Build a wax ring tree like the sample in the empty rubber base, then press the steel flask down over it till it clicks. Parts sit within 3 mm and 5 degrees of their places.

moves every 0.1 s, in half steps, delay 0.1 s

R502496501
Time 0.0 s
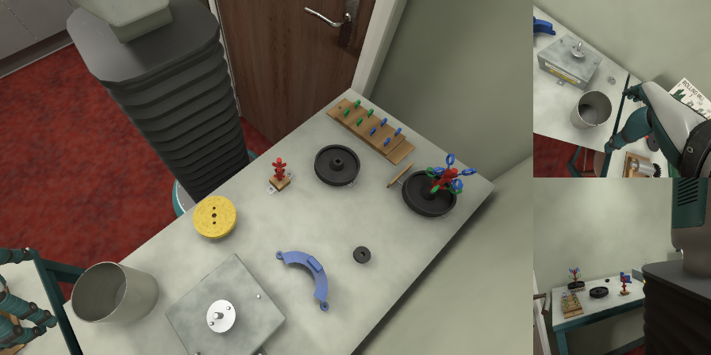C562 R412601259500600500558500419096t515488623i521606624m504606625r487607622l472604602e344587327

R503492502
R503482502e497482501
R503474502e497474501
R502474501e496474502
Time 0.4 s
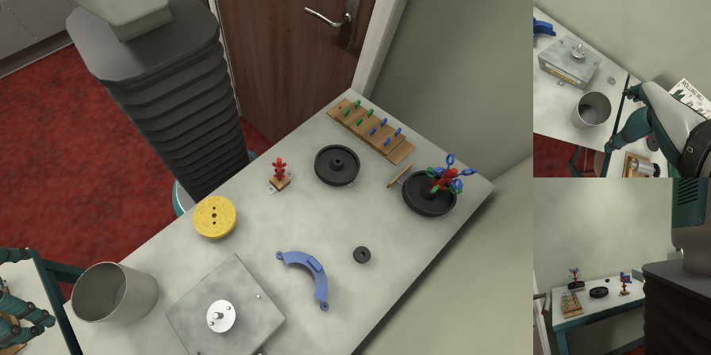C562 R412599259500600500558500419096t515488623i521606624m504606625r487607622l472604602e344587327

hold
hold
hold
hold
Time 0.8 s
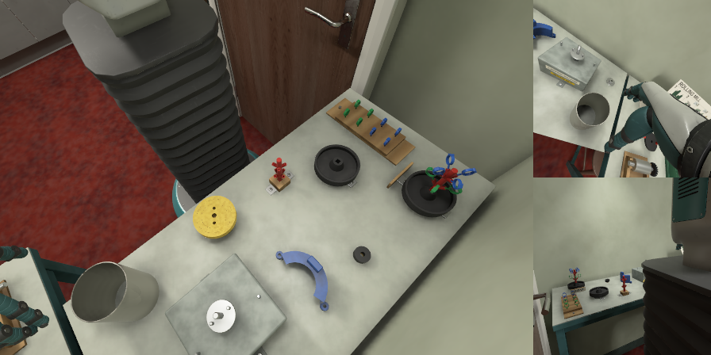C562 R412597259500600500558500419096t515488623i521606624m504606625r487607622l472604602e344584327

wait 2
Ri499500500m500496500
Ri497500500m500476497r500484501l500495502
Ri496500500m501450480r500456492l502471507
Ri495500500m502446456r502439465l506443491
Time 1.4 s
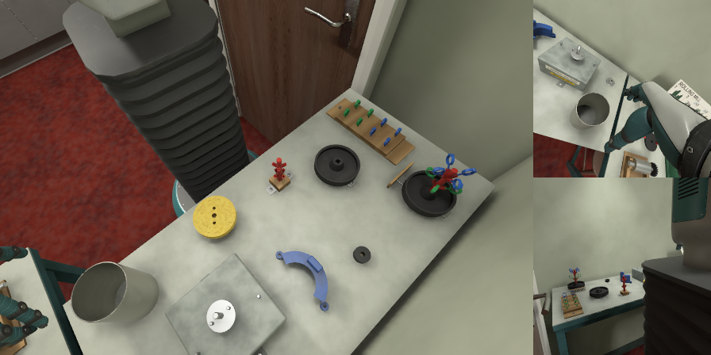C562 R412597259500600500558500419096t515488623i520606624m504597625r487602622l472603603e344584327

Rm502468457r503454448l507443463
Rm501489475l504469455
Rr501497482l500493469
Rm500499495l500500490
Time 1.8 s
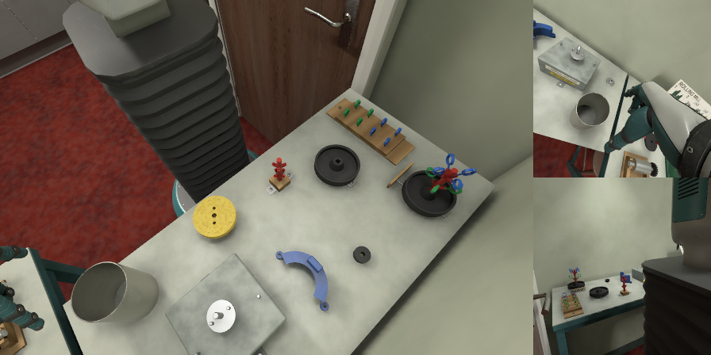C562 R412597259500600500558500419072t515488623i515605624m506545579r490540574l479538573e344584327

Rr500501496l501501495
Rr500501496
Rr500500498l501500498
Rr500500499
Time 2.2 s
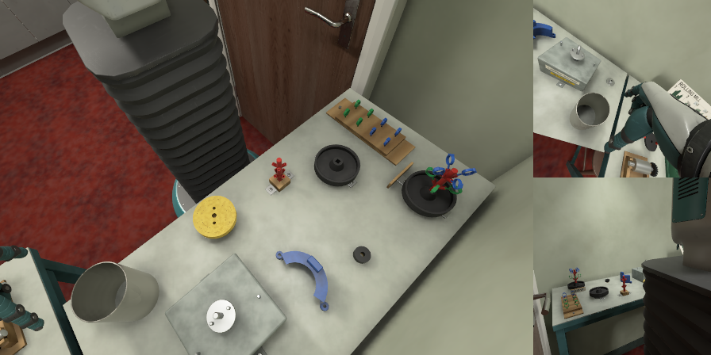C562 R412597259500600500558500419072t515488623i515605624m506544574r490540567l479539560e344584327

hold
B500500502
Rl500501500 B500499508
B500498516
B499497524
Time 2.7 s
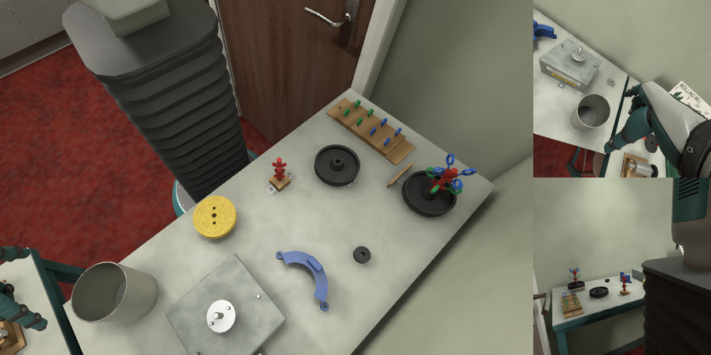C562 R414597259500600500559500419072t515488623i515605624m506544574r490540566l479539559e344584327

B499496532
B499494541
B499493547
B499493554
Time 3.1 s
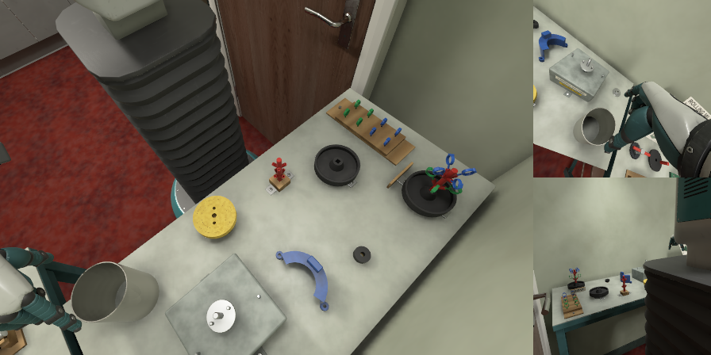C562 R427597258500600500567500426072t515488623i515605624m506544574r490540566l479539559e350584319

B499492560
B499491567
R504498501 B499490572
B499490576
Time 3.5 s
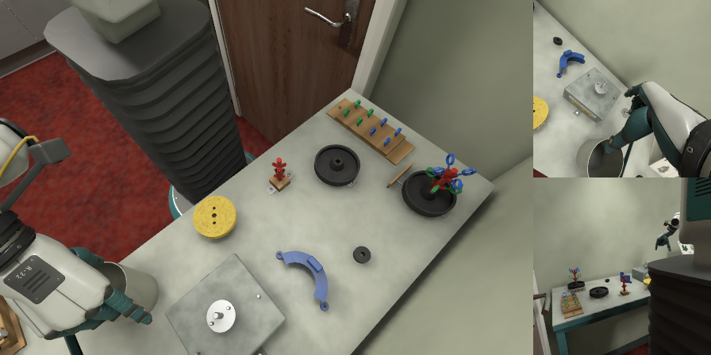C562 R450597259500600500579500439072t515488623i515605624m506544574r490540566l479539559e363584306

B499490581
B499489583
B499489585
B499488586
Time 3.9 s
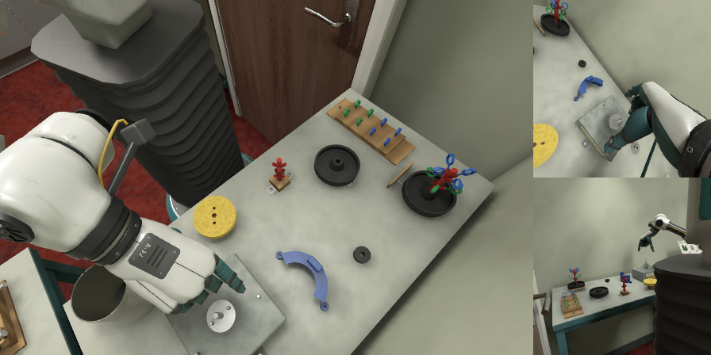C562 R480597267500600500591500459072t515488623i515605624m506544574r490540566l479539559e384584293

B499489586
B499488587
B499489586
B499489584
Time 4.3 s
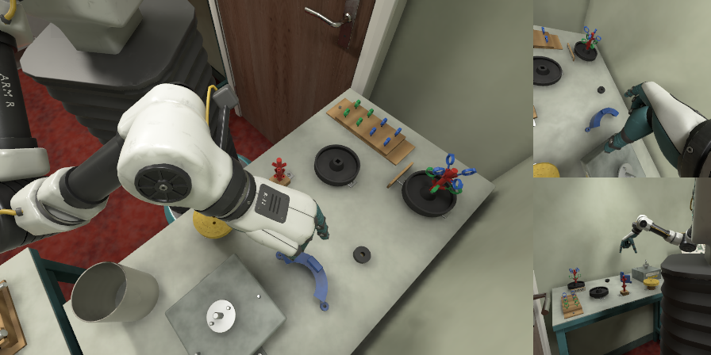C562 R509597283500600500599500483072t515488623i515605624m506544574r490540566l479539559e410584284

B499489581
B498489578
B498490574
B499491571
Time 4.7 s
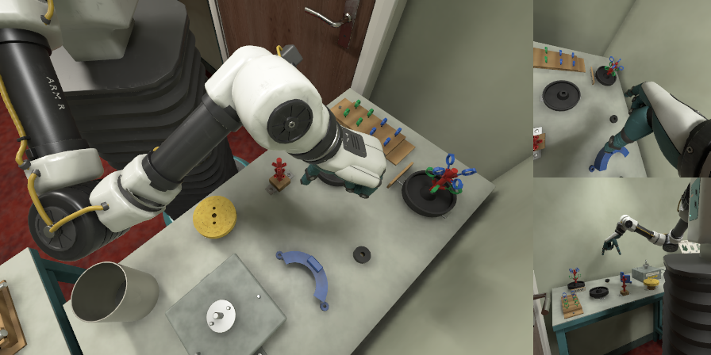C562 R532597304500600500600500506072t515488623i515605624m506544574r490540566l479539559e435584282

B499492564
B499493557
B499493551
B500494544
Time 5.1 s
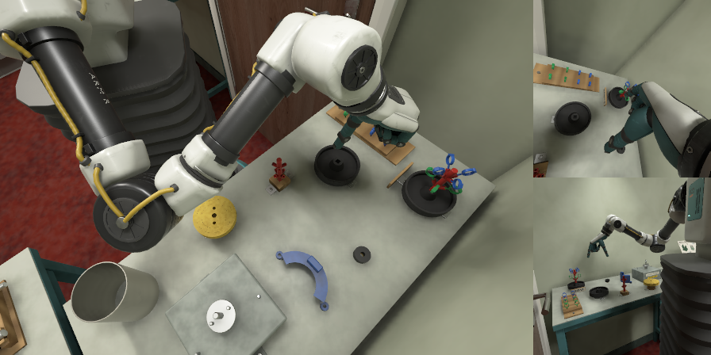C562 R545597324500600500597500524072t515488623i515605624m506544574r490540566l479539559e455584285

B499495537
B499496530
B499497522
B500498513
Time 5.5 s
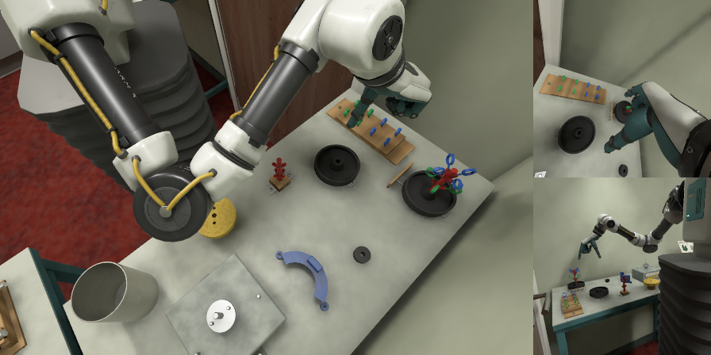C562 R552597336500600500594500534072t515488623i515605624m506544574r490540566l479539559e467584288

hold
hold
hold
hold
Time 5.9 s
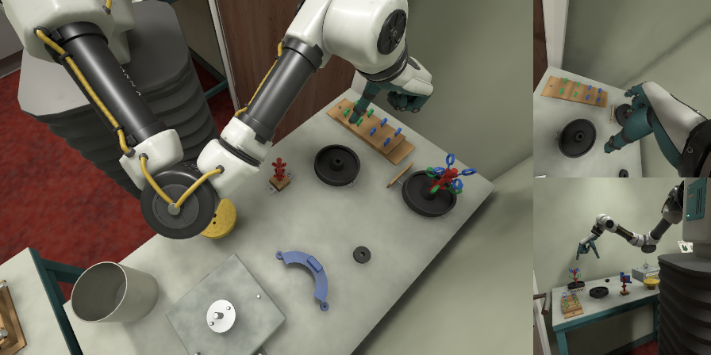C562 R552597338500600500593500536072t515488623i515605624m506544574r490540566l479539559e469584289

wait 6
E499500
E484496
E455489
E422481
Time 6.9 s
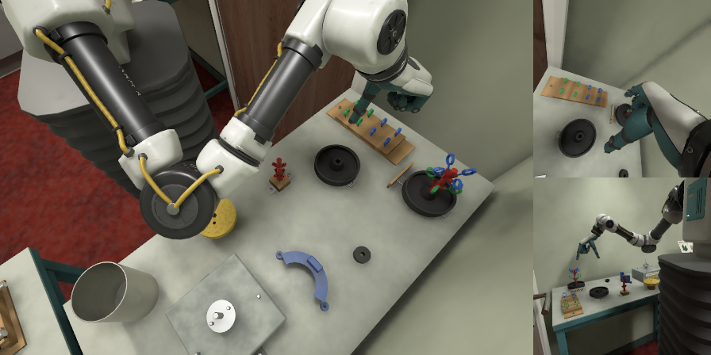C562 R552597338500600500593500536072t515488623i515605624m506544574r490540566l479539559e469584289

E399476
E396476
E414480
hold
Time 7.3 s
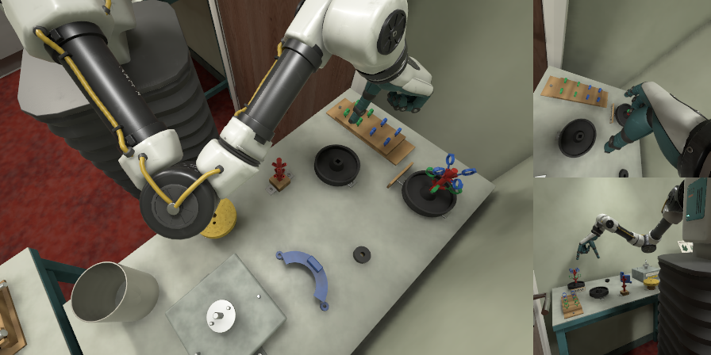C562 R552597338500600500593500536072t515488623i515605624m506544574r490540566l479539559e469584289

hold
hold
hold
hold
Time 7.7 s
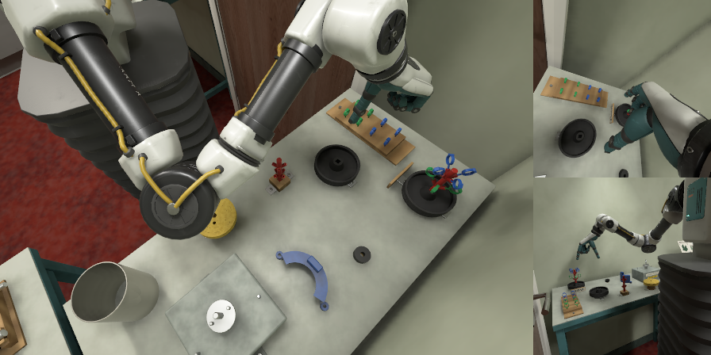C562 R552597338500600500593500536072t515488623i515605624m506544574r490540566l479539559e469584289

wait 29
R496498501498508499500t500503501i500494501
R491502498498516499500t500512502i500483502
R485506496495526497500t500511501i500484501
R480510493495534495500t500512500i500487500
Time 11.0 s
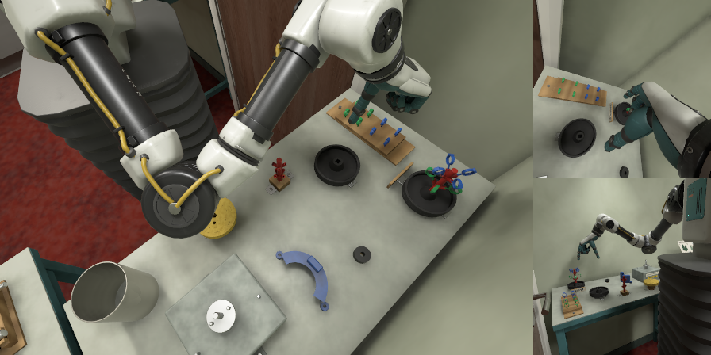C562 R552597337500600500595500531063t515492624i515597625m506544574r490540566l479539559e469586290

R475512492495538495500t500509500i500488500
R471512491495538495500t500511500i500487500
R469512489495538495500t500512500i500488500
R466514488497538495500t500510500i500495500
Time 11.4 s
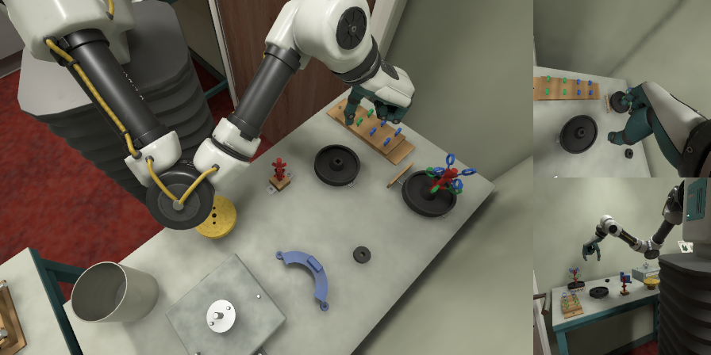C562 R547600335503600496600497506040t515507625i515579625m506544574r490540566l479539559e464594296

R464514486497538495500t500510500i500495500
R461514485499538494500t500509500
R459514485499538494500t501512498i502485497m500500499r500500499l500500499
R457514484499538494500t500503500i500499500m500500501r499500500l500499500
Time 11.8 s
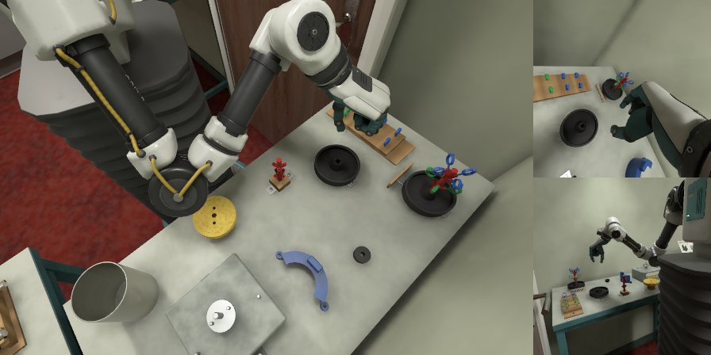C562 R540603331506600493597493479023t515520625i515572625m506544574r490540566l479539559e458603305

R453516485497538495500t501516496i502485496m500500499r500500499l500500499
R451516485497538495500t499498500i499506501m500500501r500500501l500500501
R449516486499540494500r500500501
R447514484499540494500t499492502r500500501
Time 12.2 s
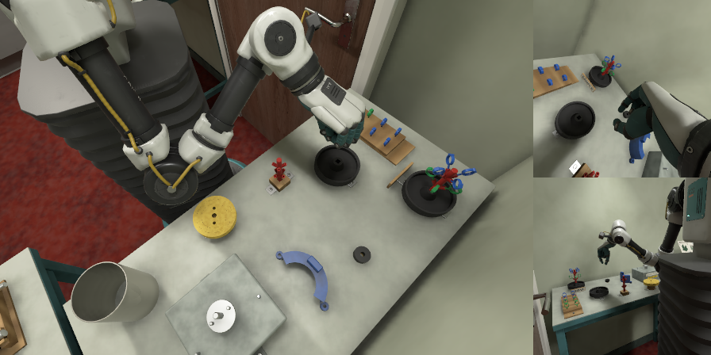C562 R531607327508599491588488454006t516531623i517561623m506544574r490540566l479539559e449611314

R447516484497538495500
R447518486497534495500r500500499
R458516489499528494500
R469510493499520496500
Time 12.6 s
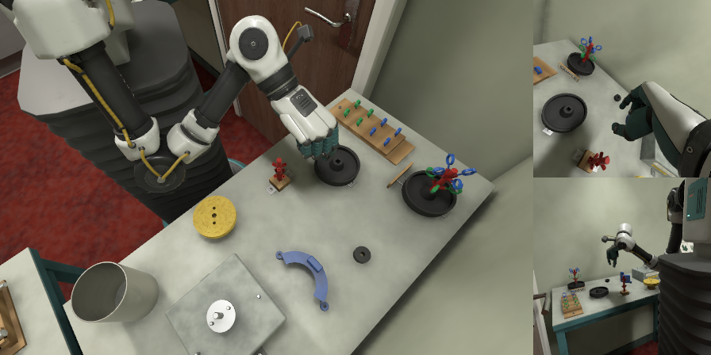C562 R520611324510599487572484432018t515523625i516570625m506544575r490540567l479539560e439615323

R485504497
hold
hold
Rt500501500
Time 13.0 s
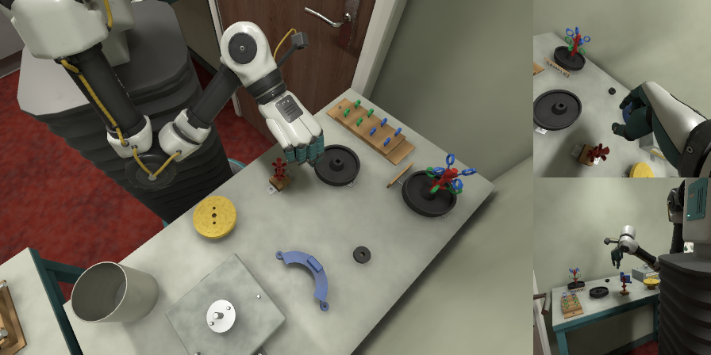C562 R516612322510598486565483426018t515523625i516570625m506544575r490540566l479539560e434616325

Rt501510498i501492499m500500499r500500499l500500499
Rt500502500i499498500m500500499r500501500
Rt501512497i501490497m500500498r500500499
Rt500496501i499503501m500500501r500500501
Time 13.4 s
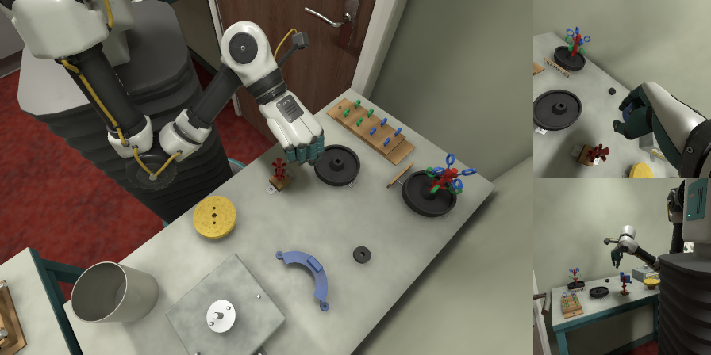C562 R516612322510598486565483426011t515528624i516566625m506544574r490540566l478539559e435616325

Rm500500501l501500501
hold
hold
hold
hold
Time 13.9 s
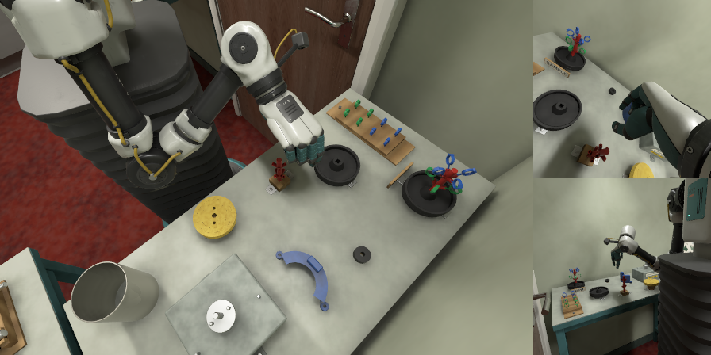C562 R516612322510598486565483426016t515525625i515569626m506544574r490540566l479539560e435616325

R501496506
hold
hold
hold
R482504511505502505500
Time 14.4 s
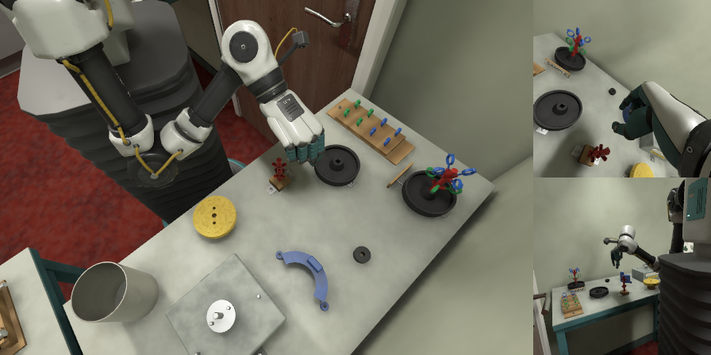C562 R516612323510598486565483426016t515525625i515569626m506544574r490540566l479539560e435616326

R462512520510500508500
R443520530515500513500
R440526531518500514500
R455536525515500511500
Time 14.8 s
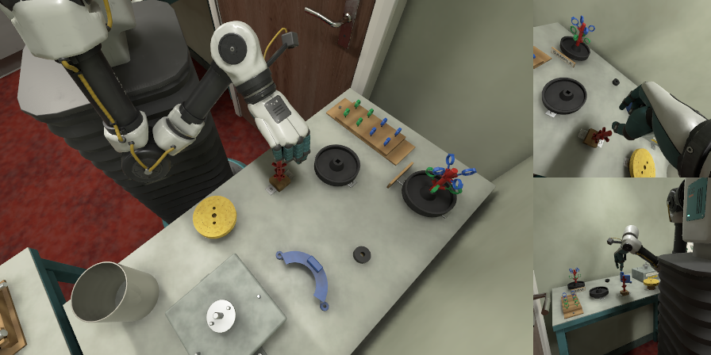C562 R508616327504600494566493425016t515525625i515569626m506544574r490540566l479539560e430617329

R473544515508500506500
R489542507503500503500
R499536502
R500530502
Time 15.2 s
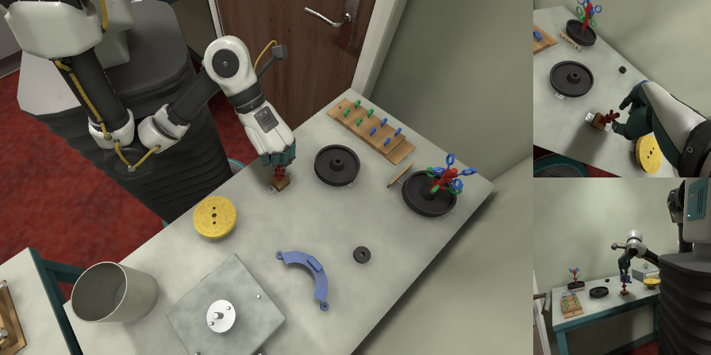C562 R503624329500600499566500425016t515525625i515569626m506544574r490540566l479539560e420617332

R501524504
R501512504
R501502504
hold
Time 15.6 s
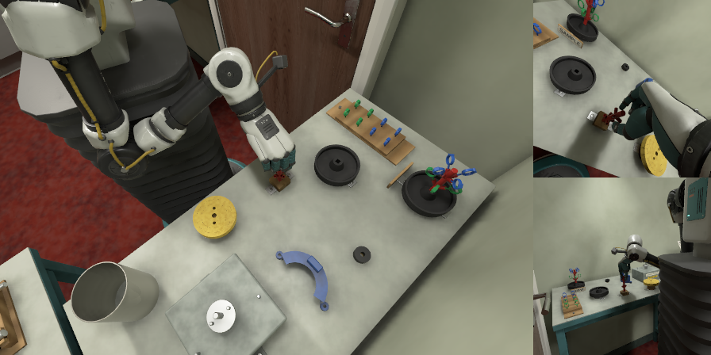C562 R503629329500600499566500425016t515525625i515569626m506544574r490540566l479539560e417616331

Rt500507500i500494500
hold
Rt500507500i501493500
Rt500505500i501493500
Rt500505500i501493500
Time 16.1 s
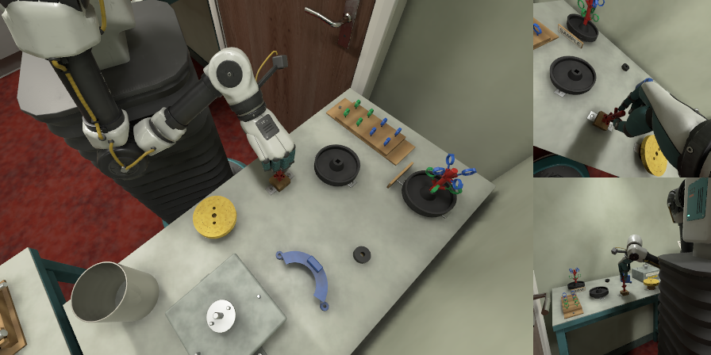C562 R503629329500600500566500425006t515532625i515563626m506544574r490540566l479539560e417616331

Rt500505500i501493500
Rt500503499i500496499
Rt500507497i501492497m500500499r500500498l500500498
Rt500509496i501491496m500500497r500500497l500500497
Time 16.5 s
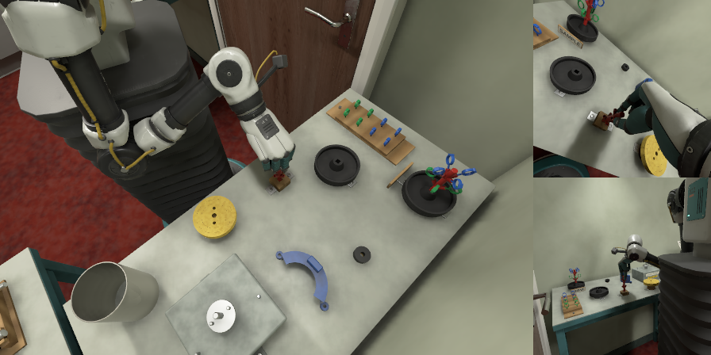C562 R503628329500600499566500425002t515534625i516558627m506544574r490540566l479539560e417616331

Rt501509497r500500497
Rt501510497i501491497m500500497r500500497l501500497
Rt501510498m500500497r500500497
R499496502m500500497r500500497l501500498
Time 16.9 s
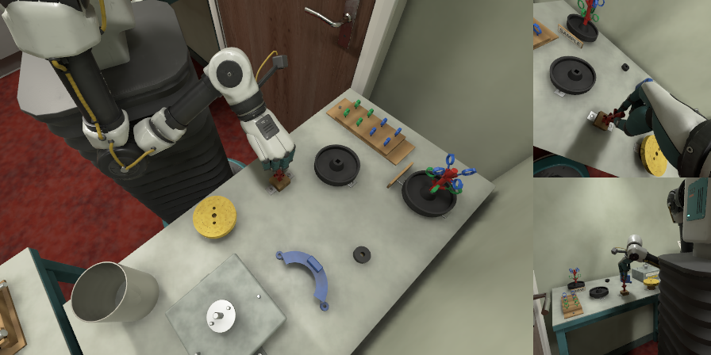C562 R503629329500600499566500425001t515535624i516557626m506544571r490540563l479539557e417616331

R500482502m500500497r500500497l500500498
R501466504
R508454506m500500497r500501498l500501498
R515454511
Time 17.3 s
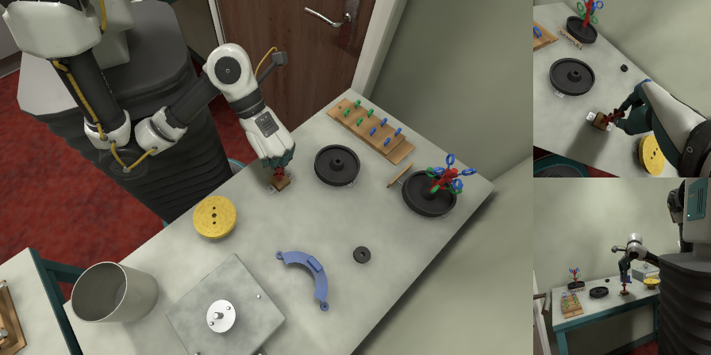C562 R503625329500600500566500425001t515535625i516558626m506544568r490540560l479539554e419616331

R543462523m500500497r500501498
R571476536
R589482544m500501498r499501499l500501499
R594484547
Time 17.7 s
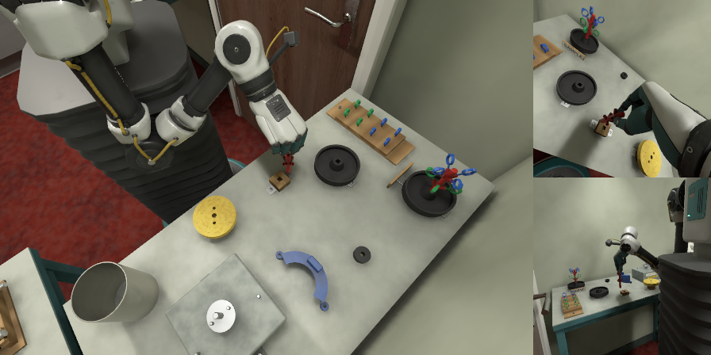C562 R510618333500600500566500425001t515535625i516558626m506544564r491541558l479540553e432618338

R593484545
R592484540r500502499
R581486511
R569490485
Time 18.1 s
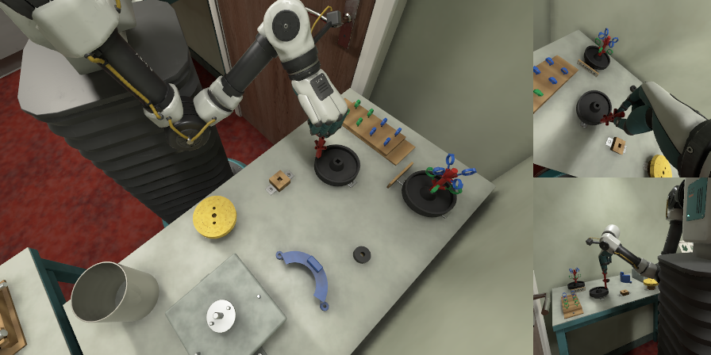C562 R530616341499600499566500425001t515535625i516558626m506545563r490542557l479541552e451616349

R544502477
R519514485
hold
R497502503
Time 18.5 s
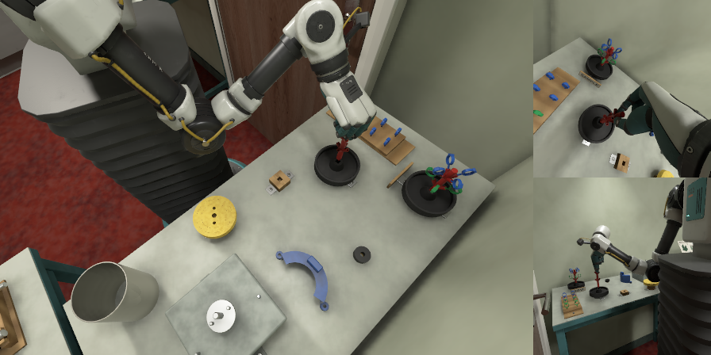C562 R540617338499600499566500425001t515535625i516558626m506545563r490543556l479541552e460613344

hold
hold
hold
hold
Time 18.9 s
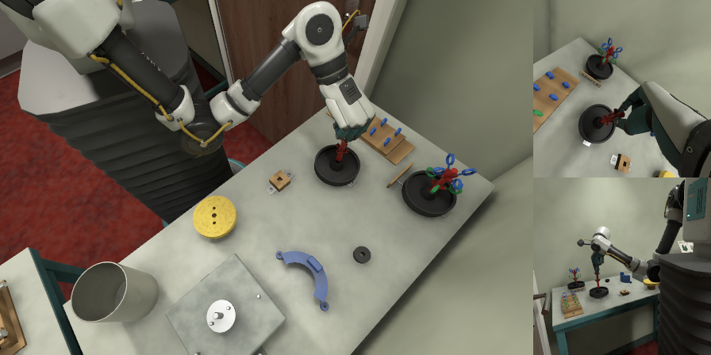C562 R540617339500600499566500425001t515535625i516558626m506545563r490543556l479541552e459614344

hold
R498496500
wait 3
R498496499504502501500
R497498497507506502500
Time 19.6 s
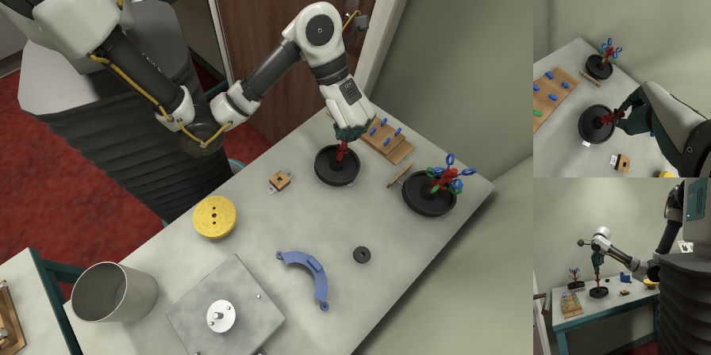C562 R540617338500600499566500425001t515535625i516558626m506545563r490543556l479541552e459614343

R497500497
R500506500
R499508502
R499510502
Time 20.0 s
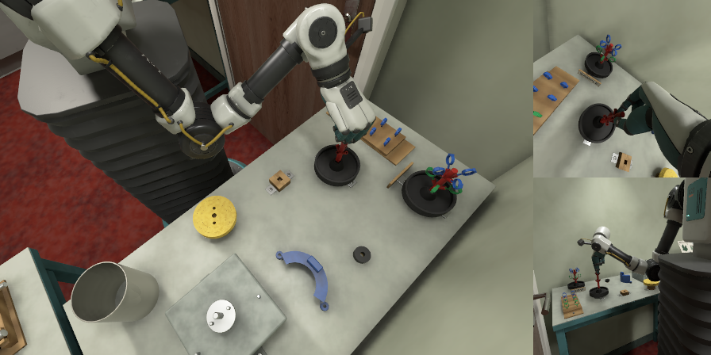C562 R540618338499600503564503423001t515535625i516558626m506545563r490543556l479541552e460613341

R499508502
R499508502
hold
hold
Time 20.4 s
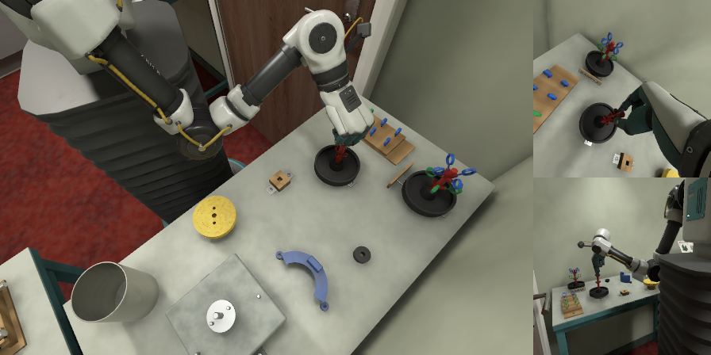C562 R540620338498600503564503423001t515535625i516558626m506545563r490543556l479541552e458614341

hold
R498502500
R498508500
R498510500
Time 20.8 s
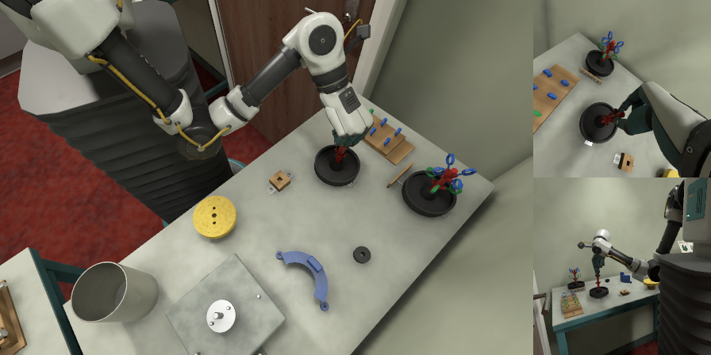C562 R540621338498600503564503423001t515535625i516558626m506545563r490543556l479541552e458614341

R499510502
R499506502502500501500
Rt501507498i501493498
R500496500500500500500t500502499i500498499
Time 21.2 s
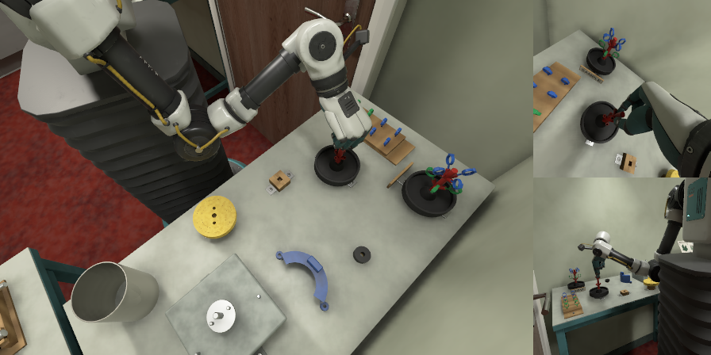C562 R540624338498600504564504423001t515535625i516558626m506545563r490543556l479541552e457614341

R499496502t500499500i500501500
Rt500497500i500503500
Rt500495500i499505500
Rt500491499i499510499m500499505r500499502l500499502
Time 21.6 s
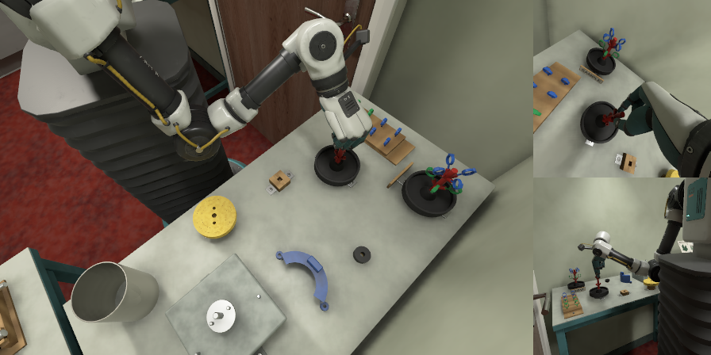C562 R540623338498600503564504423005t515533625i516560626m506545563r490543556l479541552e457614341

Rt500494500i499507500m500500505r500497504l500498505
Ri500504500m500499506r500498506
R498494500m500501504r500499503
R498478500m500500502r500500502l501500502
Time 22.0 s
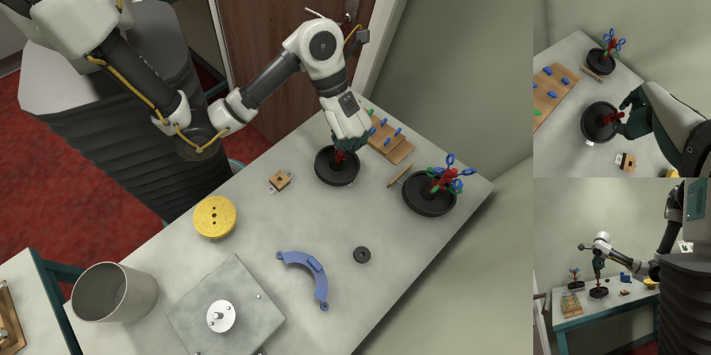C562 R540623338498600503564504423015t515526625i515568626m507544569r490540562l478539556e457614341

R500460502500498500500t500503500i500497500m500499504r500500504l501500503
R509454504499492504500t501507499i501494499m500499503r500500503l501500502
R519462504498484511500t500504500i500496500m500500503r500500503l500500502
R532480505498474517500t500504499i500496499m500500501r500500501l500500501
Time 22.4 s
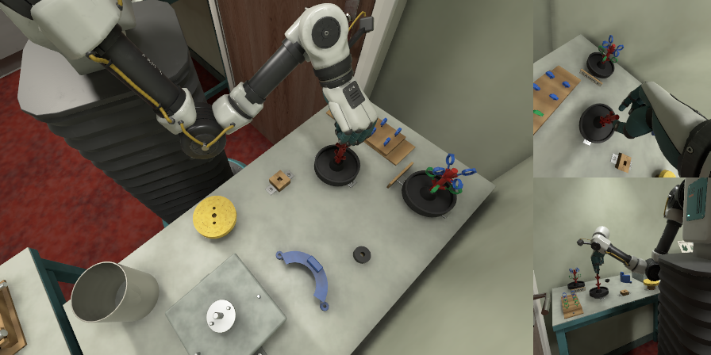C562 R541617338496600503566505425009t515530624i516564625m507543573r490540565l479539559e461613341

R539496507498468519500t500499500i499500500
R539504509499466521500t500499500
R537504508499466521500
R533504510498466519500
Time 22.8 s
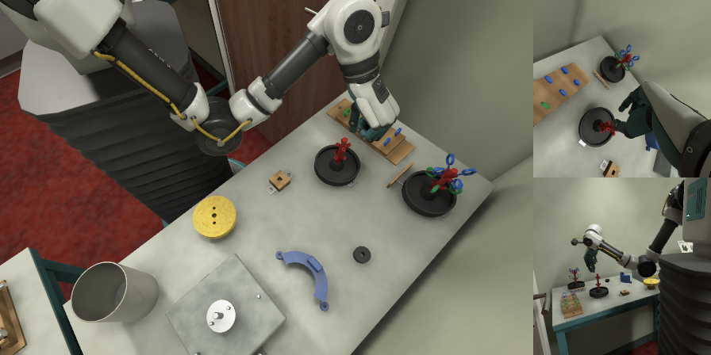C562 R548616339481598499580515442008t515530624i515563625m507543574r490540566l479539560e470608340

R528506514498464519500
R522506515500464516500
R520506516500464516500
R516506517500464516500
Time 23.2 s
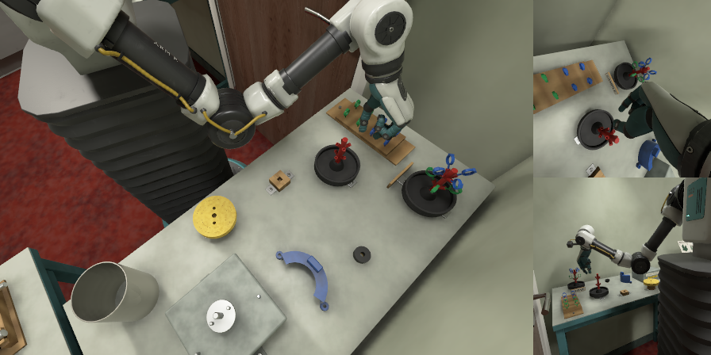C562 R554618341469595492589526463008t515530624i515563625m507543574r490540566l479539560e477604341

R515506519502464516500
R513504520502464516500
R513504520504464516500
R511506520504464516500
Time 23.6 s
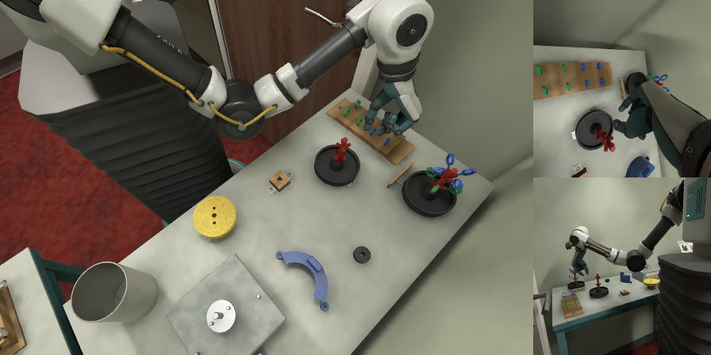C562 R557620344461591484592537487008t515530624i515563625m507543574r490540566l479539560e482601344

R509506520503462514500
R505506521505462513500
R505504521505462513500
R503506522505462513500
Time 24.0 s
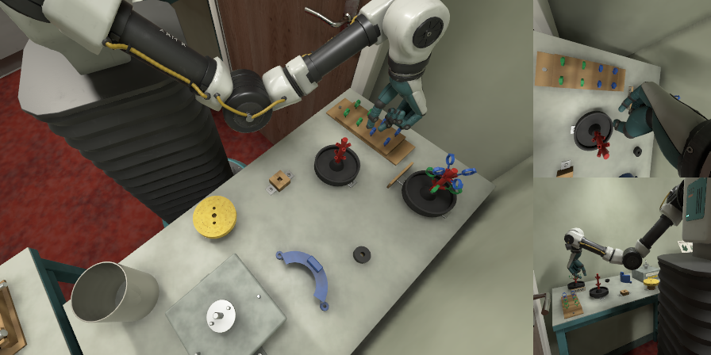C562 R559622348457587476587547513008t515530624i515563625m507543574r490540566l479539560e486597346

R504506524507462511500
R504506524509462510500
R503504522508462508500
R501504522508462508500
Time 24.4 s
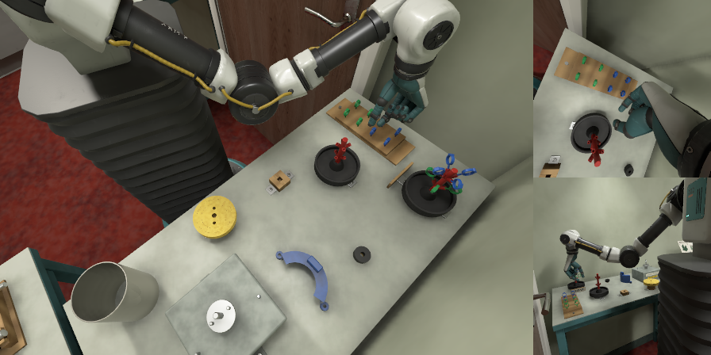C562 R561623352457585468576553538008t515530624i515563625m507543574r490540566l479539560e489594349

R499504523508462508500
R500506525510462508500
R498506525510462508500
R497504523512462507500
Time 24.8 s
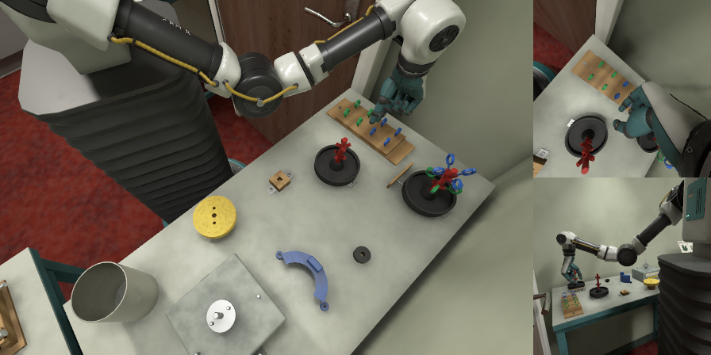C562 R561625356462584462559554560008t515530624i515563625m507543574r490540566l479539560e492592351

R497504523512462505500
R497504523514464505500
R496504526515464504500
R495504522515464503500
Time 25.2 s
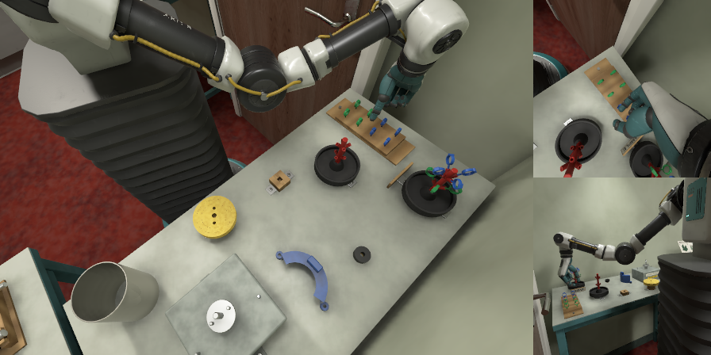C562 R562627361468586460539550578008t515530624i515563625m507543574r490540566l479539560e493590353

R495506522515462503500
R495506524515462501500
R495504524516462500500
R495504524518464500500
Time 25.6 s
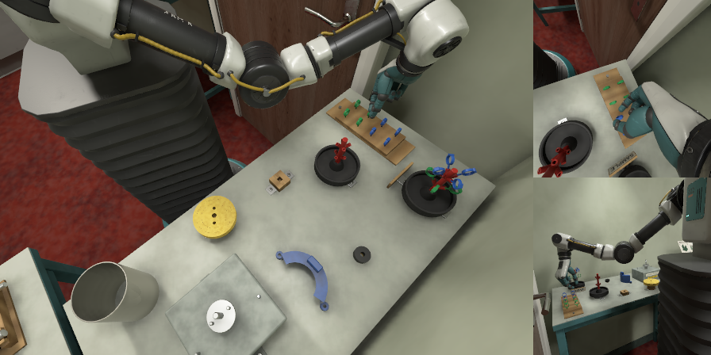C562 R562629366478590463515541590008t515530624i515563625m507543574r490540566l479539560e494588354

R495504522518466500500
R493504522518466500500
R493504522520464497500
R494504524522466497500
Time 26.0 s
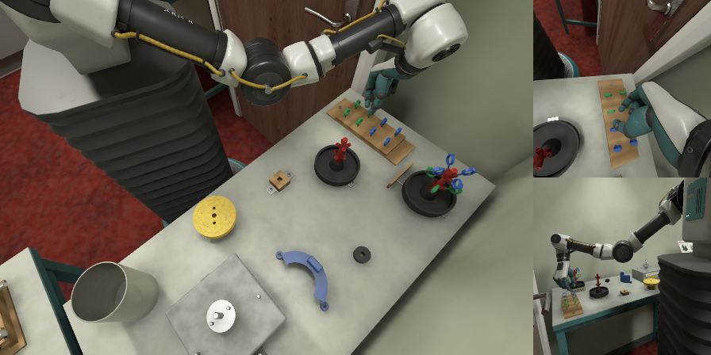C562 R561631370486594470492529595008t515530624i515563625m507543574r490540566l479539560e495587354

R495506522521466495500
R495506522521466495500
R495504522523468494500
R493504522525468494500
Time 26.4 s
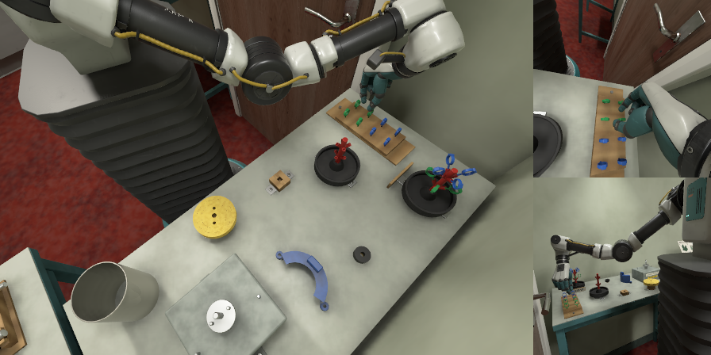C562 R561633375496598483469515594008t515530624i515563625m507543574r490540566l479539560e496586354

R493506522525470492500
R493506522524470490500
R493506522524470490500
R495506520524472490500
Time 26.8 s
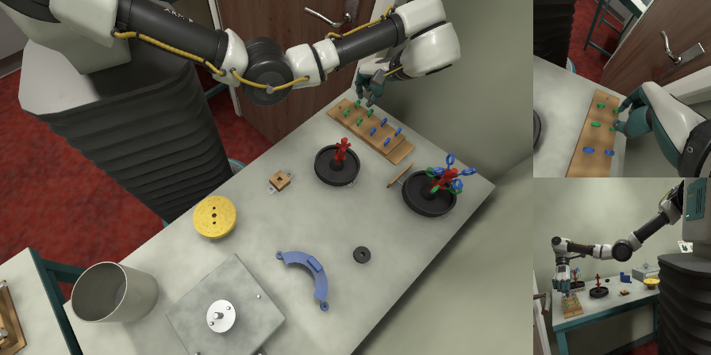C562 R561635380503600500449502586008t515530624i515563625m507543574r490540566l479539560e496586353

R495504520524474490500
R496504515521478493500
R495502514515484494500
hold
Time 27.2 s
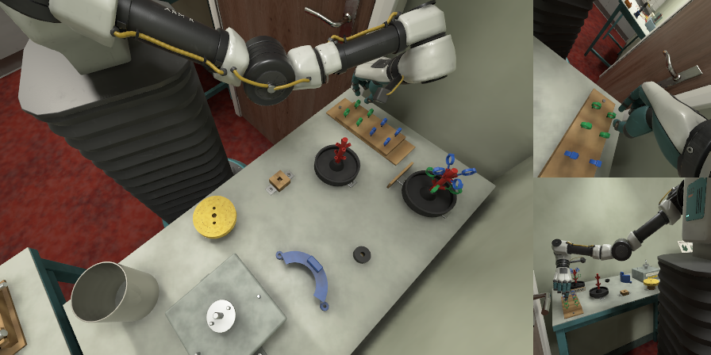C562 R560636384508598517435492576008t515530624i515563625m507543574r490540566l479539560e497585352

hold
R496496501500500500500
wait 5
R496496499
hold
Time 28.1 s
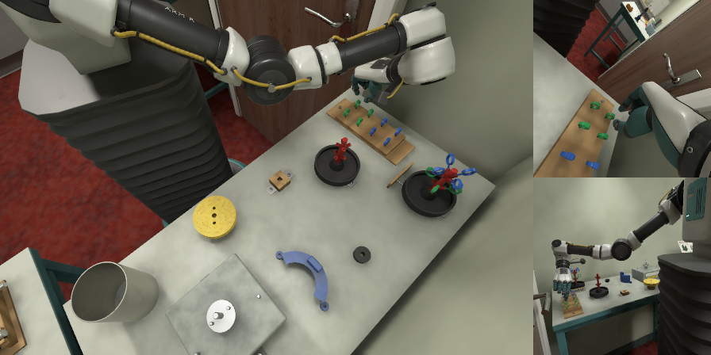C562 R560636385508598519434491574008t515530624i515563625m507543574r490540566l479539560e497585352

hold
hold
R495508505500498500500
R492518510500498498500
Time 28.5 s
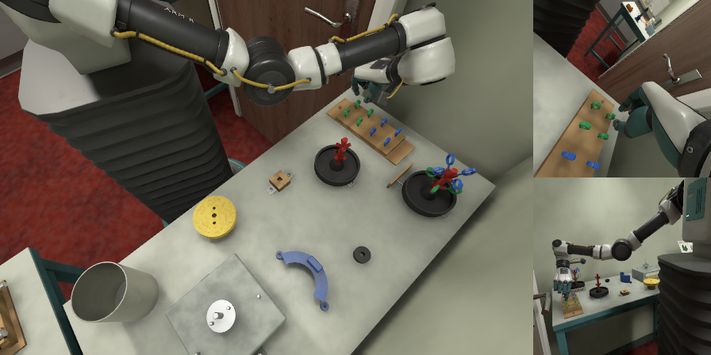C562 R560636385508598519434491574008t515530624i515563625m507543574r490540566l479539560e497585352

R495522512
R496520509
hold
hold
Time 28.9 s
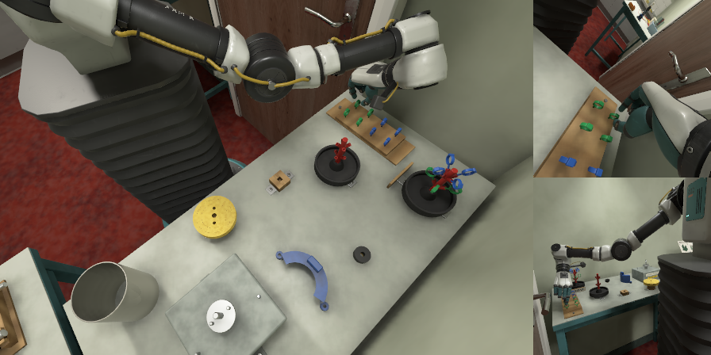C562 R560642387508598519433492574008t515530624i515563625m507543574r490540566l479539560e497585354

R498496500
Rt500505500i501496500
hold
Rt500505500i501495500
Rt500504500i500496500
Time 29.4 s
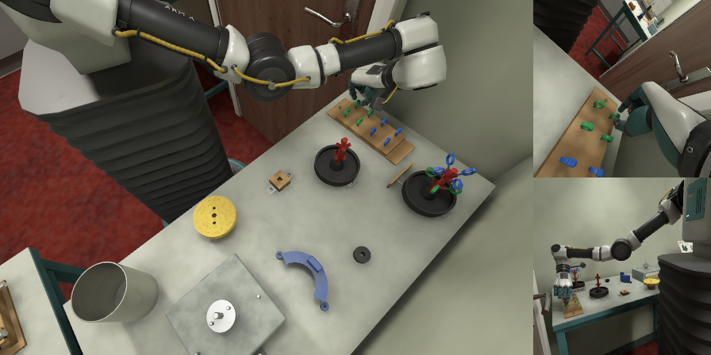C562 R560642386509598519433492574003t515534624i516560625m507543574r490540566l479539560e497585354

Rt500504500i500496500
Rt500504500i500495500
Rt500502499i500497499
Rt501504498i501496498m500500498r500500498l500500498
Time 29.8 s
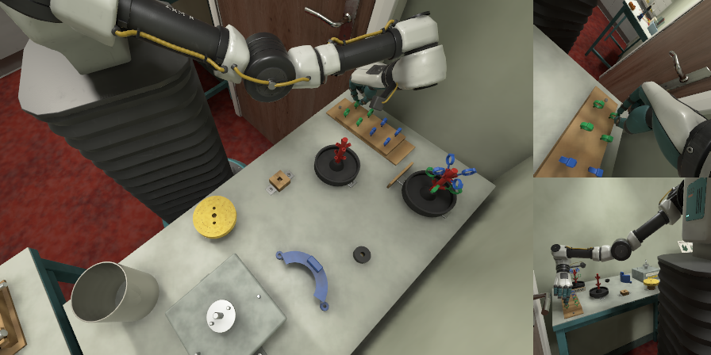C562 R560642387509598519433492574000t515537625i516557626m507543574r490540566l479539560e497585354

Rt501506498i501495498m500500497r500500497
Ri501495499m500500497r500500497l501500497
R498486500t500506499m500500497r500500497
R496468501
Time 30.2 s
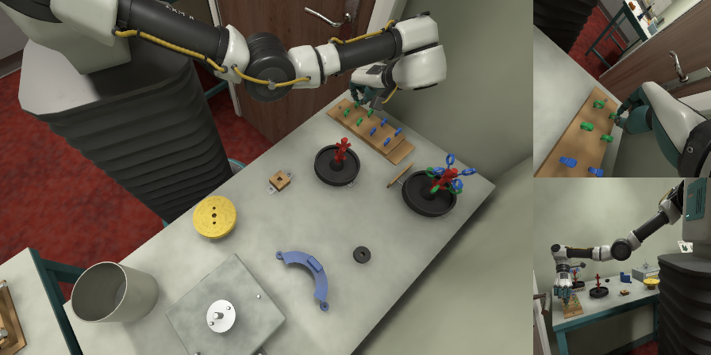C562 R560642387509598519433492574000t515538624i516557626m507544571r490540563l479539558e497585354

R496454493500504502500t500505499i501494498m500500498r500501498l500501498
R493450479502514508500
R493456465501524514500
R493468454502530518500
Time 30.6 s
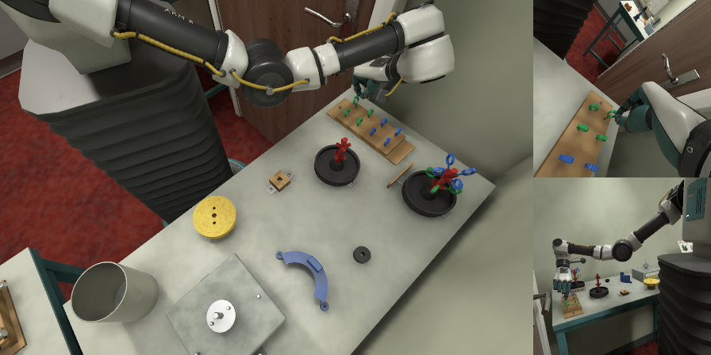C562 R559634385508598519436490576000t515541624i517553625m507544569r490541561l479540555e496587351

R493480461502526518500t500503501i500498501m499500506r500499506l500499505
R495488481500516510500
Rt500502500i500499500m500500504
Rt501506498i501494498m500500499r500500499l500500499
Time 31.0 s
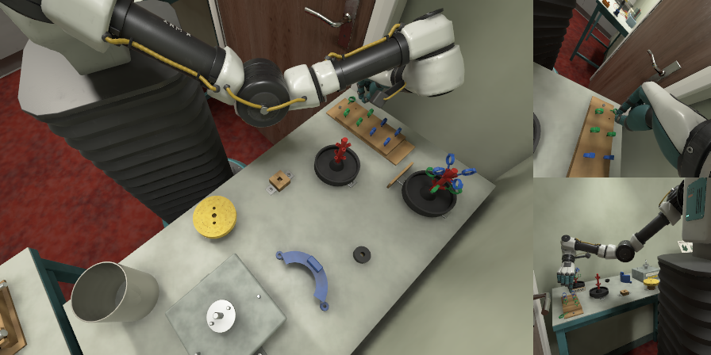C562 R558630377500598519452483586000t515541625i517553626m506543573r490540565l479539559e495588342

Rm500500498
Rt500504499i500499500
Rt500503499l501500500
Rm500500501r500500501
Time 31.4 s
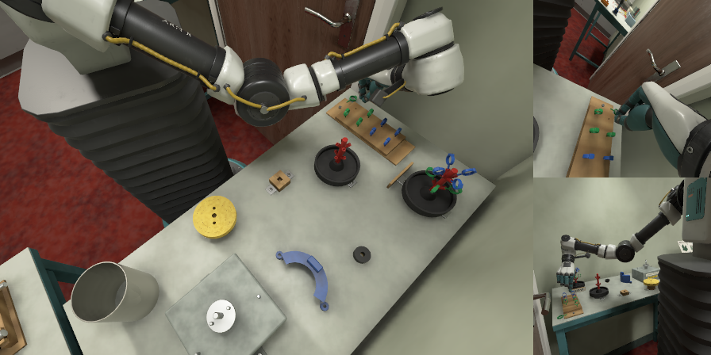C562 R559630378500598519452484586000t515540625i517551625m506543572r490540564l478539558e495588343

Rt501506498i501496499m501500500r499500500
Rm500500499r500501499l500500499
Rt501506498m500500498r500501498
Rm500500498l500500498
Rr500500499
Rm500500499r500500499l500501499
Rm500500499
hold
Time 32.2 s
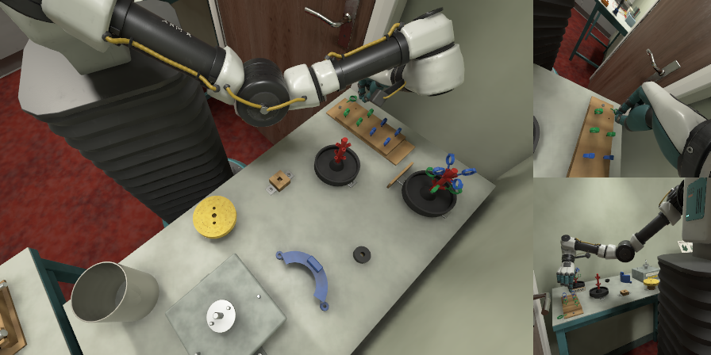C562 R559630378500598519452484586000t515541625i517552626m506543570r490541562l478540556e495588343

Rt500505498
Rr500500499
hold
Rm500500499l500500499
Rt501502499i500501500
Rt500487502i499516503m500500501
Rt499470503i498537502m500500503r500500502l501500501
Rt500457500i498548498m500500504l500500502
Rt501461497m500500504r499501503
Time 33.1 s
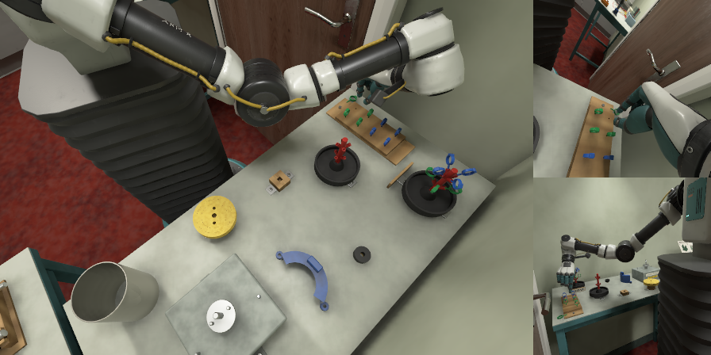C562 R559630378500598519452484586013t514528627i516568629m506543570r490541562l478540555e495588343

Rt501475496i500520496r500500502l500500502
Rt500487497i500512497r500500502
hold
Rt500502501i500498501r500499501l501499502
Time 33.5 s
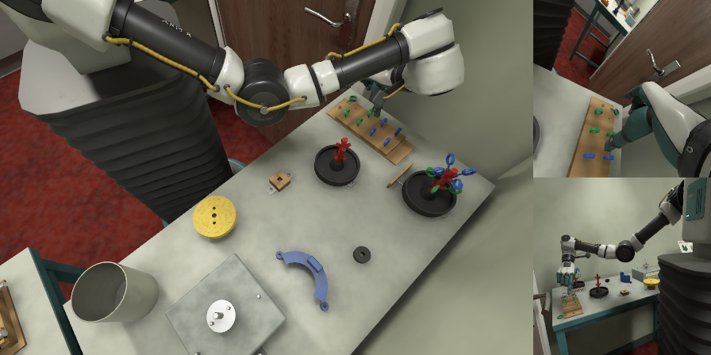C562 R559630378500598519452484586069t515489623i515602625m506543574r490541565l478540558e495588343

Rt500512502i499488501r500499501
hold
Rt500512500i500490495
Ri500490489
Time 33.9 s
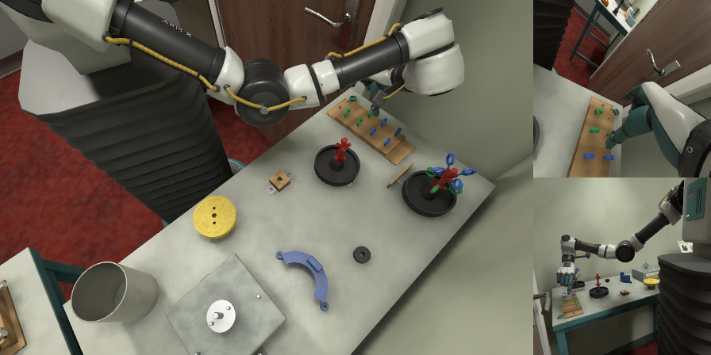C562 R559630378500598519452484586057t515496625i515592626m506543574r490540566l479539560e495588343

Ri501488483
Rt500502497i501490487
Rt501507492i502491493
Rt501512483i501497498
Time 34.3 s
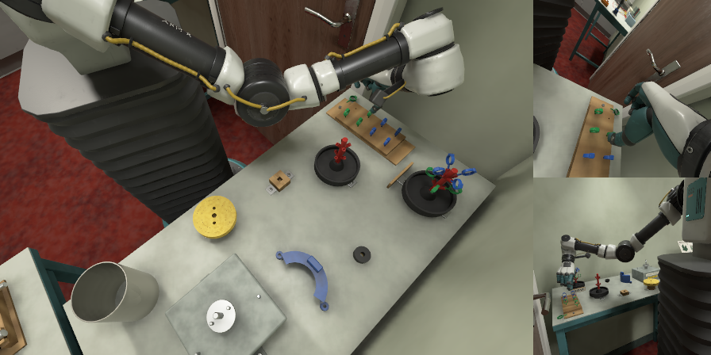C562 R559630378500598519452484586041t515504624i516577609m506543574r490540566l479539560e495588343

Rt500510485i500497500
Rt500509490i500498500
Rt499498502l500500499
Rt500499500
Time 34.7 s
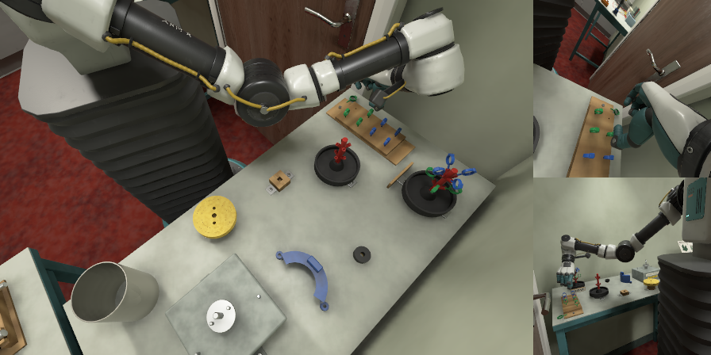C562 R559630378500598519452484586025t516517607i517572608m506543574r490540566l479539560e495588343

Rt500501498i500499500
Rt500504496i500498499m500500498r500501498l500500499
Rt500501499i500501500m500500499r500500499l501500500
Rt500501500i500499500r500500501l500500501
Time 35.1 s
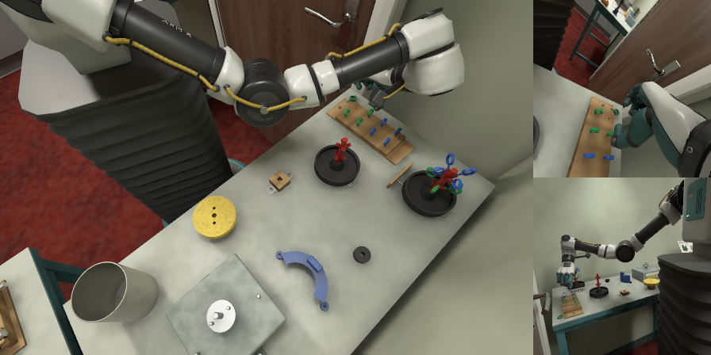C562 R559630378500598519452484586023t516519606i517571607m506543574r490540565l479539559e495588343

Rt500502500i500498500m500500499r500500499l500500499
Rm500500497r500500497l500500498
Rt501500500i500501500m500500501r500500501l500500501
Rt501501500
Rr500500502
R497498505500500498500i500501500
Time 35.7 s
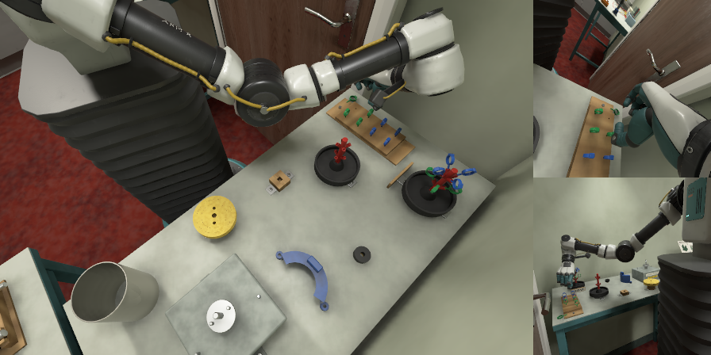C562 R559630378500598519452484586021t517521606i517570607m506543573r490540566l479539559e495588343

R497502515502496493500
R499506529505492486500
R499514546507488478500
R500522558507486471500
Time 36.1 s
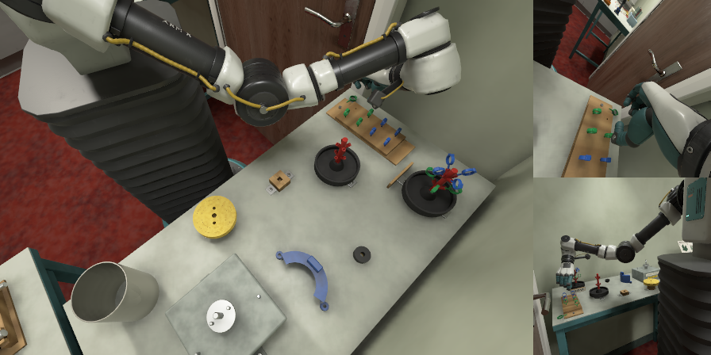C562 R559631380504598521449484585020t517522606i517571607m506543574r490540566l479539560e494589344

R500534562509484469500
R502542559509486471500
R500554551508488475500
R500560541505490480500
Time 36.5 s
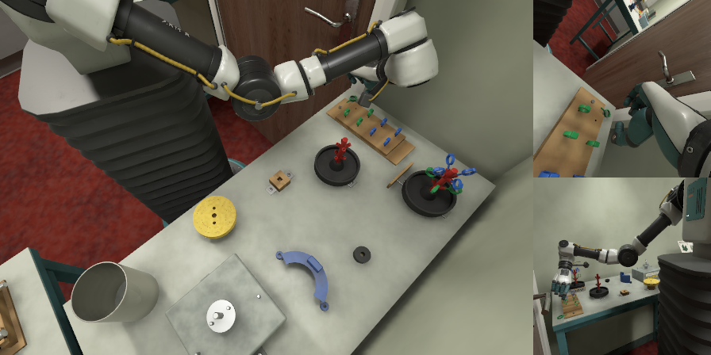C562 R560638392521594528438491578020t517522606i517571607m506543574r490540566l479539560e490593351

R500550527503492485500
R500536516502496489500
R498516507
hold
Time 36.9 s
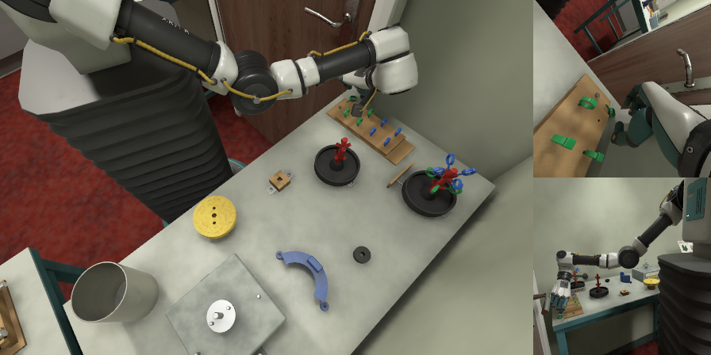C562 R561648399529590532433496574020t517522606i517571607m506543574r490540566l479539560e489594355

hold
R499504504
R499512506500498500500
R498516509
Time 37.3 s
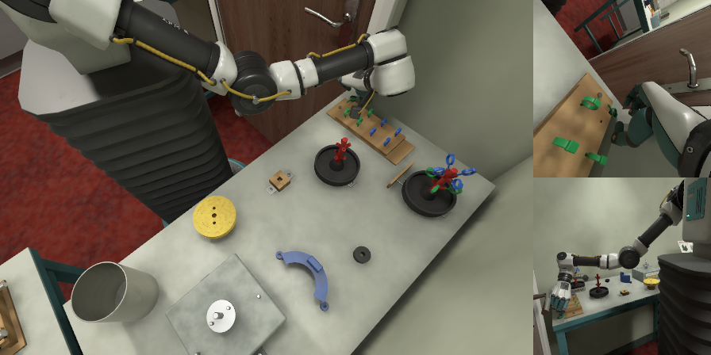C562 R561650399530590532433496574020t517522606i517571607m506543574r490540566l479539560e489594355

R498516507
R497514505502500500500
R498510500
R498504500
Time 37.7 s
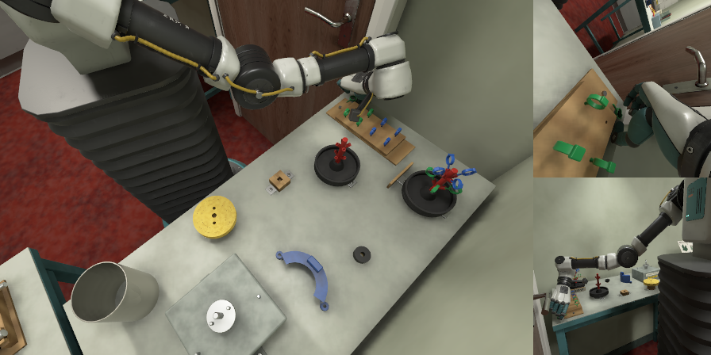C562 R561654400530590533432496573020t517522606i517571607m506543574r490540566l479539560e490592357

R498500500
hold
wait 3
R496498501
R496500501
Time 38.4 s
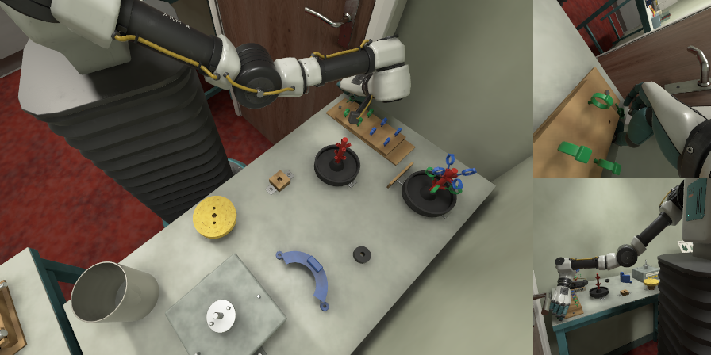C562 R561655400530590533432495573020t517522606i517571607m506543574r490540566l479539560e491592357

hold
R498500500
hold
R498500500
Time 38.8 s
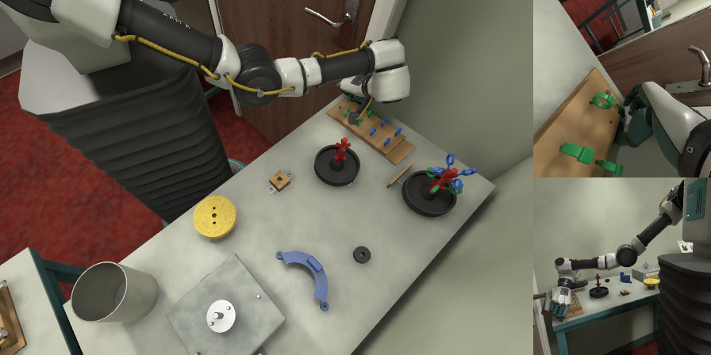C562 R561656400530590533432495573020t517522606i517571607m506543574r490540566l479539560e491592357

hold
Rt500500501
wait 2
Rt501504501i500495501
hold
Ri501495500
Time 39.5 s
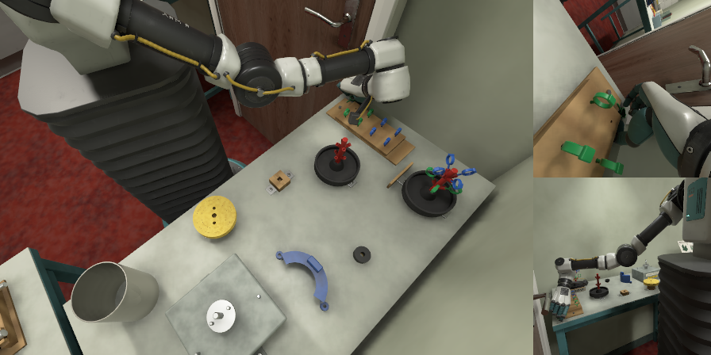C562 R562656400530590533432496574017t516524606i517569608m506543574r490540566l479539560e491591357

Rt501503500i501494500
R495498503
Rt500498500i500495500
Rt500497500i500495500
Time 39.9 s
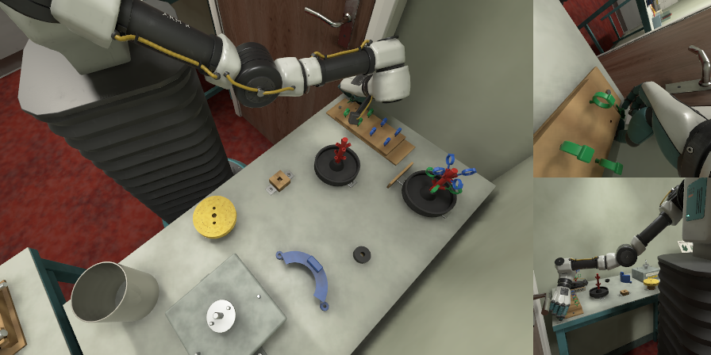C562 R561656400530590533432496574011t517527606i518563608m506543574r490540566l479539560e491591357

Ri501495500
Ri500495500
Ri500499499
R498500499t500503499i500498498m500500499r500500499l500500499
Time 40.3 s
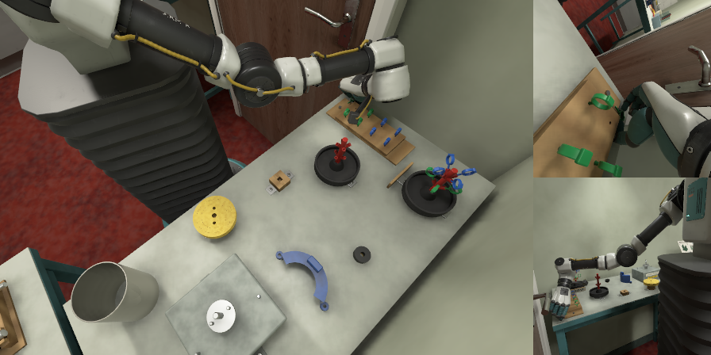C562 R561655401530590533432495573012t517524606i518558608m506543574r490540566l479539560e491592357

Rt500504499m500500497r500500497l501500497
hold
Rt501502500i500497499m500500497r500500497l501500497
Rm500500497r500500497l500500497
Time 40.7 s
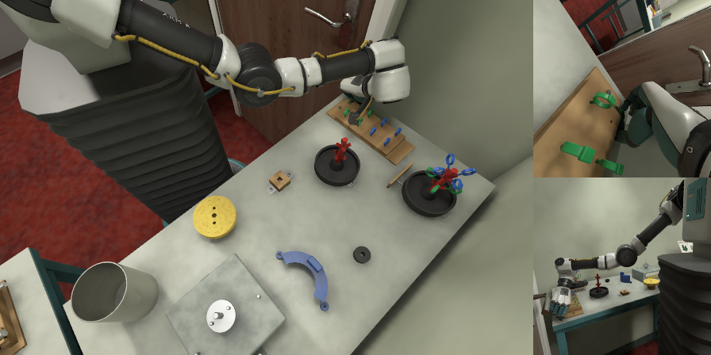C562 R561656400530590533432495573010t516527606i518559607m507543571r490540563l479539557e491592357

Rm500500497
hold
Rm500501498r499501498l500501499
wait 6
R496496501
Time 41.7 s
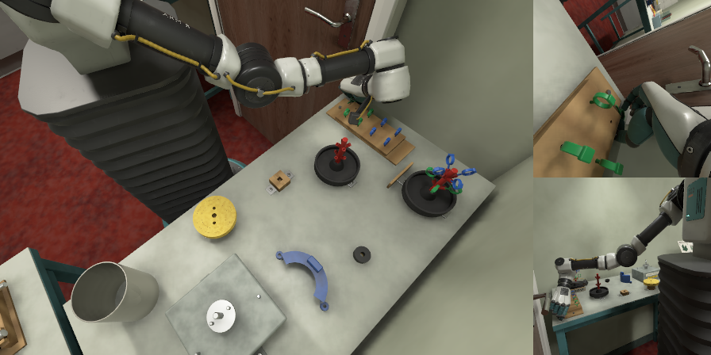C562 R561656400530590533432496573010t516527606i518559608m507544567r490541559l478540554e491592357

R496494501
R496488501r500501500
R498482500t500500499i500497499
R498476500m500499501
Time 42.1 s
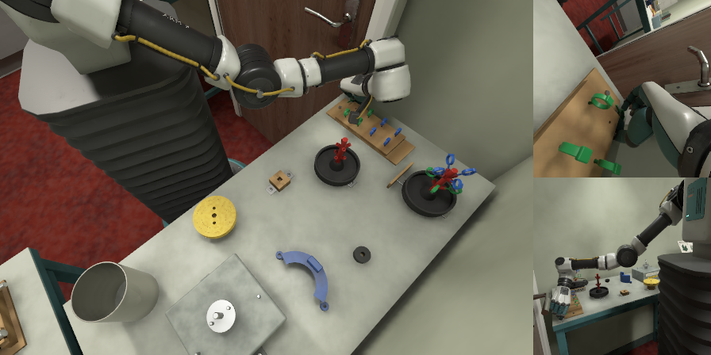C562 R561655400530590533432495573010t517527606i518559608m507544567r490541559l478540554e490592357

R499472502r500500501
R497472503l500500501
R497472503
R496482501
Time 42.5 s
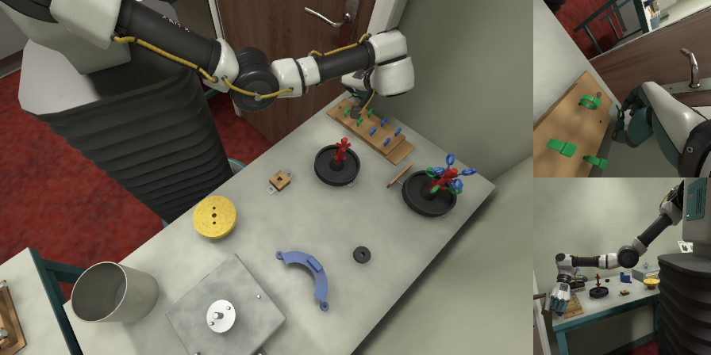C562 R561650400530590533432495574010t517526606i518559608m507543568r490541560l478540555e489593356

hold
R498496500
hold
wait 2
R487484491500506498500
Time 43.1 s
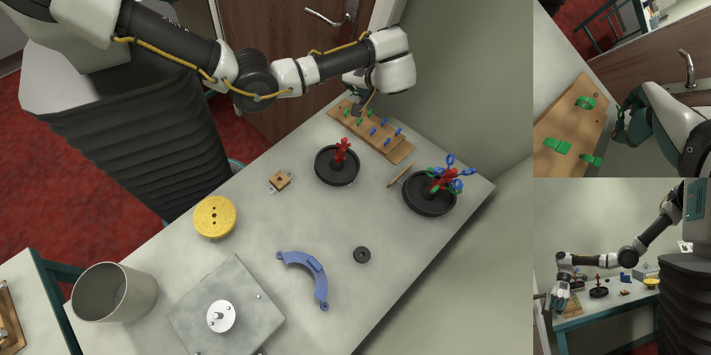C562 R561649400530590533432495573010t517526606i518559608m507543568r490541560l478540555e489594356

R474472479501514496500
R461466466503524495500
R453466460502528493500
R448470455502530493500
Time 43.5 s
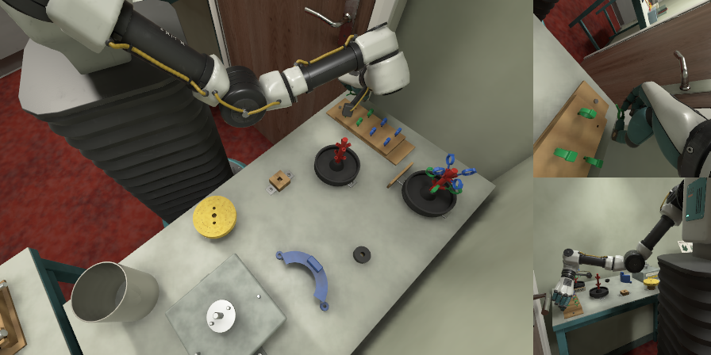C562 R558644396534589531439496579010t517526606i518559608m507543568r490541560l478540555e481601350

R448476455504532493500
R447486453504532493500l501500500
R446494453504534491500t500502500i501496499
R446504453504532491500m500501499r500500499l501500499
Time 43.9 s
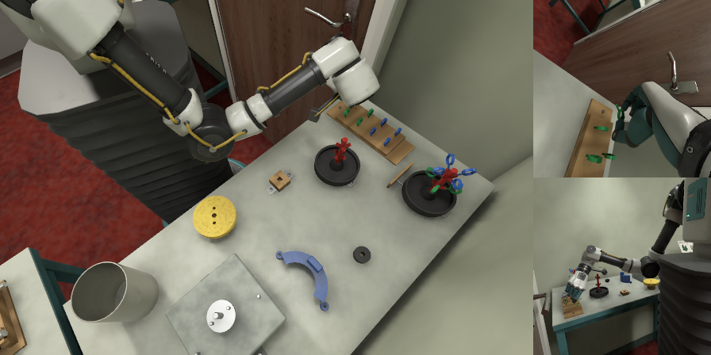C562 R548640386545586524458497591010t517526606i518559608m507543568r490541560l478540555e464611336

R446512453504532491500
R450520454502532493500
R453526460502530493500t499501499i500497498
R458530463502528493500m500499501
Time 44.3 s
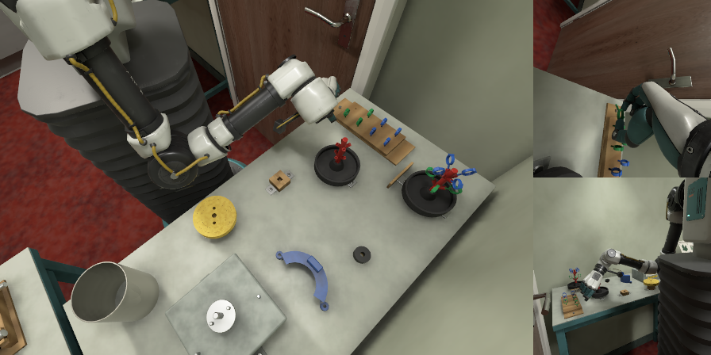C562 R538642376554583514480496598010t517527606i519559609m507544567r490541560l479540554e445614323

R464532470502524493500r500500501l500500501
R472532476501518494500
R479532482501512496500
R489526490500508498500
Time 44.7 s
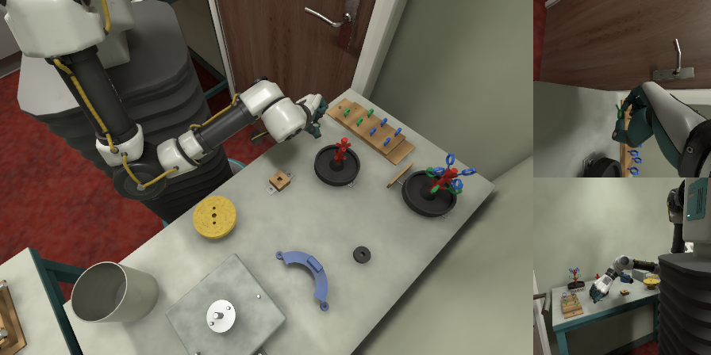C562 R530649369560580506496495600009t517527606i518559608m507543568r490541560l478540555e430614317

R495522497
R500516502
R501514504
R501508504
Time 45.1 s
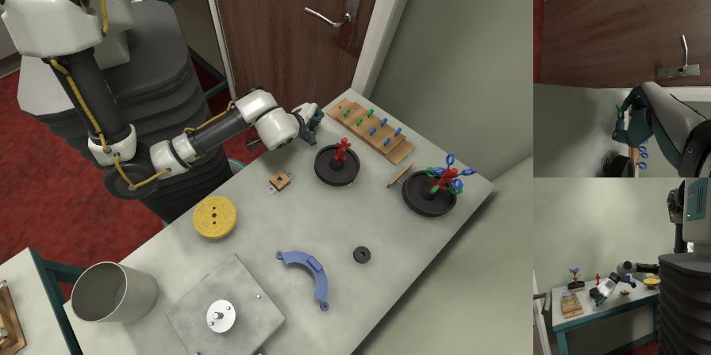C562 R529654367561579504500495600009t517527606i518559608m507543568r490541561l478540555e427614318

Ri501498499
Rt500501500i500499500
Rt500499500i500501500
Rt499496500i499503500
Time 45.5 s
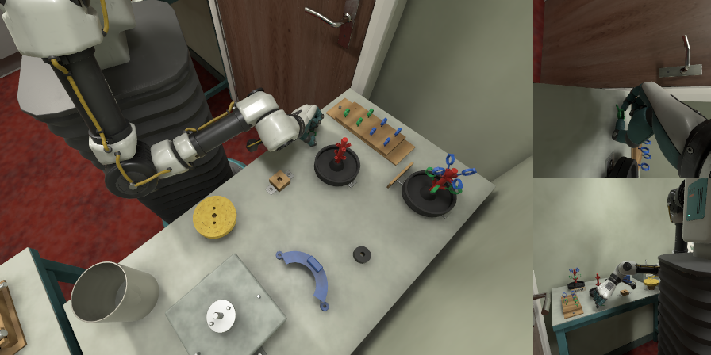C562 R529655368561579504500495600010t517527606i518559608m507543568r490541561l478540555e427614318

Rt499494501i499505499
Rt499492500i498512499m500500503r500500502l500500502
Rt500497500i499510499m500500505r500499503
Rt501502500i500506500m500500505r500499503
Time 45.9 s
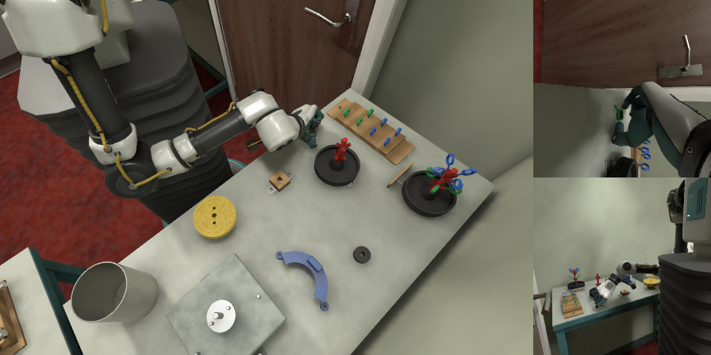C562 R529655368561579504500495600019t516520607i517566608m507543568r490541561l478540555e427614318

R500496502t501503500i500501500r500499503l500500502
R500486502500500502500m500500502r500500502
R500476502499500506500r500500502
R502476501498498519500l501500501
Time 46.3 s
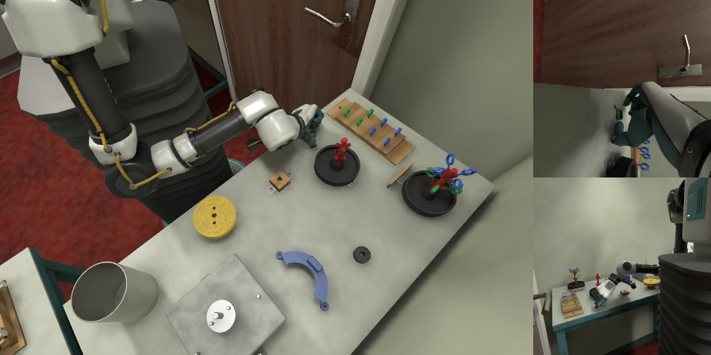C562 R529654368560580504500495600021t517522607i517572608m507543573r490540565l478540558e427614318

R502484500499498529500
R504490499498498535500
R504494499497498540500l500499501
R506494501498498542500
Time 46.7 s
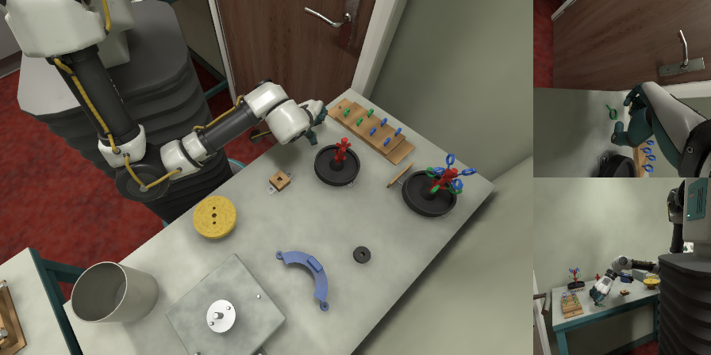C562 R529651367546589504500496600020t517522607i517572608m507543574r490540566l479540559e435613316

R504494501498498542500
R504494501497498540500
R504494501497498540500
R504494499499498539500
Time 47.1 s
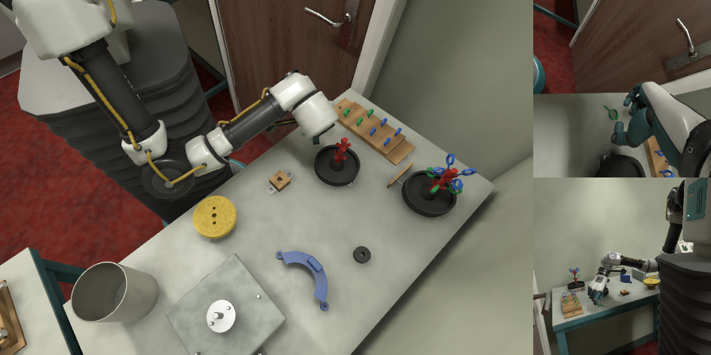C562 R529651367518598503499497600020t517522607i517572608m507543574r490540566l479539560e448612318

R504494499499498539500
R504496499497498540500
R504496501498498542500
R504496501498498542500
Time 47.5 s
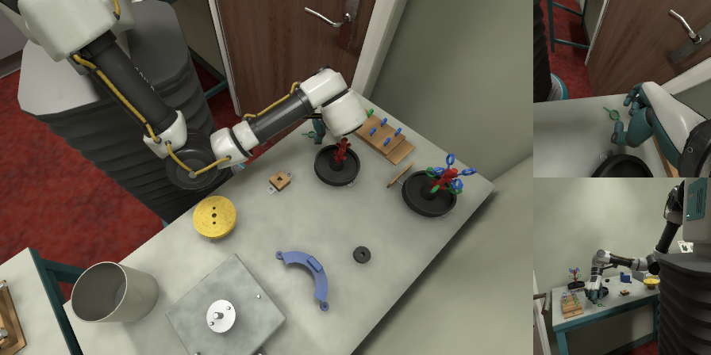C562 R529651366490600502498498600020t517522607i517572608m507543574r490540566l479539560e461610322

R504496501497498540500
R502498501498498533500
R500498500499500529500
R500498500498500525500
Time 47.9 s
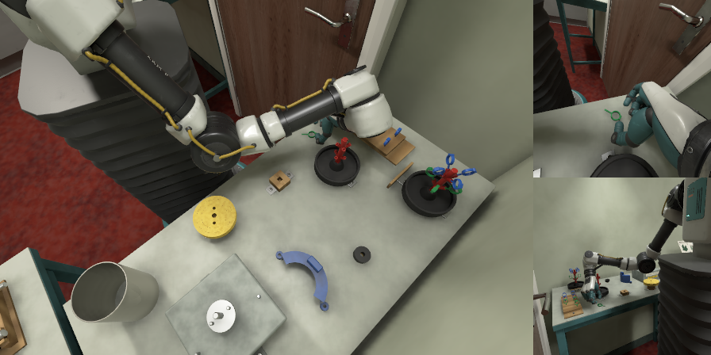C562 R529650366463593500497499600020t517522607i517572608m507543574r490540566l479539560e472606329

R500496500499500521500
R500496502499498513500
R498496500
hold
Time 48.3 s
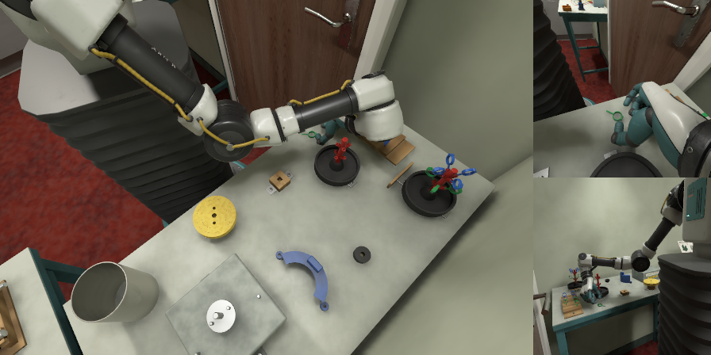C562 R528650366449586499497499600020t517522607i517572608m507543574r490540566l479539560e478603333

hold
hold
R498498500
hold
R498498500
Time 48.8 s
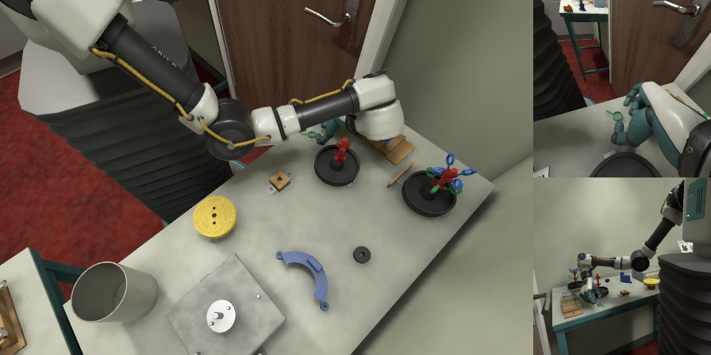C562 R528650366449586499497499600020t517522607i517572608m507543574r490540566l479539560e478603333

R498498500
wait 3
R492504502
R488512503
R487516505500498498500
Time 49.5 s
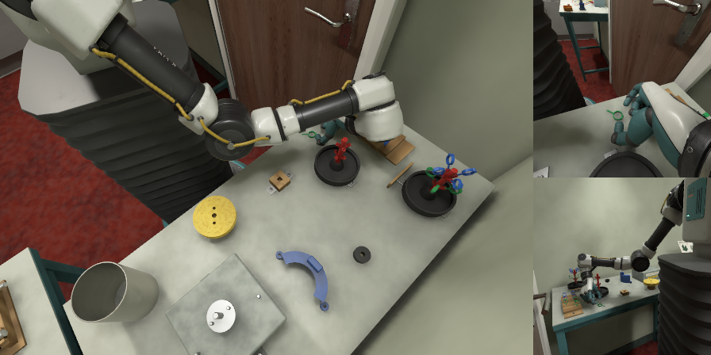C562 R528651366449586499497499600020t517522607i517572608m507543574r490540566l479539560e478603333

R489514505
R491512504
R494512501
hold
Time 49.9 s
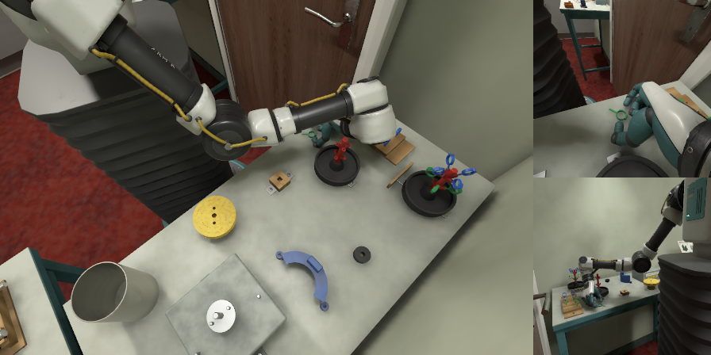C562 R526655366450587498496499600020t517522607i517572608m507543574r490540566l479539560e476604334

hold
hold
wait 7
R499498502
R499500502
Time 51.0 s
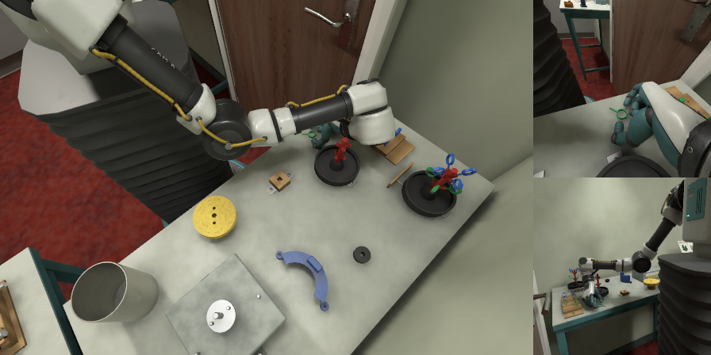C562 R526656366450587498496499600020t517522607i517572608m507543574r490540566l479539560e476604334

hold
hold
R496498501
R496500501
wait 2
Rt500505500i500495500
hold
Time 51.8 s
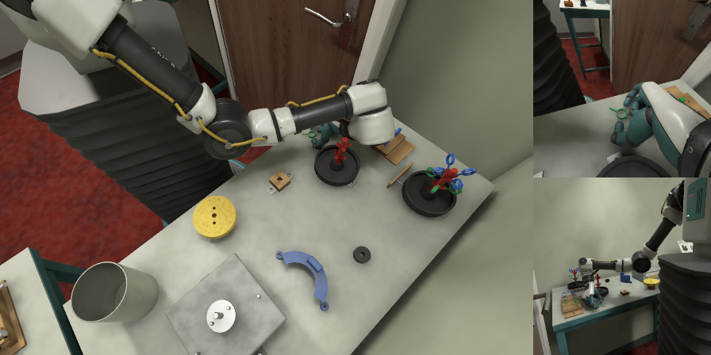C562 R526656367450587498496500600020t517522606i517572608m507543574r490540566l479539560e477604335

Ri501495500
Ri501495500
Ri501495500
Rt500502500i501495500
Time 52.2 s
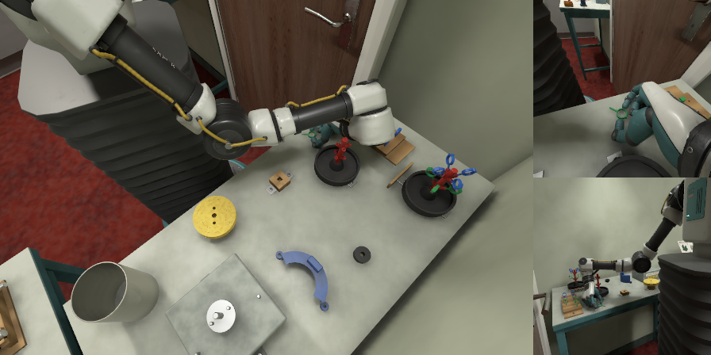C562 R526656366450587498496500600012t518526606i518564608m507543574r490540566l479539560e476604335

Rt500504500i500495500
Rt500504500i500495500
Rt499500500i500499500
Rt499502499i500498498m500500498r500501498l500500498
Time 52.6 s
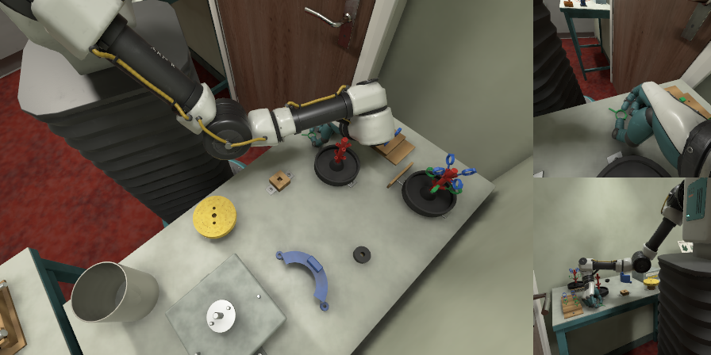C562 R526656367450587498496500600008t518528607i518560608m507543574r490540566l479539560e476604335

Rm500500497r500500497l501500497
Rt500504499i501497499m500500497r500500497
Ri501496499m500500497r500500497l501501497
Rm500500497r500500497
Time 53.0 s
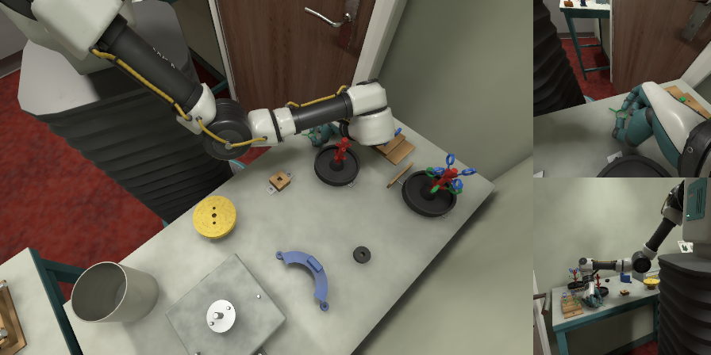C562 R526656366450587498496500600008t518530606i518561608m507543571r490540563l479539557e476604335

Rt499502499m500500497l500501498
Rm500500497r500501498l500501498
hold
hold
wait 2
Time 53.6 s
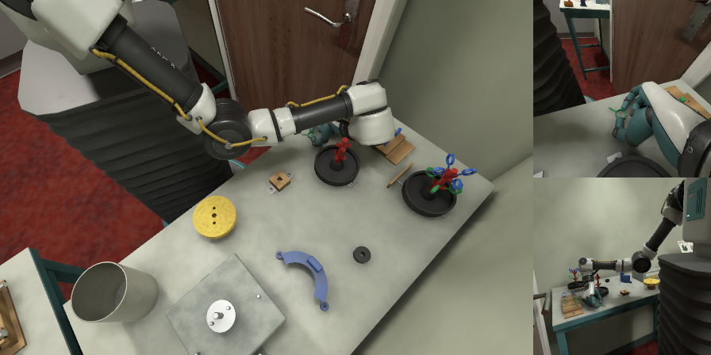C562 R526656366450587498496499600007t518530607i518561608m507543567r490541560l479541554e476604335

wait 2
R498496500
R498492500
R498488500t499501498i500496498m500501500r499501499
R499482502r499501500
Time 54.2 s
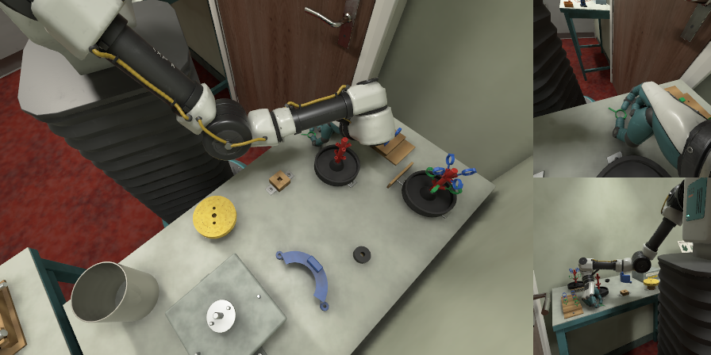C562 R526656366450587498496499600007t518530607i518561608m507543567r490541560l479541554e476604334

R498478500t499500499m500500501l500500501
R496474501r500500501
R496472501
R498474500
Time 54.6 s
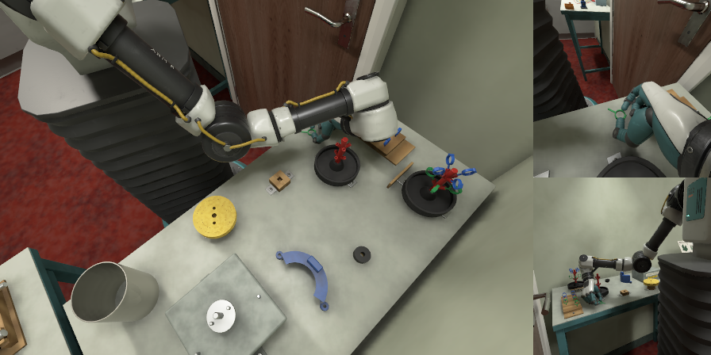C562 R526652367450587498496499600008t517529606i518560608m507544567r490542560l478541554e476604333

R498482500
hold
hold
hold
R504494507500498492500
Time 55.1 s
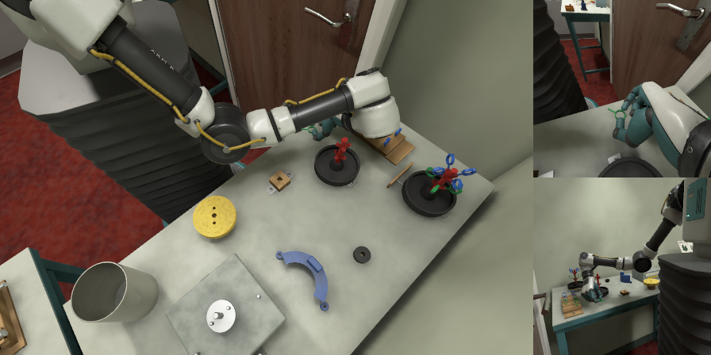C562 R526649366450587498496500600008t517529606i518560608m507544567r490542560l478541554e476604332

R508490515502496483500
R511486522504494472500
R514486525504492466500
R517486527503490462500
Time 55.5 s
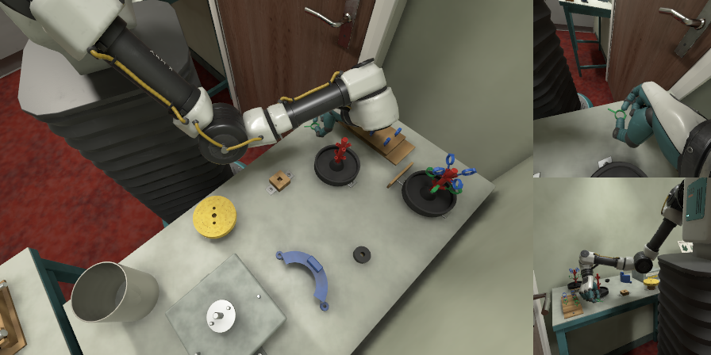C562 R529648369463593499493499600008t517529606i518560608m507544567r490542560l478541554e474605333

R517486529503492462500
R517486529505492462500
R517486527505492462500
R517488527505490460500
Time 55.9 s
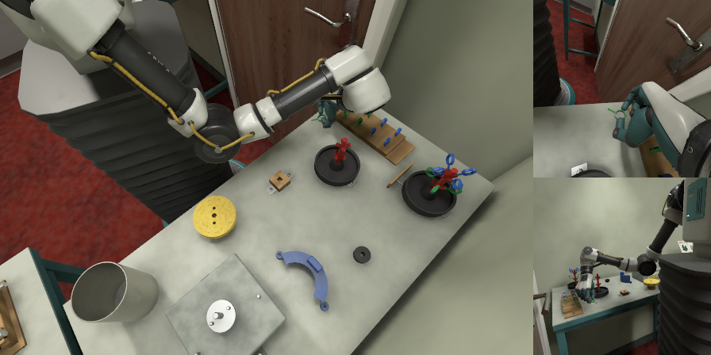C562 R534646375489599500486499599008t517529606i518560608m507544567r490542560l478541554e470608335

R517488527505490460500
R517488527503492462500
R519488526503492462500
R520488524505492462500
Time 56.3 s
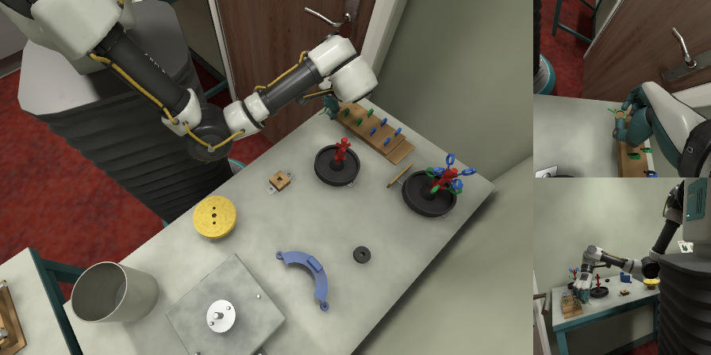C562 R539644380516599503480501598008t517529606i518560608m507544567r490542560l478541554e465611338

R520488524505492460500
R520490522505492460500
R522490522503490460500
R523490519503490462500
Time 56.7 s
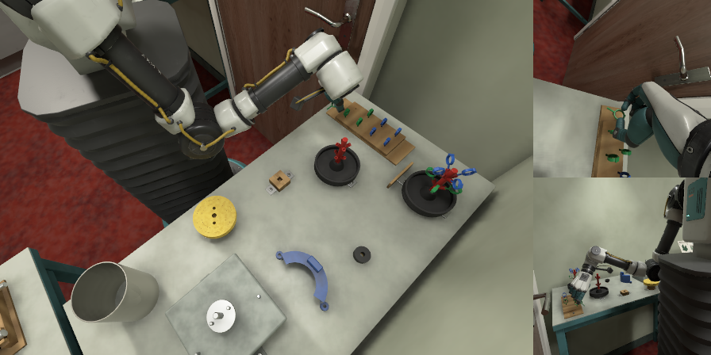C562 R545642385542590508474504597007t517529606i518560608m507544567r490542560l478541554e459613341

R525492519505492462500t500502500i500498500m500500501
R526492514505492462500
R527492510503492462500t500505500i500497501m499500507r500499506l501498505
R518492506502494475500i500496501
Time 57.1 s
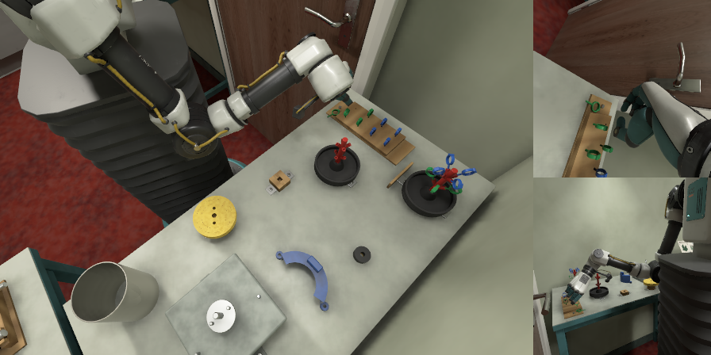C562 R551640388564576513470509595004t517531606i519557607m507543568r490541561l478541555e455615342

Rt500504500i500496500l500499504
Rt501503500i501496500
Rt500503501
Rt500500502i499501503
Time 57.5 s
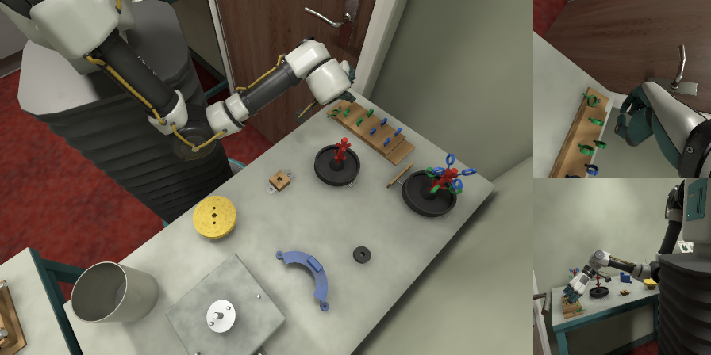C562 R553639389570570515469510594000t517536606i519553608m506543574r490541566l478539560e454615342

Rt501491511i497515514
Rt501474518i496536518
Rt498462515i496543511
Rt498465506i499534501
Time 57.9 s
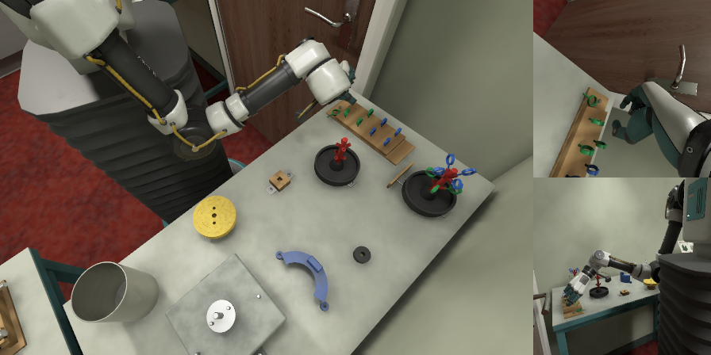C562 R553639389569570515469510595027t518519622i515579626m506544574r490541566l478539560e454615342

Rt498479499
Rt499489497i501507498
hold
hold
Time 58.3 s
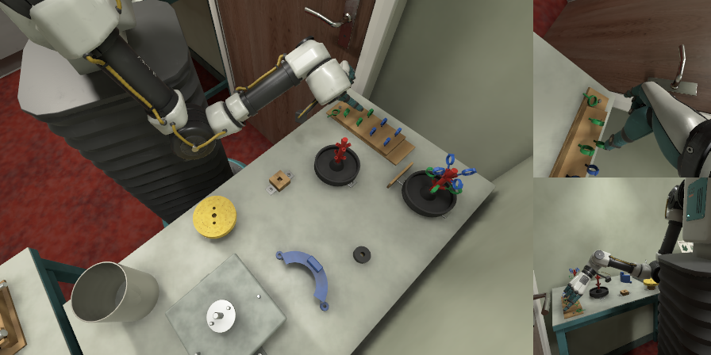C562 R553639389569570515469510595069t516490624i515605624m506544574r490541566l478539560e454615342

hold
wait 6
R500494498499496504500t500516501i500490501
R499490494497490511500t500517501i500488501
R500488490496484517500t500515501i500486501
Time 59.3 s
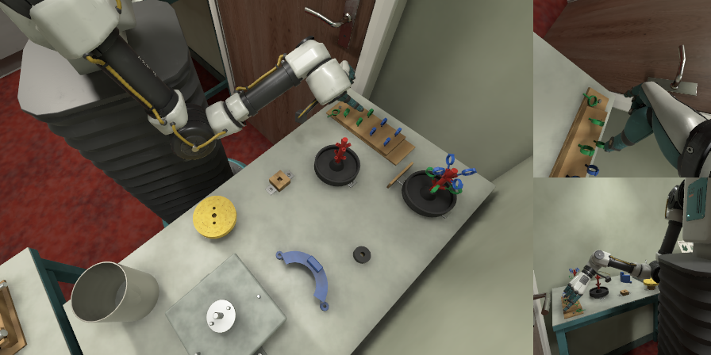C562 R553639389569571516468510594065t515492624i515602625m506544574r490541566l478539560e455615342

R501488485495480522500t500514500i500487500
R499488480494476526500t500515500i500487500
R499488478494476526500t500514500i500489500
R498490474496476528500t500510500i500488500
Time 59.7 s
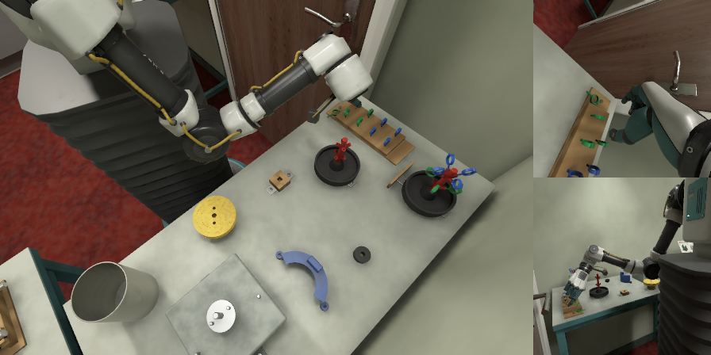C562 R552638386555581521454508589035t515513624i515583625m506544574r490541566l478539560e465611338

R495490472498476527500t500508500i500488500
R495490470500476525500t500504500
R495492472501478522500t500503499i500495499m500500499r500500499l501500499
R496496476502482518500t500502500i500496500m501500500r500499500l501500500
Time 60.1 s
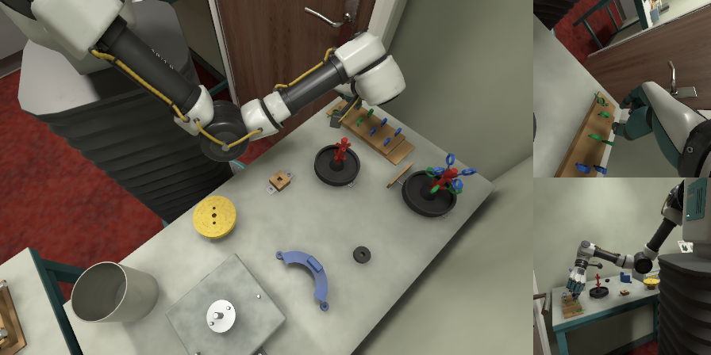C562 R551637380535590528439499579017t515524624i515570626m506543574r490541566l478539560e476605334

R498496484501488512500t500499500i499500500
R498496492499494506500t500503499i500496499m500500499r500500499l500500499
Rt500503500i500498500m499500500r500501500l500501500
R496498501t500503500i500497500r500500499
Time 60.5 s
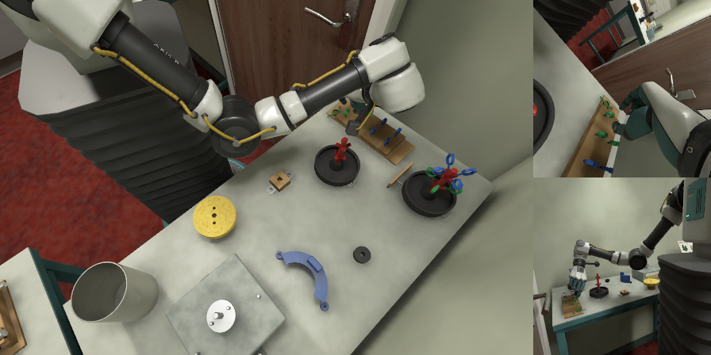C562 R551637376523592531432492573014t515526624i515567625m507543574r490540566l479539559e481600333

R497496503500500500500m500500501r500500501l500500501
Rt500502500i500498500r500499500l500499500
Rt500504499i500495499m500500497r500500498l500500498
R498498500t500501500i500499500m500501500r500501500l501500500
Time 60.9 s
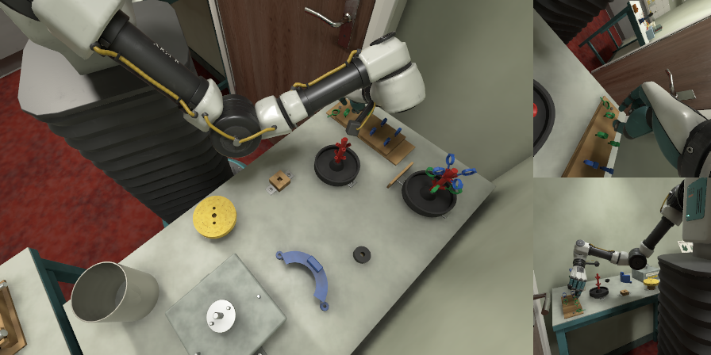C562 R551637376523592531432492573009t516529624i515564625m506543574r490540566l479539560e482600333

Rt500504499i500496499m500500499r500501499l500500499
Rt500499500i499500500m500500502r500500501l500500501
Rt500503499i500496499m500500499r500500499l500500499
Rt499497501i499503501m500500501r500500501l500500501
Rt500501500i500499500m500501500r499500500l501500500
Rt500503500i500497500m500500498r500500498l500500498
Rt500499501i500502501m500500501r500500501l500500501
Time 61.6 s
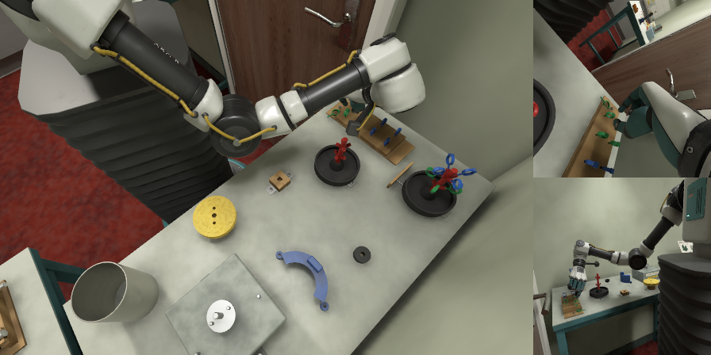C562 R551637376523592531432492573006t515532624i516561625m506544573r490540565l479539559e482600333

Rl500500501
R497498503499500502500
R498502507494498508500i500501500
R498504511490498511500
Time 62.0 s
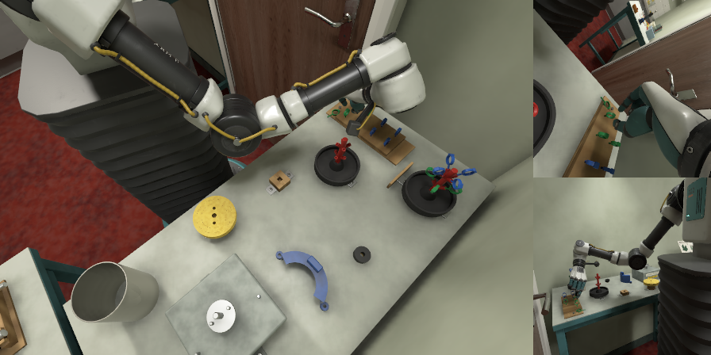C562 R551637376522593531432492573008t515530625i516563626m506544574r490540566l478539559e482600334

R501508512487498513500
R501512512488500511500
R500516510493500506500
R498514507497500503500
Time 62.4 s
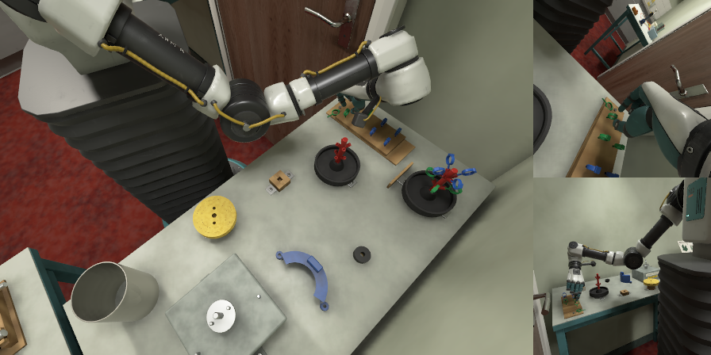C562 R551640378514596524432492573008t515530625i516563626m506544574r490540566l478539559e486598341

hold
R498498500
hold
Rt500506500i500494500
hold
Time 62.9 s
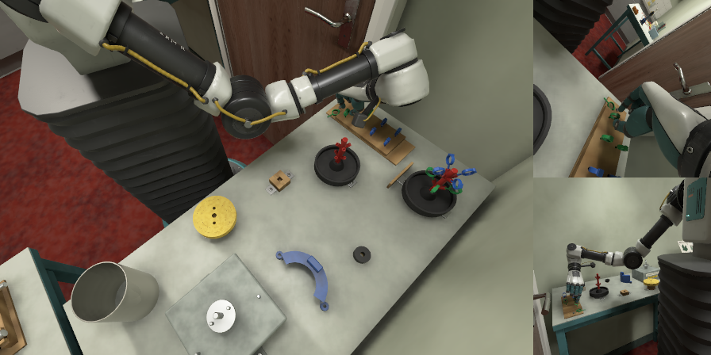C562 R551642379513597523432492573008t515530625i516563626m506544574r490540566l478539559e486597342

Rt500506500i501493500
Rt500506500i501493500
Ri501493499
Rt500504498i501495498m500500499r500500499
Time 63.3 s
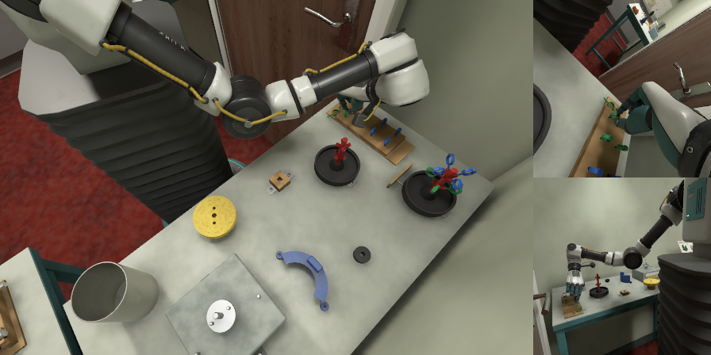C562 R551642379513597523432492573000t515536625i516557627m506544574r490540566l478539559e486597342

Rt501505498i501495498m500500497r500500497l501500498
hold
R498494500m500500497r500500497l501500497
R498488500m500500497
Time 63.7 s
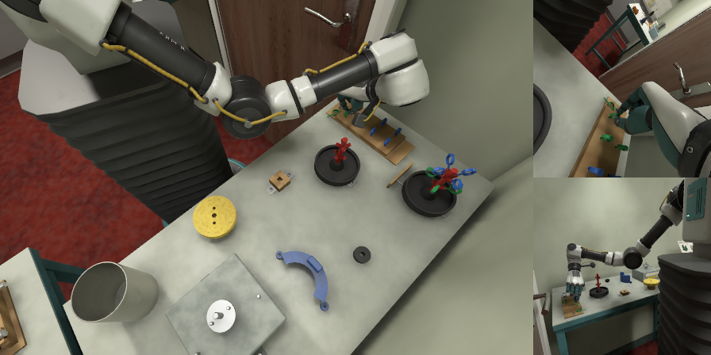C562 R551642379513597523432492573000t515536625i516555626m506544572r490540564l479539558e486597342

R498486500
Rr500501498l500501499
hold
hold
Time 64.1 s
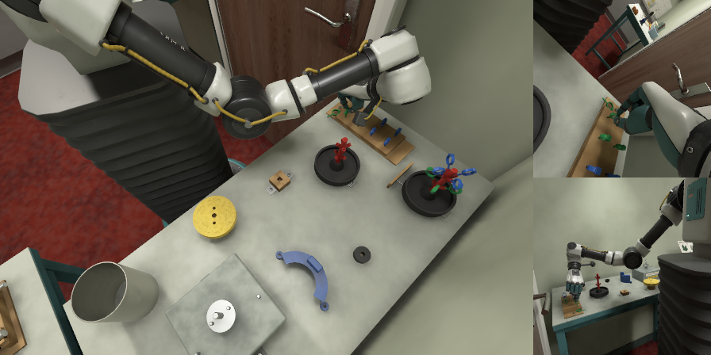C562 R551640379513597523432492573000t515536625i516555626m506544569r490540562l479540556e486597342

R496478501498502500500
R494460499496506501500
R491460496491516504500
R488474493486526510500
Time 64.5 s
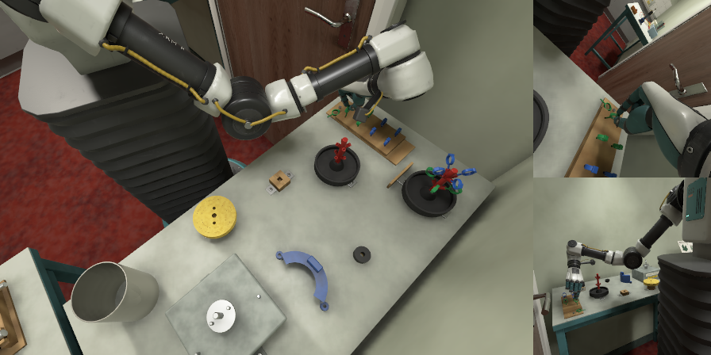C562 R551637378513597521434492574000t515536625i516555626m506544569r490541561l479540555e486598341

R488484493480530513500
R488490493479532513500
R488492493480532513500
R487494491480534511500
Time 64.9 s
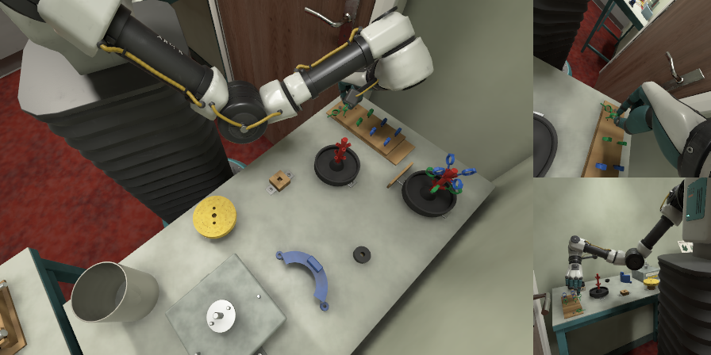C562 R549633376508599507450498587000t515536625i516555626m506544569r490541561l479540555e484599341

R487494489480534511500
R487494489480534511500
R487492489482534511500
R487492491482534509500
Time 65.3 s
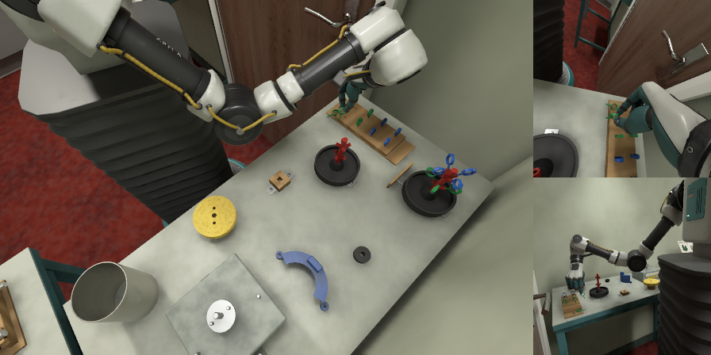C562 R546633373499600492472507596000t515536625i516555626m506544569r490541561l479540555e481601341

R487494491482536509500
R487494491483536506500
R487494489483536506500
R487492487483536506500
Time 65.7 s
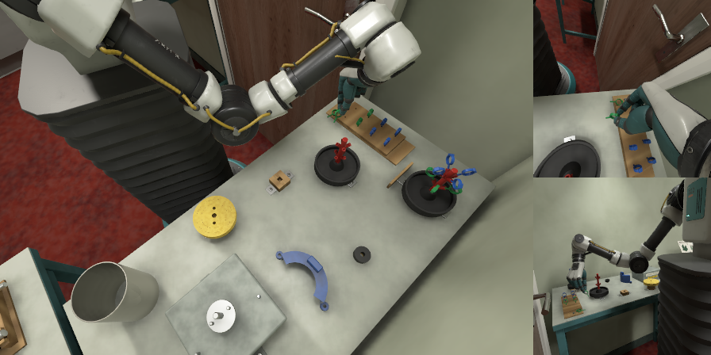C562 R544632370490598481496518598000t515536625i516555626m506544569r490541561l479540555e479603342

R487492487483538506500
R487494487484538504500
R487494487484538504500
R487494487486536503500
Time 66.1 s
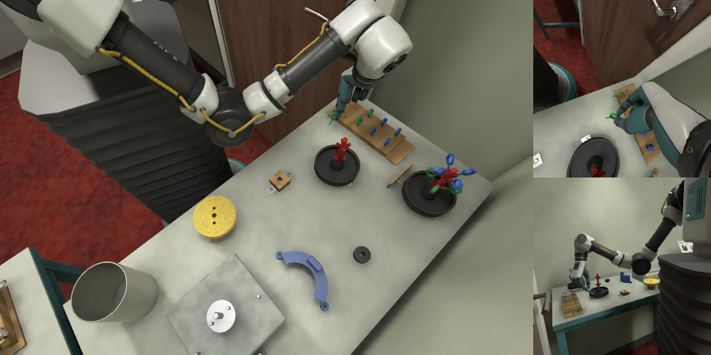C562 R541631367480595474521530593000t515536625i516555626m506544569r490541561l479540555e476605343

R487494487486538501500
R487492487485538499500
R484492485485538499500
R484492485487538499500
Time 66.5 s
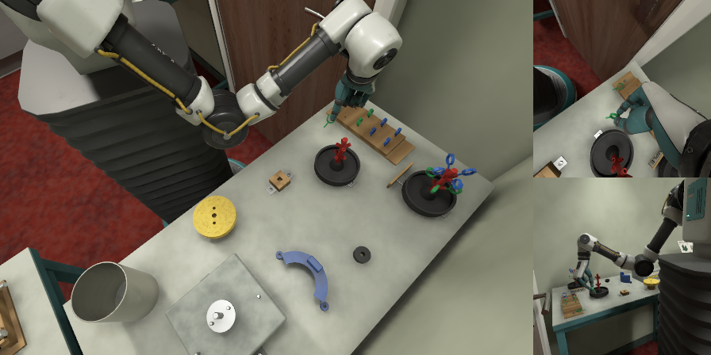C562 R539630364471592472544539581000t515536625i516555626m506544569r490541561l479540555e473607343

R484494485489540498500
R484494485489538497500
R484492483489538497500
R484492483490538494500
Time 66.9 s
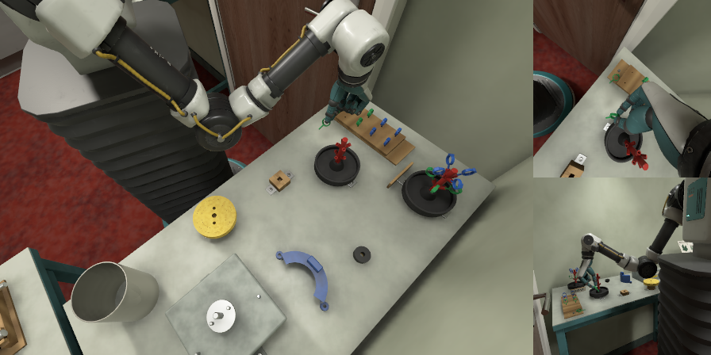C562 R536629361465590473565544562000t515536625i516555626m506544569r490541561l479540555e469609343

R484492483492538494500
R484492483492538492500t502505498i500496498m500500499
R483492481492540492500
R482492484493538489500
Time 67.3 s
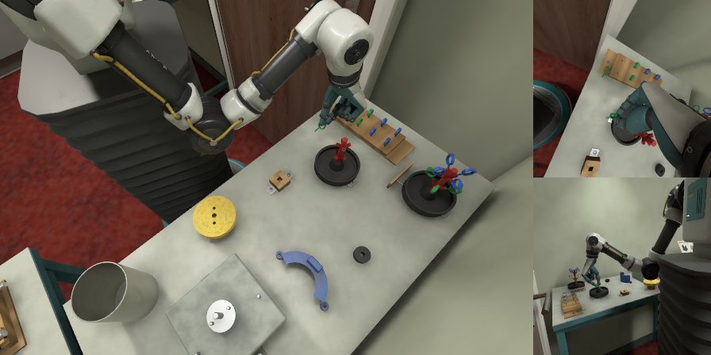C562 R532628357462590478581544539000t516536625i516556626m506544569r490541561l479540555e464611343

R482492484495538489500
R481492482497538488500
R481492480497538486500
R481492480499538486500
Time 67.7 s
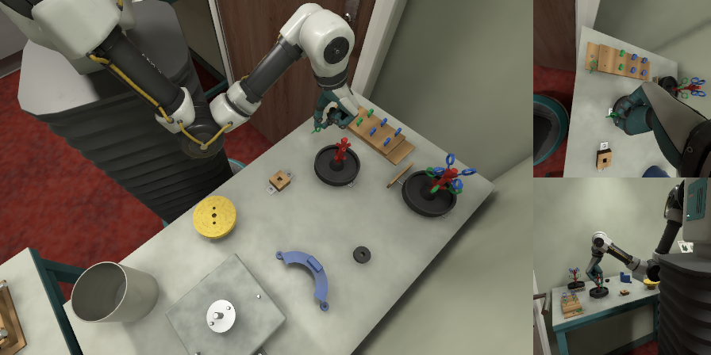C562 R529627354464592486592538514000t516537624i516556625m506544568r490541561l479540555e459614342

R479492482500538484500
R481492482500536484500
R479492482502536481500
R479490480504536481500
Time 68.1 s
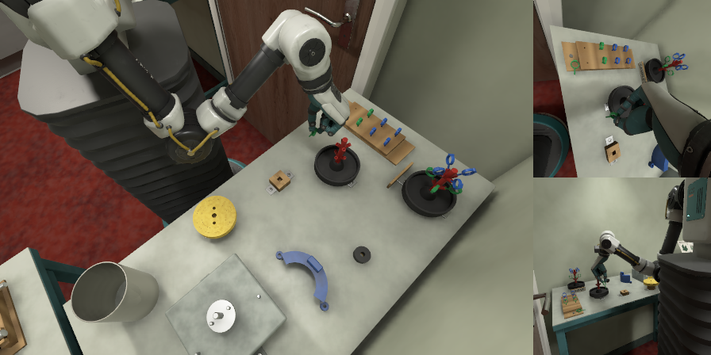C562 R526626350472596494596527488000t516537624i516556625m506544568r490541561l479540555e451616340

R478490478505534480500
R478492478505534480500
R480492478507532480500t500504499
R480492478509532477500
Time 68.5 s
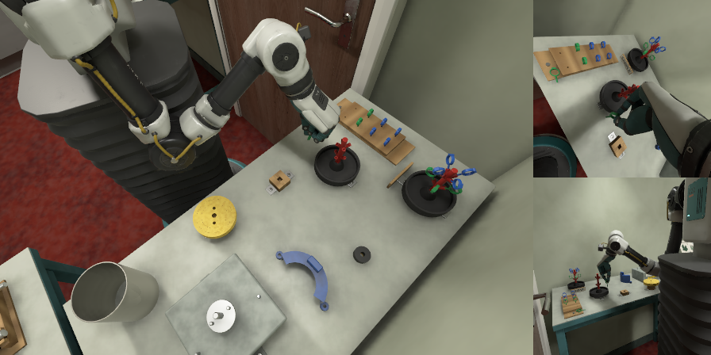C562 R522625345486599503593515466000t516537624i516556625m506544568r490541561l479540555e442617336

R480492478511530477500
R480494478513530476500
R486494475515530476500
R491492471517528475500
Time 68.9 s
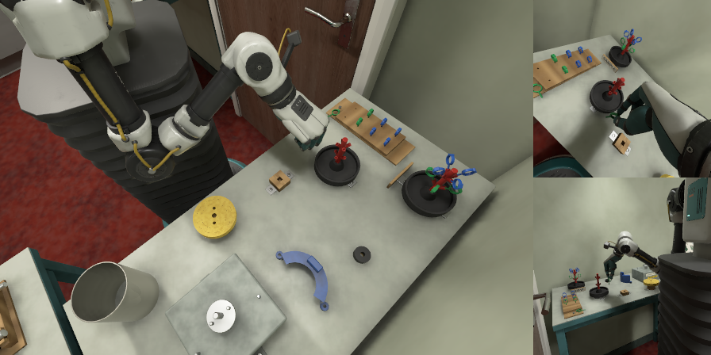C562 R519624341503599512584504447000t516536624i516556625m506544568r490541561l479540555e431617328

R502494467519526475500
R511494462521526476500
R523494457523524476500
R531494459523522476500
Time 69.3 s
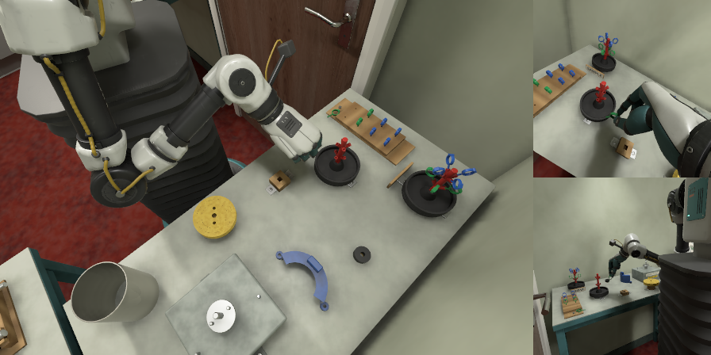C562 R520623334524595522573498431000t516536624i516556625m506544568r490541561l479540555e423610309

R536504469520518481500t499505499
R536512485515514486500
R530518503508508492500
R524520515503504495500
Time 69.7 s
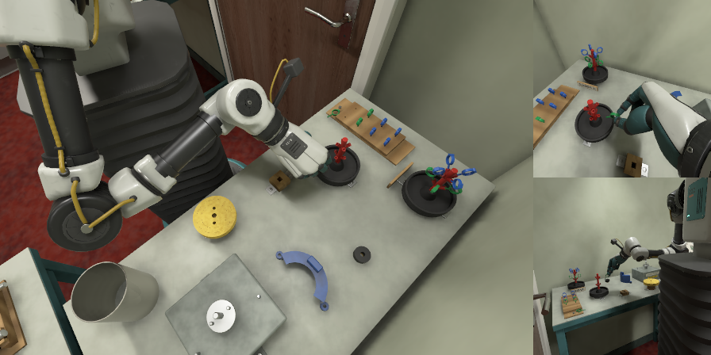C562 R527624327539587531563499423000t515536624i516556625m506544568r490541561l479540555e425597289

R514514515
hold
hold
hold
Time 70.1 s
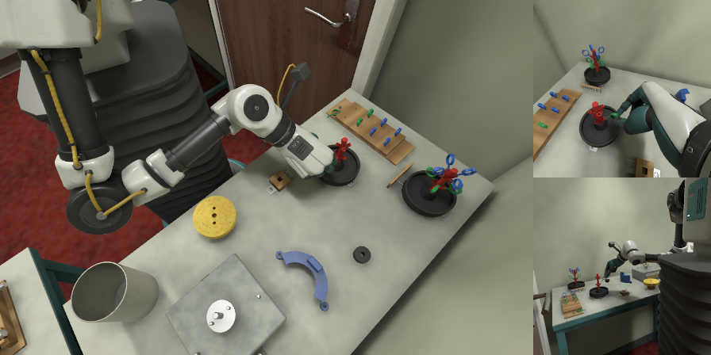C562 R530627329542585532562499422000t515536625i516556625m506544568r490541561l479540555e424603297

hold
hold
R501500506
hold
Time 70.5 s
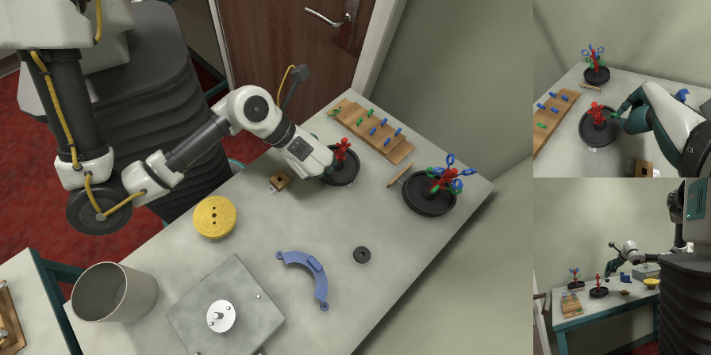C562 R530627328542585532562499422000t515536625i516556625m506544568r490541561l479540555e424603296

hold
hold
R501498506496498501500
R502500508492496500500
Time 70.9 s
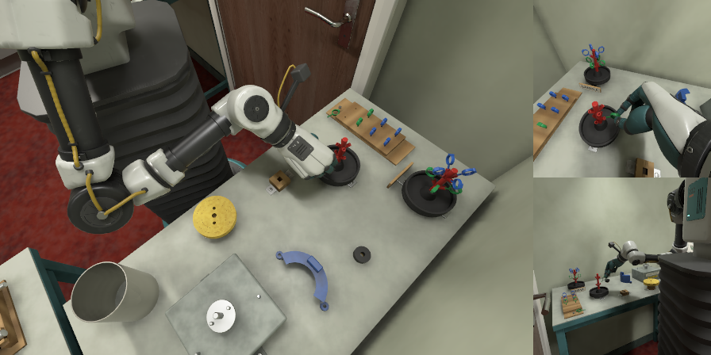C562 R530627329542585531562499422000t515536625i516556625m506544568r490541561l479540555e424603297

R504502509494496499500
R506504509t502505498
R506504509
R506504507
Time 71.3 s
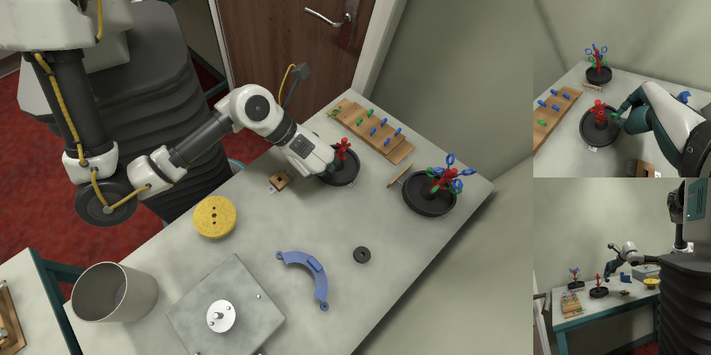C562 R531628330541586529564496423000t515537624i516556625m506544568r490541561l479540555e424606301

R503502505
R503500503
hold
hold
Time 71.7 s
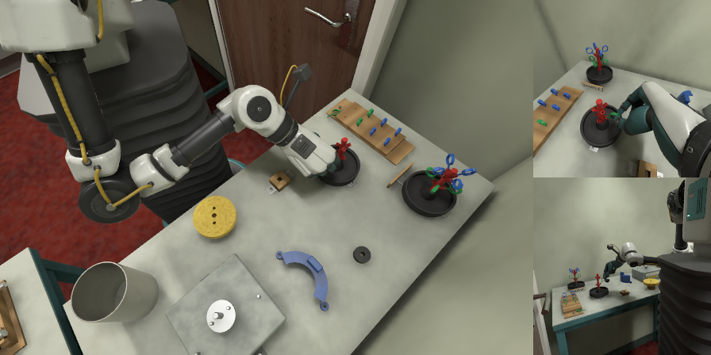C562 R532629330541586529564496423000t516537624i516556625m506544568r490541561l479540555e424607303

hold
R501500504498498499500
R501502506495496497500
R502504508495496495500
R504502507495498495500
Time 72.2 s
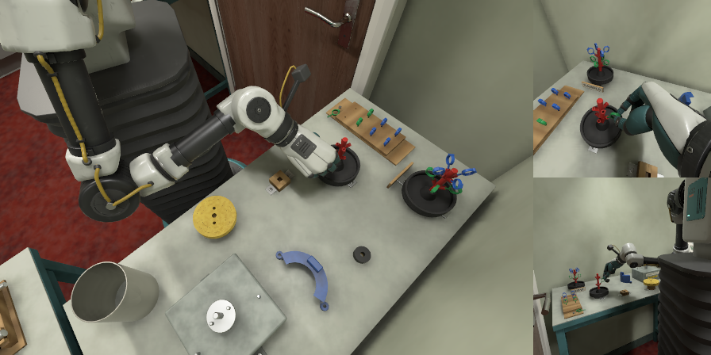C562 R532629331542586528565494424000t516537624i516556625m506544568r490541561l479540555e424608304

R503500505t500505499
Rt500503499i501497499
Rt500501500i500499500
Rt500499500i500501500
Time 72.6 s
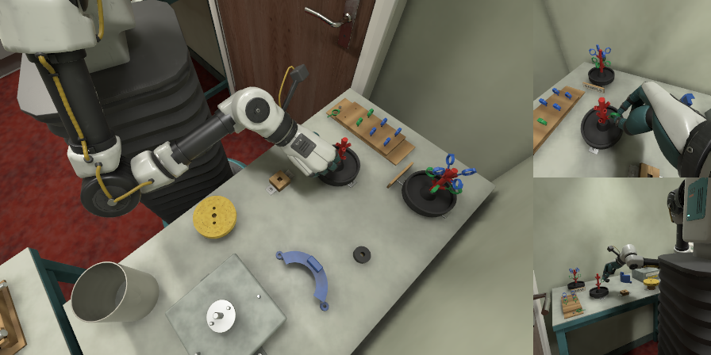C562 R532630331543586527565491425000t516536624i516556625m506544568r490541561l479540555e422609307

Rt500497500i499503500
Rt500495500i499505500
Rt500495500i499507500m500500502r500500502l500500502
Rt500497500i500505500l500499503
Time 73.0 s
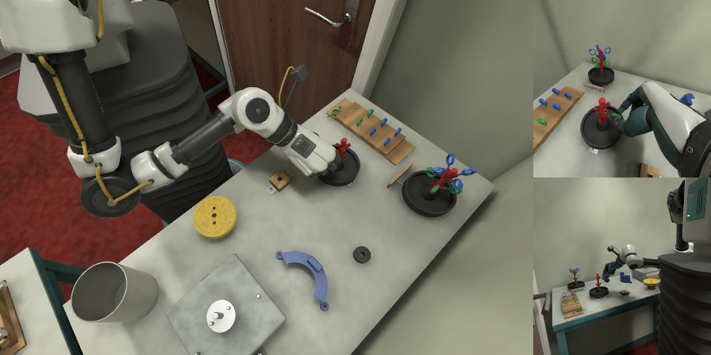C562 R532630331543586527565491425004t516532624i516560626m506544568r490541561l479540555e422609307

Rm500500502r500500502
R499496502m500500502r500500502l500499502
R491484496m500500502r500500502
R483472490498498500500m500500502r500500502
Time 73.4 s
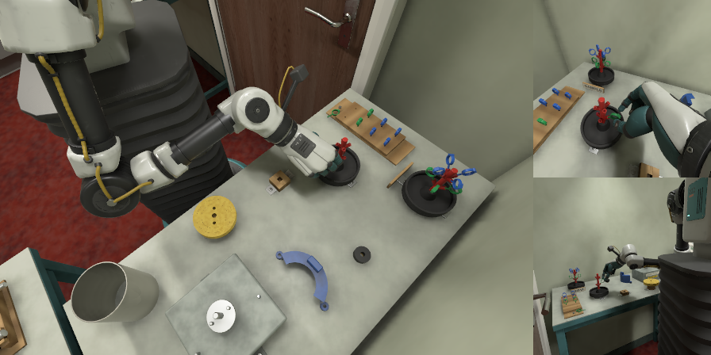C562 R532629331543586527565491425008t516530624i516563626m506544571r490541564l478539559e422609306

R482466492498492499500m500500502
R482468500495486495500t499500500m500500502r500499501
R488474517492478492500l501500501
R493484532489470490500
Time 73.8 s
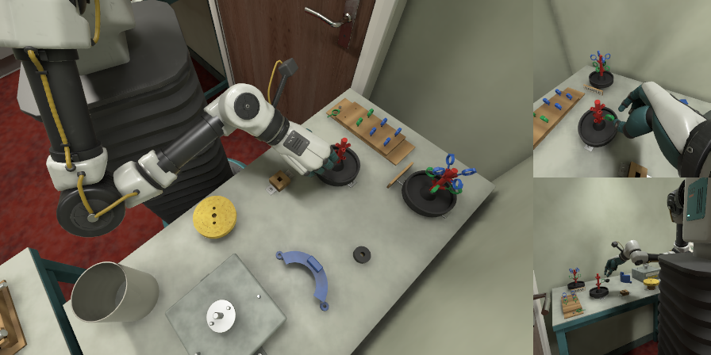C562 R528623329543586528570488430008t515530624i516564626m507544574r490540566l478539559e422602295

R499492539487466489500
R501494539487464489500
R503496538487464489500
R505496536487464489500
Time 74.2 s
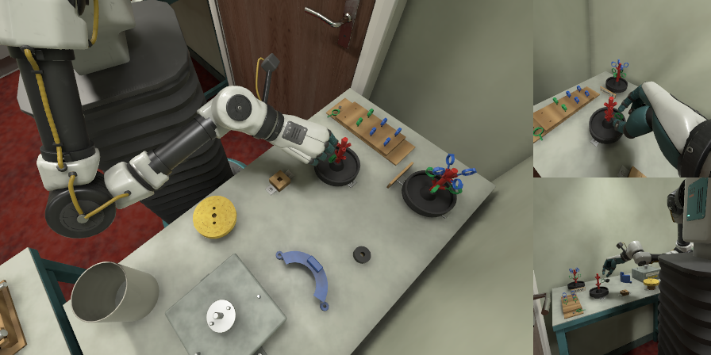C562 R528622336543585531583476450008t515530624i516564626m507544574r490540566l479539560e418600295

R506498534487464489500
R506498534487464489500
R508498533487464489500
R508498533487464489500
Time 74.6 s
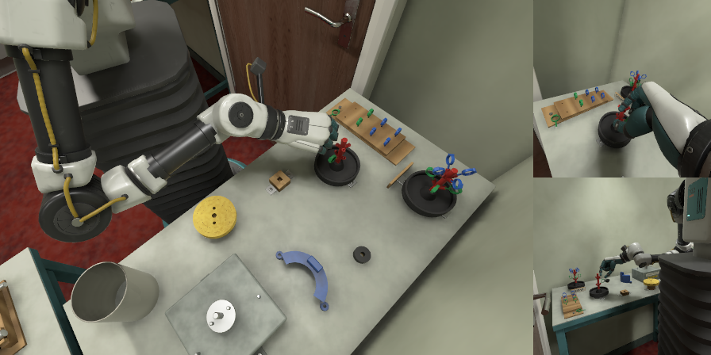C562 R529622343541585533591466475008t515530624i516564626m507544574r490540566l479539560e418599292

R510500533487464489500
R512500532487464489500
R513500530489464488500
R513498530489464488500
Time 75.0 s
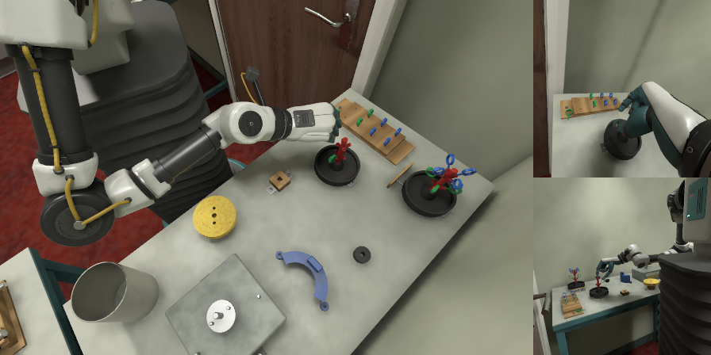C562 R530622349539585535590457502008t515530624i516564626m507544574r490540566l479539560e420597290

R513500530487464489500
R513502530487464489500
R515502529487464489500
R515502527487464489500
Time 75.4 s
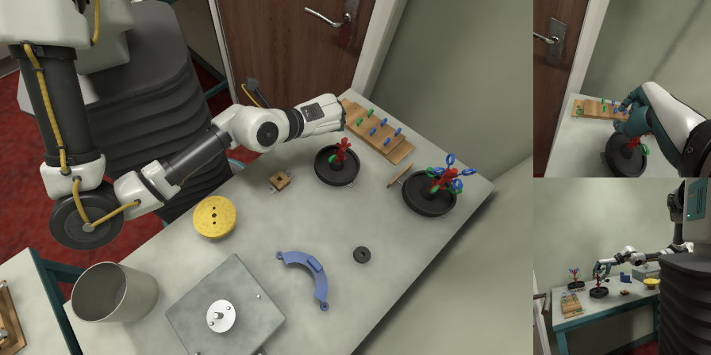C562 R533622354537585538583452528008t515530624i516564626m507544574r490540566l479539560e426597289

R517502527487464487500
R516504525487464489500
R518504524485464489500
R518504524485464489500
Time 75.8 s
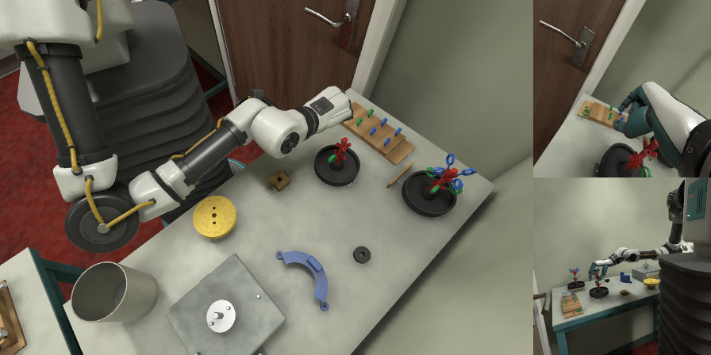C562 R536623359534585539568449552008t515530624i516564626m507544574r490540566l479539560e433596287

R518504524487462489500
R518504522487462489500
R520504522487464489500
R520504522487464489500
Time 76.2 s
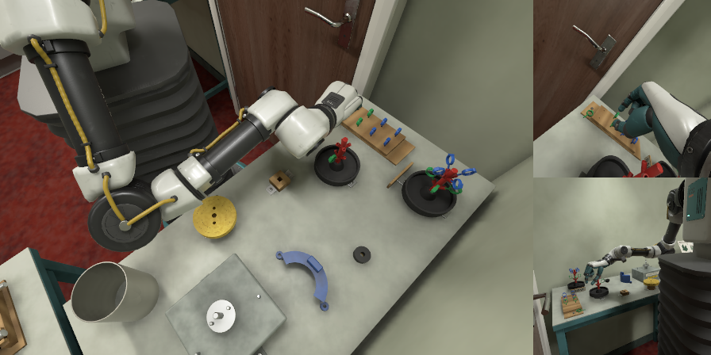C562 R540625363531587539548450572008t515530624i516564626m507544574r490540566l479539560e444594287

R522504522487464489500
R521506520487464489500
R523506519487464487500
R523506519487464487500
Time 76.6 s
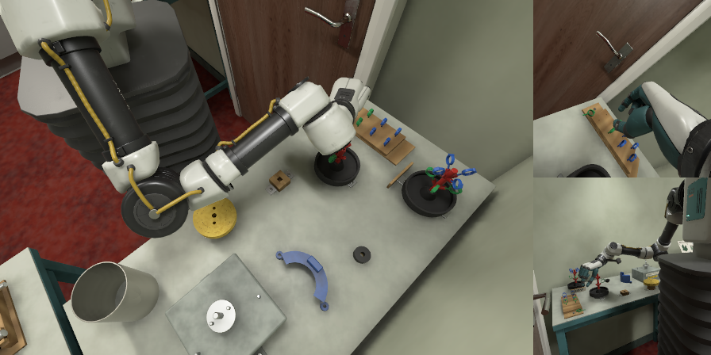C562 R544627367528588539524454586008t515530624i516564626m507544574r490540566l479539560e453597293

R523506519487464489500
R525508519487462489500
R525508517487464489500
R526508514485464489500
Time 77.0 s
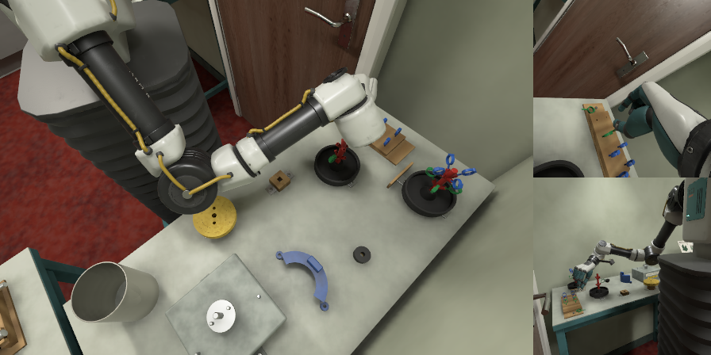C562 R549629370526589538497461592008t515530624i516564626m507544574r490540566l479539560e464600305

R528508514485464489500
R528508514487464489500
R528510514487466487500
R528512512485466487500
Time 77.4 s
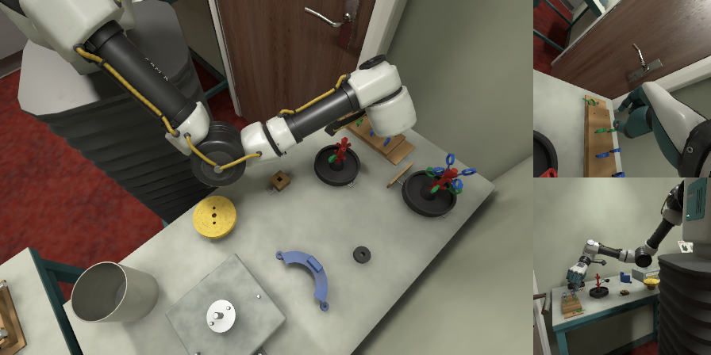C562 R555631373524590536470471591008t515530624i516564626m507544574r490540566l479539560e475600318

R530512511485464489500
R533512510487464489500
R533510508487466489500
R531510507487468489500
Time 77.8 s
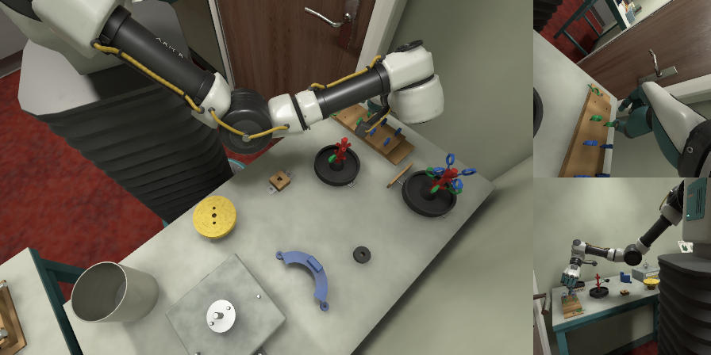C562 R562635375523591534447483583008t515530624i516564626m507544574r490540566l479539560e487595332

R524508506489474490500
R515504504492480494500
hold
R498496500498496499500
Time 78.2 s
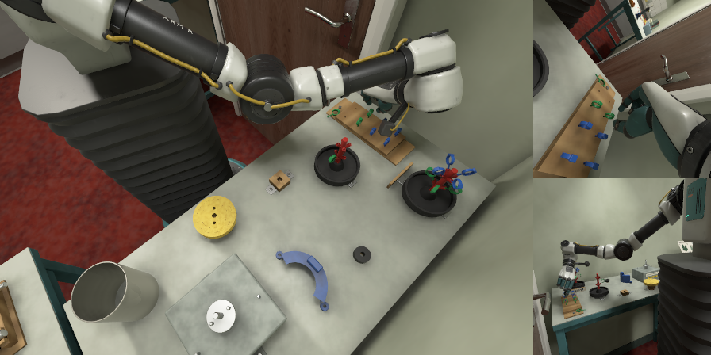C562 R567637376522592532432491573008t515530624i516564626m507544574r490540566l479539560e497586342

R496498501498500499500
hold
hold
R495508505
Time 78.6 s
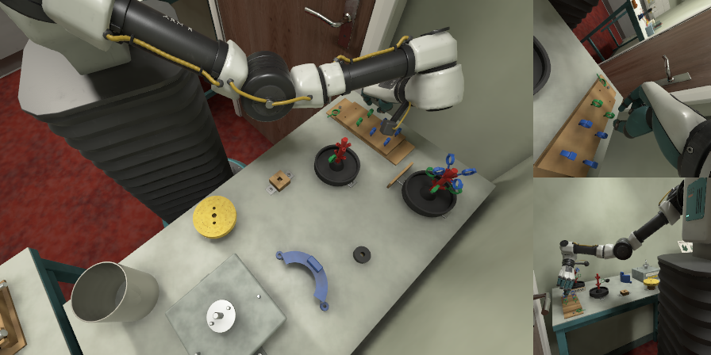C562 R567637376522592531432492573008t515530624i516564626m507544574r490540566l479539560e497585343

R494518510
R497522511
R500516508
R499508506
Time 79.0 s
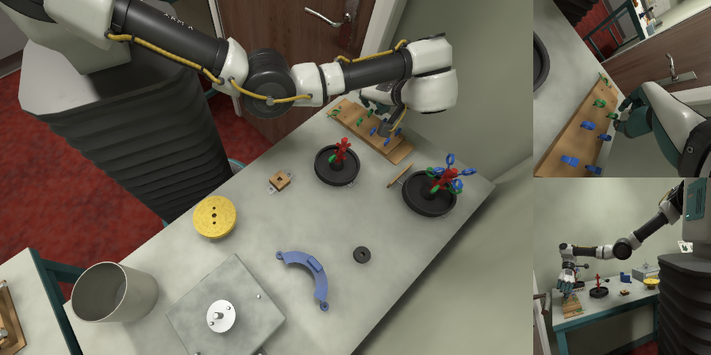C562 R567641377522593531432492573008t515530624i516564626m507544574r490540566l479539560e498585344

hold
hold
Rt500505500i500495500
hold
Ri500494500
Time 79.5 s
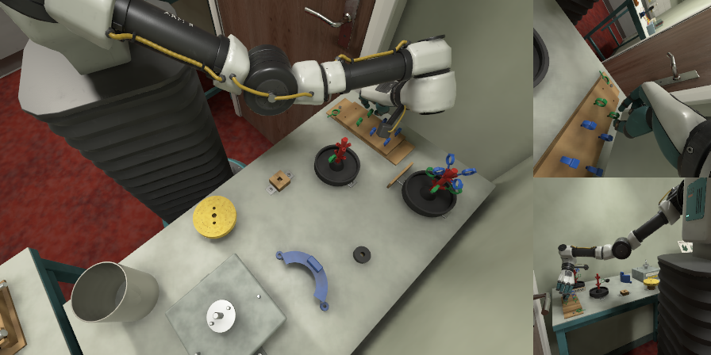C562 R567642378522592531432492573007t515531624i516563626m507544574r490540566l479539560e498584345

R498496500t500504500i500494500
Rt500504500i501494500
Rt500504500i501493499
Rt501503499i501495498l500500499
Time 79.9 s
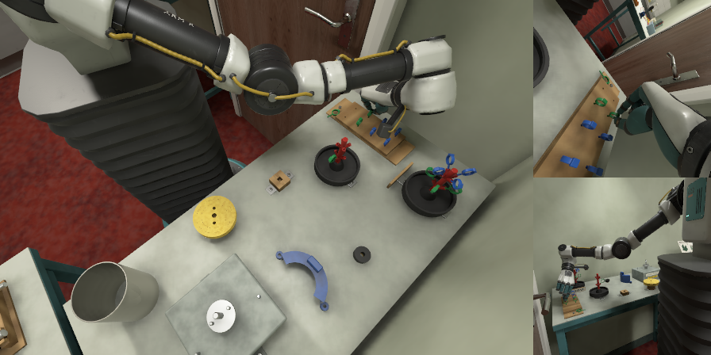C562 R567642378522592531432492573000t515536625i516556626m507544574r490540566l479539560e498584346

Rt501504498i501495498m500500497r500500498l500500498
Ri501496498r500500497l500500497
Ri500497499m500500497r500500497
R496492501m500500497l500501498
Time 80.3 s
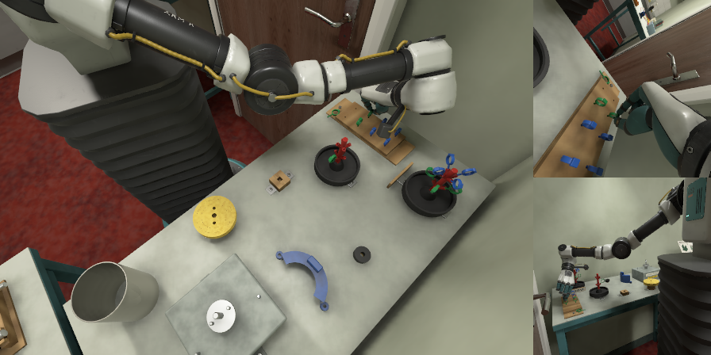C562 R567642378522592531432492573000t515536624i516555626m507544572r490540564l479539558e498584345

R496476501r500501498
R496458499
R493448489501510506500
R490450476503520512500
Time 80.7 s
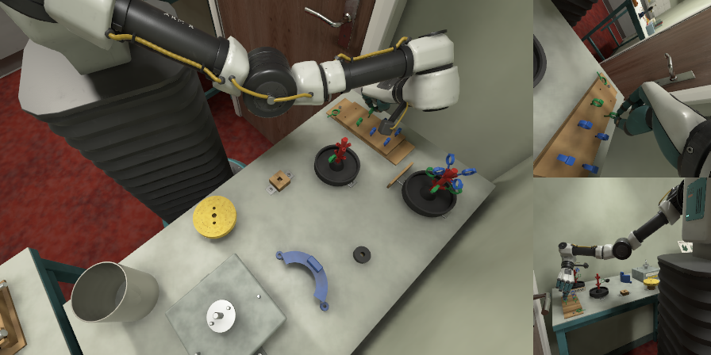C562 R567638378522592531432492573000t515536624i516556626m507544569r490541561l479540556e498585344

R485458464502528516500
R484464461502532518500
R486472460503534520500
R486474460503534520500
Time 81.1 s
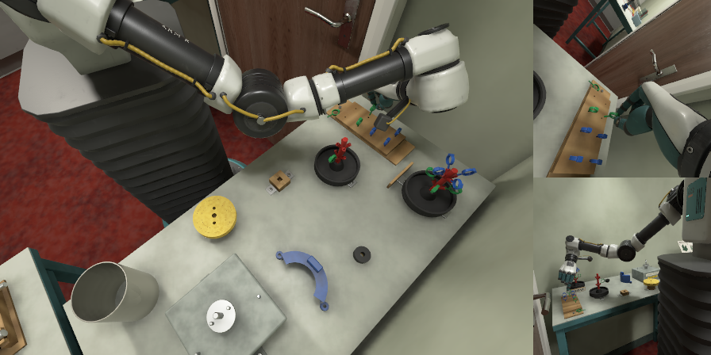C562 R565630371518594528447485584000t515536624i516556626m507544569r490541561l479540556e494589335

R487476462501534520500
R486478460501534520500
R486480460503534520500
R486480458503534520500
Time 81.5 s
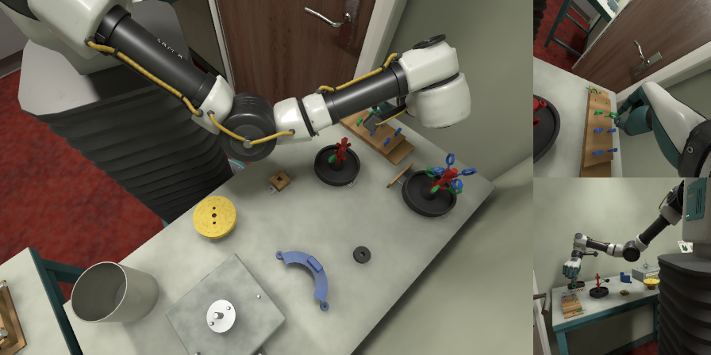C562 R563626363511596525471479593000t515536624i516556626m507544569r490541561l479540556e489591323

R486482460500534518500
R486484460500534518500
R484486461503534520500
R486488460503534520500
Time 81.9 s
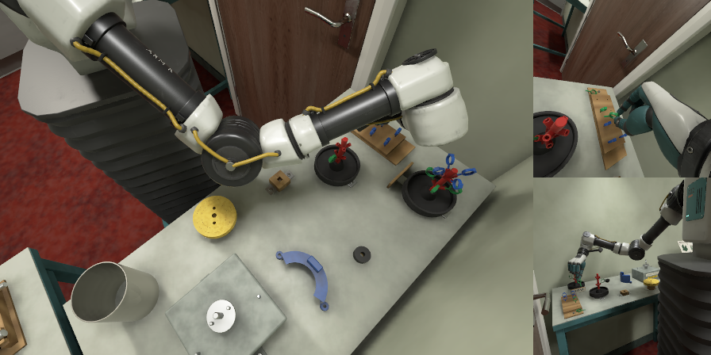C562 R560623354504597524498476597000t515536624i516556626m507544569r490541561l479540556e484591311

R486488458501534520500
R486490458500534518500
R486492458502534518500
R486494460503534520500
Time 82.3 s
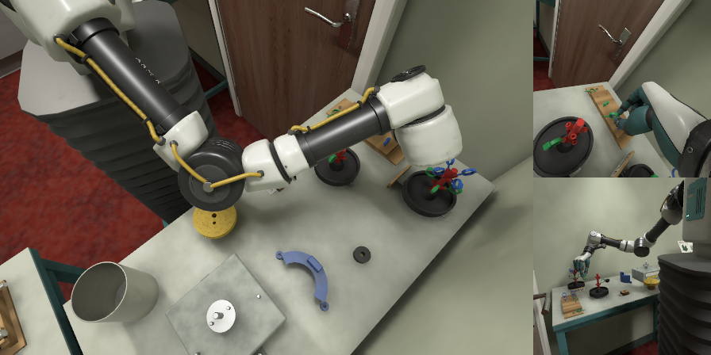C562 R557621345496597526525476594000t515536624i516556626m507544569r490541561l479540556e478588300

R488494460503534520500
R486496458501534520500
R486498458501534520500
R486500460500534518500
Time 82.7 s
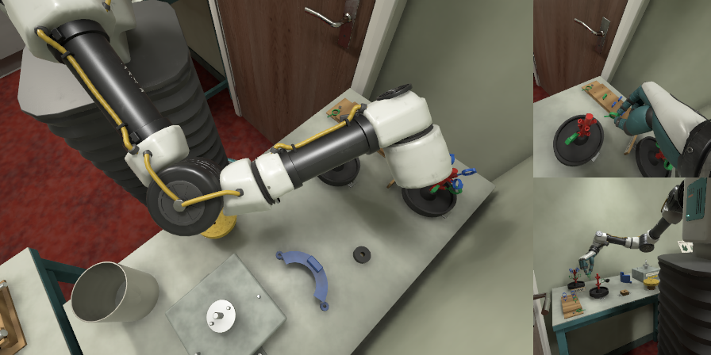C562 R555620336489595529550480584000t515536624i516556626m507544569r490541561l479540556e471582288

R488502460500534518500
R487504462502532518500
R483512473502528516500
R481520488501520512500
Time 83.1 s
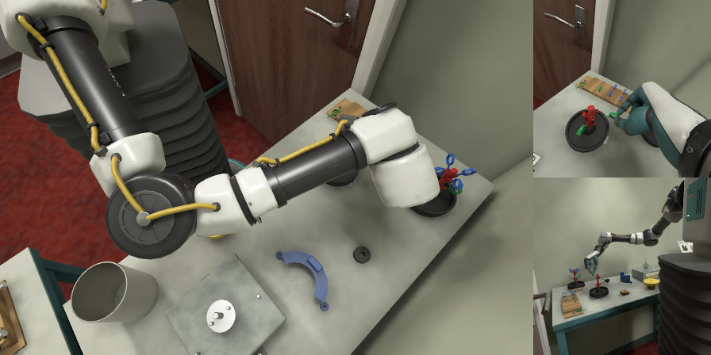C562 R552621328484593533571487570000t515536624i516556626m507544569r490541561l479540556e466573279

R479524505499510506500
R483522514
R489512513
R496504507500500500500
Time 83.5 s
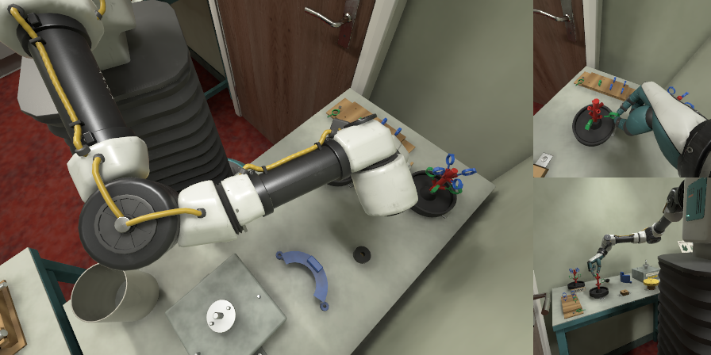C562 R548626327482592535577491563000t515536624i516556626m507544569r490541561l479540556e463571276

hold
hold
hold
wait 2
R496496501
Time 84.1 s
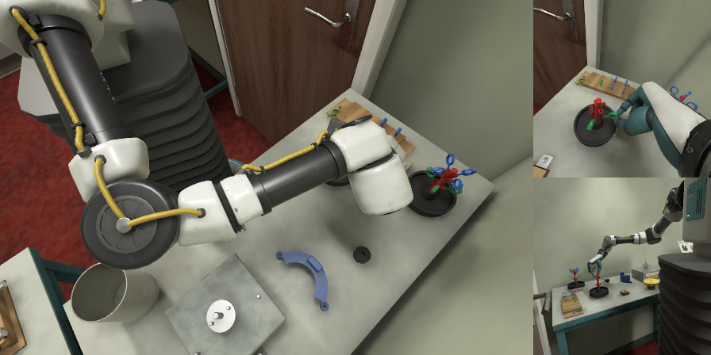C562 R548627328482592535577491563000t515536624i516556626m507544569r490541561l479540556e462572277

hold
R498496500
hold
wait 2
R501498504500498498500
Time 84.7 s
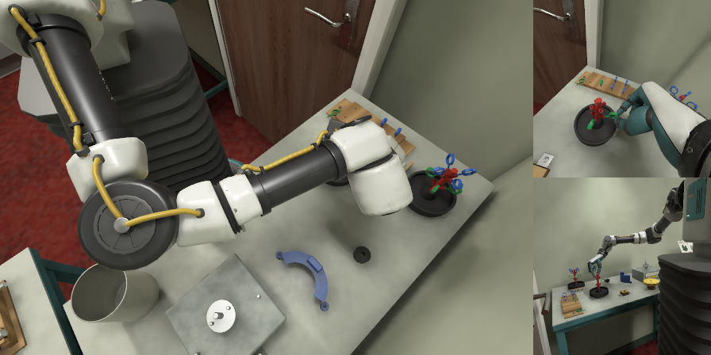C562 R548627328482592535577491563000t515536624i516556626m507544569r490541561l479540556e462571276

R501500506499494496500
R501500506
hold
hold
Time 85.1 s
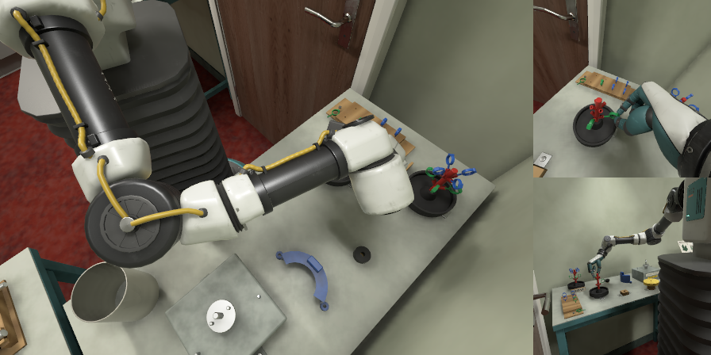C562 R548627328482592534576490565000t515536624i516556626m507544569r490541561l479540556e462573277

R499496502
Ri501495498l500500499
hold
hold
R499498502
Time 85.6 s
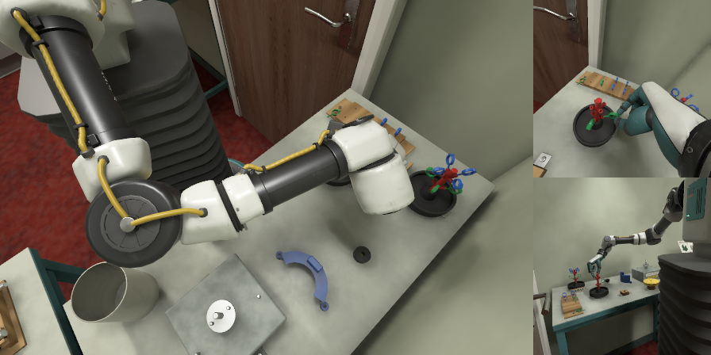C562 R548627328482592534576490565000t515536624i516555625m507544569r490541561l478540555e463573277

R497502505
R494504508
R494504508
R495502505
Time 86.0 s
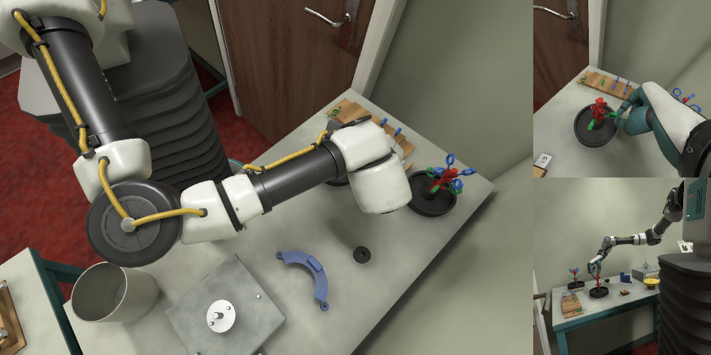C562 R548628329482592534576490565000t515536624i516555625m507544569r490541561l478540555e462573278

hold
hold
hold
R500494500
R502492500
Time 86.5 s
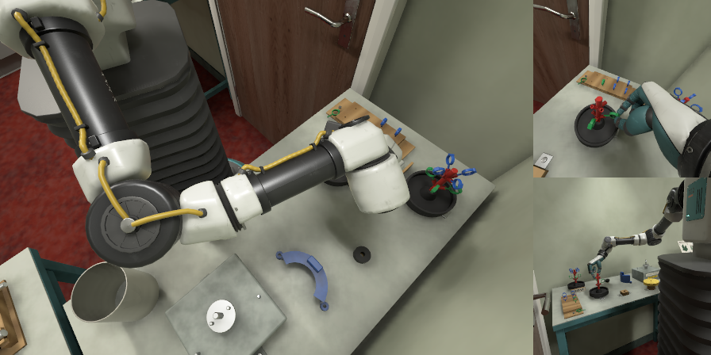C562 R548628329482592534576490565000t515536624i516555625m507544569r490541561l478540555e462574278

R502492500
hold
hold
hold
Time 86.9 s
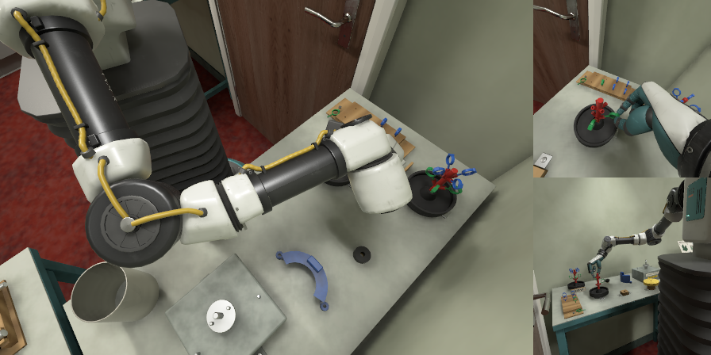C562 R548628329482592534576490565000t515536624i516555625m507544569r490541561l478540555e462573277

R500498502498500500500
R500498502494502501500
R500496502492502502500
R500496502492502502500
hold
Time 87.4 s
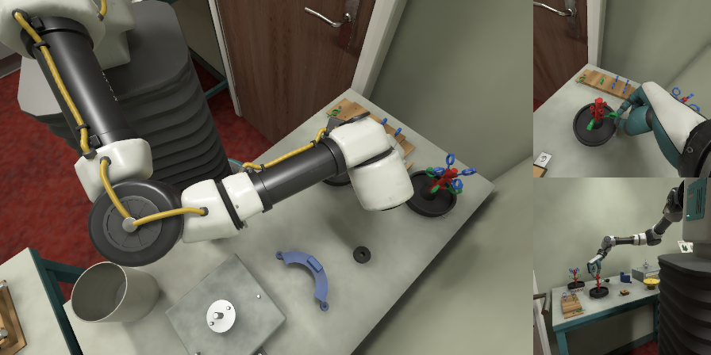C562 R548628329482593532576493564000t515536624i516555625m507544569r490541561l478540555e462574278

Ri500497499
R497498505
R495502505
R494504508
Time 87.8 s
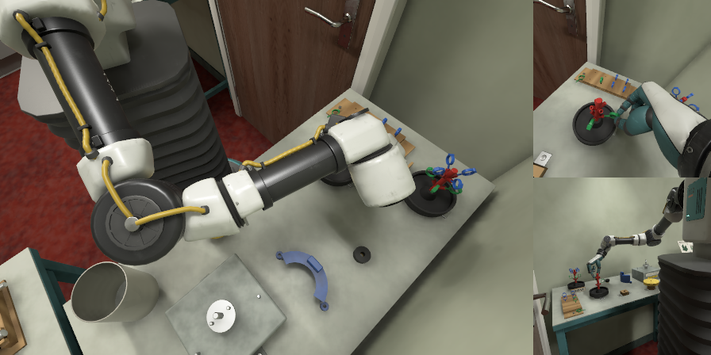C562 R548628329482594530577495564000t515536624i516555625m507544569r490541561l478540555e462575278

R496502507
R497500505
hold
hold
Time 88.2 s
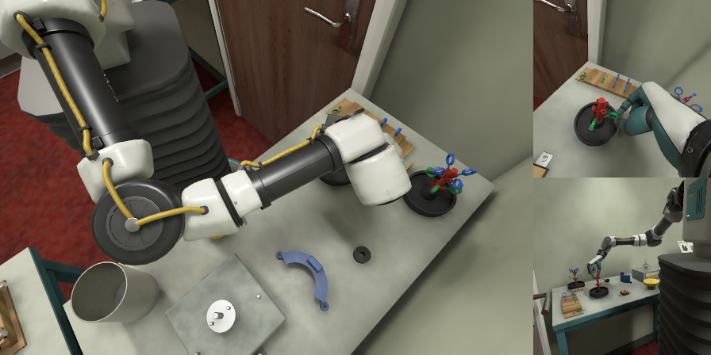C562 R548629330482594530577494564000t515536624i516555625m507544569r490541561l478540555e462575279

hold
R497500503
R495502505502498500500
R496502507
R497502505
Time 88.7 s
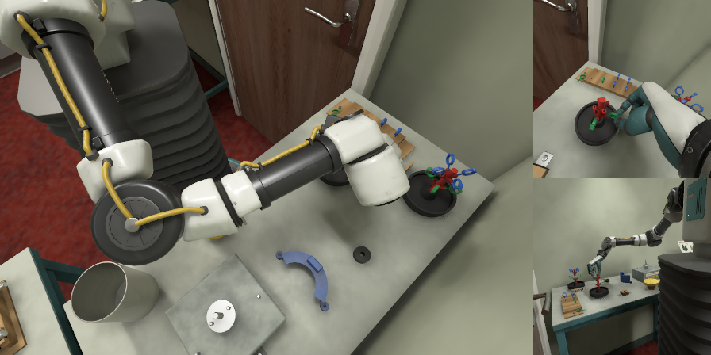C562 R547629330482593531576494564000t515536624i516555625m507544569r490541561l478540555e462576279

hold
R499498502t501503499i500497499
Rt500501500i500499500
Rt500499500i500501500
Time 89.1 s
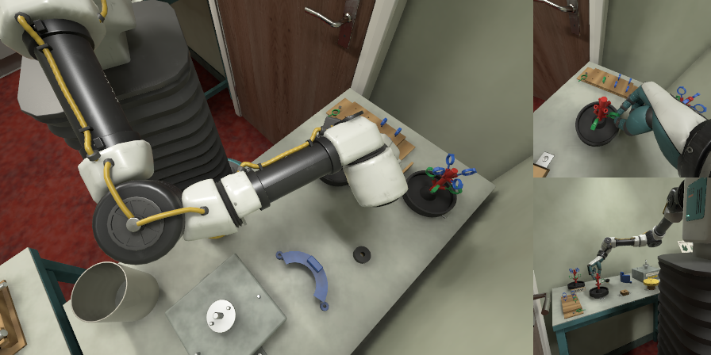C562 R547630330481593531576494565000t515536624i516555625m507544569r490541561l478540555e462576279

Rt500497500i500503500
Rt500495500i499505500
Rt500495500i499507500m500500502r500500502l500500502
Rt500498500i499505500l500499502
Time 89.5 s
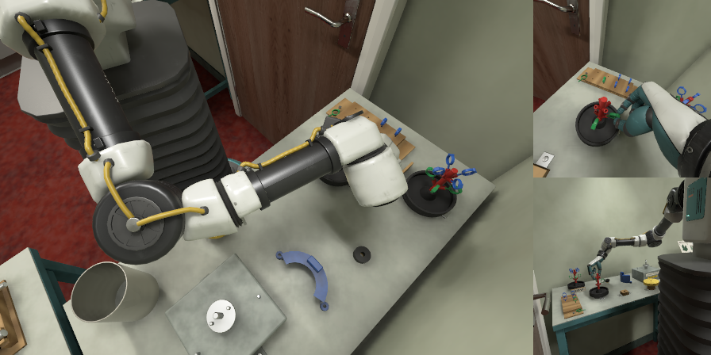C562 R547630330481593531576494565003t515533624i516558625m507544569r490541561l478540555e462576279

Rm500500502r500499503l501499503
R500494500m500500502r500500502
R505484495m500500502r500500502l500500502
R510470489500498500500m500500502r499500502
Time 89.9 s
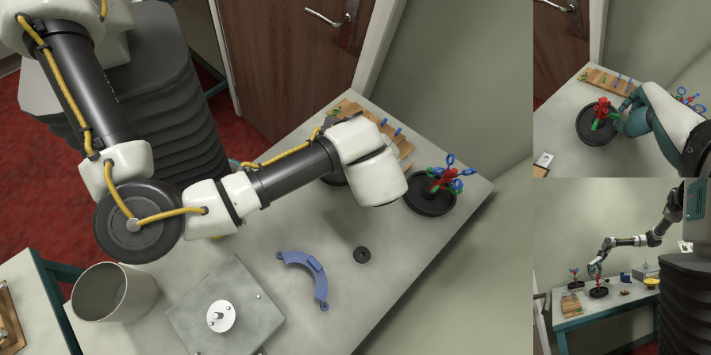C562 R547630330481593531576494565008t515531624i515563625m507544571r491540564l479539558e462576279

R514464488501494498500l500500501
R515466494500488492500m499500502r500500501
R514478507499480486500
R511490520500474482500m500500501
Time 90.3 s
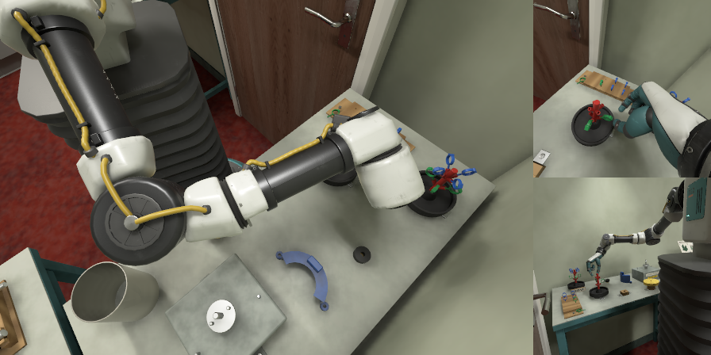C562 R550624328482594530573492568008t515531624i515563625m506544574r490540566l479539559e464573278

R509498527499470480500
R509502527499468478500
R509502527499468478500
R509502527501468477500
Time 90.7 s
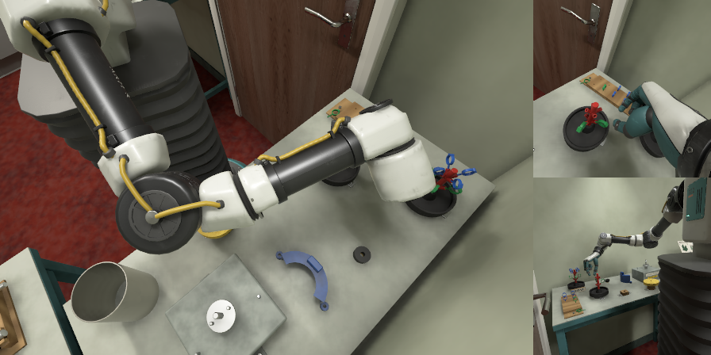C562 R552623332490596527556483581008t515531624i515563626m506544574r490540566l479539560e467578283

R507504527501468477500
R507504527499468478500
R509506527499468478500
R509506527499468478500
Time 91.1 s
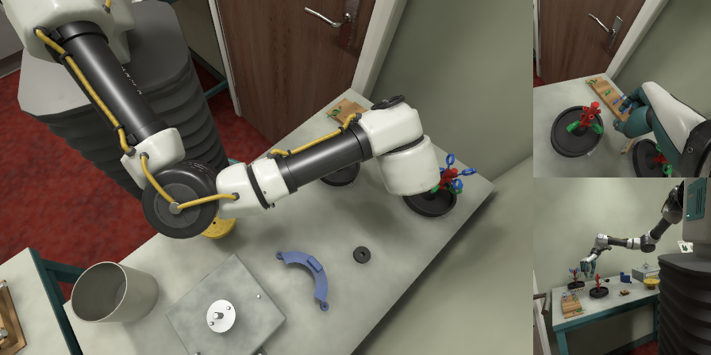C562 R555625337499597526533476591008t515531624i515563626m507544574r490540566l479539560e471584290

R508506525499470478500
R508506525498468476500
R508508525499468478500
R507508527499468478500
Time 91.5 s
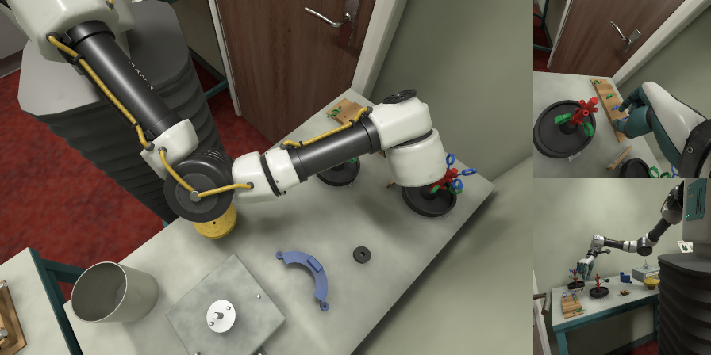C562 R557627342509596526508473596008t515531624i515563626m507544574r490540566l479539560e475588297

R506508525499470478500
R506510525499468478500
R508510525499468478500
R508512525501468477500
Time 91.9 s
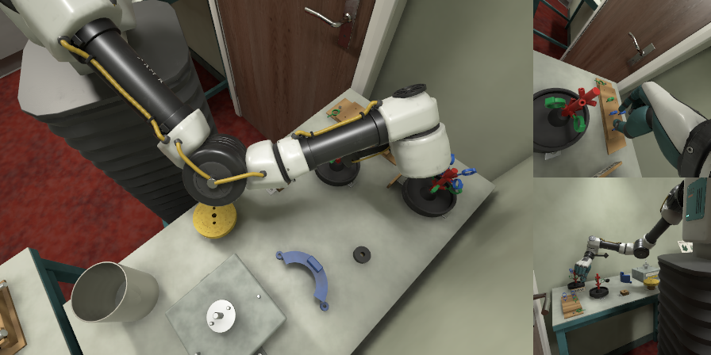C562 R559629347518594529482475595008t515531624i515563626m507544574r490540566l479539560e479590305

R508512525499468478500
R506512525499468478500
R506512525499470478500
R508514523499470478500
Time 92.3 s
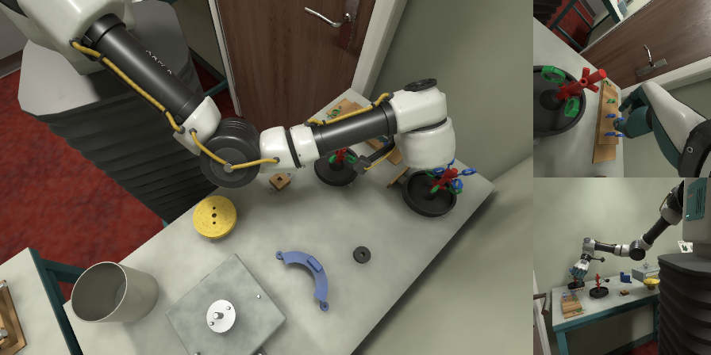C562 R562632352526591533457480588008t515531624i515563626m507544574r490540566l479539560e484591313

R508516523499470478500
R508514523499470480500
R504512517500476484500
R503506512499484488500
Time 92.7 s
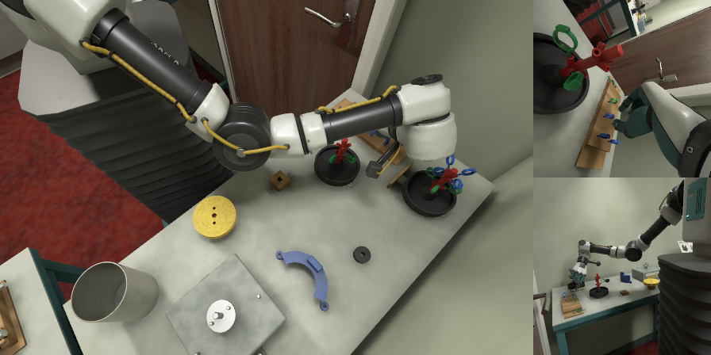C562 R564636357532586540437488577008t515531624i515563626m507544574r490540566l479539560e488591321

R499502506499492494500
hold
hold
hold
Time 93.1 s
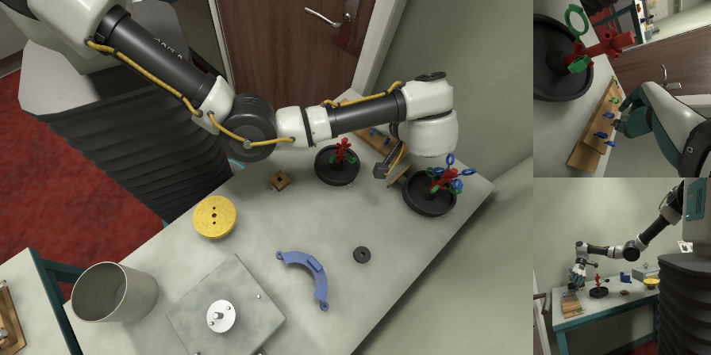C562 R565637359533585542431492571008t515531624i515563626m507544574r490540566l479539560e490590324

hold
R498506507500500498500
R497516513
R499520515
R503514512
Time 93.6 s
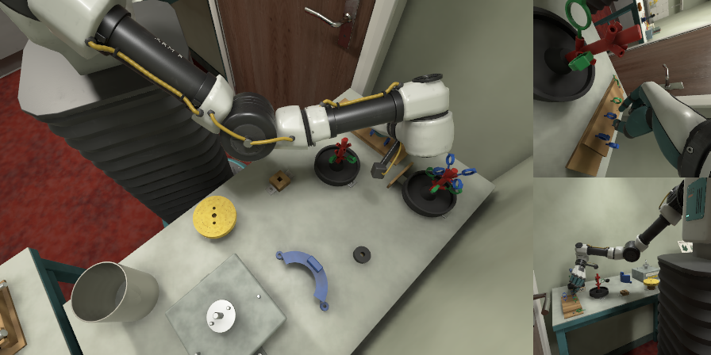C562 R565640360534584542430492571008t515531624i515563626m507544574r490540566l479539560e490591325

R502506508
hold
hold
Rt500504500i501495500
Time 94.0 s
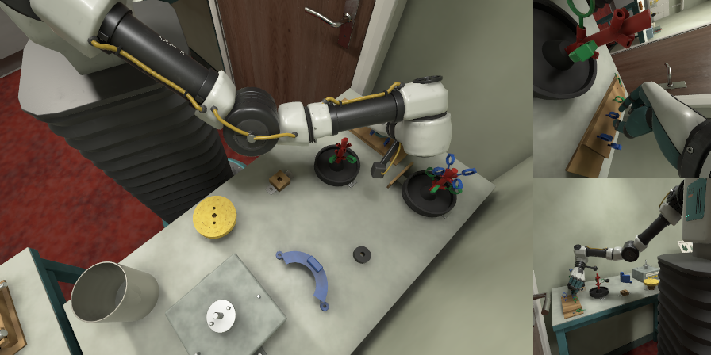C562 R566642361534584542430492571008t515531624i515563626m507544574r490540566l479539560e491591328

hold
Rt500504500i501494500
Rt500504500i500495500
Rt500504500i500495500
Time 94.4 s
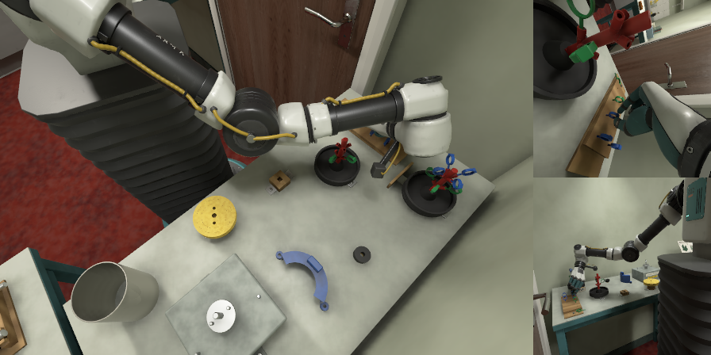C562 R566642361534584542430492572001t515535624i516558626m506544574r490540566l479539560e491591328

Rt500504500i501494500
Rt501503499i501495498m500500499r500500499
Rm500500497r500500497l500501498
Rt501504498l501500497
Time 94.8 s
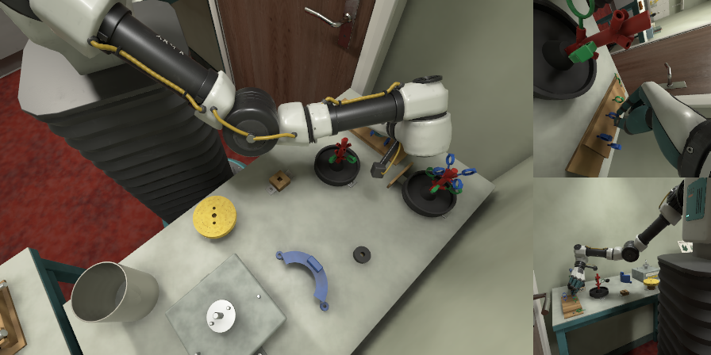C562 R566642361534584542430492571000t515535625i516555626m506544574r490540566l479539559e491591328

Ri500497499m500500497r500500497l501500497
R496494501m500500497l500501498
R498478500
R498460499500502500500t500503499m500500498r500501498l500501499
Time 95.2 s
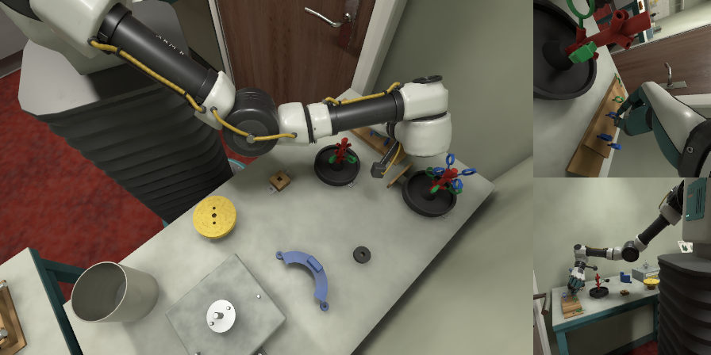C562 R566641361534584542431492572000t515536624i516555626m507544570r490540562l479540556e491591327

R494448493498508507500
R490450486496514515500
R491456480493520520500
R490464478492524525500
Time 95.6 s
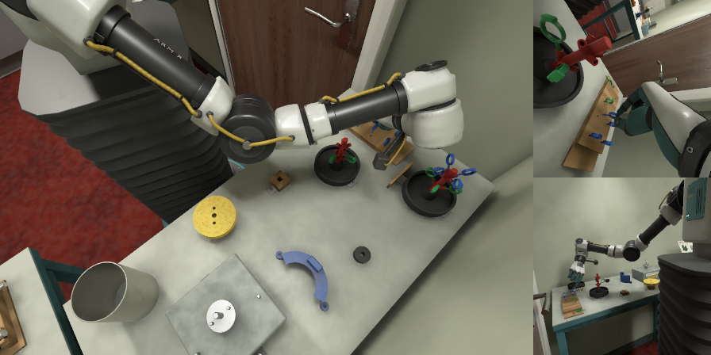C562 R565632359531588537436490576000t515536624i516555626m507544568r490541561l479540555e490590324

R490468474492526527500
R490468474492526527500
R488468474492524525500
R488468474490524525500
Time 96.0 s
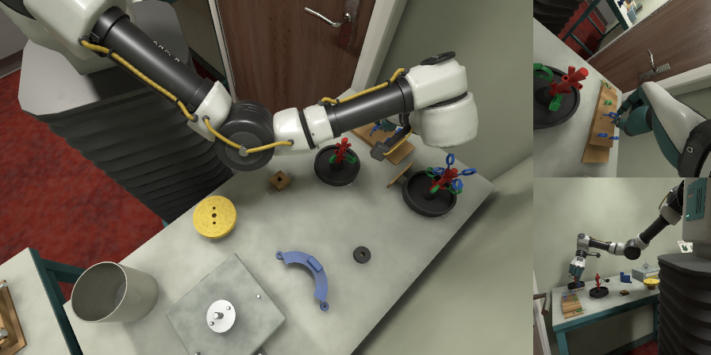C562 R563627353520594527454484587000t515536624i516555626m507544568r490541561l479540555e489589319

R490468474490526527500
R491468473492526527500
R490468474492526527500
R490468474490526525500
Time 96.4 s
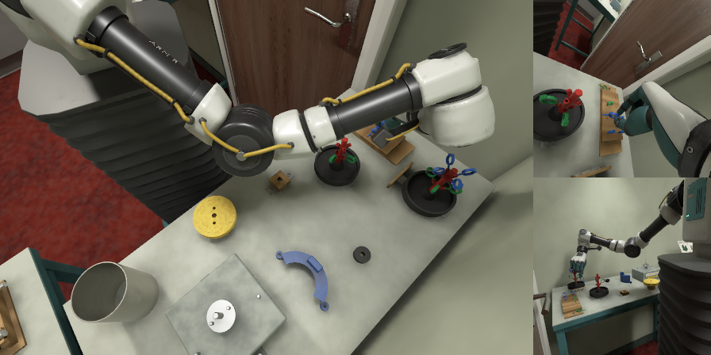C562 R561621347506598519473483595000t515536624i516555626m507544568r490541561l479540555e490587315

R490468474490526525500
R489468472490526527500
R490470474492524527500
R490472474492524525500
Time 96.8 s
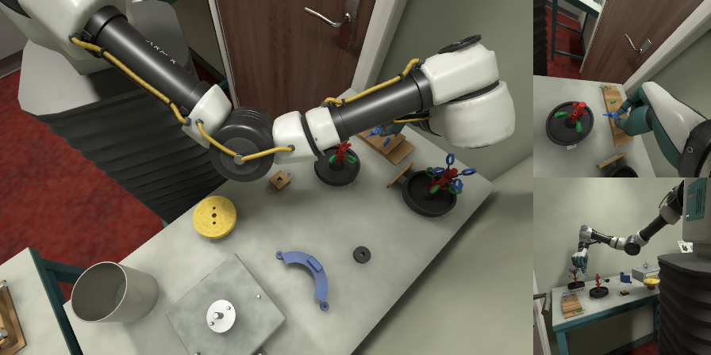C562 R559615341490599512494487599000t515536624i516555626m507544568r490541561l479540555e490584311

R483486479493518520500
R476500487495514514500
R472512494
R473516500
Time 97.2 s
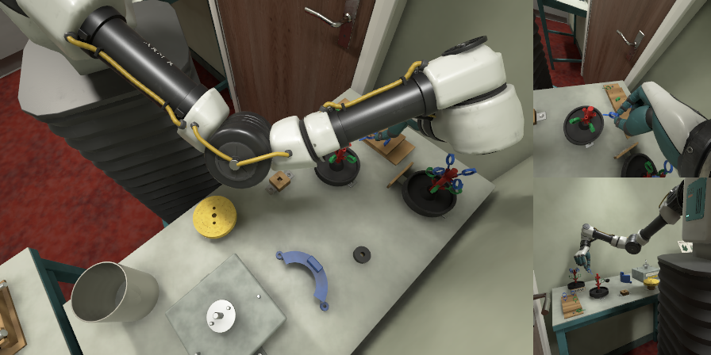C562 R555614337479597510508491599000t515536624i516555626m507544568r490541561l479540555e489582308

R482510502500500500500
R492502502
hold
hold
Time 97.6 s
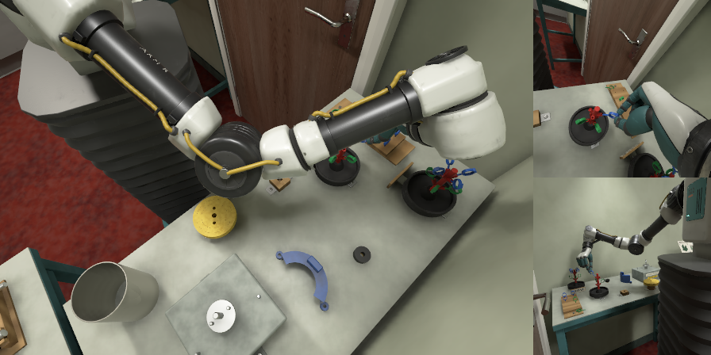C562 R552616337479597510508491599000t515536624i516555626m507544568r490541561l479540555e486584305

hold
R497496503498498500500
R497496505498494499500
R498496507498494499500
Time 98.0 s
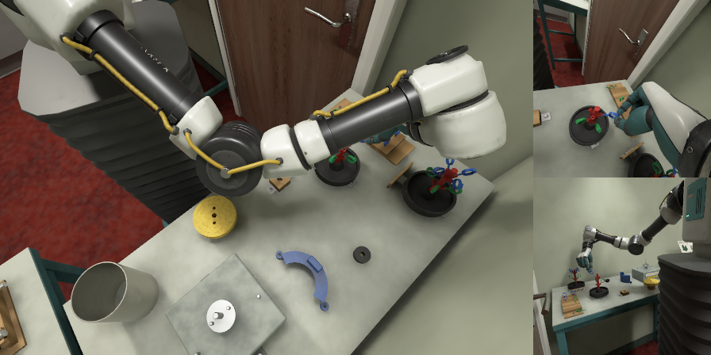C562 R552616337478597509507492599000t515536624i516555626m507544568r490541561l479540555e486584305

R497498505498494499500
R495500503498496499500
R492502502
R490502502
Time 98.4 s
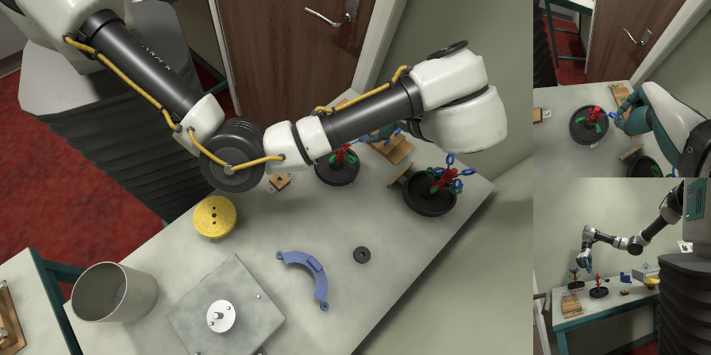C562 R552617337479598507503493600000t515536624i516555626m507544568r490541561l479540555e487584307

R490502502
R492500502
hold
hold
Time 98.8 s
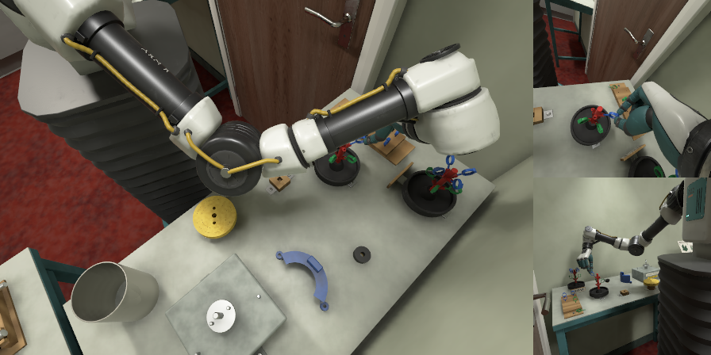C562 R551618338479598507503494600000t515536624i516555626m507544568r490541561l479540555e485585306

hold
R496498501
R494500501
R492502502
R492502502
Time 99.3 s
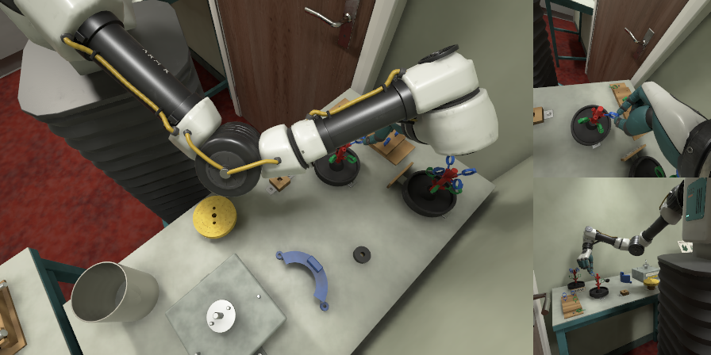C562 R551618338479598507503493600000t515536624i516555626m507544568r490541561l479540555e485585306

R494500501498502500500
Rt500503499i500497499
R496496501500500500500t500501500i500499500
Rt500499500i500501500
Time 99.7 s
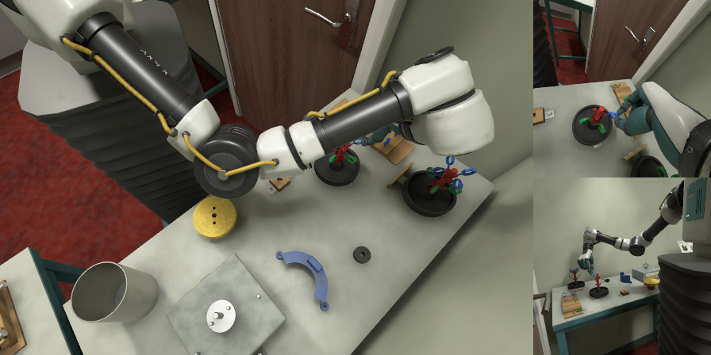C562 R550619338479598506504494600000t515536624i516555626m507544568r490541561l479540555e484586305

Rt500497500i500503500
Rt500495500i499505500
Rt500494500i499508500m500500502r500500502l500500502
R499496502t500498500i499505500m500499503r500499503l500499503
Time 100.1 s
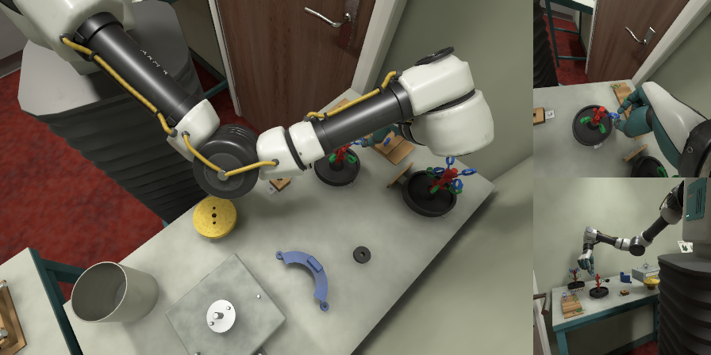C562 R550619337479597507504494600005t515532624i516559626m507544569r490541561l479540555e484586305

Rm500499504
R499494502m500500502r500500502l500499502
R506482501m500500502r500500502
R513470503t500494501i500506500l500500501
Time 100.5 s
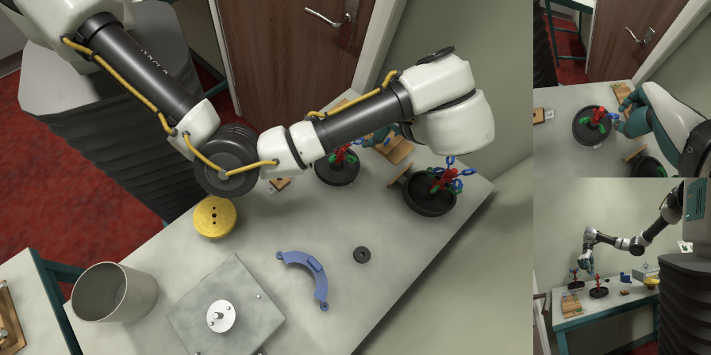C562 R550618338479597507504494600008t515530624i515563626m507543572r491540564l478539558e484586305

R514468515500498498500r500500502
R510478533499494496500t500495500i500505500m499500501
R497504563498490492500
R484532586497486488500
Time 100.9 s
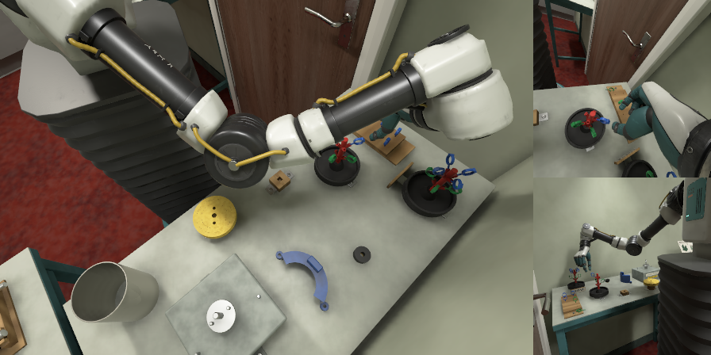C562 R553614342480598506501494600016t515525625i515569626m506543574r491540566l478539559e488584309

R476548598497484488500
R475552601497484488500
R476554596499486488500
R477558592499486488500
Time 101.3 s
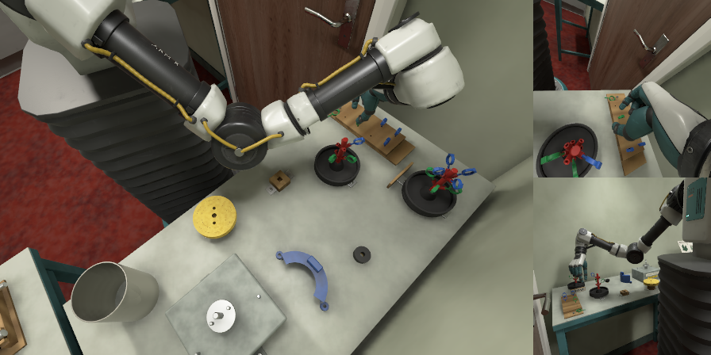C562 R550624361488599503490496599017t515524624i515569626m506543574r491540566l478539559e486594323

R477560592499484488500
R479560592497484488500
R480558581498488490500
R482552570498490492500
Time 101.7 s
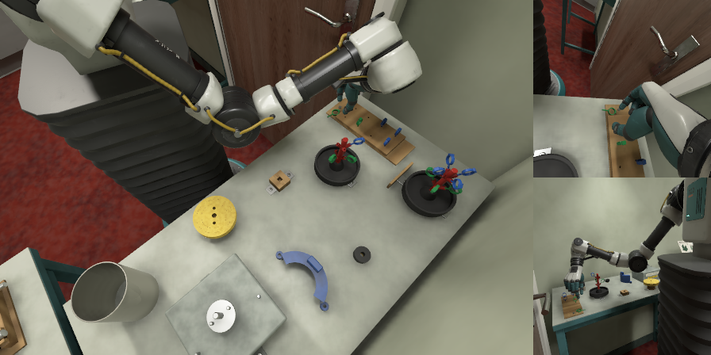C562 R546637380496600501479499598017t515524624i515569626m506543574r491540566l478539559e481602340

R484540553499492494500
R489528540499492494500
R495514522
hold
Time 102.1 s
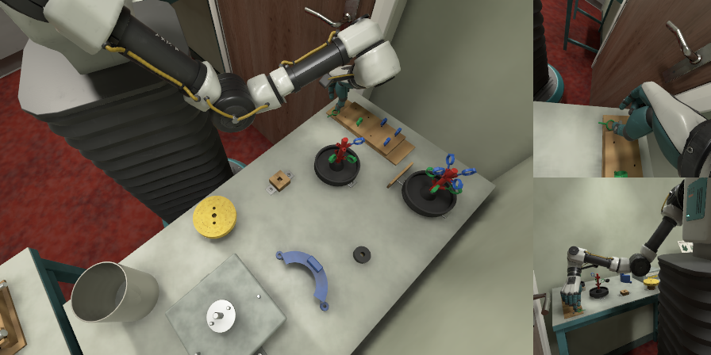C562 R544646390499600499474500596017t515524624i515569626m506543574r491540566l478539559e477604352

hold
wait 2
R496498501
R496498499
hold
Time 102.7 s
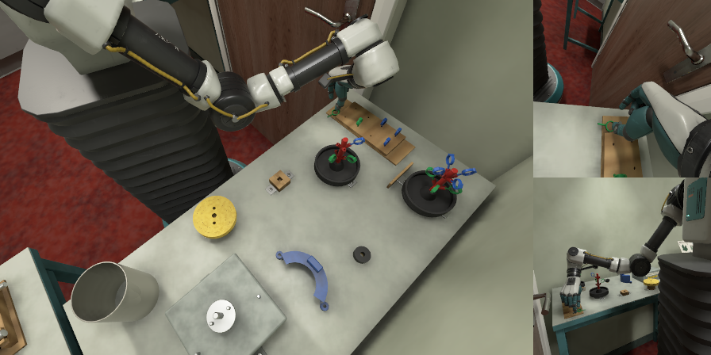C562 R544646390500600499474500596017t515524624i515569626m506543574r491540566l478539559e477604353

hold
hold
R497506503
R495516505502500500500
R495520505
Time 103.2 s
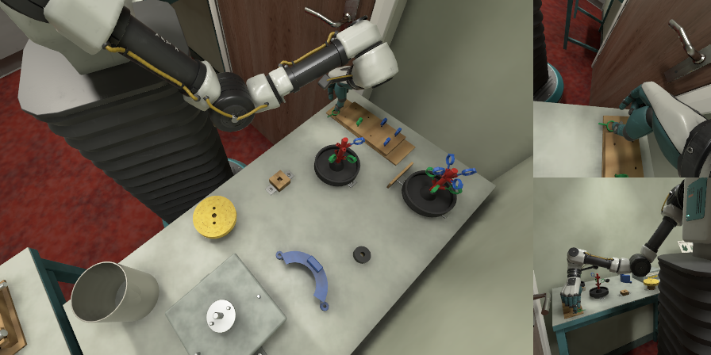C562 R543647390500600500474500596017t515524624i515569626m506543574r491540566l478539559e477604352

R499516502
R498508500
hold
R492498500
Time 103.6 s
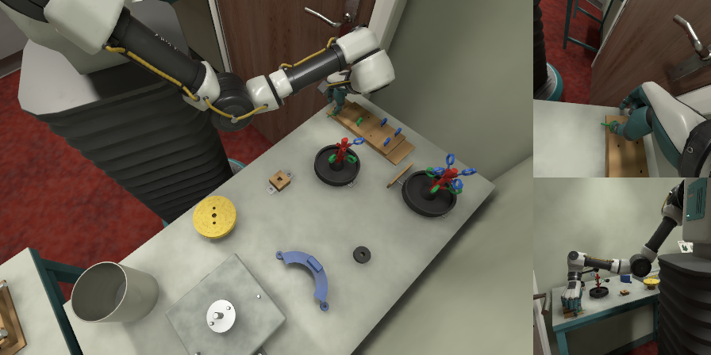C562 R543650390500600500474500596017t515524624i515569626m506543574r491540566l478539559e476605353

R485498499
R483498498
R483498496
R483498496
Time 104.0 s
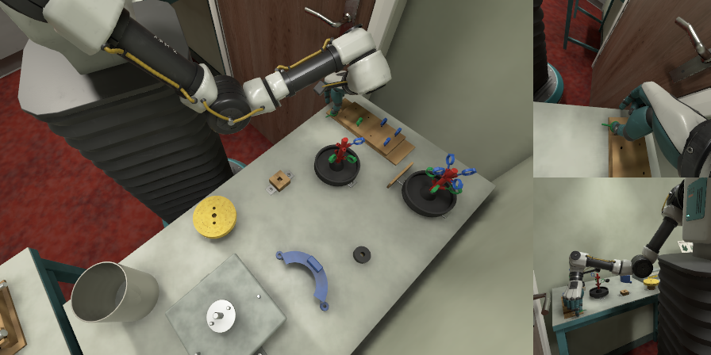C562 R541650390500600500474500596016t514524624i515569626m506543574r491540566l478539559e474606352

R483498496
R485498497t502500501
R487500499
R487502499
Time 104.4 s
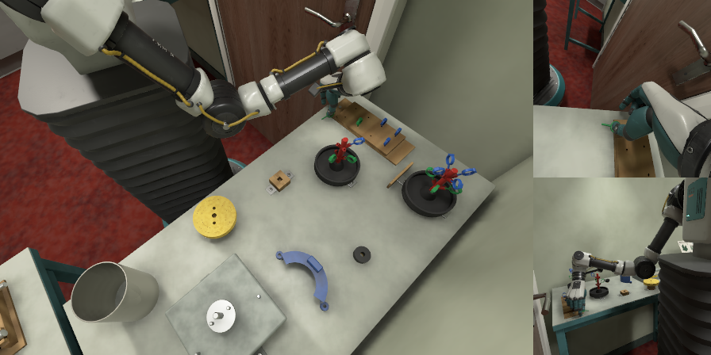C562 R538650389500600500474500596017t515524625i515569626m506543574r491540566l478539559e472608351

R487504499t501500500
R487504497
R490498500
R492498500t499500500
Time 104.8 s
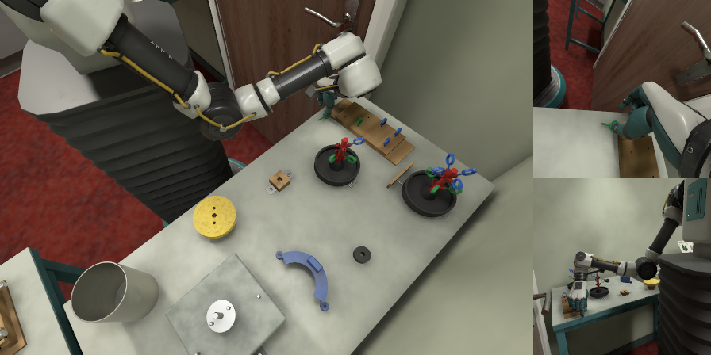C562 R536651388500600500474500596016t516524625i515569626m506543574r491540566l478539559e470609350

hold
R498492500
R500486502
R502482501
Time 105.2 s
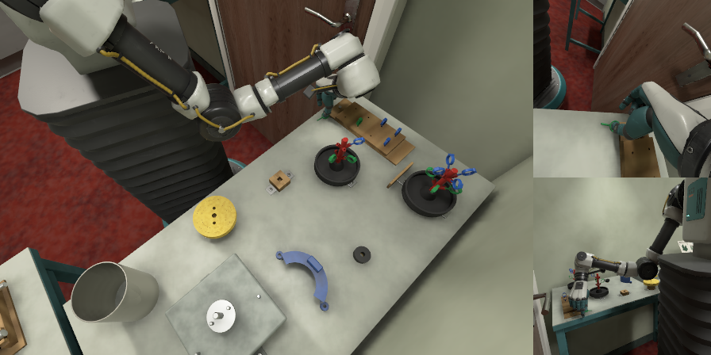C562 R536651388500600500474500596017t515524625i515569626m506543574r491540566l478539559e469609350

R500482500
R503480497498500509500
R506480492498502517500
R514484488496502528500
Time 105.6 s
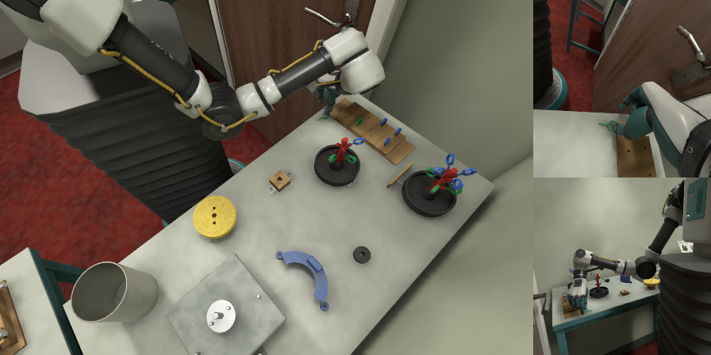C562 R537647388496600500474499596017t515524625i515569626m506543574r491540566l478539559e471608350

R515490484496502536500
R517492484495500540500
R514494482497500538500
R511494487497500530500
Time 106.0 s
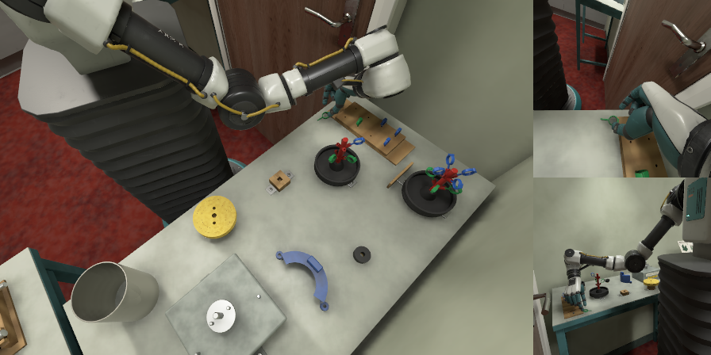C562 R539646384471596497475495597017t515524625i515569626m506543574r491540566l478539559e483600350

R506494490497502521500
R501494496
hold
R496496501500500500500
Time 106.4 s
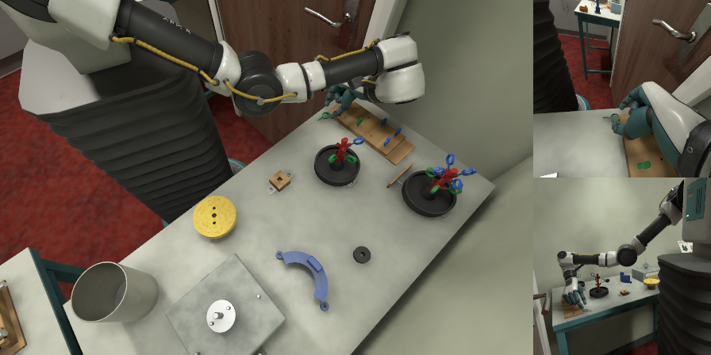C562 R540645382459591496477494597017t515524625i515569626m506543574r491540566l478539559e491592352

hold
hold
R493506504497498497500
R487514505494496493500
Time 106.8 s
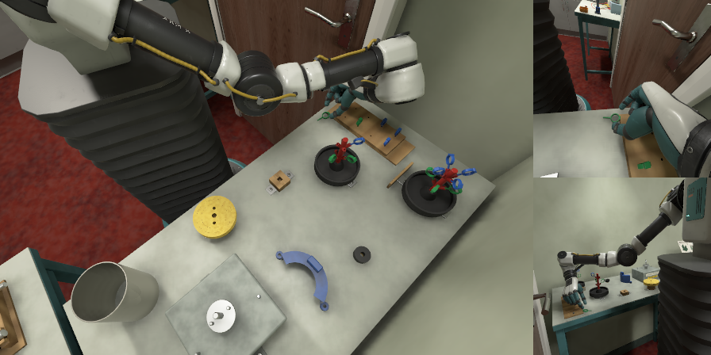C562 R540645382459591496477494597017t515524625i515569626m506543574r491540566l478539559e491592352

R483520506494496491500
R489518505
R493516504
R497512503
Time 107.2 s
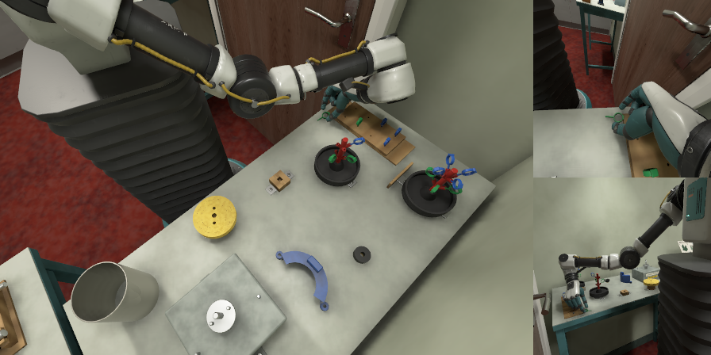C562 R538650383463593492474498597017t515524625i515569626m506543574r491540566l478539559e488595353

R498506500
R498502500
hold
hold
Rt499499499
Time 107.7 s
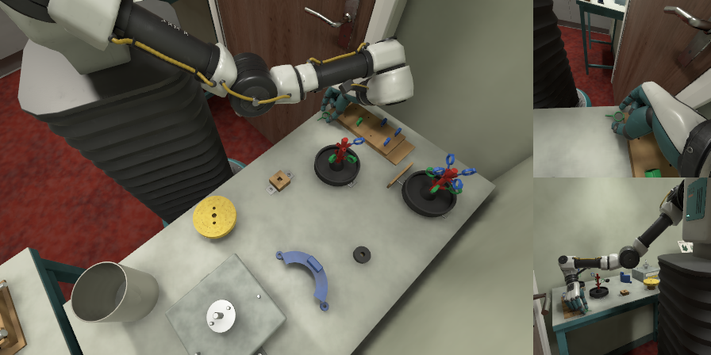C562 R538651383463593492474498597016t516525625i515569626m506543574r491540566l478539559e489594354

Rt499506500i500494500
Rt499505500
Ri500494500
R494500501500500500500t499507499i500493499
Rt499507499i500493499
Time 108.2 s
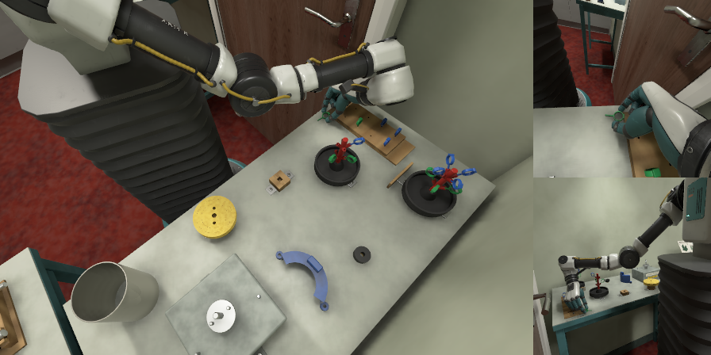C562 R538651383463593492475498597011t516527625i516563626m506543574r491540566l478539559e489594354

Rt499502499i500498500
Rt500507498i501496499m500500499r499500499
Rt500508498i501495498m501500497r499500497l501500497
Rt500509498i501494498r500500497
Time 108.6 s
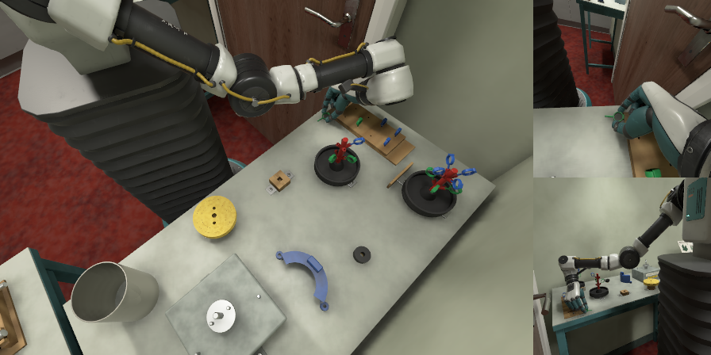C562 R538652383463593492474498597009t516528625i516560626m506543574r490540566l478539559e488595354

Rm500500497r500500497
Rm500500497r500500497l500500498
Rm500500497r500500497l500501498
hold
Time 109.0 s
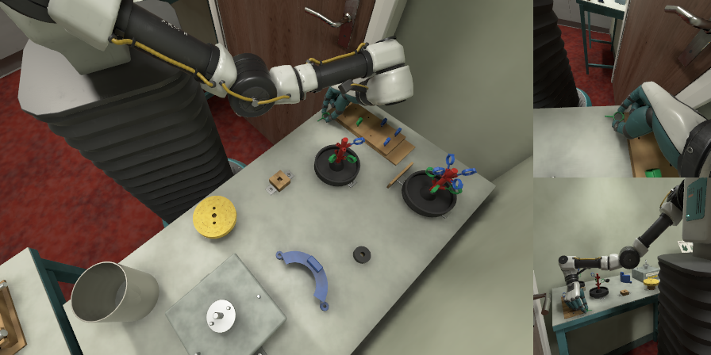C562 R538652383463593492474498597008t516528625i516560625m506543570r490540562l479540555e488595354

Rm500500497r500501498l500501499
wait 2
R497496503
R497492503
R496486501t500507499i500495499m500501500
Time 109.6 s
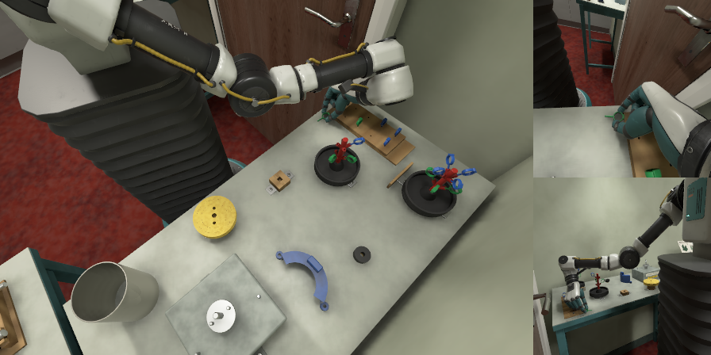C562 R538652383463593492474498597008t516528624i516560625m507543566r490541559l478541554e488595354

R498484499t501506499i500495499m500501501
R498486499t501505499
Rr500500501
Ri501494498
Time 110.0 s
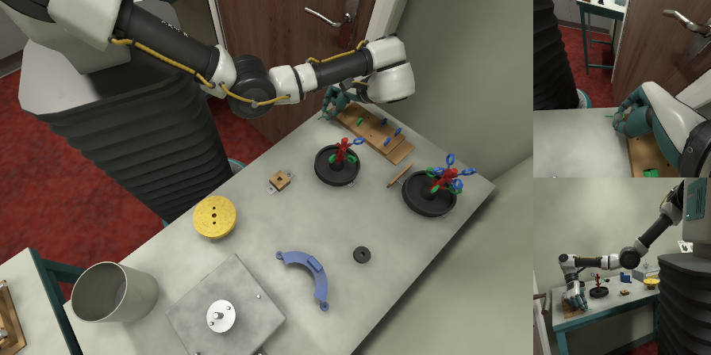C562 R538649383463593492474498597008t516529625i515561626m507544567r490541559l478541554e488595353

hold
hold
R500492500502500493500
R500488500504502485500
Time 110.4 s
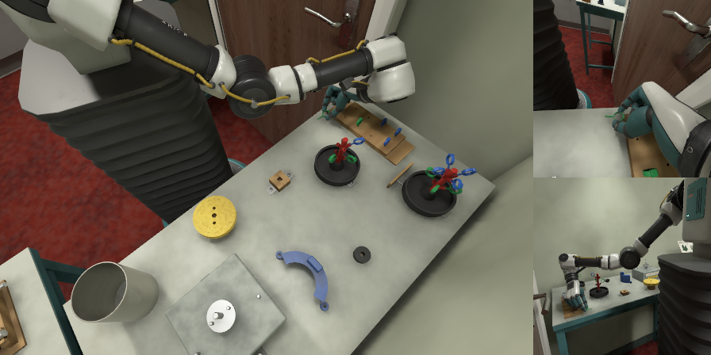C562 R538649383463593492474498597009t516529625i516560625m507544567r490541560l478541554e488595353

R501484498507506478500
R501480496510508473500
R501480494511508469500
R501482496511508469500
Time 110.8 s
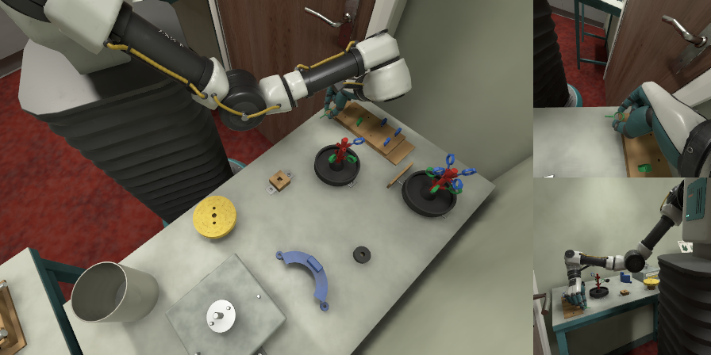C562 R540647383476597498477497597009t516529625i516560625m507544567r490541560l478541554e482601348

R503482497511508469500
R503484497513508468500
R503486495513506468500
R501486496511506470500
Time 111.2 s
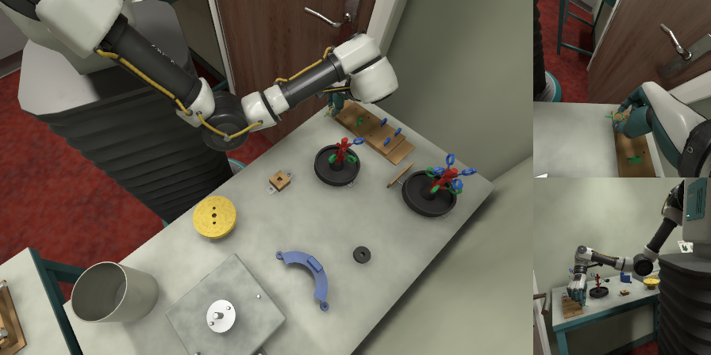C562 R541644382499600506482494598009t516529625i516560625m507544567r490541560l478541554e473607340

R503486497511508469500
R503490497511508469500
R503490495511508469500
R503490497511508469500
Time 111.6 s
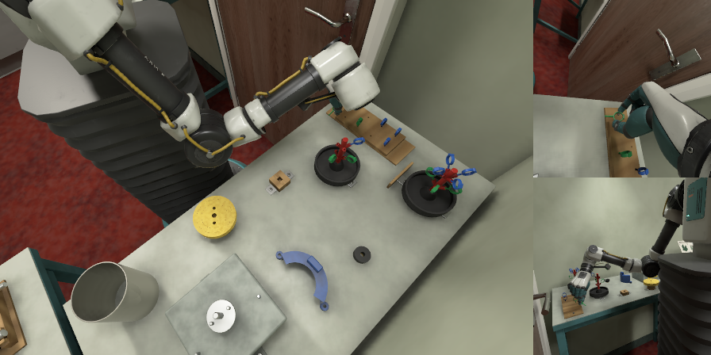C562 R543642381521597514485489598009t516529625i516560625m507544567r490541560l478541554e464611333

R503492497513508468500
R503494497511506469500
R503494495511506469500
R503496497511508469500
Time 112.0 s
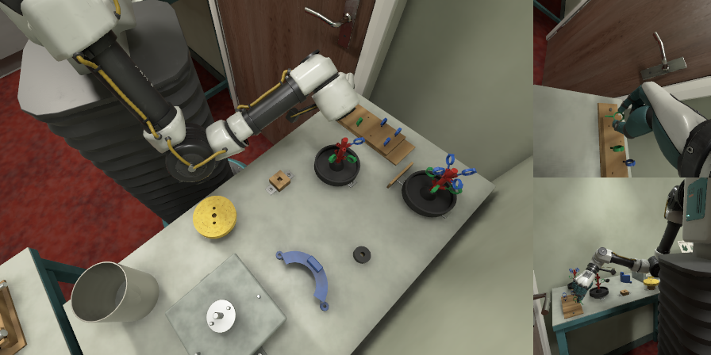C562 R545640381543588520487484598009t516529625i516560625m507544567r490541560l478541554e456613326

R503498497513508468500
R504498499511508469500
R503500497511508469500
R504500499511508469500
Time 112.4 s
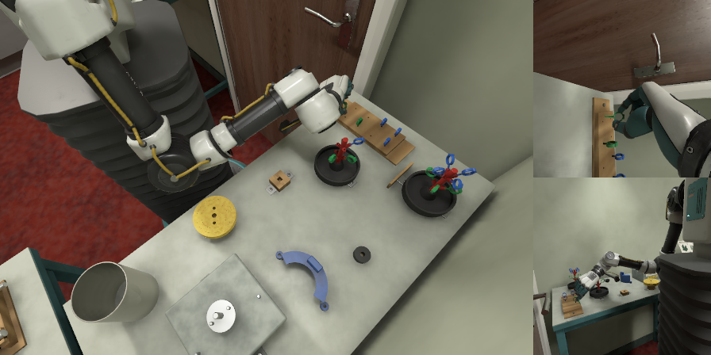C562 R547639380562575523488479597009t516529625i516560625m507544567r490541560l478541554e447613321

R506502499511508469500
R506504499510506473500
R504508499507504480500
R502510500503504489500
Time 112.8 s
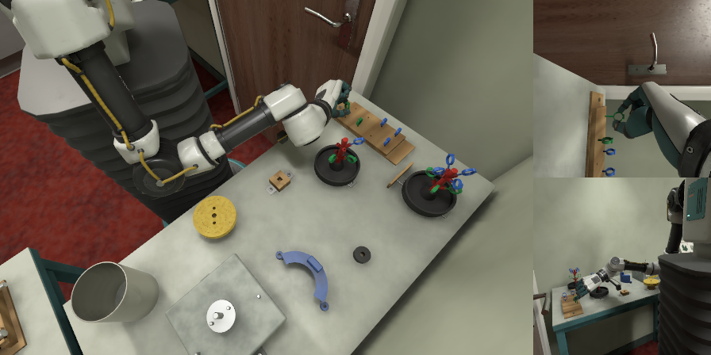C562 R549639379578558525489474596009t516529625i516560625m507544567r490541560l478541554e440614319

R500506502
R499500502500500498500
R499498502
hold
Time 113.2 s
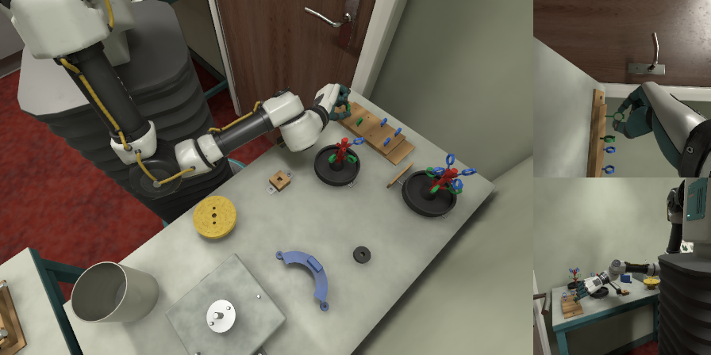C562 R549641379581553524489473596009t516529625i516560625m507544567r490541560l478541554e439614319

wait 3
R501498504
hold
R501498504
hold
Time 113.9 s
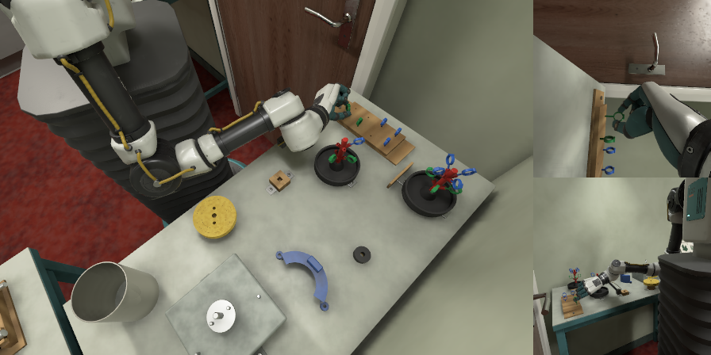C562 R549641379581553525488473596009t516529625i516560625m507544567r490541560l478541554e439614319

hold
hold
R499500502500502500500
R499504502
R499506502500502502500
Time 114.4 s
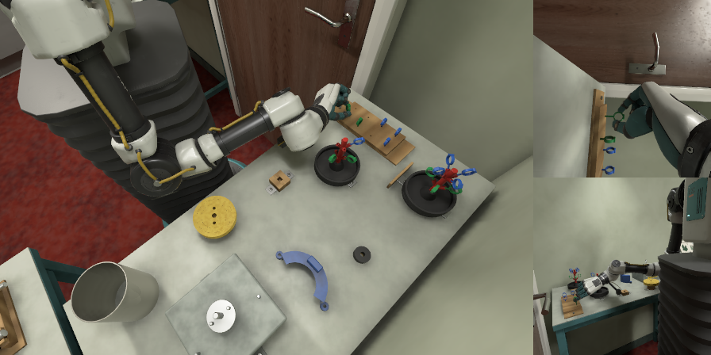C562 R549641379581553524489473596009t516529625i516560625m507544567r490541560l478541554e439614320

R500506502
R500504502
R500504502
hold
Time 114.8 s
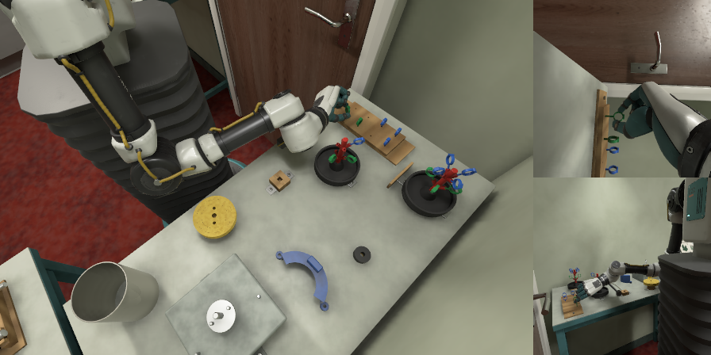C562 R549643379581554524490473596009t516529625i516560625m507544567r490541560l478541554e439614320

hold
R499498502
hold
hold
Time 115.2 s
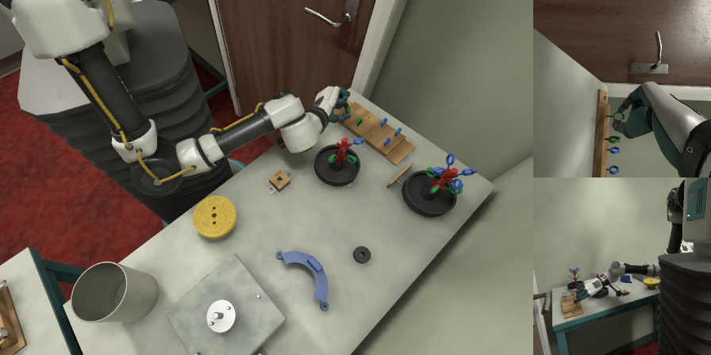C562 R549644379581554524490473596009t516529625i516560625m507544567r490541560l478541554e439614320

R498500500500500498500
R498502500499502496500
R498504500501502496500
R499504502501502496500
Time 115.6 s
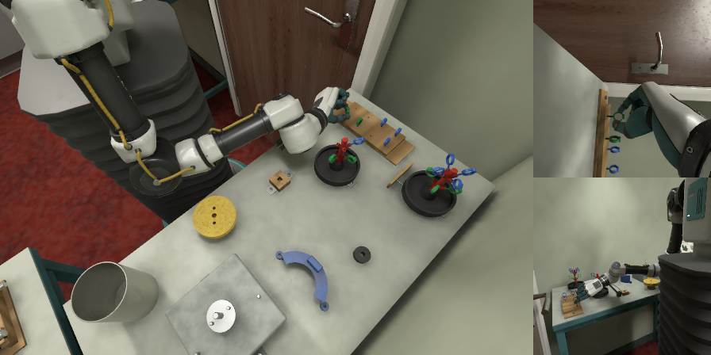C562 R549644379582553523490473596009t516529625i516560625m507544567r490541560l478541554e439614320

hold
hold
hold
Rt501503499i500498499
Rt501500500i500499500
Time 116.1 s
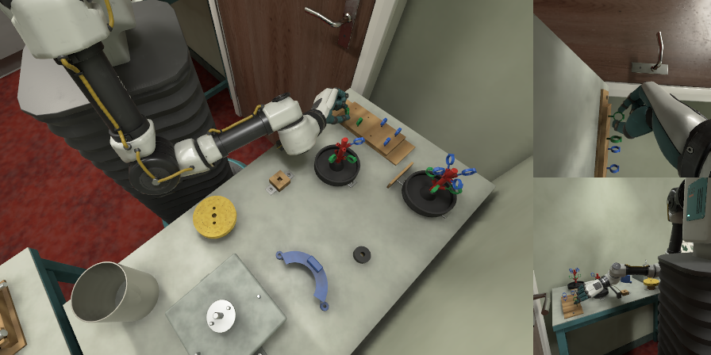C562 R549645379583551523490473596009t516529625i516560625m507544567r490541560l478541554e438615321

Rt500498500i500502500
Rt500496500i500504500
Rt499494500i499509500m500500502r500500501l500500501
Rt499496500i499507500m500499503r500500502l500500502
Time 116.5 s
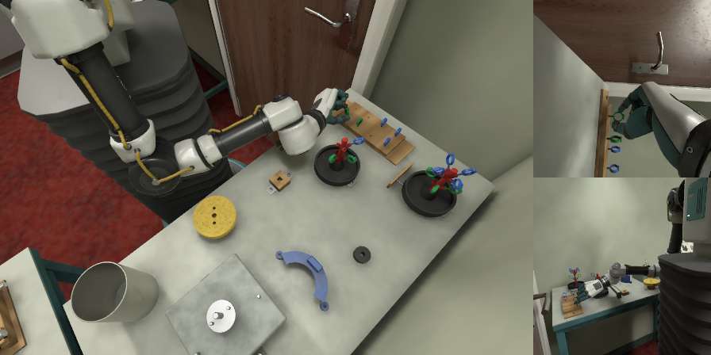C562 R549645379583551523490473596012t516526625i516562625m507544567r490541560l478541554e438615321

Rt499500500m500498504
Ri500501500m500499504r500500502l500500502
Rr500500502
Rr500500502l500500502
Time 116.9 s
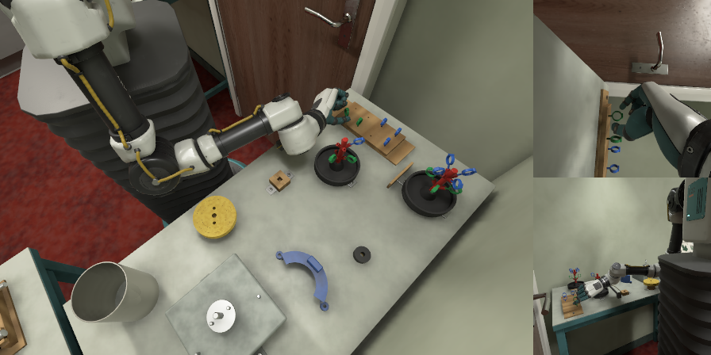C562 R549645379583551523490473596017t515524625i515569626m507543572r490541562l478541556e438615321

R499494502m499501502r500500502
R496486501
R494478499r500499501l501499501
R492474500r500499501l501498502
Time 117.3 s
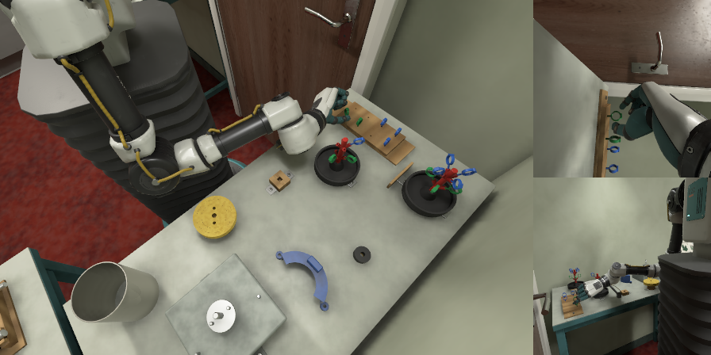C562 R549644379583551523490473596017t515524625i515570626m506543574r490541565l478541558e438615320

R492468500
R492458500
R492454500t500506500i500494500
R492458500
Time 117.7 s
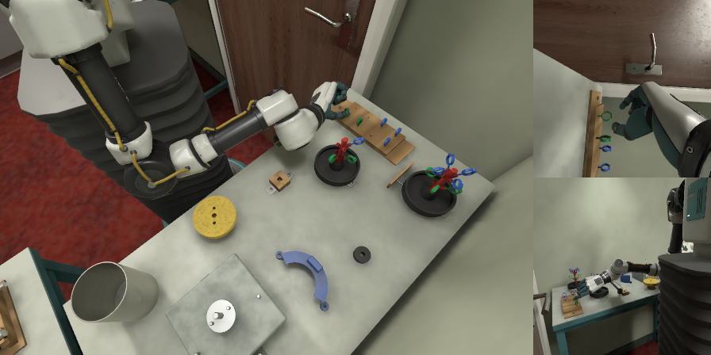C562 R547638378583551523490473596018t515524625i515570626m506544574r490540566l479539560e436614318

R494470501t500502500i500498500
Rt501506498i501494498m500500499r500501499l500500498
Rt500501500i500498500m501500500r500501500l500500499
R500496502
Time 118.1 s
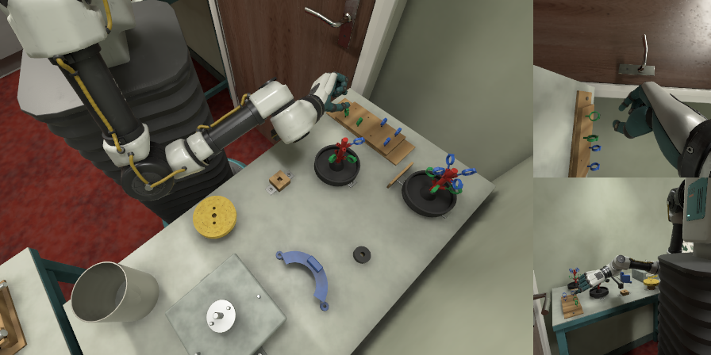C562 R546632378583551523490473596009t515530624i516564625m506544574r490540566l479539560e436614317

Rr500500501l500500501
Rm499500500
B502507494
B506520483
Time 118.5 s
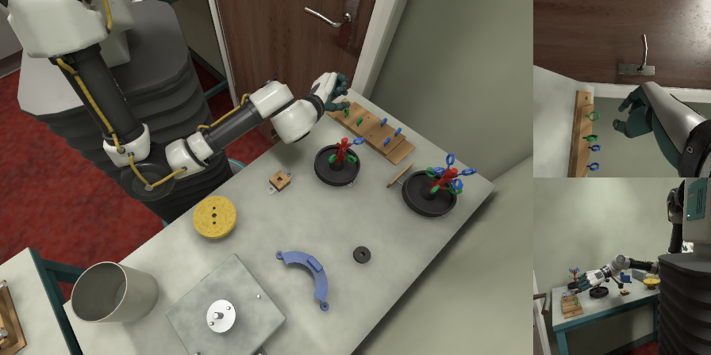C562 R546631378583551523490473596009t515530625i515563626m507544574r490541566l479539560e436614317

B511534470
B515545460
B519554453
R502500506 B521560448
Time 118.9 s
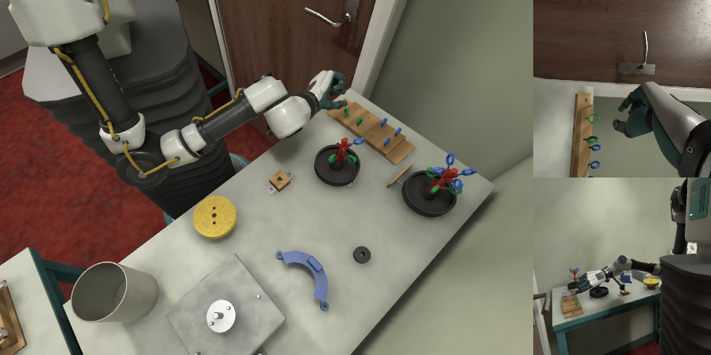C562 R545631380584551517498473596008t515530625i515563626m506544574r490540566l478539560e430614329

B521560447
B519556451
B517549456
B514540464
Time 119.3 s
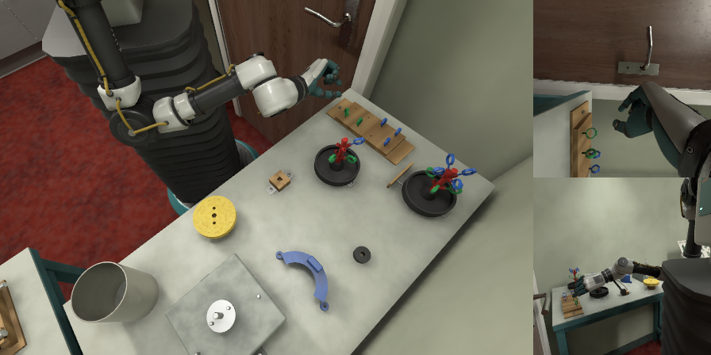C562 R543631388586551504512473596008t515530625i515563626m506544574r490540566l478539560e421614352

B509527476
B504513489
hold
hold
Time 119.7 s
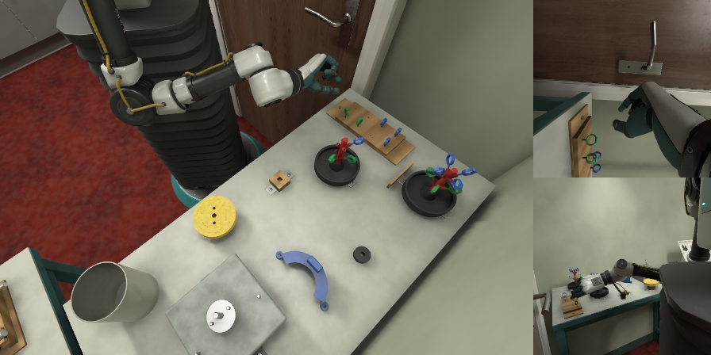C562 R542632392586551497519474594008t515530625i515563626m506544574r490540566l478539560e418613364

hold
hold
hold
hold
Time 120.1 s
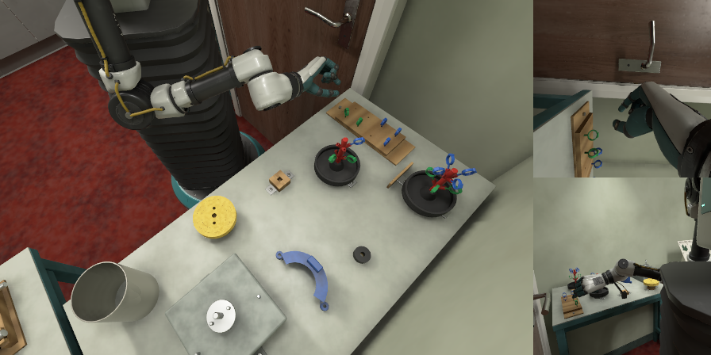C562 R542632389586551497519473594008t515530625i515563626m506544574r490540566l478539560e418613364

hold
hold
hold
hold
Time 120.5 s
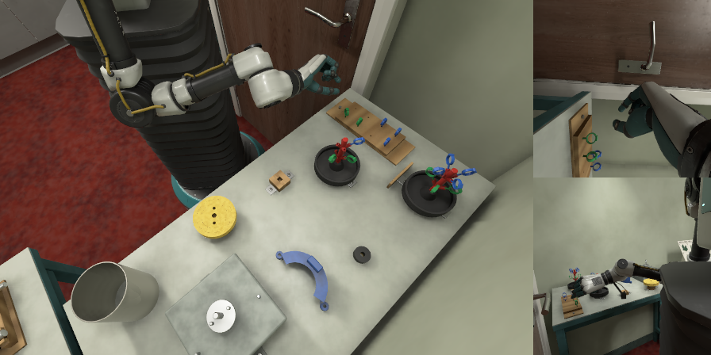C562 R542632390586551497519473594008t515530625i515563626m506544574r490540566l478539560e418614364

R503498501503506505500
R504498500509512511500
R507498496512518516500
R508498493515524521500
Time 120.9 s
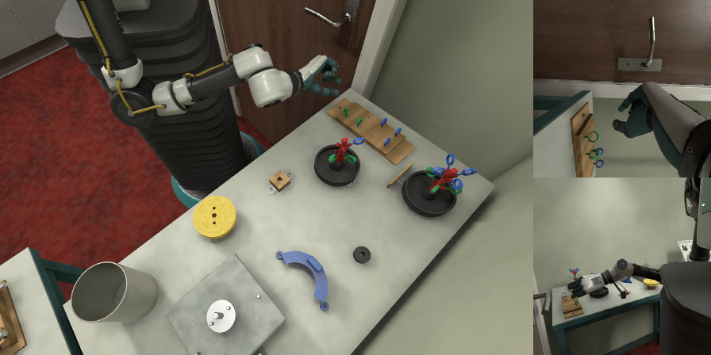C562 R542632390584554495524471593008t515530625i515563626m506544574r490540566l478539560e418614366

R509500492516526523500
R511498491519526524500
R510500489517526525500
R510500489517528525500
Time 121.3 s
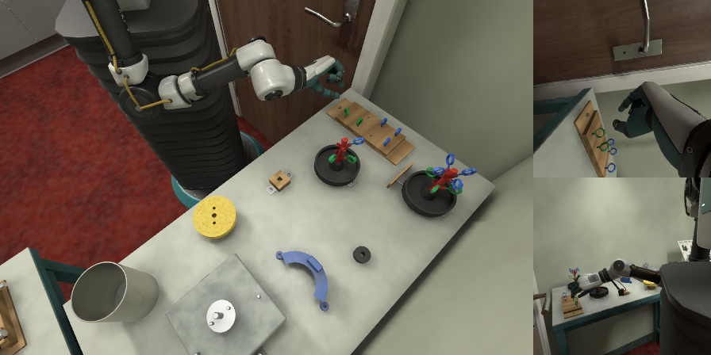C562 R544633387573567489543466583008t515530625i515563626m506544574r490540566l478539560e421616372

R510500489516528523500
R511500491519528524500
R510500489517526525500
R510500489517526525500
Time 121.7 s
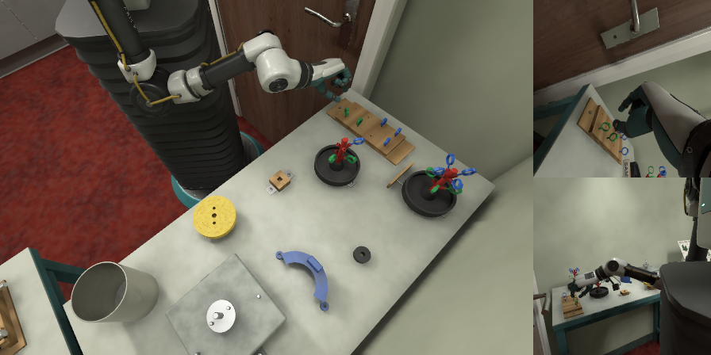C562 R545634385558580486564466569008t515530625i515563626m506544574r490540566l478539560e426617377

R512500488516528523500
R512500488517528525500
R510500489517526525500
R510500489519526524500
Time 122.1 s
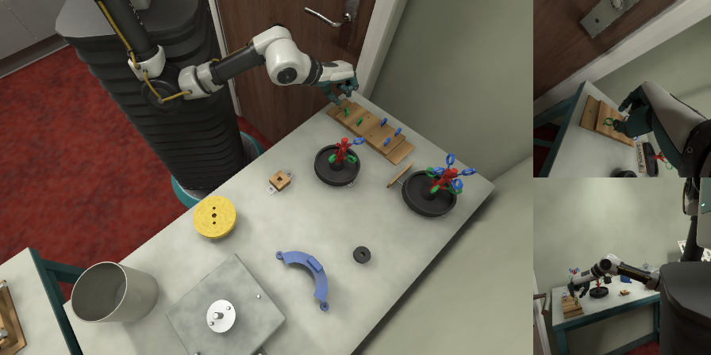C562 R547635382540591487581471551008t515530625i515563626m506544574r490540566l478539560e432617380

R509500488518526522500
R511500487516526523500
R511500487516526523500
R510502489516526523500
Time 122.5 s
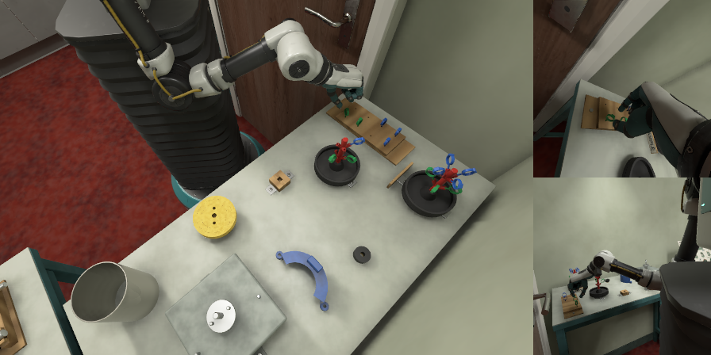C562 R548636379523597494593480531008t515530625i515563626m506544574r490540566l478539560e440615379

R507500491513520518500
R504498495508514514500
R501498497
R500498500501502502500
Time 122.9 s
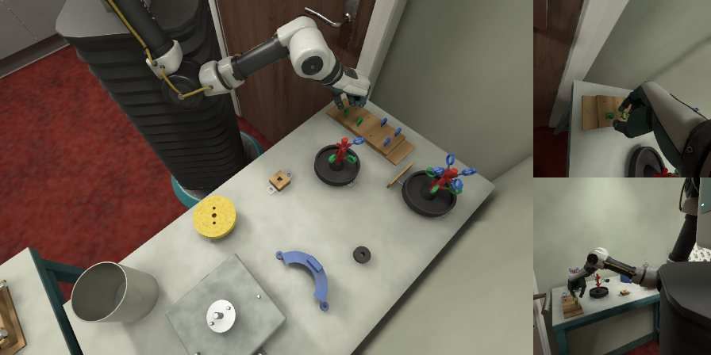C562 R550636377509600501598491516008t515530625i515563626m506544574r490540566l478539560e446614379

hold
hold
R501502509496498500500
R504508514493496500500
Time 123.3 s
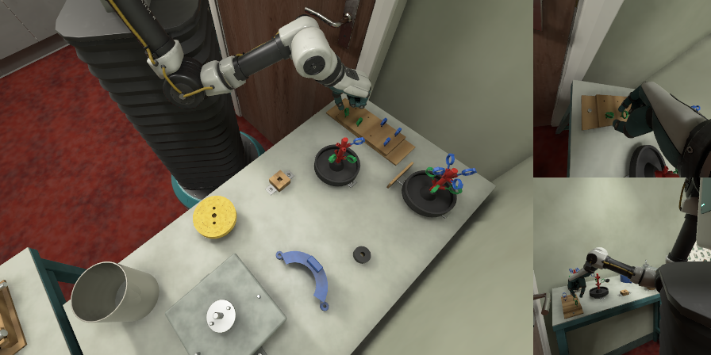C562 R550637377508600501599491515008t515530625i515563626m506544574r490540566l478539560e446614379

R505512516490494499500
R505514513491494501500
R502516508
R499514503497498499500
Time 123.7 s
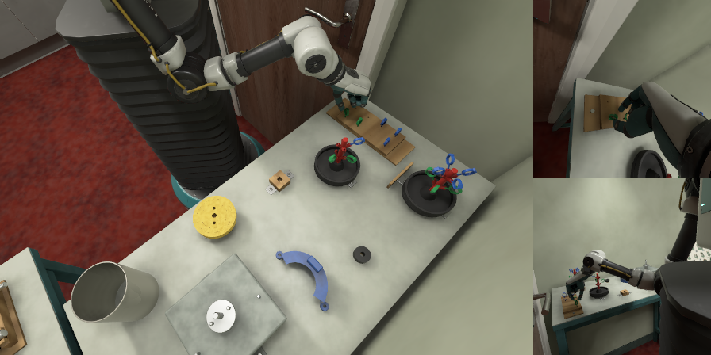C562 R551640380508600496598493519008t515530625i515563626m506544574r490540566l478539560e448614383

R498508501
R498502501
hold
Rt500506500i501494500
hold
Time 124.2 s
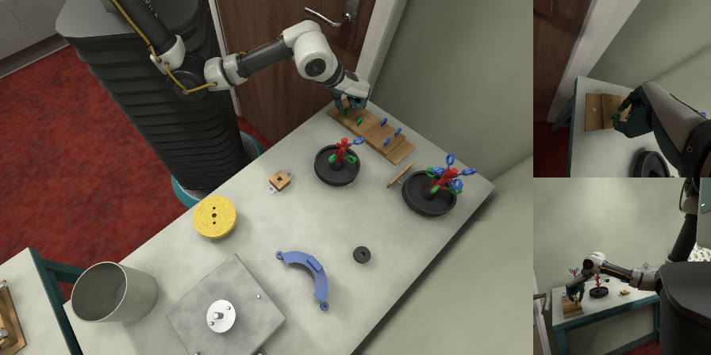C562 R551642379509600495598493520008t515530625i515563626m506544574r490540566l478539560e447614384

Rt500506500i501493500
Rt500506500i500494500
Rt500506500i500494500
Rt500504498i500495498r500500499l500500499
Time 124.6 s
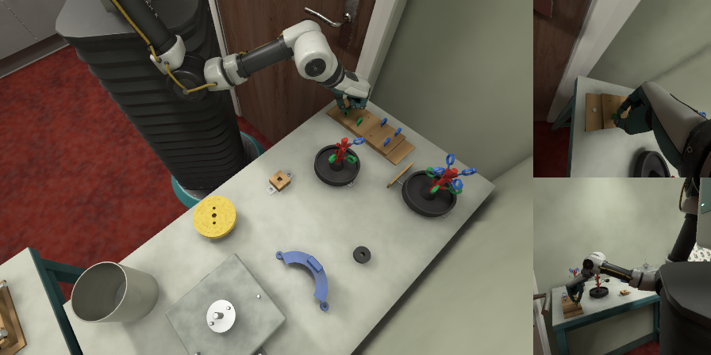C562 R551642379509600495598493520000t515536625i516557626m506544574r490540566l478539560e447614384

Rt500504498i501494497m500500497r500500497l501501498
Ri501496498l501500497
R498494501t501507498m501500497r500500497l501500497
R499478503i500499499m501500497r500500497l500500498
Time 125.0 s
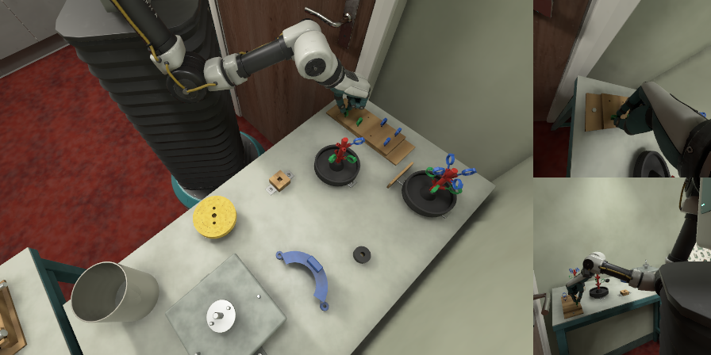C562 R551642379509599495598492520000t514534625i516553626m506544572r490541564l479539558e447614384

R497460502
R489450493492494495500
R476456479482486490500
R464468468474480488500t501509499i501496499r499501499l500501499
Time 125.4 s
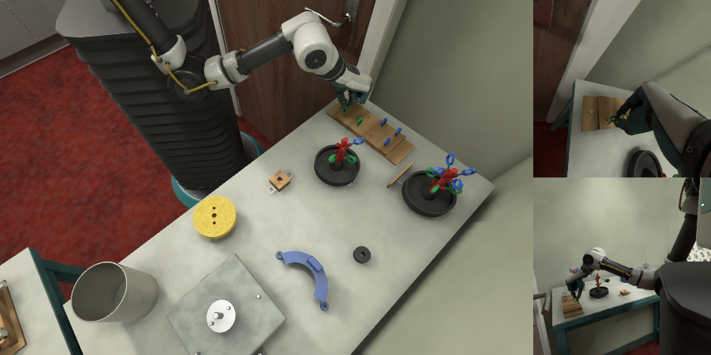C562 R550636379510599493597492521000t515537625i517551625m507544569r490540561l479539556e448614383

R461476462471478487500i501496499m500500499
R460478461470478485500i500497499
R460480461470476485500i500497499m500500501r500500501l500500501
R459480459470476485500t500505498r500500502
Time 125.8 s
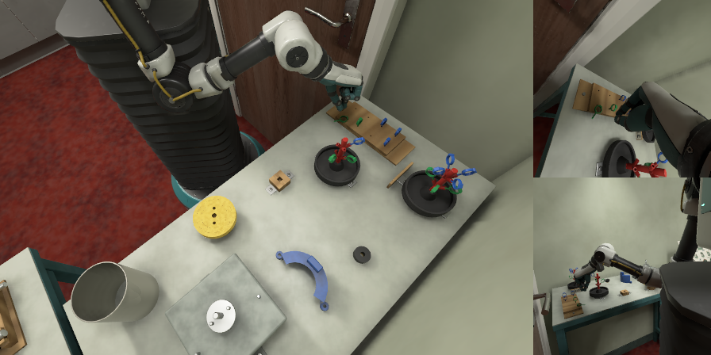C562 R544630371521595477592488537000t515540625i517551625m507544568r490541560l478540555e438615376

R461482458470478485500m500500502l501499502
R461482458472478484500
R462482460472478484500t501506499
R461482458470476485500
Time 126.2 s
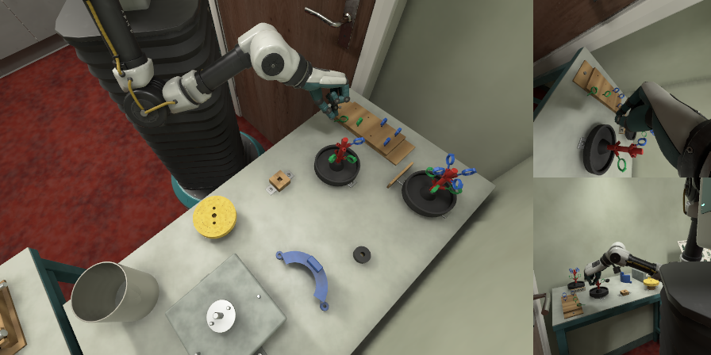C562 R536627361536585463583488554000t515540625i517551625m507544570r490541562l479539557e425613362

R464484459471478487500t501505498i501497499l500500499
R476492463477482488500t501504498i501498499l500501500
R489504467483486491500l500500501
R504516475t500504499i500500499m500500501r500499501
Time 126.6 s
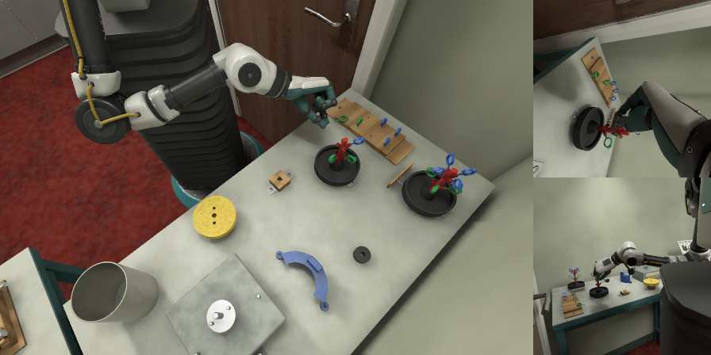C562 R530623352551573454573492568000t515539625i517550625m507544570r490541562l479540556e412602343

R512520481497498499500t500504499m499500502r500499502
R513514490i500501500l501500501
Rt500504499m500500502
Ri500502500r500500501l500500501
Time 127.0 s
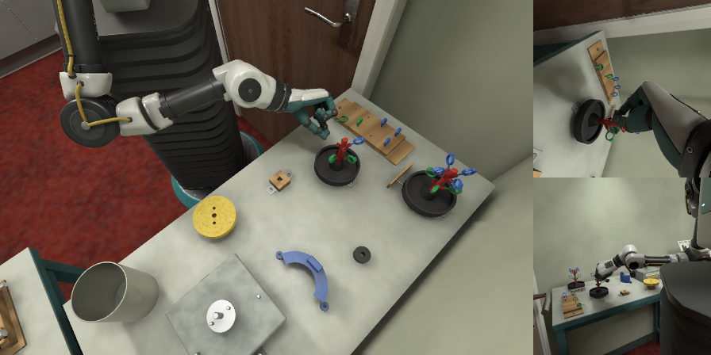C562 R531627347553570453571493571000t515539625i517550625m506544572r490540564l479539558e411599339

hold
Rr500500501
Rt500503499
Rm500500501
hold
hold
Rt500504499
hold
hold
Rt500503499
hold
hold
Rt500504499
Ri500501500m500500499
hold
Rt500503499
Ri500502500
hold
Ri500501500
hold
hold
Rr500500499
hold
hold
hold
Rt500504499
hold
hold
Ri500502500
Rt500503499
hold
hold
hold
hold
Ri500501500
hold
hold
hold
hold
hold
hold
hold
hold
hold
hold
hold
Ri500502500
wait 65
R507500508504508500500
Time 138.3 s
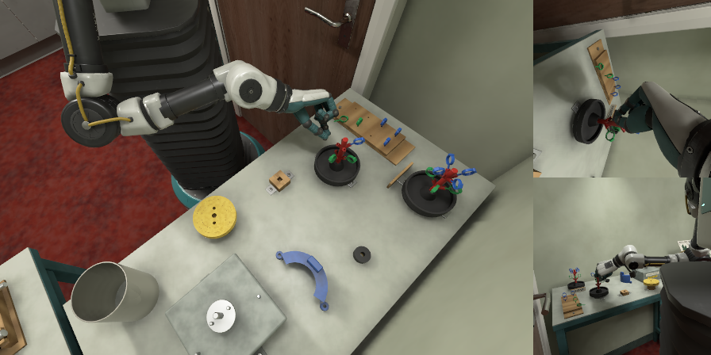C562 R531627347553570453571493570000t514538625i518550625m506544573r490540565l478539559e412599339

R512502512509516499500t500500499i499505501
R517502518513524499500t500493499i498512501m500500501r500500501
R522502522516530500500t500490500i498516501l501500501
R525504522520534498500t500491500r500500501
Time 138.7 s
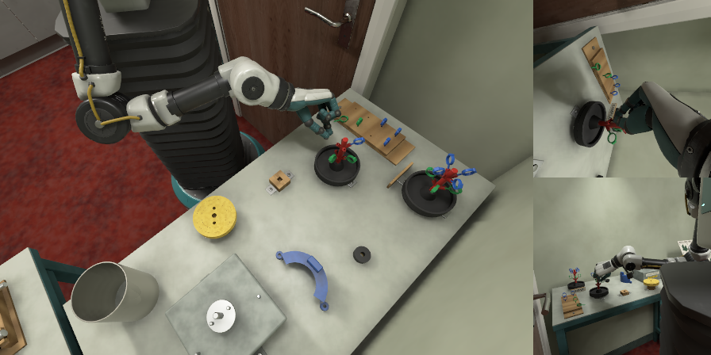C562 R533628349549573452577489563000t514537624i517554626m506544573r490540565l478539559e414605347

R525504522520536498500i499506499
R524504521520536498500t500499500
R524504521521536499500i499500500
R524504521521536499500
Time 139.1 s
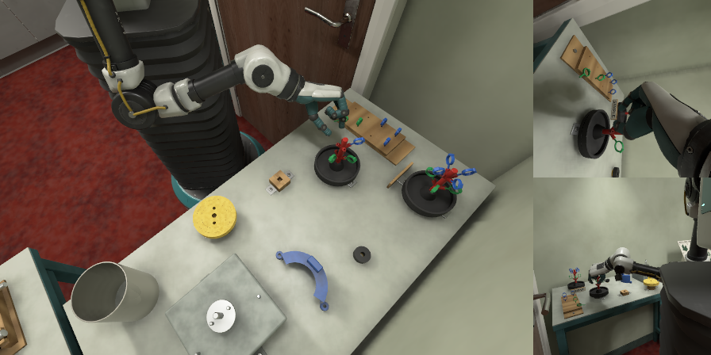C562 R537629353538579452590481540011t514528624i516565625m506544574r490540566l479539560e421614365

R525504522520534498500t501501500
R523504523520534498500
R522504522520536498500
R523502519521536499500t500501500
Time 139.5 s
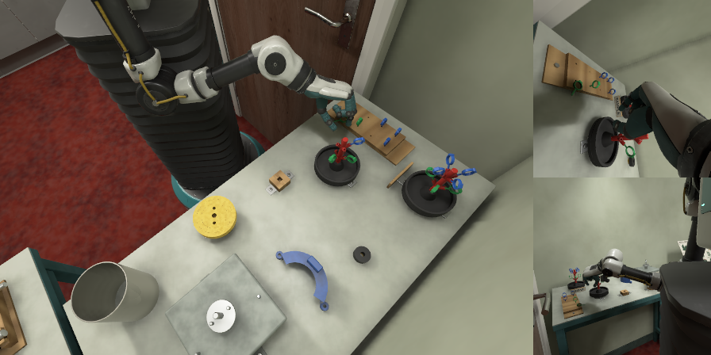C562 R542631357527586456596476514010t515529624i515565626m507544574r490540566l479539560e430617378

R523504519521534499500
R523504519520534498500
R521504520520536498500
R524502521520536498500
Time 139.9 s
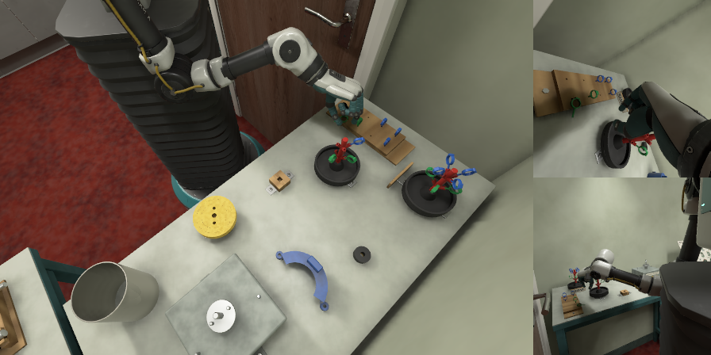C562 R546633361518591464596475486009t515530624i515565626m507544574r490540566l479539560e438617388

R523504519521534499500
R521504520519534500500
R520504518518536499500
R521504520520536498500
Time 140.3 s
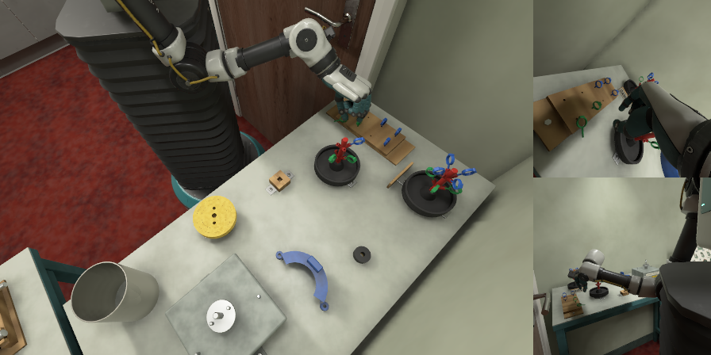C562 R551634365511596474589479459009t515530624i515565626m507544574r490540566l479539560e447614394

R520504518520534498500
R520502518520534498500
R518504519520532498500
R515502514516526500500
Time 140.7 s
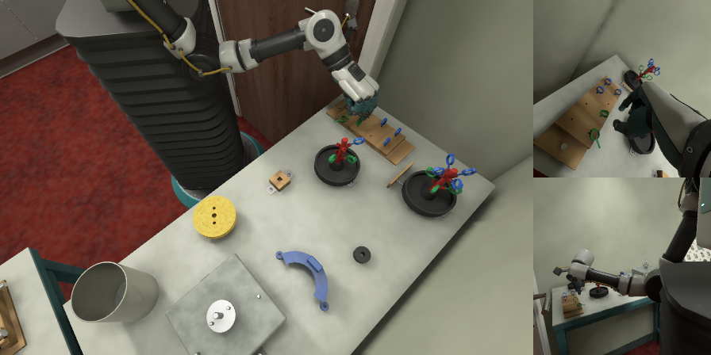C562 R555636369507599485575485436009t515530624i515565626m507544574r490540566l479539560e455611398

R509500511512518500500
R503496505504510500500
hold
R498496501
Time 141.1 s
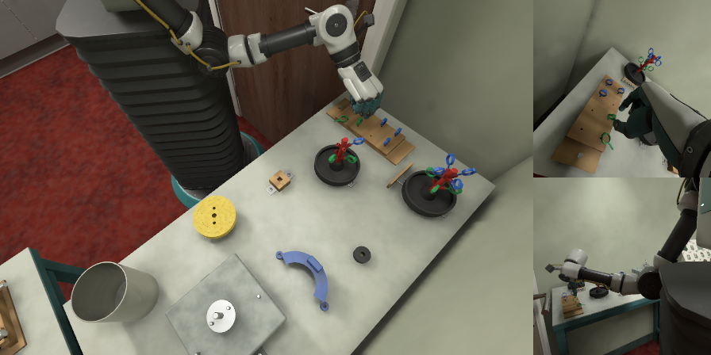C562 R558637371506600493565491425009t515530624i515565626m507544574r490540566l479539560e460609399

hold
hold
R502508499502498499500
R503520498
R502524496502498499500
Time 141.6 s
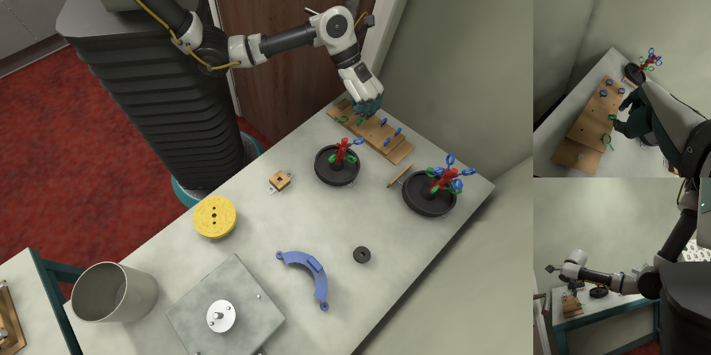C562 R558638371506600493566491425009t515530624i515565626m507544574r490540566l479539560e460609399

R502518499
R498510501
hold
hold
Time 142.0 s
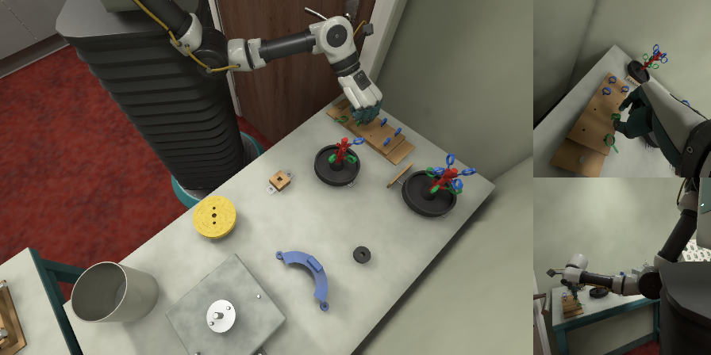C562 R559642370506600494566491425009t515530624i515565626m507544574r490540566l479539560e460609398

Rt500504500i501495500
hold
Rt500504500i501495500
Rt500504500i500495500
Ri500495500
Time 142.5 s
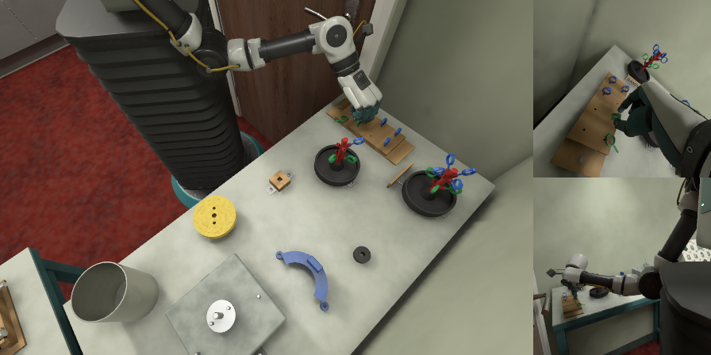C562 R559642371507600494566491425003t515534624i516560626m507544574r490540566l479539560e460609398

Rt500504500i501494499
Rt500504500i501494499
Rt500503499
Rt500504498i500495498m500500497r500500498l500500498
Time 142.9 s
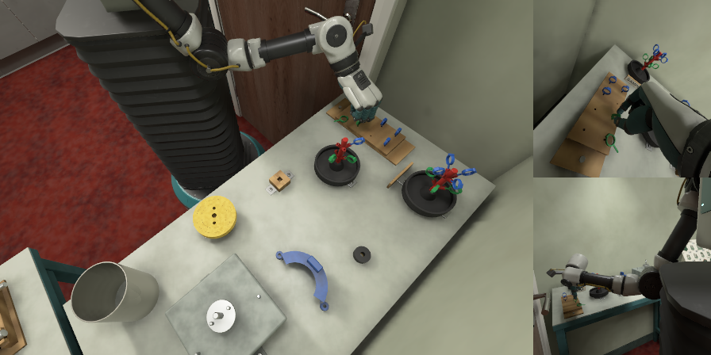C562 R558642371507600494566491425000t515536625i516556626m506544574r490540566l479539560e460609398

Rr500500497
Rm500500497r500500497l500500497
Rt501504499m500500497r500500497
hold
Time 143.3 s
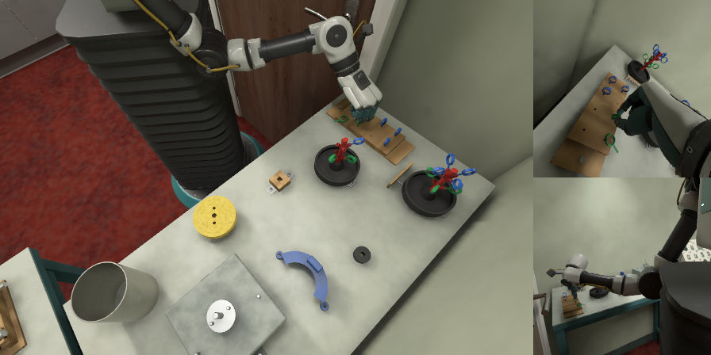C562 R559642371507600494566491425000t515536624i516555626m507544571r490540563l479539557e460609398

Rm500500498r500501498l500501498
hold
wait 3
R498496501
hold
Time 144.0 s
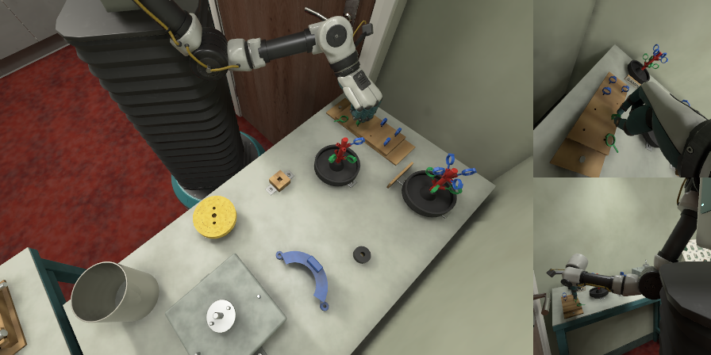C562 R558642371507600494566491425000t515536624i516555626m507544568r490541560l478540555e460609398

hold
R497480499
R497464499
R495452499496494500500
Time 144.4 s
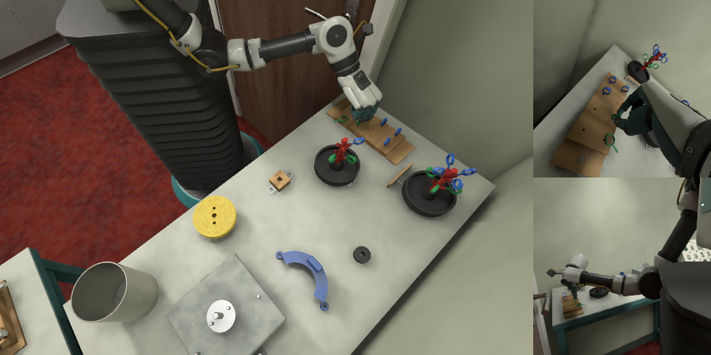C562 R558641370506600494566491425000t515536624i516555626m507544568r490541560l478540555e460609398

R490454499492488502500
R483466494487478501500
R476478491484472500500
R472486489479466501500
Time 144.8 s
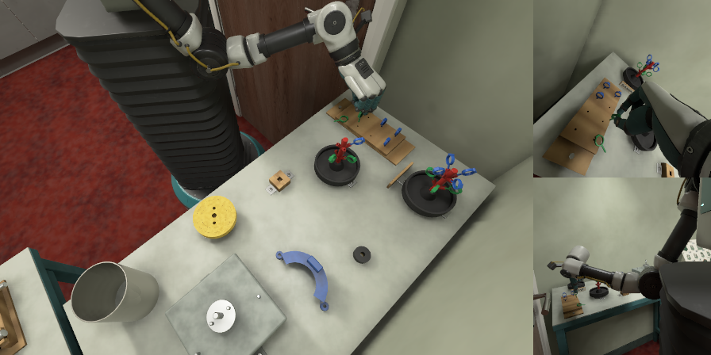C562 R557633369507599489572488432000t515536624i516555626m507544568r490541560l478540555e459609398

R474486488479466501500
R472490489479464501500
R472490489479464501500
R472488489479466501500
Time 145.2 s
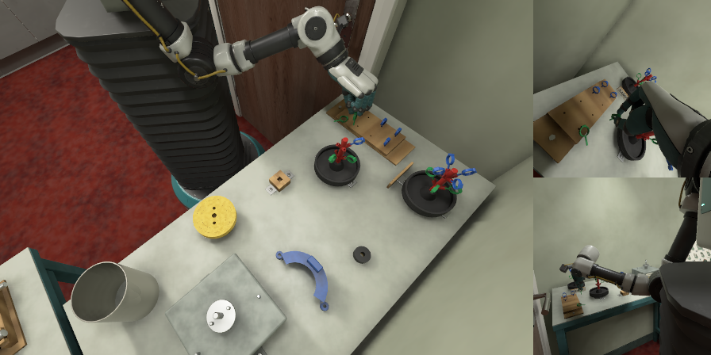C562 R552631366510597477586480453000t515536624i516555626m507544568r490541560l478540555e450613395

R472488489479466501500
R472490489480466502500
R472490489480466502500
R474488488479466501500
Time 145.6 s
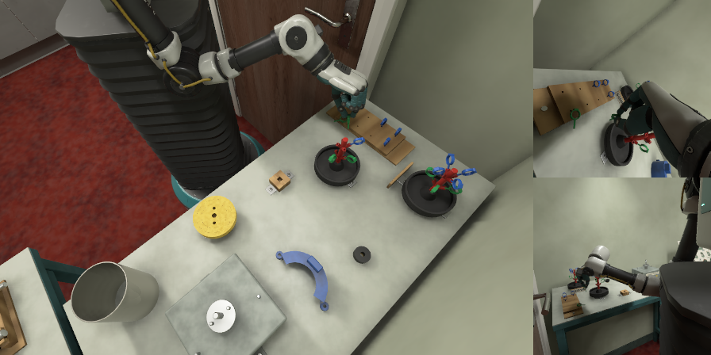C562 R547629363516593467595476479000t515536624i516555626m507544568r490541560l478540555e441616390

R473488486479464501500
R471490487479464501500
R472490489479464501500
R472490489480466502500
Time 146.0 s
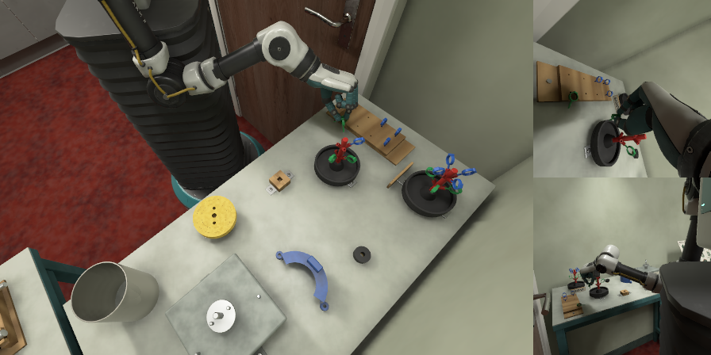C562 R542627359525587458597476507000t515536624i516555626m507544568r490541560l478540555e432617382

R474490488480466502500
R474490488479466501500
R473490486479466501500
R471488487479464501500
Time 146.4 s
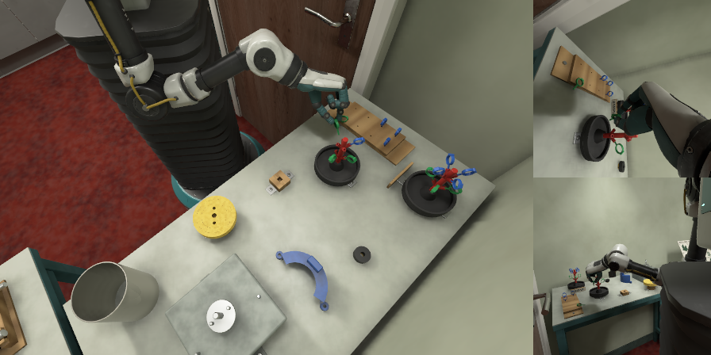C562 R536625356535581453592480534000t515536624i516555626m507544568r490541560l478540555e423615370

R473488486480464502500
R473490486480466502500
R475492485480468502500
R484500484484472500500
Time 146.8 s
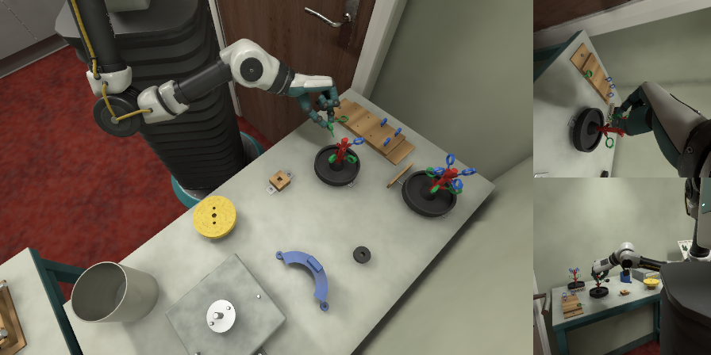C562 R531623353546575452581487558000t515536624i516555626m507544568r490541560l478540555e414607351

R496508481488478500500
R507518480493488500500
R513520483
R511514491
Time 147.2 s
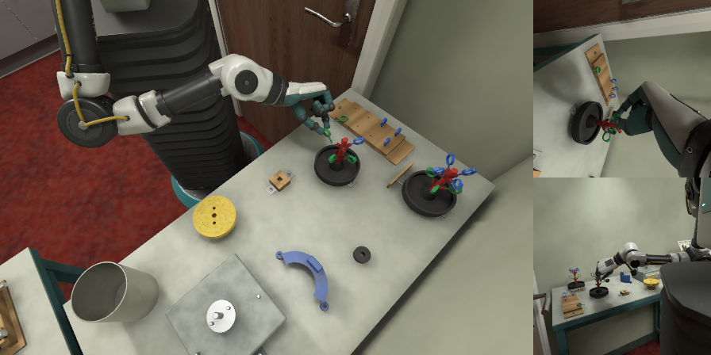C562 R530624349554570453570493571000t515536624i516555626m507544568r490541560l478540555e411598338

R506504499
hold
hold
hold
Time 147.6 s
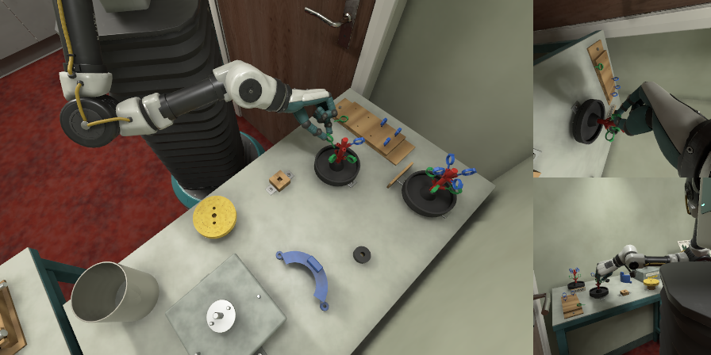C562 R531627347554570453570493571000t515536624i516555626m507544568r490541560l478540555e411598339

hold
R504498502
hold
hold
hold
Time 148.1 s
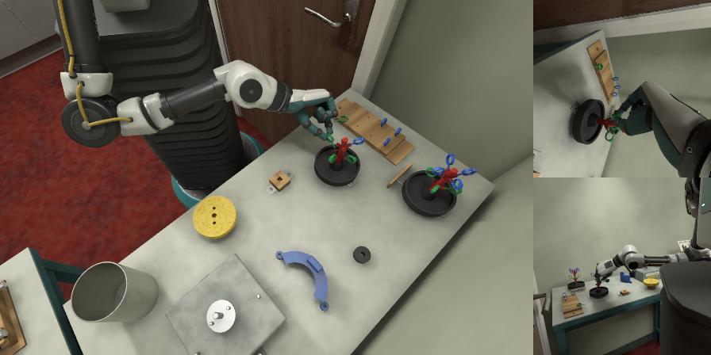C562 R531627347554570453570493571000t515536624i516555626m507544568r490541560l478540555e412599339

R502500503497500502500
R503502505494498506500
R504502507494500506500
R501500506493500504500
hold
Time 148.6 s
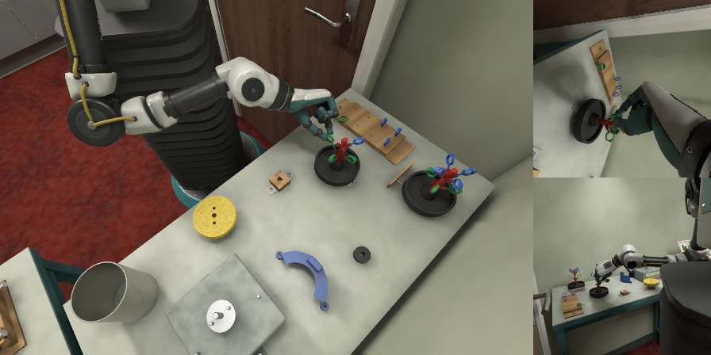C562 R531627348552570452570497571000t515536624i516555626m507544568r490541560l478540555e413601341

R501498502
R503502501
R505504497
R505506497
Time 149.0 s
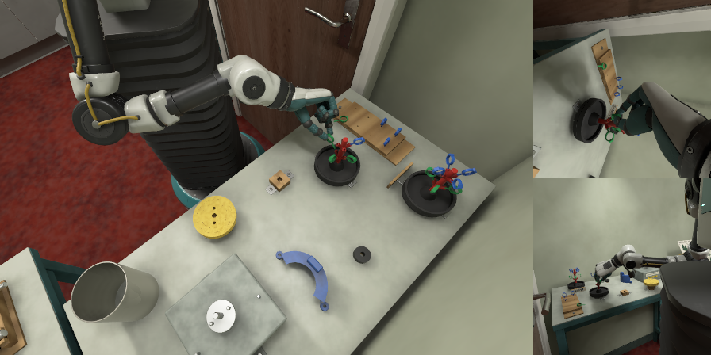C562 R532628348551570450570499571000t515536624i516555626m507544568r490541560l478540555e414602343

R505504497
R504502500
hold
hold
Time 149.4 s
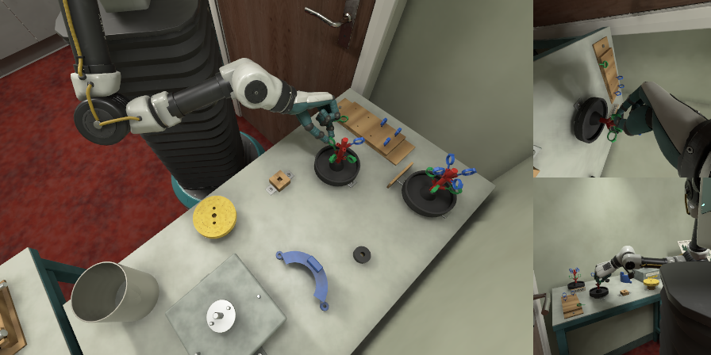C562 R533629347551570450570499571000t515536624i516555626m507544568r490541560l478540555e414602343

hold
R501500502502502499500
R503502501502506496500
hold
hold
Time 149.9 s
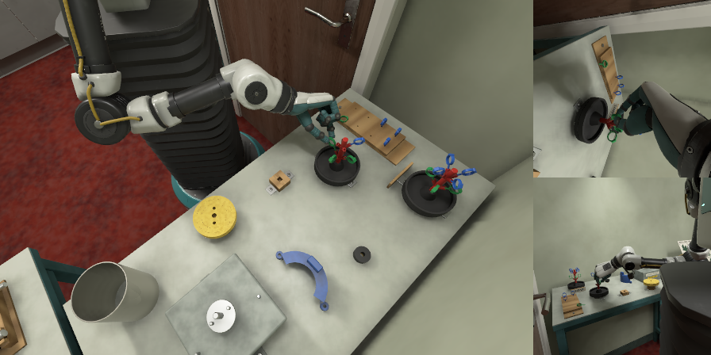C562 R533629346551570450571498570000t515536624i516555626m507544568r490541560l478540555e414603344

hold
hold
R502498499502500499500
R502500499503500501500
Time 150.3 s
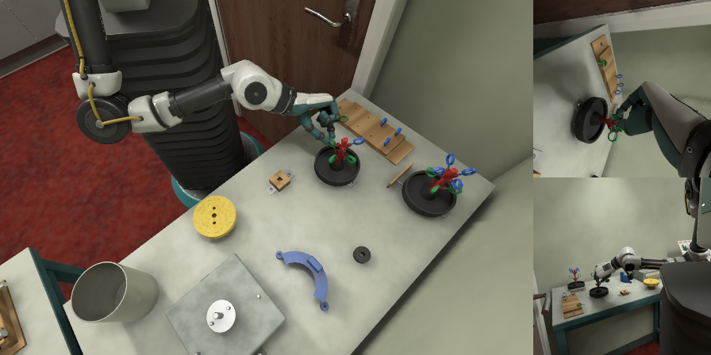C562 R533630346551570450572497569000t515536624i516555626m507544568r490541560l478540555e414603345

R502500499503502501500
Ri501497499
Rt500501500i500499500
Rt500499500i500501500
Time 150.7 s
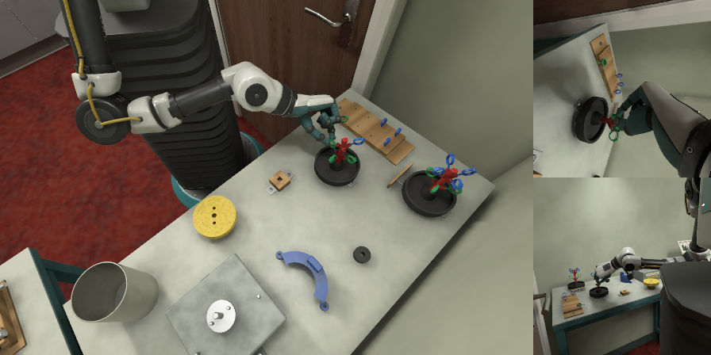C562 R533630346551570450573496569000t515536624i516555626m507544568r490541560l478540555e414603344

Rt500497500i499503500
Rt500495500i499505500
Rt500494500i499507500m500500502r500500502l500500502
Rt500497500m500499503l501499503
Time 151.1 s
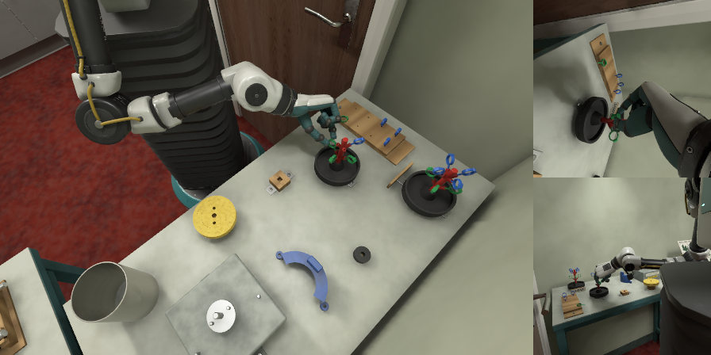C562 R533630346551570450573496569005t515532624i516559626m507544568r490541561l478540555e414603344

Rm500499504r500500502l501498503
R500496504t500501500i500501500m500500502r500500502l500499503
R493486511m500500502r500500502l500500502
R486474520r500500502
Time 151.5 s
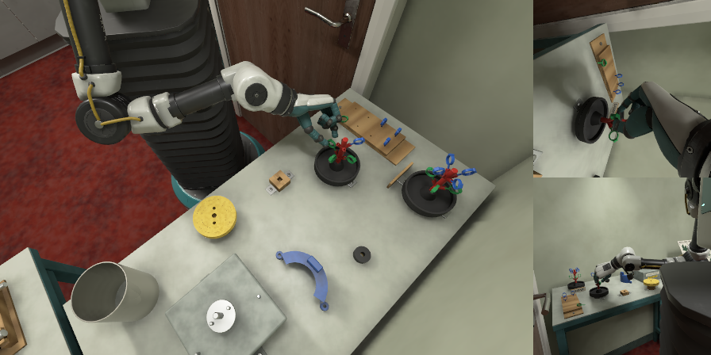C562 R533630346551570450573496569008t515530624i515563626m507543572r490541564l479539559e414603344

R487468524503504501500m500500502r500500502
R494470525507512500500
R513480518513522499500
R530490512518530499500
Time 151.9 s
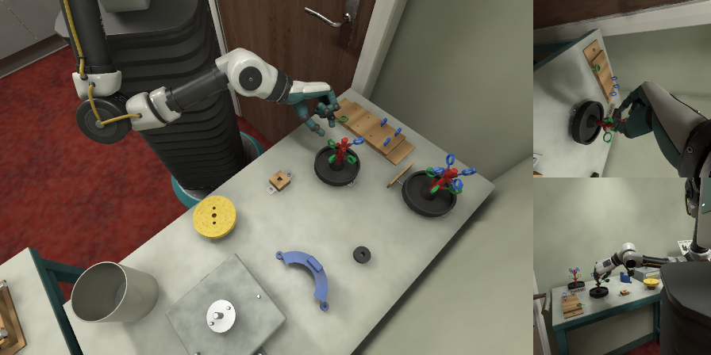C562 R531624350548572450576493564008t515530624i515563626m507543574r490541566l479539559e413604345

R539498507520534498500
R541500506520536498500
R538502505521536497500
R538500505520536498500
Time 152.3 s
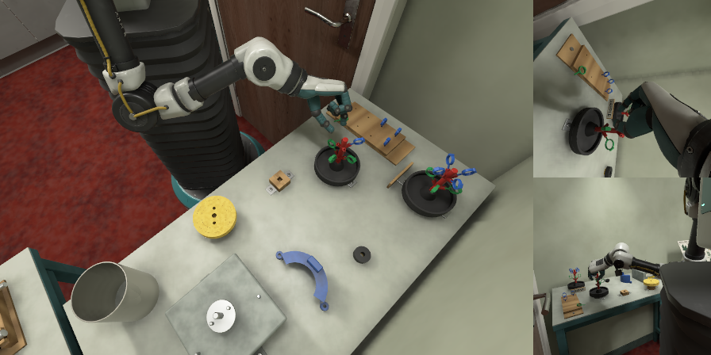C562 R538624351537578451589484543008t515530624i515563626m507543574r490541566l479539559e423612359

R537502504520534498500
R538502505520534498500
R537504504520536498500
R538504505520536498500
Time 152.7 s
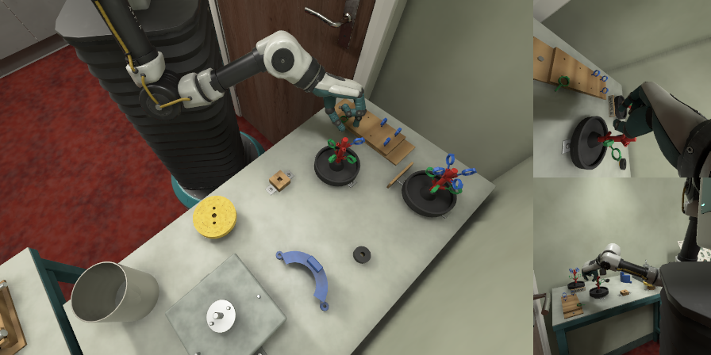C562 R545626352527585455596479517008t515530624i515563626m507543574r490541566l479539559e434615371

R537506504520534498500
R537506504520534498500
R536508502520534498500
R535506505520534498500
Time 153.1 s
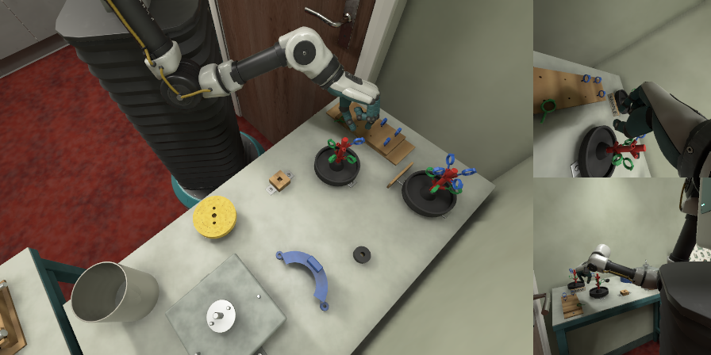C562 R553628353517591462597477489008t515530624i515563626m507543574r490541566l479539559e445614378

R534508503520534498500
R537508504520536498500
R536510502520536498500
R534510503520536498500
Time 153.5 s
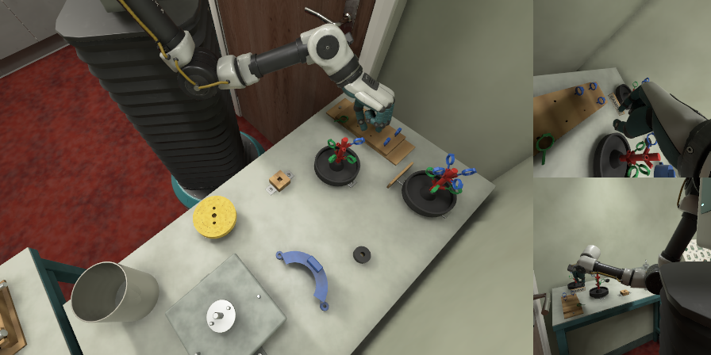C562 R560630353510595472590479463008t515530624i515563626m507543574r490541566l479539559e455611383

R534512503520534498500
R534512503520534498500
R533512501520534498500
R532512502519534496500
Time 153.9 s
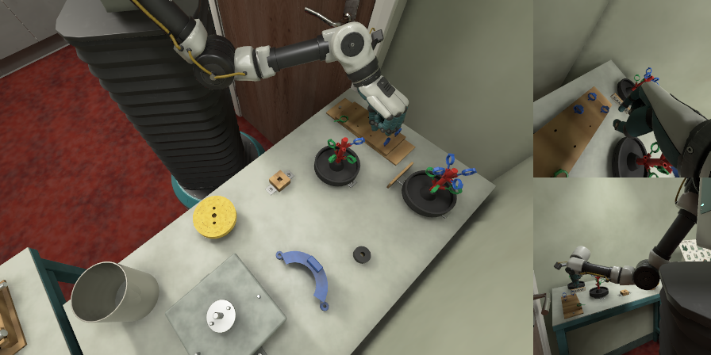C562 R568634354506599484578485439008t515530624i515563626m507543574r490541566l479539559e466606386

R524510502515526498500
R515506502511518498500
R507500503
R501498502502504499500
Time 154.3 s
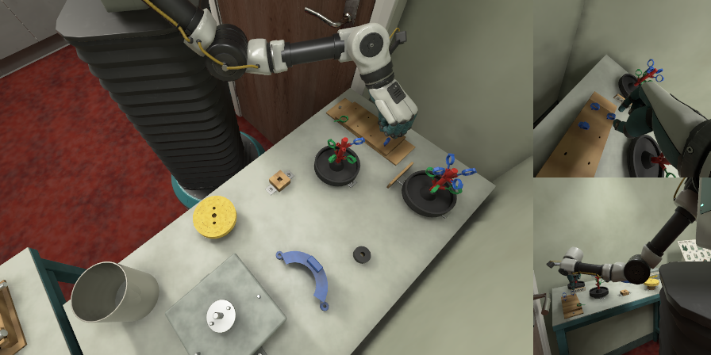C562 R572636354506600493566491426008t515530624i515563626m507543574r490541566l479539559e474600387

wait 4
R497496502
hold
hold
R497494502
hold
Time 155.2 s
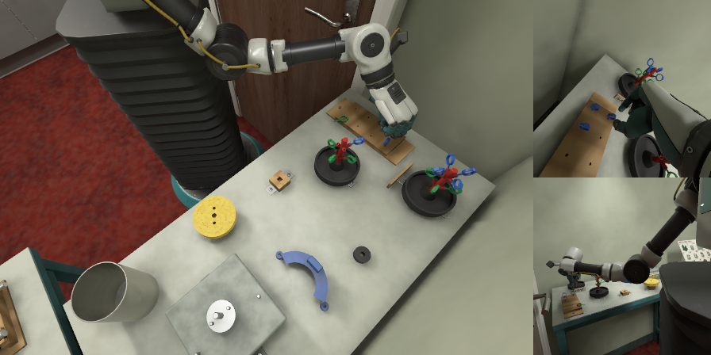C562 R573637354506600493566491425008t515530624i515563626m507543574r490541566l479539559e474600387

hold
hold
R502508499
R505520497500498500500
R504522495
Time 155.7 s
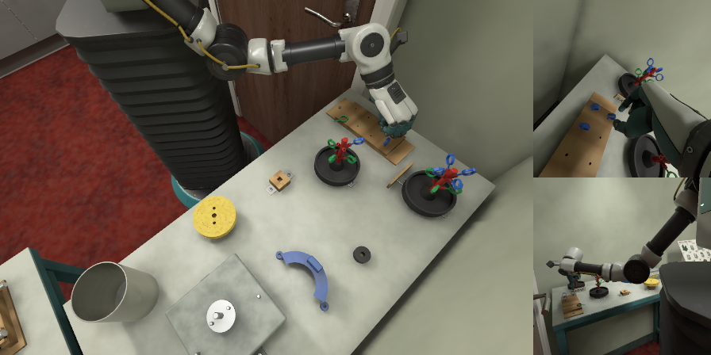C562 R573637354506600493566491425008t515530624i515563626m507543574r490541566l479539559e474600387

R501518497
R498510501
hold
hold
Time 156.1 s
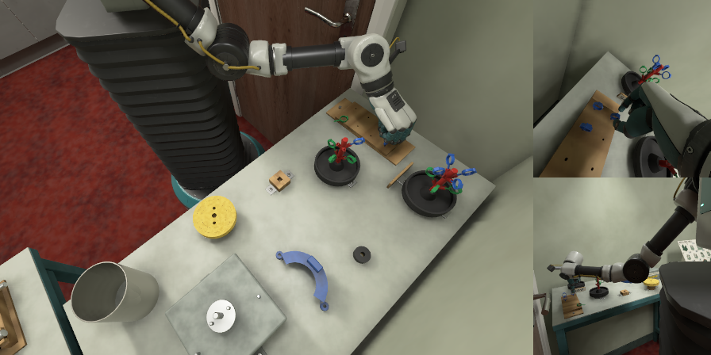C562 R574642353506600493566491426008t515530624i515563626m507543574r490541566l479539559e474599387

Rt500505500i500494500
R498496501
Rt500505500i501494500
Rt500504500i501493500
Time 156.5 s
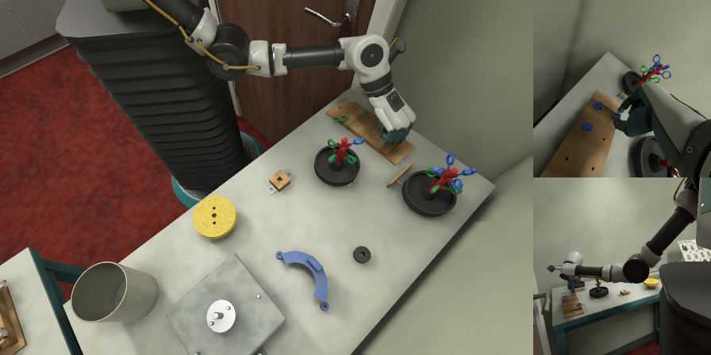C562 R574642353506600493566491426002t515534624i516559626m507543574r490541566l479539559e474599387

Rt500504500i501494500
Rt500501500i500496499
Rt501505498i501494497m500500498r500500499l500500499
Ri501496498m500500497r500500497l500500497
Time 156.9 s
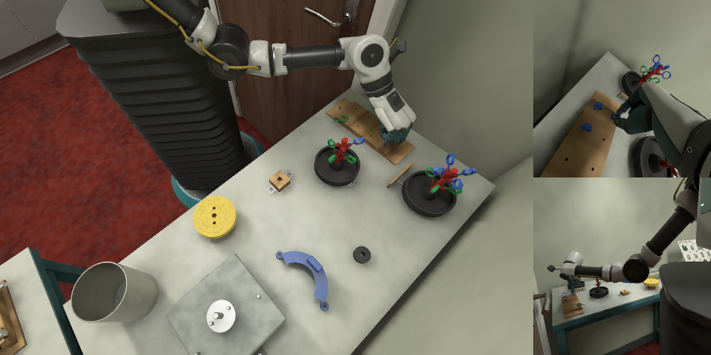C562 R574642353506600493566491426000t515535625i516555626m507543574r490541566l479539559e475599387

Rt501506498m500500497
Rm500500497r500500497l501500497
hold
Ri500499499m500500498r500501498l500501499
hold
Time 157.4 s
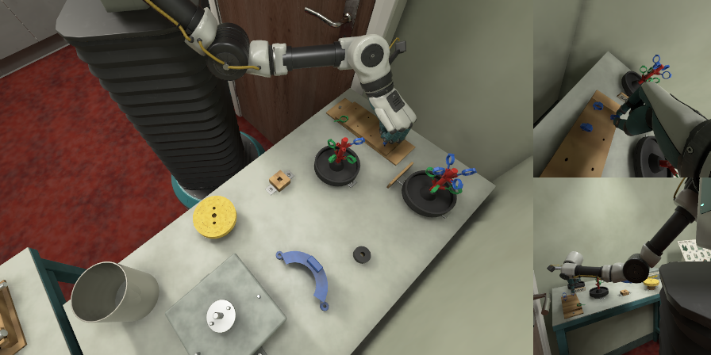C562 R574642353506600493566491426000t515534625i517553626m507543570r490541561l479540555e475599387

hold
Rt500503499i500499500
Rt501500500i500501500m500500501r500499500l500499500
Rt500498500i500502501
Rt500496500i500504501
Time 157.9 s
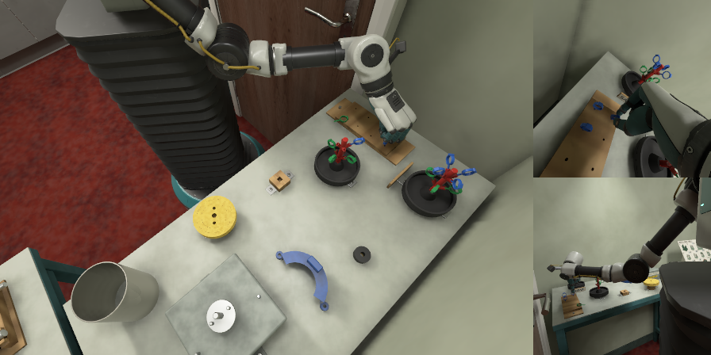C562 R574642353506600493566491426000t515533625i517553626m507543569r490541561l478540555e475599387

Rt500492500i499512500m500500501r500500502l501500501
Rt500496500i499510499m500500503l501500502
Rt500501500i499506499r500500502
Rr500500502l500500502
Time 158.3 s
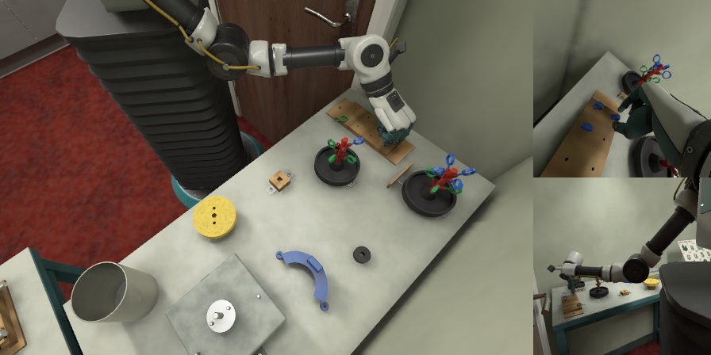C562 R574642353506600493566491426011t515527625i516563626m507543572r490541563l479539557e474599387

R498496501i500499500m499500502r500500502l500500502
R498498501r500500502
R500498500t500507500i500494500l500500501
Ri500494500l500500501
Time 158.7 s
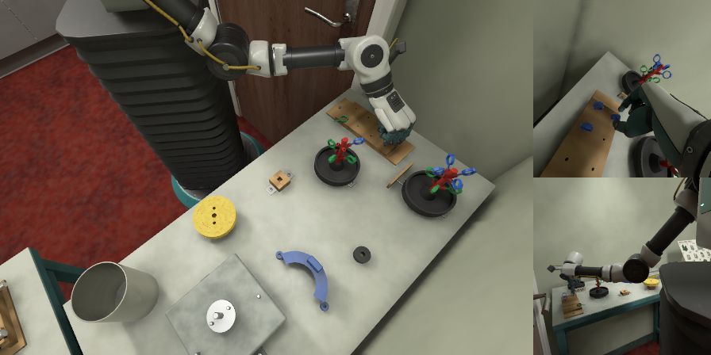C562 R574642353506600493566491426008t515530625i516563626m506543574r490541565l479539559e475599387

R498496501t500507500i501493500
Rt500506499i501493499
Rt500503499
Rt501506498i501494498m500500499r500500499l500500499
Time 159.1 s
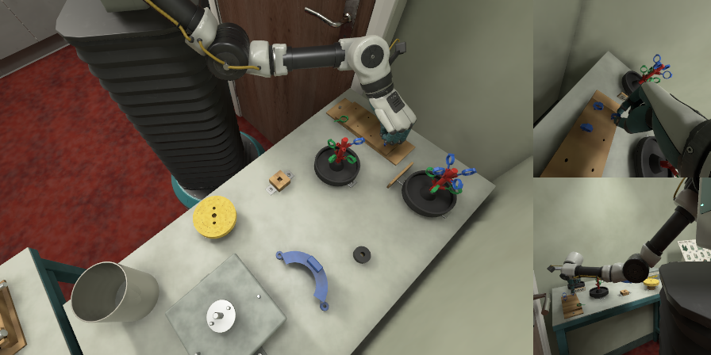C562 R574642353506600493566491426000t515537625i516556626m506543574r490540565l479539560e475599387

Rm501500497r500500498l500500497
Rr500500497
Rt500505498m500500497r500500497l501500497
hold
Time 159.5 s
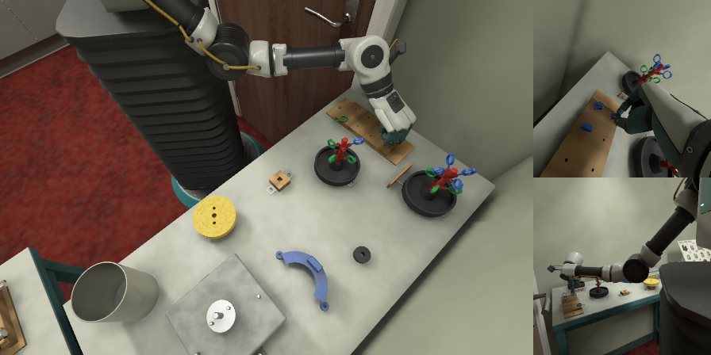C562 R574642353506600493566491426000t515537625i516556626m507543572r491540563l478539557e475599387

Rm500500497r499501498l500501499
hold
hold
R497480502
R497464502
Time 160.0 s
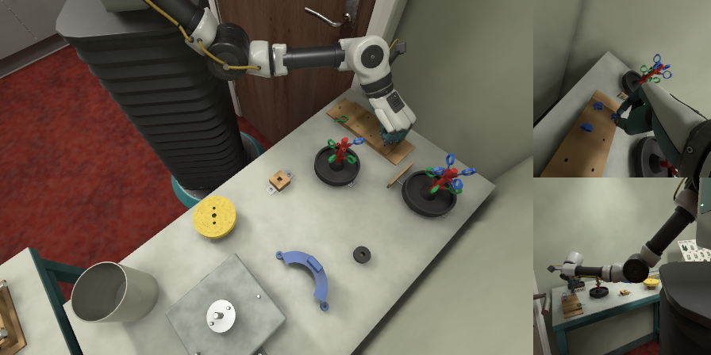C562 R574642353506600493566491426000t515537624i516556626m507543568r490541561l478540555e475599387

R495450496503498498500
R493446484507494496500
R483448464515486494500
R475454447522478489500
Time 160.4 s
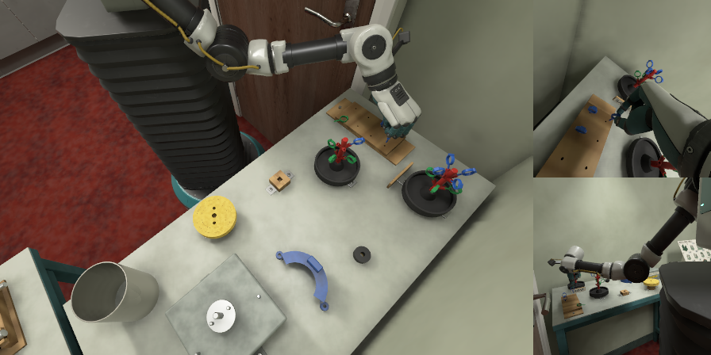C562 R573634352507600496567492427000t515537624i516556626m507543568r490541561l478540555e474600384

R467458441525474487500
R463460443527472486500
R462462448527472486500
R459464450527474486500t501505499
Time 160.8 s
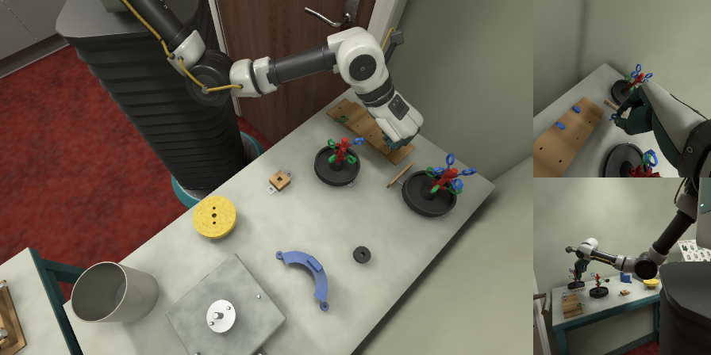C562 R568626341514598513578497438000t515537624i516556626m507543568r490541561l478540555e465601365

R456468454527474486500
R456468457527474486500
R452470459528472488500
R451474461528474488500
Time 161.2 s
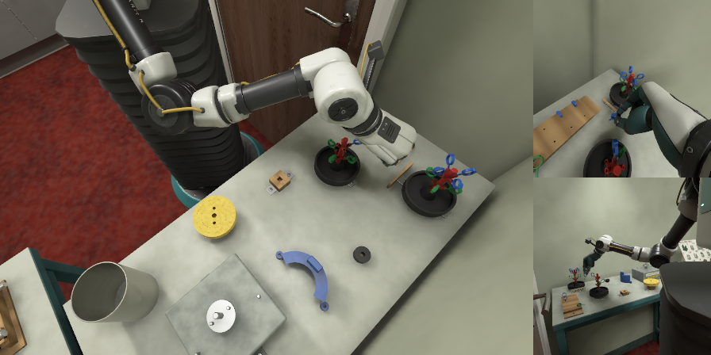C562 R560620332519592534589499454000t515537625i516556626m507543568r490541561l478540555e450594340

R451478464525476487500
R451478469525476487500
R451482473523476488500
R451484476523478488500
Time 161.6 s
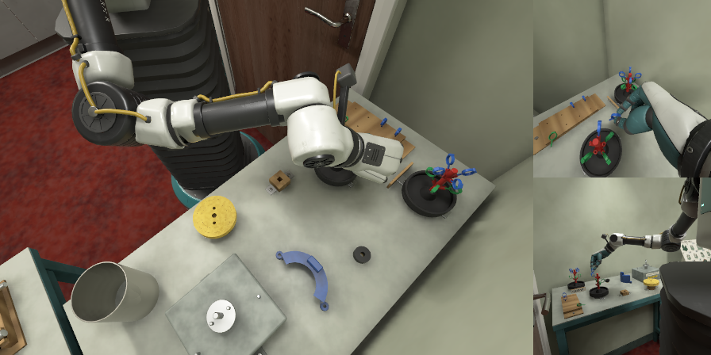C562 R550615325518583553596498471000t515537625i516556626m507543568r490541561l478540555e438576321

R454490481522482489500
R462498495518484491500
R471508510515488494500
R484516521
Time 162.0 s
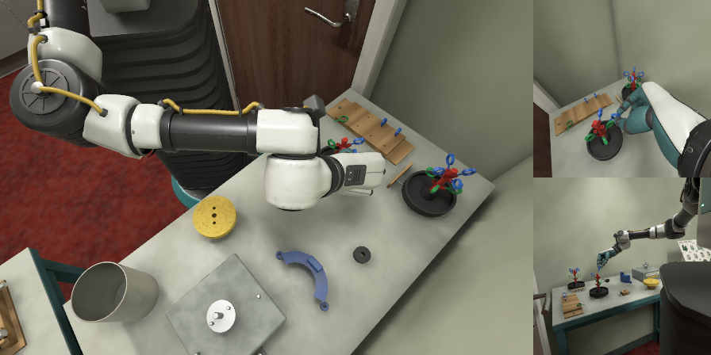C562 R541614322515573566598494484000t515537625i516556626m507543568r490541561l478540555e434563314

R494516522
R500510516t502505499
hold
hold
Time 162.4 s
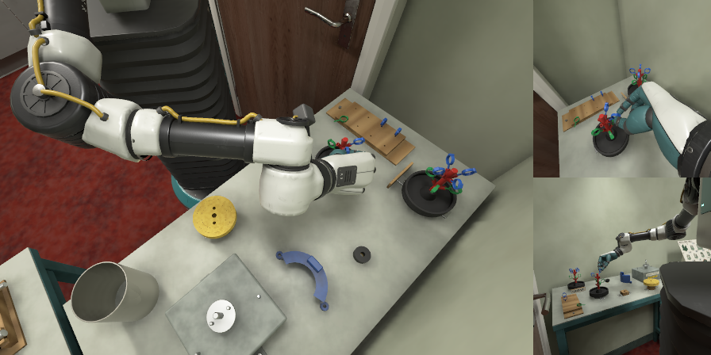C562 R539617325515571569599493486000t515537625i516556626m507543568r490541561l478540555e433565315

hold
R499498503497496499500
R501498502497492499500
R501498502
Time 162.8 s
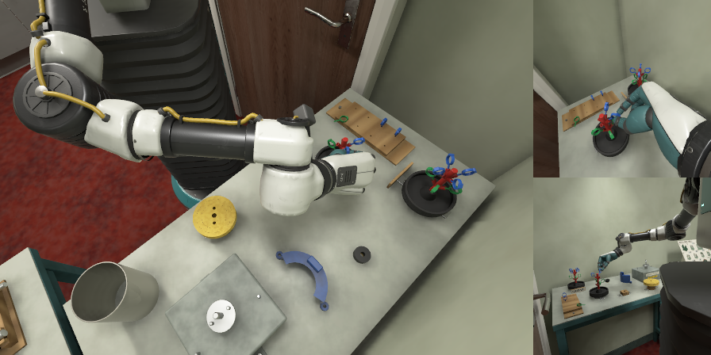C562 R539617325514571569599493487000t516537625i516556626m507543568r490541561l478540555e433565315

hold
R499500505
R500502507
R498504508
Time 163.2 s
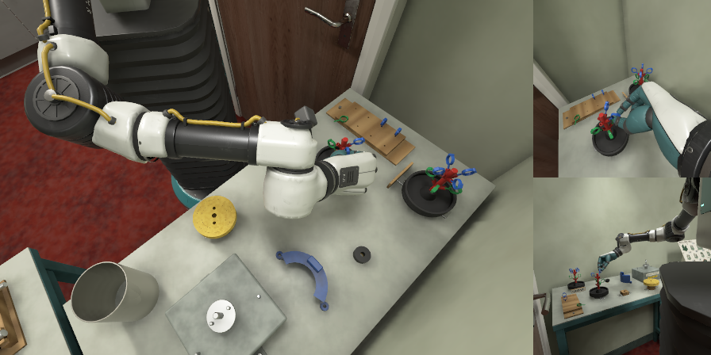C562 R539618325512571569599493490000t516537625i516556626m507543568r490541561l478540555e434567316

R498502508
R500500507
hold
hold
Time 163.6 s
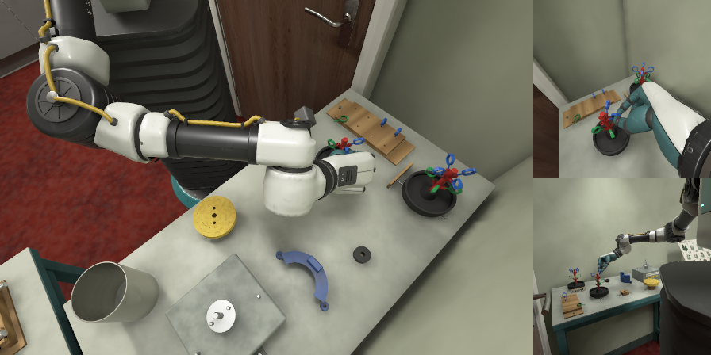C562 R539619326512571569599493490000t516537625i516556626m507543568r490541561l478540555e434568317

hold
R498498504499500498500
R499502505
R500502507501498497500
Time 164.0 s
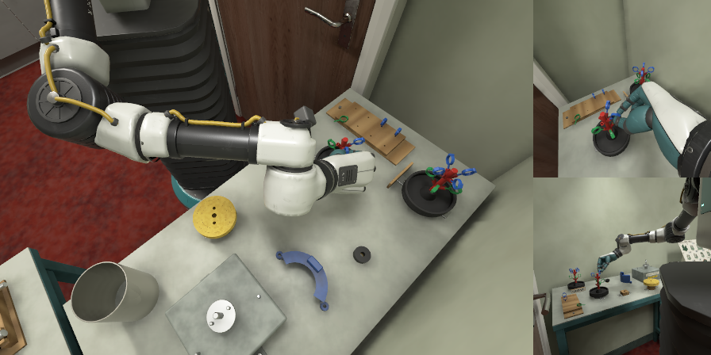C562 R539619326513572569599492490000t516537625i516556626m507543568r490541561l478540555e434568317

R500502507t499505498
hold
Rt500504499i500497499
Rt501501500i500499500
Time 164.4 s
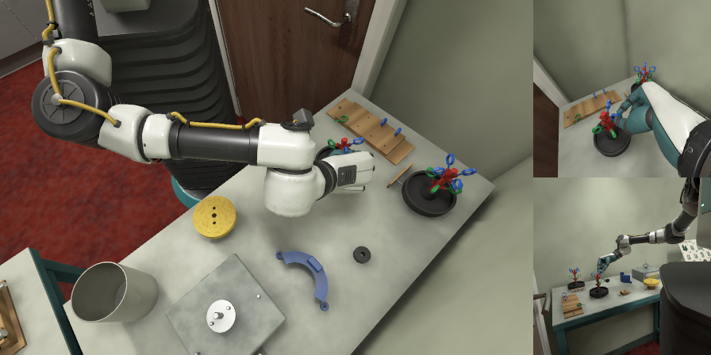C562 R539620327513571569599491490000t515537624i516556626m507543568r490541561l478540555e434569317

Rt501499500i500501500
R499496503t501497500i500503500
Rt501495500i500505500
Rt500494500i499507500m500500502r500500502l500500502
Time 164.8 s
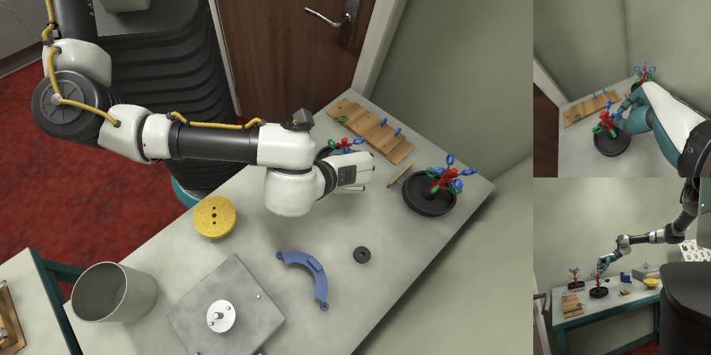C562 R539620327513571569599492490001t516534625i516558626m507543568r490541561l478540555e434569317

Rt499496500m500499503
Rt499499500i499502500m500499503r500500502
Rm500500502r500500502l500500501
Rm500500502r500500502l500500501
R498494501i500500499
R498484492m500501502r500499501l501500501
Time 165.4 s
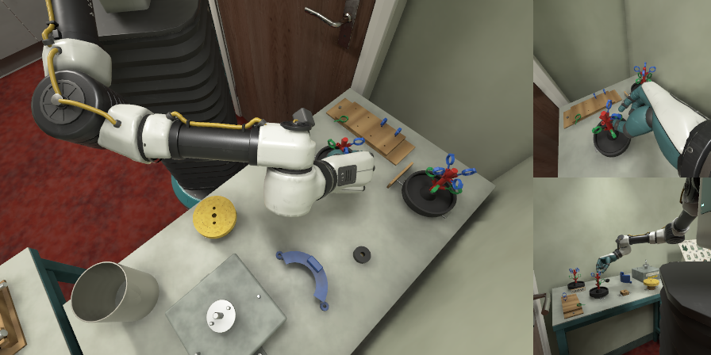C562 R539620327513571569599491490008t516530625i515563626m507543572r490541564l478540558e434569317

R497474483r500499501
R500464481498502504500l501499501
R508462490493504509500r500500501
R520468518489508516500
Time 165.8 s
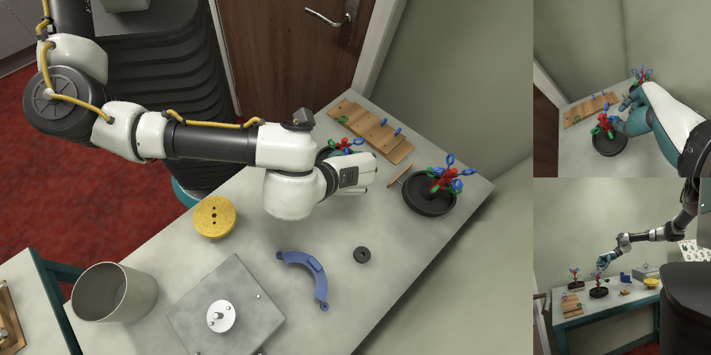C562 R539616324512571569599492490008t516530625i515563625m507543574r490540565l479540559e434566316

R532478546486512523500
R540488560483516526500
R543494561482520525500
R544502562479522524500
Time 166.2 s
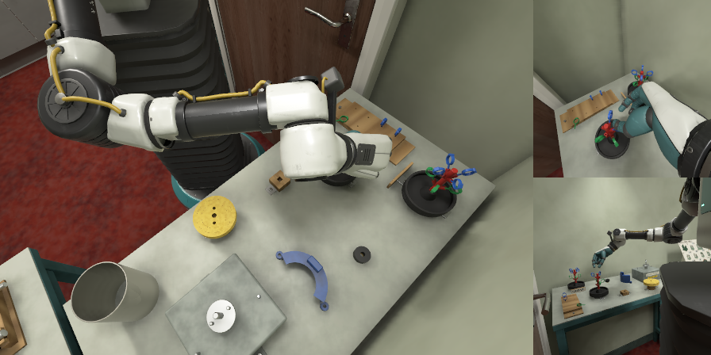C562 R545612330506579561598505483008t516530625i515563625m507543574r490540566l479539559e438571319

R541508562478522522500
R541512562476524522500
R541518562474526518500
R540524563474526515500
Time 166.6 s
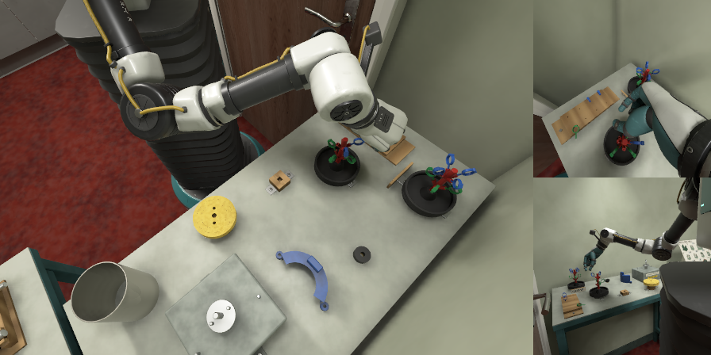C562 R553614342502587549592517466008t516530625i515563625m507543574r490540566l479539559e452590337

R538530564475526513500
R537534562472526507500
R536538560470526504500
R533544559470526501500
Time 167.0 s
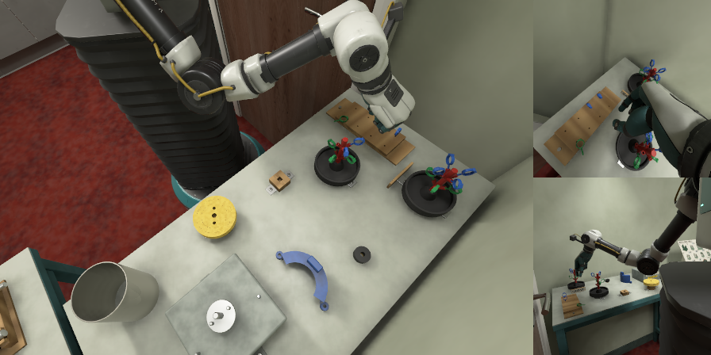C562 R562620353502595532583517446008t516530625i515563625m507543574r490540566l479539559e466600363

R532548558470524497500
R530552554471522494500
R527550549473520490500
R519542540478516490500
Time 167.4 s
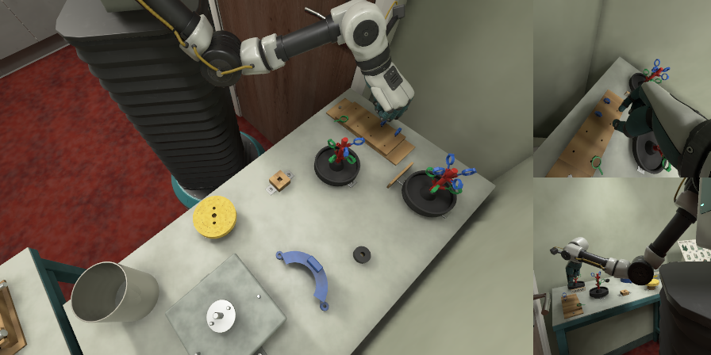C562 R569629364507599513572504430008t516530625i515563625m507543574r490540566l479539559e471602386

R513530530483510491500
R506516518490506494500
R501506506
hold
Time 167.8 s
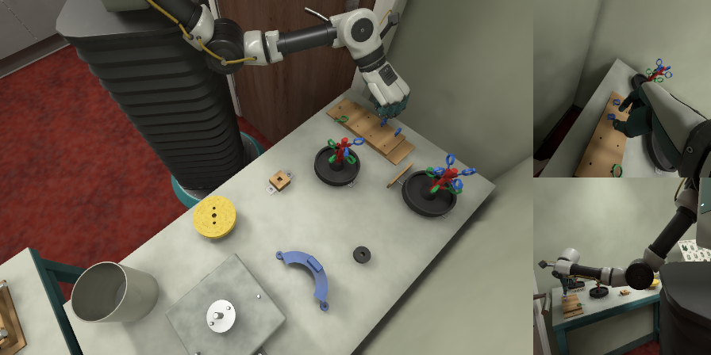C562 R573636370513599500565491425008t516530625i515563625m507543574r490540566l479539559e471602396

hold
hold
R502508499
R507520496502498499500
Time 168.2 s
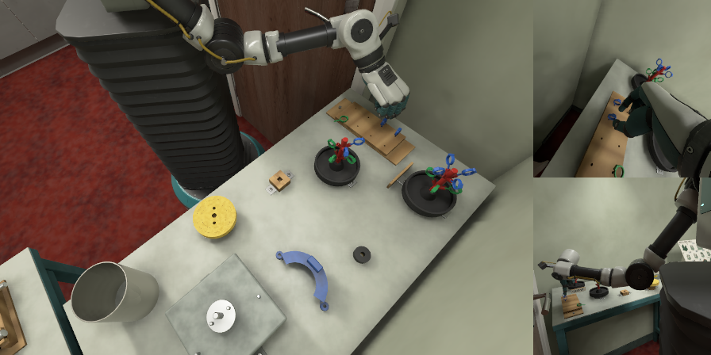C562 R573637370513599499565491425008t516530625i515563625m507543574r490540566l479539559e471602396

R507524496
R503520498
R500510500500500500500
hold
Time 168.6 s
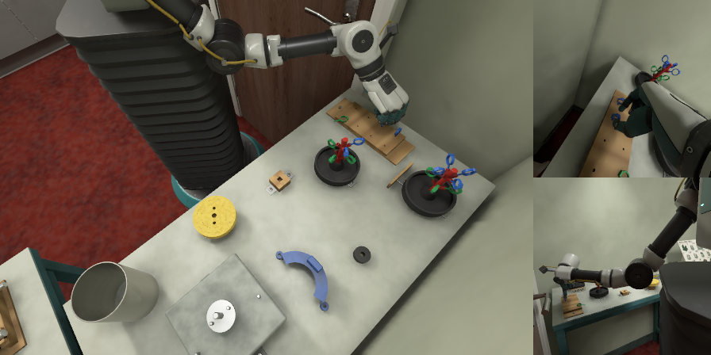C562 R575642369514599501566491425008t516530625i515563625m507543574r490540566l479539559e471602395

hold
Rt499506499i500496500
hold
Rt500506500
Rt500504500i500496500
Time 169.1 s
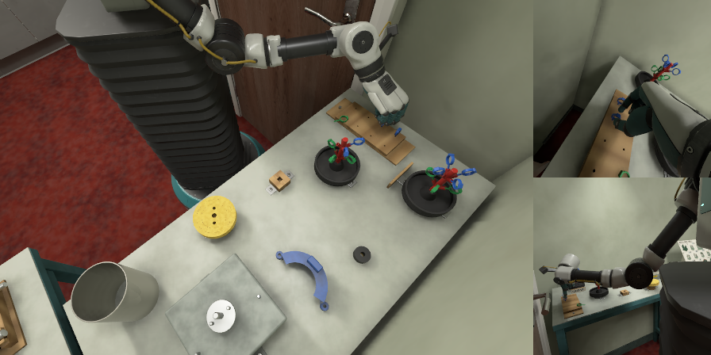C562 R575642369514599501566491425003t515534624i515561625m507543574r490540566l479539559e471602395

Rt500503500i500496500
Rt500504500i500496500
Rt500503499i500498499
Rt501504498i501497498m500500498r500500498l500500498
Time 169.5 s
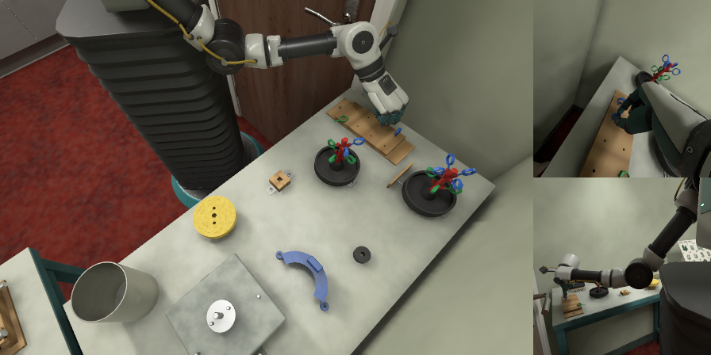C562 R575642369514599501566491425000t515537625i516558626m507543574r490540566l479539559e471602395

Rt501506498i501495498m500500497r500500497
Rm500500497r500500497l500500497
Rt500505499m500500497r500500497
hold
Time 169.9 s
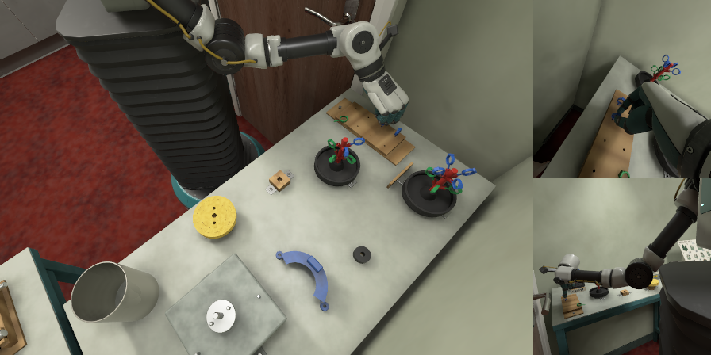C562 R575642369513599501566491425000t515538624i516558625m507544571r490540563l478539557e471602395

hold
R498482504m500500498r500501499l501501499
R496466505
R493452500497498502500
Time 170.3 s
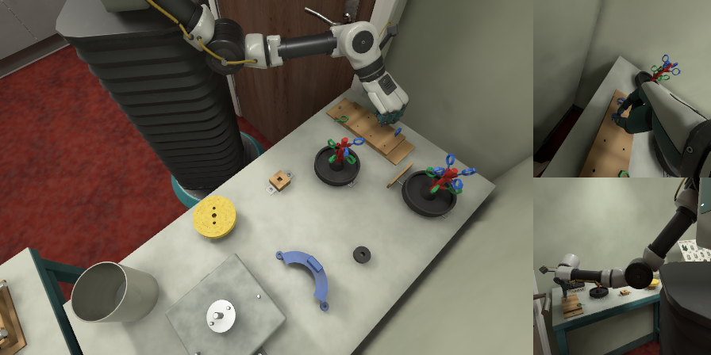C562 R574641369513599501566492425000t515538624i516558625m507544569r490540561l479540556e471602395

R489448493493494504500
R483452480485486506500
R475462470478478511500
R466470467475474513500
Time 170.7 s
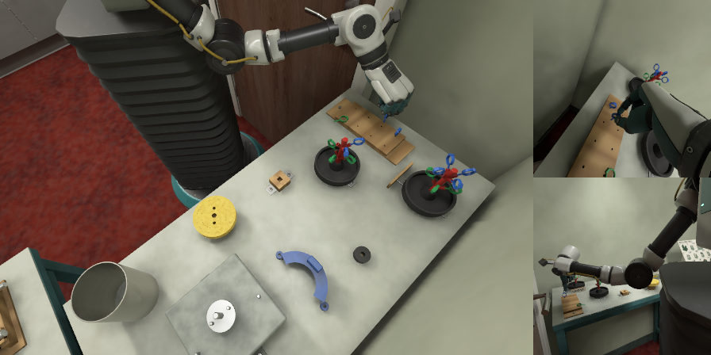C562 R573632367511599496569489429000t515538624i516558625m507544568r490541561l479540555e471602394

R464470470473474514500
R462470476473474514500
R462470479473474514500
R459470482473472514500
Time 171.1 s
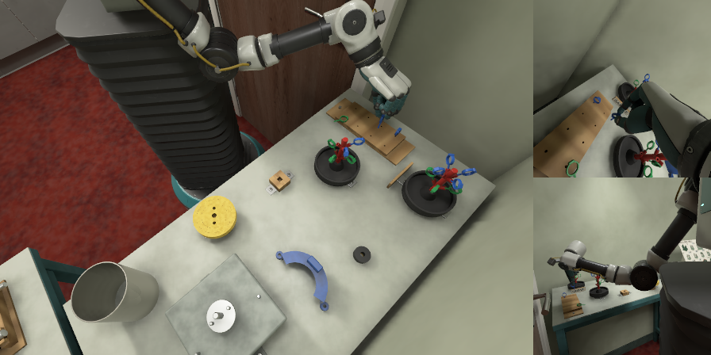C562 R566626360504598479582485445000t515538624i516558625m507544568r490541561l479540555e467605391

R459472485475474513500
R456470489475474513500
R454470493473474514500
R452472498473472514500
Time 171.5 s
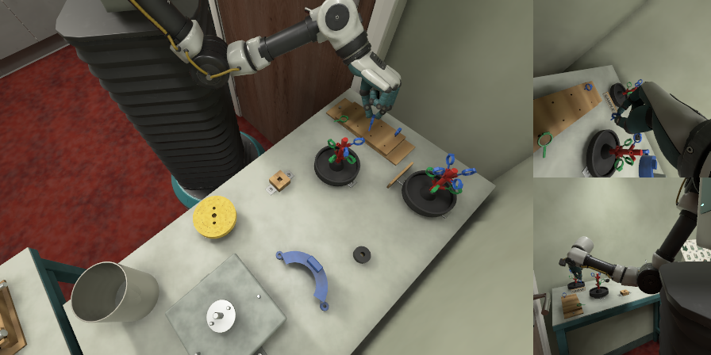C562 R558621356501593462592484464000t515538624i516558625m507544568r490541561l479540555e461609389

R452472501473472514500
R451472504472474512500
R449474505474476511500
R456486501478480511500t502505499
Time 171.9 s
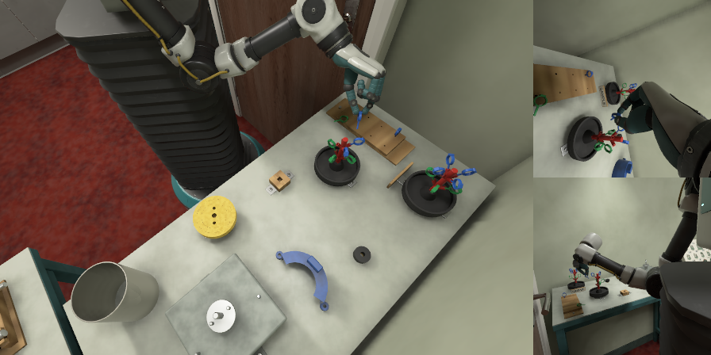C562 R548615354502584446598488486000t515538624i516558625m507544568r490541561l479540555e454612390

R464498491485484509500
R480512482
R492516479
R499512487500500500500
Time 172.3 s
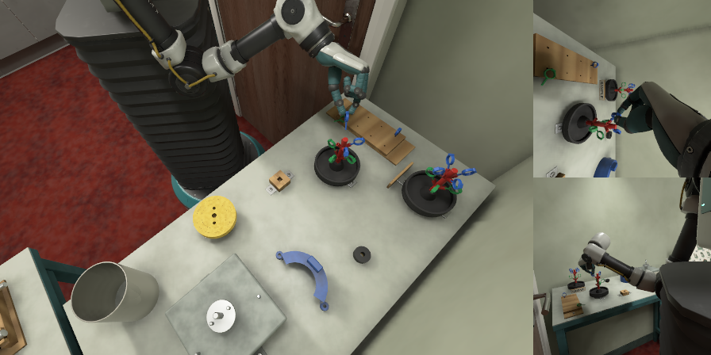C562 R541615352504577437600493498000t516538625i516558625m507544568r490541561l479540555e446615389

hold
hold
hold
hold
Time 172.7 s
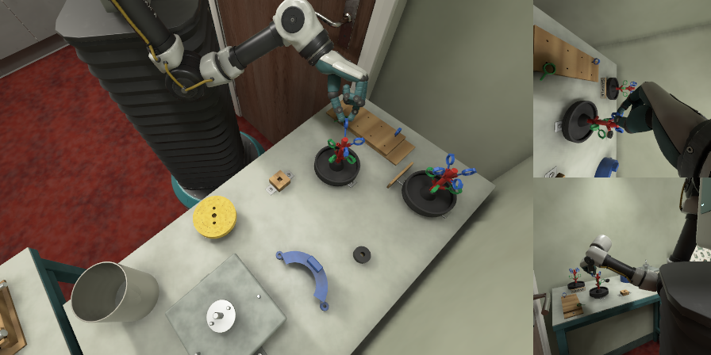C562 R541616350504577437600493498000t516538625i516558625m507544568r490541561l479540555e445615386

R498498501498498504500
R497498502496496509500
R497498502497496511500
R498496504498496508500
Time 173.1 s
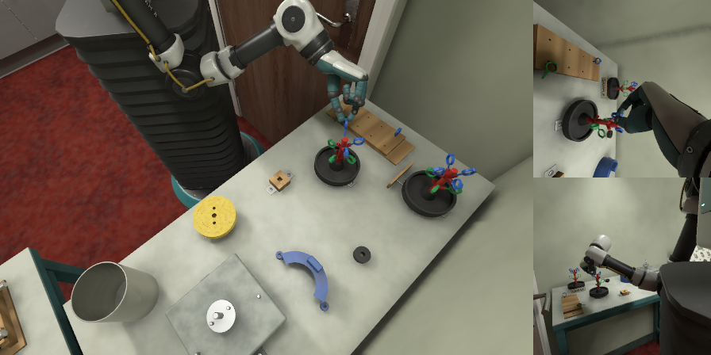C562 R541617350503577436600496500000t516538625i516558625m507544568r490541561l479540555e446615387

R499496503498498504500
hold
Rt499505498
hold
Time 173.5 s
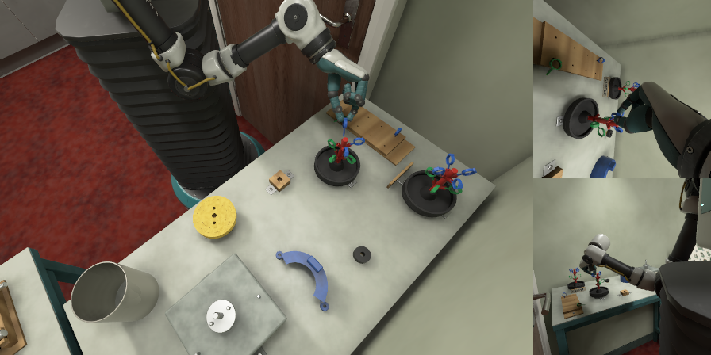C562 R540617351501576435600500501000t516538625i516558625m507544568r490541561l479540555e447614387

hold
R498496501
hold
R497500499
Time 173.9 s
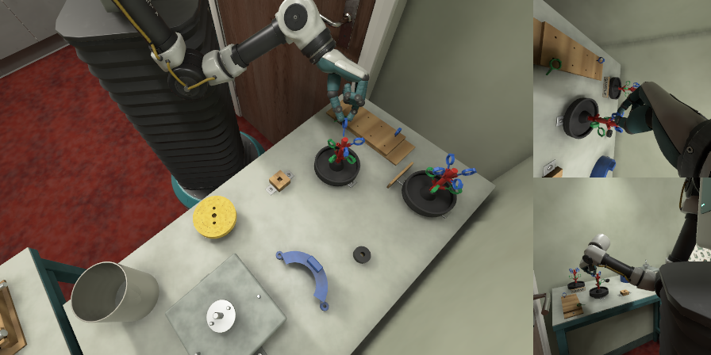C562 R540617350501576435600500501000t515538624i516558625m507544568r490541561l479540555e447614387

R498502497
R497504495t501505499
R499504494
hold
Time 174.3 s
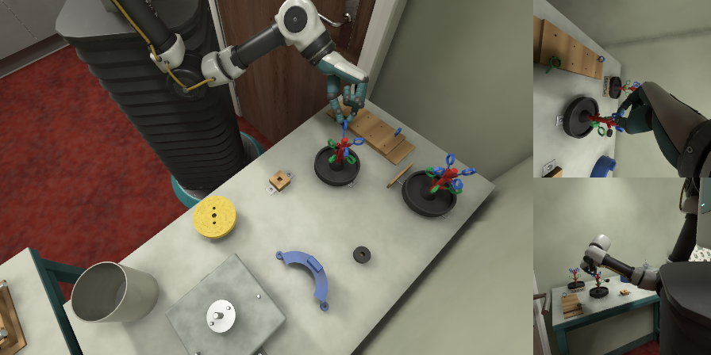C562 R540617350501576435600500501000t515538624i516558625m507544568r490541561l479540555e446614386

hold
hold
hold
R498498501499502498500
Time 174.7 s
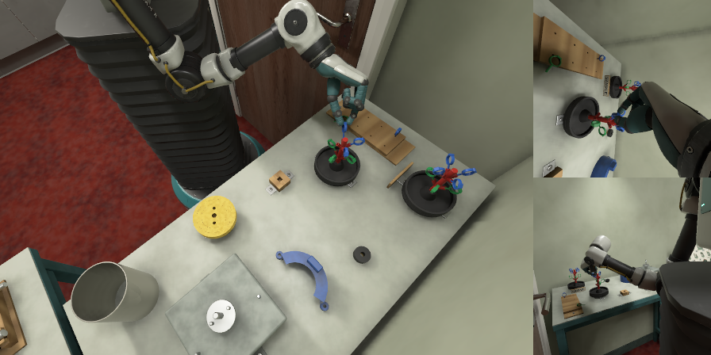C562 R540618349501576435600500501000t515538625i516558625m507544568r490541561l479540555e446615385

R499500498
R498504497499502498500
R498502497499502498500
R497500499499502498500
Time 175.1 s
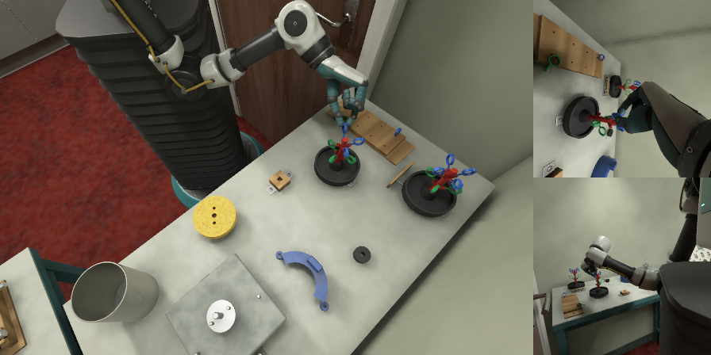C562 R540619348501576435600499500000t515538625i516558625m507544568r490541561l479540555e445615385

Rt501504499i500497500
Rt500501500i500499500
Rt500499500i500501500
Rt500497500i500503499
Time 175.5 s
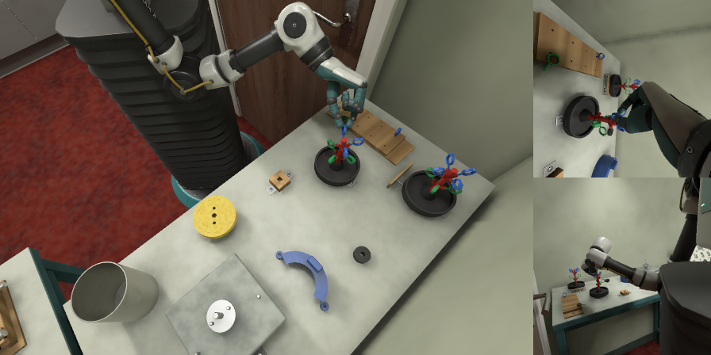C562 R540619348501575434600498499000t515538625i516558626m507544568r490541561l479540555e445615385

Rt500495500i500505500
Rt500493500i499506500m500500502r500500502l500500502
Ri499502500m500499503
Rm499500505r500500502
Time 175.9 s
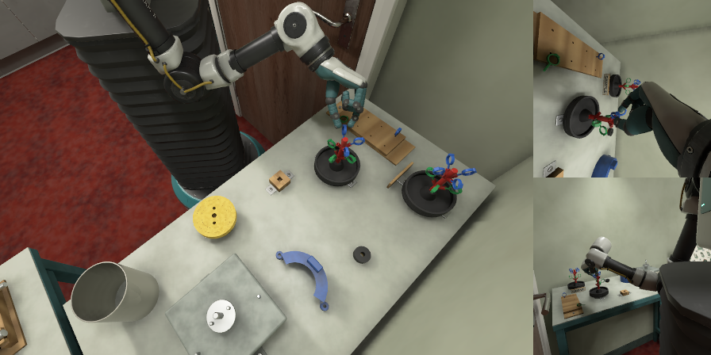C562 R540619348501575434600498499005t515533625i516563625m507544568r490541561l479540555e445615385

R500496504m499499503r500500502l500500502
R499486514m500500502r500500502
R501474525502502499500m500501502r500500502
R507470531503504498500l500499501
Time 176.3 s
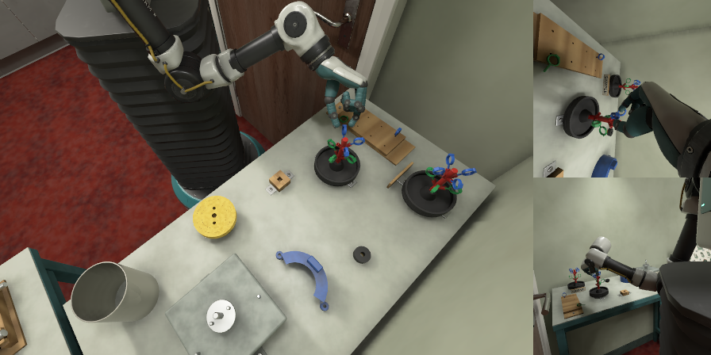C562 R540618349501575434600498499008t515530625i515563625m506543573r490541564l478540558e445615386

R517474532507508496500r500499501
R530494524514516492500
R541512515519524489500
R549524508522528487500
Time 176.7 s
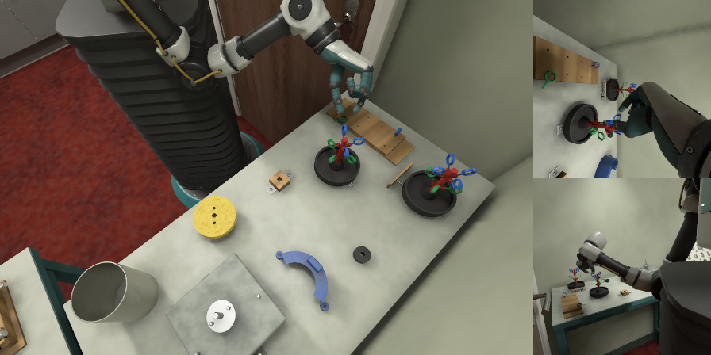C562 R544614355500579439600495493008t515530625i515563625m506544574r490540566l478539559e451613392

R552526509522528487500
R552524509522528487500
R550524510524526486500
R550524510523528484500
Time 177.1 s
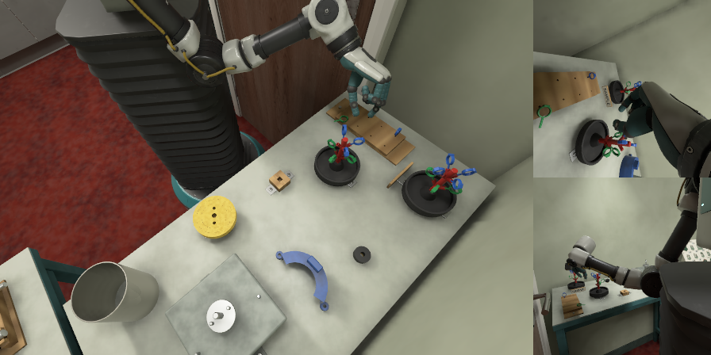C562 R554621356496588452595489472008t515530625i515563625m506544574r490540566l478539559e460609393

R549524508523528484500
R550524510524528486500
R547524509522526487500
R547526509522528487500
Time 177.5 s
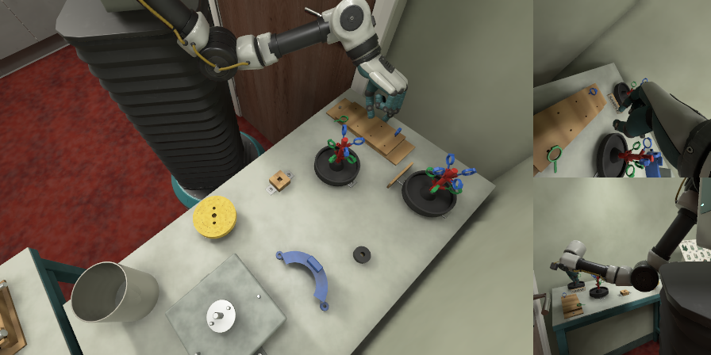C562 R565627359497595469587487452008t515530625i515563625m506544574r490540566l478539559e468604392

R547526509524528486500
R546524507524526486500
R544522507522524487500
R535516507516520488500
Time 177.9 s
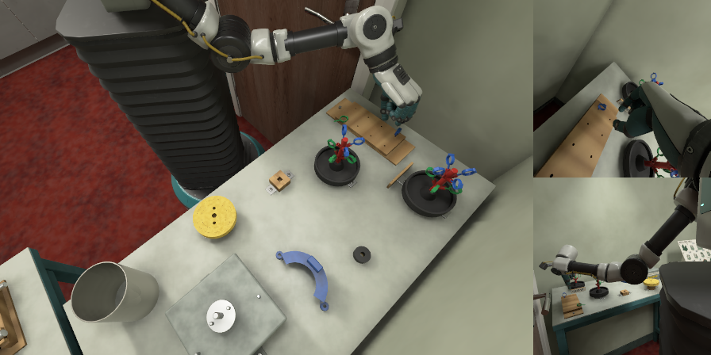C562 R575633361501599485574489434008t515530625i515563625m506544574r490540566l478539559e477598392

R525510506511516491500
hold
hold
hold
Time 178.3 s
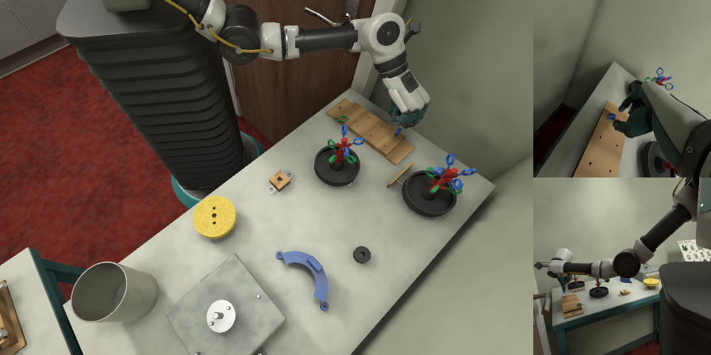C562 R581636362506600493566491425008t515530625i515563625m506544574r490540566l478539559e482593393

hold
R503508498
R506520494
R506524494
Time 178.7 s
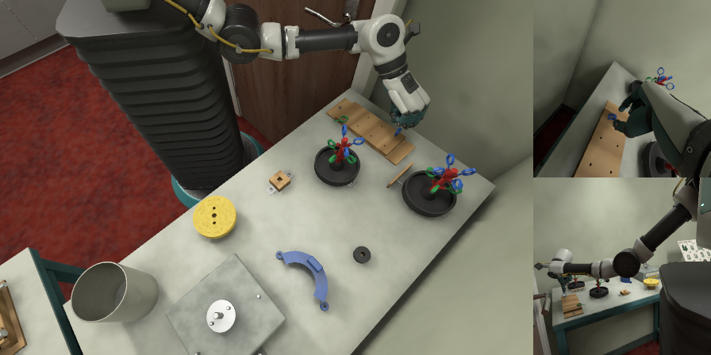C562 R582638361506600493566491425008t515530625i515563625m506544574r490540566l478539559e482593393

R501522497
R500512500
hold
hold
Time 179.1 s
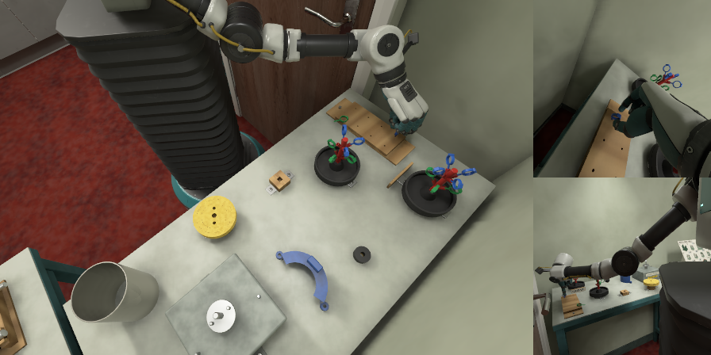C562 R582642361506600493566491425008t515530625i515563625m506544574r490540566l478539559e483592392

R497494502t500506499i500496500
hold
Rt500506500i500496500
Ri500495500
Rt500503500
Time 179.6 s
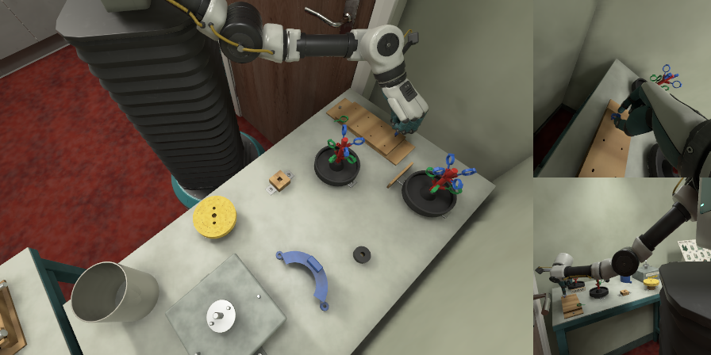C562 R582642361506600493566491425001t515535624i516559625m506544574r490540566l478539559e483592392

Rt500505500i501495500
Rt501504499i501497499m500500499
Rt501504498i501496498m500500497r500501498l501500498
Rr500500497
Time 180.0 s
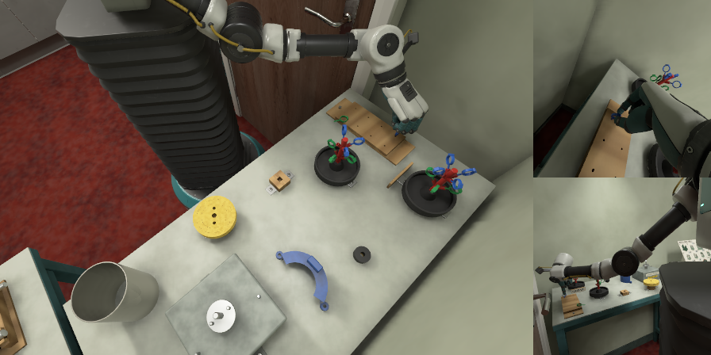C562 R582642361506600493566491425000t515537625i516557626m506544574r490540566l478539559e483592392

Rm500500497r500500497l501500497
Rm500500497r500500497
hold
hold
R497480502m500500499r500501499l500501499
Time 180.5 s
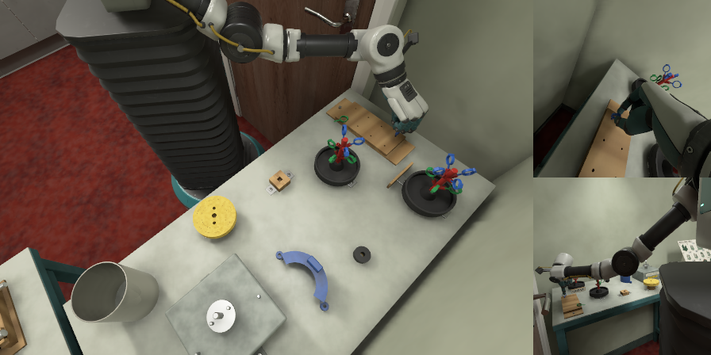C562 R582642361506600493566491425000t515537624i516557625m506544569r490540562l479539556e483592392

R497462502
R491446501502502499500
R482438497502504496500
R462428488504512488500
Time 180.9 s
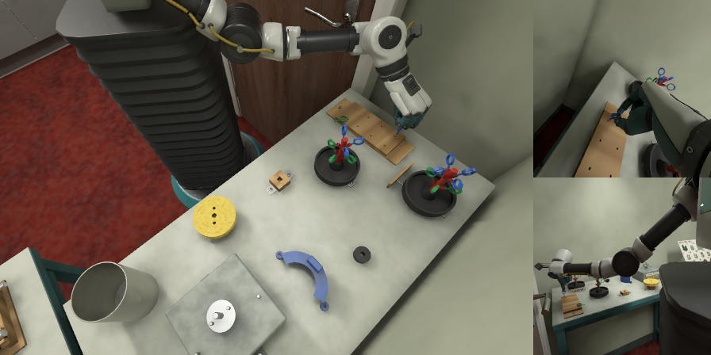C562 R582636361506600494566491425000t515537624i516557625m506544569r490541561l479540555e482592392

R442422481507518480500
R427422476509524476500
R420426475510526473500
R416434473510528473500
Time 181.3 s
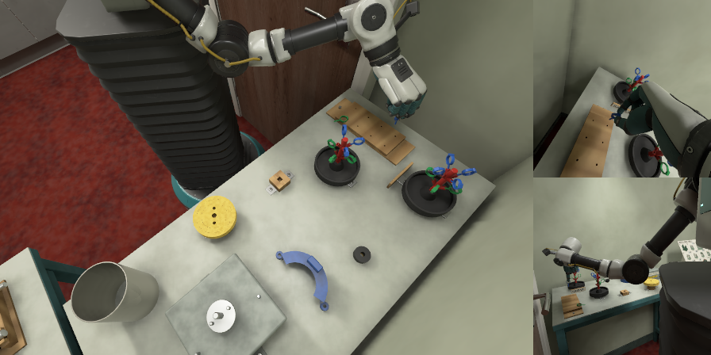C562 R572622357518598497555487418000t515537624i516557625m506544569r490541561l479540555e473601389

R416444473510528473500
R419454474510528473500
R419462474509528472500
R417474475509528472500
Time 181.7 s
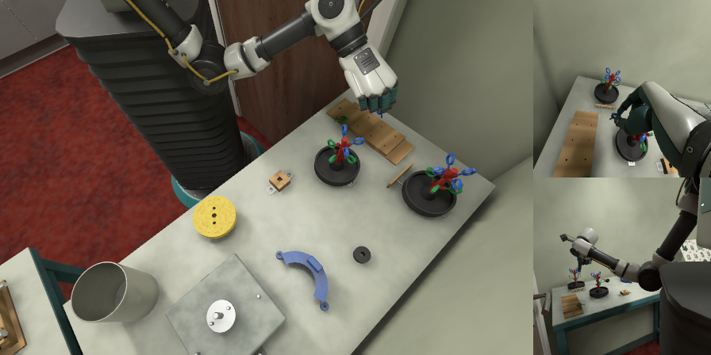C562 R556610351536593498536484408000t515537624i516557625m506544569r490541561l479540555e460609383

R416482473509528472500
R417492475510528473500
R417500475510528473500
R420512475510528473500
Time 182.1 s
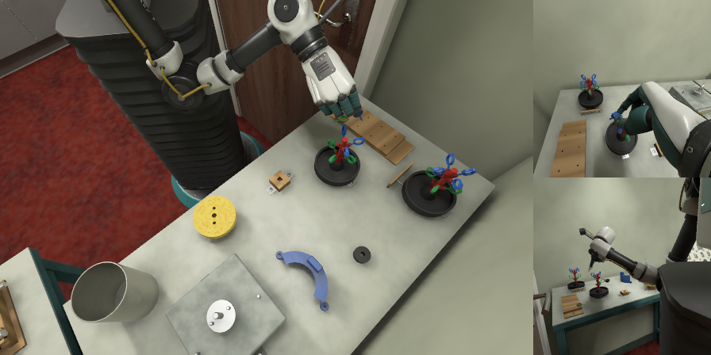C562 R541606346554584495514486402000t515537624i516557625m506544569r490541561l479540555e444614376

R423522476510528473500
R439534480509524476500
R463540485506518483500
R495538491504510491500
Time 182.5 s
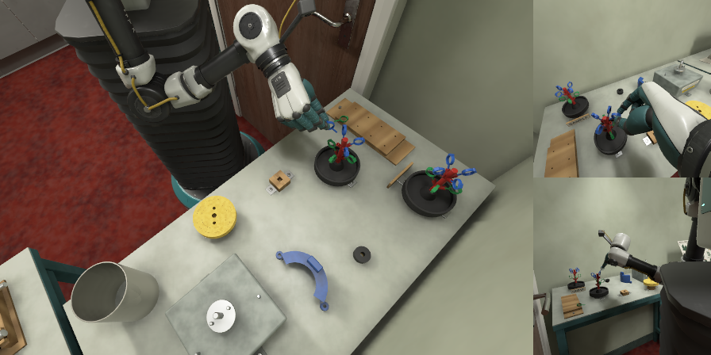C562 R526610340567573489493492401000t515537624i516557625m506544569r490541561l479540555e425615369

R515530498
R517516501
R508506502
hold
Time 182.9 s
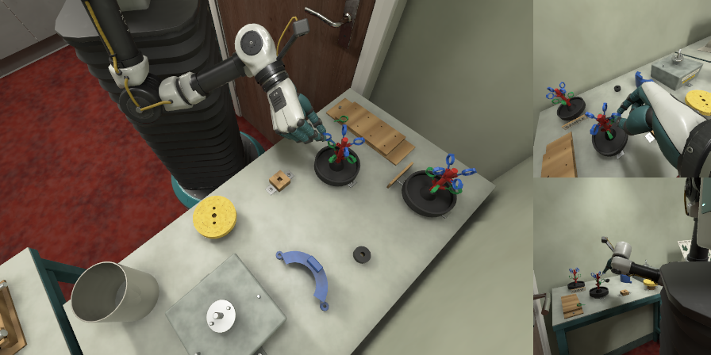C562 R526617339570571488488494401000t515537624i516557625m506544569r490541561l479540555e422615370

hold
R501496502502498499500
R504496502503498501500
R504498502505496501500
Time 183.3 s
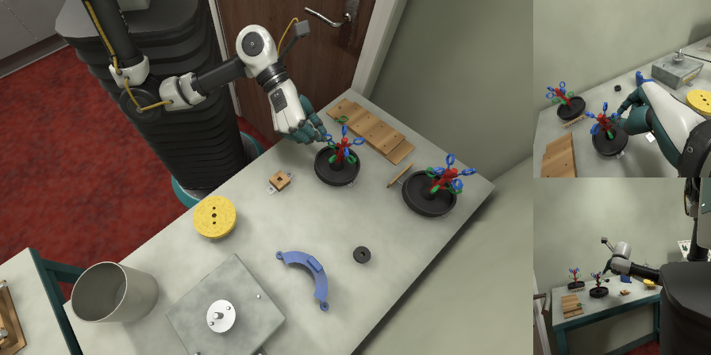C562 R527617339570571488489495401000t515537624i516557625m506544569r490541561l479540555e422615369

R504498502507496503500
R501498502
hold
R502500503
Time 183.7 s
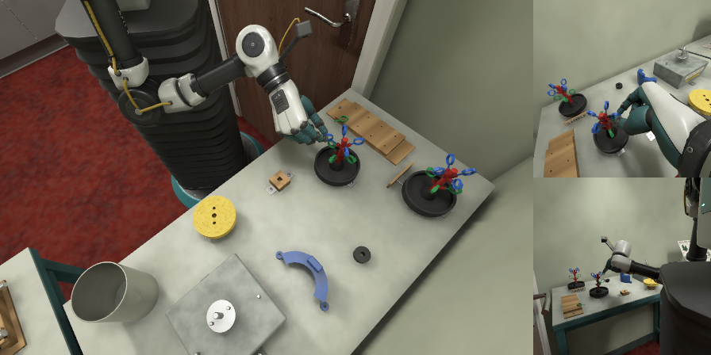C562 R527617339569572492491498400000t515537624i516557625m506544569r490541561l479540555e422614367

R505502501
R508504502
R508504502
hold
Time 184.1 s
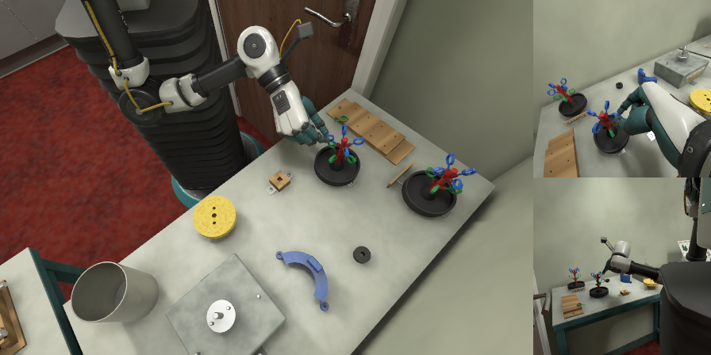C562 R528618339569572492491498400000t515537624i516557625m506544569r490541561l479540555e423615367

R501500502
hold
hold
hold
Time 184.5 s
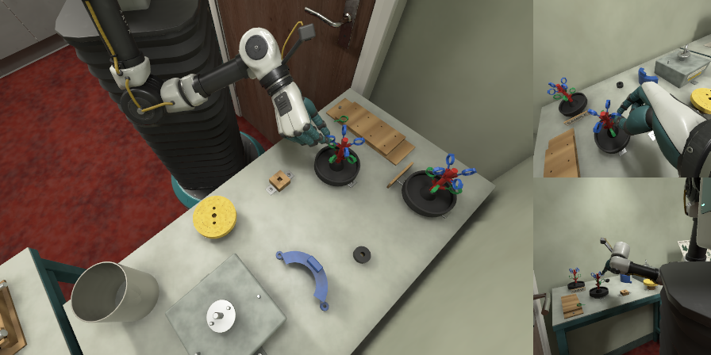C562 R529619339569572492491498400000t515537624i516557625m506544569r490541561l479540555e423615368

hold
R504498502
R505502501502498499500
R505504501
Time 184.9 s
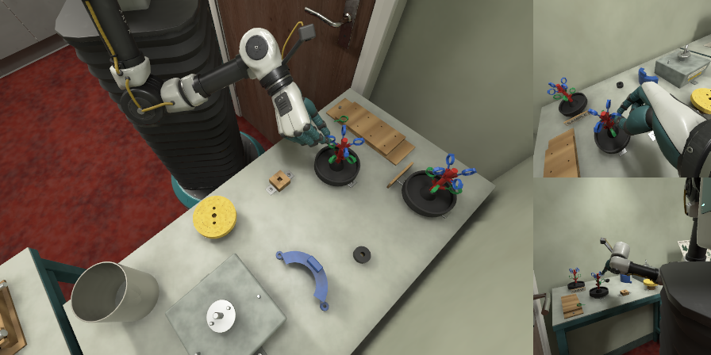C562 R529619339569572492491498400000t515537624i516557625m506544569r490541561l479540555e423615368

R503504501502498499500
hold
R501498502t501502499i500497499
Rt500501500i500499500
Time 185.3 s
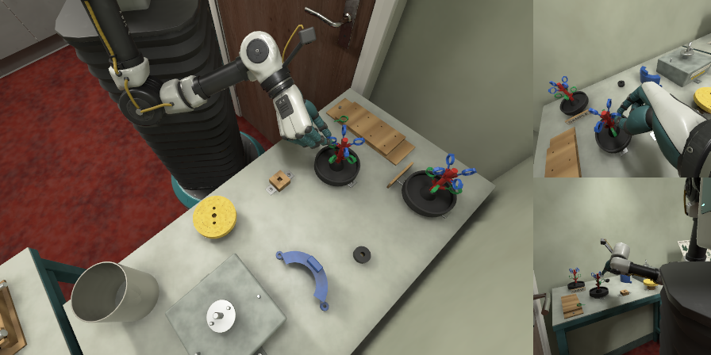C562 R529620338570571494492499400000t515537624i516557625m506544569r490541561l479540555e423614367

Rt500499500i500501500
Rt500497500i500503500
Rt500496500i500505500
hold
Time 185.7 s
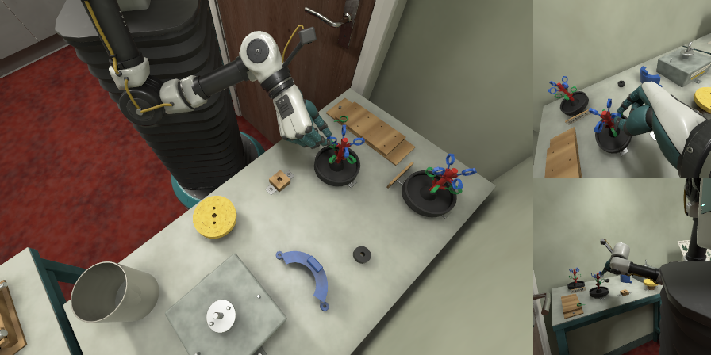C562 R530620338570571494492499400001t515535624i516559625m506544569r490541561l479540555e423614367

Rt500497500i499503500m500500502r500500502l500500502
Rt500498500m500499503r500499503
R499496503t500498500i499501500m500499504r500499503
R490486503l500500502
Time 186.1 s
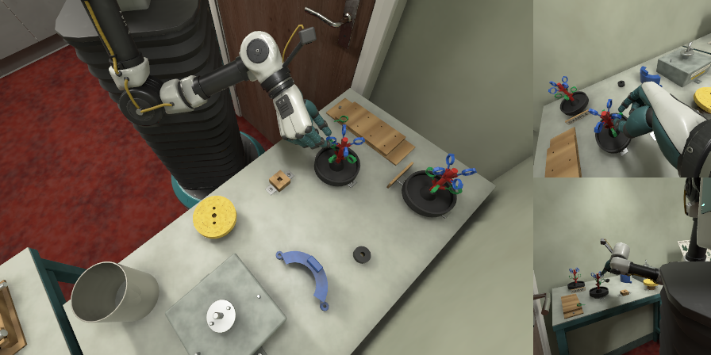C562 R530620338570571494492499400006t515531624i515562625m506544571r490540563l479540557e423614367

R479476503t500493500i500506500m500500502r500500502
R470466504i500506500
R470460504m500500501l500499501
R481456504
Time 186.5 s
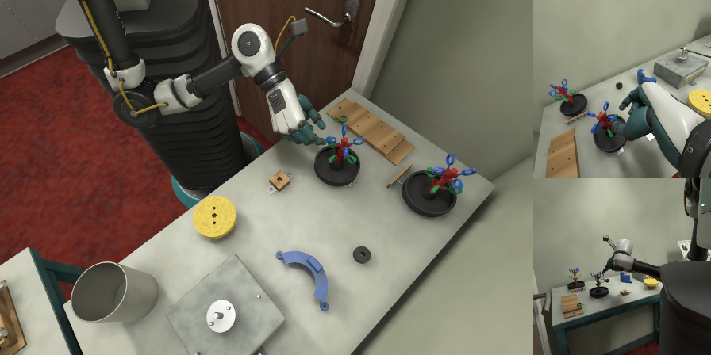C562 R525615339570571494492499400015t515525624i515568625m506543574r490540565l478540558e421614364

R493458504
R500472504l501500501
R502488503
hold
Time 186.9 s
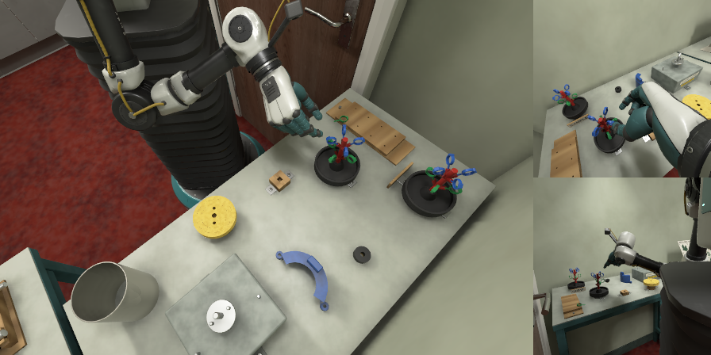C562 R523608339570571494492499400016t515524624i515569625m506543574r490540566l479539559e421613362

hold
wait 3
R502500503
hold
R502498503
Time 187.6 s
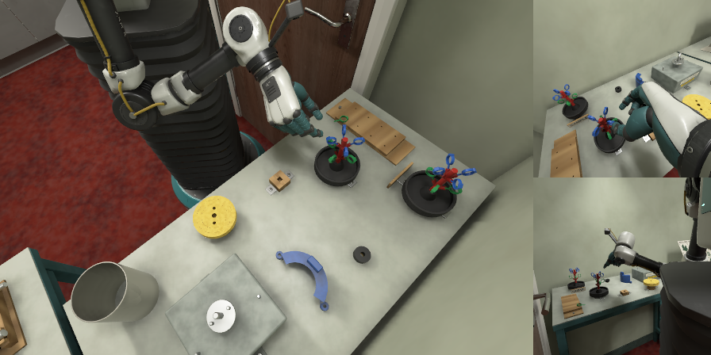C562 R524609339570571494492499400017t515524624i515569625m506543574r490540566l479539560e421613362

hold
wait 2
B500500504
B501499516
B502498533
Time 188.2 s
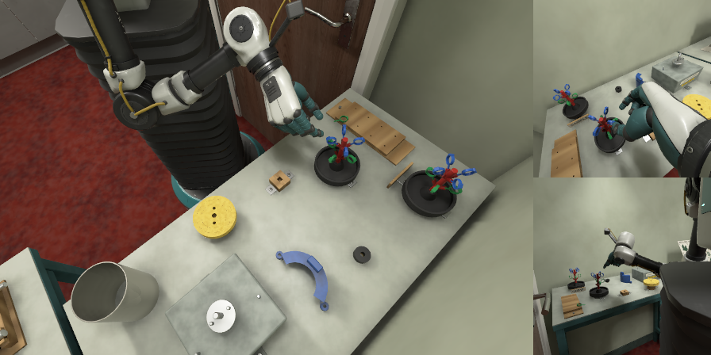C562 R524609339570571494492499400017t515524624i515569625m506543574r490540566l479539560e422613362

B504497550
B504497562
B505496569
B505496570
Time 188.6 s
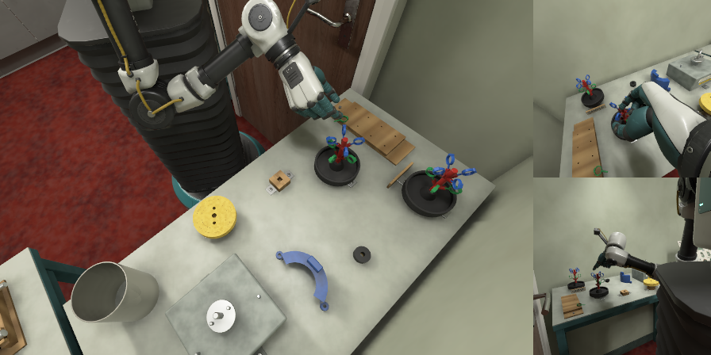C562 R537609353570571503505499400017t515524624i515569625m506543574r490540566l479539560e433613362

B505496565
B503497555
B502498542
B502499524
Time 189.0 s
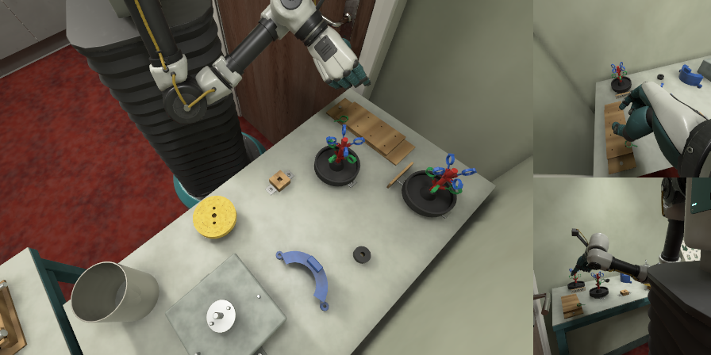C562 R553609376568572516524499403017t515524624i515569625m506543574r490540566l479539560e448613366

hold
hold
hold
hold
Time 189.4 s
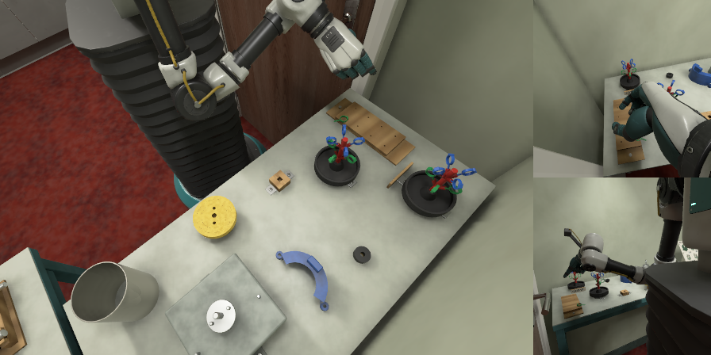C562 R556609382567571519528499404017t515524624i515569625m506543574r490540566l479539560e452613367

hold
hold
E498500
E483501
E457504
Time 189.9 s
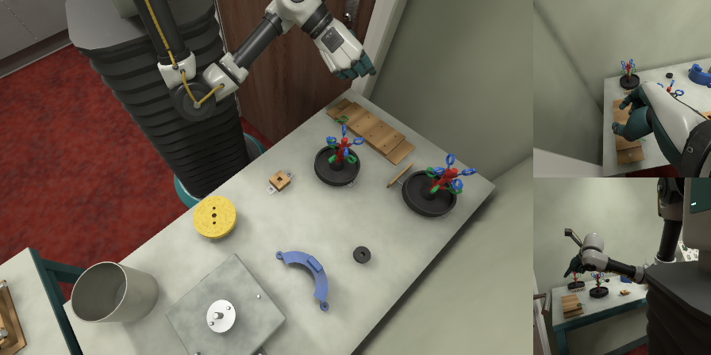C562 R555609381567571519528499404017t515524624i515569625m506543574r490540566l479539560e452613367

E432506
E422507
E435506
hold
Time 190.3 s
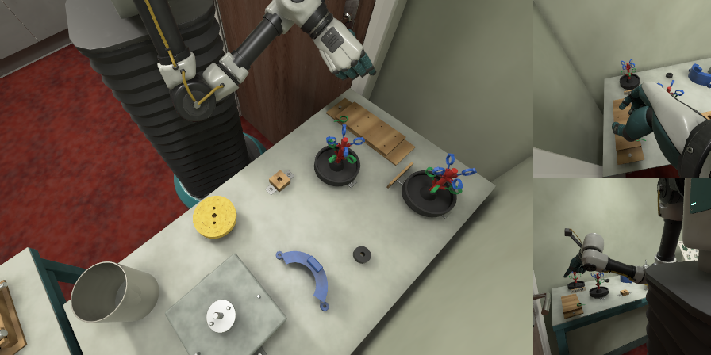C562 R555609381567571519528499404017t515524624i515569625m506543574r490540566l479539560e452613367

hold
hold
hold
hold
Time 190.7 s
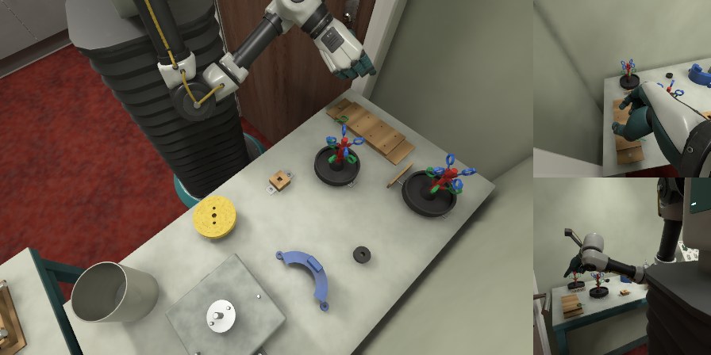C562 R555609381567571519528499404017t515524624i515569625m506543574r490540566l479539560e452613367

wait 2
R499496503497494506500t500499500i500502500
R501496502494488513500
R503494501491484519500
R502496499488480526500
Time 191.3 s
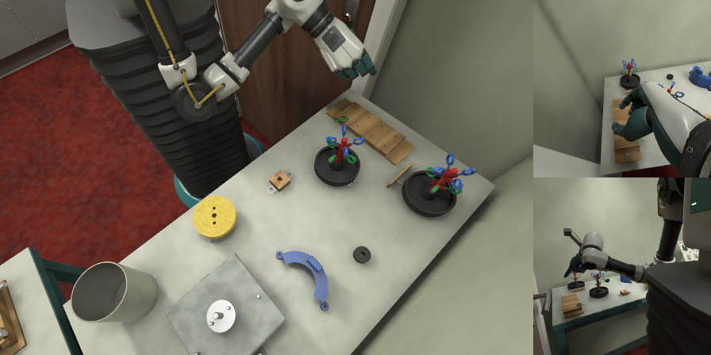C562 R555609381564575520532499405018t515524624i515570625m506543574r490540566l479539560e453612365

R503494501487476529500
R503496501488474530500
R503496501488474530500
R503496501488472530500
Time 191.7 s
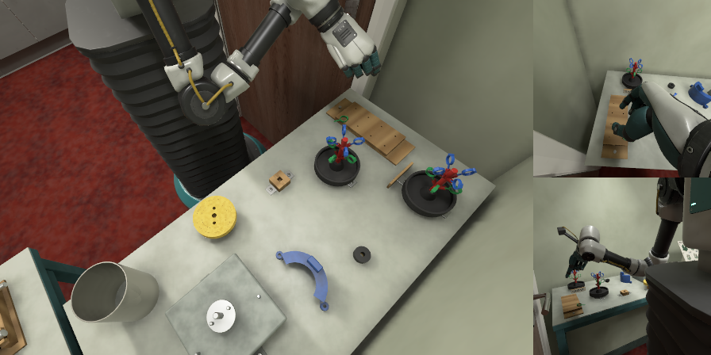C562 R555609381545587522547499412018t515524624i515571625m506543574r490540566l479539560e461607358

R503496501489472528500
R504498502490472527500
R504500502491472528500
R504500502493472527500
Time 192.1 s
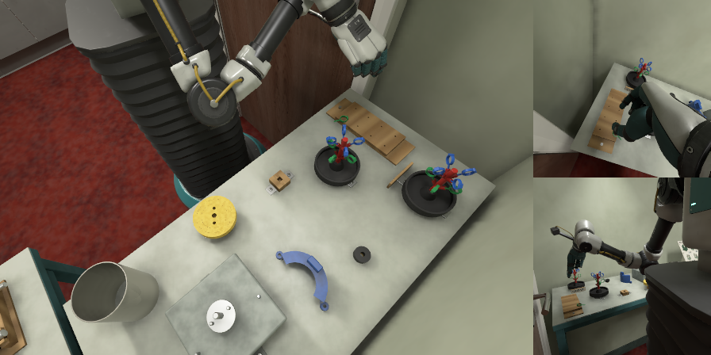C562 R555609380522595521563503422018t515524624i515571625m506543574r490540566l479539560e468601351

R503500501493470527500
R501502502495470526500
R501504502496468525500
R502504503496468525500
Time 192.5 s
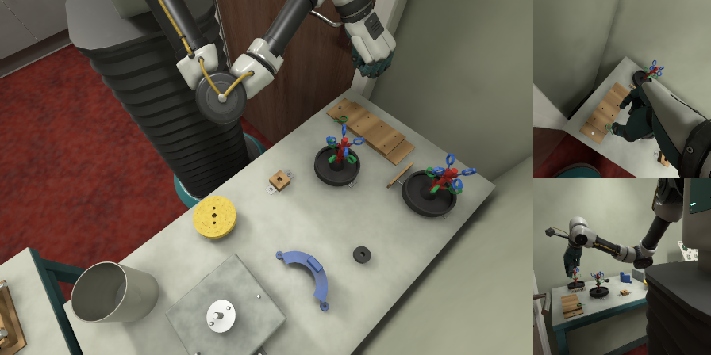C562 R555610380498598519576513437018t515524624i515571625m506543574r490540566l479539560e475595348

R504504502498468524500
R503504505500468523500
R503506501502466522500
R501508502502466522500
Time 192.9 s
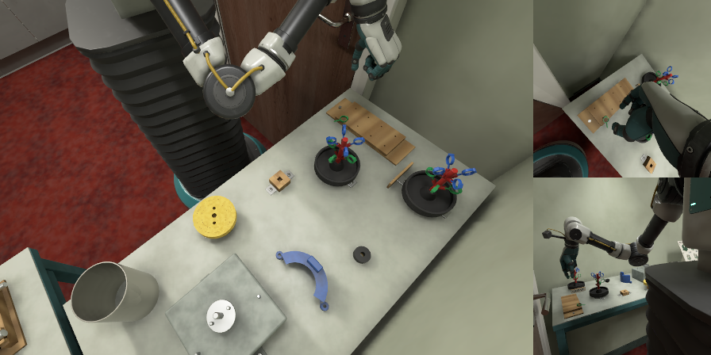C562 R555612380477596515585527455018t515524624i515571625m506543574r490540566l479539560e480592348

R501508502502466520500
R502508503505464520500
R501510502507464519500
R500510500508464518500
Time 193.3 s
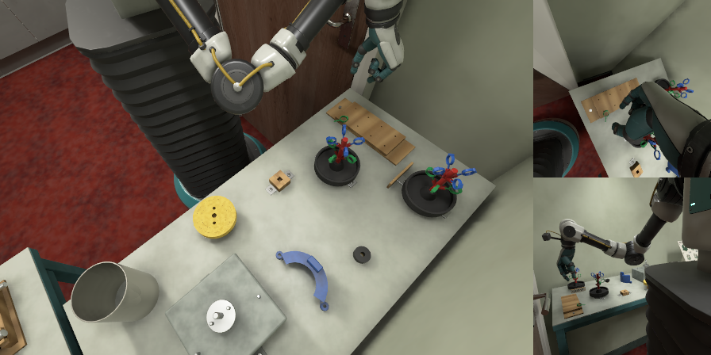C562 R554614380460591509588541478018t515524624i515571625m506543574r490540566l479539560e484590349

R498512501509466515500
R498512501511466514500
R498512501513466513500
R498514501514464512500
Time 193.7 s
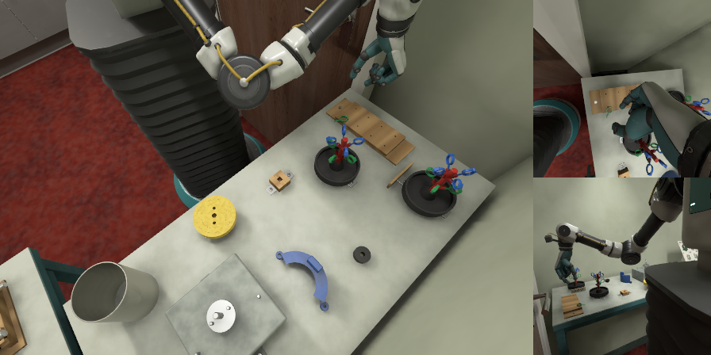C562 R554616379447585503585553503018t515524624i515571625m506543574r490540566l479539560e487589351

R498516501518464510500
R498516501519466509500
R497514499518466508500
R496516500520466507500
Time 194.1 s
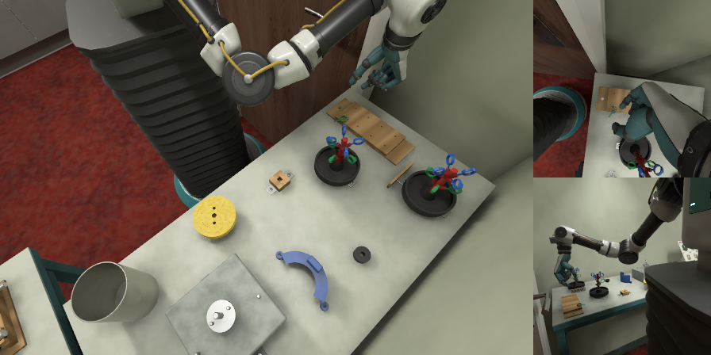C562 R554620379440580498576557530018t515524624i515571625m506543574r490540566l479539560e489588352

R496518500523468503500
R496520500524468502500
R496518498525468499500
R496518500527470498500
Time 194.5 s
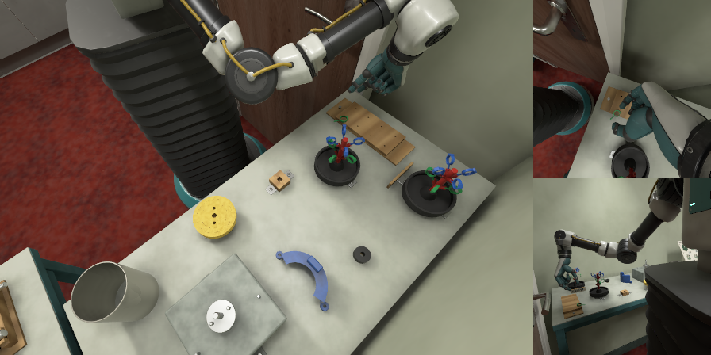C562 R553624378438579496564553556018t515524624i515571625m506543574r490540566l479539560e491587353

R496520498527470495500
R495522499528472493500
R495522499527474491500
R494522497529474490500
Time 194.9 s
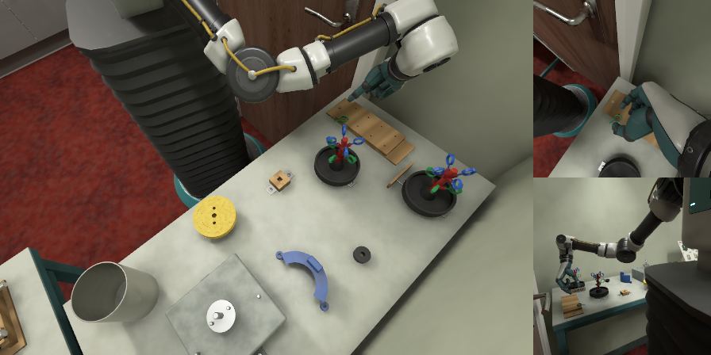C562 R553629378441581499551538577018t515524624i515571625m506543574r490540566l479539560e491586352

R494522497530476487500
R494524497530476484500
R494524497529478483500
R494524497529480483500
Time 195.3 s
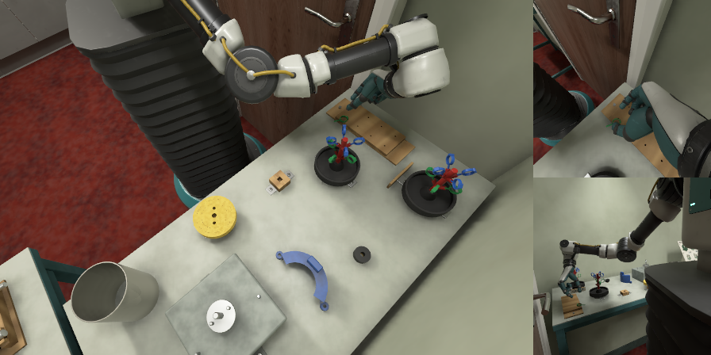C562 R552635377448585506538517591018t515524624i515571625m506543574r490540566l479539560e491586351

R494524497528482481500
R494524497528484481500
R494520497523486484500
R496512500517490490500
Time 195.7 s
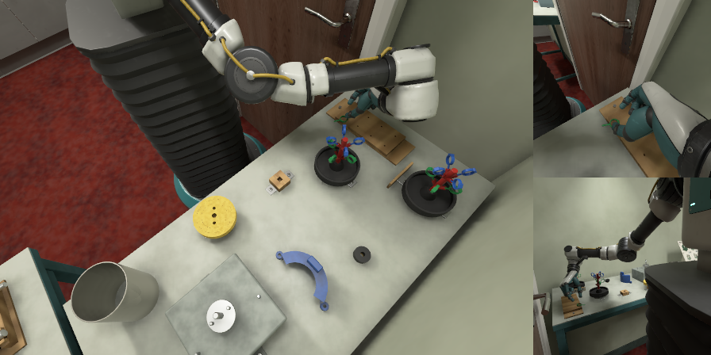C562 R552641377457589518526493596018t515524624i515571625m506543574r490540566l479539560e491586351

R497504502509494495500
hold
hold
hold
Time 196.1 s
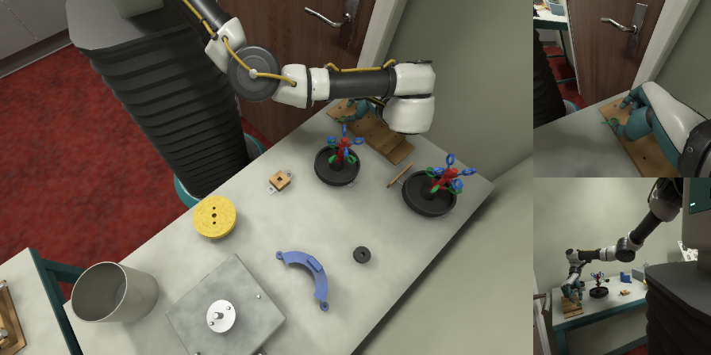C562 R552643377461589523521484597018t515524624i515571625m506543574r490540566l479539560e492586352

hold
hold
R495496499
hold
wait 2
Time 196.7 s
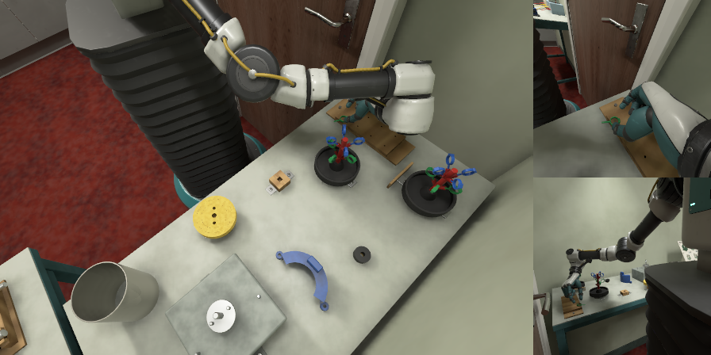C562 R552643376461589523521485597018t515524624i515571625m506543574r490540566l479539560e492586352

R494504501
R491514501499502498500
R489518502
R491516501
R496512500
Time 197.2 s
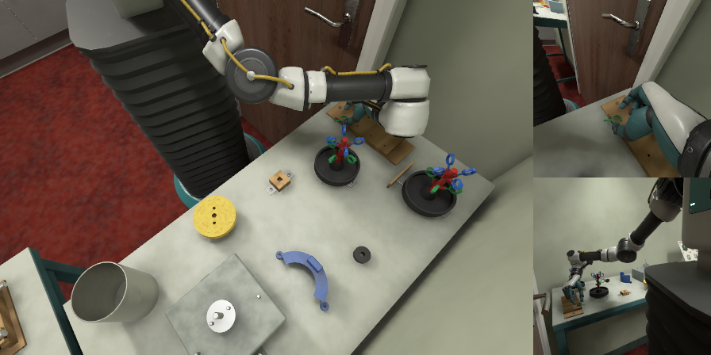C562 R551646376461589523522485596018t515524624i515571625m506543574r490540566l479539560e491587352

R498510501
R498504504
hold
hold
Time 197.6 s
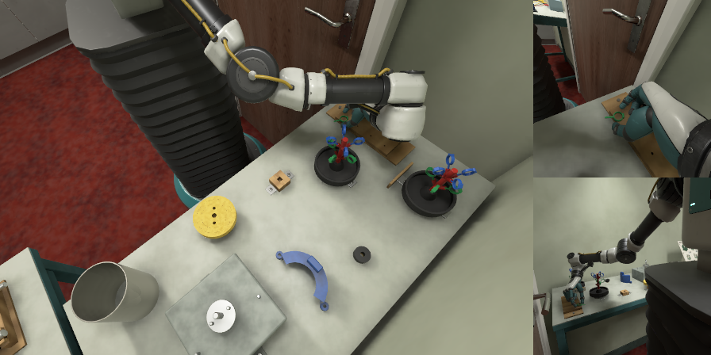C562 R550648376461589523522485596018t515524624i515571625m506543574r490540566l479539560e491587353

hold
Rt500504501i499495500
hold
R498496501t500504500i500495500
Rt500506500i501494500
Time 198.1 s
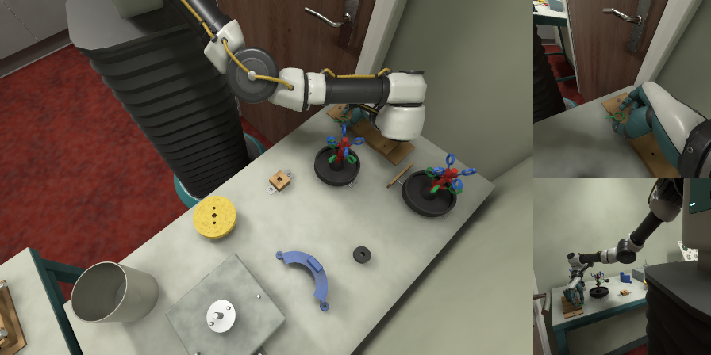C562 R550648376462589523522485596013t515527625i515567626m506543574r490540566l479539560e491587353

Ri501494500
Rt500502500i500494500
Rt500503499i500497499
Rt501507498i501493498m500500498r500500499l500500498
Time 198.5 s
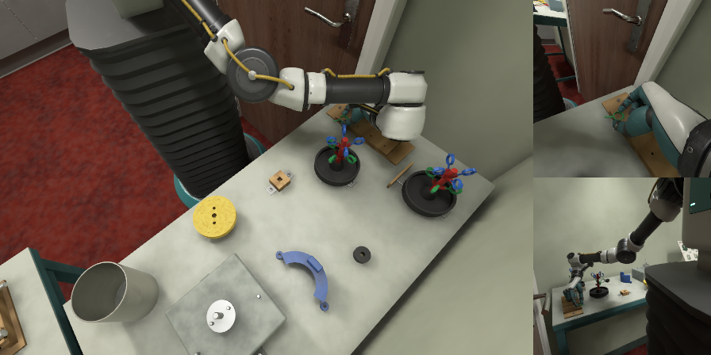C562 R550648376462589523522485596009t515529625i515563626m506543574r490540566l479539560e491587353

Rt500507498i501495498m500500497r500500497
Rt500505499i501496499m500500497l500500497
Rm500500497r500500497
Ri500496499m500500497l500500498
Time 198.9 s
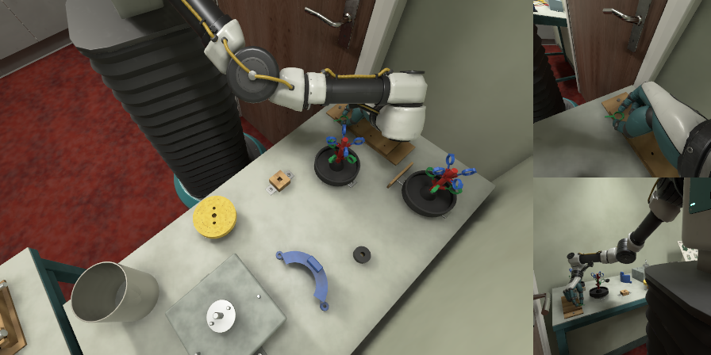C562 R550648376462589523522485596007t515530625i516562626m507543571r491540563l479539557e491587353

Rr499501498l500501498
hold
hold
R497496499
R495496496t500504499i501497499
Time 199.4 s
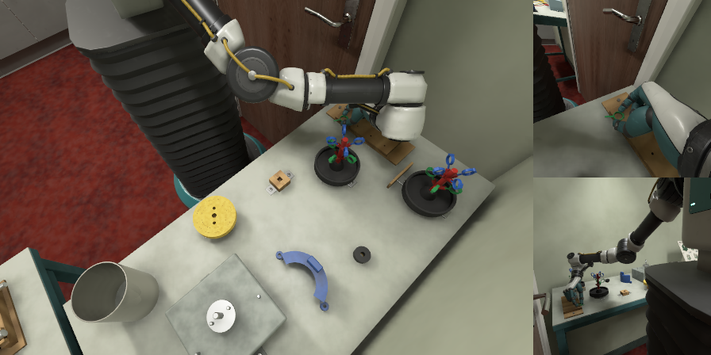C562 R550648376462589523522485596008t515530625i515562626m507543569r490541561l478540555e491587353

Rt500501500i500499500
Rt500499500i500501500
Rt500496500i499503500
Rt500495500i499505500
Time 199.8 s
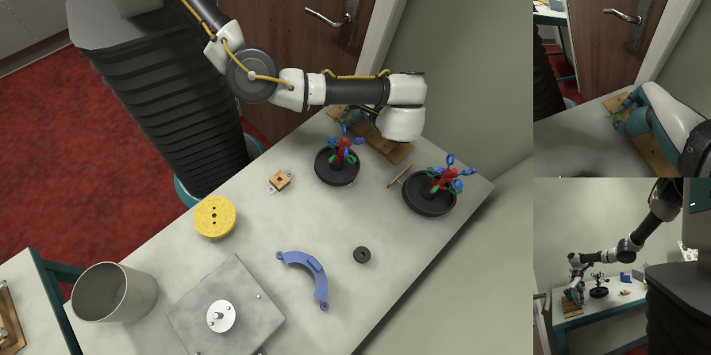C562 R550648375462589523522485596009t515530625i515563626m507543568r490541561l478540555e491587353

Ri500504500
Rt500499500m500500502r500500502l500500502
Rm500499503
R498496501m500499503r500500502
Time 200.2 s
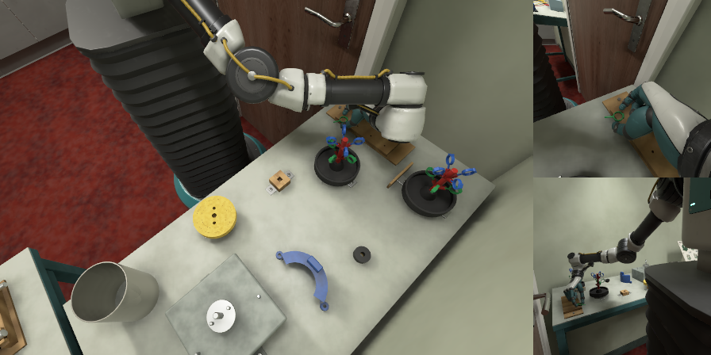C562 R550648376462589523522485596015t515525625i515568626m507543570r490541562l478540556e491587353

R498498501502500503500m500500502r500500502l500500502
R498498501505498504500m500500502r500500502
R497500502505498504500r500500502
R497498502504498502500m500501502r500500502l501499501
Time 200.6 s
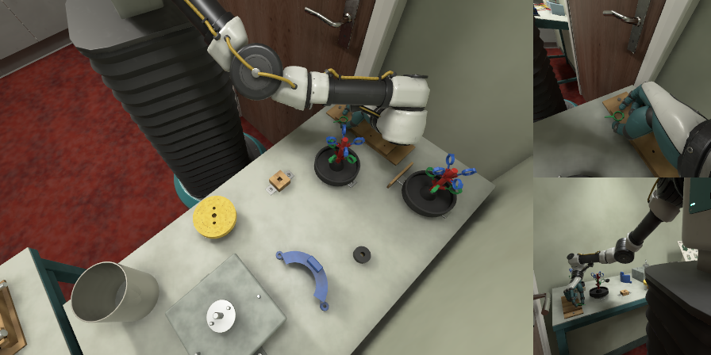C562 R550649375460588524521483596015t515526625i515568626m507542573r490541564l478540558e493587355

R497498502504498502500
hold
Rl500499501
hold
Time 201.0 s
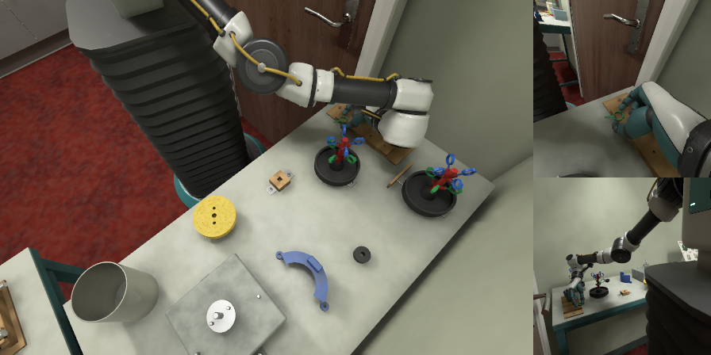C562 R550649376458587526520481596015t515526625i515568626m507543574r490541566l478539560e496586357

Rt500506500i500494500
hold
Rt500506500i500493500
Rt500505499i501491499
Rt500500499i501491499
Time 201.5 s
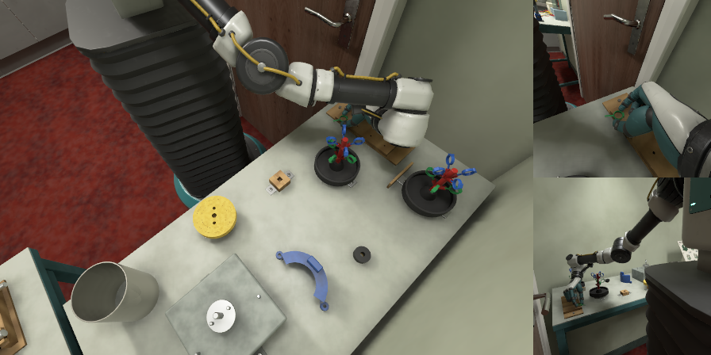C562 R550648376458587526520481596009t516531625i515565627m507543574r490541566l478539560e496586357

Rt500504499i501493498
Rt500508498i501491497m500500498r500500498l501501498
Rm500500497r500500497
Rm500500497l501500497
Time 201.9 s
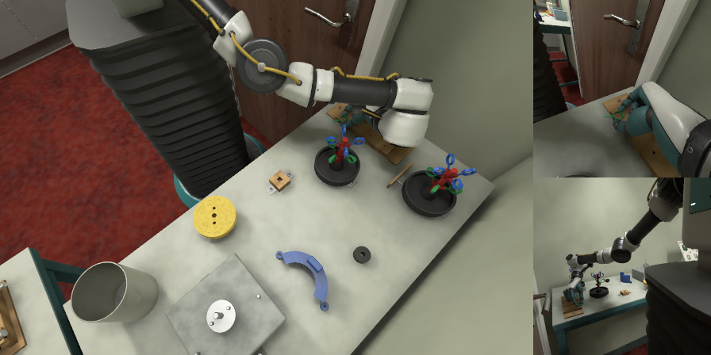C562 R550649376458587526520481596007t515531624i516563626m507544573r490541565l479539559e496586357

Rm500500497r500500497l500500497
Rm500500497r500500497
hold
Rm500500497r500501498l500501498
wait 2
R496494500
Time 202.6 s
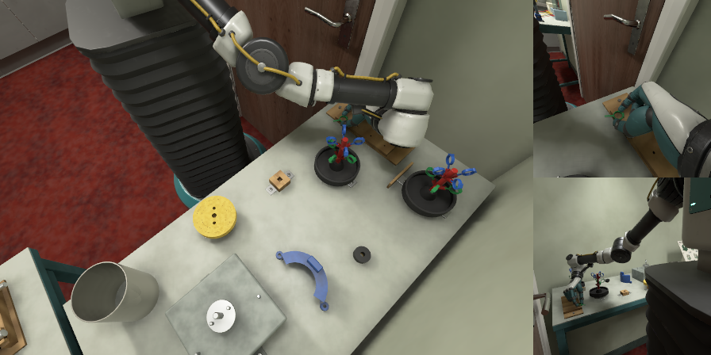C562 R550649376458587526520481596007t515532624i516563626m507544567r490541560l478540554e496586357

R496490500
R497488502t501506499i501493498
R497488502i500495499
R497490502t500502499i500496499m500500501
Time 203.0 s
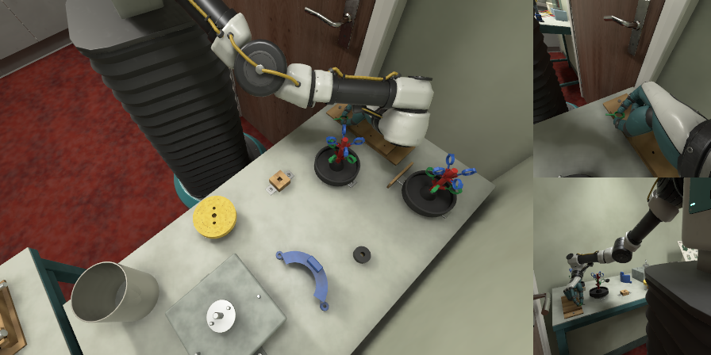C562 R550648376458587526520481596002t516534624i516559625m507544567r490541560l478540554e495586356

Rl501500501
Rr500500501
hold
hold
Rt499502500i500498499m499500501
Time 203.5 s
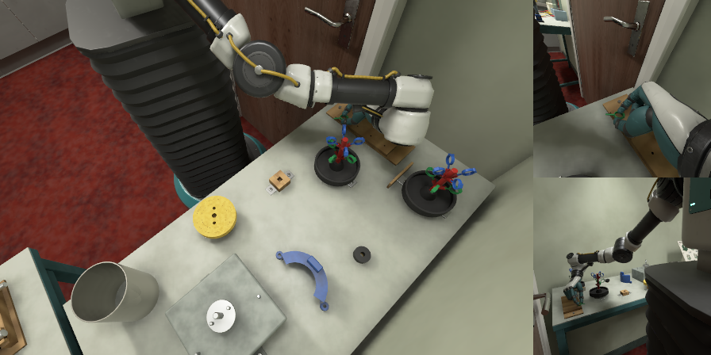C562 R550647376458587526521481596002t516534624i516559625m507544567r490541561l479540555e495586356

Rt500497500i500503500m499500502r500500502l500500502
Rt499493500i499508500m500500505l500500503
Rt499491501i499510501m500500505r500500502
Rt500493501m500499503r500500502
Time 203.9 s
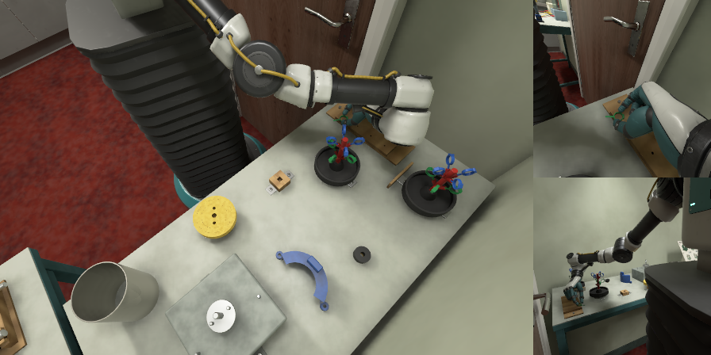C562 R550647376458587526521481596009t515529624i515564625m506544571r490541562l479540557e495586356

Rm500500502r500500502l500500501
Ri500501500r500500502l500499501
hold
Rr500499501l500499501
hold
R496494500496500498500r500499501
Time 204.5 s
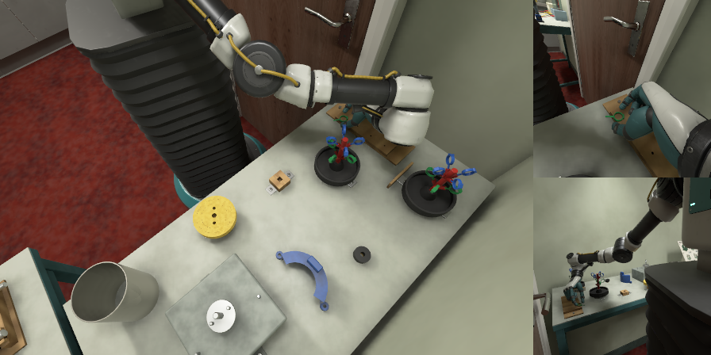C562 R550647376458587526521481596017t515524625i515569626m507544574r490541565l478539559e495586356

R495492496491498496500
R494490490486494496500
R494490485482492497500
R494492485482494497500
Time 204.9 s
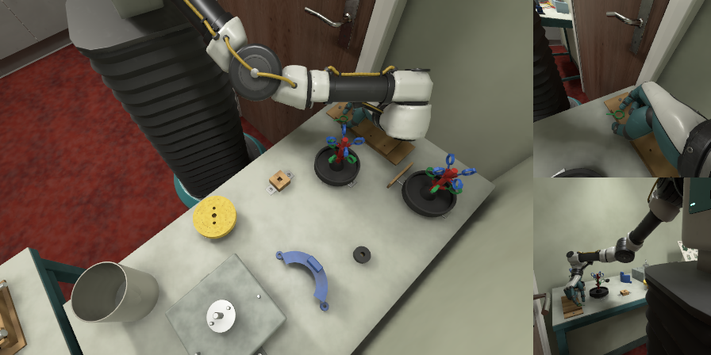C562 R550646374459589519518488598017t515524625i515569626m507544574r490540566l478539559e493586354

R494492490485494498500
R494492494490496499500
R496494498
hold
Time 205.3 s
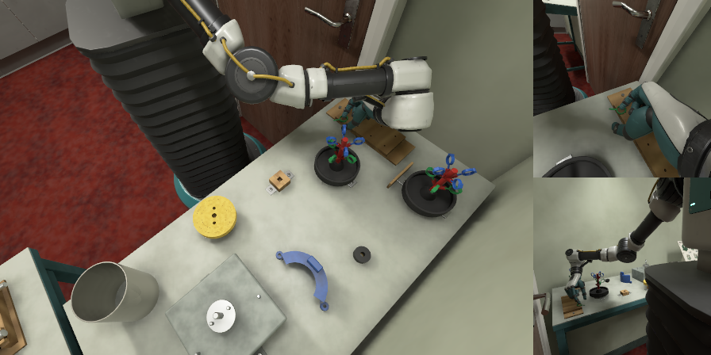C562 R549645371460591509514497599017t515524625i515569626m507544574r490540566l478539559e491586352

hold
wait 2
R497500502
R497506502
R496506505
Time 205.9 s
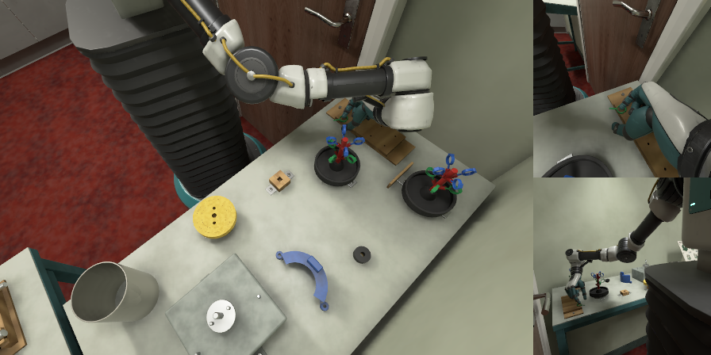C562 R549646371460591509514497599017t515524625i515569626m507544574r490540566l478539559e491586352

R494504506
R491500508
R489498509
R490496511
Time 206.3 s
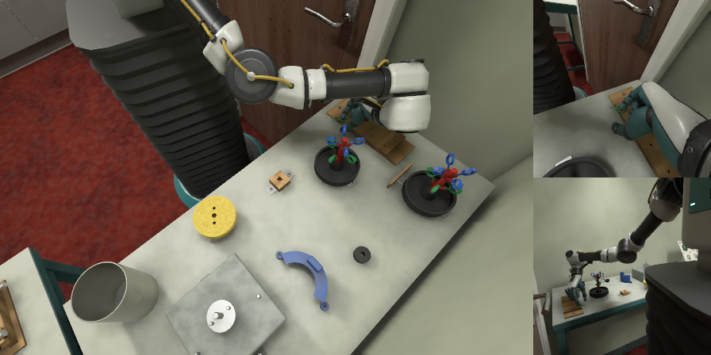C562 R548647372460591509514497599017t515524625i515569626m507544574r490540566l478539559e490587352

R490496511
R490496511
R491496508
R494496506
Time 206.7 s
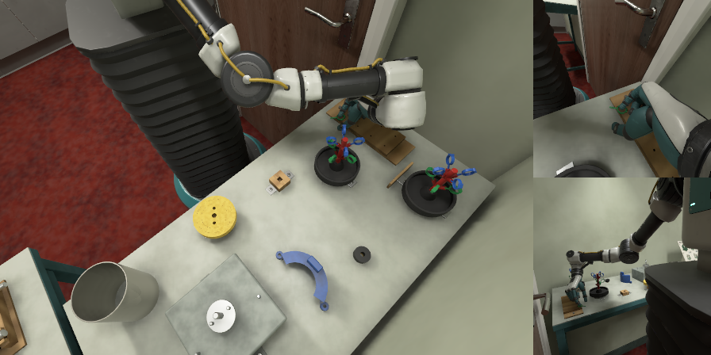C562 R547647373460591509514497599017t515524625i515569626m507544574r490540566l478539559e488588351

hold
hold
hold
R498490501
R498486501
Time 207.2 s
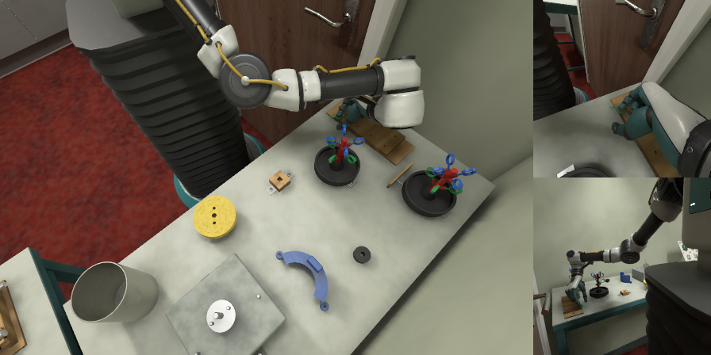C562 R546647374460591509514497599017t515524625i515569626m507544574r490540566l478539559e488588350

R498484504499496498500
R496488509500490496500
R500492519499482491500
R501496525500476488500
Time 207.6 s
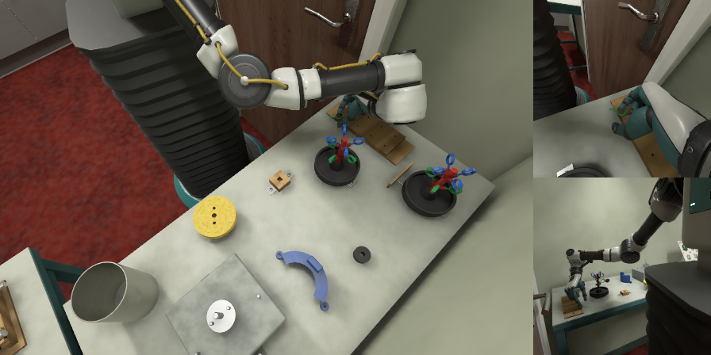C562 R546645375461592507510497599017t515524625i515569626m507544574r490540566l478539559e488588350

R501496525500476488500
R500496519500482493500
R497496511500490496500
hold
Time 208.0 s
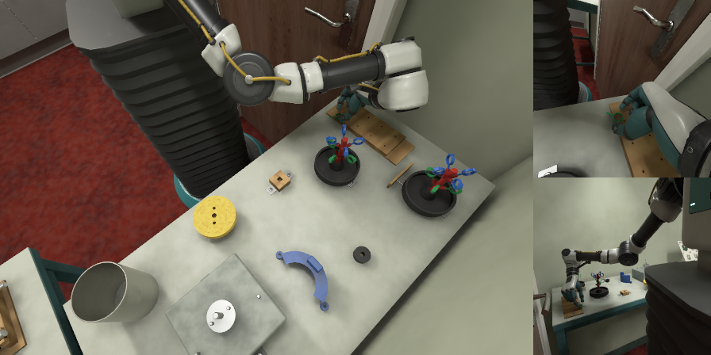C562 R547645379467594502495496600017t515524625i515569626m507544574r490540566l478539559e489590354

hold
R498496501
hold
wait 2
R498498504
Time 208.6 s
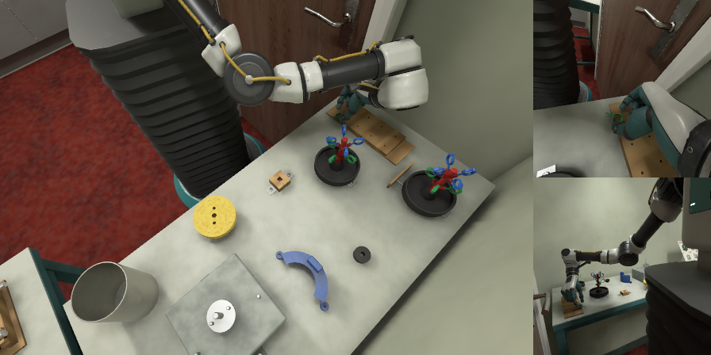C562 R547645379468595501494497600017t515524625i515569626m507544574r490540566l478539559e489590354

hold
hold
hold
R498504501
R498510501
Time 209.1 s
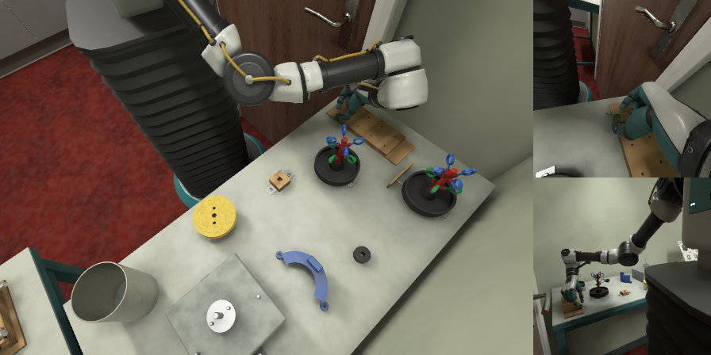C562 R547646379468595501494497600017t515524625i515569626m507544574r490540566l478539559e489590354

R498512501
R498510501
hold
R498500501
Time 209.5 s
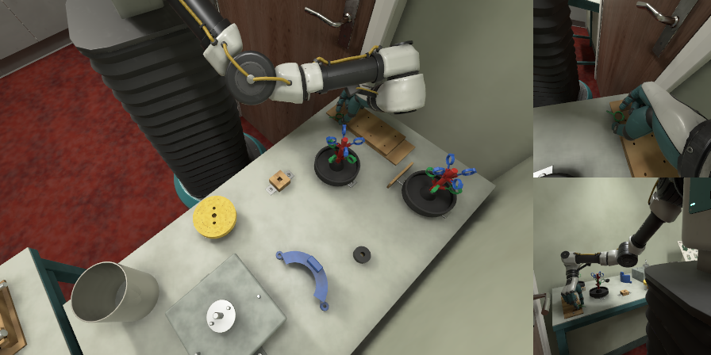C562 R547649379467595501494497600017t515524625i515569626m507544574r490540566l478539559e489591356

hold
Rt500506500i500493500
hold
Rt500506500i501493500
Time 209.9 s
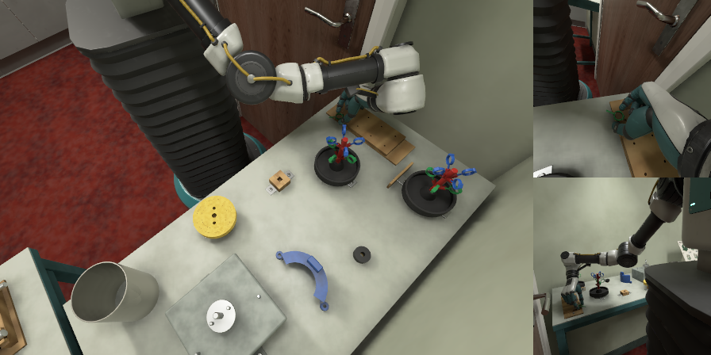C562 R547649379468595501494497600013t515527625i515566626m507544574r490540566l478539559e490591356

Rt500505500i501495500
Rt499502499i500496499
Rt500506498i501493498m500500499r500500499l501500499
Rm500500497r500500497l501500497
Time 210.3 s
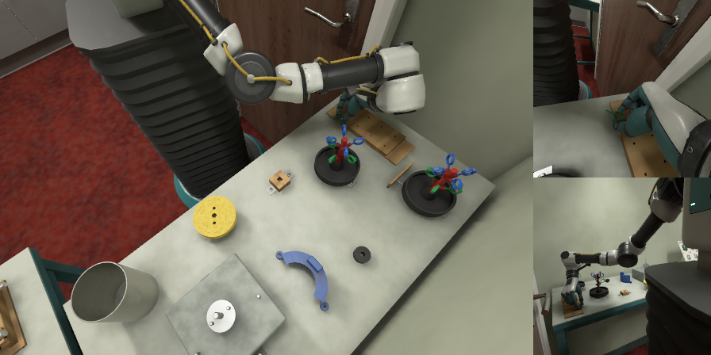C562 R547649379468595501494497600009t515529625i515562626m507544574r490540566l478539559e490591356

hold
Rm500500497r500500497
Rm500500497r500501498l500501498
Rr500501498
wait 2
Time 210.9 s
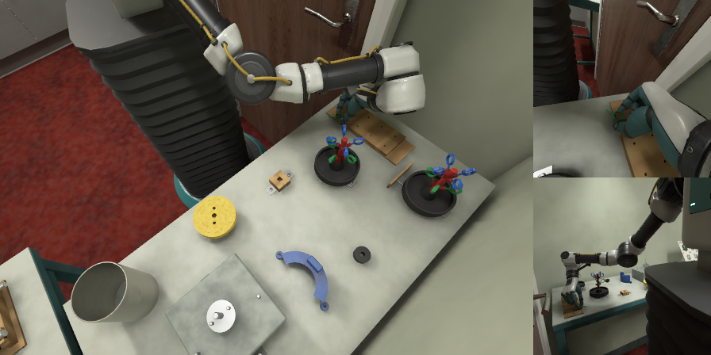C562 R547649379468595501494497600008t516529624i516562626m507544569r490541561l479540555e490591356

R497492502
R497488502
R501484502
R504482502
R509480504
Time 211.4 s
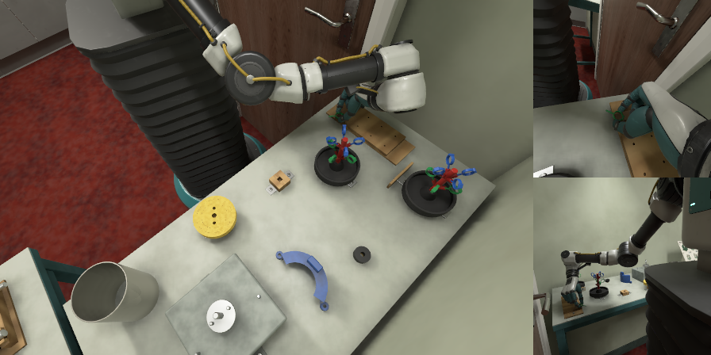C562 R547647379468595501494497600008t515529624i516562626m507544569r490541561l479540555e489591356

R512482505
R513482506
R512484505
R506488503
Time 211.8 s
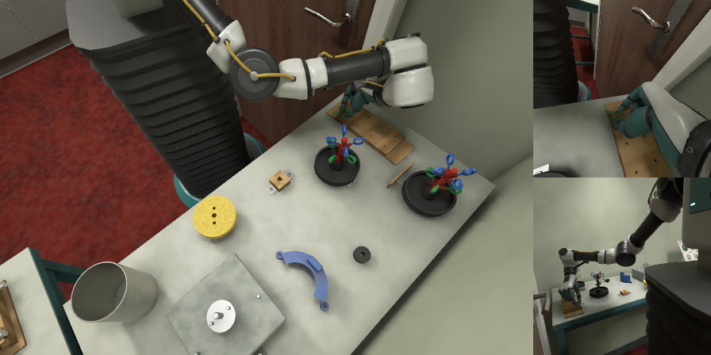C562 R550644380468595501494496600008t515529624i516562626m507544569r490541561l479540555e492590357

hold
hold
hold
R497496499497502495500
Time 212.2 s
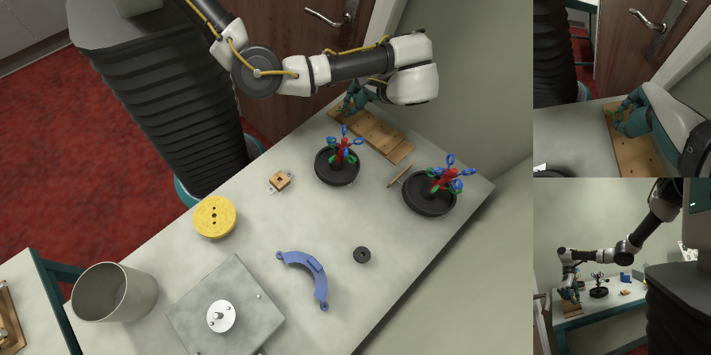C562 R551643380468595501494497600008t515529624i516562626m507544569r490541561l479540555e493589358

R499494498494506485500
R500492496490510476500
R497490495487514470500t501506499m500500499
R497490495486516469500
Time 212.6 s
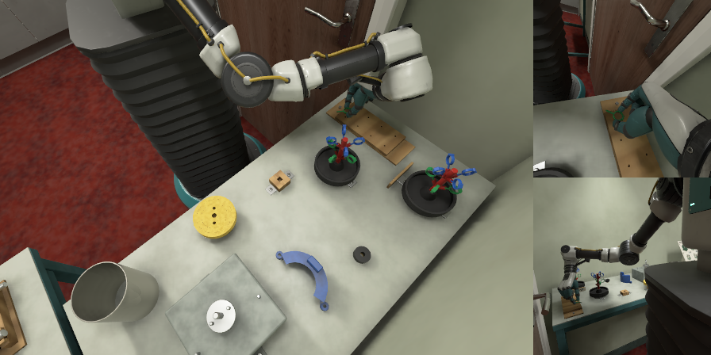C562 R552643379479598498499502600008t515529624i516562626m507544569r490541561l479540555e488589352

R498490497488516468500
R498492497487514466500
R498492497487514466500
R501492497487516466500
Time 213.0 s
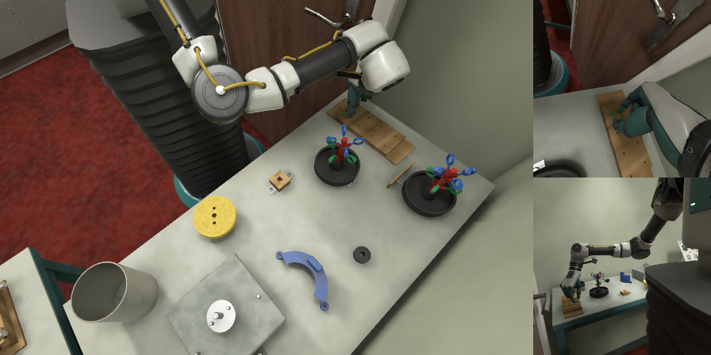C562 R553642378501599489511511599008t516530625i516562626m507544568r490541561l479540555e477585339

R501492497487516466500
R501494497485514467500
R501494497485514467500
R502494499487514466500
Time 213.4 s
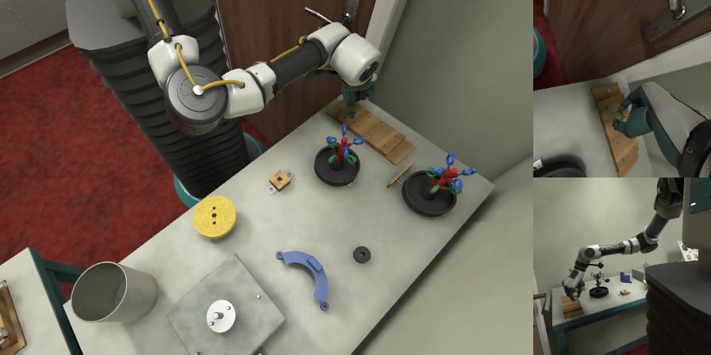C562 R554640376522595478525516595008t516530625i516562626m507544568r490541561l479540555e469579330

R500496500487514466500
R502496499487516466500
R503496498485516467500
R503494498485516467500
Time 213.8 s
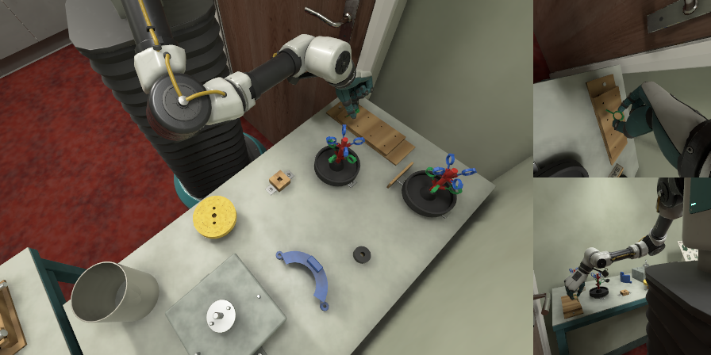C562 R555639375541585466539517590008t516530625i516562626m507544568r490541561l479540555e461582329

R503496498485514467500
R503496498484514465500
R502496496484516465500t501506498i500493498r499501499
R503496498484516465500t501507498m500500499l500500499
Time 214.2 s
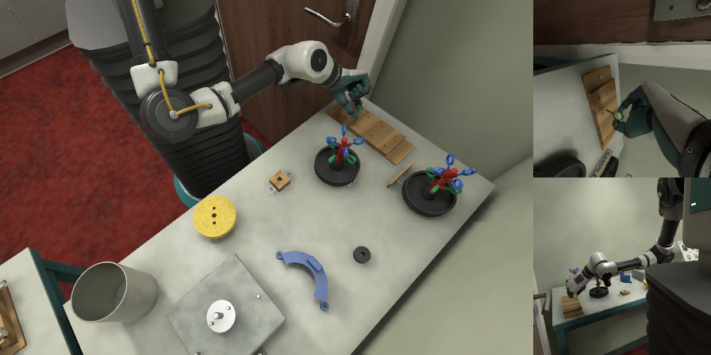C562 R556638374554570453552515584008t516530625i516562626m507544568r490541561l479540555e450594337

R505496497484516465500r500501498
R505496497484516465500m500500499
R505498497485514467500
R506502499487512470500
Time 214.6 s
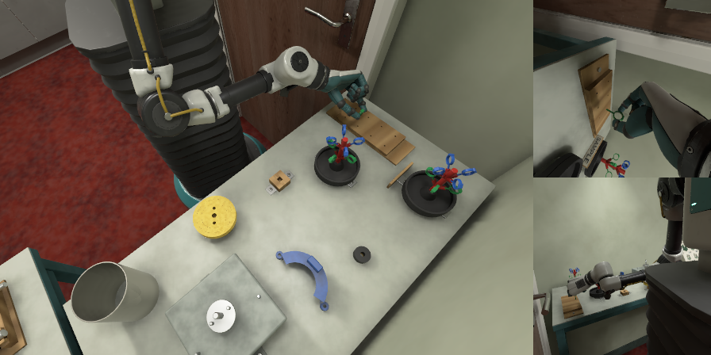C562 R557637372562550440565509576008t517530624i515562626m507544567r490542559l478540554e441605349

R504508500488510477500t500505499i501494498
R503516501494506485500r500500501
R501520502m500500501
R501514502i501495499l500500501
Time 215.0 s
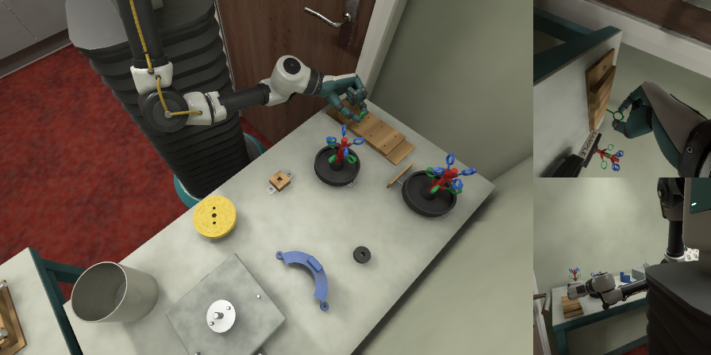C562 R558640371565538434570504571008t516529625i515561625m507544567r490542560l478540554e439608355

hold
hold
hold
hold
hold
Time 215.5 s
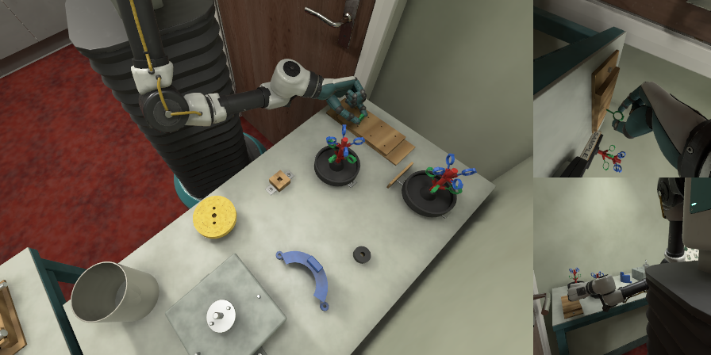C562 R558641371565538434570504571008t516529625i516562626m507544568r490542560l478540555e439608356

R502498503
hold
hold
hold
R501498502496500505500
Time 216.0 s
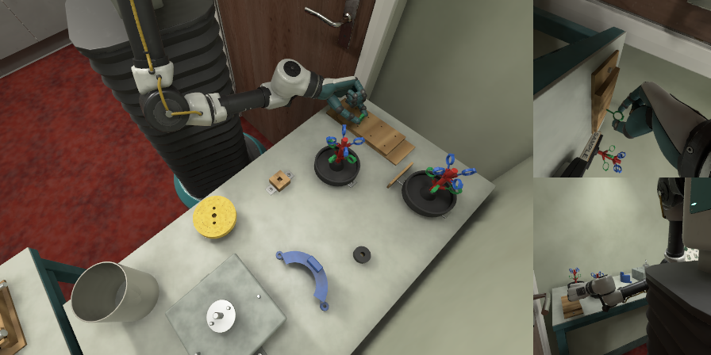C562 R558641371565538434570504571008t516529625i516562626m507544568r490542560l478540555e439609356

R501500502493498509500
R500502504493498509500
R499502503495500508500
R499500503496500505500
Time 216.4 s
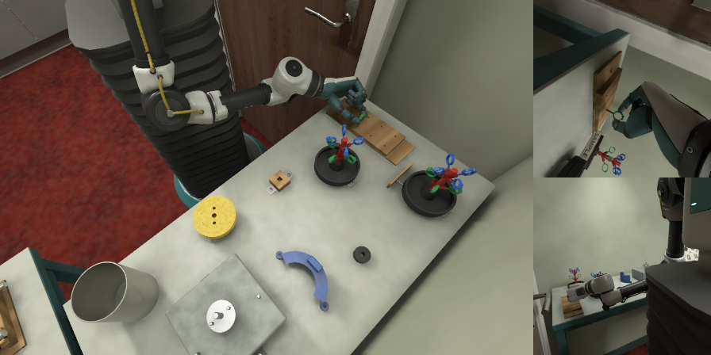C562 R558642372564538433569510572008t516529625i516562626m507544568r490542560l478540555e439609357

hold
R499500503
R501504502
R501506502
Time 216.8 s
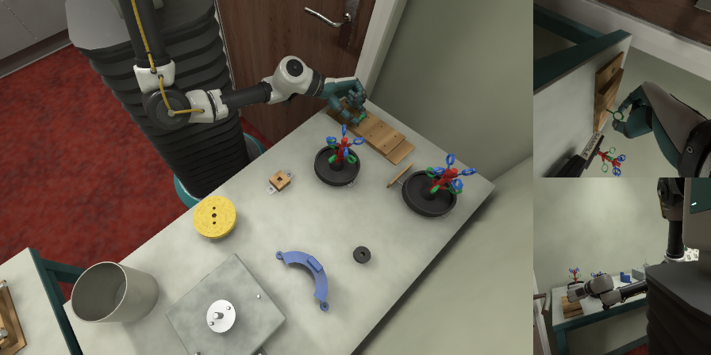C562 R558642372563539433569512572008t516529625i516562626m507544568r490542560l478540555e439610358

R501506502
R499506503
R499508503
hold
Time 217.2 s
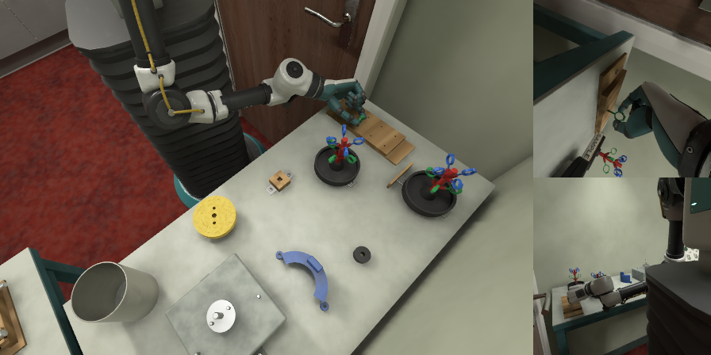C562 R558644372563538433569512572008t515530624i516562626m507544568r490542560l478540555e439610358

hold
hold
R501492502501500502500
R501488502502500503500
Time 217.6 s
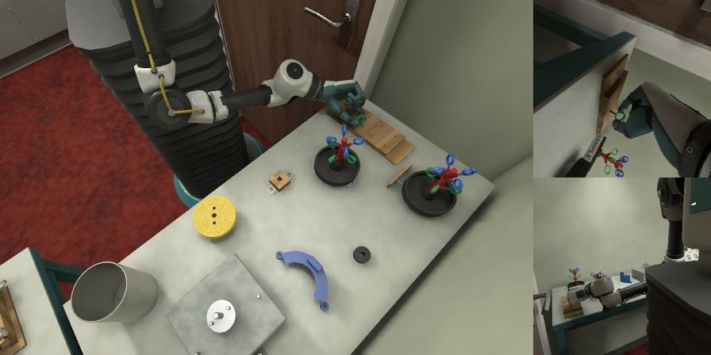C562 R558645372563539433569512572008t516530624i516561626m507544568r490542560l478540555e439610359

R501488502505502509500
R501490502507504517500
R501490502510504524500
R501490502513504530500
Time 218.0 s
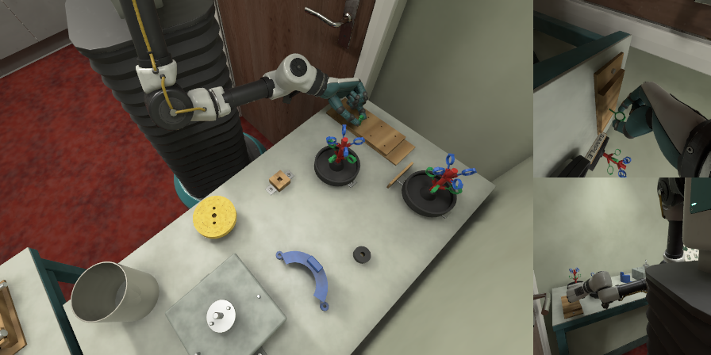C562 R558643371559547434569515571008t516530624i516561626m507544568r490542560l478540555e440610358

R501490502515504533500
R501490502515504533500
R501492502514504531500
R502492503513504530500
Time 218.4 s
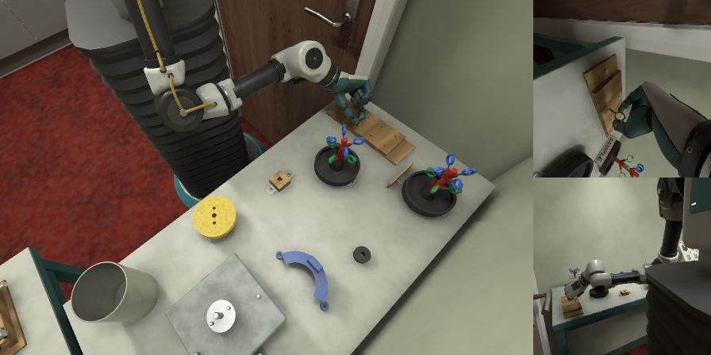C562 R558643371545565438566523571008t516530624i516561626m507544568r490542560l478540555e447608355

R502492503512504523500
R499494503507502517500
hold
R499496503
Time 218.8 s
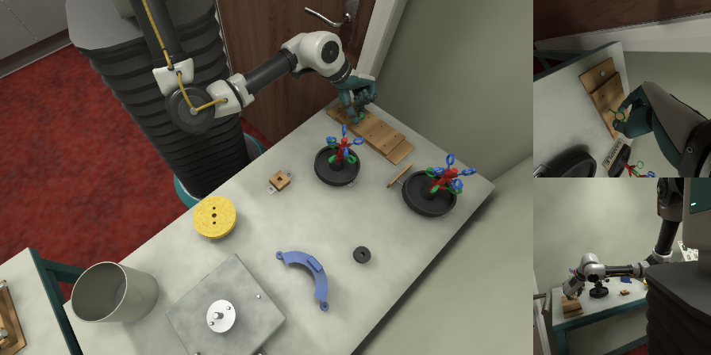C562 R557642372533574442564528572008t516530624i516561626m507544568r490542560l478540555e455605352

hold
hold
hold
R502500499
R504502495
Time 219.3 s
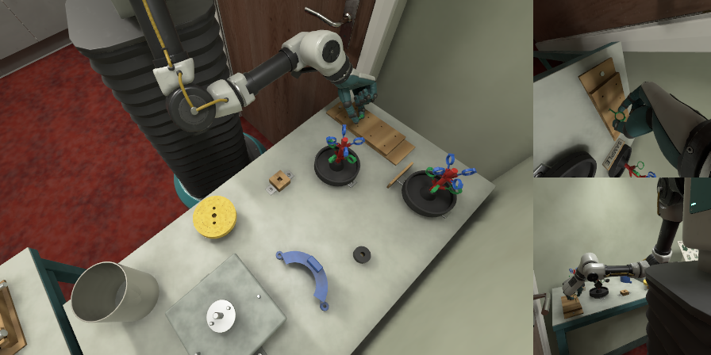C562 R558642372533575442564528572008t516530624i516561626m507544568r490542560l478540555e455605352

R506502494
R506502494
R505502497
R503502498
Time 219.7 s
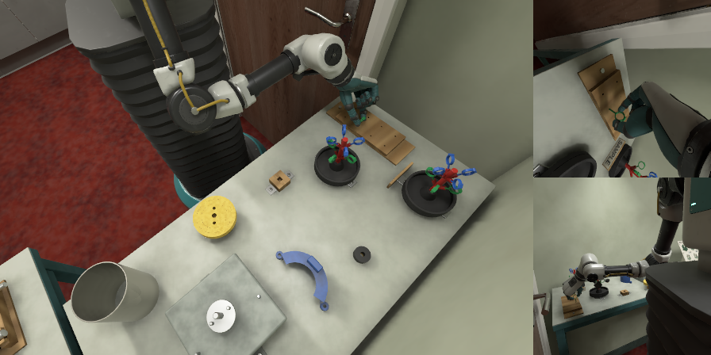C562 R559643370533575442564528572008t516530624i516561626m507544568r490542560l478540555e456604351

R503500501
R503500501
hold
R503500501
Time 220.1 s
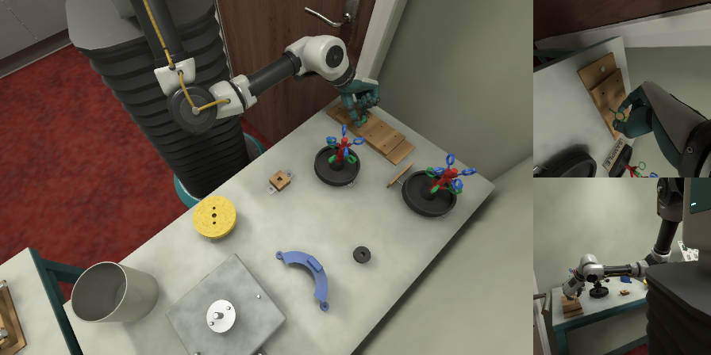C562 R559644370533575442564528572008t516530624i516561626m507544568r490542560l478540555e456604351

hold
hold
hold
R498498504497500499500
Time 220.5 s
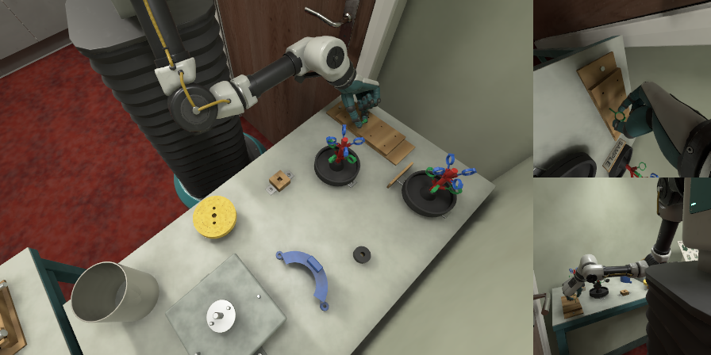C562 R560644370533575442564528572008t516530624i516561626m507544568r490542560l478540555e457604351

R497498506492500495500
R495498508488500491500
R495500508486500488500
R493500509483500487500
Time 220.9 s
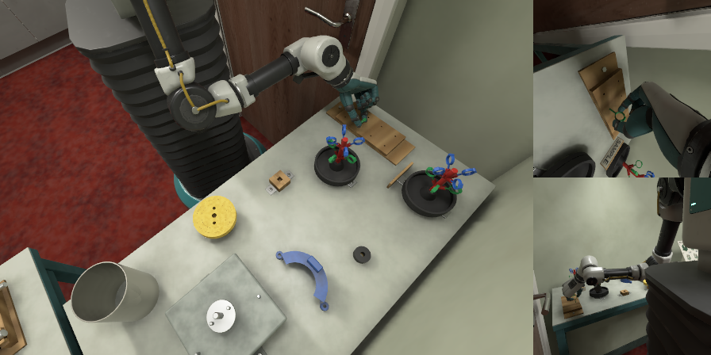C562 R559644370536570438565529570008t516530624i516561626m507544568r490542560l478540555e455607354

R493500509482500485500
R494502510482500485500
R495502508482500485500
R497502506484500489500
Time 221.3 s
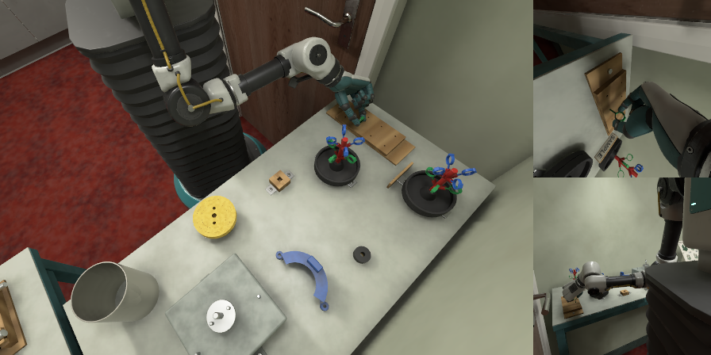C562 R559644371542558430568531567008t516530624i516561626m507544568r490542560l478540555e450611362

R496502505488500491500
R498500504492500495500
hold
hold
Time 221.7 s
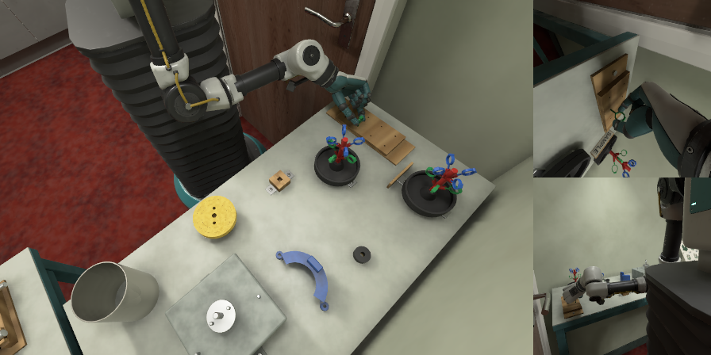C562 R558645372545550426570532564008t516530624i516561626m507544568r490542560l478540555e447613367

hold
R501500502
R501502502
R499504503
R499504503
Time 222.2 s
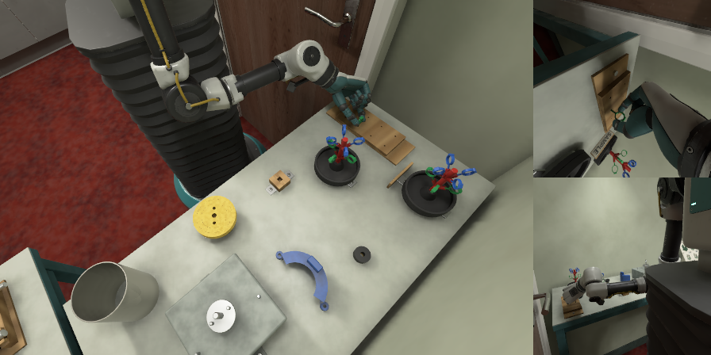C562 R558645372545550426570532564008t516530624i516561626m507544568r490542560l478540555e447613367

hold
Rt500504499i500496499
Rt500501500i500499500
Rt500499500i500501500
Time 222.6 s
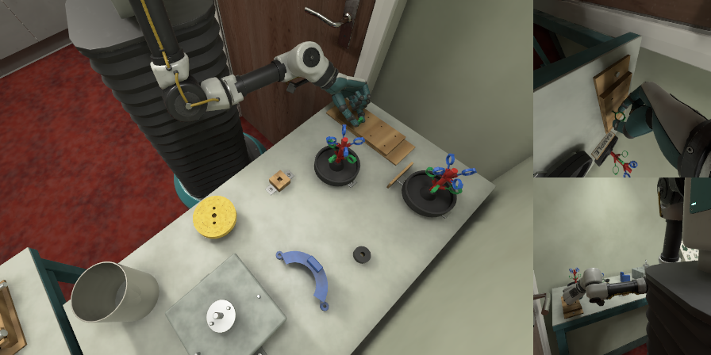C562 R558646372545550426570532564008t516529624i515562626m507544568r490542560l478540555e447614367

Rt500497500i500503500
Rt500495500i500505500
Rt500494500i500508500m500500502r500500502l500500502
Rt500497500i500505500m500499503r500498503l501499503
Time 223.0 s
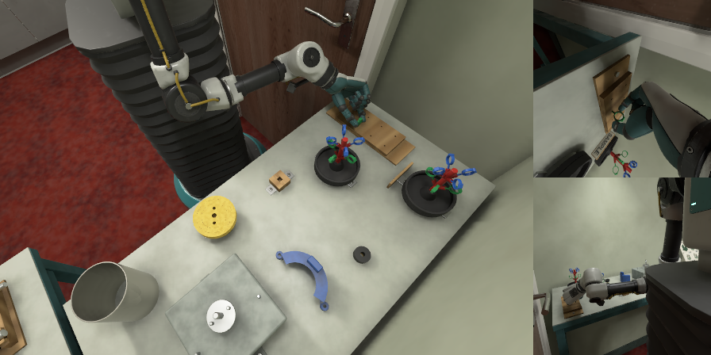C562 R558646372545550426570532564014t516525625i516566626m507544568r490542560l478540555e447614367

Rm500500505r500498503
Rm500499503r500499503l501499502
Rt499501500m499500502l500500502
Rm499500502r500500502
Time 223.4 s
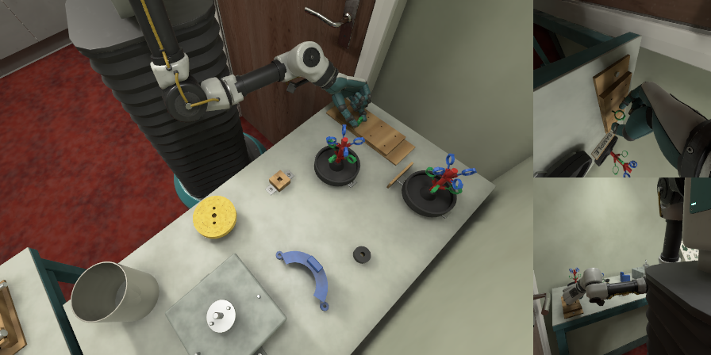C562 R558646372545550426570532564018t515523625i516570626m507543573r490540565l479539559e447614367

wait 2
R498488504
R495476508
R494462510
R493452511502502499500t500506500i499493500
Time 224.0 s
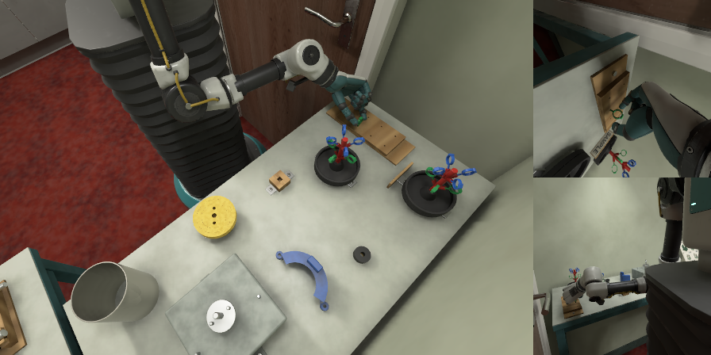C562 R558644372545550426570532564017t515524625i516570626m506543574r490540566l479539559e447613367

R493450511506506499500
R493456509511514498500t501502499i500496499
R495472503518522499500t501507499i501493498m500500498r500500499l500500499
R496486500522528498500t500501500i500499500m500501500r500500501l501500500
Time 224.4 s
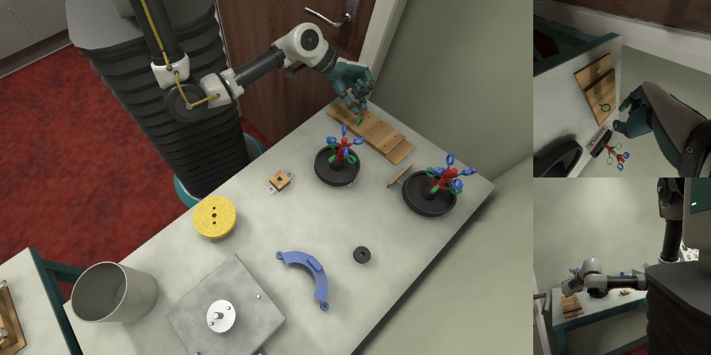C562 R556635374542553426573528562009t515529624i515564626m506543574r490540566l479539559e448613367

R495494499526532496500r500500501
R495496499526532496500m500500501l500500501
R495498499526532496500
R496496498524532497500
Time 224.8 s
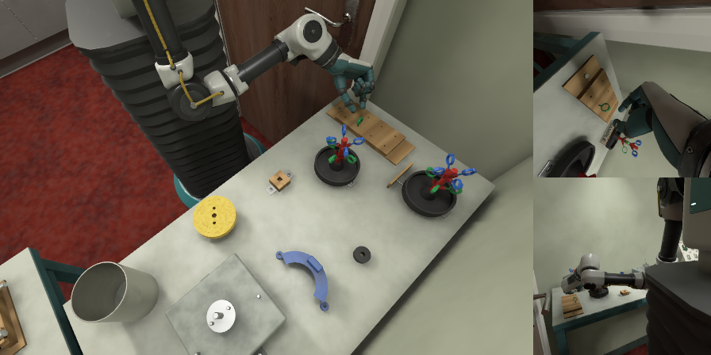C562 R555634373528565429585517550008t515530624i515563626m506544574r490540566l479539559e450613367

R496496498523532496500
R495496496523532496500
R494498497522534494500
R495498496522534494500
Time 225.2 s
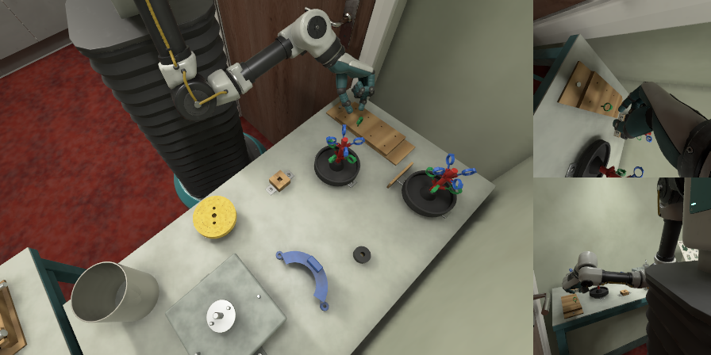C562 R553634373515576437595507531008t515530624i515563626m506543574r490540566l479539560e453613367

R496498498524532493500
R496498498521532492500
R495498496521534492500
R496498498521534492500
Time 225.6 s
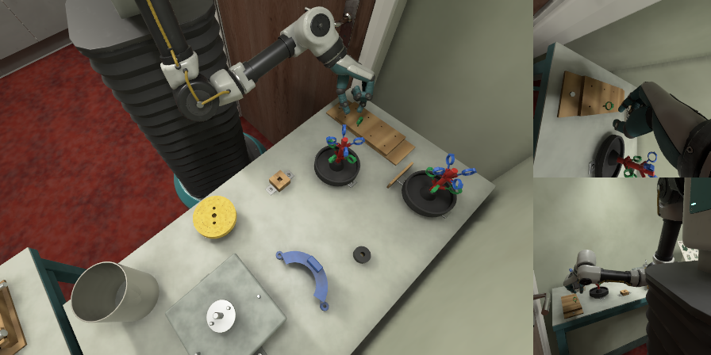C562 R552635372505585448600499508008t515530624i515563626m506543574r490540566l479539560e454612366

R496496498520534491500
R496498498518534492500
R498498497518534492500
R500498496518534492500
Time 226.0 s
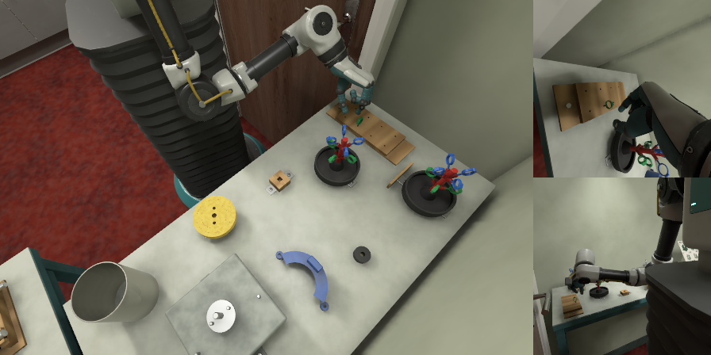C562 R551635372499592460598494483008t515530624i515563626m506543574r490540566l479539560e456612366

R501498497519534489500
R502498499519534489500
R502498499517536490500
R504498500517536490500
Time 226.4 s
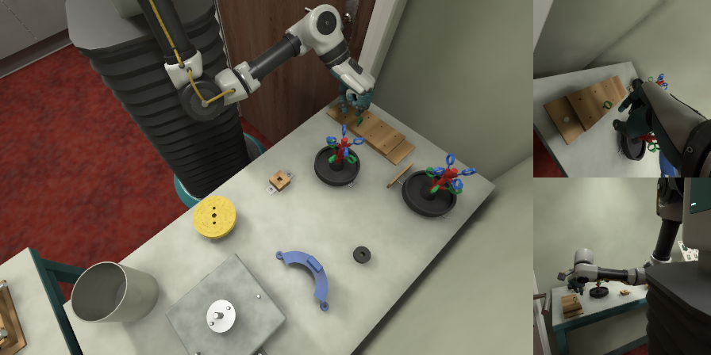C562 R551636371498596474591491459008t515530624i515563626m506543574r490540566l479539560e458611365

R509500499514534489500
R513498499514534489500
R516500500514536489500
R520498502513534487500
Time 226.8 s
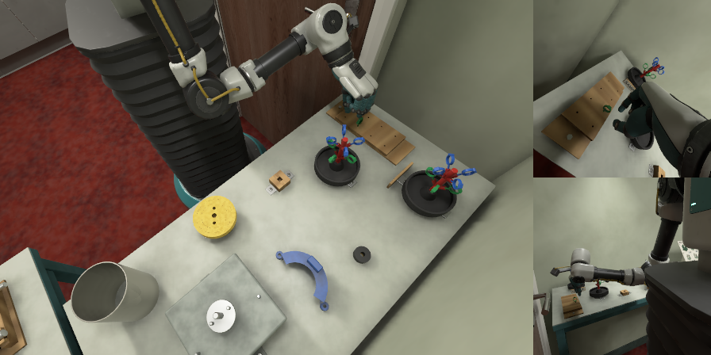C562 R553636371500599485577490437008t515530624i515563626m506543574r490540566l479539560e461611367

R518498503510526489500
R513498502508518493500
R505498501
hold
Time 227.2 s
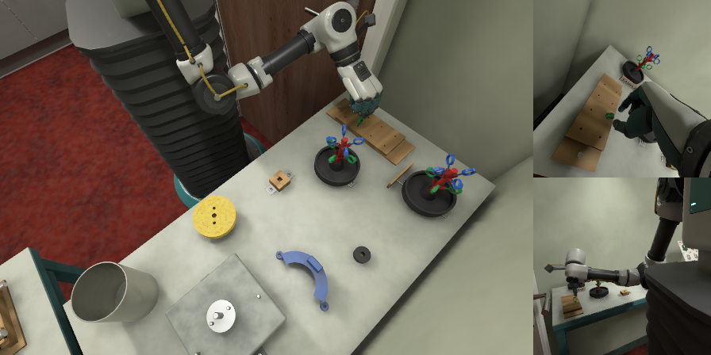C562 R557637371505600493562491422008t515530624i515563626m506543574r490540566l479539560e465611370

R499496503500500500500
hold
hold
R503508501500494500500
R509520499500490500500
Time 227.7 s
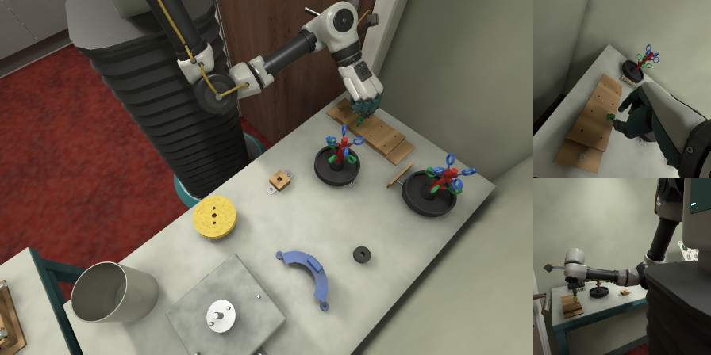C562 R558637371505600494562492422008t515530624i515563626m506543574r490540566l479539560e465611371

R508526498500492500500
R504522500499496498500
R498512501
hold
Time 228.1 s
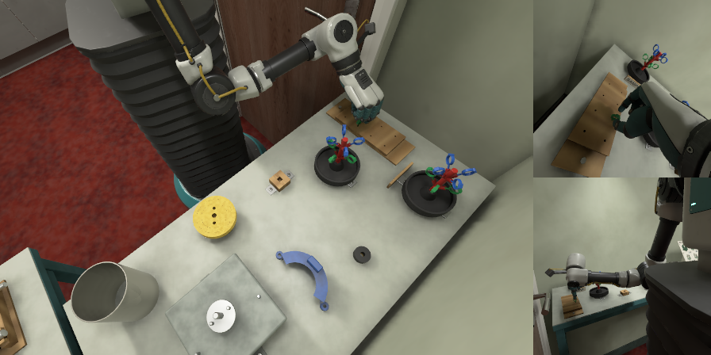C562 R559642371506600494565491425008t515530624i515563626m506543574r490540566l479539560e464611370

R498498501
Rt500505500i501494500
hold
Rt500505500i501493500
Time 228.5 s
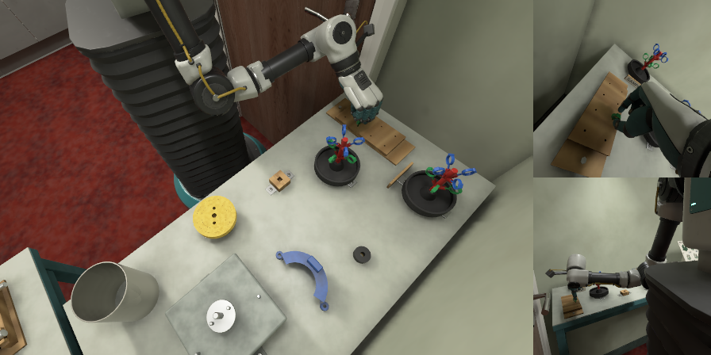C562 R559642371506600493565491425004t515532624i516560626m506543574r490540566l479539560e463612370

Rt500505500i501494500
R499496503t500505500i501494499
Rt500502499r500500499
Rt500504498i500494498m500500498r500500497l500500498
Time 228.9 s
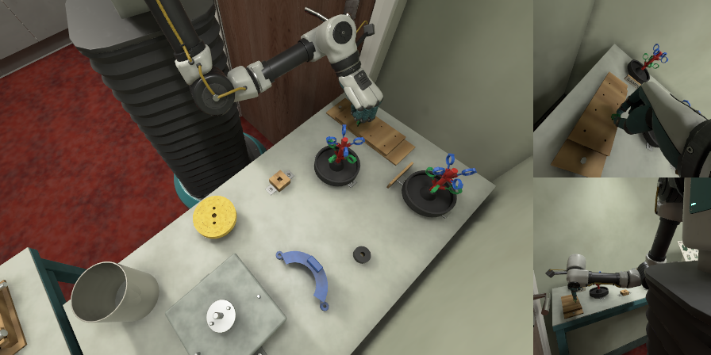C562 R559642371506600493565491425000t515536625i517555626m506543574r490540566l479539560e463612370

Ri500495498m500500497
Rt501505498i500496498m500500497r500500497l501500497
Rm500500497
hold
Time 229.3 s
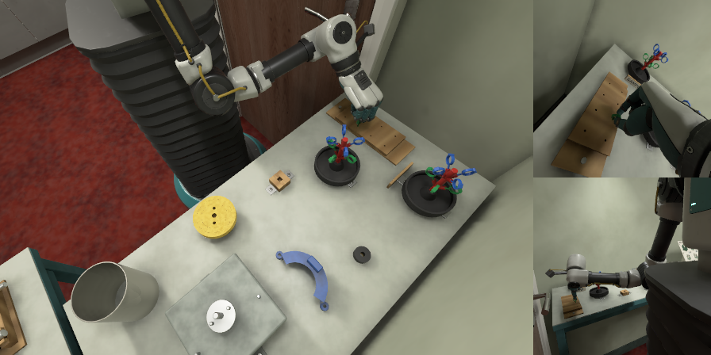C562 R559642371506600493565491425000t515535624i516555626m506543571r490540563l479539557e464612370

Rt501504499m500500498r499501498l500501498
hold
hold
R501484502
R501468502
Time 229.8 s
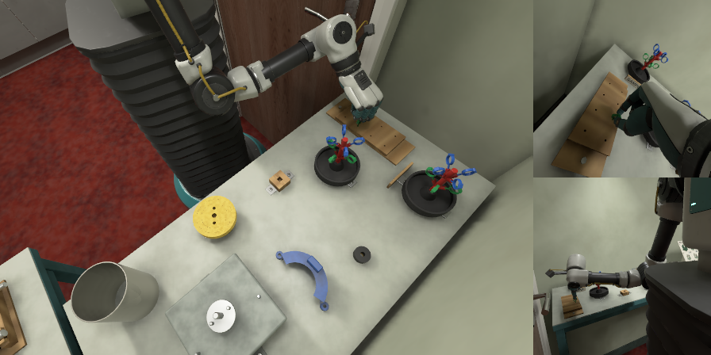C562 R559642371506600493565491425000t515535624i516555625m506544569r490541561l479540555e463612370

R503454501498500501500
R501450497494500506500
R500456484487498513500
R499464470478498518500
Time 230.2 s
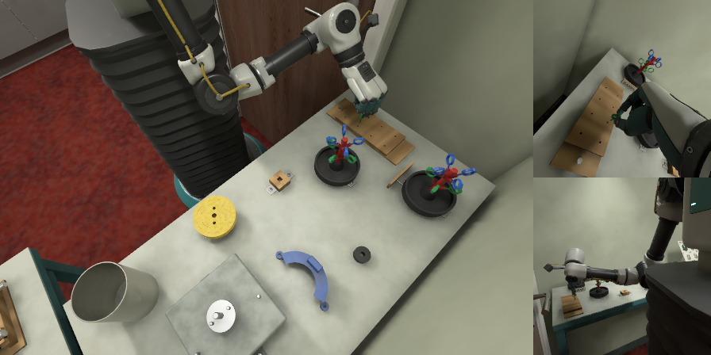C562 R559635370505600492565491425000t515535624i516555625m506544569r490541561l479540555e466610369

R498472462474498522500
R495474461473500525500
R492476463474500527500
R490476464474500527500
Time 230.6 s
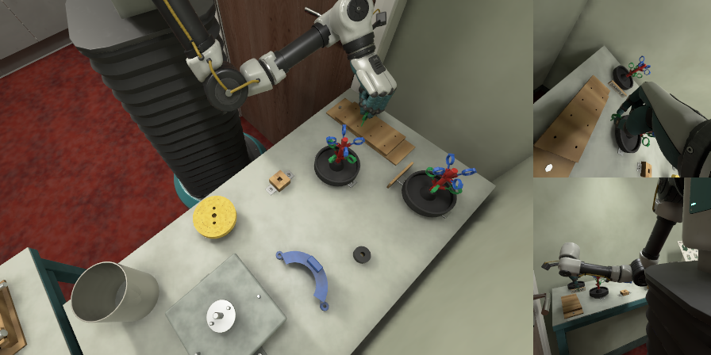C562 R559629362490597476568489427000t515535624i516555625m506544569r490541561l479540555e473608370

R490478467475500529500
R488480468478502529500
R485482471480502528500
R484486472480502528500
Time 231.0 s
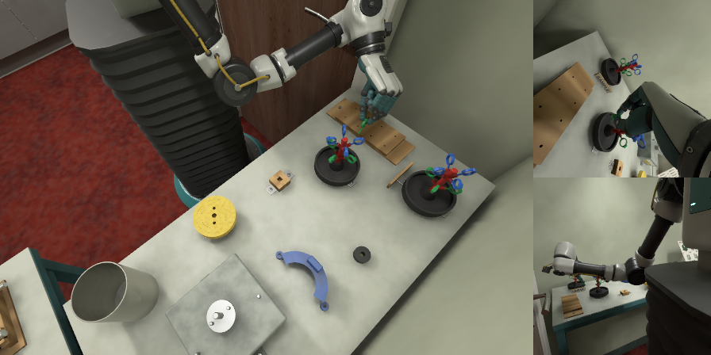C562 R556625355471587460570491429000t515535624i516555625m506544569r490541561l479540555e478606372

R482498473485502523500
R479512476490502515500
R478518478
R479518484
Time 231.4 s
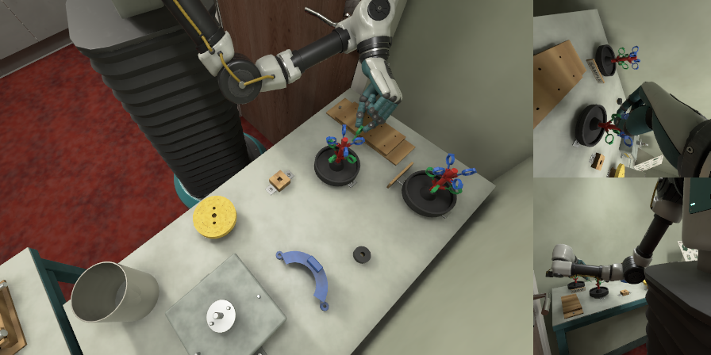C562 R552624348457577452570494429000t515535624i516555625m506544569r490541561l479540555e480605372

R487510494500500500500
hold
R499498503
hold
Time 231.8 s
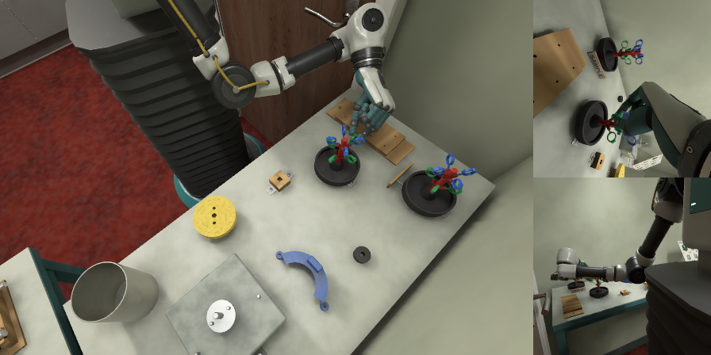C562 R549627346457576452570495429000t515535624i516555625m506544569r490541561l479540555e477606369

hold
R497498499501500502500
R499500498502500503500
R496502498502502503500
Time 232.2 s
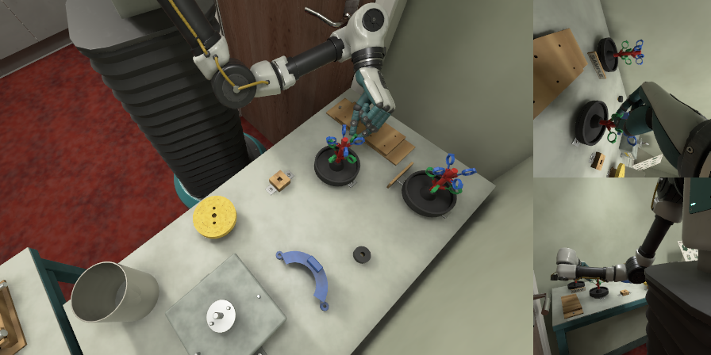C562 R549627346456576452570495429000t515535624i516555625m506544569r490541561l479540555e477606369

R496502498
R494504497500500500500
R494504497
hold
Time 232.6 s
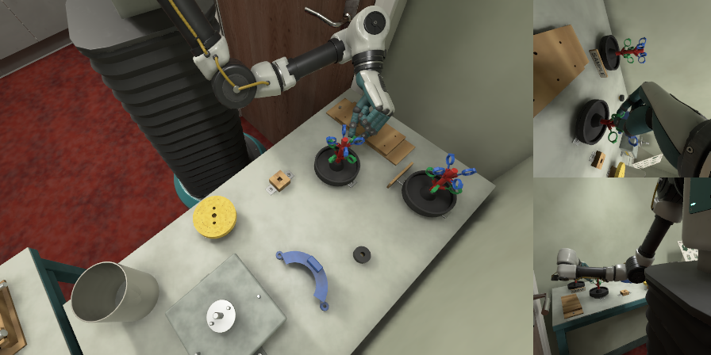C562 R549629345455576453569497428000t515535624i516555625m506544569r490541561l479540555e477606369

hold
hold
R496498500
R495500499
R494502497
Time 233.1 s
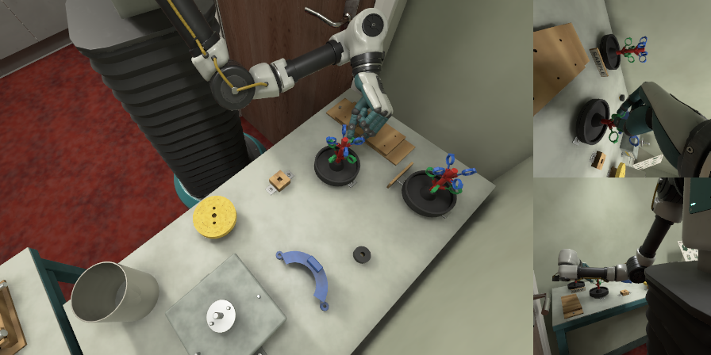C562 R548629345455576453570497428000t515535624i516555625m506544569r490541561l479540555e476606368

R495500499501500497500
R496500500
Rt500504499i500497499
Rt500501500i500499500
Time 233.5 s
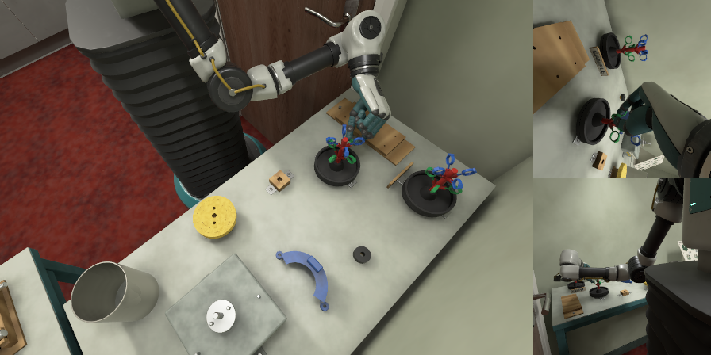C562 R548630344456576453570496428000t515535624i516555625m506544569r490541561l479540555e475606367

Rt500499500i500501500
Rt500497500i500503500
Rt500495500i499505500
Rt500494500i499508500m500500502r500500502l500500502
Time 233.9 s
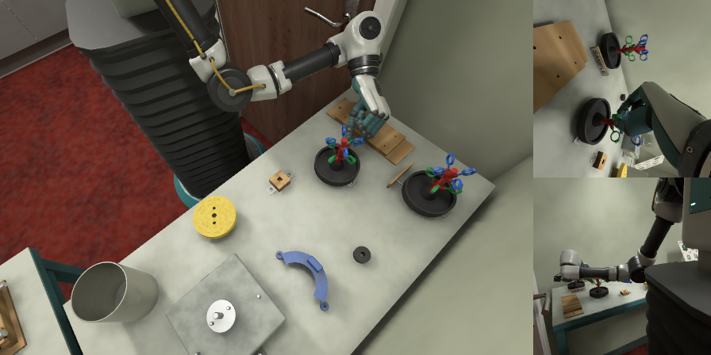C562 R548630344456576453570496428001t515534624i516556626m506544569r490541561l479540555e475606367

Rt500498500i499506500m500499503
Rm500499503r500500502
R499494503m500500502r500500502l500500502
R508484509m500501502r500500502
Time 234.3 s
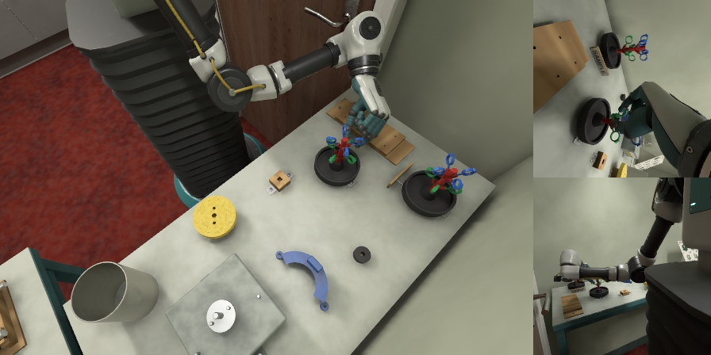C562 R547630344456576453570496428008t515530624i515563626m506543572r490541563l478540557e475606367

R516472516r500500502
R525460518501500497500r500500502l501499501
R531454514505502492500
R539450495511504484500
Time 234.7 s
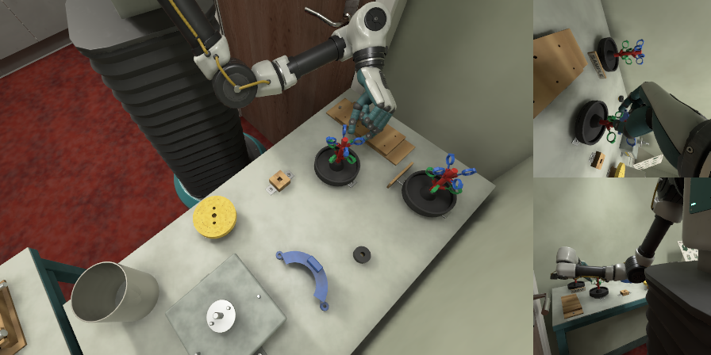C562 R551626346456577453569496428009t515530624i515564626m506544574r490541565l478540559e479605369

R545448478518508475500
R546448468522510471500
R545448466520508472500
R536458474516506476500
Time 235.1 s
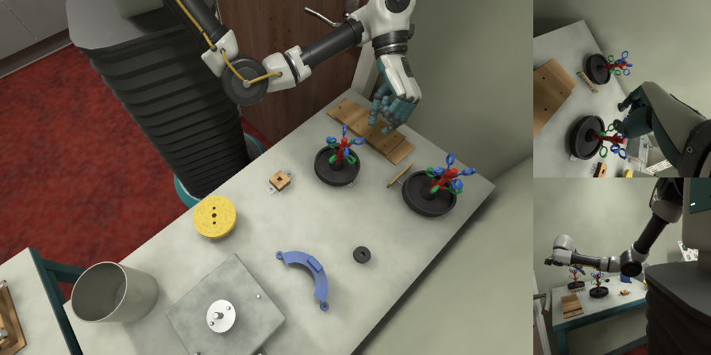C562 R560617344466587465565494424009t515530624i515564626m506544574r490540566l479539559e485599364

R524470486511504484500
R510484494507504491500
hold
R498496501
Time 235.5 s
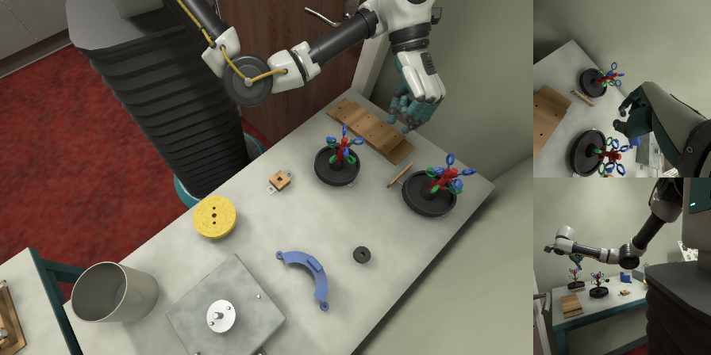C562 R566611340476594474561494421009t515530624i515564626m506544574r490540566l479539559e488593357

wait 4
R497496502
hold
hold
hold
B500500498
B499501491
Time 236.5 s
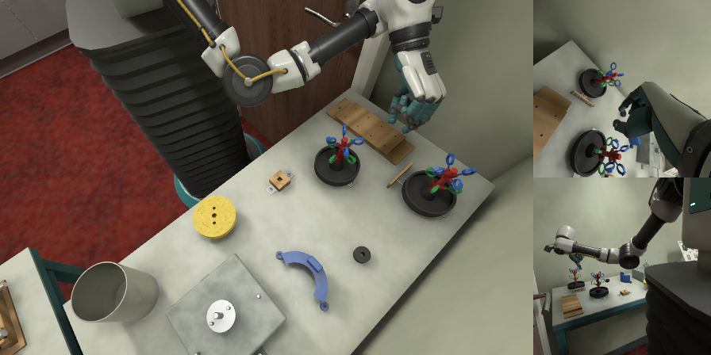C562 R566611340476594474561494421009t515530624i515564626m506544574r490540566l479539559e488593357

B498502481
B497503470
R494496501 B497504459
B496504450
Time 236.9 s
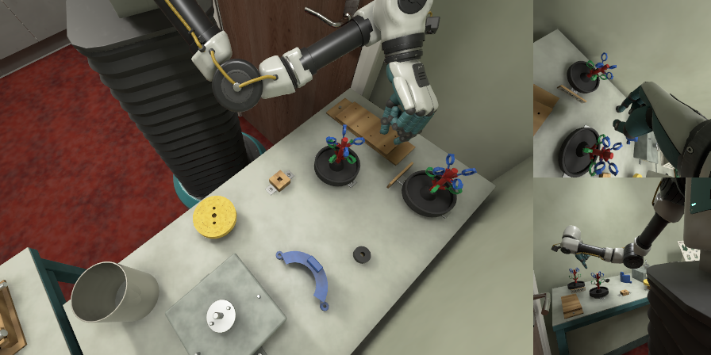C562 R559611331474594476556494417009t515530624i515564626m506544574r490540566l479539559e483593354

B495505442
B494506435
B494507428
B494507424
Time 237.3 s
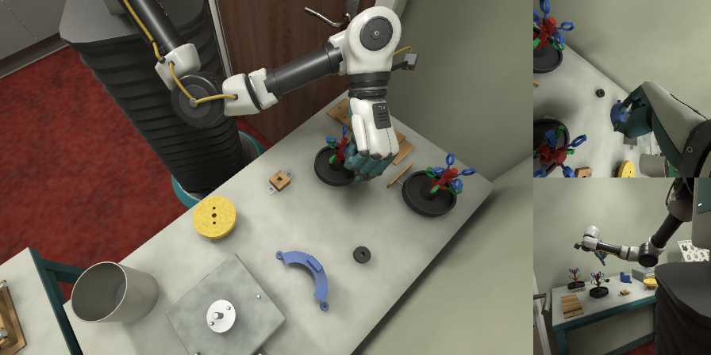C562 R536611310471594480541494409009t515530624i515564626m506544574r490540566l479539559e466593346

B493508420
B493508417
B493508417
B493508417
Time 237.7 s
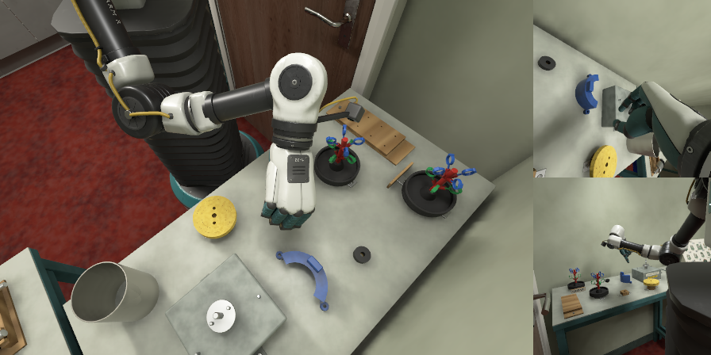C562 R499611288467594488519494402009t515530624i515564626m506544574r490540566l479539559e441593340

B493508418
B494507423
B494507426
B494506432
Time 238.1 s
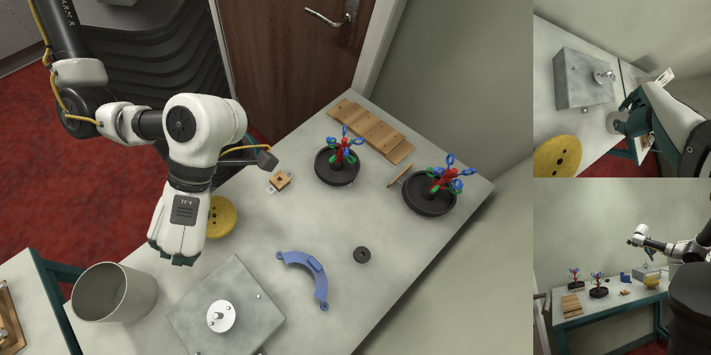C562 R460611276465594496495494400009t515530624i515564626m506544574r490540566l479539559e414593340

B495506439
B496505447
B496504456
B497503465
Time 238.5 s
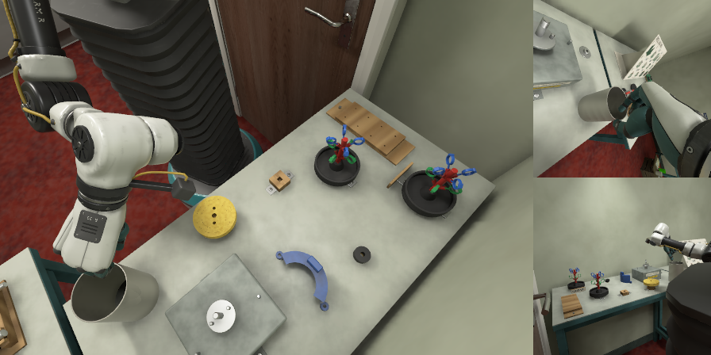C562 R429611273465594502479494403009t515530624i515564626m506544574r490540566l479539559e394593344

B498502476
B499501487
hold
hold
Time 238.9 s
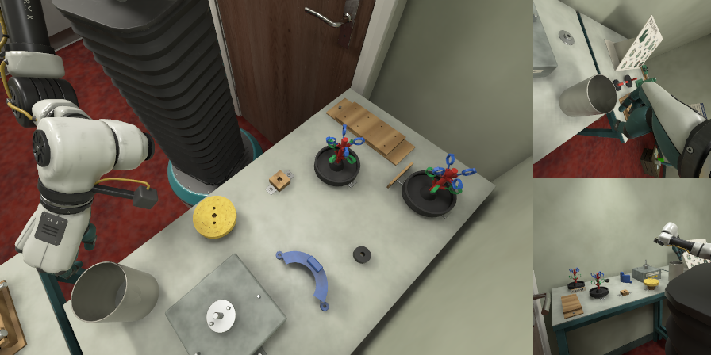C562 R418611273465594504472494404009t515530624i515564626m506544574r490540566l479539559e386593346

hold
hold
hold
E501499
E516497
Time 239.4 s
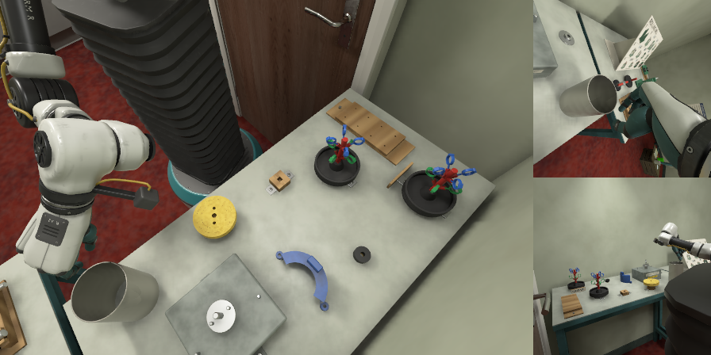C562 R418611273465594504473494404009t515530624i515564626m506544574r490540566l479539559e386593346

E544493
E575489
E593487
E589488
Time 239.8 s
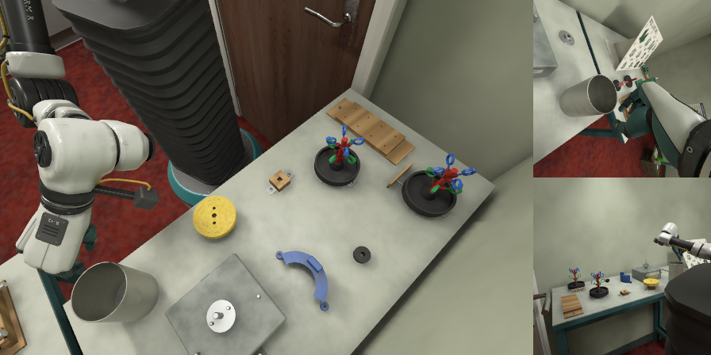C562 R418611273465594504473494404009t515530624i515564626m506544574r490540566l479539559e386593346

E564491
hold
hold
hold
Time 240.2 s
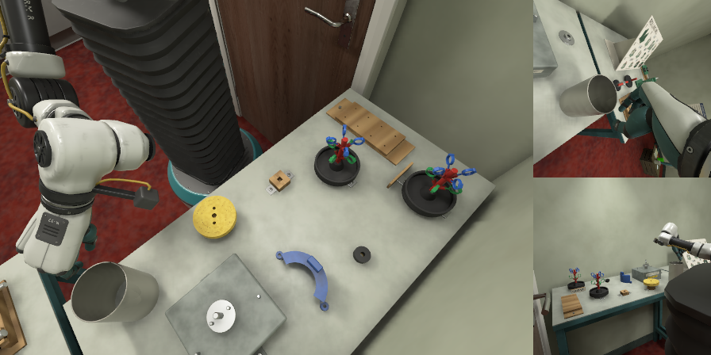C562 R418611273465594504473494404009t515530624i515564626m506544574r490540566l479539559e386593346

hold
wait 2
R504498493498502492500
R506498483498506485500
R509498470496510476500
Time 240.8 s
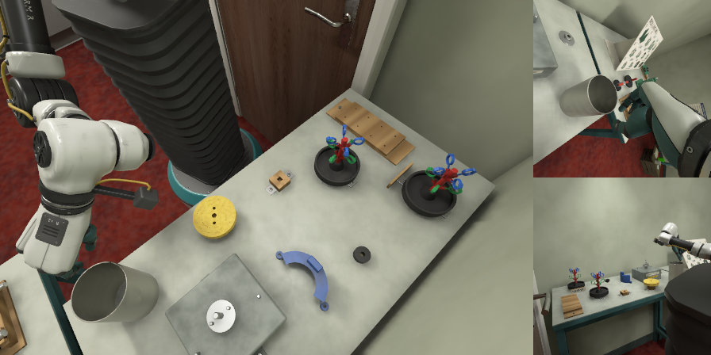C562 R419611273467594504472494404009t515530624i515564626m506544574r490540566l479539559e385593346

R513500464495512471500
R517500458492512467500
R516500460492512467500
R512498470494510472500
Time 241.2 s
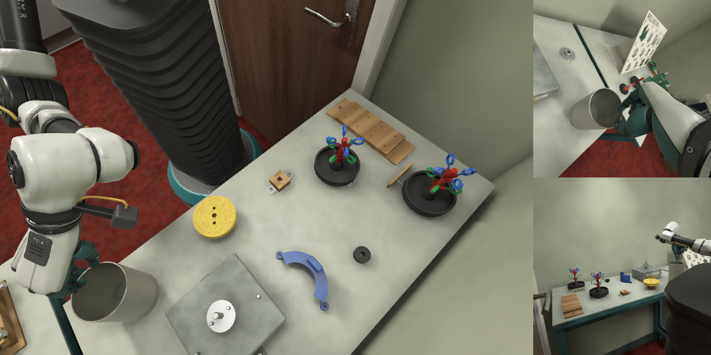C562 R422612265485599503464497407009t515530624i515564626m506544574r490540566l479539559e384589343

R507500481497506482500
R504498490498504492500
hold
R501496503498500499500
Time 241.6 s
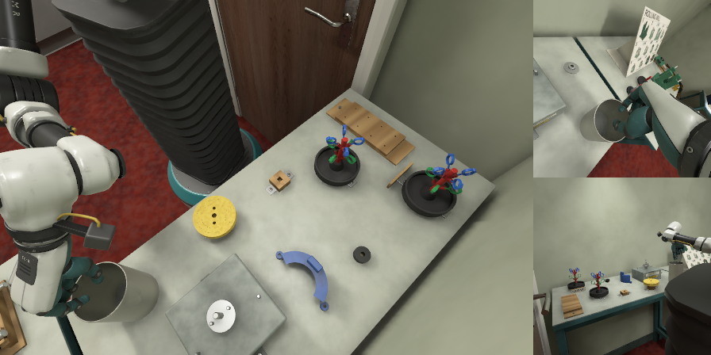C562 R424613260499600501459500409009t515530624i515564626m506544574r490540566l479539559e383586341

R500496504
hold
hold
Rt500498500i500504500m500500501
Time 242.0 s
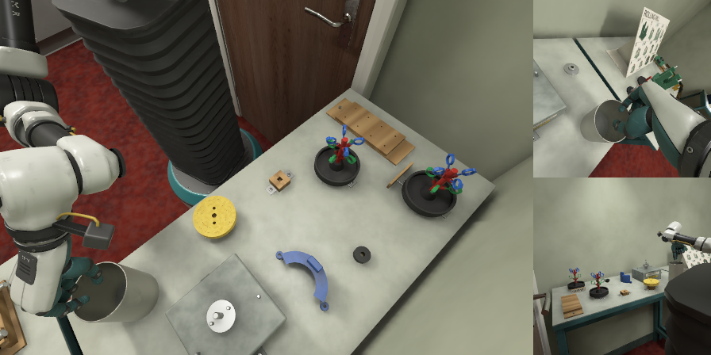C562 R424613260500600500459500409009t515530624i515564626m506544574r490540566l479539559e382586341

Rt500483503i499521500m499503510r500499505l500499502
Rt499460499i500539496m498527535r499509529l500499515
Rt500446487i503554485m497564538r496545547l497520540
Rt501453480i505541484m499578520r497578535l492562538
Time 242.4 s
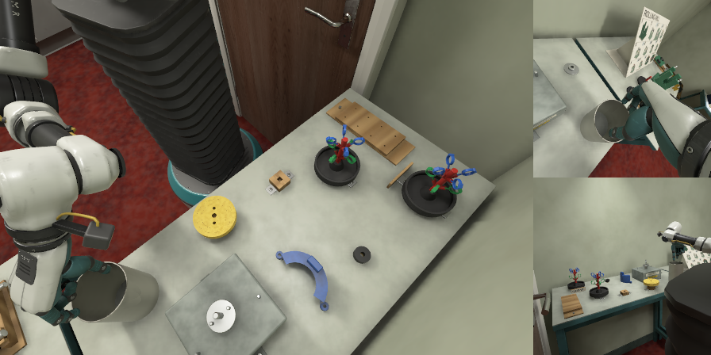C562 R424613260500600500459500409058t514502626i515594624m505557601r488543587l479537570e382586341

Rt500472482i504525486m500555500r499572510l490583507
Ri503510493m501527492l491563483
Rt500497497r501519491l500524484
Rr500510494l501507491
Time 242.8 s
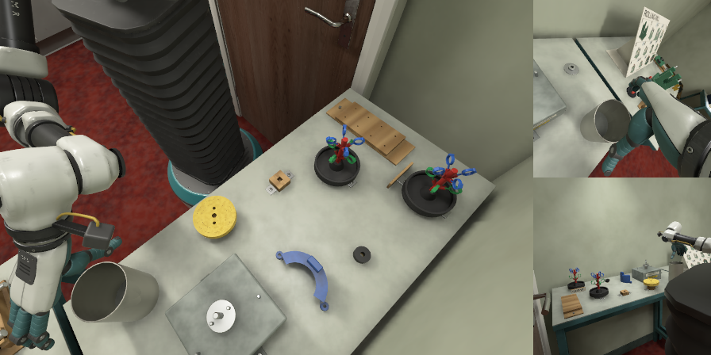C562 R424613260500600500459500409096t515464606i520629608m504628610r488622609l468621589e382586341

R501504503t500507507i501489509m500489509r500492508l504491509
R501516503t500512510r500490509l502492508
R501528503i500488509m500488509r500489508l502492508
R499532502t500508505i500495503m500495503
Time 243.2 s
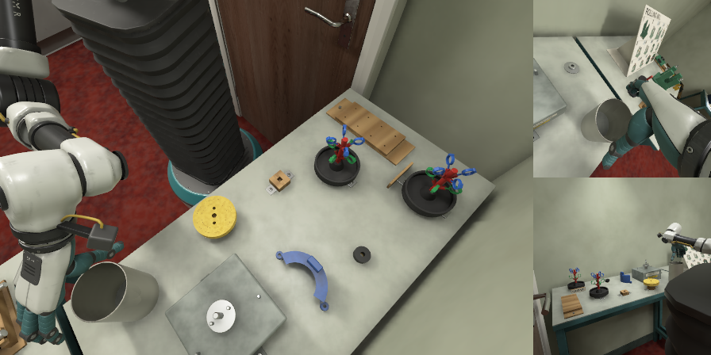C562 R424615260500600500459500409096t515473614i521619616m504619617r488619614l472615594e382587341

R499534502t500504503i500499501m500499500
R501534503t500509504i500492503m500496501r500499501l500499501
R501532503t500497498i500499501m500499501
R499528502t500497498
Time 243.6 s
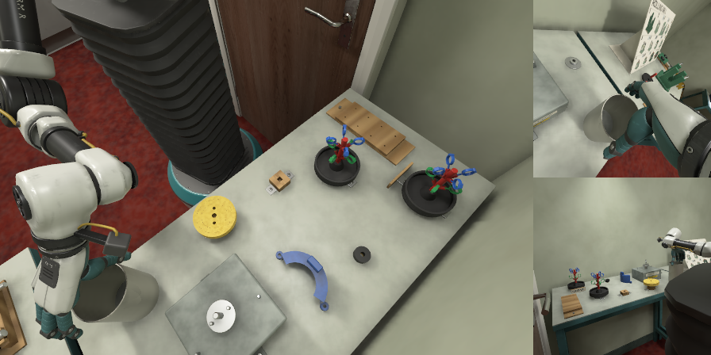C562 R424623260500600500459500409096t515482619i521612619m504614620r488616616l472613596e383590344

R501518503t500504501i500501500m499500500
R500508504t501523506i500489503m500494501
Rt500502500i500499500m500500501
Rt500492497i500504499m500503500
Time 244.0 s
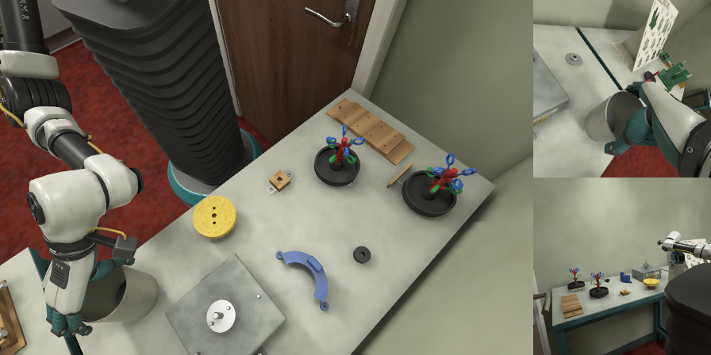C562 R424627260500600500459500409096t515491622i521608621m504612621r488616616l472613596e383591345

Ri500497504m500492505r500488505l500490507
Ri500492505m500488504
Ri500485505m500488504r500489504l500489507
Ri500497501m500490501r500492501l500491505
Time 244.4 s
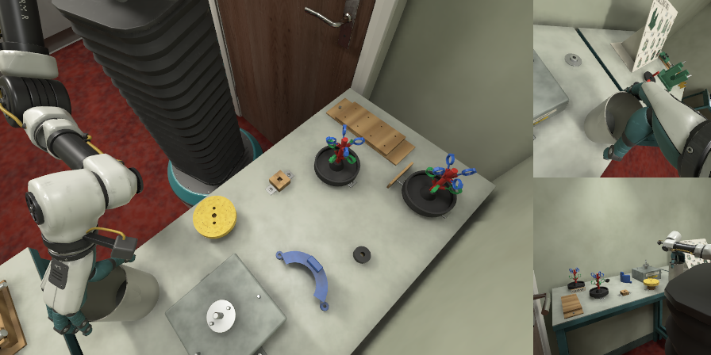C562 R424626259500600500459500409096t515479618i521609623m504604625r488605621l472604603e383591345

Rm500495500l500497502
Ri500505498m500496500r500495500l500496502
Rt500507503i499495502m500499500l500499500
Rt500526507i499484504m500493500
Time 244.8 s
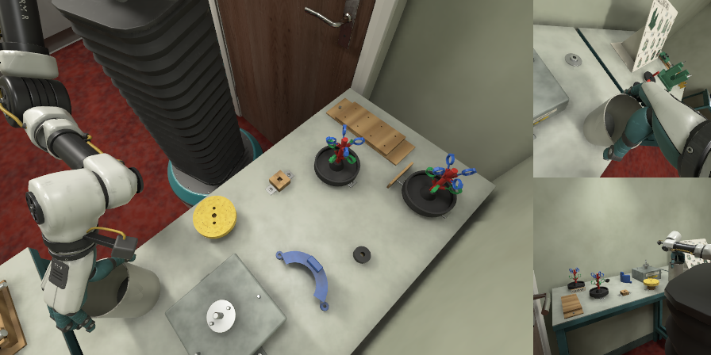C562 R424626260500600500459500409096t515479618i521605624m504597625r488598622l472597606e383591345

Rt501544506i499474505m500488500
Rt502547502i499471503m500485499
R498500499t501543501i499467504m500482499
Ri498468505r500499500
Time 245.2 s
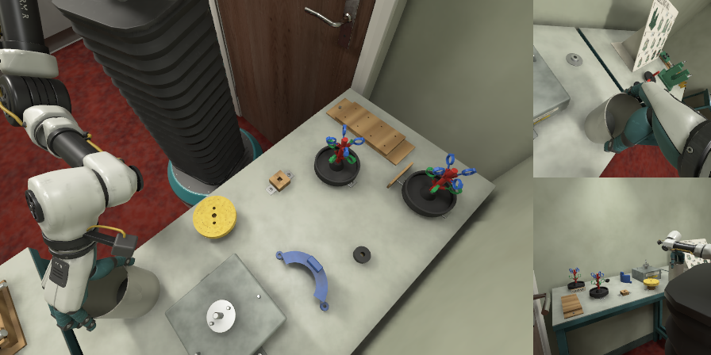C562 R425626260500600500459500409096t516489623i522607624m504599625r488597622l473593608e383591345

Rt499541500m501481499r500492501
hold
hold
hold
R500482500t497540500i498464506r501494500
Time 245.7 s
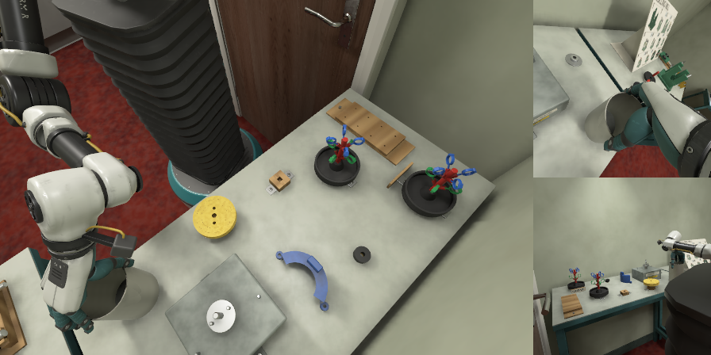C562 R424626260500600500459500409096t517490623i522608623m503600625r487597622l473593608e383591345

R503462502
R514438509503496499500
R529424521506490499500t496538499i497461505m502479499r502492501
R554420539508480498500
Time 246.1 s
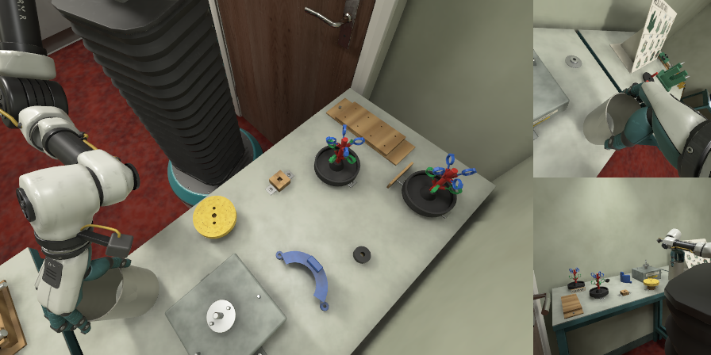C562 R425622260500600501459501409096t517492623i522608623m503601626r487598621l473593608e383590344

R573432553513472499500
R585442560515468498500
R589448561515466498500t496536500i497459505r502493501
R590450559514464497500
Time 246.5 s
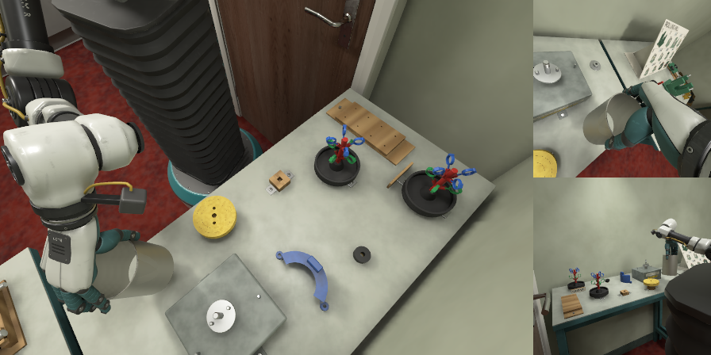C562 R438609269500600509476509403096t516492623i522608623m504601626r487598622l473594608e391589343

R588452560512464496500
R588454563511464497500
R590456564509462496500
R588460563508462495500
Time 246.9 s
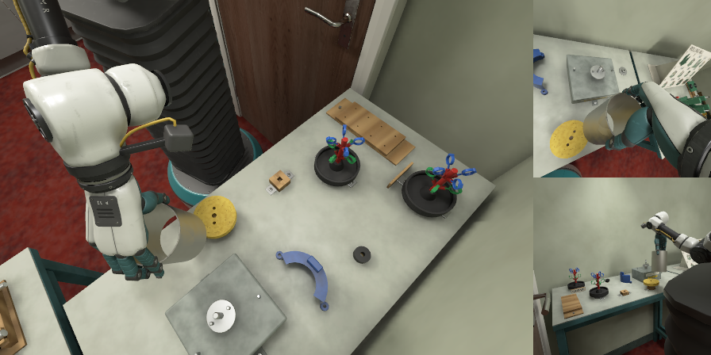C562 R457601282499598518501518402096t515492623i523608623m504601626r487598622l473594607e407590346

R587464562508462495500t497535500i497458505
R585466560506462494500
R587468562504460493500
R584468562502460494500i496457505m501478499
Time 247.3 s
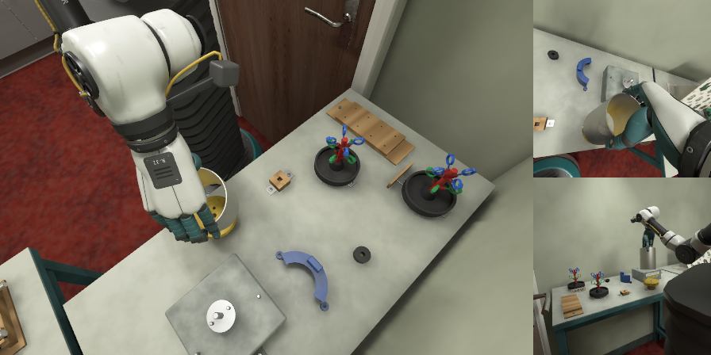C562 R475594294497597522528522407096t515492623i523608623m504601626r487598622l473594607e423588352

R582470561502462494500
R582472561500462496500
R582474561499460494500
R582474561497460493500
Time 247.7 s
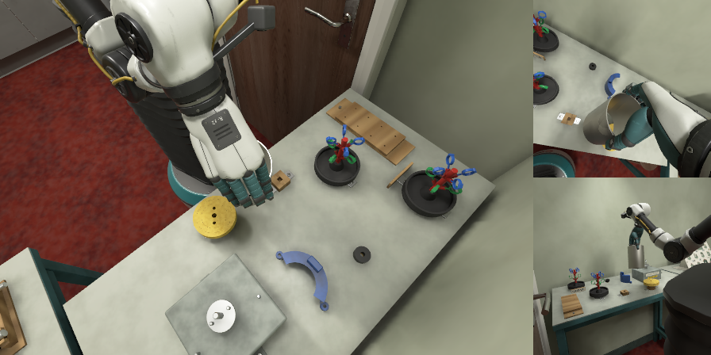C562 R492590306494597522554521418096t515492623i522608623m504601626r487598622l473594607e436586359

R579476559495462492500t498535500i496456504
R577476558495462492500
R577478558494462491500
R577480558493462493500
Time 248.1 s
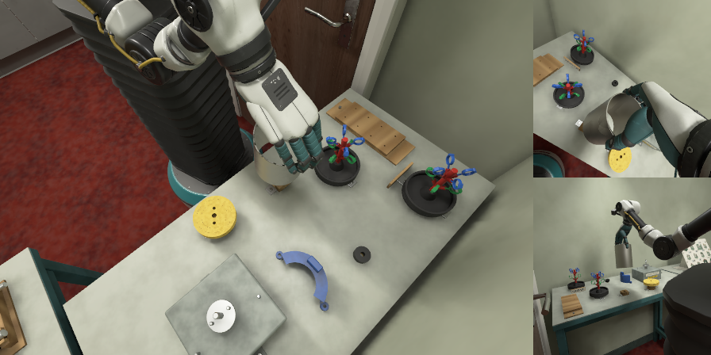C562 R509587317493598517575516436096t515492623i522608623m504601626r487598622l472594607e446582367

R574482559491464492500
R574484559491464492500
R573488557489464491500i497455504m502478499r503493501
R571496556489464491500
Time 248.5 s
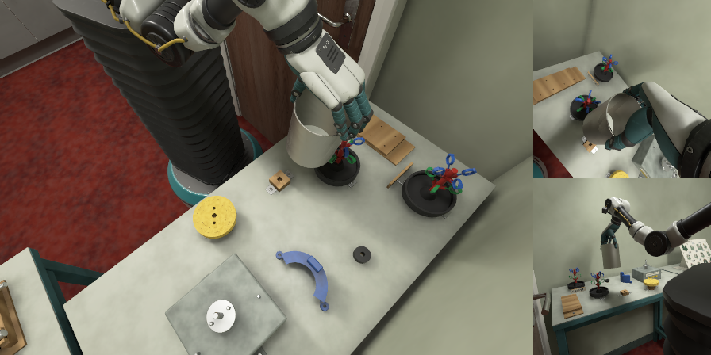C562 R525584328495599510590509458096t515492623i522608623m503601626r487598622l472594607e454577375

R566500553489466491500
R553500543490472494500
R537498531492480495500
R518496516t499535500i497460503
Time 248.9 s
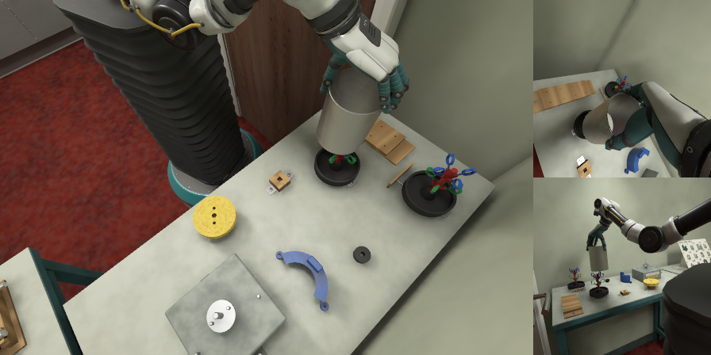C562 R539586338499600502598501480094t515492623i521604625m504600626r488598622l472595607e459574381

hold
hold
hold
Ri499462503r501494500
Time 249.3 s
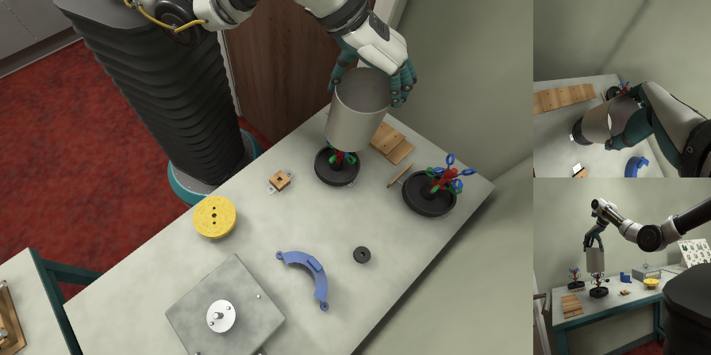C562 R541586339500600500599500484094t515492623i520603625m505599626r489597623l472595607e459573383

hold
hold
R497490505
hold
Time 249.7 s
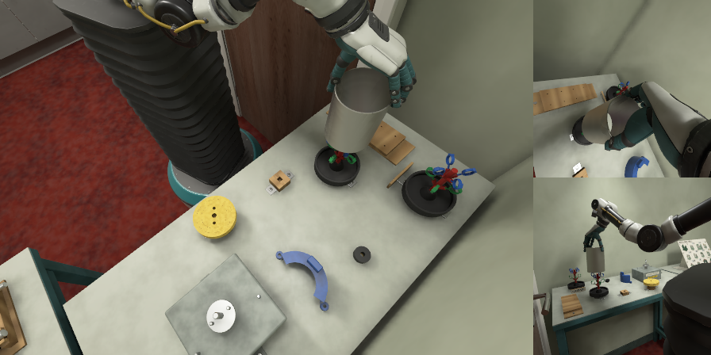C562 R541586339500600500599500484094t516491623i521602625m505598626r489597622l472595607e459573383

hold
hold
R500492504494500501500
R500492507489500503500
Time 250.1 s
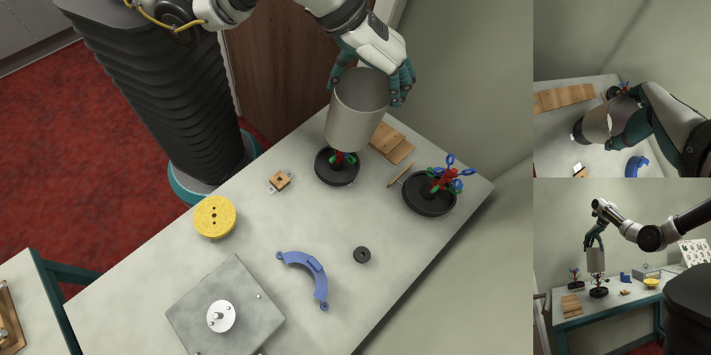C562 R541586340500600500599500484094t516491623i521602625m505598626r489597622l472595607e459573383

R503492511487500501500i498464503m501481499r500493501
R503492511489500503500
R500492507493498500500
hold
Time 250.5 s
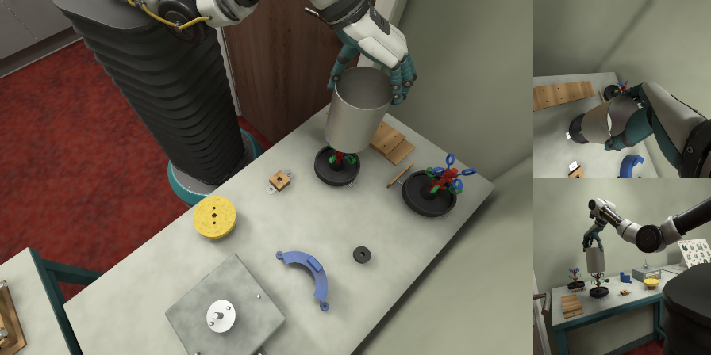C562 R542586341498600492599500484094t516491623i521602625m505598626r488596623l472595607e460574386

hold
hold
hold
R498502506497502501500
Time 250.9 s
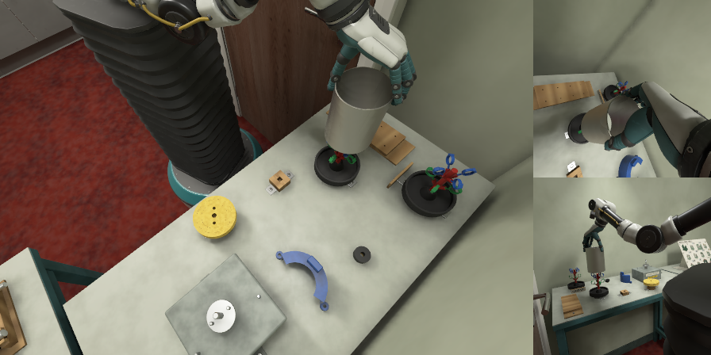C562 R542586340499600492599499484094t516491623i521602625m505598626r488596623l472595607e460574386

R498516506494502501500
R498530506
R498536503
R498538503
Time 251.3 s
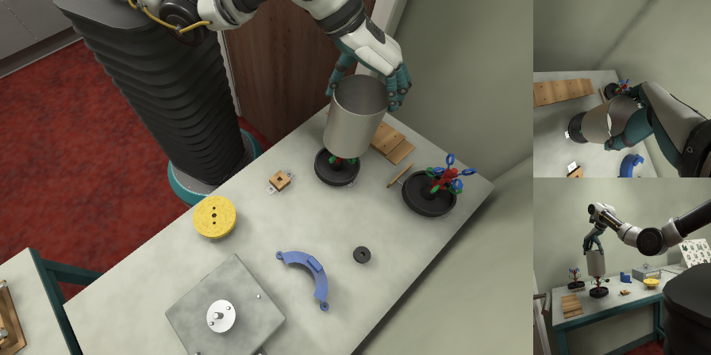C562 R542591341499599490599500484094t516491623i521602625m505598626r488596623l472595607e459576387

R498542503
R498540503
R498538503
R498536503
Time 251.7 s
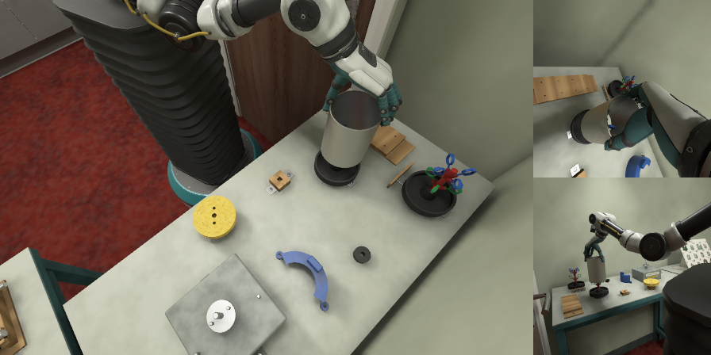C562 R541601340498599490599500484094t516491623i521602625m505598626r488596623l472595607e457580388

R498536503t497537500i499465503m500482499r501495500
R498530503
R498524503
R500518504
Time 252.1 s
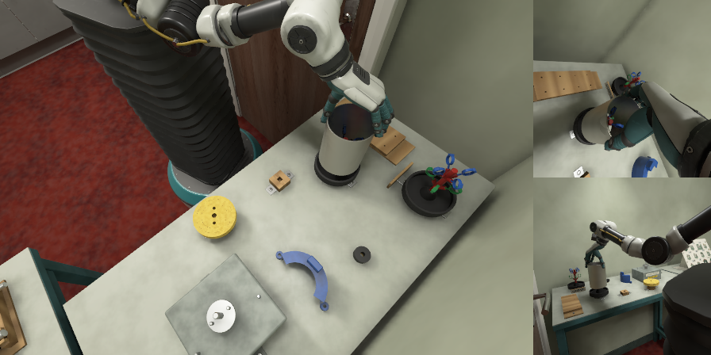C562 R541610340499599490599500484094t516491623i521602626m505598626r488596622l472595607e455583389

R500514504
R500506504
hold
hold
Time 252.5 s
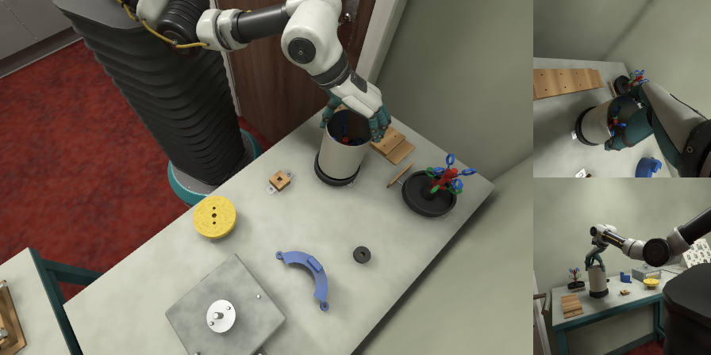C562 R542614341499599490599500484094t516491623i521602626m505598626r489597622l472595607e454585390

hold
R496494502501500498500
R496498502
R496502502
R498504503
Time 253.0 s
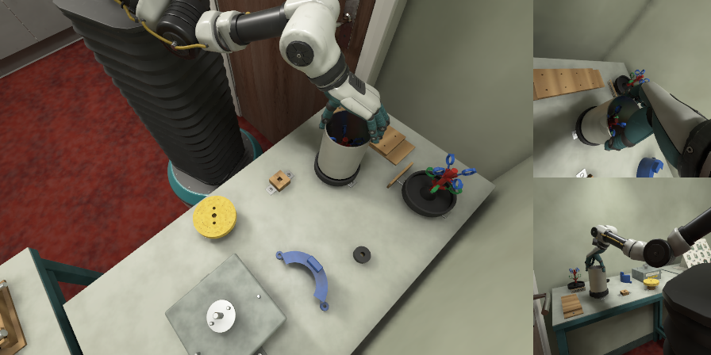C562 R541615341499600491599499484094t516491623i521602626m505598626r489597622l472595607e453586389

R499506502i499466503r500494501
R499506502
R498506503
R498508503
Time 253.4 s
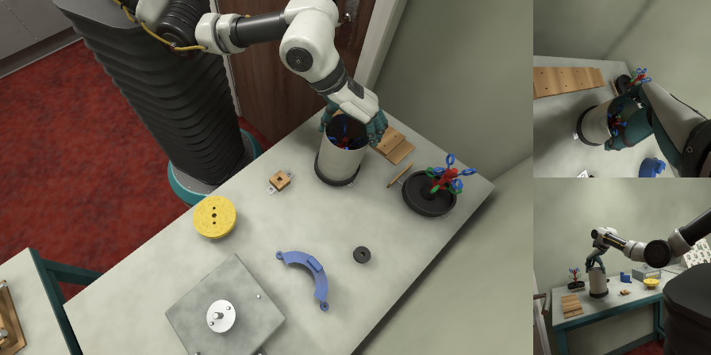C562 R541617341499600491599499484094t516491623i522602626m505598626r488596623l472595607e453586389

R499508502
R499508502
R498512503
R498516503
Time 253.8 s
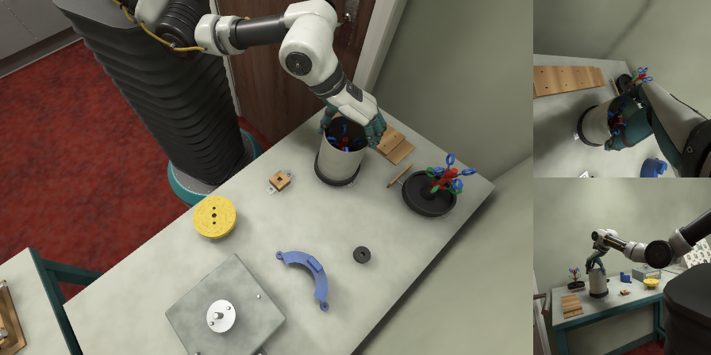C562 R541619341500600490599499483094t516491623i522601626m505598626r488596623l472595607e453587389

hold
hold
R498522503
R498528503
R498534503
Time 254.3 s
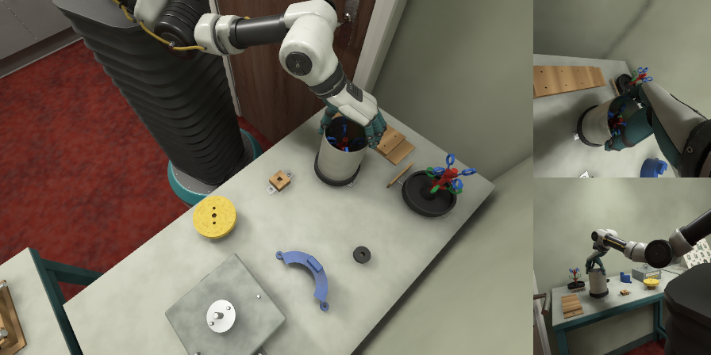C562 R541619341500600490599498483094t516490623i522601626m505598626r488596623l472595607e453586389

R498540503t501544499i498473503m499485498r499496500
R496546502502498501500
R497552501
hold
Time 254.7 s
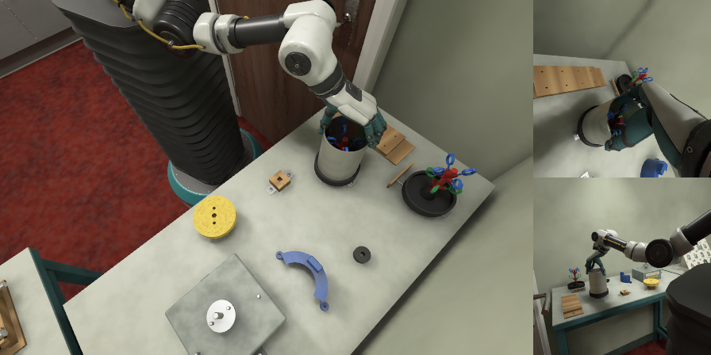C562 R541619341500599490599498484094t516491623i521601626m504598626r487596622l472595607e453586389

R497550501
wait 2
R497538501
R497528501
R497516501
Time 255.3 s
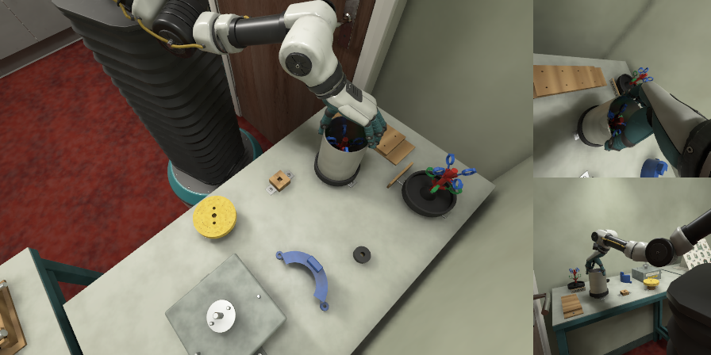C562 R541619341500600490599499484094t516491623i521601626m504598626r487596622l472595607e453585389

R497504501
R497492501
R499484502
R499482502
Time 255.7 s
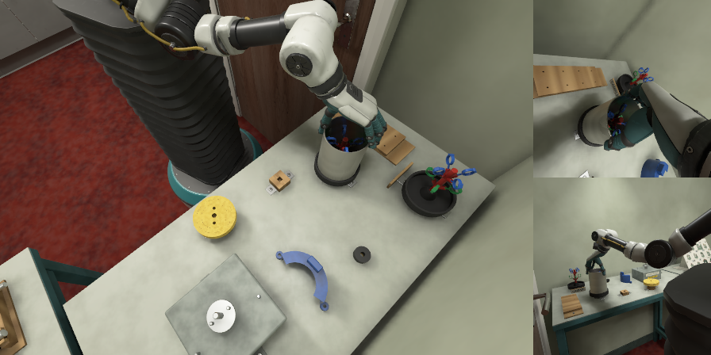C562 R541619341500600491599499484094t517491623i521601626m504598626r487596622l472595607e453586389

hold
Rr501495500
hold
hold
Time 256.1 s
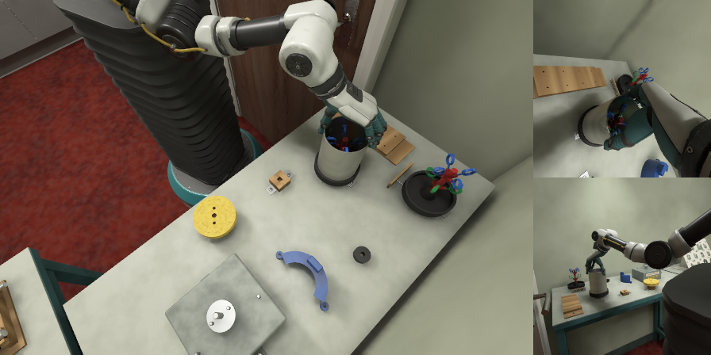C562 R541619341500600491599499485094t518491623i521601626m504598626r488596622l472595607e452587389

R499488502
R499494502t498533501i499479503m500489499r500496500
R499496502t499511502i500493502m500496500r500499500l500501500
Rt500499500i500501500m500501500r500501500
Rt500497500i500503499m500503500r500503500l500503499
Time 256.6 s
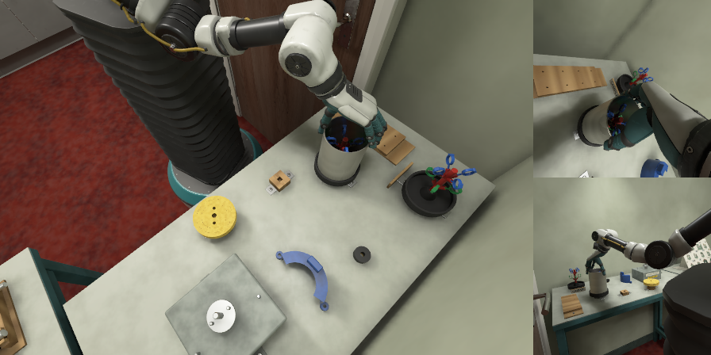C562 R541619341500600491599499484095t518490623i522601626m504599625r488597622l472596607e452587389

Rt500496499i499506498m500505500r500505500l500504498
Rt498489495i499519489m500517494r500518494l500517489
Rt497482488i499523484m500519490r500522490l499521485
Rt499486490i500513490m500515491
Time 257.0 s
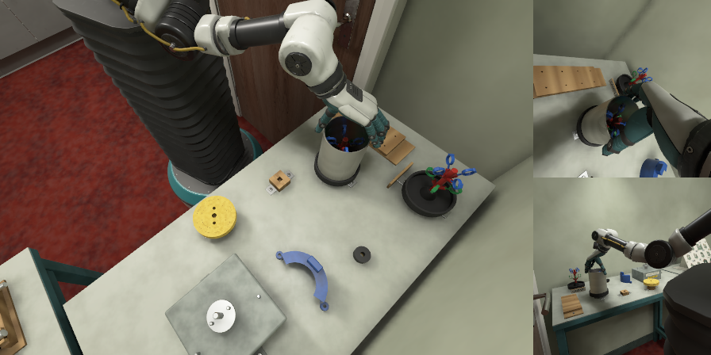C562 R541618340500600491599499484096t517480620i521614620m504611622r487610619l472607601e452586389

Rt498495495i500503498r500508495
Rt499501500
Rt499502502
hold
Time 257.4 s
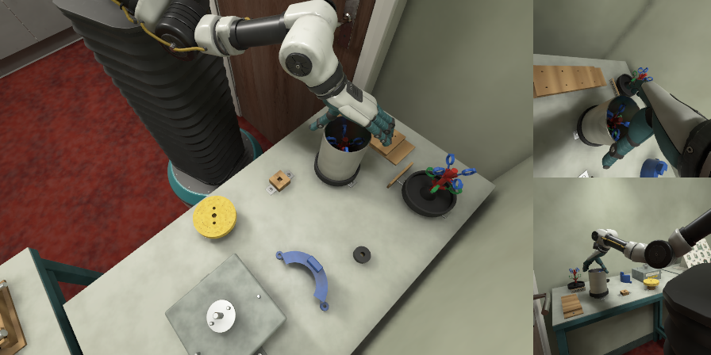C562 R541619340500600491599499484096t515471613i521622614m504622615r487622612l471619591e452587389

R498494503
R498478503
R500460504
R501444503
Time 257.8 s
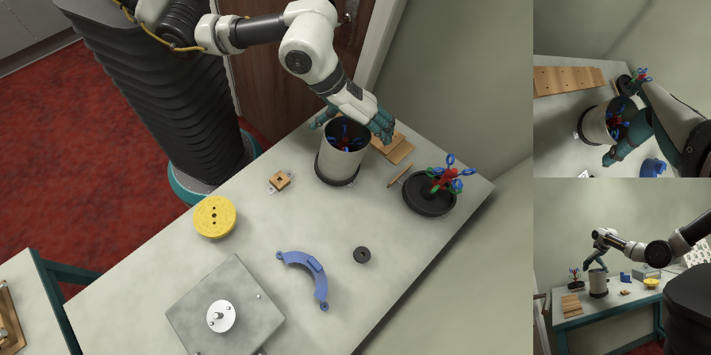C562 R541616340500600491599499484096t515472614i521622614m504622615r487622612l471619591e453586389

R499438502
R499434502
R500436504
R500444504
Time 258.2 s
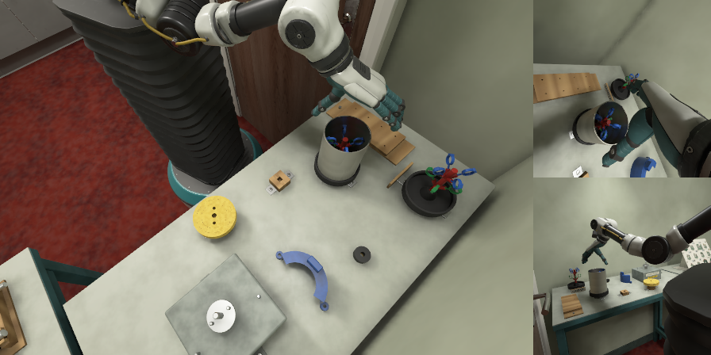C562 R541604340500600491599499484096t515472614i521622614m504622615r487622612l471619591e455583389

R498456503502498501500
R499474502
R499488502500500500500
hold
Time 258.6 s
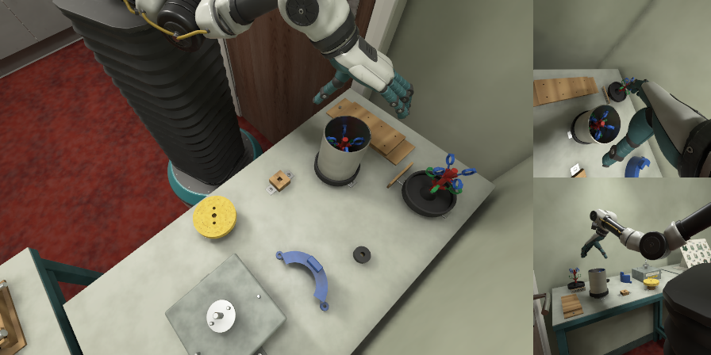C562 R541597341500600492599499485096t515472614i521622614m504622615r487622612l471619591e457579387

hold
hold
hold
hold
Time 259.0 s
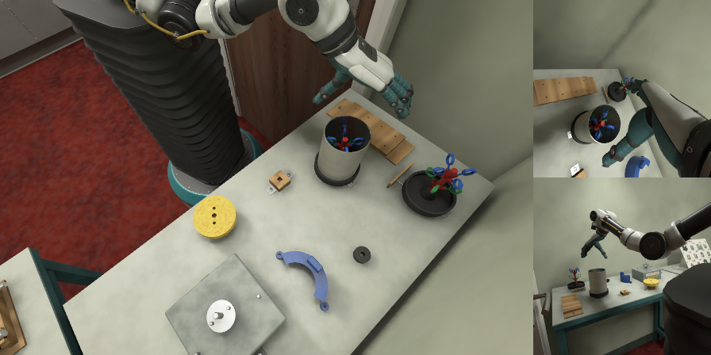C562 R541597341500600491599499484096t515472614i521622614m504622615r487622612l471619591e457580388

hold
hold
hold
hold
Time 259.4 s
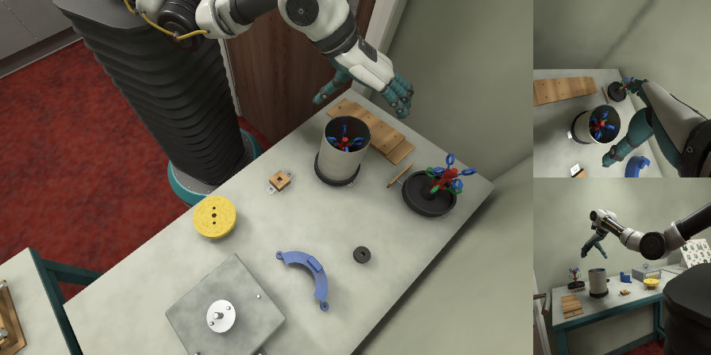C562 R541597341500600491599499484096t515472614i521622614m504622615r487622612l471619591e457580388

done
